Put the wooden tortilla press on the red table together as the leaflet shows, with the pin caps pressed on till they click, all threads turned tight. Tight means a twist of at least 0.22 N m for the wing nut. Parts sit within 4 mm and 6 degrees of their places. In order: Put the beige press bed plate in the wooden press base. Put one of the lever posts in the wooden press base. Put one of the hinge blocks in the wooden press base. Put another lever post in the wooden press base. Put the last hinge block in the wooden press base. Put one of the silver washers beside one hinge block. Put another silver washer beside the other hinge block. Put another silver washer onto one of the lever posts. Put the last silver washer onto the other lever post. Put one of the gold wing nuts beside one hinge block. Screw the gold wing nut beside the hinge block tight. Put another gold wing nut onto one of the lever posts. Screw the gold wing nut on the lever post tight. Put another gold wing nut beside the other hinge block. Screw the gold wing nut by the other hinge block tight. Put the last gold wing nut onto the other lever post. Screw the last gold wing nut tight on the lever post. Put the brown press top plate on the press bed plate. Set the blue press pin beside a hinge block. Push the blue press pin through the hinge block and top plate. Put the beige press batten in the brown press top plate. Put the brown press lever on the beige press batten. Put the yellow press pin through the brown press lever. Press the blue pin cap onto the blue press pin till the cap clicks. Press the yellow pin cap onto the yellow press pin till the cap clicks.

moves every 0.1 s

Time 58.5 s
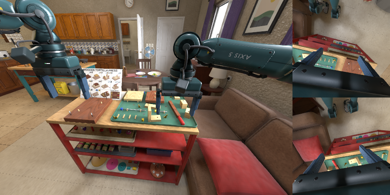C530 R524557322499600501400499506110e592515292 L434541325500600501400500507110e391492263 E504530

hold
R500497500 L500497500
R500490500e500491500 L500490500e500491500
R500481500e500482500 L500482500e500482500
R500476500e500477500 L500476500e500477500
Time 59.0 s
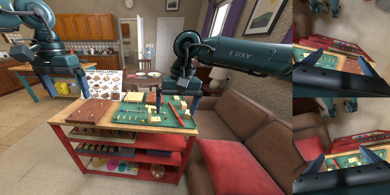C530 R524556322499600501400499506110e592516292 L434540325500600501400500507110e391493263 E504530

R500476500e500477500 L500476500e501477500
R500479500e500479500 L500479500e500479500
R500486500e501482500 L500486500e499482500
R500495500
hold
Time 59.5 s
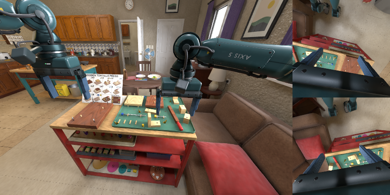C530 R524557322499600501400499506110e592514292 L434541325500600501400500507110e391492263 E504530

L500500500
hold
hold
hold
L499499500500499500500
L497499500501497500500
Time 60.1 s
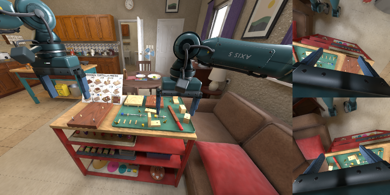C530 R524556322499600501400499506110e592514292 L434541325500600501400500506110e391492263 E504530

L494498500502495500500
L491497500502493499500
L488496500503491499500
L485496499503489499500e493501487
L483495498504487498500e493501484
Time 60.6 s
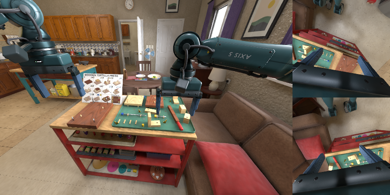C530 R524556322499600501400499506110e592514292 L428539325501600505400501492110e388493258 E504530

L481495498505484498500e491503483
L479495498505482497500e489505482
L477496497505481496500e489507481
L476497496505480495500e488509479
L476497495505478495500
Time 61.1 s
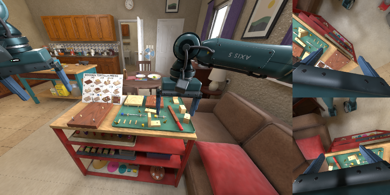C530 R524557322499600501400499506110e592515292 L417537323504599515409510460110e382496248 E504530

L477498495505477494500
L477501496505477492500e487516479
L477503496505476490500
L479504496505476489500
L482506497504476488500
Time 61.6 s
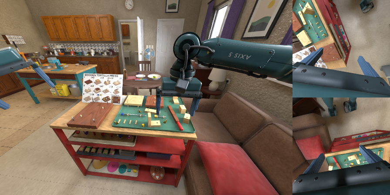C530 R524557322499600501400499506110e592515292 L405537321511595528437529428110e375506237 E504530

L485509498503475487500
L489511500502475486500
L493514502501476485500e489528492
L497516504500476484500e489532497
L502518506499477483500e490533502
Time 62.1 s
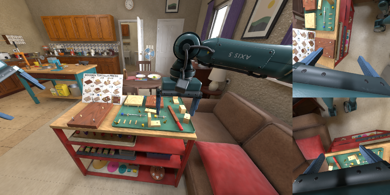C530 R524557322499600501400499506110e592515292 L399544321522589539485543411110e368521232 E504530

L507519509497478483500e491532506
L513519511496479483500e493531512
L519519513495480484500e495528516
L524518515494481484500e497524521
L529516516493482485500e498521524
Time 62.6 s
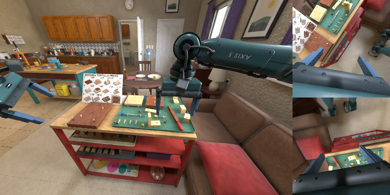C530 R524557322499600501400499506110e592515292 L407554327533584543533533411110e365537239 E504530

L533514515492483486500e500518526
L536513515492483487500e502515529
Re500499499 L537511514492483489500e504510530
L539510513492484491500e506505532
Re499499500 L542508512492483493500e508498534
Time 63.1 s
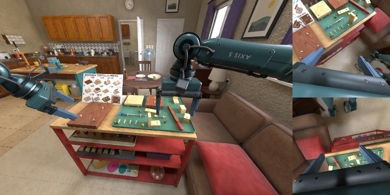C530 R524557322499600501400499506110e592514292 L423560334538582543560513421110e366544253 E504530

Re500501500 L541508510492484494500e509493532
L534506507493485496500e510490527
L531505506494485497500e510488526
L528504505496485498500e512483524
L525504504497485499500e511481520
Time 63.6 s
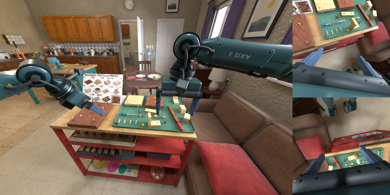C530 R524557322499600501400499506110e592514292 L444564339533584543582497443110e372538269 E504530

L520503503498486500500e511480517
L517502502499486501500e511479515
L513501502500486501500e511478512
L509501502501487501500e510478508
L506501502502488501500e510478506
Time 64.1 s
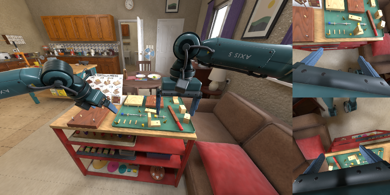C530 R524557322499600501400499506110e592514292 L453565341520585548594497466110e377526276 E504530

L503500502502488501500e509479504
L501499502502489501500e509481503
L500499502502490501500e508483502
L499499502502491501500e507485501
L498499502502492500500e506487500
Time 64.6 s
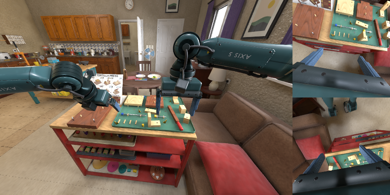C530 R524557322499600501400499506110e592514292 L453565342508584554599499486110e382517278 E504530

L498499502502494500500
L498499502502496500500e504491499
L499499501501497501500
L500499500501498500500
hold
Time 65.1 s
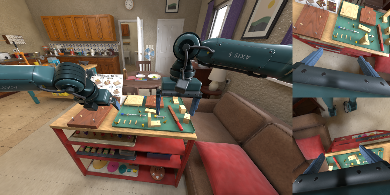C530 R524557322499600501400499506110e592514292 L453564343504582557600500493110e384513278 E504530

L499500500500500500500
hold
hold
hold
B502502500
B506506500
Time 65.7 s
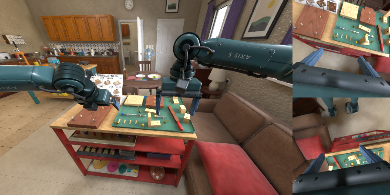C530 R524557322499600501400499506110e592514292 L452564343504582557600500493110e383513278 E504530

B511511499
B516516499
B521520499
B525524499
B528527498
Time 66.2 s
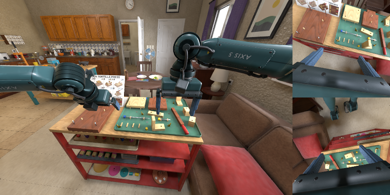C530 R524557322499600501400499506110e592514292 L452564343504582557600500493110e384513278 E504530

B531530498
B534533498
B536535498
B538537498
B539538498
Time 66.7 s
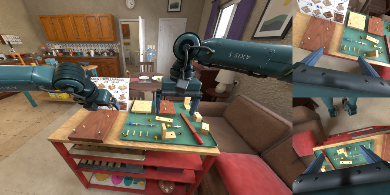C530 R524557322499600501400499506110e591514294 L452564343504582557600500493110e382513280 E504530

B540539498
B539538498
B538537498
B536535498
B535534498
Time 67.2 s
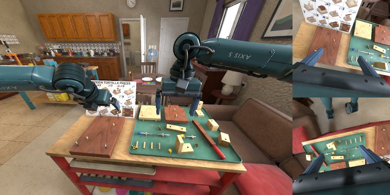C530 R524557322499600501400499506110e592514292 L452564343504582557600500493110e384513278 E504530

B532531498
B529528499
B525525499
B521521499
B518517499
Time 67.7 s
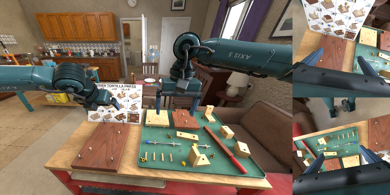C530 R524557322499600500400499506110e592514293 L452564343504582557600500493110e383513279 E504530

B513513499
B508508499
hold
hold
hold
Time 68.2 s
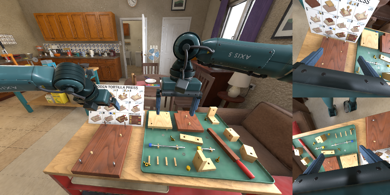C530 R524557322499600501400499506110e593514292 L452564343504582557600500493110e384513278 E504530

hold
hold
R502503507501509500500
R506506515503519500500
R509510524505529500500
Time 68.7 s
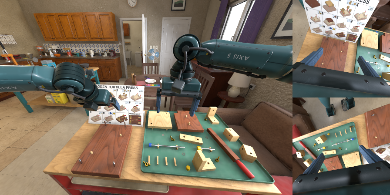C530 R524557324499600502401499515110e593515292 L452564343504582557600500493110e384513278 E504530

R511512530506537501460
R512513533506541503460
R512514534507542504460e500500500
R512516534508542504460
R512517534508541505460
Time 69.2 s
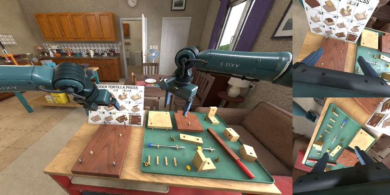C530 R530564340500599512434491575082e593516292 L452564343504582557600500493110e384513278 E504530

R513519535508541506460
R513520536508542507460 L502501502
R512520536508541508460 L508504509500501501500
R512521536509540510460 L515507517500502501500
R512524534509539511460 L524510526500503502500
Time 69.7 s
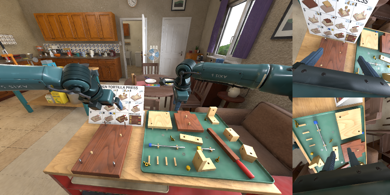C530 R537575361501596527514473595033e592521295 L456566346504582557600501492110e387512282 E504530

R512526530509537511467e498511505 L529513531500503502460
R509531526509535511500 L531516534501502502460
R507536522510533511500 L530517534501502501460
R507539520510532512500 L530519533501501500460e536504527
R507540520510532514500 L531521533500501500460
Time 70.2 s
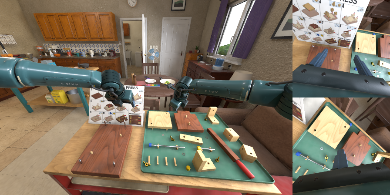C530 R542593375503591541573471561000e591530298 L472575364504582557599504489079e406512298 E504530

R507539520510530515500 L530521532500500500460
R507540520510530515500 L529522532501499499460
R506540520509530516500 L525524528501498498460
R506538519509528516500 L520527522501498498460
R505530515508523514500 L516529518501499499460
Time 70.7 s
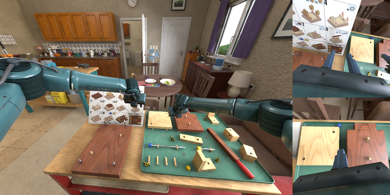C530 R546614386503585553599491509000e588544301 L486587379504582557600502491034e423521309 E504530

R503520510506516510500 L514530515500499499466
R501510505503508505500 L513531514
L512532514e520520507
L512532513501499499500e523520507
L512532513
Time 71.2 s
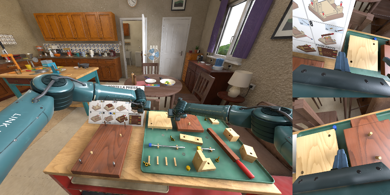C530 R546620389503582557600500494000e587549301 L493604387504582557600501492000e434532314 E504530

L512532513
L512531513500499500500
L511525511
L507517508
L503509504501500499500
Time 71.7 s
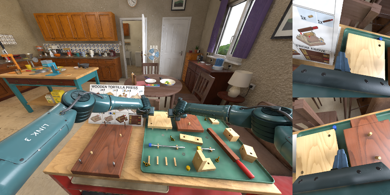C530 R546619389504582557600500494000e587549301 L498618393503582557600501493000e445545315 E504530

L501503501
hold
hold
R501503503 L500503502
R501507506501500501500 L501508504
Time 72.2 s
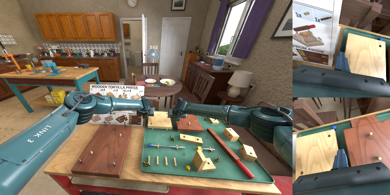C530 R547620389504582557600500494000e587549301 L498619394504582558600500493000e446546315 E504530

R501512509501501501500 L502513506500499500500
R501515510 L502515507
R501515508 L501515507
R500513506 L501513506
R500510504 L501509504
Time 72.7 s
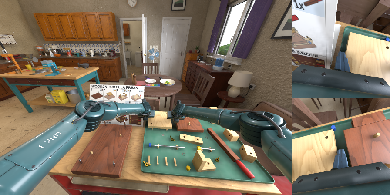C530 R547627394503582558600501493000e582555303 L499627397503582557600500494000e451553314 E504530

R500507503 L501506503
hold
hold
hold
hold
R499500500 L500500500
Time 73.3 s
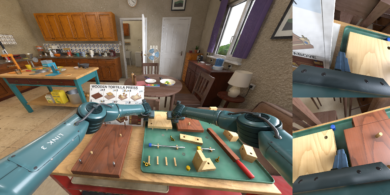C530 R547629395503582558600501493000e581556303 L499628398503582557600500494000e452555314 E504530

R497500500 L502500500
R494500501 L505500499
R493500501 L507500499
R493500500 L508500500
R490500500 L511500499
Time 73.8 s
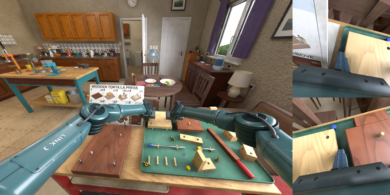C530 R546629395505582558600500492000e580556303 L500628398502582558600501495000e454555313 E504530

R487500501 L513500498
R484500501 L516500497
R482500500 L518500496
hold
R481500499 L518500495
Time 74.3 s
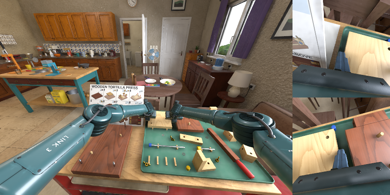C530 R546629395507582557599498490000e578556304 L500628399499582558600503497000e457556313 E504530

hold
hold
R480499499 L519499495
R477498500 L522498495
R476494500501496504500 L524493495
R475487499 L525488494
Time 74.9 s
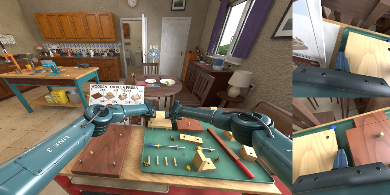C530 R545628395508582557599497489000e577556304 L501628399498582558600504498000e458556312 E504530

R473478498 L526481491
R472472496 L525475488
R471469491 L525470484
R470466486 L525468479
R469464480 L524467473
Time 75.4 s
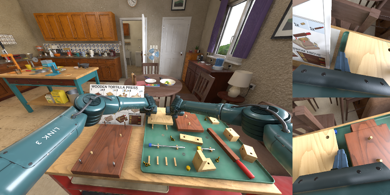C530 R545616392510581557599496488000e583548303 L501615396497581558600505499000e452545314 E504530

R468464475 L523467468
R468465473 L522468465
R468465472 L522468465
R469467473 L522470467
R470471476 L522473470
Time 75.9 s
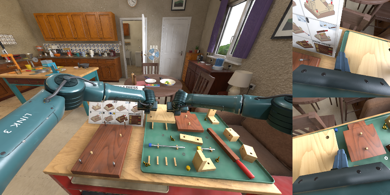C530 R543600379510581557599496488000e592538299 L499599383496581558600505499000e441530314 E504530

R472476481 L522477474
R473482487 L523483481
R474488491 L523489486
R474492495 L524494490
hold
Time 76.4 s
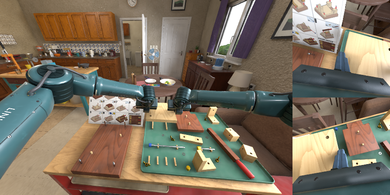C530 R543593373510582557599496488000e595534296 L498593377496581558600505499000e437524312 E504530

hold
hold
R475496498 B500502500
B500507500
B501515499
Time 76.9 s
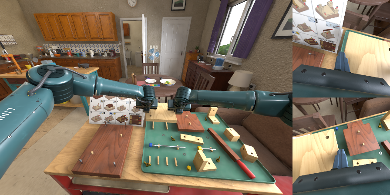C530 R542593373510582557599496488000e596534296 L498593377496581558600505499000e437524312 E504530

B502522499
B502528499
B502532499
B503532499
B503530499
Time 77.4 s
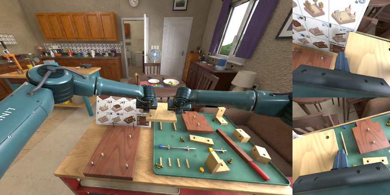C530 R543593373510582557599496488000e597534296 L498593377496581558600505499000e439524312 E504530

B502527499
B501522499
B501514499
hold
hold
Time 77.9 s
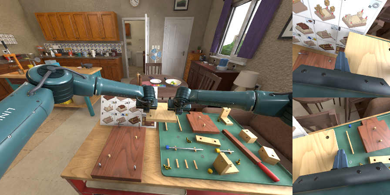C530 R543593373510582557599496488000e596534296 L498593377496582558600505499000e437524312 E504530

hold
hold
hold
hold
hold
R475498497 L524499491
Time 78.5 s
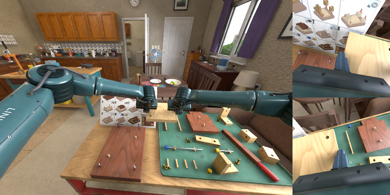C530 R543593373510582557599496488000e595534296 L498593377496582558600505499000e437524312 E504530

R475501494501494506500 L522502488
R474506489 L521508483
R473512483 L519513478499505494500
R472520478501493506500 L517520472
R471526472 L516526466499504494500
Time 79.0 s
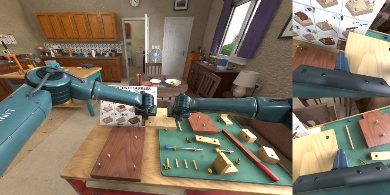C530 R541600367509582557599497489000e597537296 L497599370496582558600505500000e435526312 E504530

R469526468500493506500 L514527462499504495500
R468521467 L512523461499504495500
R465513467 L509514462
R463503468501494506500 L506503464499504494500
R462491470 L503491467
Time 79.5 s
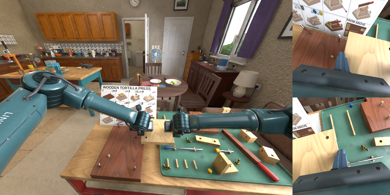C530 R535610350508582556600497491000e599543295 L490610352494582557600506502000e430529312 E504530

R460479472501494506500 L499480469
R459473475501494506500 L496474472
R458475478 L494476475
R458483481 L492483479
R458493484 L490493483
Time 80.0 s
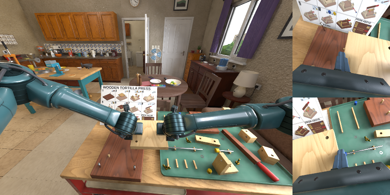C530 R523602339507582556600497492000e593540298 L478601340495582557600505501000e416522307 E504530

R458505488 L488505487
R457516491 L485516490
R457522493 L483523493
R458522495 L483524495
R459520496 L482521496
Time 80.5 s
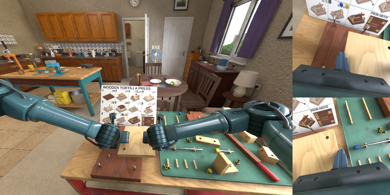C530 R509612336505582556600498493000e580547304 L463612337496582557600504500000e402529302 E504530

R459516497 L480516496
R460510498 L480511497
R462506499 L480507498
R466502499 L482503499
R470500499 L484501499
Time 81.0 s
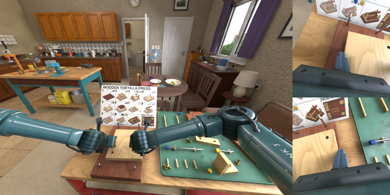C530 R494618336504583556600499494000e566553307 L449617337498582557600503499000e388534292 E504530

R474499499 L487500499
R479499500 L492500499
R483499500 L498499500
R486498500
R487498499 L507499499
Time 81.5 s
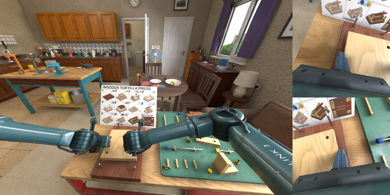C530 R489618336504582556600500494000e560554307 L443618337498582557600503499000e382535286 E504530

hold
hold
hold
R489497499 L511498498
R487498500501498503500 L514499500500504497500
R485499500501499503500 L516500501
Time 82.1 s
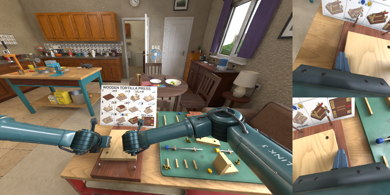C530 R488619337505582557600499493000e559555307 L443618338497582557600504499000e383535286 E504530

R484500499501500503500 L517501503499506496500
R484500497501500504500 L518502502
R483500497 L519502500499506496500
R483500498 L519501499
R482500498 L519500498
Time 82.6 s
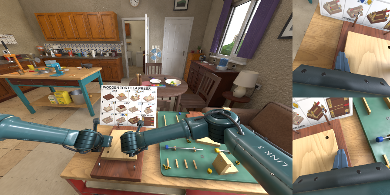C530 R488621337508582556599497489000e556556307 L443620340497582557600505498000e384536288 E504530

R482499497 L519500497
R481500497 L519500496
L519500497
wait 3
R482501496 L519499496
R482501496499495506500 L519500495
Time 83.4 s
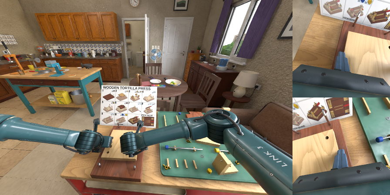C530 R488621337509582557599497489000e556556307 L443621340497582558600505498000e384537289 E504530

R483502495499495507500 L520499494498504496500
R483502495498495507500 L520498494
L521498494497505496500
R483502495498495506500
L519498495
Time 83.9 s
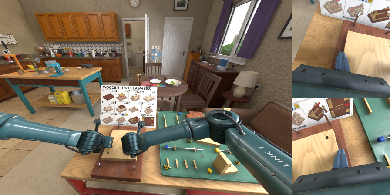C530 R489621337506582558599500490000e558557307 L444621339494582557600508499000e386537290 E504530

R482502496 L517498496
R481502495 L518499495
R481502494 L518499494
R482502493 L519499494
L520499493
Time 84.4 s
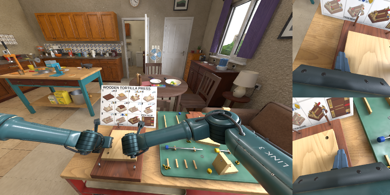C530 R488621337506581558599500490000e558557307 L443621339494582557600507499000e385537290 E504530

R483501493 L520499494
R484501494 L521499494
R483502494 L520500495
R483502495
R482503495
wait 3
R483503495497495505500 L520501494
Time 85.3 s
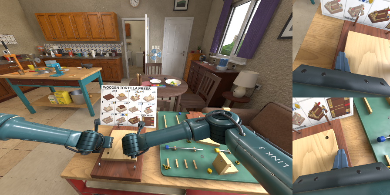C530 R488622337506581558599500490000e558557307 L443621339494582557600508500000e385537290 E504530

R484503495496495505500 L521501494497505494500
R485503494496496505500 L522501494496505494500
R486503494496496505500
R486503494496496505500 L521501494496505494500
R485504495
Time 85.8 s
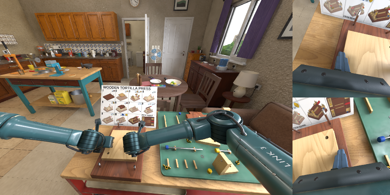C530 R489621337505582556600500491000e559557307 L444621339494583556600507499000e386537291 E504530

R484504496 L520501495
R483503496
R482503496 L520501495
L518500495
R481503495 L517500494
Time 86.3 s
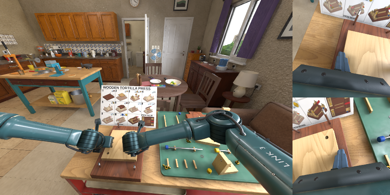C530 R488622337506583556600500490000e558557307 L444621339494583555600507499000e386537290 E504530

R481503494 L517500493
R481503493
R482503492 L519500492
R483503492 L520500491
R484503491 L521501491
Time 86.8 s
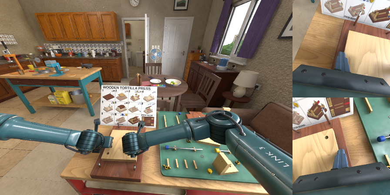C530 R488622337506582556599500490000e558557307 L443621339494583556600507500000e385537289 E504530

R484502492 L522501491
R485502493 L522501492
R484496498 L521499494
R484496498
R483497498 L520499495
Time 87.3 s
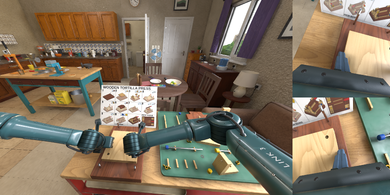C530 R489623336506584554600499491000e559558306 L444622339494584554600507500000e386537290 E504530

R482497499
R481496499 L519499495
R481496498 L519500495
hold
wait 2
L519499496
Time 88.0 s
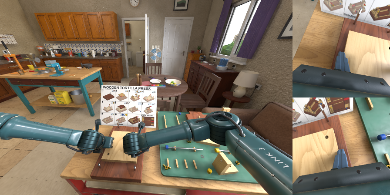C530 R489624336506584554600499490000e558558306 L444622339494584554600507500000e386537290 E504530

R482497498 L519500496e500507500
R482498498 L520501496e499509500
R482498498 Le499508500
R482497499 L520500497
R483497499 L519499497e499508499
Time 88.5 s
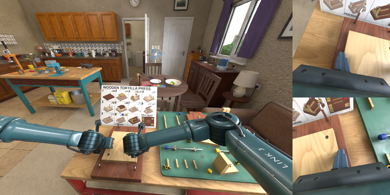C530 R489625336506584553600499490000e558558306 L444623339494584554600507500000e385540290 E504530

R488497498 L513499497e492510492
R495497498 L506498497e488512486
R503497497 L499498498e485509483
R509497497 L493498498e486506482
R509498498 L492499498
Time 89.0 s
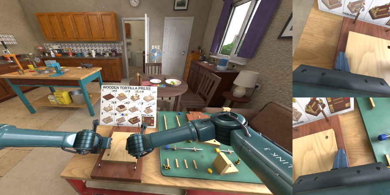C530 R491624335501584554600503494000e563558306 L442623338500584554600503496000e380544283 E504530

hold
hold
hold
R500494500 L500495500
R502486500499500499538 L499488500
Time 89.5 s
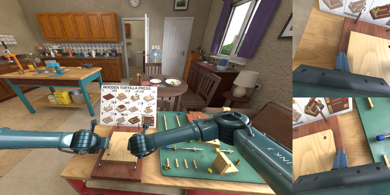C530 R492623335500584554600504494000e565557306 L441622338501584554600502495000e378544282 E504530

R513477498497497498500 L496476500498496498500
R526473494495494496500 L492466499496492495500
R541474490492490495500 L487458498493486492500
R551479487490487494500e552475487 L483456496490482490500e489485479
R557482486489487494500e556476480 L481454496489479490500e492485482
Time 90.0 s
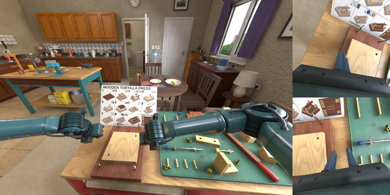C530 R505611332500588547600497505030e582547303 L437606337501588547599493510000e373538273 E504530

R558485485489489495500 L481455496490479491500
R559490485489493496500 L480455496489478492500
R560495485489497498500 L479456496489478493500
R561497485488500500500 L473461496489477493500
R561497485488502500500e543495457 L466466495489476494500
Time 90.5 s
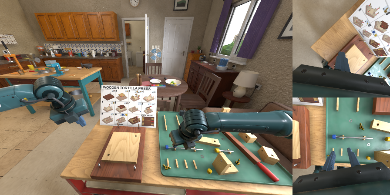C530 R540605324500596527598494520038e611541286 L424581334501596528583483554000e371534266 E504530

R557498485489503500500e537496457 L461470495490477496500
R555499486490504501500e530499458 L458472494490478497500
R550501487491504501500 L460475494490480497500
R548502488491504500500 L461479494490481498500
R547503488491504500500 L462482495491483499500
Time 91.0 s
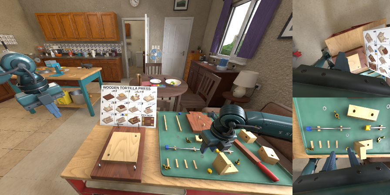C530 R568605317500600510599499514038e626541264 L403566331501599510555491583000e369533262 E504530

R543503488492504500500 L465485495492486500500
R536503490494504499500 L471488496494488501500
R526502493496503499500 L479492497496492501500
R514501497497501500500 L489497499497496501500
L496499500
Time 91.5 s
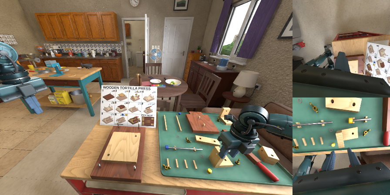C530 R585606313500600500600500509038e631543254 L390561329501600500539499592000e369533262 E504530

hold
hold
R499500508500501499500
R500500516501503499500
R500500520
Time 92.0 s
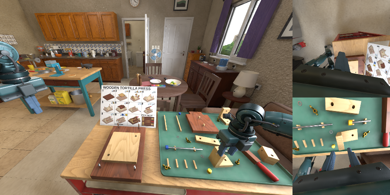C530 R584606316500600500600500507038e630542256 L390561329500600500539500592000e369533262 E504530

R500501518500502500500
R500501511
hold
hold
hold
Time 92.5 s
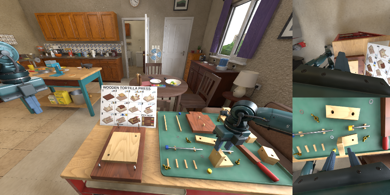C530 R584606321500600500600500506038e628542260 L390561329500600500539500592000e369533262 E504530

R500504500501500500500
R500509500e499499501
R500515499
R500517500501501500500
R500517499
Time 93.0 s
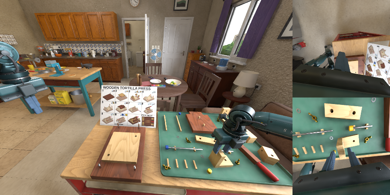C530 R584612321500600501600500505038e628543260 L390561329500600500539500592000e369533262 E504530

R500515499
R500510500
R500506500
hold
hold
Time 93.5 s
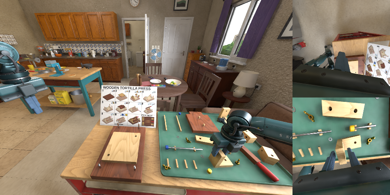C530 R584617321500600501600500505038e628545261 L390561329500600500539500592000e369533262 E504530

hold
R500499501500500500462
hold
R500500500
hold
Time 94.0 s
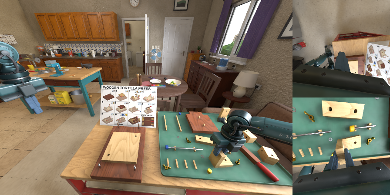C530 R584617321500600501600500505020e628545261 L390561329500600500539500592000e369533262 E504530

hold
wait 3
R499494500
R497487500500499500500
R486479499
R471476498500498500500
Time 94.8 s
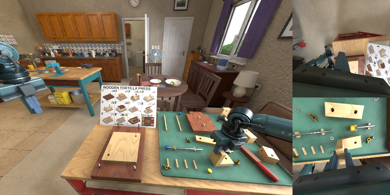C530 R582612320500600501600500505020e628543261 L390561329500600500539500592000e369533262 E504530

R457476497500496500500
R448479496500496500500e484488529
R444481495500496500500 Le500497498
R444482494499496500500
R443485494499496501500
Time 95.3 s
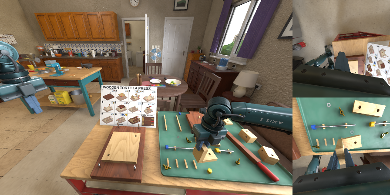C530 R555600317501600501599499513020e618537277 L390561329500600500539500592000e369532262 E504530

R443491495500496501500
R441494495500496500500
R441495494
R441495494
R442496495501501501500
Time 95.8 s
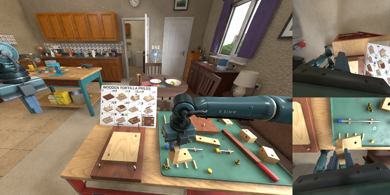C530 R527597314501600500598499518020e597535296 L390561329500600500539500592000e370532262 E504530

R442496494500502501500e448495525
R444497494500503500500e449493520
R449498495500505500500
R453500496501507501500
R455501496501507501500
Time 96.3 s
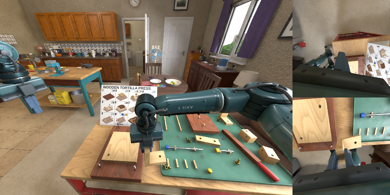C530 R496596311500600500600500510020e571533306 L390561329500600500539500592000e370532262 E504530

R456501495500507500500
R456501495500508500500
R457502496500507501500
R465501497500506501500
R476501497501504500500
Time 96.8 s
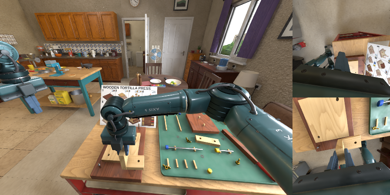C530 R473597308500600499600500497020e549535307 L390561329500600500539500592000e370532262 E504530

R488500499501502500500
R496500500
hold
hold
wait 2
R500501500
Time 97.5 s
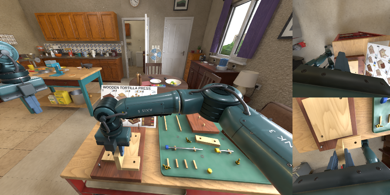C530 R470597308500600500600500495020e545535306 L390561329500600500539500592000e370532262 E504530

R500502500
R500503499499501500500
R499504499
R499505500500501500500
R500505500
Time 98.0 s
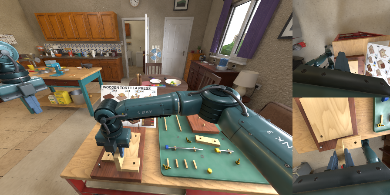C530 R470599308500600499600500494020e545536306 L390561329500600500539500592000e370532262 E504530

R500504499
R500504500
R500504500
R500505499500499500500
R500507499500498500500
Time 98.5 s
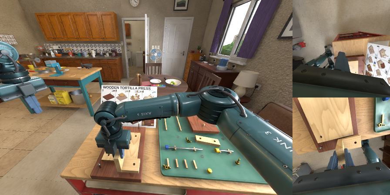C530 R470600308500600500600500494020e544537307 L390561329500600500539500592000e370532262 E504530

R501509499
R501511500
R501500501500500501500
hold
hold
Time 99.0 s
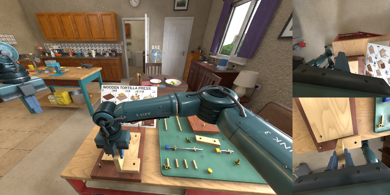C530 R470600307501600500600499495020e544536306 L390561329500600500539500592000e370532262 E504530

hold
hold
R500499499
R501500499499500500500
R501501499499500501500
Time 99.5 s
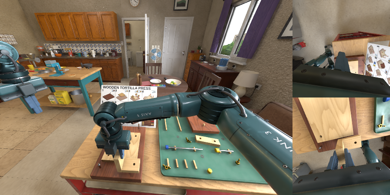C530 R470601307500600500600500495020e545536306 L390561329500600500539500592000e370532262 E504530

R501502499
R500504499499500500500
R500505499
R500506499499500501500
R500506499499500501500
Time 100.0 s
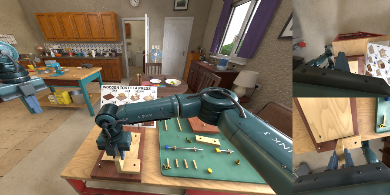C530 R470603307499600500600501496020e545538307 L390561329500600500539500592000e370532262 E504530

R500506499
R500505499
R500507499499501500500
R500509500
R501511500499502501500
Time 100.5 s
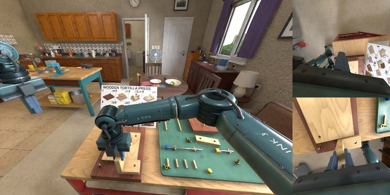C530 R470604308501600500600499496020e544538307 L390561329500600500539500592000e370532262 E504530

R501500499499501501500
R501498499499500502500
R500495499
hold
hold
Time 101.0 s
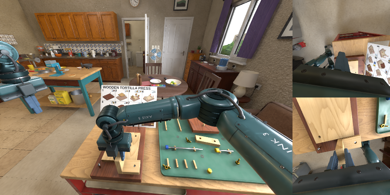C530 R470604307500600500600500496020e545538307 L390560329500600500539500592000e369532262 E504530

hold
R500500499499501501500
R500501499
R500503499499501500500
R500505500
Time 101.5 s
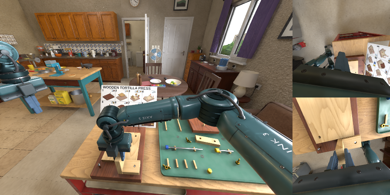C530 R470605307499600500600501495020e545539307 L390561329500600500539500592000e369532262 E504530

R500506500499502500500
R500506500
R500506500
R500506499499501500500
R500504499
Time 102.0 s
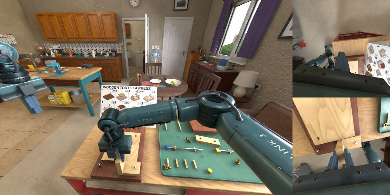C530 R470608308499600499600501494020e545540307 L390561329500600500539500592000e370532262 E504530

R500503499
R500502499
hold
hold
R500500499499501500514
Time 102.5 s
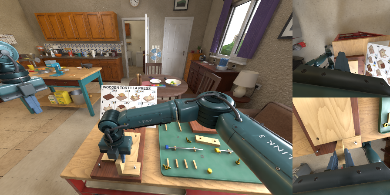C530 R470609308499600499600501493020e545541307 L390561329500600500539500592000e370532262 E504530

hold
hold
hold
R500499501
R500494501
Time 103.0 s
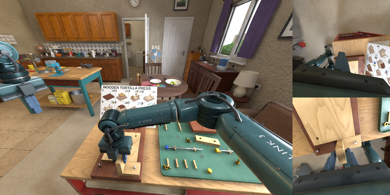C530 R470608307499600498600500493034e545541307 L390561329500600500539500592000e369532262 E504530

R501487501
R505477501500499500500
R513471501500498500524
R530478503500497500500
R547490504500496500500
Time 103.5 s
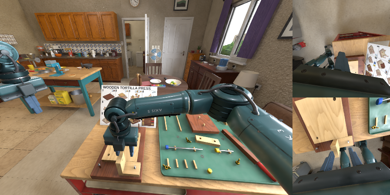C530 R479598309499600499600501496050e552535307 L390561329500600500539500592000e370532262 E504530

R556497505500495500500
R558500505499494500500
R559501505499494499500
R560501505500494499500
R559500505500494500500
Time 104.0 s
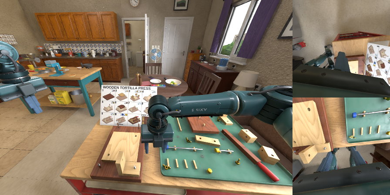C530 R510597312499600499600501507058e582535303 L390561329500600500539500592000e369532262 E504530

R559501505499495500500
R559502504499497499500
R559503504
R558503505500502499500
R558504505500504500500e538503464
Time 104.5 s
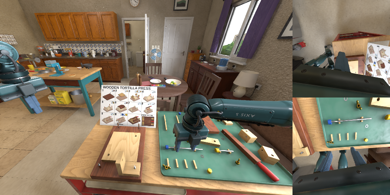C530 R542598315499600499600501508058e609537287 L390561329500600500539500592000e370532262 E504530

R559504505500505500500e537502460
R558504505500505499500e532503461
R558504505500506499500
R558504505499507499500
R558504505499507499500
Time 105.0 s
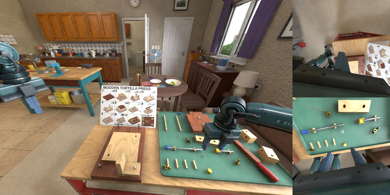C530 R573601318499600499600501498058e625540267 L390561329500600500539500592000e369532262 E504530

R559504505500508500500
R559505504500508500500
R557505504500508499500
R553506505500508499500
R549508504500508499500
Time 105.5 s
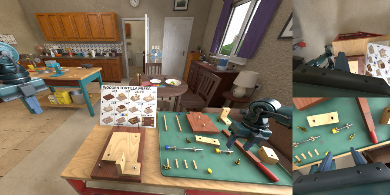C530 R603604321499600499599501483058e631543252 L390561329500600500539500592000e369532261 E504530

R545511504500507499500
R543512504501507499500
R542512504501507500500
R542511503500507500500
R542511504500506499500e499499502 Le500500499
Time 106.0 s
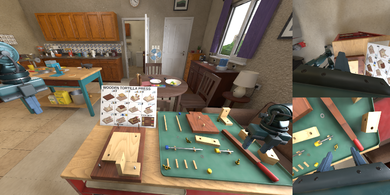C530 R626610323499600499595501470058e632544249 L390561329500600500539500592000e369532262 E504530

R542512504500506499500
R542512504500507499500
R541513503500507499500
R542512503501507500500
R541511503501506500500
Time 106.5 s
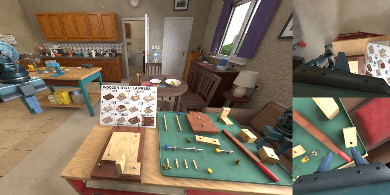C530 R646616325499600499592501460058e631545253 L390561329500600500539500592000e369531261 E504530

R534509503500505499500
R523506503500504499500
R512503502
hold
hold
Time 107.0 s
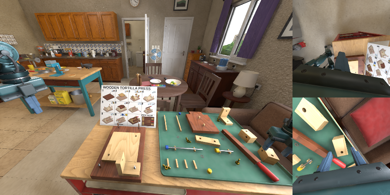C530 R657619326499600499589500454058e629547259 L390561329500600500539500592000e369531261 E504530

hold
R500504500
R501508501
R501513502501499499500
R501515502
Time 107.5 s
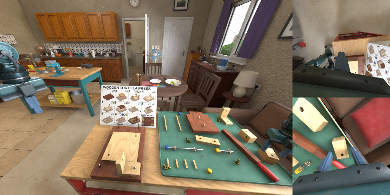C530 R657623327500600500589500455058e628548260 L390561329500600500539500592000e369531261 E504530

R501515501
R501512501
R500509500
R500505500
R500502500
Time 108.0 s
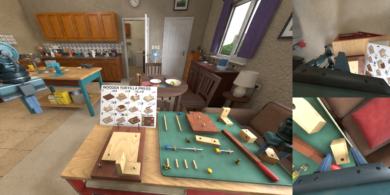C530 R658628327500600500589500455058e627551261 L390561329500600500539500592000e369531261 E504530

hold
R500500500500500500460
R500500500500500500460
R500500500500500500460
R500500500500500500460
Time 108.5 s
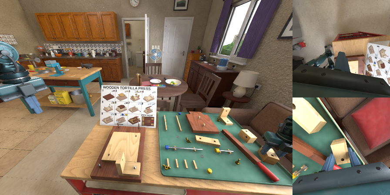C530 R657628327500600500589500455039e627551261 L390561329500600500539500592000e370531261 E504530

R500500499500500500490
R500500499500500500490
R500500500500500500490
hold
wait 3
R500493500
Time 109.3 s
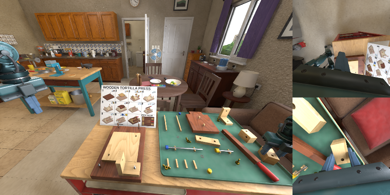C530 R657628327500600500589500455039e627551261 L390561329500600500539500592000e369531261 E504530

R500483500
R500467500
R500456500
R500458500
R499468501
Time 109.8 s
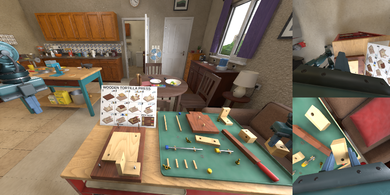C530 R658609327501600501589500455039e629545257 L390561329500600500539500592000e370531262 E504530

R500483500
R500494500
hold
hold
B500500503
B500500511
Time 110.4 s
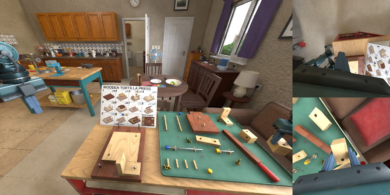C530 R657606327500600501589500455039e629544256 L390561329500600500539500592000e370531262 E504530

B500500524
B501500537
B501499548
B501499558
B500499567
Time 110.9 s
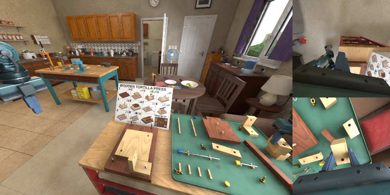C530 R657607327500600500589500455039e629544257 L390561329500600500539500592000e369531261 E504530

B501500572
B501500576
B501499577
B501499578
B501499574
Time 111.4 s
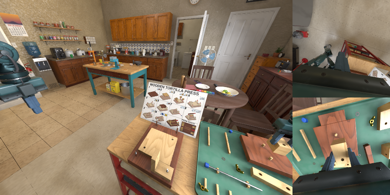C530 R657607327500600500589500455039e630544253 L390561329500600500539500592000e371531265 E504530

B501500570
B501500562
B501499554
B500499545
B500500533
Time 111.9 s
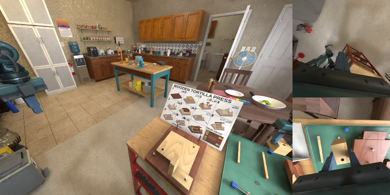C530 R657606327501600500589500455039e629544257 L390561329500600500539500592000e369531261 E504530

B500500520
B500500508
hold
hold
hold
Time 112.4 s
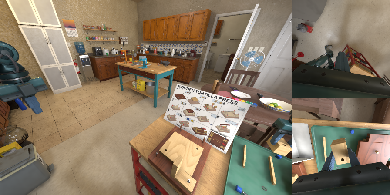C530 R657606327500600501589500455039e629544257 L390561329500600500539500592000e369531261 E504530

hold
hold
R491492503500492500500
R480482507500482500500
R468471512500471500500
R460465515499464501500
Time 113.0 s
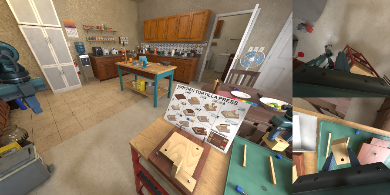C530 R650600329501600501598499478039e630542256 L390561329500600500539500592000e369531261 E504530

R456461517499461501500
R456462517499461501500
R455465516500460501500
R453469517500459501500
R450480519499459501500e489490520
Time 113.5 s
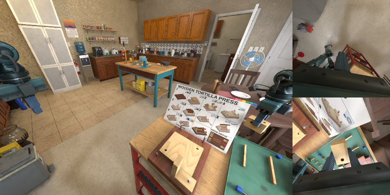C530 R628582337500600501590499544039e626537263 L390561329500600500539500592000e369531261 E504530

R447492520499459500500e487492523
R443498521500458500500e485494525
R443500521500458501500e482496528
R444500521499459501500
R445502520499461501500
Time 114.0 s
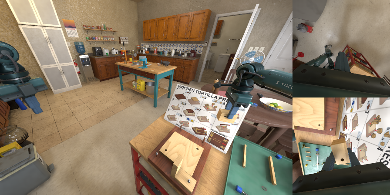C530 R596578348501600500527500596039e617534277 L390561329500600500539500592000e369531261 E504530

R449506519500465501500
R454513517500468501500
R460520514500471500500
R463524513500473500500
R464525513500474500500
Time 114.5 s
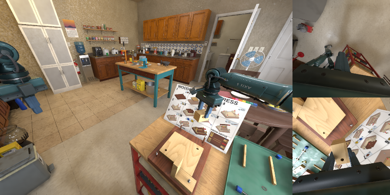C530 R572586357501600500469501595039e606536290 L390561329500600500539500592000e369531261 E504530

R465525513500475501500
R465524512500475501500
R465524512500475500500
R472520510500479500500
R480514507500485500500
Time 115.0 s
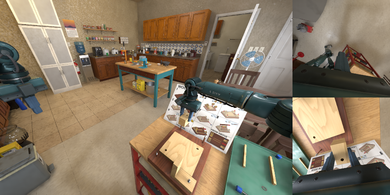C530 R554599363501600499431501572039e593542299 L390561329500600500539500592000e370531261 E504530

R490507504501493501500
hold
R500499500500500500500
hold
hold
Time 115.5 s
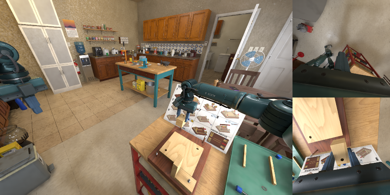C530 R551601364500600500426500568039e591543300 L390561329500600500539500592000e369531261 E504530

R500500500
R500501500
R501502500
R501504501
R501505502
R500505501
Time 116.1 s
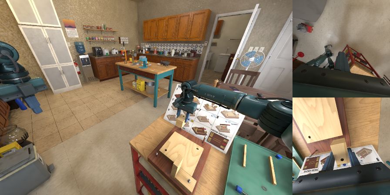C530 R552602364500600500426500568039e590544300 L390561329500600500539500592000e369531261 E504530

R501505501
R500505500
R500504500
R500504500
R500504500
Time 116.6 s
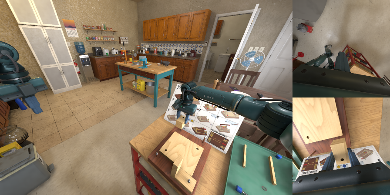C530 R552605364500600500426500568039e590545300 L390561329500600500539500592000e369531261 E504530

R500505500
R500505500
R500505500
R500505500
R500506500
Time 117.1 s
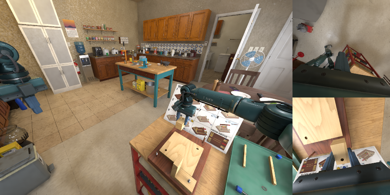C530 R552608365500600500426500568039e590547300 L390561329500600500539500592000e369531261 E504530

R500506500
R500505500
R500505501
R500505501
R501505500
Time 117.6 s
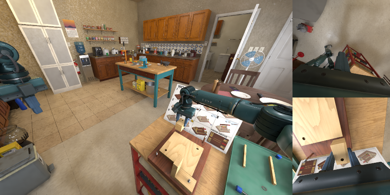C530 R552611365500600500426500568039e590548300 L390561329500600500539500592000e370531262 E504530

R501505500
R501506500
R500506501
R500506501
R501506500
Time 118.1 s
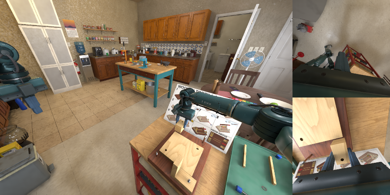C530 R552614365500600500426500568039e589550300 L390561329500600500539500592000e370531262 E504530

R501506500
R500505500
R500505501
R500506500
R500506500
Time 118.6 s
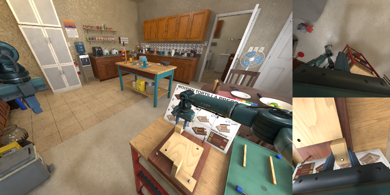C530 R552617365500600500427500568039e589551300 L390561329500600500539500592000e370531262 E504530

R500506500
R500505500
R500505500
R500505500
R500503500
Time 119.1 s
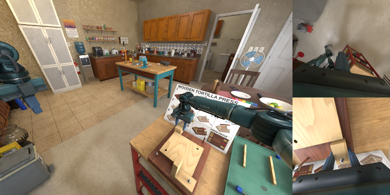C530 R552619365500600500426500568039e589552300 L390561329500600500539500592000e370531261 E504530

R500503500
hold
hold
R500500500
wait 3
R500500500500500500514
hold
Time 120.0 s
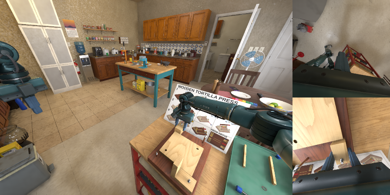C530 R552619365500600500426500568041e589552300 L390561329500600500539500592000e370531261 E504530

hold
hold
R500499500
R500496500
R500489500
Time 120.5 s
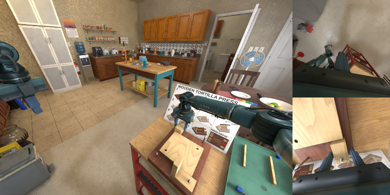C530 R552618365500600500426500568053e589552300 L390561329500600500539500592000e369531261 E504530

R500478500
R500470500
R500471500
R500479500
R500491500
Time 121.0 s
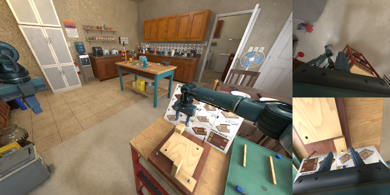C530 R552606365500600500426500568053e590546300 L390561329500600500539500592000e370531261 E504530

R500498500
hold
hold
B499499500
B497497500
B493492500
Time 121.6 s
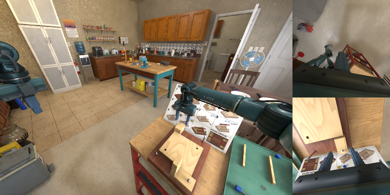C530 R552606364500600500426500568053e590546300 L390561329500600500539500592000e369531262 E504530

B489487500
B485483500
B481479501
B477475501
B474471501
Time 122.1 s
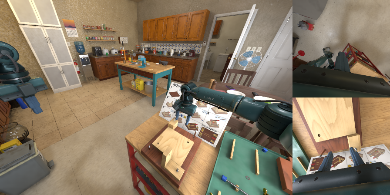C530 R552606364500600500426500568053e589546301 L390561329500600500539500592000e368531263 E504530

B471468500
B469465500
B468464501
B467463501
B466462501
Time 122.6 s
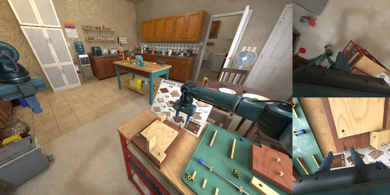C530 R552606365500600500426500568053e588546302 L390561329500600500539500592000e368531263 E504530

B466462501
B466462501
B467463500
B468465500
B470467501
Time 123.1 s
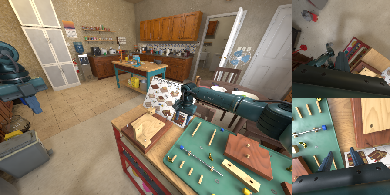C530 R552606365500600500426500568053e589546302 L390561329500600500539500592000e368531263 E504530

B473469501
B476473500
B479476500
B482480501
B486484501
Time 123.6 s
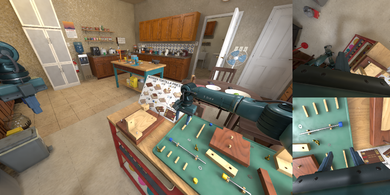C530 R552606365500600500426500568053e589546301 L390561329500600500539500592000e369531263 E504530

B490489500
B495494500
hold
hold
hold
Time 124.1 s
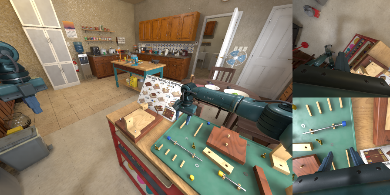C530 R552606364500600500426500568053e590546300 L390561329500600500539500592000e370531261 E504530

hold
hold
E494502
E473511
E441525
E410538
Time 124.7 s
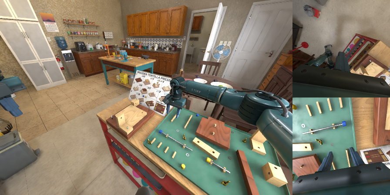C533 R532605371500600500418500557053e579545313 L377560313500600500525500597000e366530243 E496533

E393546
E394545
E417535
hold
hold
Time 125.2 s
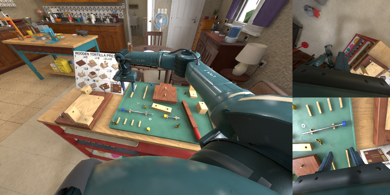C544 R467601373500600500401500515053e535541341 L353556253500600500481500598000e373526186 E470544

hold
hold
hold
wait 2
R512499504500501500500
R525497508500502500500
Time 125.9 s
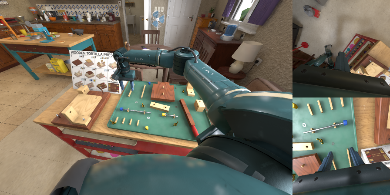C544 R469600374500600500401500515053e535541342 L353556252500600500480500598000e374526184 E469544

R541496513500504500500
R551495516500505500485
R555494517500505500500
R556494517499505500500
R557495518499506500500
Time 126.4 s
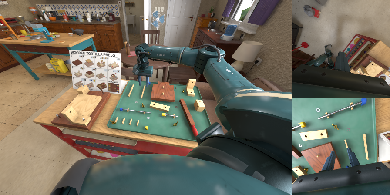C544 R496598383500600500403500524038e557540342 L353556252500600500480500598000e374526184 E469544

R557497518500507500500
R556498517500508500500
R556499517500509500500
R556500517500510499500
R557500518500511499500
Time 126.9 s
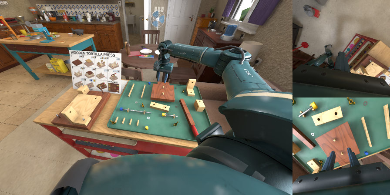C544 R526597392500600500408500539038e575540337 L353556252500600500480500598000e374526184 E469544

R556500518500512500500
R557500517500514500500
R553501516500518500500
R550502516500523499500e509498495
R546503515500529499500e505497497
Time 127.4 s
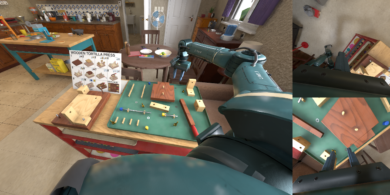C544 R552597401500600500423500564038e583540333 L353556252500600500480500598000e374526184 E469544

R543503514501534499500
R543504513501537499500
R542505513501537499500
R542504513501536500500
R540504513501535500500
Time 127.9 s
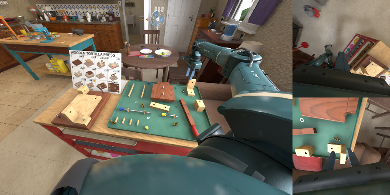C544 R577600409499600500485500599038e582541333 L353556252500600500480500598000e374526184 E469544

R533503511500529499500
R523502508500521499500
R511501504500511499500
hold
R501500501
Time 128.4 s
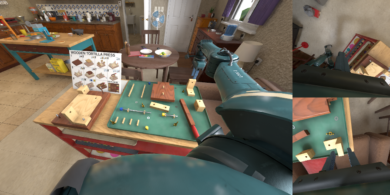C544 R586601412500600500511500599038e569543339 L353556252500600500480500598000e374526184 E469544

hold
hold
hold
hold
R500504499e516499494
R499508497501500500500e528500491
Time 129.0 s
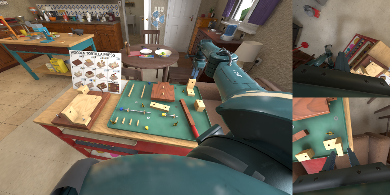C544 R586601412500600500511500599038e570542338 L353555252500600500480500598000e374526184 E469544

R500515495
R499517498501500501500
R499519499
R499516500
R500512500
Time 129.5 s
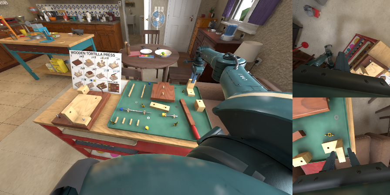C544 R585610411500600501511499599038e575546336 L353556252500600500480500598000e374526184 E469544

R501507500
R500503500
hold
hold
R500500500500500500462
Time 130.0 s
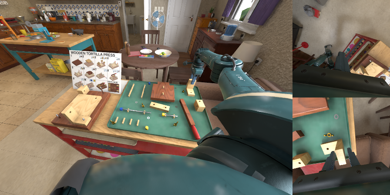C544 R585612411500600501511499599038e574547336 L353556252500600500480500598000e374526184 E469544

hold
hold
hold
hold
hold
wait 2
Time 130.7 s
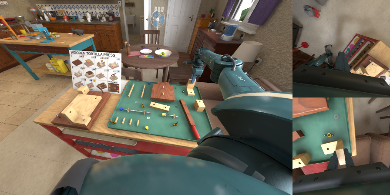C544 R585612411500600501511499599020e574547336 L353556252500600500480500598000e374526184 E469544

R500496500
R500490500
R501479500
R501471500
R500471500
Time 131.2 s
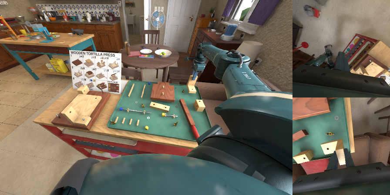C544 R585602411500600501511499599020e576543336 L353556252500600500480500598000e374526184 E469544

R499478499
R500489499
R500496500
hold
hold
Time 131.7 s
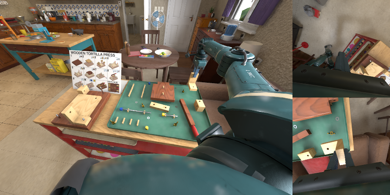C544 R585598411500600501511499599020e578540335 L353556252500600500480500598000e374526184 E469544

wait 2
B501501499
B503504497
B506509493
B509514490
B512519486
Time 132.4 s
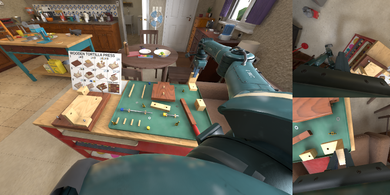C544 R585598411500600501511499599020e578540336 L353556251500600500480500598000e375526184 E469544

B514522483
B516526480
B519529478
B521532475
B523534473
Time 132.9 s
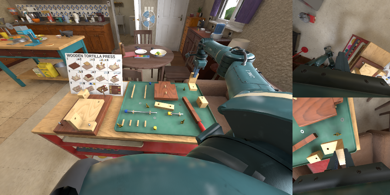C544 R585598411500600501511499599020e579540336 L353556252500600500480500598000e376526183 E469544

B524536472
B525537471
B525538470
B525537471
B525537471
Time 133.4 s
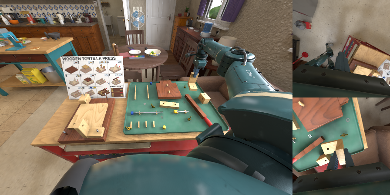C544 R585598411500600501511499599020e579540336 L353556252500600500480500598000e377526183 E469544

B524536472
B522534473
B521532475
B519529478
B517526480
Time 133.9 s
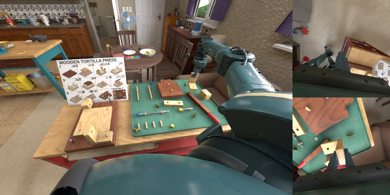C544 R585598411500600501511499599020e578540335 L353556252500600500480500598000e374526184 E469544

B514522483
B512518486
B509513489
B506509493
hold
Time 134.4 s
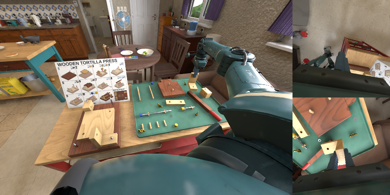C544 R585598411500600501511499599020e578540335 L353556252500600500480500598000e374526184 E469544

hold
hold
hold
hold
hold
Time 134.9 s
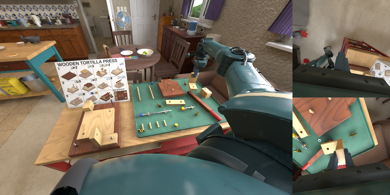C544 R585598411500600501511499599020e578540335 L353556252500600500480500598000e374526184 E469544

hold
R498488499
R495474497
R493457495
R491448493
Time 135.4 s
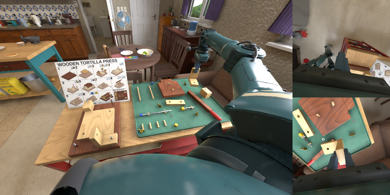C544 R584588410500600501511499599020e581536334 L353556252500600500480500598000e374526184 E469544

R485450489500502500500
R479458485500504500500
R469475478499506500500
R459490471499509501500
R454498466499511500500
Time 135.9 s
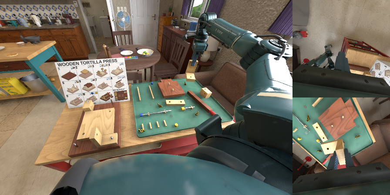C544 R570570399500600501520499598020e590531328 L353556252500600500480500598000e374526184 E469544

R452500465499512500500
R450501464499513501500
R451501464500513501500
R451500465500512501500e499498501
R450500465499512501500e494494504
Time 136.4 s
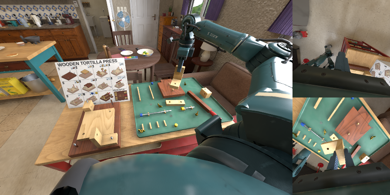C544 R542570378500600501543499590020e594533325 L353556252500600500480500598000e374526184 E469544

R450500465499512500500
R451501465499512500500
R451501465499512501500
R450500465499512501500
R450499465500511500500
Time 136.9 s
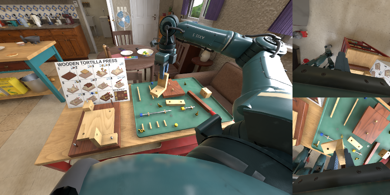C544 R517569360500600500562500579020e586530330 L353555252500600500480500598000e374526184 E469544

R450500464500512500500
R452500465499512500500e469490514
R451500465499512501500e463489514
R452499466500512501500e461488512
R451500465500512500500
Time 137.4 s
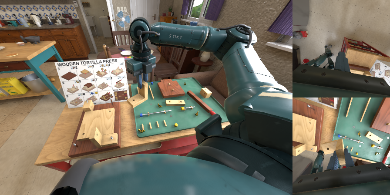C544 R491570340500600500577500563020e568525338 L353556252500600500480500598000e374526184 E469544

R451500465500512500500
R451500465500512500500
R452499465500512501500
R453499466500512501500
R452499465500512501500
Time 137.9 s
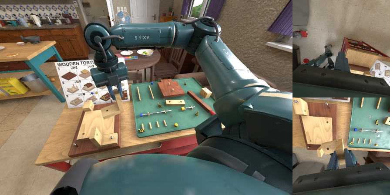C544 R468570323500600500588500547020e541520340 L353556252500600500480500598000e374526184 E469544

R451500465500512500500e446491490
R451499465500512500500e447490485
R452500465500512500500e448494482
R454502467500511501500e452497480
R457505469500510501500
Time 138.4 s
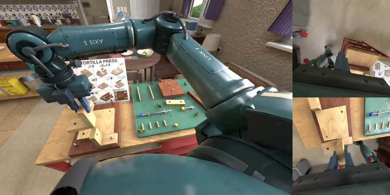C544 R440570303501600499597500525020e513517331 L353556252500600500480500598000e374526184 E469544

R468517477500507501500
R479530484500504501500
R487538491
R491540494
R494534495500500500500
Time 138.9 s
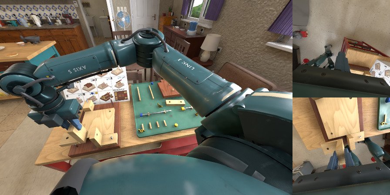C544 R431588296500600499598500519020e500524326 L353556252500600500480500598000e374526184 E469544

R495525496
R497512498
hold
hold
R501500500
R501501500
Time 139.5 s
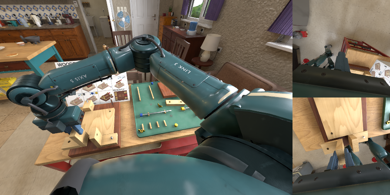C544 R430592295500600499598500519020e498527325 L353556252500600500480500598000e374526184 E469544

R501502501
R501503501
R501504501499499500500
R501505501
R500505501
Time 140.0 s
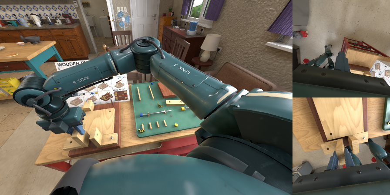C544 R430595295500600498598500520020e499529326 L353556252500600500480500598000e374526184 E469544

R500504500
R500504500
R500504500
R500505499500501499500
R500505498
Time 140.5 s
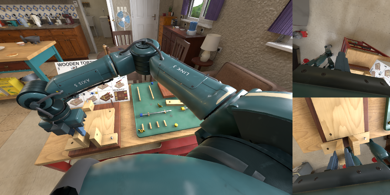C544 R430597295501600499598500519020e498530326 L353556252500600500480500598000e374526184 E469544

R501505499500501500500
R501505499
R500505499
R500505499
R500507499
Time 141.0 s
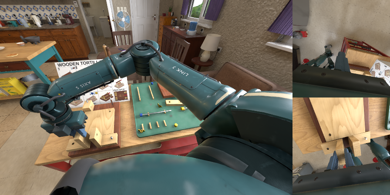C544 R430599295500600499598500518020e498531326 L353556252500600500480500598000e373526184 E469544

R500509500499499500500
R499500500500500500500
R499497499500499499500
hold
hold
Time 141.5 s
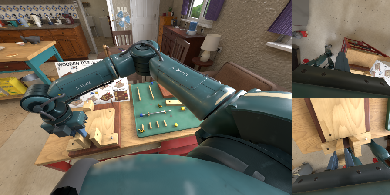C544 R430599295500600500598500519020e498531326 L353556251500600500480500598000e374526184 E469544

R500499499499500500500
hold
hold
R501500499499499500500
R501500498
R501501497
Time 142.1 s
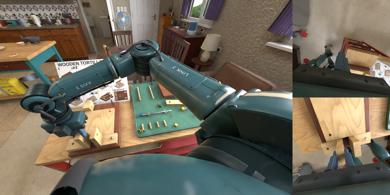C544 R430599295500600499598500519020e498531326 L353556252500600500480500598000e374526184 E469544

hold
hold
R500500497
R499500497
hold
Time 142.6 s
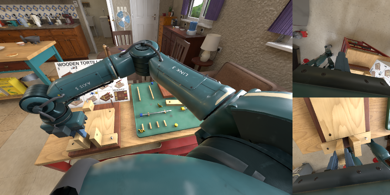C544 R430599295500600500598500518020e498531325 L353556252500600500480500598000e374526184 E469544

R499501498
R499501499
hold
R499500500
R500500500
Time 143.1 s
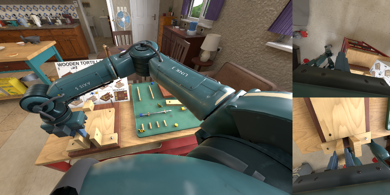C544 R430599295501600499598500519020e498531325 L353556252500600500480500598000e374526184 E469544

R501500500
R502500499
R502500498
hold
R500500498
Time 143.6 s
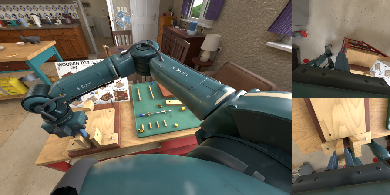C544 R431599295499600499598501519020e499531326 L353556251500600500480500598000e374526184 E469544

hold
hold
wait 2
R500502498
R500503499
R500504499498499499500
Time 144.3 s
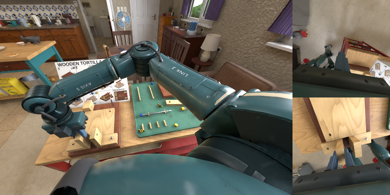C544 R430600295500600499598500519020e498531326 L353556252500600500480500598000e374526184 E469544

R500505499
R500505499499498499500
R501505499
R501505499
R500505499499499500500
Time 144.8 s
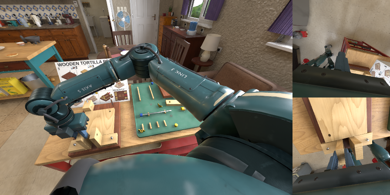C544 R430603295501600499598500520020e498533326 L353556252500600500480500598000e374526184 E469544

R500505499
R500504499
R501503499
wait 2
R500500500500500500500
hold
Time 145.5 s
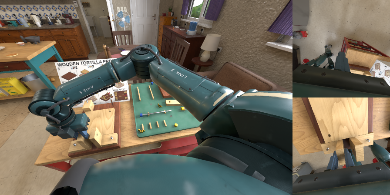C544 R430604295499600498598501520020e498534326 L353556252500600500480500598000e374526184 E469544

hold
hold
hold
R500500500500500500514
hold
hold
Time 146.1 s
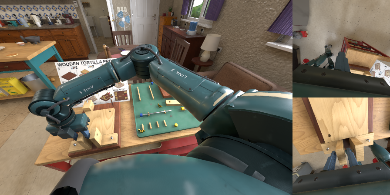C544 R430604295500600498598501520034e498534326 L353556252500600500480500598000e374526184 E469544

hold
R500497500500500499500
R500493499
R502484500499499500500
R506473502499498500500
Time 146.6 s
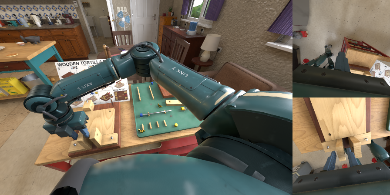C544 R431599295500600498598500521034e499532326 L353556252500600500480500598000e374526184 E469544

R518473509500496500524
R533483517500492500500
R545493525500490500500
R552498528500489500500
R554500529500488500500
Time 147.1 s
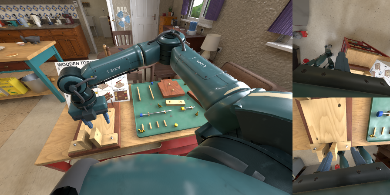C544 R452592306500600498593501537058e517527336 L353556252500600500480500598000e374526184 E469544

R553500528500488499500
R554501529500487499500
R554501529500487499500
R554501528500489500500
R554501529500491500500
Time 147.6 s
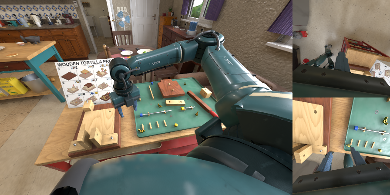C544 R480593322499600499583501556058e550528341 L353556252500600500480500598000e374526184 E469544

R553502529500494499500e558502491
R553503528
R554504528
R554504529
R553504528500501499500
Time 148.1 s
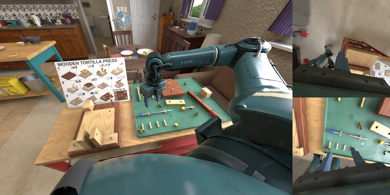C544 R508594338500600499581501559058e580531334 L353555252500600500480500598000e374526184 E469544

R554504528500502499500
R554504528500502500500
R554504529500503500500e535506471
R553504529500504499500
R552504528500505499500
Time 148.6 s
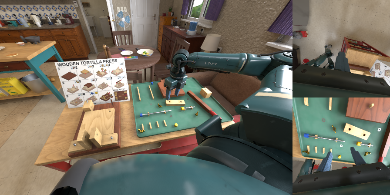C544 R537596354500600499584501555058e601536319 L353556252500600500480500598000e374526184 E469544

R552504528500505499500
R552504528500504499500
R549506526500504500500
R545509524501505500500
R541511522501505499500
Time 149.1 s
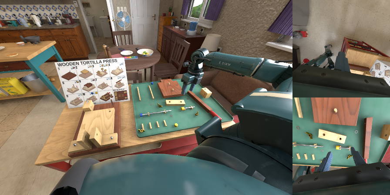C544 R562600368500600499588501547058e609539310 L353556252500600500480500598000e374526184 E469544

R539511521501504499500
R539511521500504500500
R538512520500505500500
R538512520501505499500
R539512521501504499500
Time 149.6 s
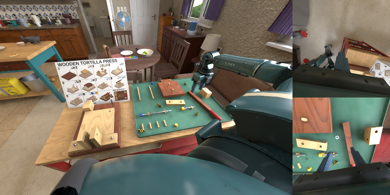C544 R583606379500600499592500540058e609540309 L353556252500600500480500598000e374526184 E469544

R538511521501504499500
R538511521500505500500
R538511520500505500500
R539511520501504499500e485498518 Le500500501
R534509518501504499500
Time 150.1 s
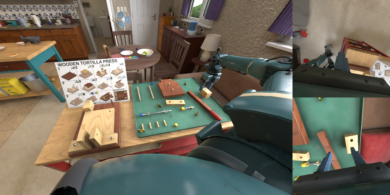C544 R603612390500600499595500532058e603540316 L353556252500600500480500598000e374526184 E469544

R526506516
R517505509501502500500
R507502504
R502500501
R499500501500500499500
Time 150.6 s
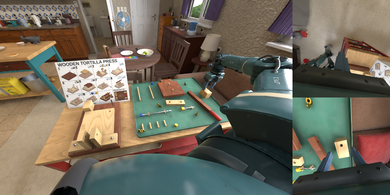C544 R609614394500600500596500530058e599541321 L353556252500600500480500598000e374527184 E469544

hold
hold
R501503501
R502506503500501501500
R502511504
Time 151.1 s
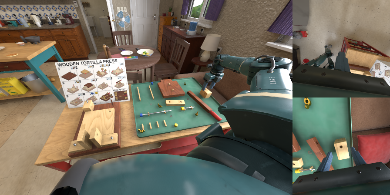C544 R610615394500600500596500529058e597541323 L353556252500600500480500598000e374527184 E469544

R502515503500501500500
R501516501
R500514500
R500510500
R500506500
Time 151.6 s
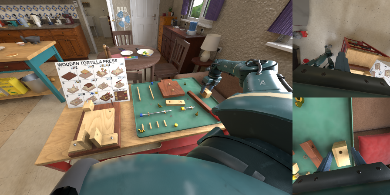C544 R610623395500600499596500528058e594545325 L353556252500600500480500598000e374526184 E469544

hold
hold
R500500500501500500460
R500500500500500500460
R501500500500500500460
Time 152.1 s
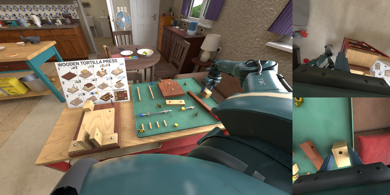C544 R610623395500600500596500528044e594545325 L353556252500600500480500598000e374527184 E469544

R500500500500500500460
R500500500500500500460
hold
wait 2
R499494499
R496488499500499500500
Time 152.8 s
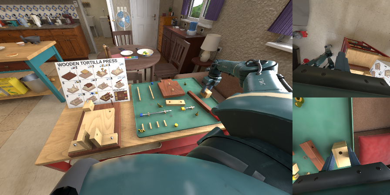C544 R610623395500600500596500528039e594545325 L353556251500600500480500598000e374526184 E469544

R483482496500497500500
R468479493500495500500
R456479491500493500500
R449482489499492501500
R444483489499491501500
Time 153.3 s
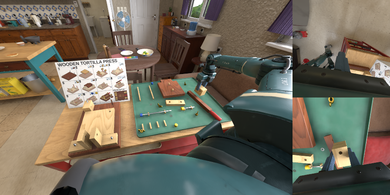C544 R595613392501600500593499536039e602540318 L353556252500600500480500598000e374527184 E469544

R443482488500490501500
R445482488500490500500
R445483489499491500500
R443485489499492501500
R443488488500494501500e486492512
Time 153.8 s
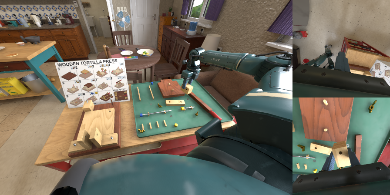C544 R562603384500600500585500553039e600538320 L353556252500600500480500598000e374526184 E469544

R443491488500495500500
R443494488500497500500
R443496488499498500500
R443496488500498501500
R442495488
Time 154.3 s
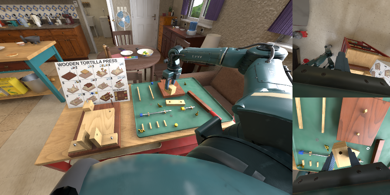C544 R532600377500600500582500558039e589534329 L353556252500600500480500598000e374526184 E469544

R442495488e465492520
R441495488500501500500e462492519
R443495488500503500500e460493517
R443496488500503500500e458495515
R444496489500503500500e456497513
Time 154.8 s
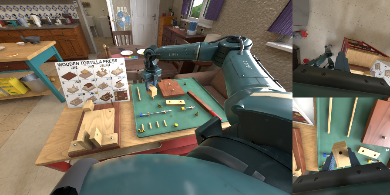C544 R501597371500600500583500556039e568531338 L353556252500600500480500598000e374526184 E469544

R448497489500505501500e457497510
R452498490500507501500
R456499491501509500500
R456500491501509500500
R456500490501509500500
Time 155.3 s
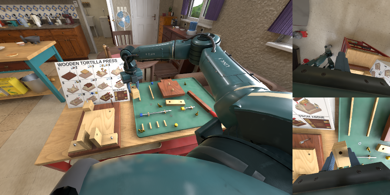C544 R478596365500600500589500546039e546530342 L353556252500600500480500598000e374526184 E469544

R457499491500509500500
R457499491500509501500
R457499491500509501500
R457500491501509500500
R458500491501509500500
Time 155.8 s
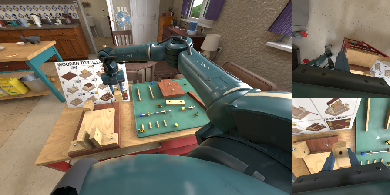C544 R452596360500600499596500528039e524532339 L353556252500600500480500598000e374526184 E469544

R465500492501507500500
R476499495500505500500
R488499498500503501500
R496500499
hold
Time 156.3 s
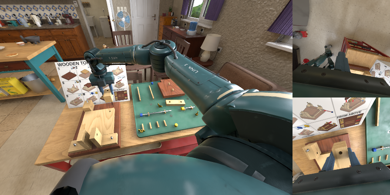C544 R441596357500600500598500520039e513533335 L353556252500600500480500598000e374526184 E469544

hold
hold
R500501501
R500502501500500499500
R499503501
R498504502
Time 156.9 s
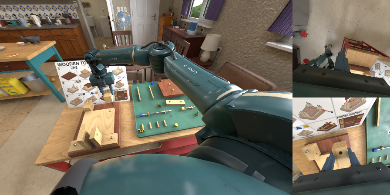C544 R441597357501600500598500520039e512534334 L353556252500600500480500598000e374526184 E469544

R499505502
R500505501
R500504500
R500504500
R500506500
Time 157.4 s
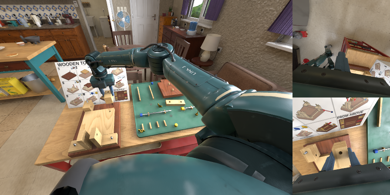C544 R441600358501600500598499520039e511535334 L353556252500600500480500598000e374526184 E469544

R500506500
R500506500
R500505500
R499505501
R499505501
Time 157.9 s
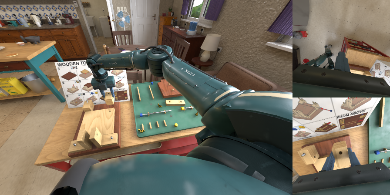C544 R441603358501600499598499520039e511537334 L353556252500600500480500598000e374526184 E469544

R500506500
R500506500
R500506500
R499505500
R499506500
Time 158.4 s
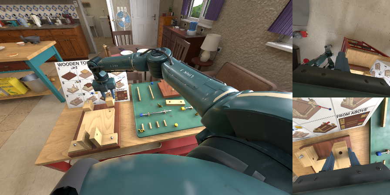C544 R441606358501600500598499520039e511538334 L353556252500600500480500598000e374526184 E469544

R499506500
R499506501
R499505501
R499506500
R499506500
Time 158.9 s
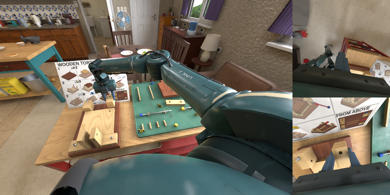C544 R441609358501600499598499520039e510540334 L353556252500600500480500598000e374526184 E469544

R499506500
R499506500
R499506500
R499506500
R499506500
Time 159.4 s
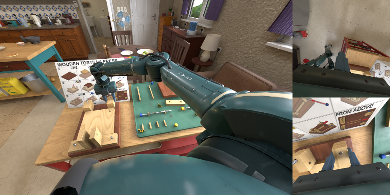C544 R441612358501600499598500520039e510542334 L353556252500600500480500598000e374526184 E469544

R500506499
R500506499
R500506499
R499504500
R499502500
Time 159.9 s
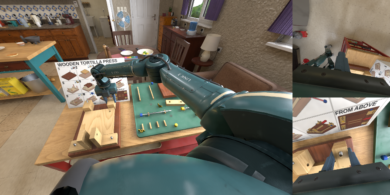C544 R441615358500600499598500520039e510543334 L353556252500600500480500598000e374526184 E469544

hold
hold
R500500500
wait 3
R500500500500500500514
hold
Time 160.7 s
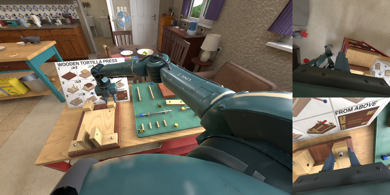C544 R441615358500600499598500520042e510543334 L353556252500600500480500598000e374526184 E469544

hold
hold
R500499500
R500494500
R502485500500499499500
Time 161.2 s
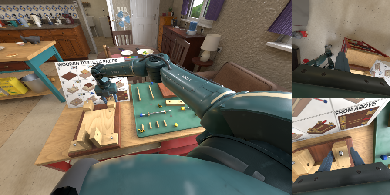C544 R441614358500600499598500520053e510543334 L353556252500600500480500598000e374526184 E469544

R507474499500498499500
R518470498500496500500
R536478496500494500500
R550490493499492500500
R558500491499492500500
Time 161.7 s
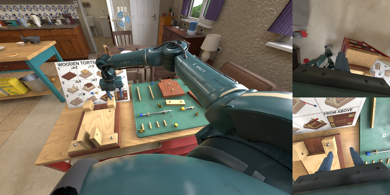C544 R455603356501600500596499529053e527534340 L353556252500600500480500598000e374526184 E469544

R559506491499493500478
R560508491499494500500
R560509491499496500500
R561508490
R560508490500500499500
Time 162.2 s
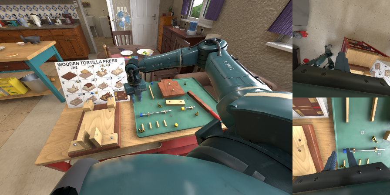C544 R486606352500600500593500537031e559534341 L353556252500600500480500598000e374526184 E469544

R560509491500501499500e555501485
R557510491500503500500e552502481
R552514491499504500500
R545518492499505500500
R542520494500506499500
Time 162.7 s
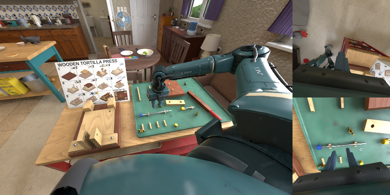C544 R515613347500600500595500532031e585536331 L353556252500600500480500598000e374527184 E469544

R541521494500506499500
R541521493500506500500
R537520494500506500500
R529516495500505500500
R519510497500503499500
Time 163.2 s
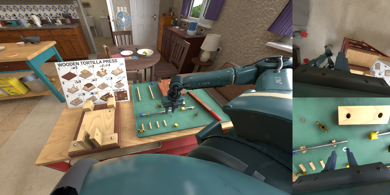C544 R535623345500600500598500521031e600540320 L353556252500600500480500598000e374527184 E469544

R509504499
hold
hold
hold
R500501500
R500502500500501500500
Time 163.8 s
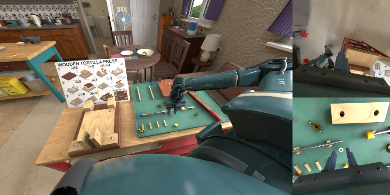C544 R537625344501600500598499520031e601541319 L353556252500600500480500598000e374527184 E469544

R500504499
R499505499
R500505499500500501500
R500505499
R500505499
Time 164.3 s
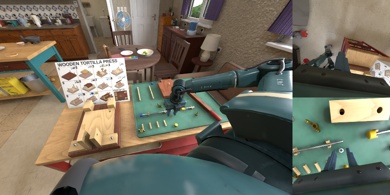C544 R537627344500600500598500519031e601541319 L353556252500600500480500598000e374527184 E469544

R500505499
R500505500501501500500
R500505500
R500504500500500500500
R500503500
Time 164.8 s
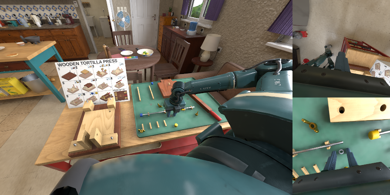C544 R537630344500600501598500519031e601542319 L353556252500600500480500598000e374527184 E469544

R500503500
R500503500
R500500500
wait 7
R500501500500500500469
hold
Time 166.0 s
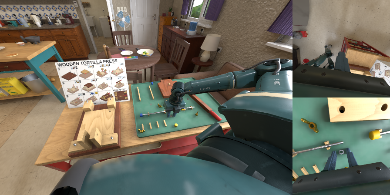C544 R537630344500600501598500519028e600542320 L353556252500600500480500598000e374527184 E469544

hold
hold
hold
hold
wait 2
R501495500
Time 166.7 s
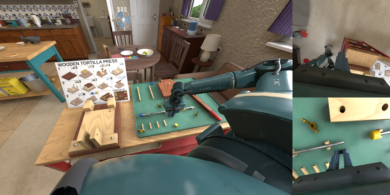C544 R537630344499600501598500519014e600542320 L353556252500600500480500598000e374527184 E469544

R499489500
R489479502500499500500
R478473503500497500500
R465470505499495500500
R455471507499493500500
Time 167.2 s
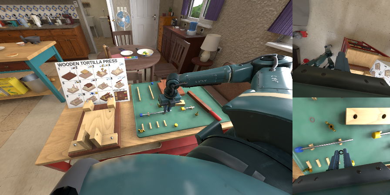C544 R526617345500600500597500524014e597540323 L353556252500600500480500598000e374527184 E469544

R450472509500492500500
R448473509500492500500e459487527
R447478509500494501500
R446484509500495501500
R444489509500496500500
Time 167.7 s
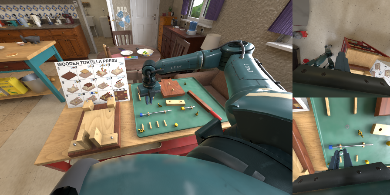C544 R498605349500600500593500536014e574534337 L353555252500600500480500598000e374526184 E469544

R443492509
R443493509
R444493509501502501500
R447494508501504501500
R451496508500505501500e452498499
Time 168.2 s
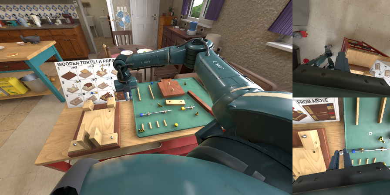C544 R468601353500600500594500533014e545534342 L353555252500600500480500598000e374526184 E469544

R454498508500506500500
R456499508501507500500
R457500507501507501500
R459500507501507501500
R466500506501506500500
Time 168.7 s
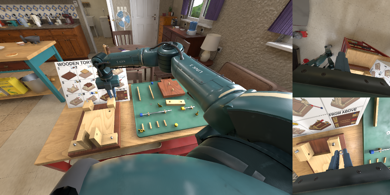C544 R445601357500600499598500521014e520535338 L353555252500600500480500598000e374526184 E469544

R476500504500504500500
R488500503
R496500502
hold
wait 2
R501501501
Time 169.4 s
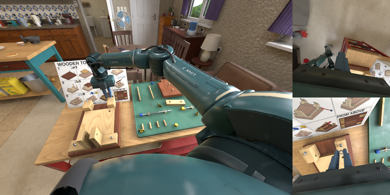C544 R441601357500600499598500519014e512537335 L353555252500600500480500598000e374526184 E469544

R500502502
R500503503
R500504503501500500500
R500504504
R500504504
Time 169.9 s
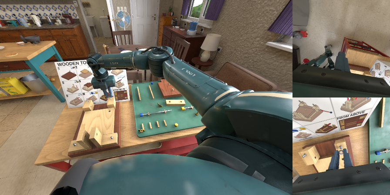C544 R441603359500600500598500519014e511538334 L353555252500600500480500598000e374526184 E469544

R500504504
R500504504
R500504503
R500503501
R500503501
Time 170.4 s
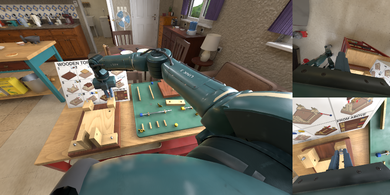C544 R441605361500600500598500519014e510539334 L353555252500600500480500598000e374526184 E469544

R500503500
R500504500
R500504500
R500504500
R500506500
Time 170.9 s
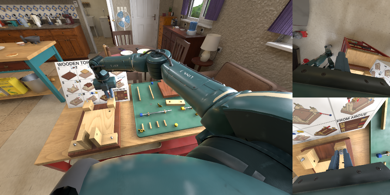C544 R441606361499600500598501519014e510540334 L353555252500600500480500598000e374526185 E469544

R500500500
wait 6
R500501500
R500502500
hold
R500502499
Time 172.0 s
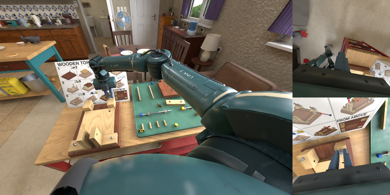C544 R441606361500600500598500519014e510540334 L353555252500600500480500598000e374526185 E469544

hold
R499502499
R498501500
hold
R499500501
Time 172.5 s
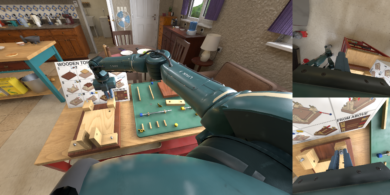C544 R440606361500600500598500519014e510540334 L353555252500600500480500598000e374526185 E469544

R499500502
hold
R500500503
R501500503
hold
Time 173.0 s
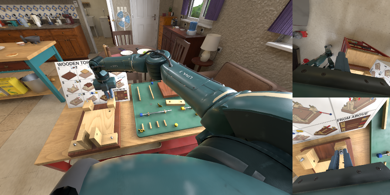C544 R441606361500600499598500519014e510540334 L353555252500600500480500598000e374526185 E469544

R502500502
hold
R501500501
R500500501
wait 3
R500502500
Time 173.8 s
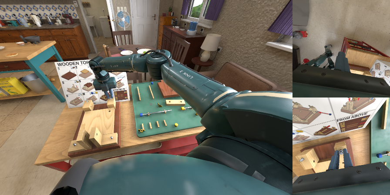C544 R441606361500600500598500519014e510540334 L353555252500600500480500598000e374526185 E469544

R500504500
R500505500
R500505500
R500504500
hold
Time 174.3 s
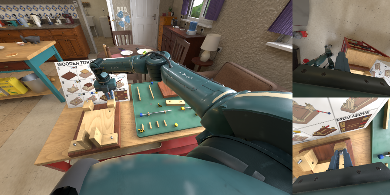C544 R441609361500600500598500519014e510541334 L353555252500600500480500598000e374526184 E469544

hold
hold
R500500500500500500512
hold
hold
hold
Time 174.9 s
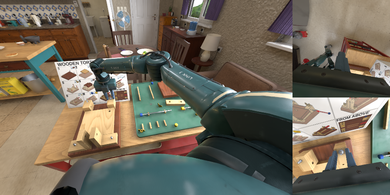C544 R441609361500600500598500519026e510541334 L353555252500600500480500598000e374526184 E469544

R500497500
R500490500
R506481501500501500505
R517473502500503500500
R532474505500509500500
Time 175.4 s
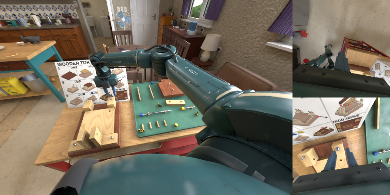C544 R444601361500600500599500517031e515537336 L353555252500600500480500598000e374526184 E469544

R547484508500516500500
R557495509500521499500
R561499509499524499500
R561500509499526500500
R561501509500526500500
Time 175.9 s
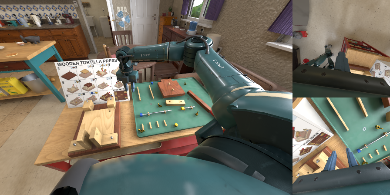C544 R472597366499600500598501480031e543532342 L353555252500600500480500598000e374526184 E469544

R562501509500525499500
R560500509499524499500
R561500509499526499500e549496489
R562501509500526499500
R560500509500525500500
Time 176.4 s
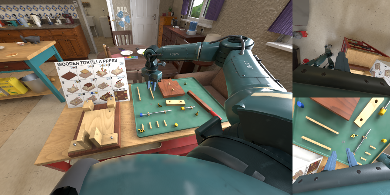C544 R508597371500600500575500434031e571531338 L353555252500600500480500598000e374526184 E469544

R561500509500525500500
R561500509500525499500
R561500508500525499500
R560500508500524499500
R560500509500525499500
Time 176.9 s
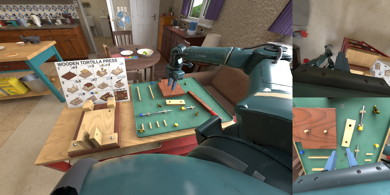C544 R540597377500600500537500407031e593534326 L353555252500600500480500598000e374526184 E469544

R560500509500525500500
R560500509500525500500
R556504508500523499500
R549510507500519499500
R537520505500514499500
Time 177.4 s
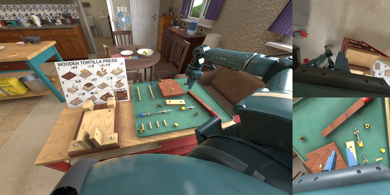C544 R569600381500600500497500400031e604538316 L353555252500600500480500598000e374526184 E469544

R522532503
R511541502500502500500
R507545501
R506540501
R505531501e494501507
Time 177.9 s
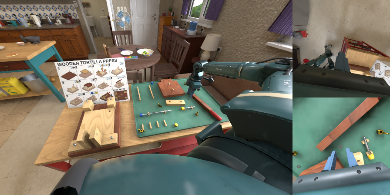C544 R575621382500600499493499400031e603541317 L353555252500600500480500598000e374526184 E469544

R503519500
R501508500
hold
hold
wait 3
R500501500
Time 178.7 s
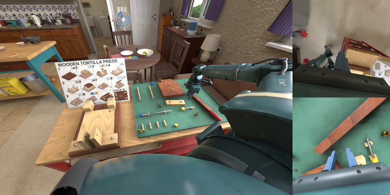C544 R575625382500600500493500400031e602541318 L353556252500600500480500598000e374527184 E469544

R500502500
R500504501501500499500
R500505501
R500505500
R500505500
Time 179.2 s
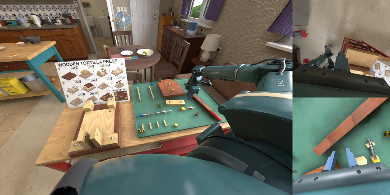C544 R575627383501600501493501400031e601542319 L353556252500600500480500598000e374527184 E469544

R500505500
R500505500
R500504500
R500503500
R500503500
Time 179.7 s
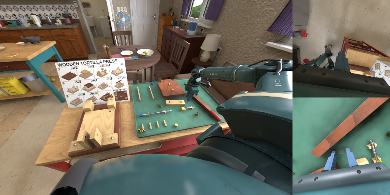C544 R575629383500600500493500400031e601542319 L353556252500600500480500598000e374527184 E469544

R500503500
R500502500
R500502500
R500502500
R500500500
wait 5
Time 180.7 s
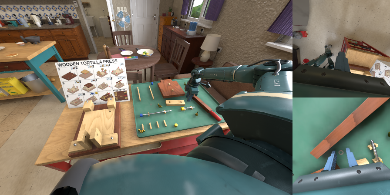C544 R575630383500600501493501400031e600542320 L353556252500600500480500598000e374527184 E469544

R500500500500500500469
hold
hold
hold
hold
hold
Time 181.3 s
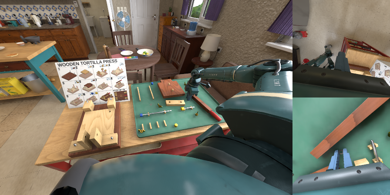C544 R575630383500600501493501400014e600542320 L353556252500600500480500598000e374527184 E469544

R500493500
R500483500
R500467501
R500456501
R499459500
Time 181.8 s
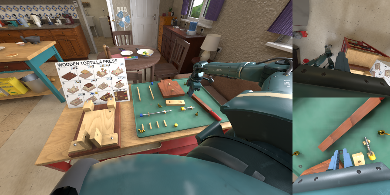C544 R575618383500600501493501400014e604540316 L353556252500600500480500598000e374527184 E469544

R500469500
R500483500
hold
hold
R500500500
B500500501
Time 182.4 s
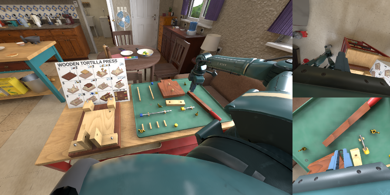C544 R575609383501600501493501400014e605539315 L353556252500600500480500598000e374527184 E469544

B500501508
B501501521
B502502536
B502503549
B502505561
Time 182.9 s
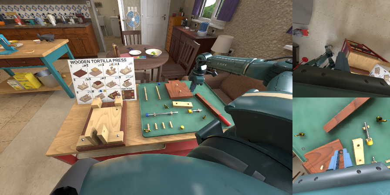C544 R575609383500600501493501400014e605539314 L353556251500600500480500598000e374527184 E469544

B503505568
B503505573
B503505573
B503505571
B503505566
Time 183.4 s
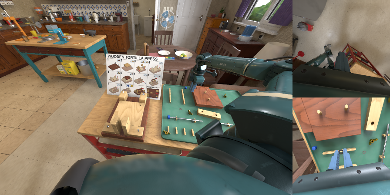C544 R575609383501600500493501400014e605539315 L353556252500600500480500598000e374527184 E469544

B502504558
B502504547
B501502532
B501501519
hold
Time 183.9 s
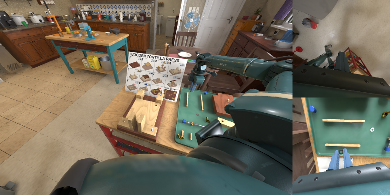C544 R576609383501600501493501400014e605539315 L353556252500600500480500598000e374527184 E469544

hold
hold
hold
hold
R491493500500498500500
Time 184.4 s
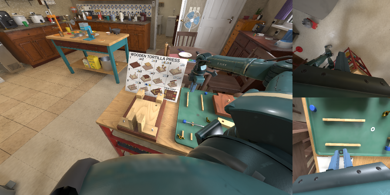C544 R575609383501600501493501400014e605539315 L353556252500600500480500598000e374527184 E469544

R479485500500495500500
R462483500500490500500
R451486500500486500500
R443491500499484500500
R440495500499484500500
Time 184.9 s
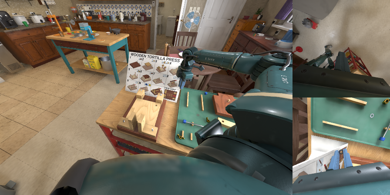C544 R555602382501600501513501401014e599538321 L353556252500600500480500598000e374527184 E469544

R440498500500485500500
R441498500500486501500e468493523
R440498499500486501500e465494523
R441498500500488501500e463496521
R443500499500490500500
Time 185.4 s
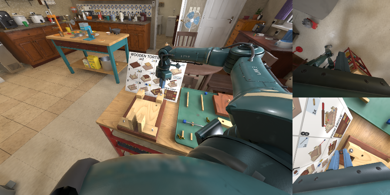C544 R520601382500600500539500408014e580536334 L353556252500600500480500598000e374526184 E469544

R446500500500491500500
R449501500500492501500
R454503500500494501500
R456504500500495500500
R457504500501496500500
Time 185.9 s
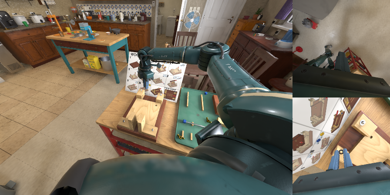C544 R494602381500600500551499414014e559536341 L353556252500600500480500598000e374527184 E469544

R465504499501497500500
R475503499500498501500
R487501500
R496500500500499500500
R500500500
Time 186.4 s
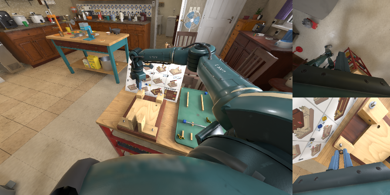C544 R485603381500600500553500415014e549537342 L353556252500600500480500598000e374527184 E469544

hold
hold
R501501501
R502501501
R503502501
R504503502500500501500
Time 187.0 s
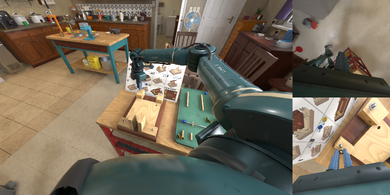C544 R485603381500600500553500415014e549538342 L353556252500600500480500598000e374527184 E469544

R505503502
R505503502
R504503501
R503503501
R502503501501500500500
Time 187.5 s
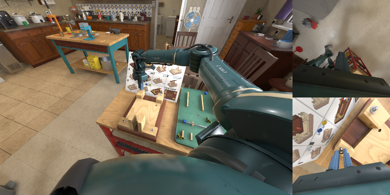C544 R488605382499600500553500415014e551538342 L353556252500600500480500598000e374527184 E469544

R502503501
R501503501
R500503501
R500503500
R500503500
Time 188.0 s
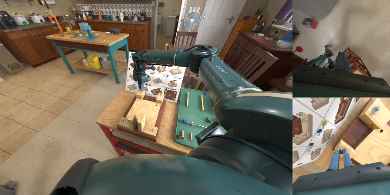C544 R488607382499600501553501415014e551539342 L353556252500600500480500598000e374527184 E469544

R501505500
R501505500
R501505500
R501505500
R501505500
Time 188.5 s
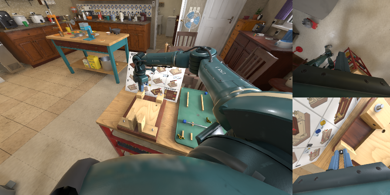C544 R488609382499600501553501415014e551540342 L353556252500600500480500598000e374527184 E469544

hold
R501502500
hold
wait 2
R501501500500500500512
hold
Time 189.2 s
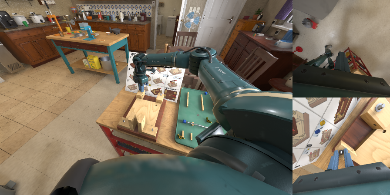C544 R488610382499600501553501415017e551540342 L353556252500600500480500598000e374527184 E469544

hold
hold
R499497500
R499490500
R505483498500500500505
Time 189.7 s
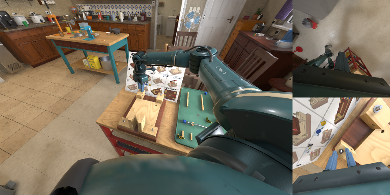C544 R488607382499600501553501415026e551540342 L353556251500600500480500598000e374527184 E469544

R515478494
R529481489500499500500
R545490483499498500500
R555499479499498500500e555494484
R558502478
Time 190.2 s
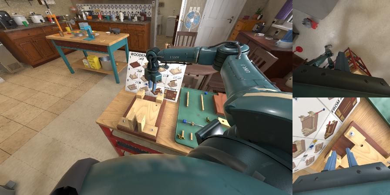C544 R509601374499600501555501417031e571535338 L353556252500600500480500598000e374526184 E469544

R556503478
R556506477499501499500
R557508477499504499500
R558509477499506500500
R556509478499507500500
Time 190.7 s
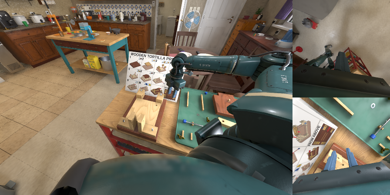C544 R540604363499600501550501413031e598538321 L353555252500600500480500598000e374526184 E469544

R555511478499508499500
R551513480499509499500
R545517483500509500500
R540521484500509500500
R538523485499510499500
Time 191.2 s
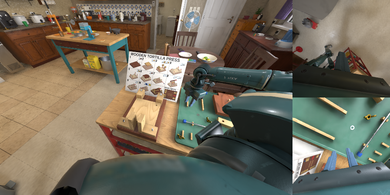C544 R563612354499600500537501407031e614541301 L353555252500600500480500598000e374526184 E469544

R537523486499510499500
R538523486500509500500
R534520487500508500500
R526515489500506500500
R516510494500504499500
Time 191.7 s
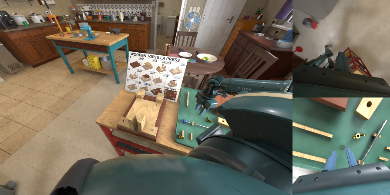C544 R581624347500600499521500402031e619540289 L353555252500600500480500598000e374526184 E469544

hold
R501501500
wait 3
R500502499
R500503499
R500505499501500501500
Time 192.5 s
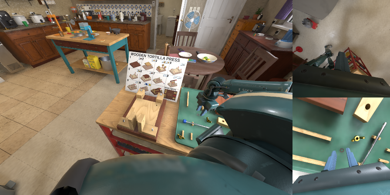C544 R582625347500600500520499402031e619540289 L353555252500600500480500598000e374526184 E469544

R500505499
R501505498e500503499 Le500500499
R501506499e500504499
R500506500e499503502
R500505500e499500503
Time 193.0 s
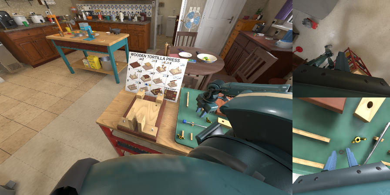C544 R582628346499600500520500402031e619542289 L353556252500600500480500598000e374527184 E469544

R500504500
R500504500
R500504500
R500503500
R500502500
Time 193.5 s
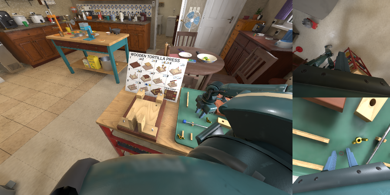C544 R582630347499600501520501402031e619541290 L353556252500600500480500598000e374527184 E469544

R500503500
R500500500
hold
hold
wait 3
R501500500
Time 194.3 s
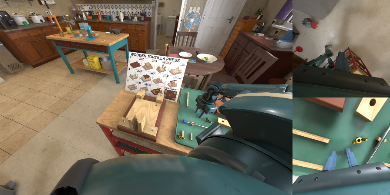C544 R582630346499600500520501402031e619541290 L353556252500600500480500598000e374527184 E469544

R501501500500500500469
hold
hold
hold
hold
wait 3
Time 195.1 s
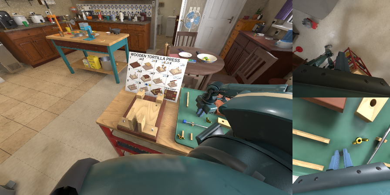C544 R582630347499600501520501402014e619541289 L353556252500600500480500598000e374527184 E469544

R499494499
R497486499499499500500
R487474498500496500500
R475464496500492500500
R466458495500488500500
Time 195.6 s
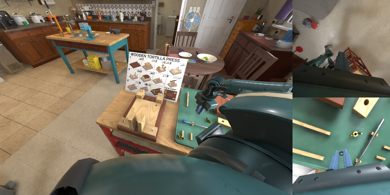C544 R577620345500600501526501403014e620541287 L353556252500600500480500598000e374527184 E469544

R461458494500486500500
R458458493499486500500
R458458493499486500500
R458457493499485501500
R457460493500485501500
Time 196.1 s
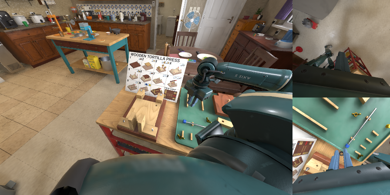C544 R558600341500600500548500412014e617540296 L353556252500600500480500598000e374527184 E469544

R452471492500483500500
R447483491500481500500
R444492490499479500500
R441498489499477501500e461490547 Le500501500
R441500489500478501500e457488544
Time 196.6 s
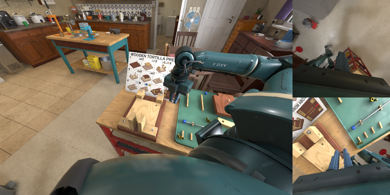C544 R528589335500600500578500437014e601537319 L353556252500600500480500598000e374527184 E469544

R442500489500479501500e450490541
R441501488500481501500e447492537
R441501489500485501500e442492532
R441500490500487500500
R441500490500488501500
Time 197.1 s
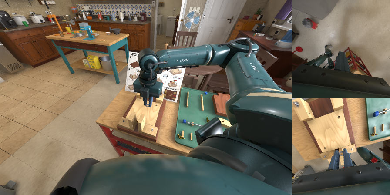C544 R497588329501600500594499465014e571532338 L353556252500600500480500598000e374527184 E469544

R444503490500489501500
R449508490500490501500
R461519492500492501500
R472531495500494501500
R480539497500495501500e478517501
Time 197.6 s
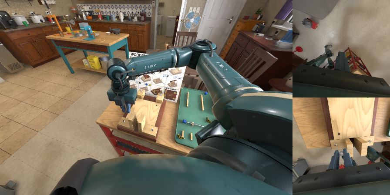C544 R473596324500600499598500482014e546536342 L353556252500600500480500598000e374527184 E469544

R484540498501496500500e480515500
R488533498501497500500
R491523499
R495512500
hold
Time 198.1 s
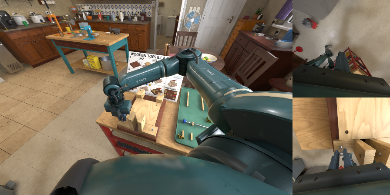C544 R467610323500600500599500486014e538541342 L353555251500600500480500598000e374527185 E469544

hold
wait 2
R501501501
R501502503
R501503504499499501500
R501503505
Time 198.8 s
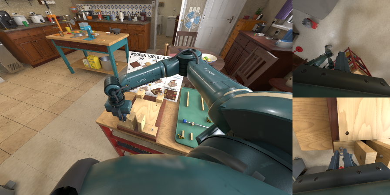C544 R467611324500600500599500486014e539542342 L353555252500600500480500598000e374527185 E469544

R501503505
R501503504
R500503503
R500503502
R500504500
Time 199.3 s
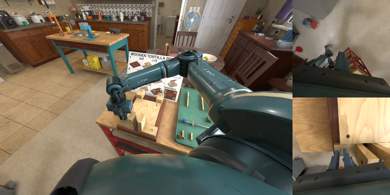C544 R467613326499600499599501487014e540543342 L353555252500600500480500598000e374527185 E469544

R500504500
R500503500
R500504500
R500505500
R500505500
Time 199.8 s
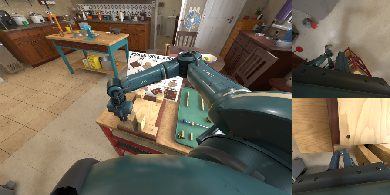C544 R467615326499600499599501487014e539544342 L353555252500600500480500598000e374527185 E469544

R501505500
R501505500
R501504500
hold
hold
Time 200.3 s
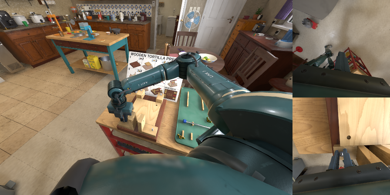C544 R467617326499600499599501487014e540545342 L353555252500600500480500598000e374527185 E469544

hold
R500501500500500500512
hold
hold
R501501500
R501497500
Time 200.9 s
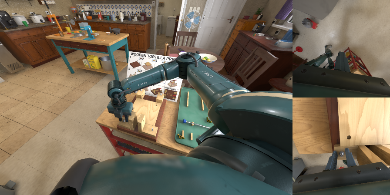C544 R467617326498600499599501487026e539545342 L353555252500600500480500598000e374527185 E469544

R501492500
R500479500
R499466500
R499456500
R499452500
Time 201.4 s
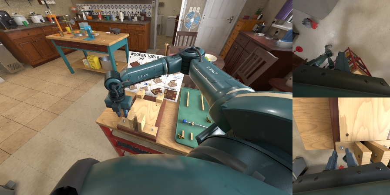C544 R467604326498600499599502487026e541539342 L353555252500600500480500598000e374527185 E469544

R500456500
R500466500
R500479500
R500491500
hold
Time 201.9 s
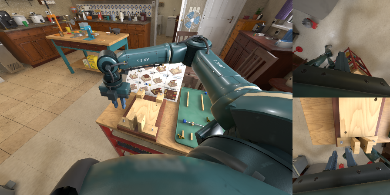C544 R467588326499600499599501487026e542532342 L353555252500600500480500598000e374527185 E469544

hold
hold
B497497500
B491492501
B483486501
B477481501
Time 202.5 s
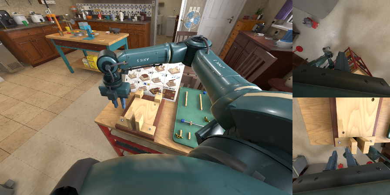C544 R467588326499600499599501487026e542532342 L353556252500600500480500598000e374527184 E469544

B471476501
R500500500 B466472502
B462469502
B459466503
B457465503
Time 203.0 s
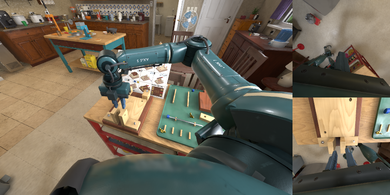C544 R467588326499600499599501487026e542532342 L353555252500600500480500598000e374527185 E469544

B456463503
B457464502
B457464502
B459466502
B462469502
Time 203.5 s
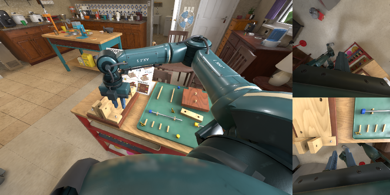C544 R467588326499600499599501487026e544532341 L353555251500600500480500598000e376527183 E469544

B467473502
B472476502
B477480502
B483486501
B490492500
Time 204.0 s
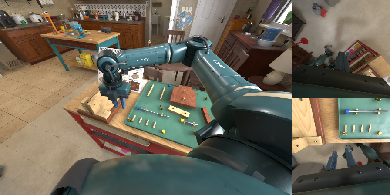C544 R467588326498600499599502487026e541532342 L353555251500600500480500598000e373527185 E469544

hold
hold
hold
hold
hold
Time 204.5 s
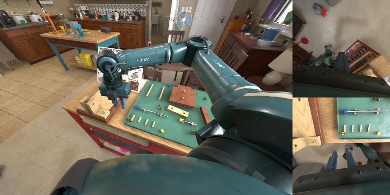C544 R467588326499600499599501487026e542532342 L353555251500600500480500598000e374527185 E469544

R509496505500501500505
R520493511500504500500
R534496518500510500500
R544501523500516500500
R550506526500519499500
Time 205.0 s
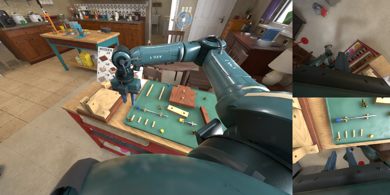C544 R477587332498600500597501477031e556532341 L353555252500600500480500598000e374527185 E469544

R551508526500520499500
R551508527500521499500
R551508527500521500500
R551509526500521499500
R551509526500521499500e539503479
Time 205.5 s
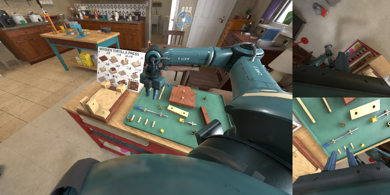C544 R507591347499600500580501440031e581536333 L353555252500600500480500598000e374527185 E469544

R551508527500521499500e536502478
R550508527500521500500
R550508526500521499500
R550508526500520499500
R550508527500520499500
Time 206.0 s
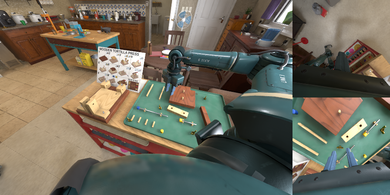C544 R534596362499600500550500414031e598538322 L353555252500600500480500598000e374527185 E469544

R550508526500521499500
R550508526500521499500
R550508526501521499500
R550509526501521499500
R551509527501521499500
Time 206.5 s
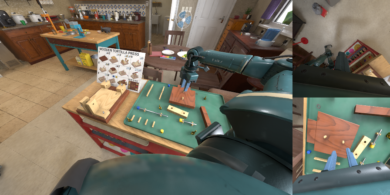C544 R560600377500600500514500401031e604539316 L353555252500600500480500598000e374527185 E469544

R551508527500520500500
R551508527500521500500
R549508526501521499500
R547509525501519499500
R539516521501515499500e488501513 Le500500501
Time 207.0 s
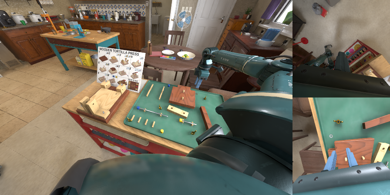C544 R587605391499600499476499403031e602541318 L353555252500600500480500598000e374527185 E469544

R529524516501511499500
R518532512
R512538507
R507533504
R504523503
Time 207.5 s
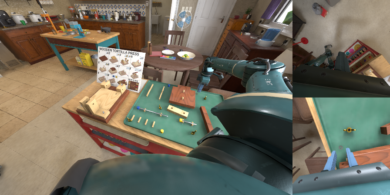C544 R597620396500600500467500406031e595545324 L353555251500600500480500598000e374527184 E469544

R502512502
hold
hold
hold
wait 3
R499500500
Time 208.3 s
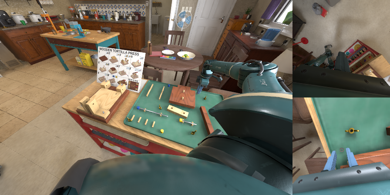C544 R598624397500600500467500406031e594546325 L353555252500600500480500598000e374527185 E469544

hold
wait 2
R500501500
R500502500
R499503500
R499505500
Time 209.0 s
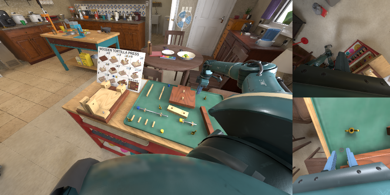C544 R597625397500600500467500406031e593546325 L353555252500600500480500598000e374527185 E469544

R499506500
R499506500
R499505500
R500505500
R500505500
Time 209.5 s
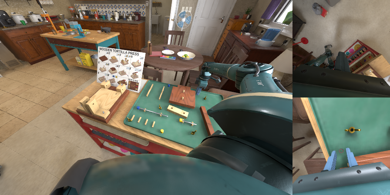C544 R597628397500600500467500406031e592548326 L353555252500600500480500598000e374527185 E469544

R500505500
R500504500
R500503500
R500503500
R500503500
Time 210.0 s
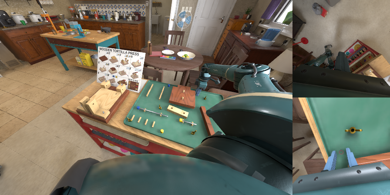C544 R597630397500600500467500406031e592549326 L353555252500600500480500598000e374527185 E469544

R500500500
hold
hold
hold
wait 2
R499500500
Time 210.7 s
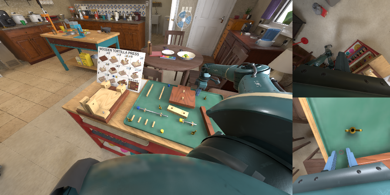C544 R597630397500600500467500406031e592549326 L353555252500600500480500598000e374527185 E469544

R499501500499500500469
hold
hold
R500501499500500500500
hold
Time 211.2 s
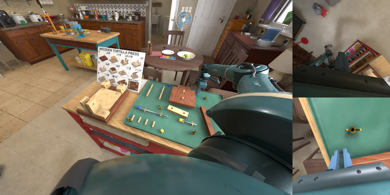C544 R597630397500600500466500406014e591549327 L353555252500600500480500598000e374527185 E469544

hold
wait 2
R500494500
R500486500
R499473500
R495465498500498500500
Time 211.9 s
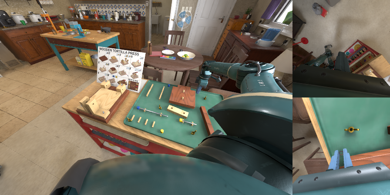C544 R597626397500600499467500406014e593546325 L353555251500600500480500598000e374527184 E469544

R481468493500492500500
R466478488500485500500
R455487484499479501500
R448491482499476501500
R446493481499475501500
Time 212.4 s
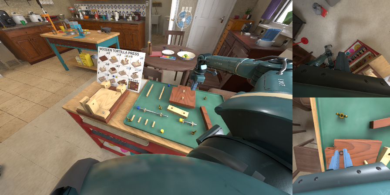C544 R578612390500600500495500400014e600541320 L353555252500600500480500598000e374527185 E469544

R445494481499475501500
R445494481499475500500
R444494481500475500500
R445495481500477501500e489497511
R446496480499478501500e485496514
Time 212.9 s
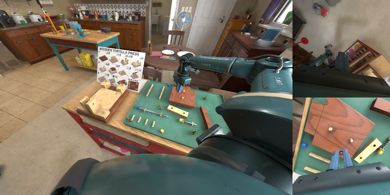C544 R549609379500600500540500408014e597541323 L353555252500600500480500598000e374527185 E469544

R446498481499480500500
R445499481500481500500
R444499480500481501500
R445499480500482501500
R445500480500483500500
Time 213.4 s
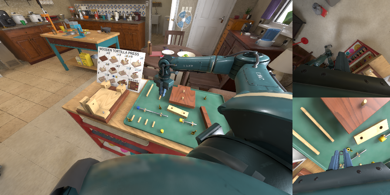C544 R522608369500600500568500426014e584541332 L353555252500600500480500598000e374527185 E469544

R445500481500484500500e462498519
R445499481500486501500
R445499481500487501500
R446500481499487500500
R448500481500488500500
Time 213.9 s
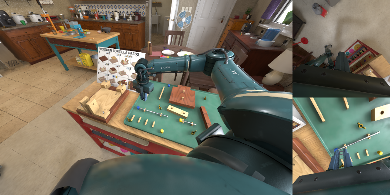C544 R490608358501600500587499450014e562541340 L353556252500600500480500598000e374527185 E469544

R451501482500491500500
R455501484500494501500
R457502485500496501500
R459502486e462501499
R459503486500498500500e460500497 Le500501500
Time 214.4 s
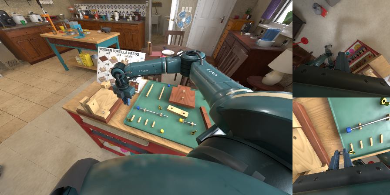C544 R466609349501600500591499460014e540544342 L353556252500600500480500598000e374527184 E469544

R458503485500497500500
R458503485501497500500
R458501485501497501500
R459503485500497501500
R460503486500497501500
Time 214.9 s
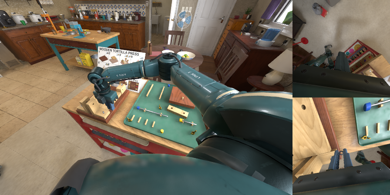C544 R447610341501600500593499464014e519544337 L353555252500600500480500598000e374527185 E469544

R467502488
R476501491501498500500
R488500496
R496500499
hold
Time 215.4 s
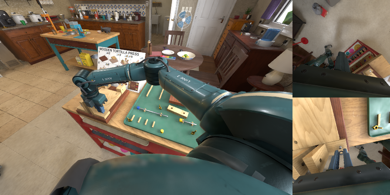C544 R434611336501600501594500467014e508545332 L353555252500600500480500598000e374527185 E469544

hold
hold
hold
R501500500
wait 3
R501500501
R501501502
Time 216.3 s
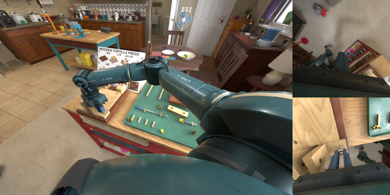C544 R434611336500600501594500467014e508545333 L353555252500600500480500598000e374527185 E469544

R501501503
R501502504
R501502505499501501500
R501502505
R501502504
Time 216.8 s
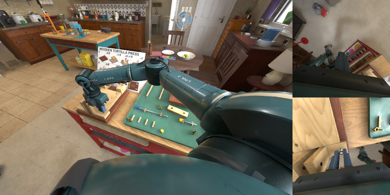C544 R434612339500600500594500466014e509546333 L353555252500600500480500598000e374527185 E469544

R500502503
R500503502
R500503500
R500504500
R500504500
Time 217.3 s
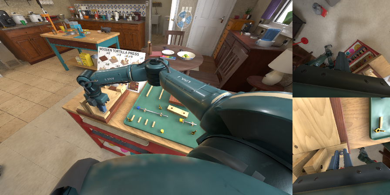C544 R434613339500600500594500466014e509547333 L353555252500600500480500598000e374527185 E469544

R500504500
R500500500
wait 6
R501501499
hold
R501501498
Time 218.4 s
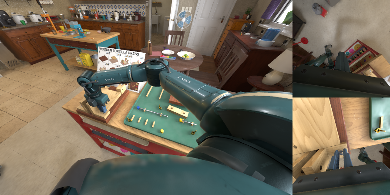C544 R435613339499600500594501466014e509547333 L353555252500600500480500598000e374527185 E469544

hold
R500502499
R499502499
R498502500
hold
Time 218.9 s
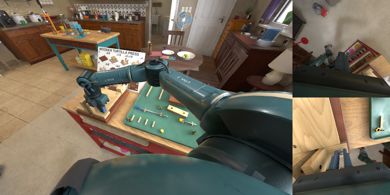C544 R434613339500600500594500466014e509547333 L353555252500600500480500598000e373527185 E469544

R499502501
R500501502
hold
R501499502
R502500502
R503500501
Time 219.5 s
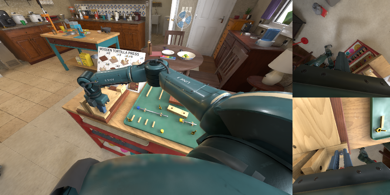C544 R434614339499600499594500467014e509547333 L353555252500600500480500598000e374527185 E469544

hold
R503500500
hold
R500500500500500500500
R501500500500500499500
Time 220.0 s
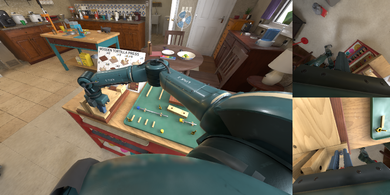C544 R434614339499600500594501466014e509547333 L353555252500600500480500598000e374527185 E469544

hold
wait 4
R501501499
R501502499500500499500
R501504499
R500505500500499499500
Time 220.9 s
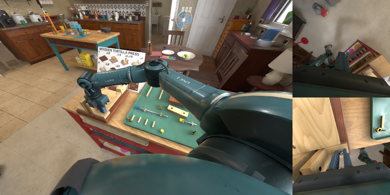C544 R434615339500600500594500466014e509548332 L353555252500600500480500598000e374527185 E469544

R500505500
R500504499500500499500
hold
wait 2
R500500500
R500500500500500500512
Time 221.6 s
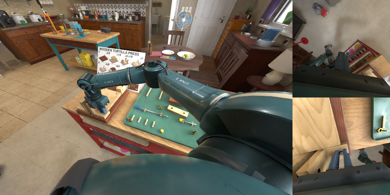C544 R434616339501600500594499467014e508548332 L353555252500600500480500598000e374527185 E469544

hold
hold
hold
hold
R500496500
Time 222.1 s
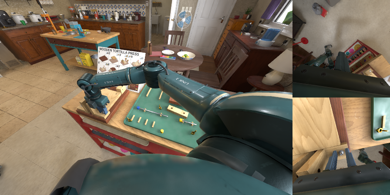C544 R434616339501600500594499467026e508548332 L353555252500600500480500598000e374527185 E469544

R500490500500500500505
R507484502500499500500
R518481505500497500500
R534484509500494500500
R548492512499492500500
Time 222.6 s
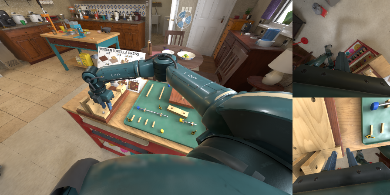C544 R442609341501600501596500471031e516544336 L353555252500600500480500598000e374527185 E469544

R556497513499491500500
R558499514499491500500
R557499514500490500500
R557499514500490499500
R557499514499491499500
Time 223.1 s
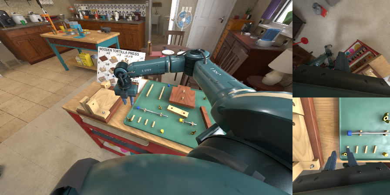C544 R474607349500600501599500490031e546542342 L353555252500600500480500598000e374527185 E469544

R558500514499493499500
R558501514
R557502513500500500500
R556502513499502500500
R556502513499503500500e545495482
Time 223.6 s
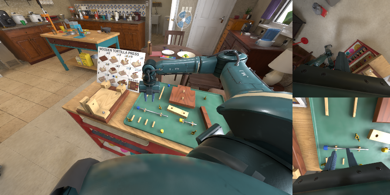C544 R505608357500600500600500493031e574542337 L353555251500600500480500598000e374527185 E469544

R557503514500504499500
R557503514500504499500
R558503514500504500500
R556502513500504500500
R556502513500505500500
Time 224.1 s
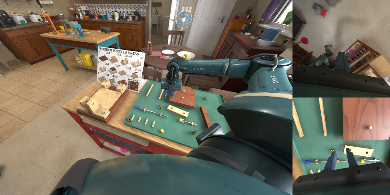C544 R535609365500600500599500485031e595541324 L353555252500600500480500598000e373527185 E469544

R556503513500506500500
R558503514500508499500
R558503514500510499500
R556503514500510500500
R556502514500510500500
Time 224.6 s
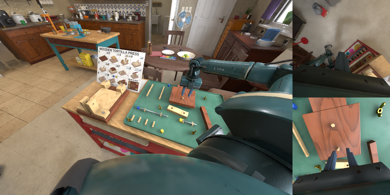C544 R566611372500600500595500470031e607541312 L353555252500600500480500598000e374527185 E469544

R556502514500510500500
R558503513500511499500
R555505512500510499500
R552507513500509499500
R545513511500509500500
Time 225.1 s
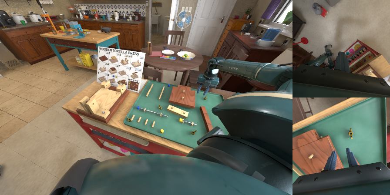C544 R595614380500600499588500453031e610540308 L353555252500600500480500598000e374527185 E469544

R540520510501508500500
R531520507501506499500
R523516505500505499500
R514509504
R506504502
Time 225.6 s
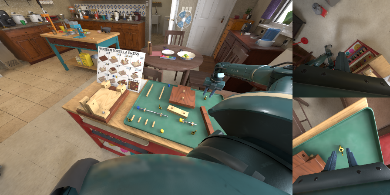C544 R608622383500600500583500445031e607542312 L353555251500600500480500598000e374527185 E469544

hold
hold
hold
R500501500
R500504500501498500500
R500509501501496500500
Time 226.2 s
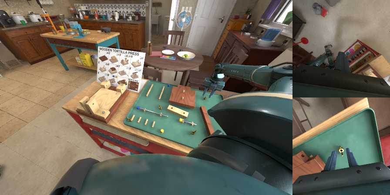C544 R607623383500600500584500446031e607542312 L353555252500600500480500598000e374527185 E469544

R501513501500496501500
R500514501
R500511500500499500500
R500508500
R500505500
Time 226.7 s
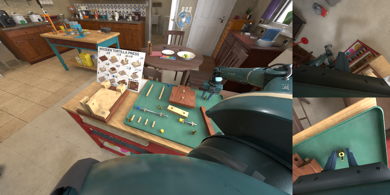C544 R608629383499600500586501449031e605544314 L353555252500600500480500598000e374527185 E469544

R500503500
hold
hold
R500500500500500500469
hold
hold
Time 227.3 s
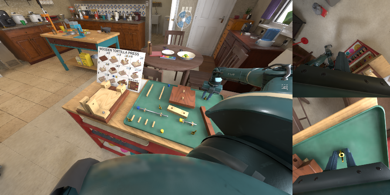C544 R607630383499600500586501449020e605544314 L353555252500600500480500598000e374527185 E469544

hold
hold
hold
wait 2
R500494500
R499487499
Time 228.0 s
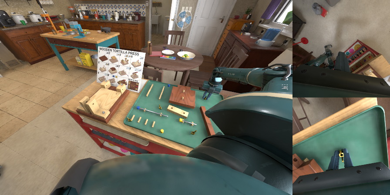C544 R607629383499600500586501449015e605544314 L353555251500600500480500598000e374527185 E469544

R496474495
R492464489
R487461481
R483466475
R484477476
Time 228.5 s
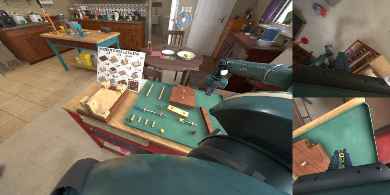C544 R603612376500600501586501449015e613539303 L353555252500600500480500598000e374527185 E469544

R488487482
R493495490
hold
hold
hold
hold
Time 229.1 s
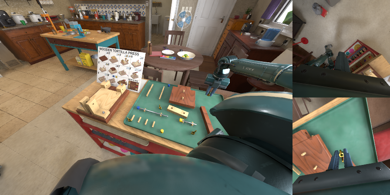C544 R599608371500600500586501449015e615538299 L353555252500600500480500598000e374527185 E469544

hold
B503503500
B509508500
B516514500
B522519500
B528524499
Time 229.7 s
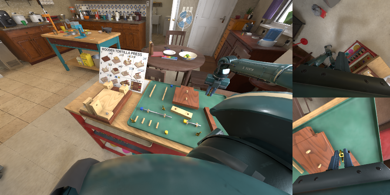C544 R599608371499600500586501449015e615538299 L353555251500600500480500598000e373527185 E469544

B533528499
B536531499
B539533500
B541535499
B543537499
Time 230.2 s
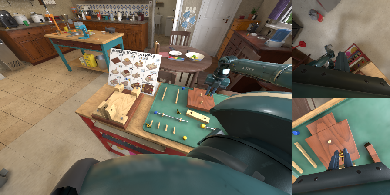C544 R599608371499600500586501449015e615538299 L353555252500600500480500598000e373527185 E469544

B542537499
B541535500
B539534499
B536531499
B533529499
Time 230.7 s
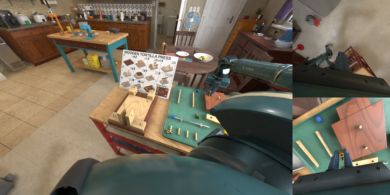C544 R599608371500600500586500449015e615538298 L353555251500600500480500598000e374527185 E469544

B528524500
B522519500
B516514500
B510509500
hold
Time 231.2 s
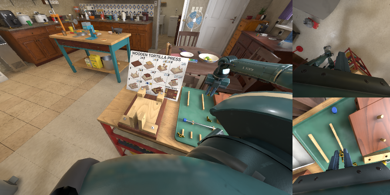C544 R599608371500600500586500449015e615538299 L353555251500600500480500598000e373527185 E469544

hold
hold
hold
hold
R492498501500491500500
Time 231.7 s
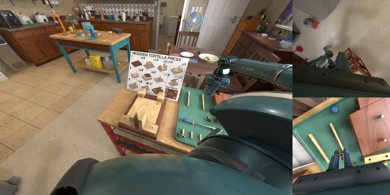C544 R599608371500600500586501449015e615538299 L353555252500600500480500598000e374527185 E469544

R483496503500481500500
R472493505500470500500
R463491506500461500500
R460490506499458500500
R460490507499457501500
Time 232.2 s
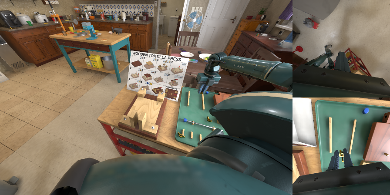C544 R584604373500600500600500504015e613539304 L353555252500600500480500598000e374527185 E469544

R461491507500457501500
R461491506500457501500
R460492506500457500500
R460495507499458500500
R458497507499458501500
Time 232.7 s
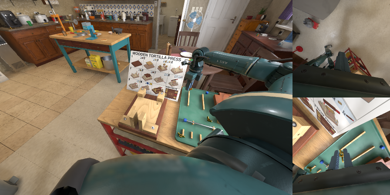C544 R563600376500600500567500575015e605541314 L353555252500600500480500598000e374527185 E469544

R458498507500457501500e481501523
R458498507500457500500
R457498507500457500500
R457499507500458501500
R455499508500456501500
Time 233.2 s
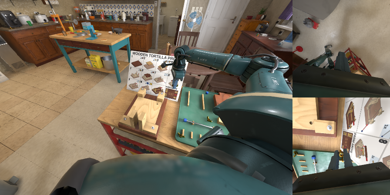C544 R540599380499600500494500600015e593542326 L353555252500600500480500598000e374527185 E469544

R454498508500456500500
R455499507500458500500
R456500507500460500500e467499518
R455502507500461500500e463497518
R455502508500462500500e461500516
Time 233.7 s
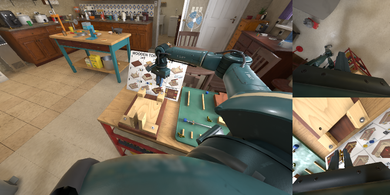C544 R516599383500600500426500567015e575542336 L353555251500600500480500598000e373527185 E469544

R455503507499462501500
R456504507499462501500
R457503507500464500500
R464502506501471500500
R474501504501479500500
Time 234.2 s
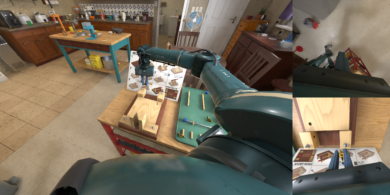C544 R493600387500600500400500509015e554544342 L353555251500600500480500598000e374527185 E469544

R487501502500488501500
hold
hold
hold
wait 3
R500501499
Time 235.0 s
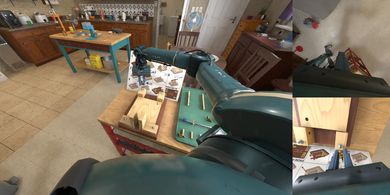C544 R490601387499600500400499498015e550544342 L353555252500600500480500598000e374527185 E469544

R500503497
R500504496
R500504497
R500504497
R500504496
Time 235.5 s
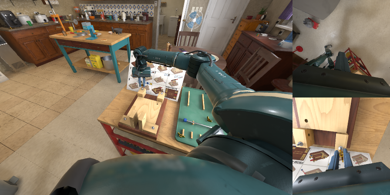C544 R490603386499600500400499498015e551545342 L353555252500600500480500598000e374527185 E469544

R501504496
R501504497
R500504497
R499503498
R499503499
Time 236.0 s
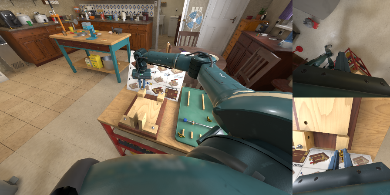C544 R490605384499600500400499498015e553546342 L353555252500600500480500598000e374527185 E469544

R500504500
R500505500
R500505500
R500505500
R500504500
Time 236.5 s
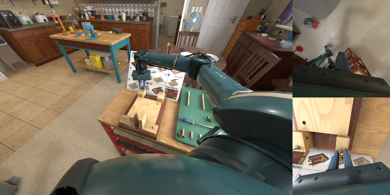C544 R490607384500600500400500499015e552547342 L353555252500600500480500598000e374527185 E469544

R499503500
hold
R500504500
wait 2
R499502501500522499500
R498501501501544499500
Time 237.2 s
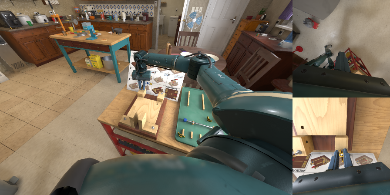C544 R490607384500600499402500520015e552547342 L353555252500600500480500598000e373527185 E469544

R498501501501553499500
R498500502501553500500
R499500502501554500500
R499500502501554500500
R500500502501554499500
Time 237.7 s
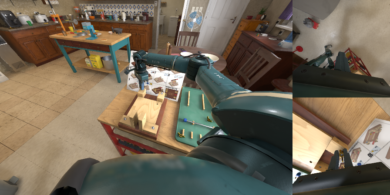C544 R489607385499600500461500592015e551548342 L353555251500600500480500598000e374527185 E469544

R500500502501549499531
R500500502501532500500
R500500501501512500500
R500500500
hold
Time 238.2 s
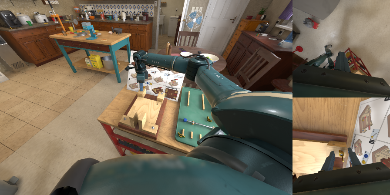C544 R489607385500600500499500600042e550548342 L353555252500600500480500598000e374527185 E469544

hold
hold
hold
R505499495
R510497490
R515498490
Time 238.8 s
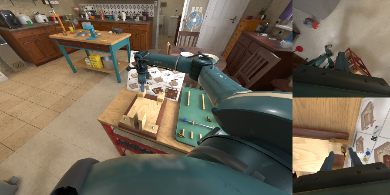C544 R491606383500600501499499600046e554548341 L353555252500600500480500598000e374527185 E469544

R516500491e519495498
R512501487e518497497
R505500482e515498497
R496500481
R488500483
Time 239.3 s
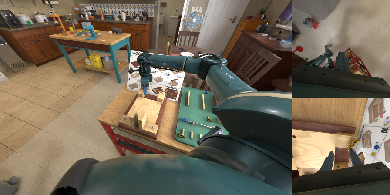C544 R495606375500600501499499600046e562547340 L353555251500600500480500598000e373527185 E469544

R482499490
R481500496
R479500502
R480500507
R486499514
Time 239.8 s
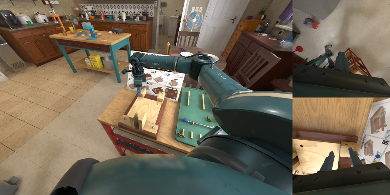C544 R485607375500600500499500600046e554547342 L353555252500600500480500598000e374527185 E469544

R495499520
R504500519
R512500516
R517500510
R520500504
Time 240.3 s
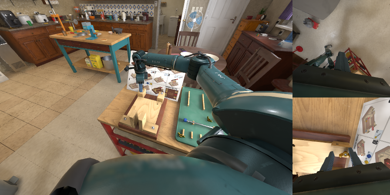C544 R489606382499600500498500600046e552547342 L353555252500600500480500598000e374527185 E469544

R522501498
R521501493
R514500486
R505500481
R495500481
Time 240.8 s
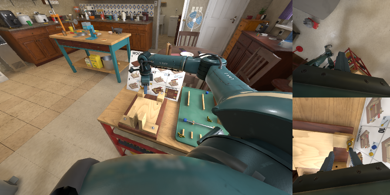C544 R496606378499600501499499600046e562547340 L353555251500600500480500598000e374527185 E469544

R487500484
R482500490
R480501496
R479500502
R480500507
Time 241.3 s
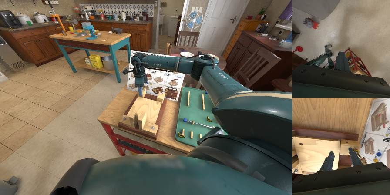C544 R487607374500600500499500600046e556547341 L353555252500600500480500598000e374527185 E469544

R487500515
R496500520
R505500519
R512500515
R518500509
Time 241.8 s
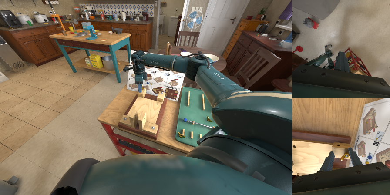C544 R487607382499600500498500600046e551547342 L353555252500600500480500598000e374527185 E469544

R520500503500500500500
R522500498
R520501492
R512501485
R504500480
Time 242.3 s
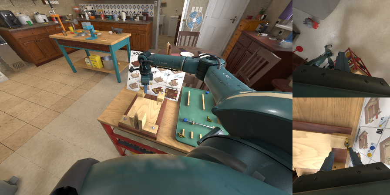C544 R496607380499600501499499600046e560547340 L353555251500600500480500598000e374527185 E469544

R494500481
R486500485
R481500491
R481500497
R480500503
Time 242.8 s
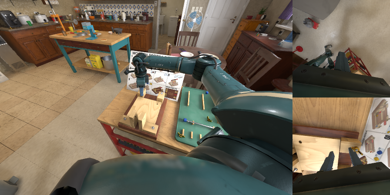C544 R489607374500600500499500600046e557548341 L353555252500600500480500598000e373527185 E469544

R481500508
R487500515
R496500520
R506500519
R513500515
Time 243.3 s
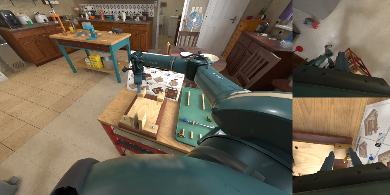C544 R486607381500600500498500600045e550548342 L353555252500600500480500598000e374527185 E469544

R518500508
R520500502
R521500497
R519501492
R512501484
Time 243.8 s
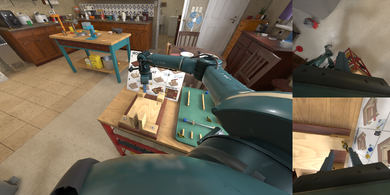C544 R495607381499600500498500600046e558548341 L353555251500600500480500598000e374527185 E469544

R504501480
R494500481
R486500486
R481500492
R480500498
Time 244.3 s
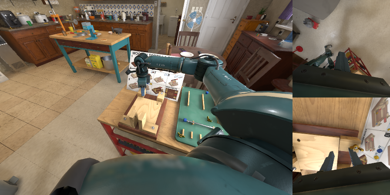C544 R491607374500600500499500600046e559548341 L353555251500600500480500598000e374527185 E469544

R479500503
R479500508
R482500509
R487499510
R495499516
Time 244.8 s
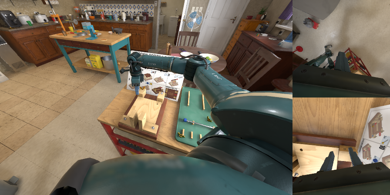C544 R482607378500600500498500600046e549548342 L353555252500600500480500598000e374527185 E469544

R504500522
R517500520
R527500514
R521500507
hold
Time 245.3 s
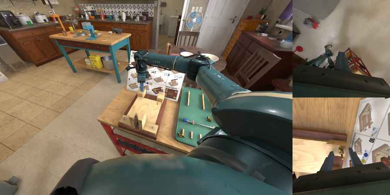C544 R490607385499600500498500600046e551548342 L353555252500600500480500598000e373527185 E469544

hold
R500500500500500500473
hold
hold
hold
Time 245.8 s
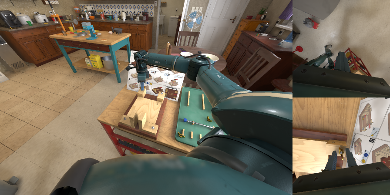C544 R490607385499600500498500600023e552548342 L353555251500600500480500598000e374527185 E469544

hold
hold
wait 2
R500500500500523500500e499496501
R500500500501546499500
R500500500501555499500
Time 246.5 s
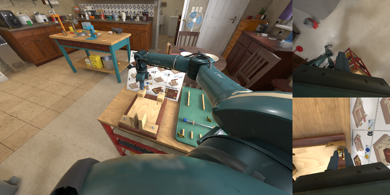C544 R490607385500600500531500595019e551547342 L353555251500600500480500598000e374527185 E469544

R500500499500555500500
R500500500500557500500
R500500500501557500500
R500500500501556500500
R500500500500554500500
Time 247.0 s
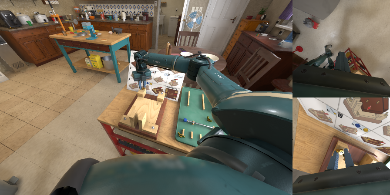C544 R490607385499600500597501523019e552548342 L353555252500600500480500598000e374527185 E469544

R500500500500544500500
R500500500500533499500
R500500500500527499500
R500500500500526500500
R500500500501526500500
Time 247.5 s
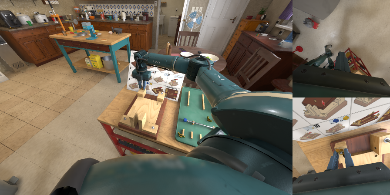C544 R490607385499600499592500460019e552549342 L353555252500600500480500598000e374527185 E469544

R500500500501526500500
R500500500500526500500
R500500500500527500500
R500500500500527500500
R500500500500525500500
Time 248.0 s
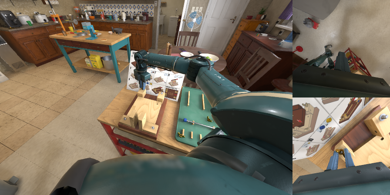C544 R490607385499600500563501422020e552549341 L353555252500600500480500598000e374527185 E469544

R500500500500519500500
R500500500500513499500
R500500500500497500500
hold
hold
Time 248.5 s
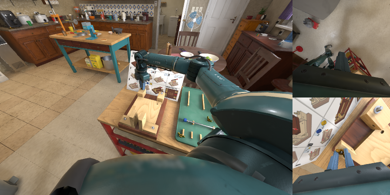C544 R490607385499600500553500416019e552549341 L353555252500600500480500598000e374527185 E469544

hold
hold
R500500500500500500511
hold
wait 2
R500499500
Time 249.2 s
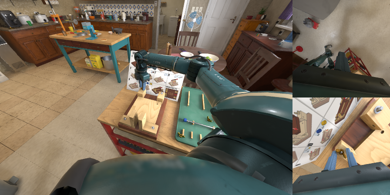C544 R490607385499600500553500415030e552549341 L353555251500600500480500598000e374527185 E469544

R500496500
R500491500
R500484500
R500480500
R500481500
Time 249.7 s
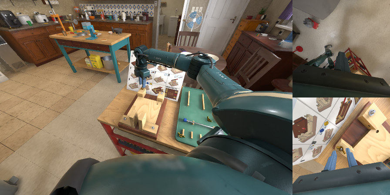C544 R490601385499600500553500415030e552547342 L353555252500600500480500598000e374527185 E469544

R499485500
R499492500
hold
hold
hold
B501501495
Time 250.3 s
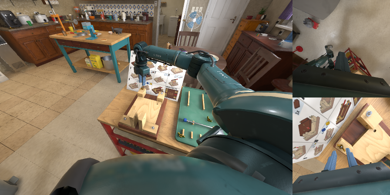C544 R490597385499600500553500416030e552545342 L353555252500600500480500598000e374527185 E469544

B502502484
B503504469
B505506455
B506508443
B507509435
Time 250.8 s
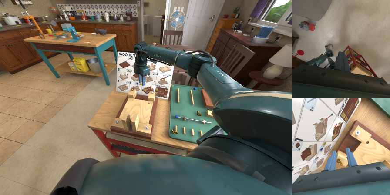C544 R490597385499600500553500415030e550545343 L353555252500600500480500598000e375527181 E469544

B508509429
B509510426
B508510427
B508509430
B507508437
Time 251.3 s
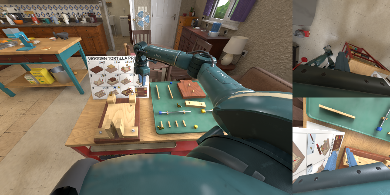C544 R490597385499600500553501415030e552545342 L353555252500600500480500598000e374527185 E469544

B506507447
B504506458
B503504472
B502502487
hold
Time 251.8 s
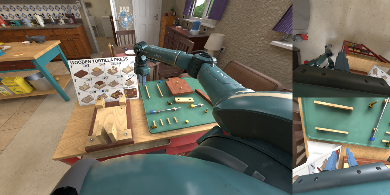C544 R490597385499600500553501416030e552545342 L353555251500600500480500598000e374527185 E469544

hold
hold
hold
hold
R509501497500491500500
R519502493500481500500
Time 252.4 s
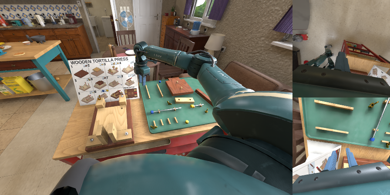C544 R491597385499600500557501418030e554545342 L353555252500600500480500598000e374527185 E469544

R532504488500471500500
R540506485500463500500
R544509484499459500500
R543511484499458500500
R543513483499458500500
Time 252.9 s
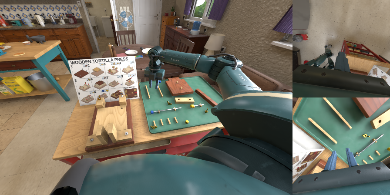C544 R511601378499600500596501471030e575546336 L353555251500600500480500598000e374527185 E469544

R542515484499459500500
R538521485499460500500
R534527487500461500500
R530531489500462500500
R528531490499464499500
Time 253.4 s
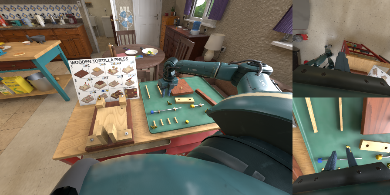C544 R531613370499600500591500542030e592547327 L353555252500600500480500598000e374527185 E469544

R522526492499470499500
R515518494500479500500
R509510496500488500500
hold
hold
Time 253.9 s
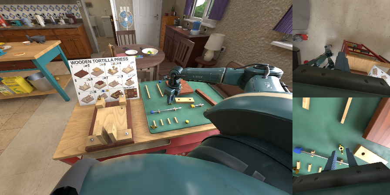C544 R538622368500600500572500570030e596548323 L353555252500600500480500598000e374527185 E469544

hold
R500505501
R500510501500500501500
R500515501500499501500
R500516500
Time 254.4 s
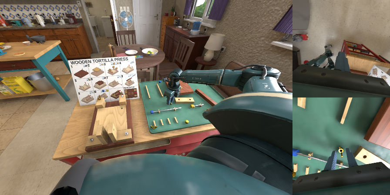C544 R538626368499600500571500570030e595549323 L353555252500600500480500598000e374527185 E469544

R499513500
R500509500
R500506500
hold
R500503500
R500503500500500500470
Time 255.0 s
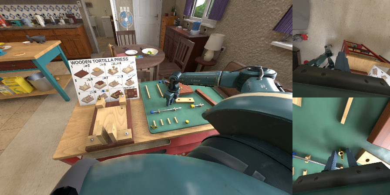C544 R538629368499600500572501570030e594550324 L353555252500600500480500598000e374527185 E469544

hold
hold
hold
hold
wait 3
R500498500
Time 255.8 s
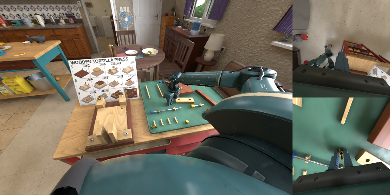C544 R538629368499600500572501570015e595550324 L353555252500600500480500598000e374527185 E469544

R499490499500499500500
R491477496500492500500
R482465491500483500500e500488502
R472460484500472500500
R467459480500465500500
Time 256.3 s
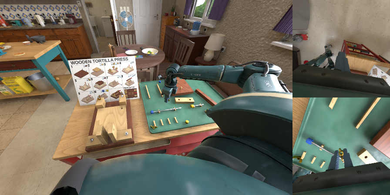C544 R529614363499600501547500588015e594547325 L353555252500600500480500598000e374527185 E469544

R463459478499462500500
R464459479499463500500
R464459479499462500500
R463460478499462500500
R462466477499462500500
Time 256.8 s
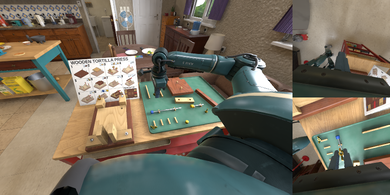C544 R510592351499600500478500598015e585543331 L353555252500600500480500598000e374527185 E469544

R459472475500461500500
R455484473500460500500e460494518
R452494471499460500500e454495517
R450500470499460500500
R450501470500460500500
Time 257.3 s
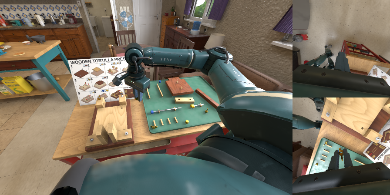C544 R485586335500600500417500556015e563541340 L353555251500600500480500598000e374527185 E469544

R450500469500460500500
R450500469499462501500
R449500469499465501500
R449500469499467501500
R449500469500468500500
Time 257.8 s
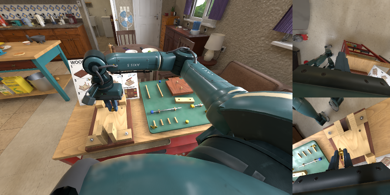C544 R458586318501600499400501493015e533541341 L353555252500600500480500598000e374527185 E469544

R450500470500469500500
R454503471500470501500
R458509474499471501500
R468521480499474500500
R477531486500478500500
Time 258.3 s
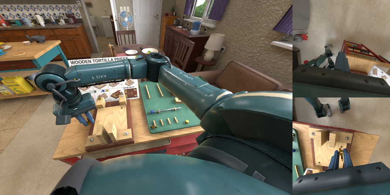C544 R437592305502600499417501444015e508542333 L353555252500600500480500598000e374527185 E469544

R483538489500480501500
R485538491500482501500
R488532493500485500500
R492523495500489500500
R496512497500494501500
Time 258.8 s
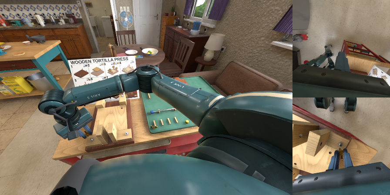C544 R431608301501600500435501424015e501550327 L353555252500600500480500598000e374527185 E469544

hold
hold
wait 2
R501501500
R502502499
R503503498499499500500
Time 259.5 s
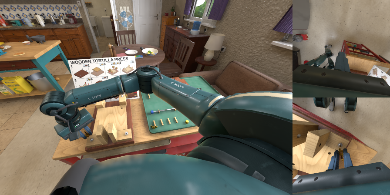C544 R431609300500600500436500423015e501551327 L353555252500600500480500598000e374527185 E469544

R503503498
R503503498
R503503498
R503504498500499500500
R504504498
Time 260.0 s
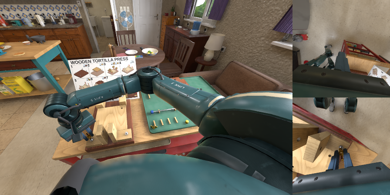C544 R432611299500600499437499422015e502552328 L353555251500600500480500598000e374527185 E469544

R503504498
R503503498
R502503498
R501504499
R500505500
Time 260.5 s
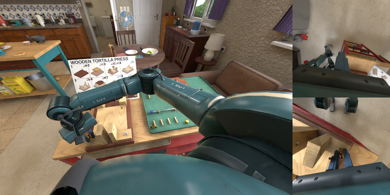C544 R434613298500600499438499422015e503553328 L353555252500600500480500598000e374527185 E469544

R500505500
R500500500
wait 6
R499501500
R499502500
hold
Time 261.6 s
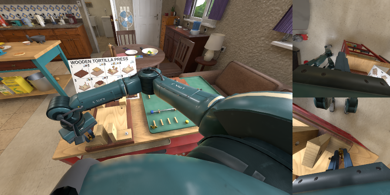C544 R433613298500600499438499422015e503553328 L353555252500600500480500598000e373527185 E469544

R500502500
hold
hold
R501502500
hold
R501502500
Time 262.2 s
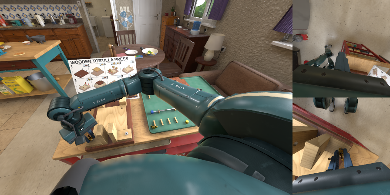C544 R433613298500600499438499422015e503553328 L353555251500600500480500598000e374527185 E469544

R500502500
R500502500
hold
R500502500
R500502500
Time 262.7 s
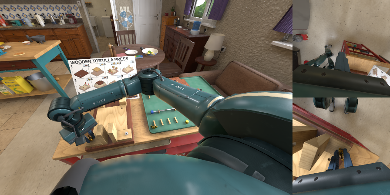C544 R433614298500600499438499422015e503554328 L353555252500600500480500598000e374527185 E469544

R500502500
R500502500
R500503500
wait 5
R500502500
R500500500
hold
hold
hold
hold
R500501500500522500500
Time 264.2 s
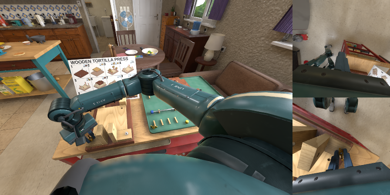C544 R433614298500600499438499422015e502554328 L353555251500600500480500598000e374527185 E469544

R500501500500544500500
R500501500501552500500
R500501500501553500500
R500501500501553500500
R500501500501553500500
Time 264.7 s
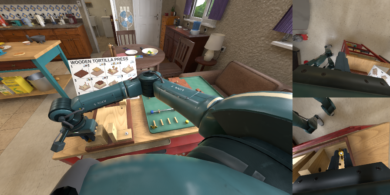C544 R433614298500600499400500500015e503556327 L353555252500600500480500598000e374527185 E469544

R500501500501553500500
R500501500501550500531
R500501500501532500500
R500501500500513500500
hold
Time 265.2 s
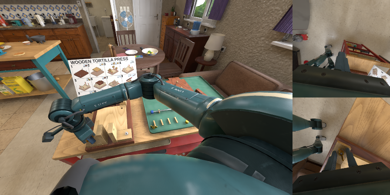C544 R433615298499600500422500562033e503559327 L353555252500600500480500598000e374527185 E469544

hold
hold
hold
hold
R495498501
R490496501
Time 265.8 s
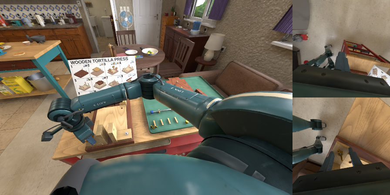C544 R432614298499600499422500563046e503558327 L353555252500600500480500598000e373527185 E469544

R485497496
R483499493
R481500499
R483500508
R488500516
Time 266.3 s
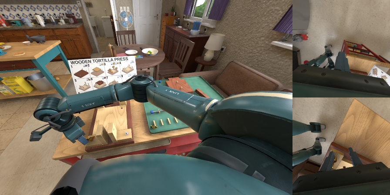C544 R423614299500600499422500562046e496557322 L353555252500600500480500598000e373527185 E469544

R495500520
R504500520
R510500517e512503509
R514500514
R518501511
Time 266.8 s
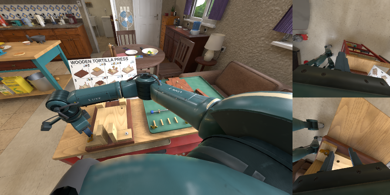C544 R427614308499600499422500563046e500557325 L353555252500600500480500598000e374527185 E469544

R520501501
R518500491
R512500484
R505500480
R497501480
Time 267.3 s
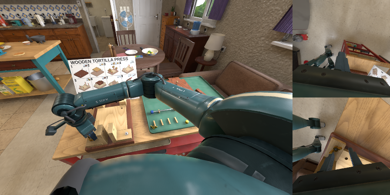C544 R433614302499600500422499563045e505558328 L353555251500600500480500598000e373527185 E469544

R490500482
R485500485
R482500489
R481500500
R482500509
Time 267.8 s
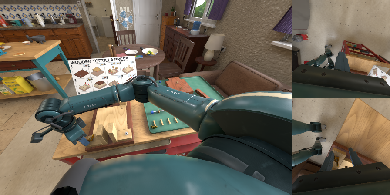C544 R425614298500600499422500562046e497558322 L353555252500600500480500598000e374527185 E469544

R488500517
R496500520
R505500520
R510500517
R515500514
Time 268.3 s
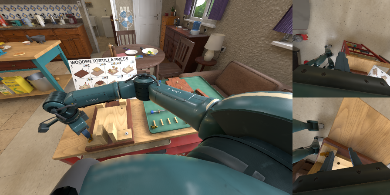C544 R425614306499600499422500563046e498557324 L353555252500600500480500598000e374527185 E469544

R518500511
R520500501
R518500491
R511501483
R503501480
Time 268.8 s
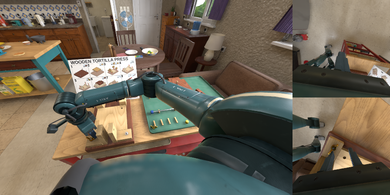C544 R433614304499600500422499563045e505558328 L353555251500600500480500598000e374527185 E469544

R496501480
R490500482
R485500485
R482500490
R481500500
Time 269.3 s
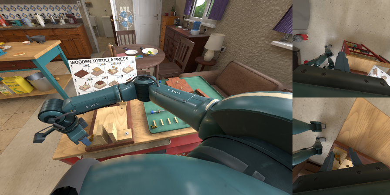C544 R426614297500600499422500562046e498558323 L353555252500600500480500598000e374527185 E469544

R482500509
R489500516
R497500520
R505500520
R510500517
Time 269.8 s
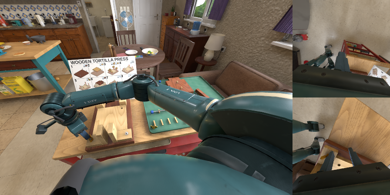C544 R424614305499600499422500563046e497557323 L353555252500600500480500598000e374527185 E469544

R515500514
R519500510
R520500500e517506510
R518500490e513506507
R511501483
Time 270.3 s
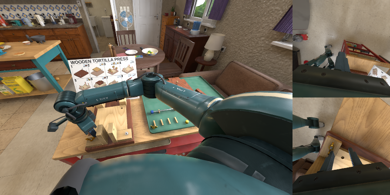C544 R433614306499600500422499563045e505558328 L353555251500600500480500598000e374527185 E469544

R503501480
R495500480
R489500483
R484500486
R481500491
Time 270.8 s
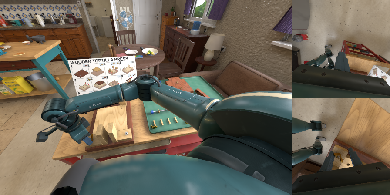C544 R428614297500600499422500562046e500559324 L353555252500600500480500598000e374527185 E469544

R481500501
R483500510500500501500
R490500517
R498500520
R506500519
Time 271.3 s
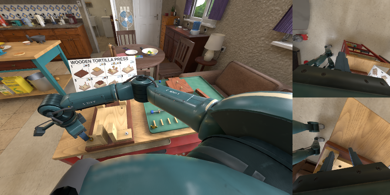C544 R423614303499600499422500562046e496557322 L353555252500600500480500598000e374527185 E469544

R510500517
R515500514
R519500510
R518500507
R516500504
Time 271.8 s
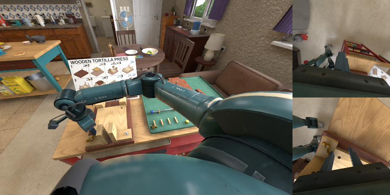C544 R430614309498600500422499563046e504558328 L353555251500600500480500598000e374527185 E469544

R516501495
R515500483
R504500473
R493500471
R492500480
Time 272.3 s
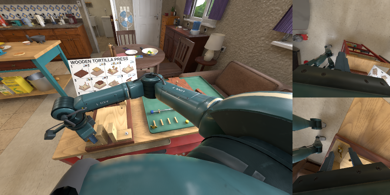C544 R434614299499600500422499562046e505559328 L353555251500600500480500598000e374527185 E469544

R497500493
hold
R500500500500500500473
R500500500
hold
hold
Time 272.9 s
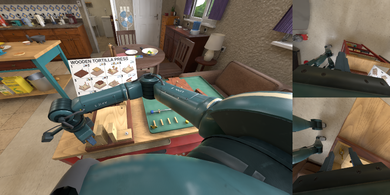C544 R433614298499600500422499562045e504559327 L353555252500600500480500598000e374527185 E469544

hold
hold
hold
hold
hold
hold
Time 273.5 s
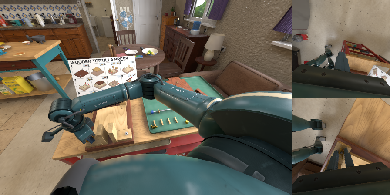C544 R433614298499600500422499562019e504559327 L353555252500600500480500598000e374527185 E469544

R500500500500523500500
R500500500500546500500
R500500500500555500500e501513496
R500500500500556500500
R500501500500556500500
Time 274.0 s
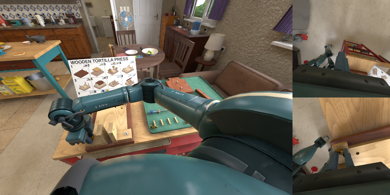C544 R433614298499600499494501600019e504563326 L353555252500600500480500598000e374527185 E469544

R500501499500556500500
R500500499500555500500
R500500499500554499500
R500500499500544499500
R500500499500533500500
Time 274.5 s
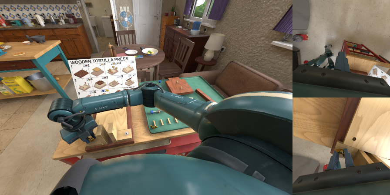C544 R433614298499600500575501566019e504568324 L353555251500600500480500598000e374527185 E469544

R500500499500527500500
R500500499500526500500
R500500499500526500500
R500500499500526500500
R500500499500526500500
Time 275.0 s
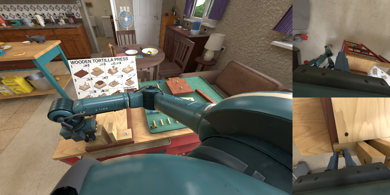C544 R433614298499600500597501523019e504570323 L353555251500600500480500598000e374527185 E469544

R500500499500525500500
R500500499500525500500
R500500499500525500500e500499501
R500500499500519500500
R500500499500513500500
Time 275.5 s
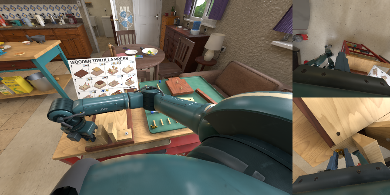C544 R433614298499600500599501484020e504571322 L353555251500600500480500598000e374527185 E469544

R500500500500497500500
R500500500500493500500
hold
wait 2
R500500500500500500511
hold
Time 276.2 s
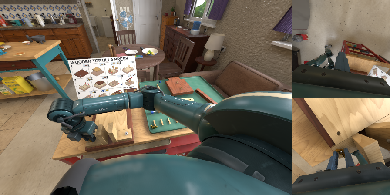C544 R433614298499600500599501488025e504571322 L353554252500600500480500598000e374527185 E469544

hold
hold
R500499500
R500495500
R500487500
R499475500e496480507
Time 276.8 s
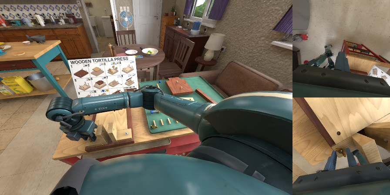C544 R433613298499600500599501488030e504570323 L353555252500600500480500598000e374527185 E469544

R499465501e495465512
R499459501e495455513
R500458501e496456510 L500500500
R500466500e498466506
R500477500e500475504
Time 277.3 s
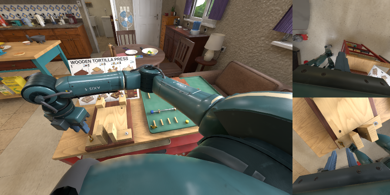C544 R433592298499600500599501488030e502550328 L353555252500600500480500598000e374527185 E469544

R500488500e500486502
Re501496501
hold
hold
B500499500
B498494501
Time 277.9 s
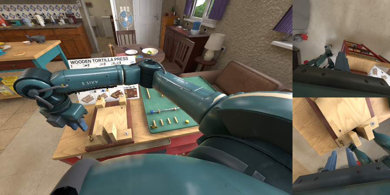C544 R433589298499600500599501488030e502546329 L353555252500600500480500598000e374527185 E469544

B495486501
B493478502
B492474502
B492474503
B494480502
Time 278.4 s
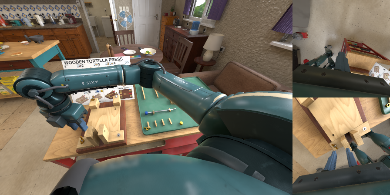C544 R433589298499600500599501488030e502546328 L353554251500600500480500598000e373527185 E469544

B496489501
hold
hold
hold
hold
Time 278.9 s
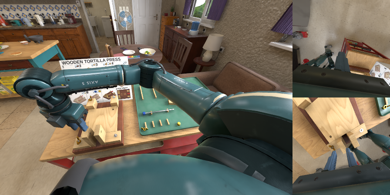C544 R433589298499600500599501488030e502546329 L353555252500600500480500598000e374527185 E469544

hold
hold
hold
R512501504500498500500
R526501508500496500500
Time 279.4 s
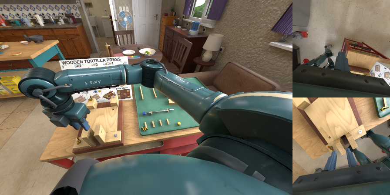C544 R437589299499600500600501490030e504546330 L353555252500600500480500598000e374527185 E469544

R541502513500495500500
R551502516500493500500
R557502518499492499500
R558502518499492499500
R558503519500492499500
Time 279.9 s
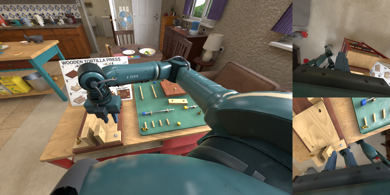C544 R464590308499600500600501503030e529549340 L353555251500600500480500598000e374527185 E469544

R558503519500493499500
R558504519
R557506520499500499500
R556507521499503499500
R557507522500504499500
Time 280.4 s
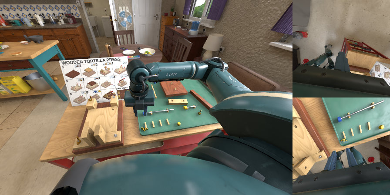C544 R495593320499600500600501505030e564549339 L353555251500600500480500598000e374527185 E469544

R557507521500506499500
R556507520500508500500
R557507520500510500500
R557507520500512499500
R557508518500513499500
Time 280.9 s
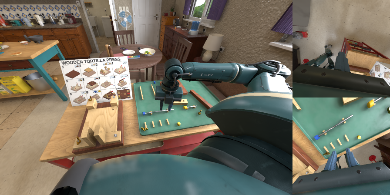C544 R524597331499600500599501488030e597545323 L353554251500600500480500598000e373527185 E469544

R555508517500513499500
R551511515500512499500
R546515513500511500500
R542518512500510500500
R541518511500509499500
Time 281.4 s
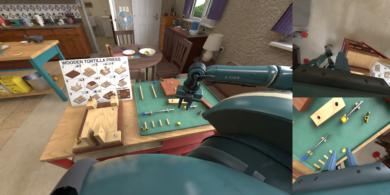C544 R550605339499600499595500467030e613537303 L353555251500600500480500598000e374527185 E469544

R540519510500509499500
R539519510501509500500e509493480
R540519510501509500500e507495482
R540519510501509500500e504495487
R539519509500509499500e503494491
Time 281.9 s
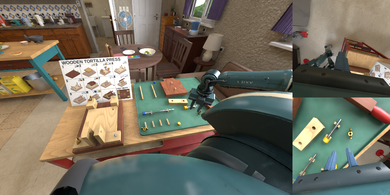C544 R571615344500600500588500452030e618532293 L353554251500600500480500598000e374527185 E469544

R539518509500508499500e502495493
R532515507500507500500e501499496
R523511505500505500500
R511505503
hold
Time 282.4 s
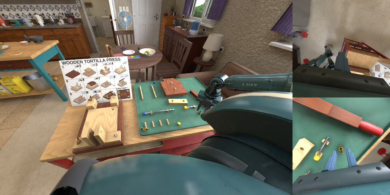C544 R583621347500600500583500445030e618531290 L353554251500600500480500598000e374527185 E469544

hold
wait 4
R499500500
R499500500500501500500
hold
hold
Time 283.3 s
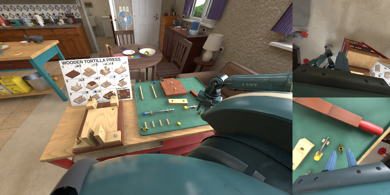C544 R583621347500600500583500444030e618531290 L353555251500600500480500598000e374527185 E469544

R501504501500499500500
R501510502
R501514502501499500500
R501515501
R501512500
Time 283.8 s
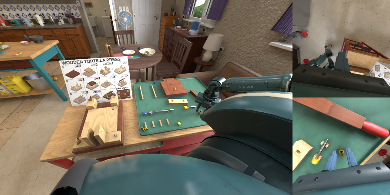C544 R583625348500600501584500445030e618532293 L353555251500600500480500598000e374527185 E469544

R501509500
R500505500
R500503500
hold
hold
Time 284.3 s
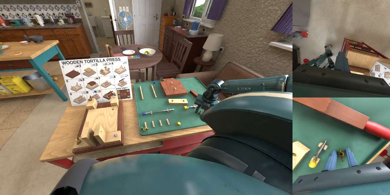C544 R583629348500600501583500445030e617533294 L353555251500600500480500598000e374527185 E469544

R500500500500500500470
hold
hold
hold
hold
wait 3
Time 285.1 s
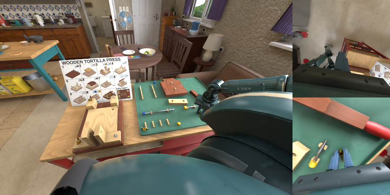C544 R583629348500600501583500445015e617533294 L353555251500600500480500598000e374527185 E469544

hold
hold
R499494500
R497488500500497500500
R487482502500487500500
R476480504499475500500
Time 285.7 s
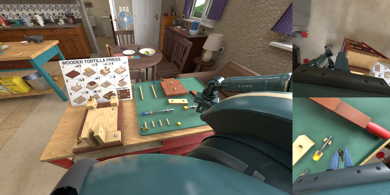C544 R581624348500600501588501452015e617532293 L353555251500600500480500598000e373527185 E469544

R467481505499466500500
R462483506499461500500
R460484506499459500500
R459484506499458501500
R459484506500457501500
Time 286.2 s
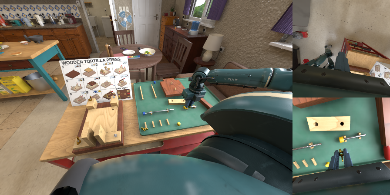C544 R559614351500600500596500528015e614537302 L353555251500600500480500598000e374527185 E469544

R459484506500457501500
R459485506499458500500
R459486506499459500500
R457489507500458500500
R455492507500458500500e472510531
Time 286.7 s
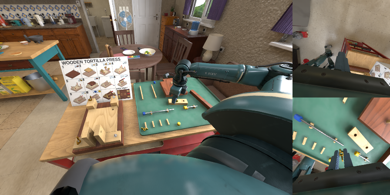C544 R537607354500600500548499588015e604544316 L353555251500600500480500598000e373527185 E469544

R453494507499458500500
R452495507499458501500
R451496506499457501500
R451496507500458501500
R449495507500458500500
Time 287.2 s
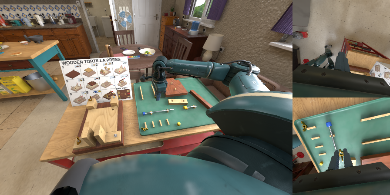C544 R514604357500600500480500598015e585549331 L353555251500600500480500598000e374527185 E469544

R446495508500458500500e450501524
R445495508500459500500
R446495508500460501500
R449497507500464501500
R452498507500469501500
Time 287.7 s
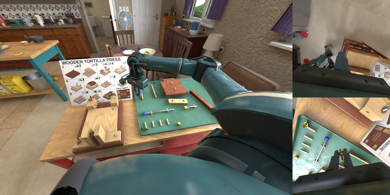C544 R483602361500600500416500554015e558549341 L353554251500600500480500598000e374527185 E469544

R454499506500472501500
R456500506500474500500
R455500506500474500500
R455499506500474501500
R456499507500475501500
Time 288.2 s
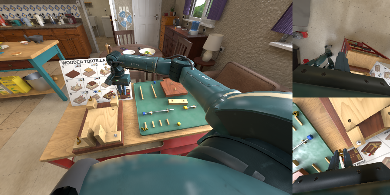C544 R459601364500600499400500508015e533548341 L353555251500600500480500598000e374527185 E469544

R458499507500476501500
R465500505501480500500
R475500503501485500500
R487500502500492500500
hold
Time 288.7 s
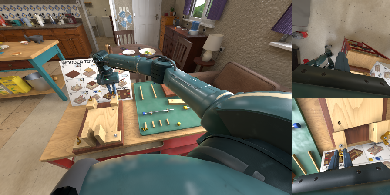C544 R445601366500600499402500481015e514547335 L353555251500600500480500598000e374527185 E469544

hold
hold
hold
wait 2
R500501498
R500502497
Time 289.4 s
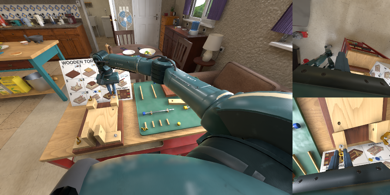C544 R445601365500600500402500481015e514547335 L353555251500600500480500598000e374527185 E469544

R500503496
R500503496
R500503495
R500503495
R500503496
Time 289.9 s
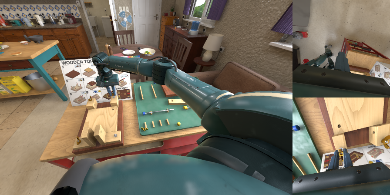C544 R445603363500600500402500481015e515548336 L353555251500600500480500598000e374527185 E469544

R500503498500499500500
R500504500
R500504500
R500504500
R500504500
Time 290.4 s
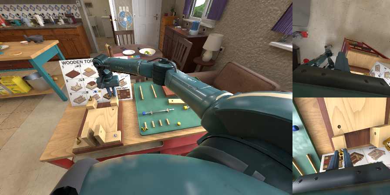C544 R445605363500600500402500480015e515549336 L353555251500600500480500598000e374527185 E469544

R500504500
R500504500
R500503500
R499502499500500501500
R499502499
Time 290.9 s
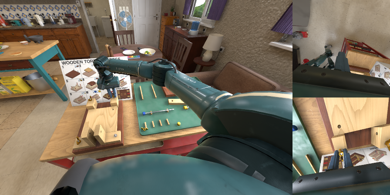C544 R445606363500600500402500480015e515550335 L353554251500600500480500598000e373527185 E469544

hold
hold
R499501500500522500500
R499501500501543500500
R499501501501552500500
R499501501501553500500
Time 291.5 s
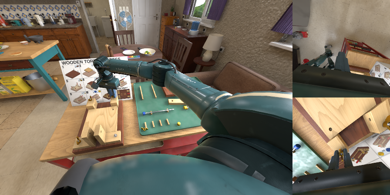C544 R445606363500600500405500530015e515550335 L353555251500600500480500598000e374527185 E469544

R499501501501554500500
R499501501501553500500
R500501501502554500500
R500501501502550500531
R500501501501531500500
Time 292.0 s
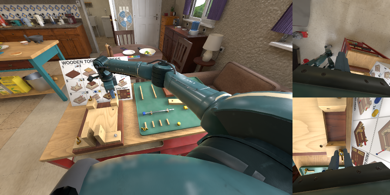C544 R445607363500600501462499593015e515551335 L353555251500600500480500598000e374527185 E469544

R500500500500511500500
R500499500500502500500
hold
hold
hold
hold
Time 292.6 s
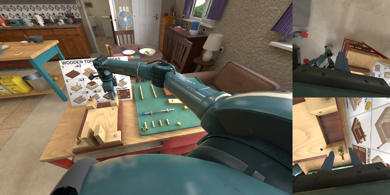C544 R445607363500600500480500598046e515551335 L353555251500600500480500598000e374527185 E469544

R504498496
R508497492
R514498492
R518499494
R515500490
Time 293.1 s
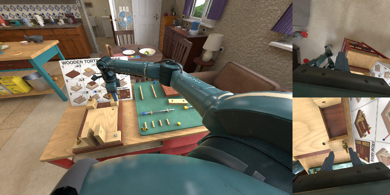C544 R451606360500600501480499598046e522551338 L353555251500600500480500598000e374527185 E469544

R508500483
R499500480
R491501481
R484501487
R481500493
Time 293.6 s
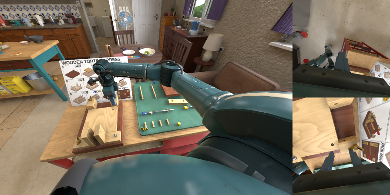C544 R448606352500600501481499598046e523552338 L353554251500600500480500598000e373527185 E469544

R480500498
R480500502
R485500511
R492500518
R501500521
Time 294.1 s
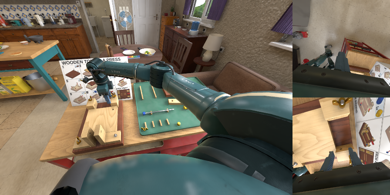C544 R441606356501600500480500598045e513551334 L353555252500600500480500598000e374527185 E469544

R509500519
R515500513
R518500507
R521500501
R522500496
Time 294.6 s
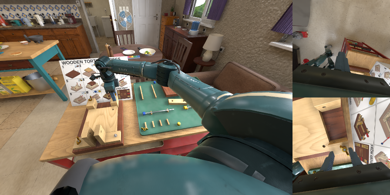C544 R449606361500600501480499598046e519551337 L353555251500600500480500598000e374527185 E469544

R517501489
R508501482
R498500480
R490500482
R484500487
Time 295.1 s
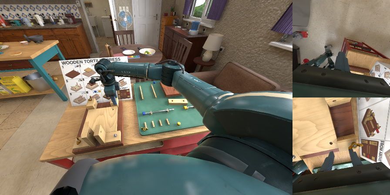C544 R450606353500600501480499598046e524552338 L353554251500600500480500598000e373527185 E469544

R481500493
R479500498
R479500503
R485500512
R493500519
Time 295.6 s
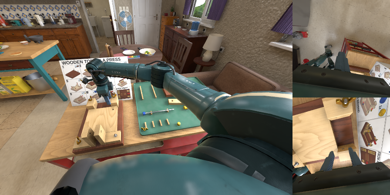C544 R441606355501600500480500598045e514551335 L353555252500600500480500598000e374527185 E469544

R502500520
R509500517
R515500512
R519500507
R522500502
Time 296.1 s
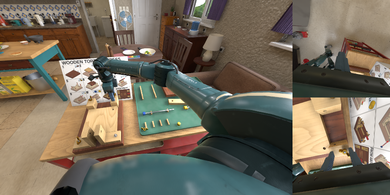C544 R447606361500600500480499598046e517551336 L353555251500600500480500598000e374527185 E469544

R522501496
R515501488
R507500481
R497500480
R489500482
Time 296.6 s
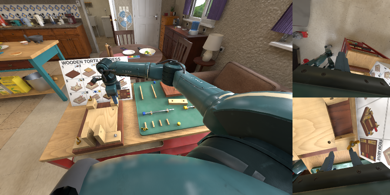C544 R452606355500600501480499598046e525552338 L353554251500600500480500598000e373527185 E469544

R484500487
R482500493
R479500499
R479500504
R485500512
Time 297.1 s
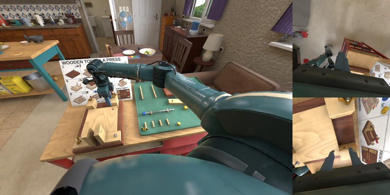C544 R442606352500600500480500598046e516551335 L353555251500600500480500598000e374527185 E469544

R493500519
R503500520
R511500517
R516500512
R519500506
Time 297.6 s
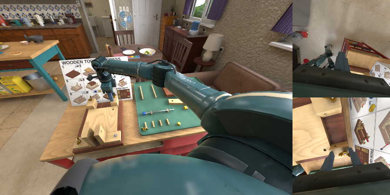C544 R445606361500600500480500598046e515551335 L353555251500600500480500598000e374527185 E469544

R521501500
R521501495
R515500487e519506505
R507500481
R496500480
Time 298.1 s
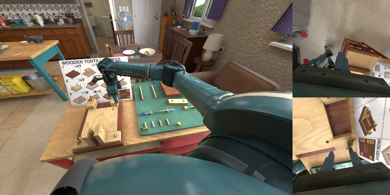C544 R452606355500600501480499598046e526553338 L353555251500600500480500598000e374527185 E469544

R488500483
R483500488
R481500494
R479500499
R479500504
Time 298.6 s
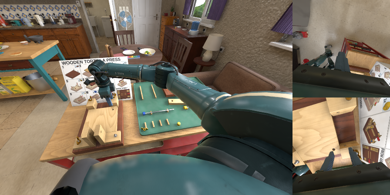C544 R443607352500600500480500598046e518553336 L353555251500600500480500598000e374527185 E469544

R482500506
R485500507
R491500514
R499500522
R514500523
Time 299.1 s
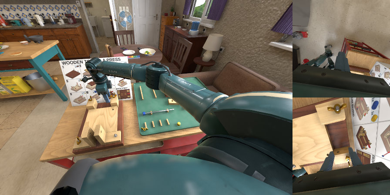C544 R439607359500600500480500598046e509551332 L353555251500600500480500598000e374527185 E469544

R524500519
R520500511
hold
hold
R499500500500500500473
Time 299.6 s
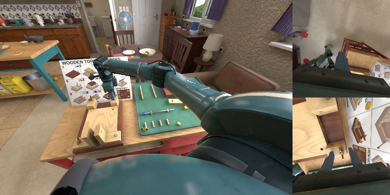C544 R445607363500600500480500598046e515551335 L353555252500600500480500598000e374527185 E469544

hold
hold
hold
hold
hold
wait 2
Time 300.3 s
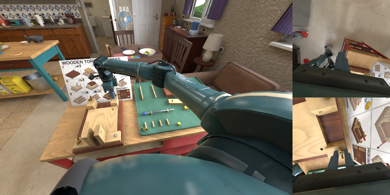C544 R445607363500600500480500598019e515551335 L353555251500600500480500598000e374527185 E469544

R500500500500523500500
R500500500501546500500
R500500500501556500500
R500500499501555500500
R500500500501556500500
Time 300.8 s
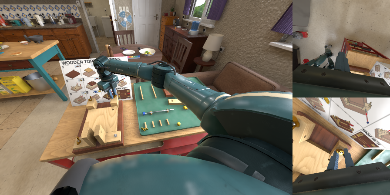C544 R445607363500600501559499580019e515552335 L353555251500600500480500598000e374527185 E469544

R500500499500556500500
R500500499500556500500
R500500499501554500500
R500500499501544500500
R500500499500533500500
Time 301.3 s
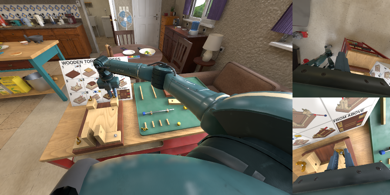C544 R445607363500600500600500508019e515553335 L353555251500600500480500598000e374527185 E469544

R499500499500527500500
R499500499501526500500
R499500499501526501500
R499500499500526501500
R499500499500526500500
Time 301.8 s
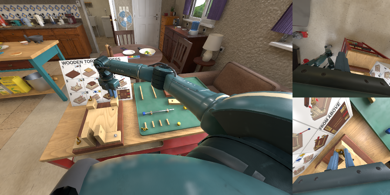C544 R445607363500600500589500455019e515554335 L353555251500600500480500598000e373527185 E469544

R499500499500527500500
R499500499500526500500
R499500499500525500500
R499500500500519500500
R500500500500500500500
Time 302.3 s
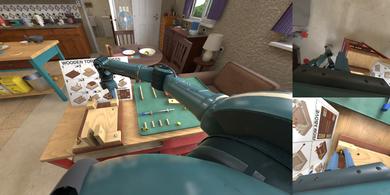C544 R445607363500600500566500425020e514554334 L353555251500600500480500598000e373527185 E469544

hold
hold
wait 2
R500500500500500500511
hold
hold
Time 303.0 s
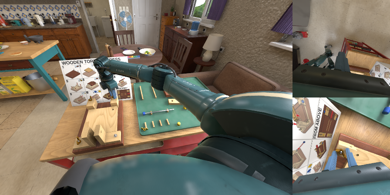C544 R445607363500600500570500429030e515554334 L353555251500600500480500598000e374527185 E469544

hold
hold
R500496500
R500490500
R503483498500496500500
R508478494500490500500
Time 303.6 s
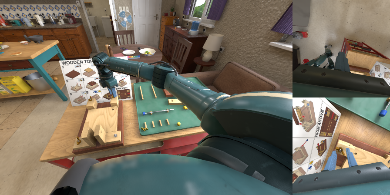C544 R446601362500600500573500432030e516553335 L353555251500600500480500598000e374527185 E469544

R516481486500480500500
R525491478499469500489
R531498474499462500500
R533501472499460500500
R534504470499459500500
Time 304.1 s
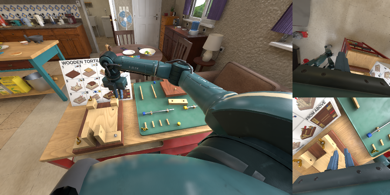C544 R460598350499600501599501486019e533553340 L353555251500600500480500598000e374527185 E469544

R536506469499459499500
R536508469498459499500
R536509469498458499500
R536511469499459500500
R535513469499460500500
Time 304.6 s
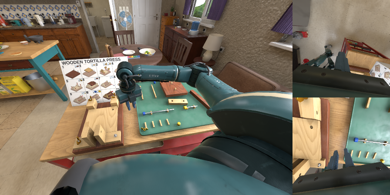C544 R478602336500600501586500551019e553555340 L353555251500600500480500598000e374527185 E469544

R532517472499462500500
R529522475499464499500
R527525477499465499500
R526525477499465500500
R523522480499469500500
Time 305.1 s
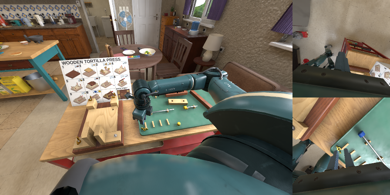C544 R495614321500600500529500596019e568558337 L353555251500600500480500598000e374527185 E469544

R518517484499476500500
R511510490499486500500
R504504496500495500500
hold
hold
R500501501
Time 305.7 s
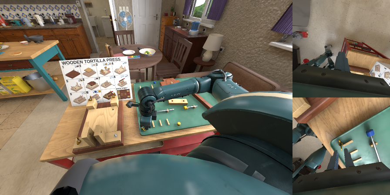C544 R499618318500600500512500599019e572559335 L353555251500600500480500598000e374527185 E469544

R501505501
R501511500
R501516499500500499500
R500519499
R500515500
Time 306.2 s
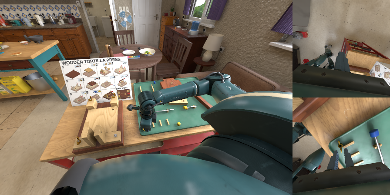C544 R499624318501600500512500599019e572562334 L353555251500600500480500598000e374527185 E469544

R500509500
hold
hold
R500500500500500500481
hold
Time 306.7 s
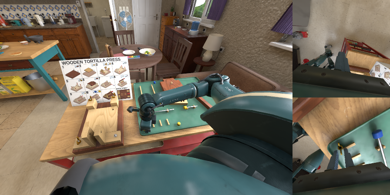C544 R499627318501600500512500599018e572563334 L353555251500600500480500598000e374527185 E469544

hold
hold
hold
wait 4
R501500500
hold
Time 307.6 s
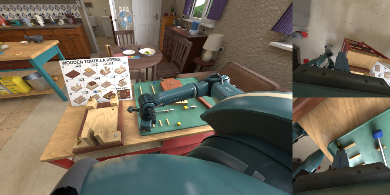C544 R499627318501600500512500599003e572563334 L353555251500600500480500598000e374527185 E469544

hold
hold
R500493500
R499486500499499500500
R496478500500493500500
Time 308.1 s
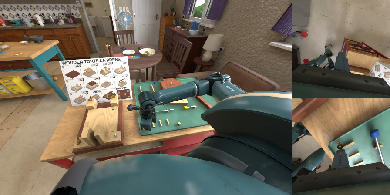C544 R499623318501600499510501599003e572562334 L353555251500600500480500598000e374527185 E469544

R493474499500486500500
R487476497499474500500
R483482496499464500500e481490509
R481486496499459500500e478490509
R481487496499459500500
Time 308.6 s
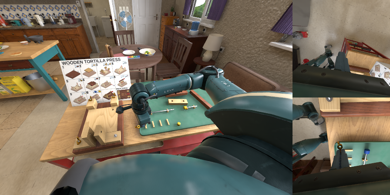C544 R491612316501600499455501589003e564557338 L353555252500600500480500598000e374527185 E469544

R480488496499459500500
R479488495500458501500
R478491495500458501500
R476493495499458500500
R474495495499458500500
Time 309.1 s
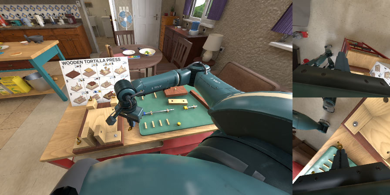C544 R479607313501600500405501532003e551554341 L353555251500600500480500598000e374527185 E469544

R473496494500458500500
R473496493500458501500
R473496493500458501500
R473497494500458500500
R472498494500458500500
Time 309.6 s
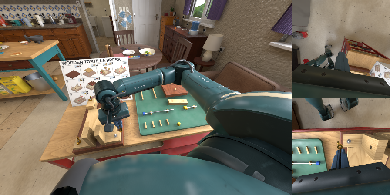C544 R465605310500600501410501456003e535552341 L353555251500600500480500598000e374527185 E469544

R472500494499458500500
R473500494500460500500
R478500495500467500500
R484500497500476501500
R491500498500487501500
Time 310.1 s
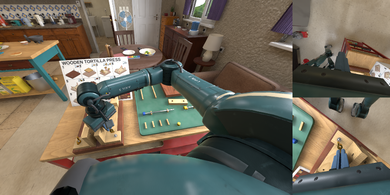C544 R453605307500600501450500413003e523550338 L353555251500600500480500598000e374527185 E469544

hold
R500500500500499500500
hold
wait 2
R501501500
R501502499
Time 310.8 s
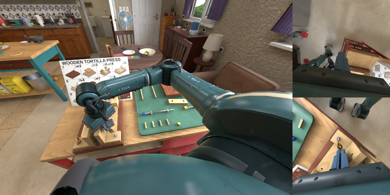C544 R453605307500600501452500412003e522550338 L353555251500600500480500598000e374527185 E469544

R502503498
R503504498
R503504498
R503504498499501500500
R503504498
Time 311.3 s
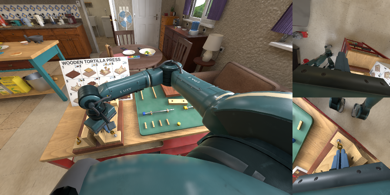C544 R454607306500600500451500413003e523551338 L353555251500600500480500598000e374527185 E469544

R503504498
R503504498
R503504499
R502504499
R500504499
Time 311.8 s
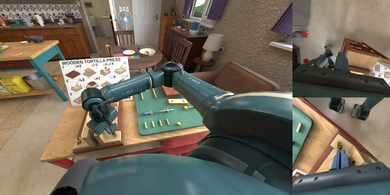C544 R456610305500600500451500413003e524553338 L353555251500600500480500598000e374527185 E469544

R500505499
R500505500
R500504500
R500506500
R500500500
hold
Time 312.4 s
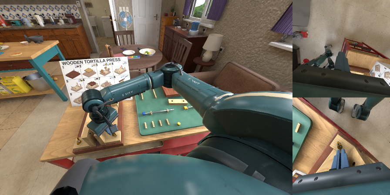C544 R456611305500600500451500413003e524553338 L353555252500600500480500598000e373527185 E469544

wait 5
R500501500
R500502500
R500503500
hold
R500502500
hold
R500502501
R501502501
R501502500
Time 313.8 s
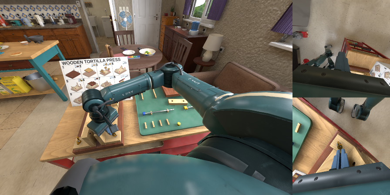C544 R456611305499600500451500413003e524553338 L353555252500600500480500598000e374527185 E469544

R501502499
R500502499
hold
R499502499
R499502500
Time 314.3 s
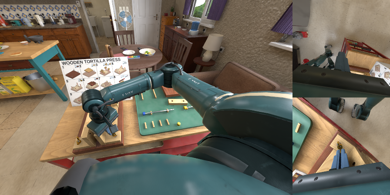C544 R456611305500600500451500413003e524553338 L353555251500600500480500598000e374527185 E469544

hold
R499502501
R499502502
R500502502
R501502502
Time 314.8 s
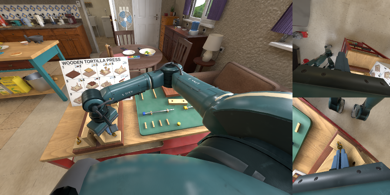C544 R456611305500600500451499413003e524553338 L353555252500600500480500598000e374527185 E469544

R502502502
R503502501
hold
R503502499
R501502498
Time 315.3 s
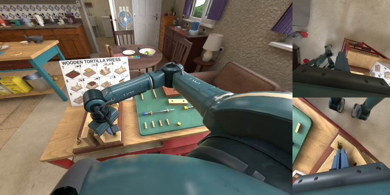C544 R456611305499600500451500413003e525553338 L353555251500600500480500598000e374527185 E469544

R500501499
R500502499
hold
R500502499
R499502500
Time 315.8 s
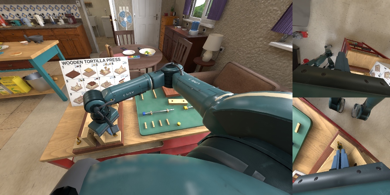C544 R456612305499600500451500413003e524553338 L353555251500600500480500598000e374527185 E469544

R499502500500500500500
R500501500501500500500
R500501500
R500502500
R500502500
R500503500
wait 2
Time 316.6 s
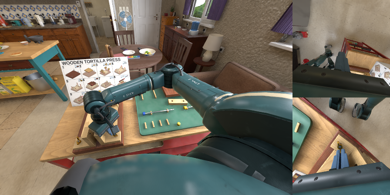C544 R456612306499600501451501413003e524554338 L353555252500600500480500598000e373527185 E469544

hold
R500502500500499500500
hold
R500500500500500500500
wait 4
R502501502500522500500
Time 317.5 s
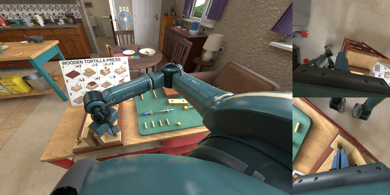C544 R456612306499600501449501414003e524554338 L353555251500600500480500598000e374527185 E469544

R504501504500544500500
R506501504501552500500
R507501502501553500500
R508501501501554500500
R508501499501554500500
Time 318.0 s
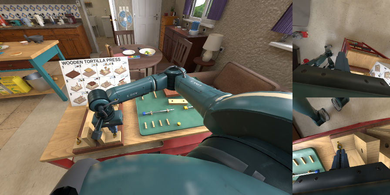C544 R460612308500600501400500493003e528557338 L353555251500600500480500598000e374527185 E469544

R508501497501554500500
R507501495500549500540
R504501496500532500540
R501501497500512499538
hold
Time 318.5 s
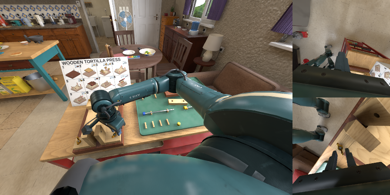C544 R462613307501600500413501549030e530560338 L353555251500600500480500598000e374527185 E469544

R500500500
hold
hold
hold
R499501499
R496503494
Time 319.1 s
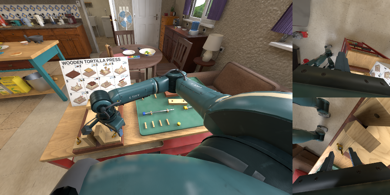C544 R462613306501600500413501549046e530560338 L353555251500600500480500598000e374527185 E469544

R493506489
R494505491
hold
hold
hold
R505499500
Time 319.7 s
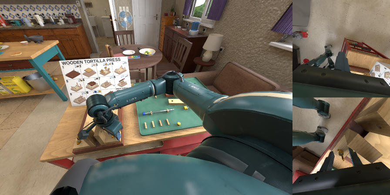C544 R460614303501600500413501549046e526562337 L353555251500600500480500598000e374527185 E469544

R511499500
R515500505
R516500509
R518500504
R518500495
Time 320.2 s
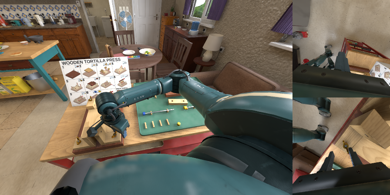C544 R467614305501600500413501549046e534561338 L353555251500600500480500598000e374527185 E469544

R514500487
R508500481
R500500480
R493500482
R488500483
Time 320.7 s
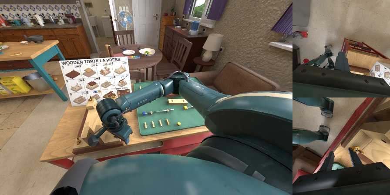C544 R470614297501600501413501549046e533563337 L353555251500600500480500598000e374527185 E469544

R484500486
R481501496
R481501505
R486500514
R492500519
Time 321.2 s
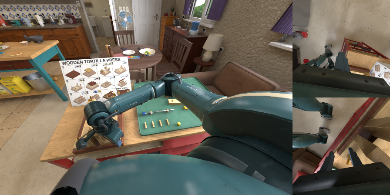C544 R462615296502600500413502549046e525563336 L353555251500600500480500598000e373527185 E469544

R500500520
R507500517
R513500517
R516500513
R518500504
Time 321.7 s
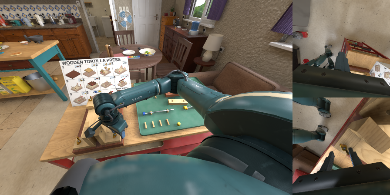C544 R465614305501600500413501549046e533561338 L353555251500600500480500598000e374527185 E469544

R519500494
R514500486500500500500
R508501480
R499500480
R493500482
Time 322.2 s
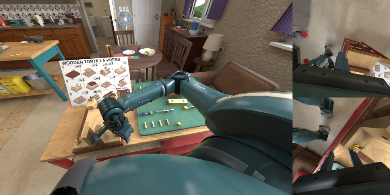C544 R471615299501600501413500549046e534562338 L353555251500600500480500598000e373527185 E469544

R487500483
R484500486
R481500496
R481500506
R486500514
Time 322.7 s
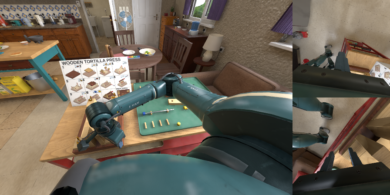C544 R463615295502600500413501549046e525563336 L353555251500600500480500598000e373527185 E469544

R493500519
R501500520
R507500518
R513500517
R517500513
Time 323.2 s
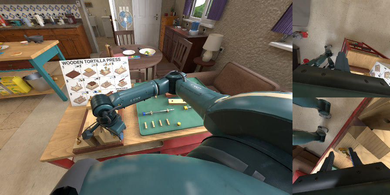C544 R464615304501600500413501549046e531562338 L353555252500600500480500598000e374527185 E469544

R519500503
R519500493
R513501485
R507501481
R499500480
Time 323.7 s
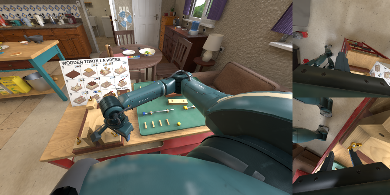C544 R471615301501600501413500549046e536562338 L353555251500600500480500598000e374527185 E469544

R493500481
R487500483
R483500487
R481500497
R481500507
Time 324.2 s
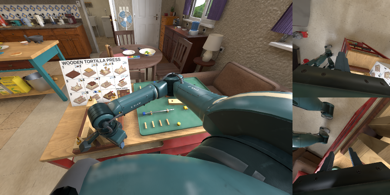C544 R465615294501600500413501549046e526563336 L353555251500600500480500598000e374527185 E469544

R487500514
R494500519
R502500520
R508500518
R513500516
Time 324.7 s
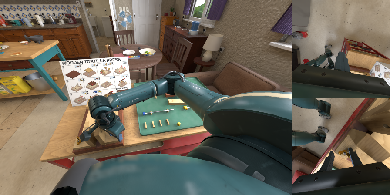C544 R462615302501600500413501549046e529562337 L353555252500600500480500598000e374527185 E469544

R517501512
R519501503
R519500493
R513500484
R506500480
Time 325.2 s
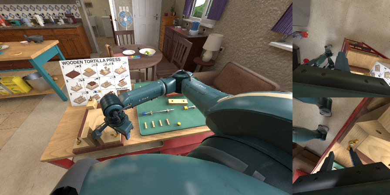C544 R471615303500600501413500549046e537562338 L353555251500600500480500598000e374527185 E469544

R498500479
R492500482
R487500483
R484500487
R484501490
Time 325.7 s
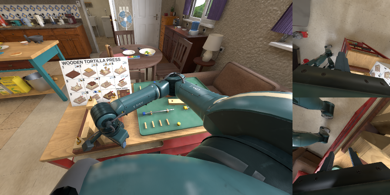C544 R466615294501600500413501549046e528564336 L353555251500600500480500598000e374527185 E469544

R485500493
R483500502
R483500514
R492500526
R502500530
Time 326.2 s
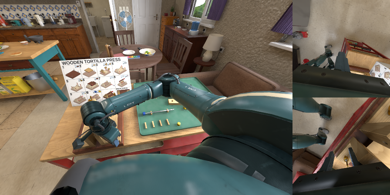C544 R459615298501600500413501549046e524563335 L353555251500600500480500598000e374527185 E469544

R504500521
R502500508
hold
R500500500500500500473
hold
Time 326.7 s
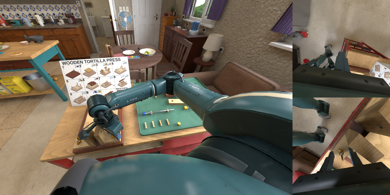C544 R460615303501600500413501549042e527562337 L353555251500600500480500598000e374527185 E469544

hold
hold
hold
hold
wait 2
R500500500501523500500
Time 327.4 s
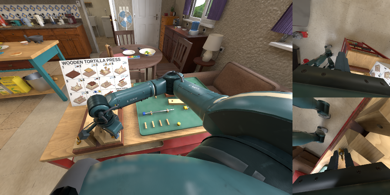C544 R460615303501600500413501549019e527562337 L353555251500600500480500598000e374527185 E469544

R500500500501546500500
R500500500502555500500
R500500500502555500500
R500500499501556500500e501515494
R500500500501556501500
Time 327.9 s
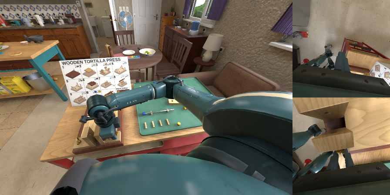C544 R460615303501600500488500599019e527568335 L353555252500600500480500598000e374527185 E469544

R500500499502556500500
R500500499502554500500e499501500
R500500499501544500500
R500500499500533500500
R500500498500527500500
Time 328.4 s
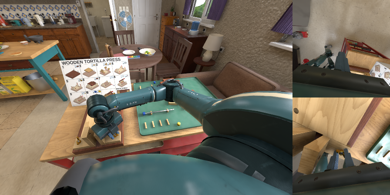C544 R460615304502600500568499574019e527570333 L353555251500600500480500598000e374527185 E469544

R500500498500525500500e500497501
R500500498500526500500e500492504
R500500498501526500500
R500500498501526500500
R500500498500524500500
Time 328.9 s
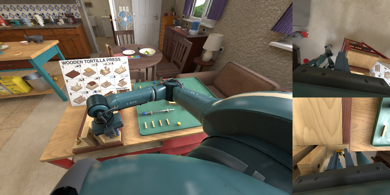C544 R460615304502600501592498539020e527570334 L353555251500600500480500598000e374527185 E469544

R500500498500518500500
R500500498500512500500
R500500498500509500500e500499500
R500500498500509500500e500495502
R500500498500509500500e500493503
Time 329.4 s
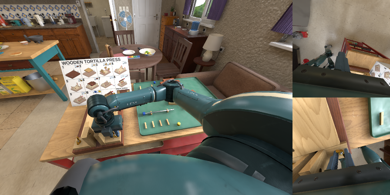C544 R460615304502600500599498512020e527570333 L353555252500600500480500598000e374527185 E469544

R500500500500499500500e500500500
hold
hold
hold
hold
R500500500500501500511
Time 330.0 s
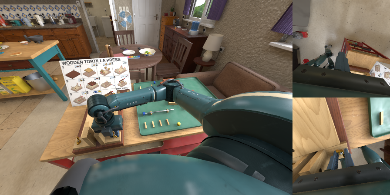C544 R460615304502600500599498512019e528570334 L353555251500600500480500598000e374527185 E469544

hold
R500500500500500500500
hold
hold
R500495500
R500488500e497489504
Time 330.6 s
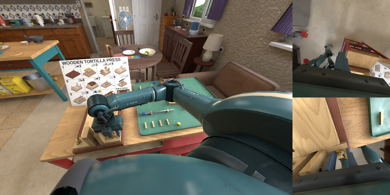C544 R460614304502600500599498511030e528570334 L353555251500600500480500598000e374527185 E469544

R499475500e496472510
R499463501e494460512
R501456502500501500500e498460511
R504456505500502500540e501459509
R514468516500505500540
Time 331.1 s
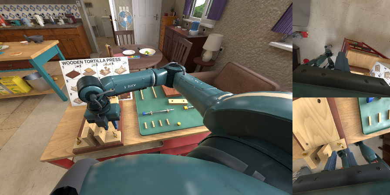C544 R461595305501600501599499510030e526551339 L353555252500600500480500598000e374527185 E469544

R526483528500508500540
R534494537499511500540
R538498542500513500540
R540501543500513499540
R539501542500513500538
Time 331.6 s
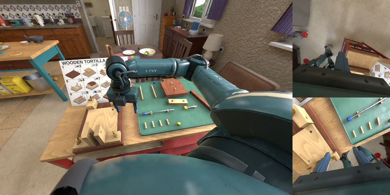C544 R476591322501600500600499493071e550548342 L353555251500600500480500598000e374527185 E469544

R539502543500514500500
R540503544501516500500
R540504543501518499500
R539505542500519499500
R539506543500519500500
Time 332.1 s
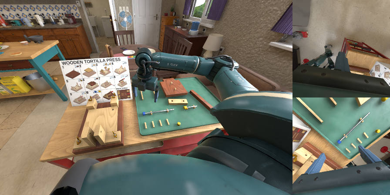C544 R498593347501600500592499461104e572547337 L353555251500600500480500598000e374527185 E469544

R540506544501519500500
R540505544501519500500
R540505543501520500500
R539507541501520500500e514495493
R536508539501519500500
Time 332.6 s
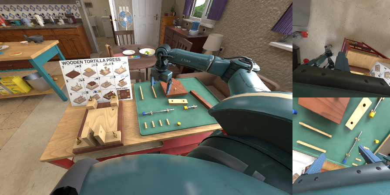C544 R518595368500600500574500433104e584546332 L353555251500600500480500598000e374527185 E469544

R533510536500517500500
R530514533500517499500
R528516531501516499500
R527516530501516500500
R527515529501516500500
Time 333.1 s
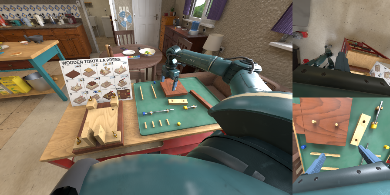C544 R535603388500600499547499412104e584547331 L353555251500600500480500598000e374527185 E469544

R527516530501516500500
R527516530501516500500
R526515529501516500500
R523513525500513499500
R517510519500510499500
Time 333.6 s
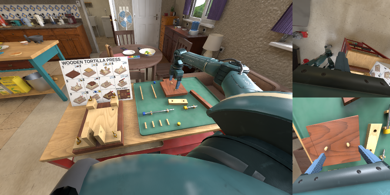C544 R549611404500600499520499402104e578550334 L353555251500600500480500598000e374527185 E469544

R509506510
R503502504501502500500
hold
R500500500
hold
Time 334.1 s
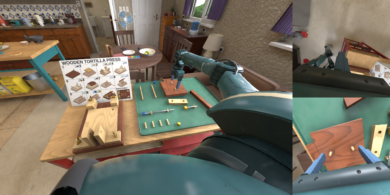C544 R552613407500600500515500401104e575551335 L353555251500600500480500598000e374527185 E469544

R498502500500499500500
R496504500500497500500
R496509500500497500500
R498514500501498500500
R499513500
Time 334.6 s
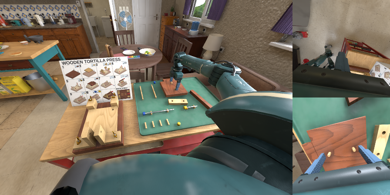C544 R550617406500600501519501402104e575552335 L353555251500600500480500598000e374527185 E469544

R499508500
R499504500
hold
hold
R500500500500500500460
R500499500500500500460
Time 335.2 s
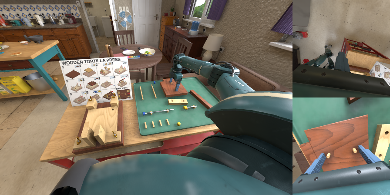C544 R550619407500600501519501402104e574553335 L353555251500600500480500598000e374527185 E469544

R500499500500500500460
R500500500500500500460
R500500500500500500490
R500500500500500500490
R500500500500500500490
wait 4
R500497500
R500493500
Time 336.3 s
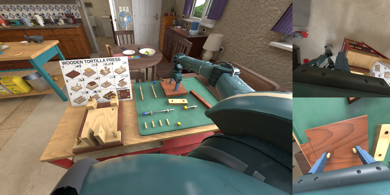C544 R550618406500600501519501402089e574553335 L353555251500600500480500598000e374527185 E469544

R500484500
R500477500
R500475500
R499479500
R500488500
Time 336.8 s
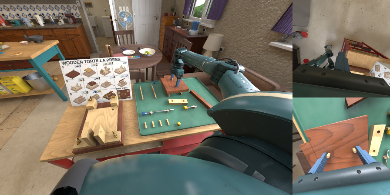C544 R550609406500600500519500402089e576550335 L353555251500600500480500598000e374527185 E469544

hold
R500498500
hold
B500500499
B501503489
B503508471
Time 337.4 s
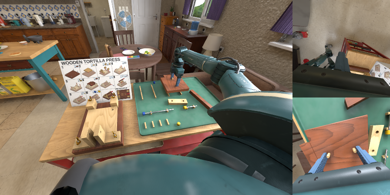C544 R550609406500600501519500402089e576549335 L353555251500600500480500598000e373527185 E469544

B505513455
B505515447
B505514451
B503510464
B501505484
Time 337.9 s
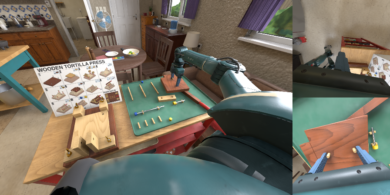C544 R551609406500600501519501402089e576549335 L353555251500600500480500598000e374527185 E469544

hold
hold
hold
hold
hold
hold
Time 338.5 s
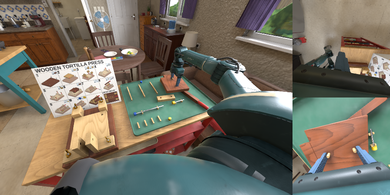C544 R550609406500600500519500402089e576549335 L353555251500600500480500598000e373527185 E469544

R490495493500498500500
R479492485500496500500
R467488477500494500500
R458485471500492500500
R453483469500491500500
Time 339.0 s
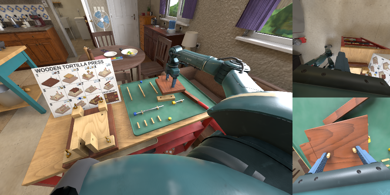C544 R537605397501600501527501404089e579549334 L353555251500600500480500598000e373527185 E469544

R453484469500491500500
R453484469500491501500
R452484468500492501500
R453486468500493500500
R452489468500493500500
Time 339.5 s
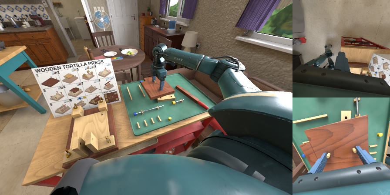C544 R513597380501600501541501409089e574548336 L353555251500600500480500598000e374527185 E469544

R452492468500494500500
R452494467500495500500e472499509
R452496467500496500500e471498508
R452495467500496501500
R452495467500496501500
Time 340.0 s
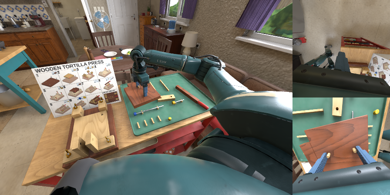C544 R487595362501600501549500413089e559549340 L353555251500600500480500598000e374527185 E469544

R452495468500496500500
R452495468
R452495468500500500500
R452495467500502501500
R452495467500503501500
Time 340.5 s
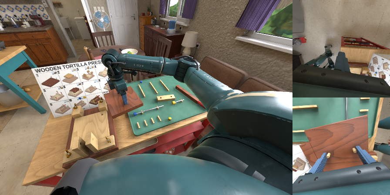C544 R462594345501600500551500414089e536549341 L353555251500600500480500598000e374527185 E469544

R453495468501504500500
R452495467501504500500
R452495467500504501500
R454496468500504501500
R458500471501505500500
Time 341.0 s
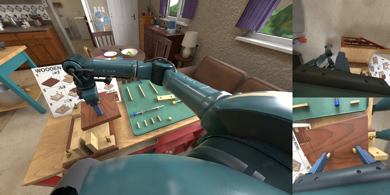C544 R437592327501600500544500410089e511548334 L353555251500600500480500598000e374527185 E469544

R462504474501506500500
R471505481501506501500
R480504486500505501500
R491501493
hold
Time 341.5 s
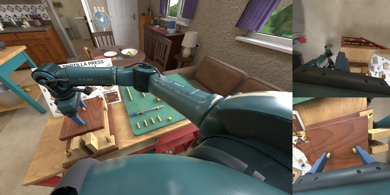C544 R424595318501600500536500407089e497548325 L353555251500600500480500598000e374527185 E469544

R500498500
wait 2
R500499499
R501500499
R501501498
R502502498
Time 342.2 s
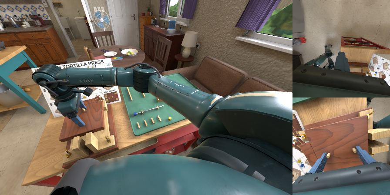C544 R424596317501600500536500407089e498549325 L353555251500600500480500598000e374527185 E469544

R502503497
R502503497
R501502497501499500500
R501503497
R501503498
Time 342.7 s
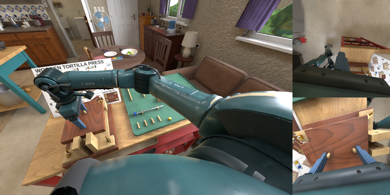C544 R424598315501600501537501407089e498550325 L353555251500600500480500598000e374527185 E469544

R501504498
R501503499
R501503499
R501503499
R500503499
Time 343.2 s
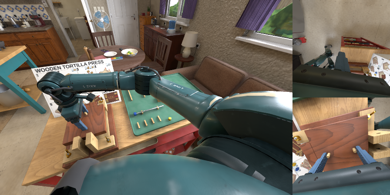C544 R425601315501600501537501407089e499552325 L353555251500600500480500598000e374527185 E469544

R500503499
R500503499
R500503499
R500503499
R500503499
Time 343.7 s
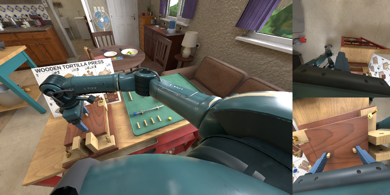C544 R425604315501600501537501407089e499553325 L353555251500600500480500598000e374527185 E469544

R501504499
R501504499
R500504499
R500504499
R500504499
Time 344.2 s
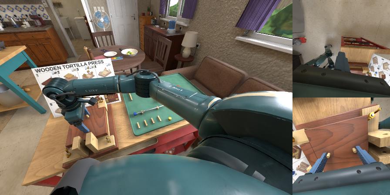C544 R425607315501600501537501407089e499554325 L353555251500600500480500598000e374527185 E469544

R501504499
R501504499
R500503499
R500503499
R500502499
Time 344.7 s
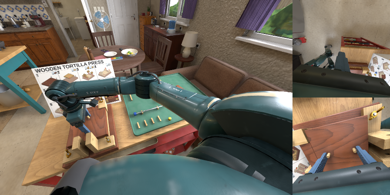C544 R425609315501600501537500407089e499556324 L353555251500600500480500598000e374527185 E469544

R500502499
hold
R500498499500500500500
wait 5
R500500499500500500514
hold
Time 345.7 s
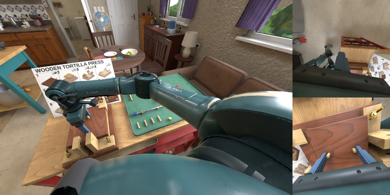C544 R425609315501600500537500407095e499556324 L353555251500600500480500598000e374527185 E469544

hold
hold
R501499500
R501493500
R503486502
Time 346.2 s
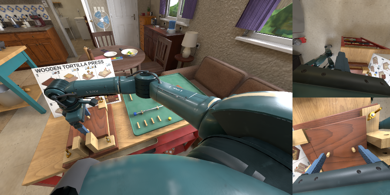C544 R425607315501600500537500407103e499555325 L353555251500600500480500598000e374527185 E469544

R511482506501499499500
R523482511501498498500
R538489518501496497500
R548496522501495496460
R552501524501495496460
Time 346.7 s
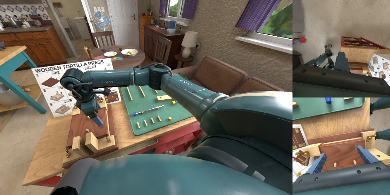C544 R442601323505600503542500409094e511552333 L353555251500600500480500598000e374527185 E469544

R552502524501496496460
R553505524501498495460
R552506524501499495460
R552507524501500495460
R551507523501501496460
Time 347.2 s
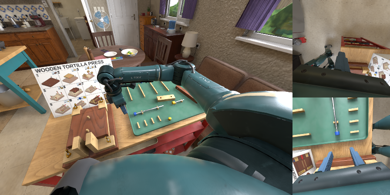C544 R470604337513599506545499411049e536552341 L353555251500600500480500598000e374527185 E469544

R551509523501502496468
R547510522501502496500
R543514520502502496500
R538517517502502496500
R536520516502503497500
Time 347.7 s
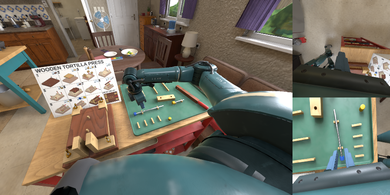C544 R493611348519598508541499409021e556553340 L353555251500600500480500598000e374527185 E469544

R534520515502503497500
R534520515501503497500
R532519515501502497500
R526516512502502498500
R517510508
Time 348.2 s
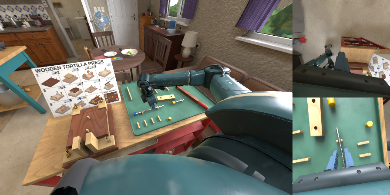C544 R509621355523597510537500407021e569555337 L353555251500600500480500598000e373527185 E469544

R509505504
R503501502500500499500
hold
hold
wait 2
R500501499
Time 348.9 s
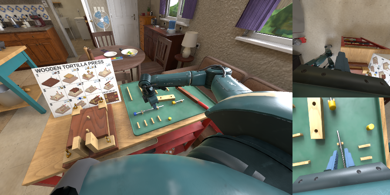C544 R510621356524597510537500407021e570555337 L353555251500600500480500598000e374527185 E469544

R500502499
R500504500
R500505500500501500500
R500506500
R500506500
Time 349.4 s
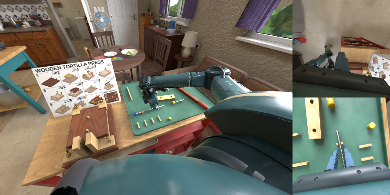C544 R510624356524597510536500407021e570556336 L353555251500600500480500598000e374527185 E469544

R500506500
R500506500
R500506500
R500506500
R500505500
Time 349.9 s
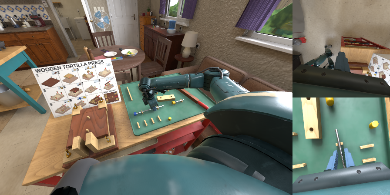C544 R510627356524597510536500407021e569558336 L353555251500600500480500598000e374527185 E469544

R500504500
R500503499
R500503499
R500503500
R500503500
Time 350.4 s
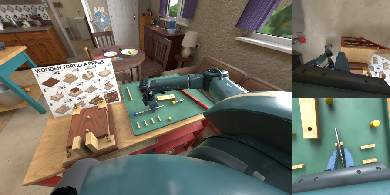C544 R510628356524597510536500407021e569558336 L353555252500600500480500598000e374527185 E469544

R500500500
hold
hold
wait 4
R500501500500501500479
hold
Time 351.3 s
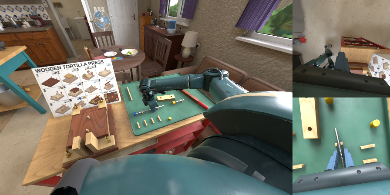C544 R510628356524597510536501407015e569558336 L353555251500600500480500598000e374527185 E469544

hold
hold
hold
hold
R500494500500499500500
R499488500499497500500
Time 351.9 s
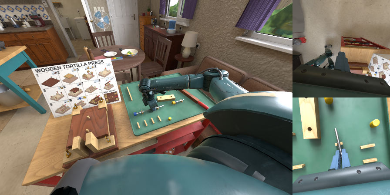C544 R510628355524596510536500407007e569558336 L353555251500600500480500598000e374527185 E469544

R494482501497489501500
R489481501494480502500
R483483501491470503500
R479488500489463503500
R477491500490459503500
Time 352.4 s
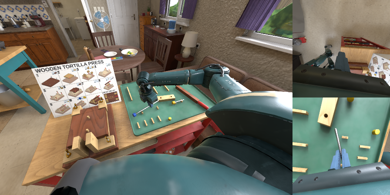C544 R504619355518598507571492430007e567555338 L353555251500600500480500598000e374527185 E469544

R477492500491458504500
R477492501492459505500
R477493500492459505500
R476495500494458505500
R475497500495458505500e485496504
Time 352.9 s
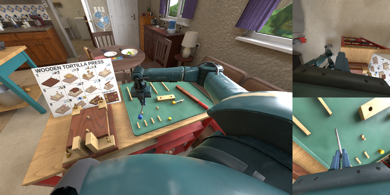C544 R491616355506600503600494501007e561554339 L353555251500600500480500598000e374527185 E469544

R474498500495458506500
R474498500496458507500
R474498500497458507500
R474498500499458507500
R474498500500458508500
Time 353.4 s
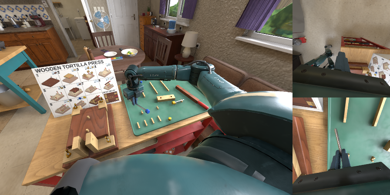C544 R477614355495600498571505570007e554553341 L353555251500600500480500598000e374527185 E469544

R474499501501458509500
R473501500502458509500
R473501500503458509500
R473501500504458509500
R474502500504459509500
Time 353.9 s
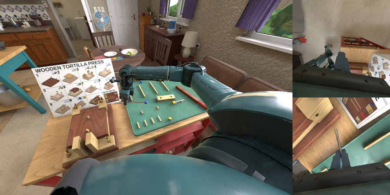C544 R463614355482598493500507600007e546555341 L353555251500600500480500598000e374527185 E469544

R479502500504468508500
R485501500504476506500
R492500500503487503500
hold
hold
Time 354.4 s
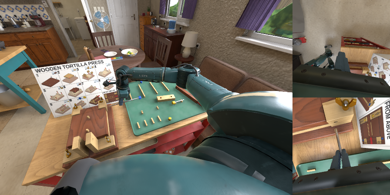C544 R456615355476597491463499593007e542557340 L353555251500600500480500598000e374527185 E469544

hold
hold
R499499500
R497499501
R495498501499500500500
R494498500
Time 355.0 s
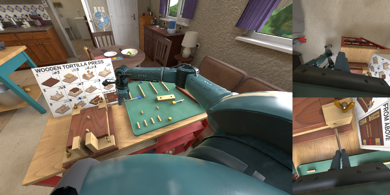C544 R455615355476597490464500593007e541557340 L353555251500600500480500598000e374527185 E469544

R495498500
R496499500
R496500499
R496500498
R497500498
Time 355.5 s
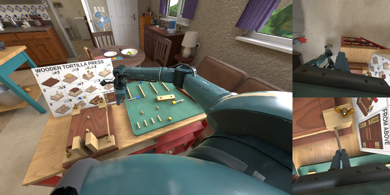C544 R452614355476597490464500593007e538556340 L353555251500600500480500598000e374527185 E469544

R497500499
R497500499
R496499499
R495500498
R494500498
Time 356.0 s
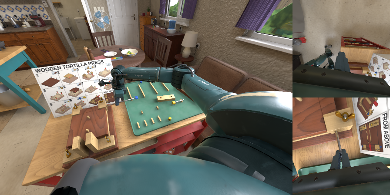C544 R450614354476597490464500593007e536557340 L353555251500600500480500598000e374527185 E469544

R495500498
R495500498
R495500498
R494500498
R494500498
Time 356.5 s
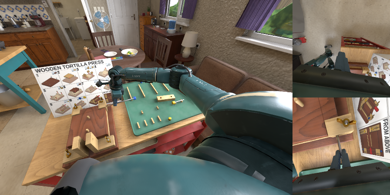C544 R447614353476597490464500593007e534557339 L353555251500600500480500598000e374527185 E469544

R495500498
R495500498
R495500498
R495500498
R495500498
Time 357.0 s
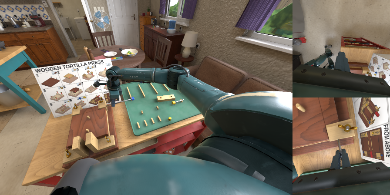C544 R445614352476597490464500593007e531557339 L353555251500600500480500598000e374527185 E469544

R495500498
R496500498
R496500499
R496500499
R496500498
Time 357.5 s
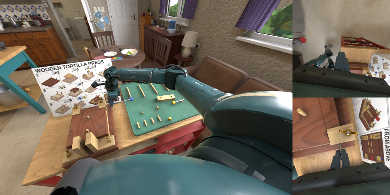C544 R442614351476596490464501593007e529557338 L353555251500600500480500598000e374527185 E469544

R497500498
R498500499
R498500500
hold
hold
hold
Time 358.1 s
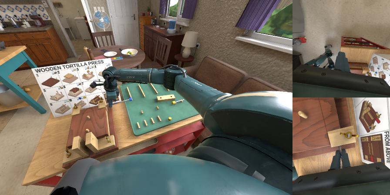C544 R441614351476596490464500593007e528557338 L353555251500600500480500598000e374527185 E469544

R500500500500500500511
hold
hold
hold
R501497501
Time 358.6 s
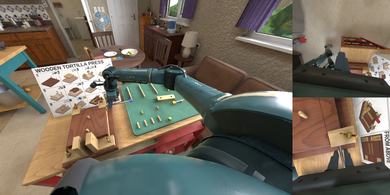C544 R441614351476596490464501593018e528557338 L353555251500600500480500598000e374527185 E469544

R503491501
R509486503
R517484506
R527487511
R537493514
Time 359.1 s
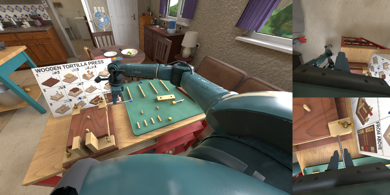C544 R450608354476596490464500593018e535554340 L353555251500600500480500598000e374527185 E469544

R545497516500500500482
R547499517
R544500517
R540501515
R533504512
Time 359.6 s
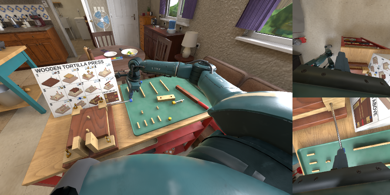C544 R471607362475596491464500593000e555553340 L353555251500600500480500598000e374527185 E469544

R525510509
R513514505
R503513501
R495510498
R491506497
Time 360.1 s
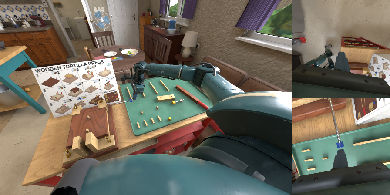C544 R477613364475596491464500593000e559555339 L353555251500600500480500598000e374527185 E469544

R489502496e491498502
R487500495
R483499494
R480500493
R479499492
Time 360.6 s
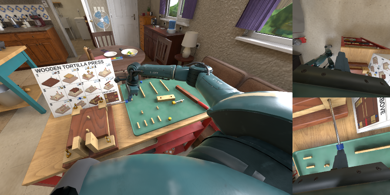C544 R468614361476597490464500593000e553555340 L353555251500600500480500598000e374527185 E469544

R479499492
R479499492
R479500492
R480500493
R483500494
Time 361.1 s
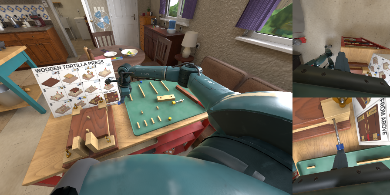C544 R457613357476597490464500593000e544556341 L353555251500600500480500598000e374527185 E469544

R487500495
R491500496
R494500498
R496500499
hold
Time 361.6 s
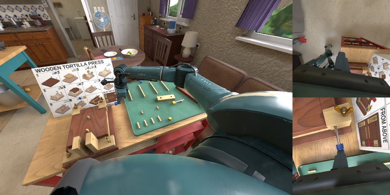C544 R453613355476597490464500593000e539556340 L353555251500600500480500598000e374527185 E469544

hold
hold
R496500498
R492500497
R488499496
R486499495
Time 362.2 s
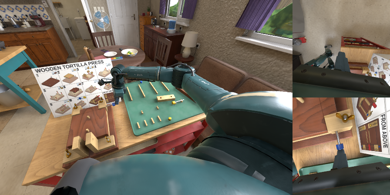C544 R450613354476596490464500593000e537556340 L353555251500600500480500598000e374527185 E469544

R485500494
R484500493
R487499495
R490499496
R493500497
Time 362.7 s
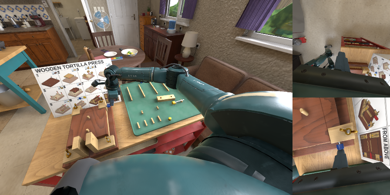C544 R443613351476597490464500593000e530556339 L353555251500600500480500598000e374527185 E469544

R494500498
R496500499
R497500499
hold
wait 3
R503496501
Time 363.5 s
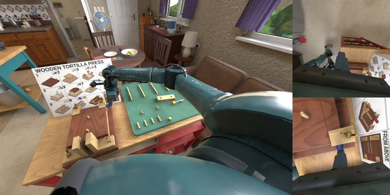C544 R442613351476597490464500593000e528556338 L353555251500600500480500598000e374527185 E469544

R508492503500500500540
R519489507500501499540
R530487510500501498540
R543490514501501497540
R553494516501500496540
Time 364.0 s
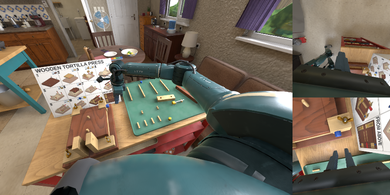C544 R454608355478597492465500594026e539553341 L353555251500600500480500598000e374527185 E469544

R559498518501501495500
R559499518501501495500
R559502517501502495500
R560504518501503495500
R560505518501503495500
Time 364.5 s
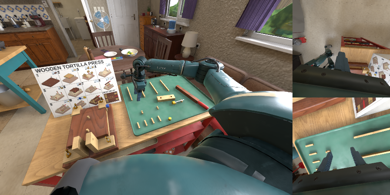C544 R485608365486599495468500595057e563551339 L353555251500600500480500598000e374527185 E469544

R558505517501504495500
R555507516501505495500
R551510516501505495500e528494489
R547513514501505495500
R543514513501505496500
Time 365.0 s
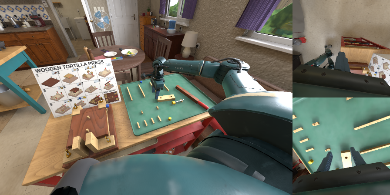C544 R514612374494600498476501597057e580548334 L353555251500600500480500598000e374527185 E469544

R541516512501504496500
R540516512501504496500
R533513510501504497500
R524509508501503498500
R512505504
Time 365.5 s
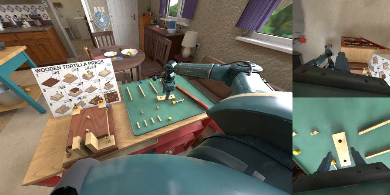C544 R532620379499600500483500598057e587549330 L353555251500600500480500598000e373527185 E469544

R505502501
hold
hold
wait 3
R499499500
hold
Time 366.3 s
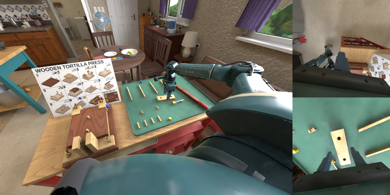C544 R533620380500600500483500599057e587549329 L353555251500600500480500598000e374527185 E469544

R499500500
hold
hold
R500505501
R500510502
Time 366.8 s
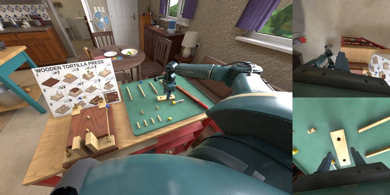C544 R533621380499600500483500599057e587549330 L353555252500600500480500598000e374527185 E469544

R501515502
R501516501
R500513501
R500507500
R500503500
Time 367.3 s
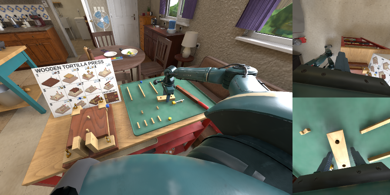C544 R533627380500600500483500599057e585552330 L353555251500600500480500598000e374527185 E469544

hold
hold
R500500500500500500460
R500500500500500500460
R500500500500500500460
R500500500500500500460
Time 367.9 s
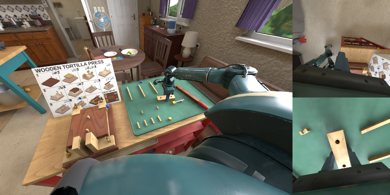C544 R533628381500600500483500599040e585552330 L353555251500600500480500598000e374527185 E469544

R500500500500500500490
R500500500500500500490
R500500500500500500490
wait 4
R500494500
R497487499500498500500
R487478493500492500500
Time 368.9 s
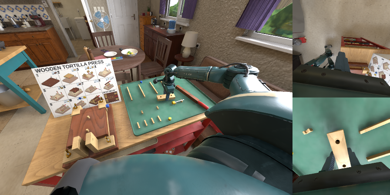C544 R532624380500600500481500598039e586551330 L353555251500600500480500598000e373527185 E469544

R475473486500485500500
R463473479500478500500
R455476474500472500500
R453478473500470500500e479494512
R452478473499470500500
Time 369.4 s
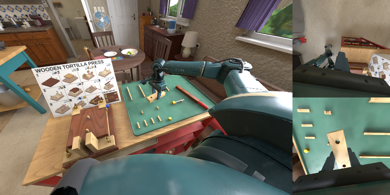C544 R511611368500600501439499579039e580548334 L353555252500600500480500598000e374527185 E469544

R451480472499471500500
R450484472500471500500
R450489471500472500500
R449492471500473500500
R449494470499474500500
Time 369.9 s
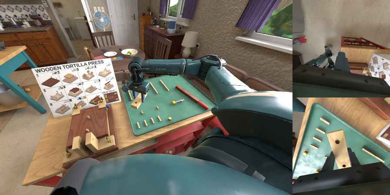C544 R484604352500600501407500537039e561547340 L353555251500600500480500598000e374527185 E469544

R448494470499475501500
R449494471500476501500e453495504
R448494470500477500500e451494501
R451495471500480500500e451498497
R454496473500483500500
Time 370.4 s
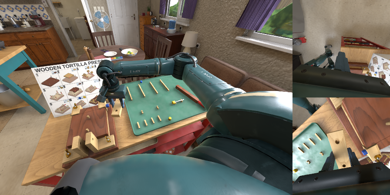C544 R458601336500600500400500497039e535546341 L353554252500600500480500598000e374527185 E469544

R458499476500486501500
R459500477500488501500
R461500478500489501500
R461499477501489500500
R462499477501489500500
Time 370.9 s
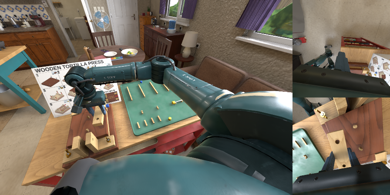C544 R439601324500600501403500477039e513546335 L353555251500600500480500598000e374527185 E469544

R462500478500489500500
R470500483500491501500
R478500487500494501500
R489500493
R496500498500499500500
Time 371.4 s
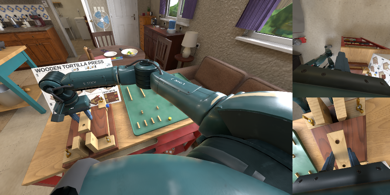C544 R424601316500600501407500464039e499546327 L353555251500600500480500598000e374527185 E469544

hold
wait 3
R501499500
hold
R501500500
hold
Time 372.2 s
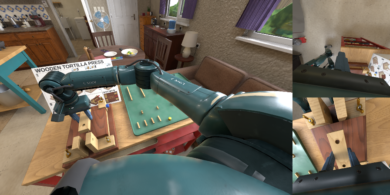C544 R425601316500600501407500464039e499546327 L353555251500600500480500598000e374527185 E469544

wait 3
R500501500
R500503499
R500504499
R500505499
R500505499500500501500
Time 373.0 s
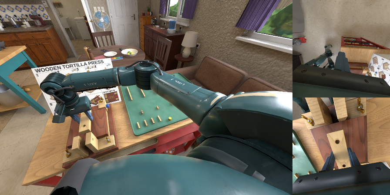C544 R425602316500600501407500464039e499546327 L353555251500600500480500598000e374527185 E469544

R500505499
R500504500
R500504500
R500504500
R500504500
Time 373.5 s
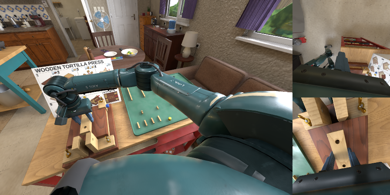C544 R425605315499600501407499464039e500548327 L353555251500600500480500598000e374527185 E469544

R500505500
R501505500
R501505500
R501505500
R500505500
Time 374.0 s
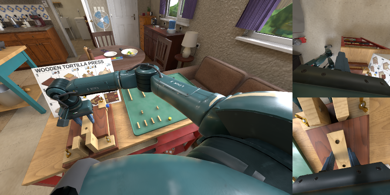C544 R425608315499600501407499464039e500549327 L353555251500600500480500598000e374527185 E469544

R500504500
R500503500
hold
R500500500
hold
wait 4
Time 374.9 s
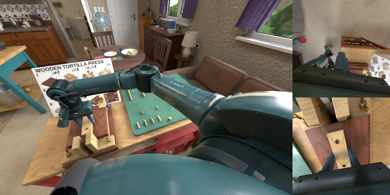C544 R425608315499600501407499464039e500549327 L353555251500600500480500598000e374527185 E469544

R500500500500500500514
hold
hold
R500500500
hold
R500496500
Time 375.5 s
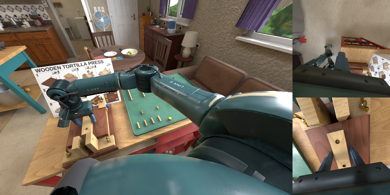C544 R425608315499600501407499464053e500549327 L353555251500600500480500598000e374527185 E469544

R500490500
R504481503499501500500
R511474506499504500500
R524478514500509500500
R538489522500515500490
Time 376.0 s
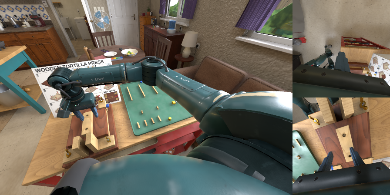C544 R432598319499600500404499472053e505545331 L353555252500600500480500598000e374527185 E469544

R549497528500518500500
R552499529500519500500
R552500529499520499500
R552501529499520499500
R552501529500520500500
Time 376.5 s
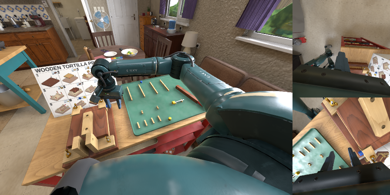C544 R459598335499600500400499508043e532545341 L353555251500600500480500598000e374527185 E469544

R552501529500522500500
R552502529499524499500
R552504529499526499500
R553505530500529499500
R551504529500529500500
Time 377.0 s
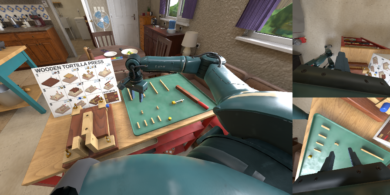C544 R487600351499600500416499554043e560545341 L353555251500600500480500598000e374527185 E469544

R551504529500529500500
R552505529500531499500
R553505529500532499500
R553504529500533499500
R551505528500533499500
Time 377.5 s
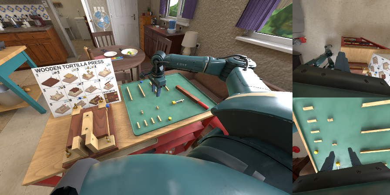C544 R512602365499600500454500589043e581545334 L353555251500600500480500598000e374527185 E469544

R551505528500533499500
R546507526501531500500
R543510524501530500500
R540512522500528499500
R537513521500527499500e508499494
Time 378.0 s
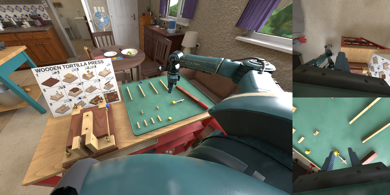C544 R536606379499600500510500600043e591545327 L353555251500600500480500598000e374527185 E469544

R537513521501527499500e505498497
R537513521501527500500
R537513520500528500500
R538513520500528499500
R537513521501527499500
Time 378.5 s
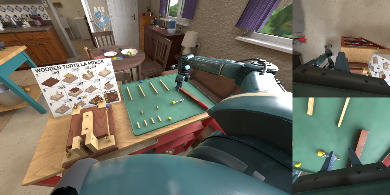C544 R556613391499600500558501582043e592546326 L353555251500600500480500598000e374527185 E469544

R537513521501527499500
R532511518501524500500
R524508514501518500500
R514505508500510499500
R506502504500504499500
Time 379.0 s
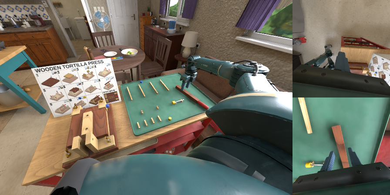C544 R571619400500600500584500554043e589548328 L353555251500600500480500598000e374527185 E469544

hold
hold
R500501500
R500505500
R501510500
R501515500501499500500
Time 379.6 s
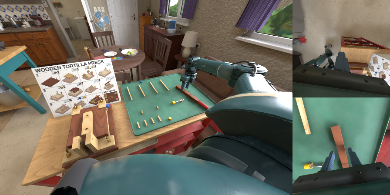C544 R571620400500600500584500554043e589549328 L353555251500600500480500598000e374527185 E469544

R501518500
R500514500
R500508500
R500503500
hold
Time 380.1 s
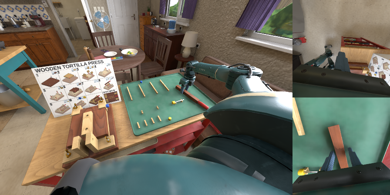C544 R571627400500600501584499555043e588551329 L353555251500600500480500598000e374527185 E469544

hold
R500500500500500500460
R500500500500500500460
R500500500500500500460
hold
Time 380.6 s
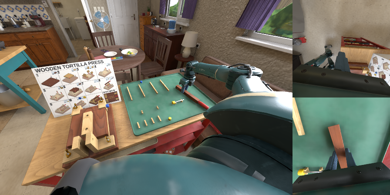C544 R571627400500600501584499555025e588551329 L353555251500600500480500598000e374527185 E469544

hold
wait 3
R500494500
R498486499500499500500
R490477494499493500500
R480471487499486501500
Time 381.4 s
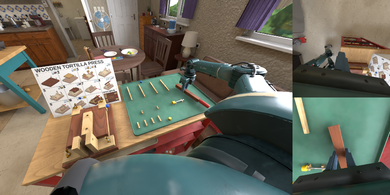C544 R570623399500600501583499556024e590549328 L353554251500600500480500598000e374527185 E469544

R467472478499478502500
R458476472499472502500
R453478469499468503500
R453479469498468503500
R453479469499467503500
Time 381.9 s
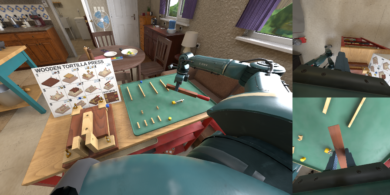C544 R549609384497600500543502590024e595545324 L353555251500600500480500598000e374527185 E469544

R452478469499467504500e497494503
R452480468500468504500e495493505
R452483468500468504500
R451487468500468503500
R451491468501469503500
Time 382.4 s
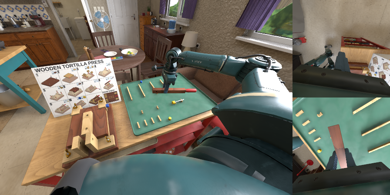C544 R523599367492600497484501599024e591543327 L353554251500600500480500598000e374526185 E469544

R450493467502469504500
R450494467502469505500
R449494467502469504500
R449494467502469504500
R449493466502470504500
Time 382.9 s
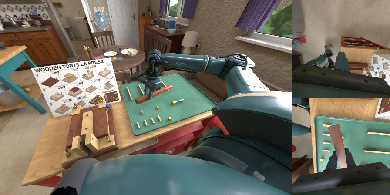C544 R499596351487599496437495578024e578545335 L353554251500600500480500598000e373526185 E469544

R450494466503471505500e463500514
R451494467503471505500e461500512
R452494468503472505500e459499511
R455496470503476504500
R458497472503479504500
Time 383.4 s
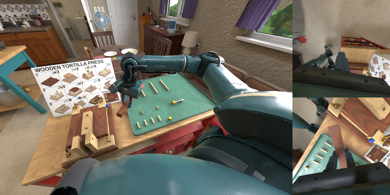C544 R471592331482598493406485531024e556545341 L353554251500600500480500598000e374526185 E469544

R460496474503482504500
R462498475503483504500
R463499476503484504500
R463499475503483504500
R464499475503484503500
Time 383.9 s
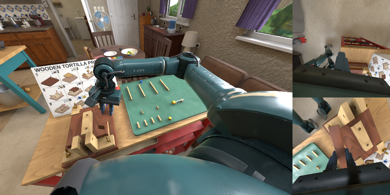C544 R451591317478597491403478498024e536545341 L353554251500600500480500598000e374526185 E469544

R463498475503484503500
R463498475503484504500
R464498476503484504500
R470499480503487504500
R478499486502491503500
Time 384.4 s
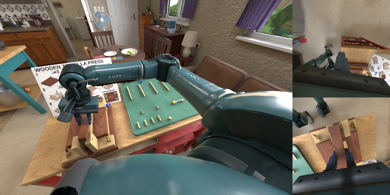C544 R432591304475596490409473469024e516545336 L353554251500600500480500598000e374526185 E469544

R489499493501495502500
hold
R500499500
hold
R500500500
R500501500
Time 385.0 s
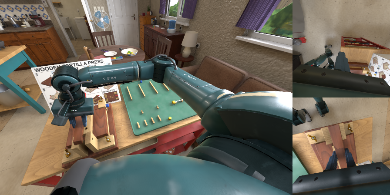C544 R430590302474596489411472465024e514545335 L353554251500600500480500598000e374526185 E469544

R500502500
R500504500
R501505500
R501505501
R501505501
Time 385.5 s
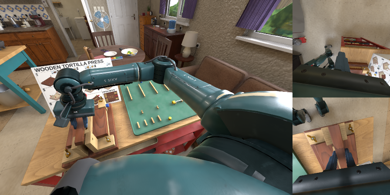C544 R430593302474596489411472465024e514547335 L353554251500600500480500598000e374526185 E469544

R501504501
R502502501500500499500
R502501501501500497500
R501501501503500494500
R501502500504500490500
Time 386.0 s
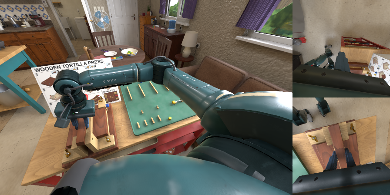C544 R430594303478597491409476465024e513546335 L353554251500600500480500598000e374526185 E469544

R501503500505500488500
R500504500506499487500
R500504500506499488500
R499504500504499493500
R499504500502500497500
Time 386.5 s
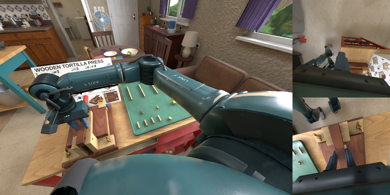C544 R430596303498600499407498464024e502543329 L353554251500600500480500598000e374526185 E469544

R499505500
R499505499500500500500
R499505500
R499505500
R500506500
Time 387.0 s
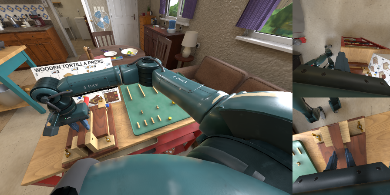C544 R430599303499600499407499464024e501544328 L353554251500600500480500598000e373526185 E469544

R500506499
R500505500
R499504500
R499504500
hold
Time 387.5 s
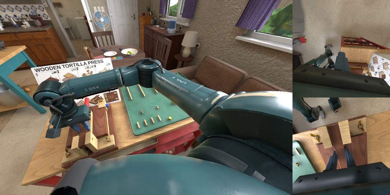C544 R429601303499600500407499464024e501545328 L353554252500600500480500598000e373526185 E469544

hold
R500500500500500500500
R500500500499500500500
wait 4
R499501500499500500514
hold
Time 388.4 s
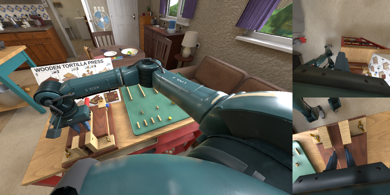C544 R430601303499600500407499464029e501545328 L353554251500600500480500598000e373526185 E469544

R500500499
hold
hold
R500494501
R501487501500501499500
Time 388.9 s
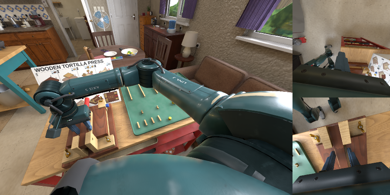C544 R430601303499600499407498464038e501545328 L353554251500600500480500598000e374526185 E469544

R505479503500505499500
R511475506500512499500
R523482514500524499500
R535493520501535499497
R541499524501541499500
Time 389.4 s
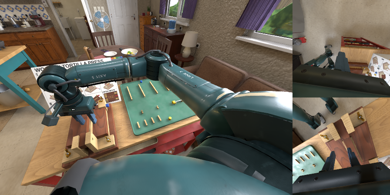C544 R439592308500600500400500496036e510540334 L353554251500600500480500598000e374526185 E469544

R543501524501543498500
R542502523502543498500
R543502524502543498500
R541502524502542498500
R540503523503543498500
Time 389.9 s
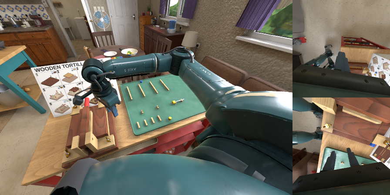C544 R459592320502600501422501562035e532540341 L353554251500600500480500598000e374526185 E469544

R540504523503544498500
R539505522503543499500
R538505521504542499500
R538505521504542499500
R537505521504542499500
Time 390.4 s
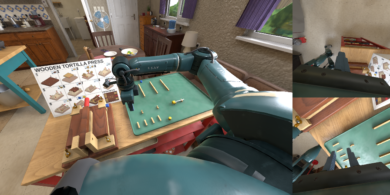C544 R482595333506600503498497600035e553541342 L353554251500600500480500598000e374526185 E469544

R537505521505543499500
R536505521505543499500
R536505520505543499500e532498492
R536505520506543500500
R535505520506542500500
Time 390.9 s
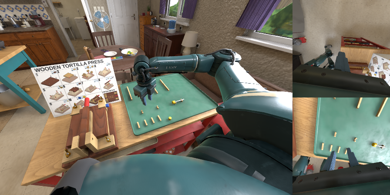C544 R501598345510599506570489571035e571542338 L353554251500600500480500598000e374526185 E469544

R534508519506542500500
R534511520507543499500
R533514519507542500500
R533517518507542500500
R532518518507542500500
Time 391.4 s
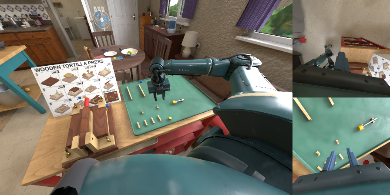C544 R519604355514599507599486499035e584544332 L353554251500600500480500598000e374526185 E469544

R532517518508542500500
R532517518509542501500e515500490
R532517517508542501500
R532518518508542501500
R532518518509541500500
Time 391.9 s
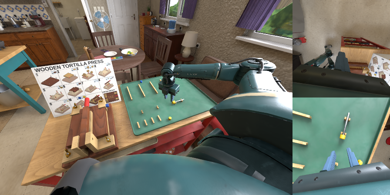C544 R536614365518598507569493428035e592545327 L353554251500600500480500598000e374526185 E469544

R527514515508534500500
R519510510506524501500
R510505505503514500500
R503502502501505500500
hold
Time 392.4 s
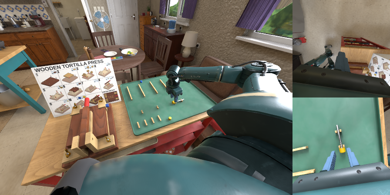C544 R545618370520598508536500407035e594546325 L353554251500600500480500598000e374526185 E469544

hold
hold
R500501498
R500503497500500501500
R500505497
R500506498
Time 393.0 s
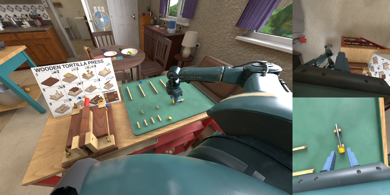C544 R545620369520598508536500407035e595546324 L353554251500600500480500598000e374526185 E469544

R500506499
R500506499
R500506499
R500506500
R500505500
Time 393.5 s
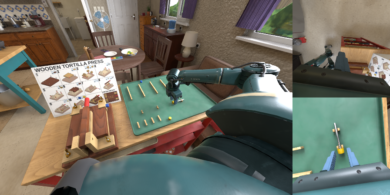C544 R544623369519598508536500407035e594547325 L353554251500600500480500598000e374526185 E469544

R500505500
R500505500
R500506500
R500505500
R500504500
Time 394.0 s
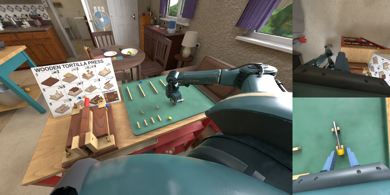C544 R544626368519598508536500407035e594548325 L353554251500600500480500598000e374526185 E469544

R500503500
R500503500
R500503500
R500503500
R500502500
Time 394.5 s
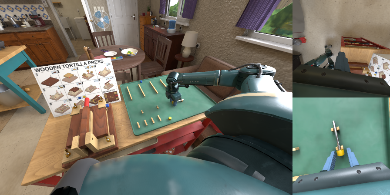C544 R544627368519598508536500407035e593549325 L353554251500600500480500598000e374526185 E469544

R500502500
hold
R500500500
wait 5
R500500500500499500465
hold
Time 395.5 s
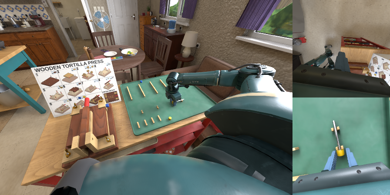C544 R544627369519598508537500407025e593549325 L353554251500600500480500598000e374526185 E469544

hold
hold
hold
hold
R500494500
R498486499500499500500
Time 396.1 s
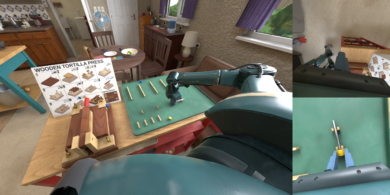C544 R544626368519598508537500407020e594549325 L353554251500600500480500598000e374526185 E469544

R492477494498492501500
R484472487495482501500
R475473479493471502500
R467477474491462503500
R464479471491458503500
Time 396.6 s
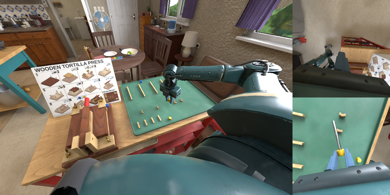C544 R533613359513599506576494435020e594546325 L353554251500600500480500598000e374526185 E469544

R464480470492458503500
R463482469493458504500
R463486470494458505500e486498510
R463490469495457505500e484497511
R463493469496458505500
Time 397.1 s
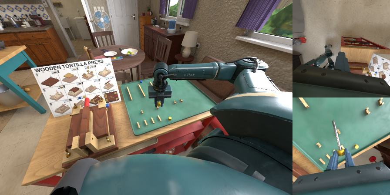C544 R513605342503600502600497509020e587545330 L353554252500600500480500598000e374527185 E469544

R462495469496458505500
R462496469497458505500
R463495469498458506500
R463495469499457506500
R464497470500458506500e470501512
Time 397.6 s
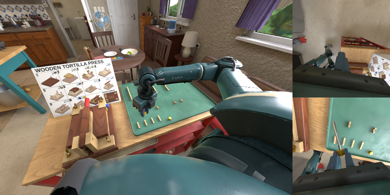C544 R494603325494600498563506577020e573548337 L353554251500600500480500598000e373526185 E469544

R463498470501459507500e468500511
R464499470502459507500
R464500470502459507500
R465501470503460507500
R465501471503461508500
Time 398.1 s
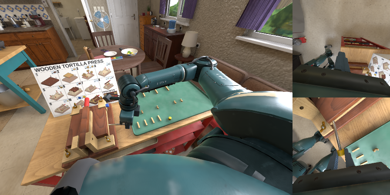C544 R477602310485599494500506600020e554549341 L353554251500600500480500598000e374526185 E469544

R471500476503468507500
R480500483503477505500
R490500491502488503500
hold
hold
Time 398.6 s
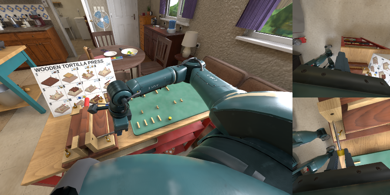C544 R467602302480598493464500593020e545550342 L353554251500600500480500598000e374526185 E469544

R500500501500500500500
hold
R500500500
hold
R499500499
R498500499500501500500
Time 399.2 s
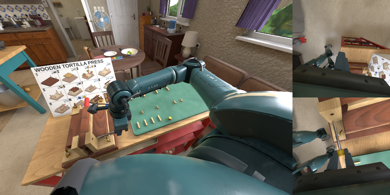C544 R467602302480598493464500593020e545550342 L353554251500600500480500598000e374526185 E469544

R496500499
R495500498500501500500
R495500498
R496500498
R497500499
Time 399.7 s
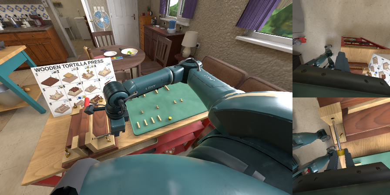C544 R465602301480598493465500594020e542550341 L353554251500600500480500598000e374526185 E469544

R497500499500501501500
R497500499
R497500499
R496500499
R496500498
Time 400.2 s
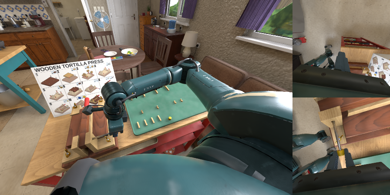C544 R463602301479598493466500594020e540551341 L353554251500600500480500598000e374526185 E469544

R496500498
R495500498
R495500498
R495500498
R495500498
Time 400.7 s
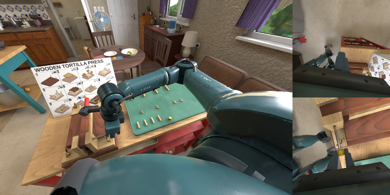C544 R461602299479598493466500594020e537551341 L353554251500600500480500598000e374526185 E469544

R495500498
R496500499
R496500499
R496500499
R496500498
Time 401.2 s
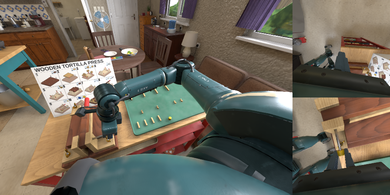C544 R458602299479598493466500594020e535551341 L353554251500600500480500598000e374526185 E469544

R496500498
R495500498
R495500498
R495500498e493496499
R494500498
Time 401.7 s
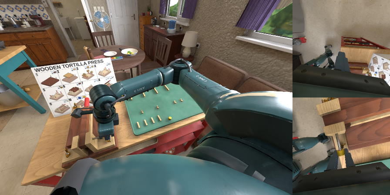C544 R456602298480598493466500594020e532551340 L353554252500600500480500598000e374526185 E469544

R494500498
R495500498
R495500498
R495500498
R494500498
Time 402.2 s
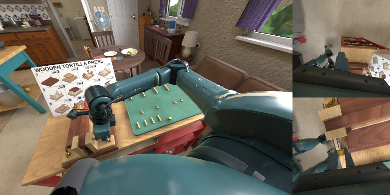C544 R453602297480598493466500594020e529551340 L353554251500600500480500598000e374526185 E469544

R494500498
R495500498
R495500498
R495500498
R494500498
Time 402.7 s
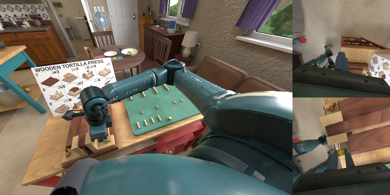C544 R450602295479598493466500594020e526551339 L353554251500600500480500598000e374526185 E469544

R494500498
R495500498
R495500498
R495500498
R495500498
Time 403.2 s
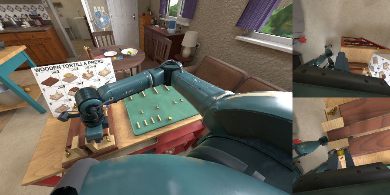C544 R447602294479598493466500594020e523551338 L353554251500600500480500598000e374526185 E469544

R495500498
R495500498
R496500498
hold
hold
hold
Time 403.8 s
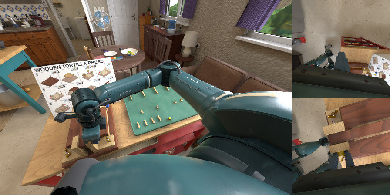C544 R445602293479598493466500594020e521551337 L353554251500600500480500598000e374526185 E469544

R500500500500500499516
hold
hold
hold
R500500500
hold
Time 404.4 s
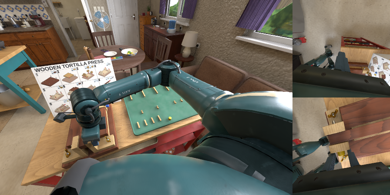C544 R445602293480598493466500594036e520551337 L353554251500600500480500598000e374526185 E469544

R501498501
R504495502
R506486502
R505475501
R502468501
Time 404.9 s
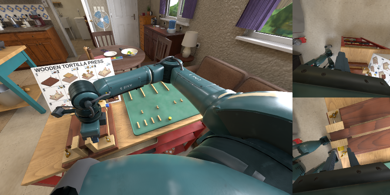C544 R447595294480598493466500594036e522548338 L353554251500600500480500598000e373526185 E469544

R500470500
R500479500
R500490500
hold
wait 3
B500499499
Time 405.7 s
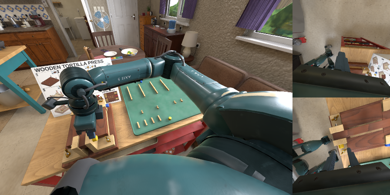C544 R447587294480598493466500594036e521543338 L353554251500600500480500598000e374526185 E469544

B500495489
B499488473
R501500501500500501500 B498481456
B497476445
B497474441
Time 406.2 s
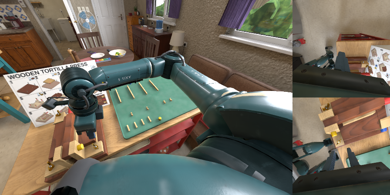C544 R447587294480598493466500594036e521543338 L353554252500600500480500598000e374526185 E469544

B497476447
B498482460
B499491479
B501495488
B502491479
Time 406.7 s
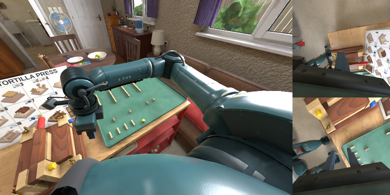C544 R447587294480598493466499594036e521543339 L353554251500600500480500598000e374526185 E469544

B503482461
R503500503500500500500 B503475446
B503473441
B503476447
B502482461
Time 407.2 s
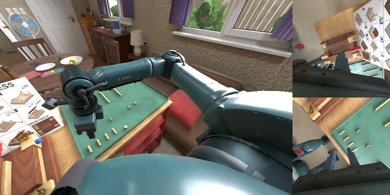C544 R447587294480598493466499594036e521543338 L353554251500600500480500598000e373526185 E469544

B501490479
B501495488
B504492479
B507485461
B508479446
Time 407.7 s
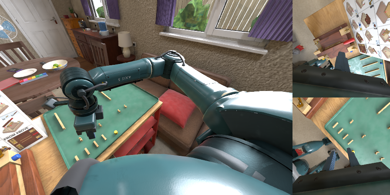C544 R448587294480598494466499594036e522543339 L353554252501600500480500598000e374526186 E469544

B509476440
B509477443
B507482456
B504490473
hold
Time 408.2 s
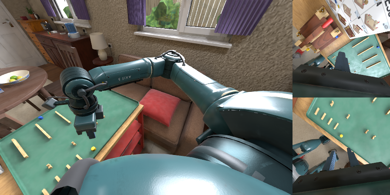C544 R447587294480598493466500594036e521543338 L353554251500600500480500598000e373526184 E469544

hold
hold
hold
hold
hold
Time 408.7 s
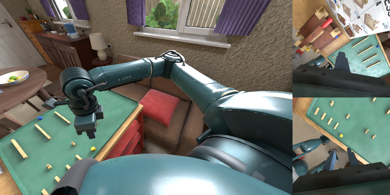C544 R447587294480598493466499594036e521543338 L353554251500600500480500598000e373526185 E469544

hold
R509494506500503499500 L498503511501501502532
R519487514499507498500 L496507523502502504500
R530479523498511498500 L494512537504502507500
R538473528498513497500 L492515547505503509500
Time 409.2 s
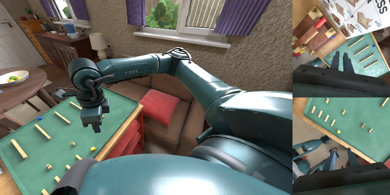C544 R455582300481598494475501597036e529540341 L351557260495600503482496598017e373525190 E469544

R542471530498514496500 L491517551505504510500
R542471530498515496500 L491518551505505510500
R543473531499516496500 L490520550505507511500e499495531
R544475532499516496500 L491522550504509511500
R545481533498517496500 L491522549504510511500
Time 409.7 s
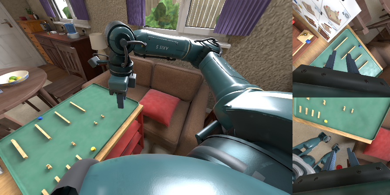C544 R477568316486599496503505600036e554534342 L346566287477597512494486599032e371522207 E469544

R547487534498518496500 L491523549504510511500
R548491535499519496500 L491523547503509512500
R548492534499520496500 L492524543503509512500
R548491535499521496500 L493527536502509511500
R548491534499520496500 L494531528501509510500
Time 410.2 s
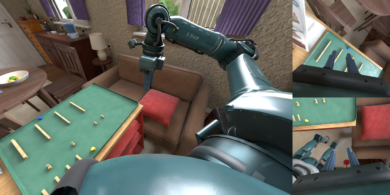C544 R502562335491600497538506592036e578534335 L342579311461590522514483597032e373526225 E469544

R546493533499519496500e531498483 L494533523500509510500
R544494532500519496500e526498484 L495533521500510510500
R542496530500518496500e522500485 L495534521500510511500e505511520
R539497528500516497500 L495534521500509511500e506514520
R537498526501515497500 L496533521499508510500e508516521
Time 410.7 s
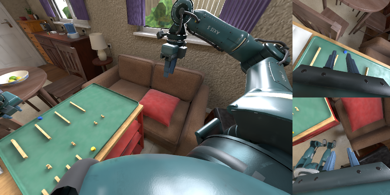C544 R525559351495600498566504575036e592534327 L339597323450582529533488593032e376533235 E469544

R536499526501515497500 L496534520499508510500
R536499526501514497500 L496533521499509511500
R534498525501514498500 L496531520499508511500
R529498520500512498500 L497526516499506509500
R521499515500508498500 L497519511499504506500
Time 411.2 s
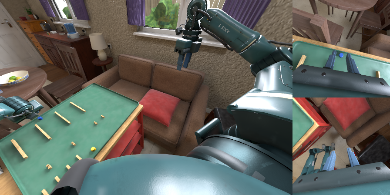C544 R543558365499600499583501555036e597535322 L337614333440572534547498588032e381544247 E469544

R511499508501504499500 L498510506499502504500
L499503502
R500500500
hold
hold
hold
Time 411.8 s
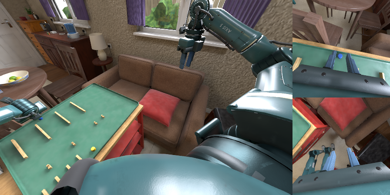C544 R546558367500600500585500552036e598535322 L337616335438571535549500587032e383546249 E469544

hold
R499500500 L499499500
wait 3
L500502499
L501504499
L502506500500501500500
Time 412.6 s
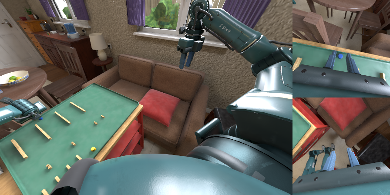C544 R546558367500600500585500552036e598535322 L336617335438571534549500587032e383547249 E469544

L501506501
L500506500
L500506500
L500506501
L499505501
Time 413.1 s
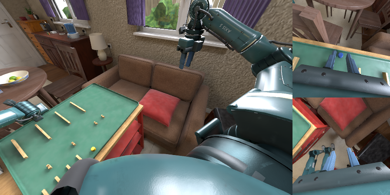C544 R546558367500600500585500552036e598535322 L337620335438571535550500587032e384549250 E469544

L499505501
L499505500
L499505501
L499505501
L499505501
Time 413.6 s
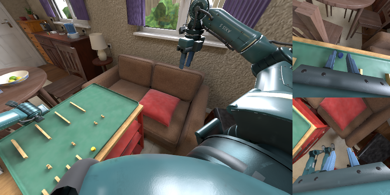C544 R546558367500600500585500552036e598535322 L336623335438571535550500587032e385551251 E469544

L499505500
L499505500
L499505500
L499504501
L500504501
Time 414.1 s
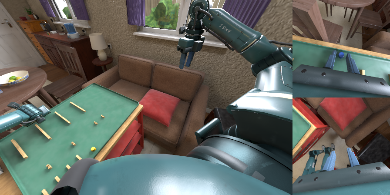C544 R546558367500600500585500552036e598535322 L335625336438571535550500587032e386553251 E469544

L500503500
L500503500
L500503500
L500503500
L500500500
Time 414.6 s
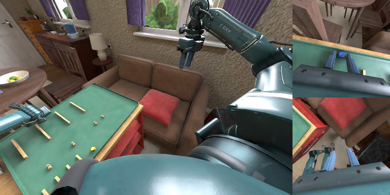C544 R546558367500600500585500552036e598535322 L335626336438570535549500587032e386554252 E469544

hold
hold
hold
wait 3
L500499500500500499468
hold
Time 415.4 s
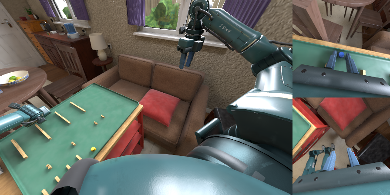C544 R546558367500600500585500552036e598535322 L335626336439571535550500587024e386553252 E469544

hold
hold
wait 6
L501501500
hold
hold
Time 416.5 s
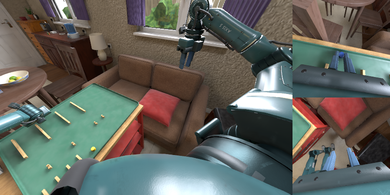C544 R546558367500600500585500552036e598535322 L335626336439571535550500587016e386553252 E469544

Re501494499 L500495500
L501487500
L503472498501499500500
L506462495501498500500
L511454491502497499500
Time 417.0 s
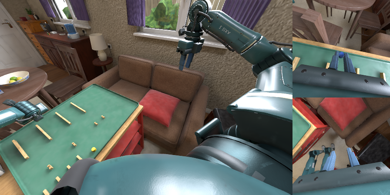C544 R546560367500600500585500552036e598535322 L337617335439571535549499587016e383547248 E469544

L518452486503497498500
L526456482
L531462478e489471477
L534471476498501501500
L535478475497502501500
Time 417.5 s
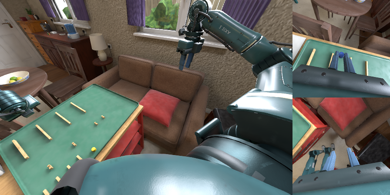C544 R546559367500600500585500552036e598535322 L351596325439570536547496588016e376532235 E469544

L529486480497502501500
L519492486
L509497493498501500500
hold
hold
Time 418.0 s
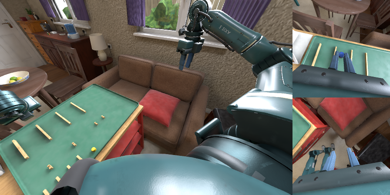C544 R546559367500600500585500552036e598535322 L360591319439571535550500587016e374529231 E469544

hold
L501500500
B500500506
B500501517
B500502531
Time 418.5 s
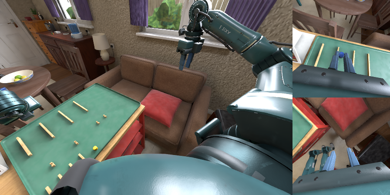C544 R546560367500600500585500552036e599535321 L360591319439571535550500587016e374529232 E469544

B499502543
B499503553
B499503561
B499503568
B499503574
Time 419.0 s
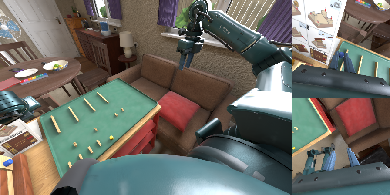C544 R546559367500600500585500552036e601535319 L360592319439571535550500587016e375529234 E469544

B499504577
B499504579
B499504577
B499504573
B499504568
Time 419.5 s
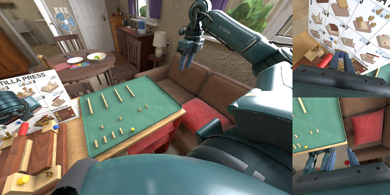C544 R546559367500600500585500552036e601535319 L360592319439571535550500587016e375529234 E469544

B499503561
B499502552
B499502540
B500501528
B500501516
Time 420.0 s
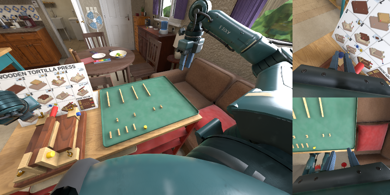C544 R546559367500600500585500552036e599535321 L360592319439571535550500587016e375529232 E469544

hold
hold
hold
hold
hold
R488502497499495502500 L499501499500503498500
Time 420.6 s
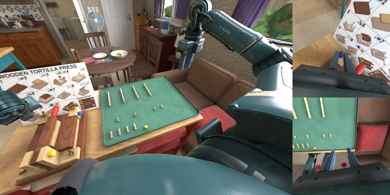C544 R546559367500600500585500552036e598535322 L360592319439571535550500587016e374529231 E469544

R473504495499490504500 L498502498500506497500
R456506492499484506500 L496503497500509495500
R445507490498480508464 L494505496500511493500
R440508488498477509500 L494505495501512492500
R440508488499477510500 L494506495501512492500
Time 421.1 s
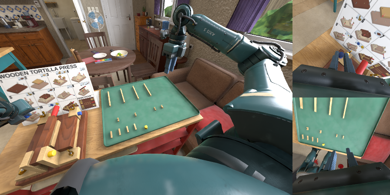C544 R523563362489599496565510575027e589535329 L358593317453576544563494577016e372530222 E469544

R440509487500477511500 L495506495503511491500
R440510488501477511500e473503515 L495507495505509489500
R441511488502477511500 L495507494507507487500
R441512489503477511500 L494507495508505485500
R441514489503477511500 L495505496508500484500
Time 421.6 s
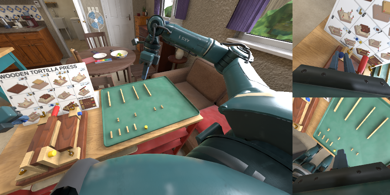C544 R491568355474596490525517595000e573539337 L355597314477578558571473565016e370534210 E469544

R440514489504478512500 L495504496508496484500
R441513488504480512500 L496504496508494483500
R442513488504481512500 L497505496507493482500
R443514489504483512500 L497505497506494482500
R444516490504485512500 L498506498506495482500
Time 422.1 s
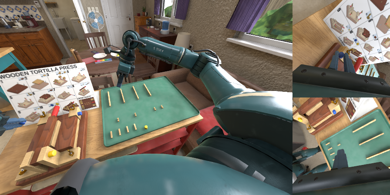C544 R460576348459590483485512598000e553545342 L353600312495574567551444565016e370539205 E469544

R452519491503489510500e469511501 L498508498507497482500
R459524492502493509500 L499509498507498481500
R464527494501496508500 L499509498507499481500
R466528494500497507500 L500508499507499481500
R466529494500498507500 L500509498507499481500
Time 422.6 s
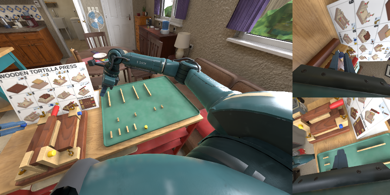C544 R439586344449584479471506596000e539553341 L352603311514565575528425559016e370548203 E469544

R466529493500498508500 L500509498506500481500
R466529493500498508500 L499509498506500481500
R466529493500497507500 L499509498505500480500
R466529493500497507500 L499509498505500480500
R468527494500498507500 L499507498505501482500
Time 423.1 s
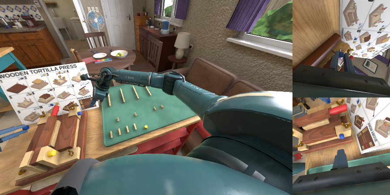C544 R419602340439575475465502594000e526563336 L352608310536545582496413550016e372558207 E469544

R473522495500498506500 L499506498504501485500
R481515497500499505500 L499505499502500489500
R490508498 L500503499501500494500
hold
L500499500
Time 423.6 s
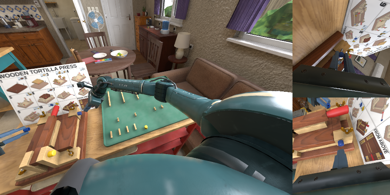C544 R410610338434571474463500593000e519568331 L351611309544535583481413546016e374563211 E469544

hold
hold
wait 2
R501500501
hold
hold
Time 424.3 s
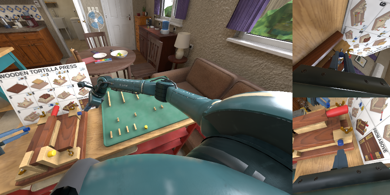C544 R410610338434571474463500593000e519568332 L351610309544535583481413546016e374563211 E469544

hold
R498503499 L500502503
R496506498 L500503506
R493509498 L500504510
R492510498 L499505512
R492508497500500501500 L499506513
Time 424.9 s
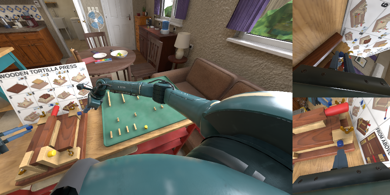C544 R408613337434571474463500593000e516569330 L351612313544535583481413546016e375565216 E469544

R493505498 L499506512
R493502498 L501504509
R494501498 L503502506500501500500
R497500499 L504501504
R498499499 L505500503
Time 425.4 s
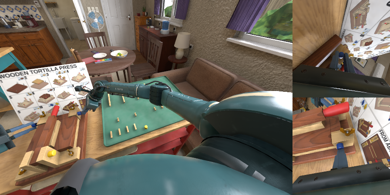C544 R405615337434570474464500593000e513570328 L352614317544535583482413546016e377567223 E469544

L505500501
L504500501
L503500501
L503500501
hold
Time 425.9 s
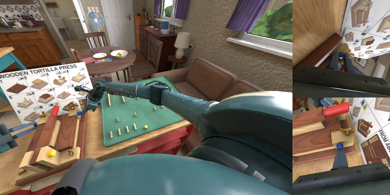C544 R405614337434570474464500593000e513570328 L354614318544535583482413546016e376566221 E469544

hold
hold
L501501501
L502501501
R498500498 L504500501
R497500498 L504500501
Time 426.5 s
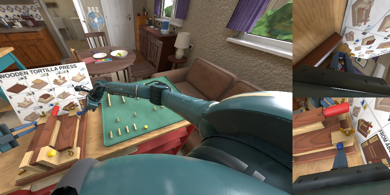C544 R405614337434570474464500593000e513570328 L355614318544535583482413546016e376566220 E469544

R496500497 L505500502500500500500
R495499497 L506500502
R494499496 L507500503e499497501
R493498495 L508501503
R493498495 L508500504
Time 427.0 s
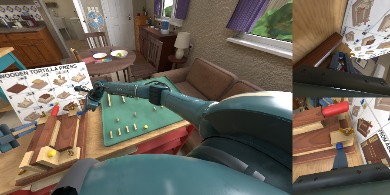C544 R405615337434571475464500593000e512569328 L355614318543535583482413546016e375565219 E469544

hold
R494498495 L507500504
R495498495 L506500503
R497498496 L505500503
R499499497 L503500502
R501499499
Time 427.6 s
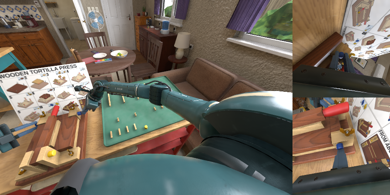C544 R405614337434571475464500593000e513570328 L355614318543535583482413546016e375565219 E469544

R503500500 L502500501
R504500501 L500500501
R504500501 L497500500
R504500502 L497500499
L497500499
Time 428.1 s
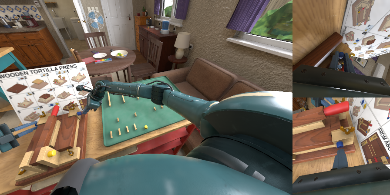C544 R407614337434570474463500593000e515570329 L355614318544535583482413546016e376566220 E469544

hold
hold
R500500500
hold
L498500499500499500514
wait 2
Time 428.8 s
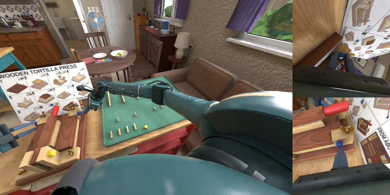C544 R407614337434570474463500593000e515570329 L355614318544535583481413546026e376566220 E469544

hold
R502499501 L499500498
R505496501 L495498495
R511489503501500499500 L494492492500502502500
R520481506502499497500 L496482490501503504500
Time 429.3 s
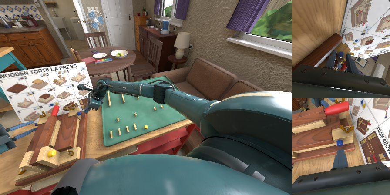C544 R409612338434571475463499593000e518569331 L353613316544535583483413546030e375565219 E469544

R528475507503498496500 L503470492501506508503
R533471507504497495500 L512457496502508512500
R535470507504497494500 L518449500503510515500
R535470507504497494500 L520448501503511515500
R535469508504497494500 L526454501503512515500
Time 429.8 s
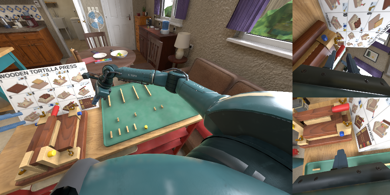C544 R426597342442578477459496591000e532560338 L359590315548542577509410543033e371552209 E469544

R535469508504497494500 L536469502504513516500
R536468508504497494500 L546483503505514516500
R536468507504497494500 L553494503506514516500
R536470507504497493500 L557499503506515516500e499491499
R537473507503497493500 L559501503506516516500e499492504
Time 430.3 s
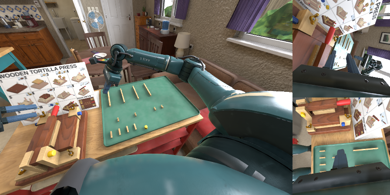C544 R446581346452586482454493589000e545549342 L384581316552551569545416529033e370545205 E469544

R540478508502499493500 L559501503507517516500
R543484509502501493500 L558501503508517516500
R545487510501502493500 L558500503510519517500
R546488510501502493500e529488496 L558500503512522518500
R546489509501503492500e528487495 L559501503513524520500
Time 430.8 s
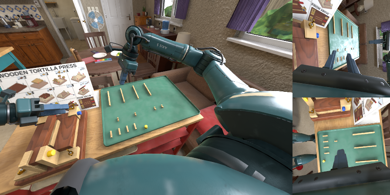C544 R469571351463592486455495589000e560542341 L416581318556558559575434494033e370543212 E469544

R546489509501504492500e527488494 L558501503515525520500
R547489510500505492500 L559501503516527520500
R547489510500506492500 L559501503516527519500
R546489509501506492500 L555503502515525517500
R546489509501506493500 L550508502512522513500
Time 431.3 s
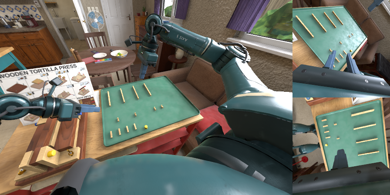C544 R494566356475596490463500593000e574538337 L447583320559564549577472443033e374541230 E469544

R543489509501506493500 L544515502509518510500
R540492508500507493500 L539523501505513507500
R538493507500507494500 L535527501503511505500
R537494507501507494500 L534528501503510504500
R536495507501507494500 L534529501503510503500
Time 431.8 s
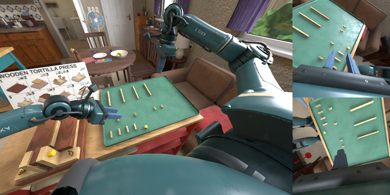C544 R516561360485599494475502597000e586536331 L468594321562568540562488422033e382546247 E469544

R535495507501508494500 L534528501502510503500
R535494507501508494500 L533528501502511504500
R535494507501507494500 L533527501503511503500e523511524
R536494507501507495500 L533527502503510503500e524513522
R536495507501508495500 L534528502504510503500e526515521
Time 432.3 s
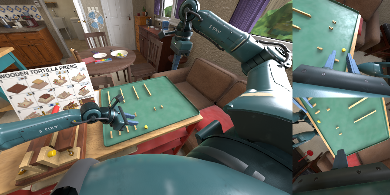C544 R534559364494600498489502599000e593535326 L486610322565570530546496411033e394554260 E469544

R532495507502507495500 L530525501503509502500e524516517
R524496505501505496500 L523519501502507502500
R515497503501503497500 L514511500501504501500
L506505500501502500500
hold
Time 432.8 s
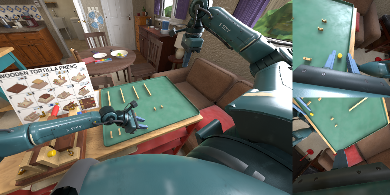C544 R546557367500600500498500600000e597535323 L497618322566571525536500407033e402559266 E469544

hold
L500499500
hold
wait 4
L501501500
L501503500
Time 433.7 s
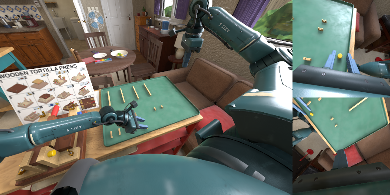C544 R545557367500600500498500600000e597535323 L497618322566570525536500407033e402559266 E469544

L501505501
L501506501
L502506501
L502505501
L501505500
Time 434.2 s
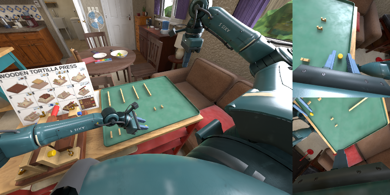C544 R545557367500600500498500600000e597535323 L498621323566570525536500407033e404561266 E469544

L501506500
L501506501500500501500
L502505501
L502505501
L501506500
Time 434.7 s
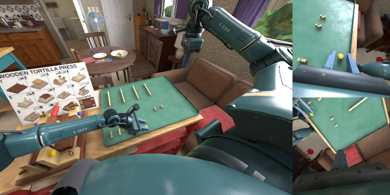C544 R545557367500600500498500600000e597535323 L499624323566571525536500407033e405563267 E469544

L501506501
L502505501
L502505500
L500505500
L500504500
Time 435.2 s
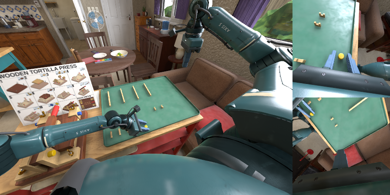C544 R545557367500600500498500600000e597535323 L499627323566571525536500407033e406565267 E469544

L500503500
L500503500
L500503500
L500500500
hold
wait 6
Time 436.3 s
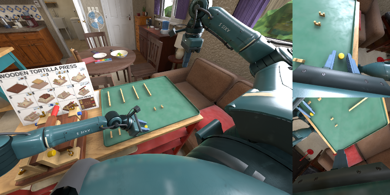C544 R545557367500600500498500600000e597535323 L499628323566571525536500407033e406565267 E469544

L500499500500500500467
hold
hold
hold
hold
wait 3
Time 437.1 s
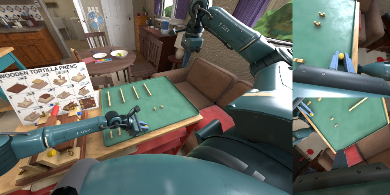C544 R545557367500600500498500600000e597535323 L499628323566571525536500407017e406565267 E469544

hold
hold
L500501500
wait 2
L499495500
L497488499499499499500
L490477496495494498500
R498500499 L481470491489489496500
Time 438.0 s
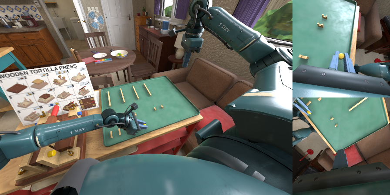C544 R545557367500600500498500600000e597535323 L497623322566571526539497408017e403562266 E469544

R491501494500500501500 L471464488484484494500
R480502487499501503500 L465464485481481493500
R465503478498501505500 L463464483481479492500
R454504472497502507500 L463464483480479492500
R450504469497502508500 L464464484480479492500
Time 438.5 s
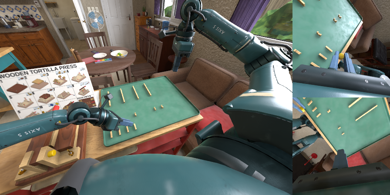C544 R529559356492600497500503600000e594536325 L477601314566570526567460437017e387551253 E469544

R448505468497502508500 L463464484480479493500e475477468
R449505468497502508500 L462469483479479493500e477477466
R448505467496502509500e482499512 L460473482478478492500
R449506468497500509500e481499512 L457484481477476491500
R449507468497498509500e476502514 L454493480475474490500
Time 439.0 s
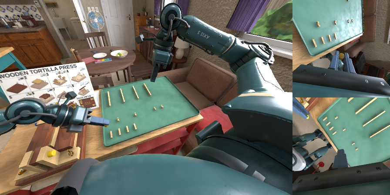C544 R502562339478597492500509600000e585536331 L456588304566571526575434490017e375540233 E469544

R448509468497497508500e472504515 L453499479474473490500
R448510468498496509500e470503514 L452500480474473490500
R449510468499496509500 L452501479474473491500
R449509468499496509500 L452501479474473491500
R449509469499496509500 L452501479475474491500
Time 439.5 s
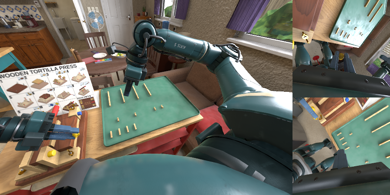C544 R475566321464592486492512599000e568538339 L430588292566570526549433556017e370539210 E469544

R448510468499496510500 L451500479476475491500
R450510469499496509500 L451500478477476492500
R453512470499495509500 L451500478477476492500
R458516474500495509500e468510502 L450500478477476492500
R463520478501495508500 L451501479478477492500
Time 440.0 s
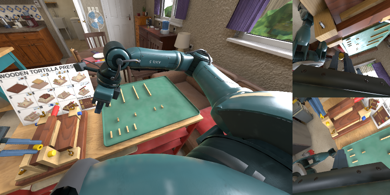C544 R451573305452585481481511598000e547544342 L404588280566571526505461592017e371538193 E469544

R466522480501495508500 L453504480478477492500
R466523480501495508500 L457509481479478492500
R467523480501496508500 L463516483481481493500
R468523480501496508500 L471520487484484494500
R468523481502495507500 L480517492488488496500
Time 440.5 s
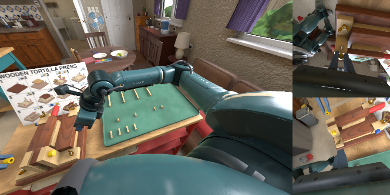C544 R433585294442578477472507596000e533553340 L384595271566570526468495595017e372540188 E469544

R468524481502495507500 L488512495493493498500
R467524480502496508500 L495506498497497500500
R469522481502496508500 L499501499
R475518485502496506500
R482514489501498505500
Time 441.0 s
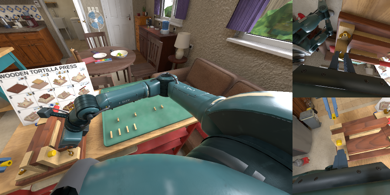C544 R418596284435572474464501593000e520563334 L382597270566571526464500593017e372540188 E469544

R490508495501499503500
hold
hold
hold
R499503499 L501503501
R498507498 L502506501
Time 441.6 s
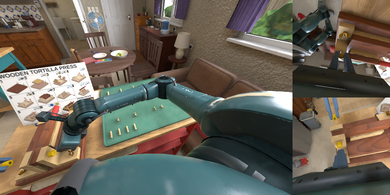C544 R416598283434571474463500593000e518565333 L382598271566571526464499593017e372540188 E469544

R496511497 L502510501
R495512497 L503512501500500499500
R494511497 L504512501
R494508497 L504510501
R494504497 L504507502
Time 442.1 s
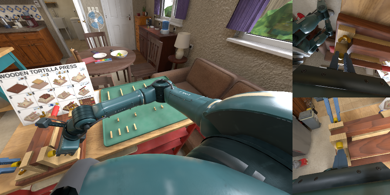C544 R413603281434571474464500593000e516568331 L384603271566570526464500593017e371541190 E469544

R495501498500501500500 L504503502
R497499499 L504501502
R498499499 L504500501
Re497495501 L505500501e500496501
L504500501
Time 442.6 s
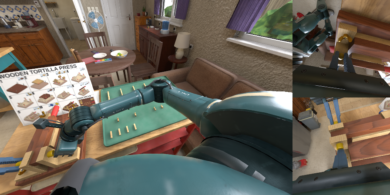C544 R412603281434571475464500593000e514567330 L386604272566570526464500593017e371541190 E469544

L503499502
L502500501
hold
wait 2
L501500500
L502500500
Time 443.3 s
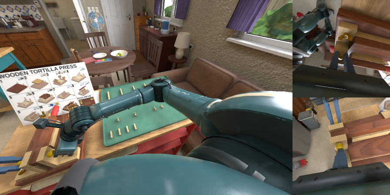C544 R412603281434571475464500593000e514566330 L387603273566570526464500593017e371541191 E469544

R498500499 L503500501500499500500
L504500501
R497500498 L503500501
R495499498 L504500501
R494499497 L505500502
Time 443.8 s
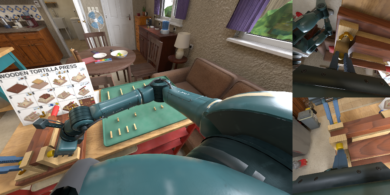C544 R412603281434571475465500594000e514566330 L388604273566571526463500593017e371540190 E469544

R493499496 L507500502
hold
R493498496 L507500503500501499500
hold
hold
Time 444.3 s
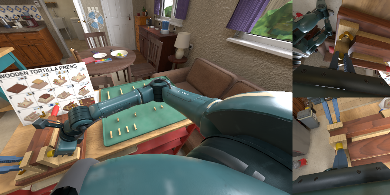C544 R411604281435572476465500594000e514566330 L388603273565571526463500593017e371540190 E469544

R495498496 L505500502
R497498497 L504500501
R498498498 L503501501
R500499499 L502501501
R502499500 L501500500
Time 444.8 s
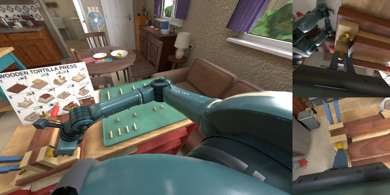C544 R412603281434571475464500593000e514566330 L389604273566571526464500593017e371541191 E469544

R503500501 L500500500
R504500502 L499500499
R504500501 L498500499
R503500501 L497500499
R502500501 L497500499
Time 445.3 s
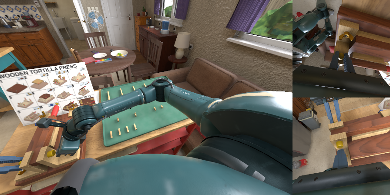C544 R414603282434571475464500593000e516567331 L388604273566570526464500593017e371541190 E469544

hold
hold
R500500500
hold
L500500500500500500500
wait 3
L499500500500500500513
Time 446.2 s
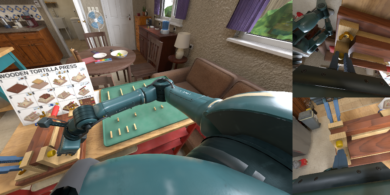C544 R414603282434571475464500593000e517567331 L388604273566570526464500593017e371541191 E469544

hold
hold
hold
hold
R502498501 L496498498
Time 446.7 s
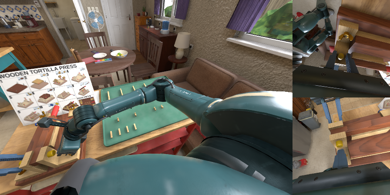C544 R414603282434571475464500593000e517567331 L388604273566570526464500593030e371541191 E469544

R505494502500499500540 L491494496500500500530
R507483503502497501540 L487485495500499500500
R508472503505495501540 L485476494499499500500
R510463504504496501540 L482465494
R512460505501499500539 L480458493
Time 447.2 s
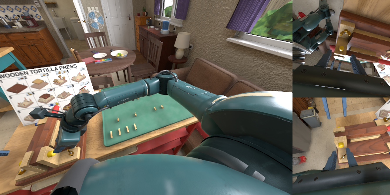C544 R419590284434571475459495591035e519560335 L380591270566570526463501593060e372539188 E469544

R513467505498502499500 L482464493
R511477504495505498500 L484476494500501499500
R506489503 L490488496
R502496501498502499500 L496496499
hold
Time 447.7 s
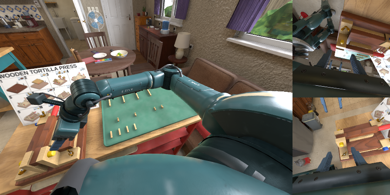C544 R423581285434571475464500593060e523555337 L375582267567570525464501593060e372537187 E469544

R500500500
hold
hold
hold
hold
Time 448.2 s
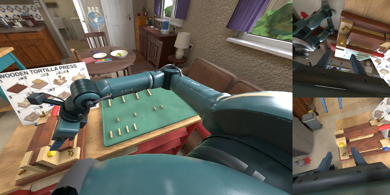C544 R423581285434571475464500593060e522555337 L375582267567570525464501593060e372537187 E469544

hold
hold
hold
hold
hold
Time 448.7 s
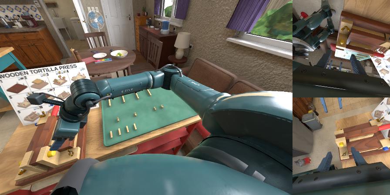C544 R423581285434571475464500593060e523555337 L375582267567570525464501593060e372537187 E469544

done
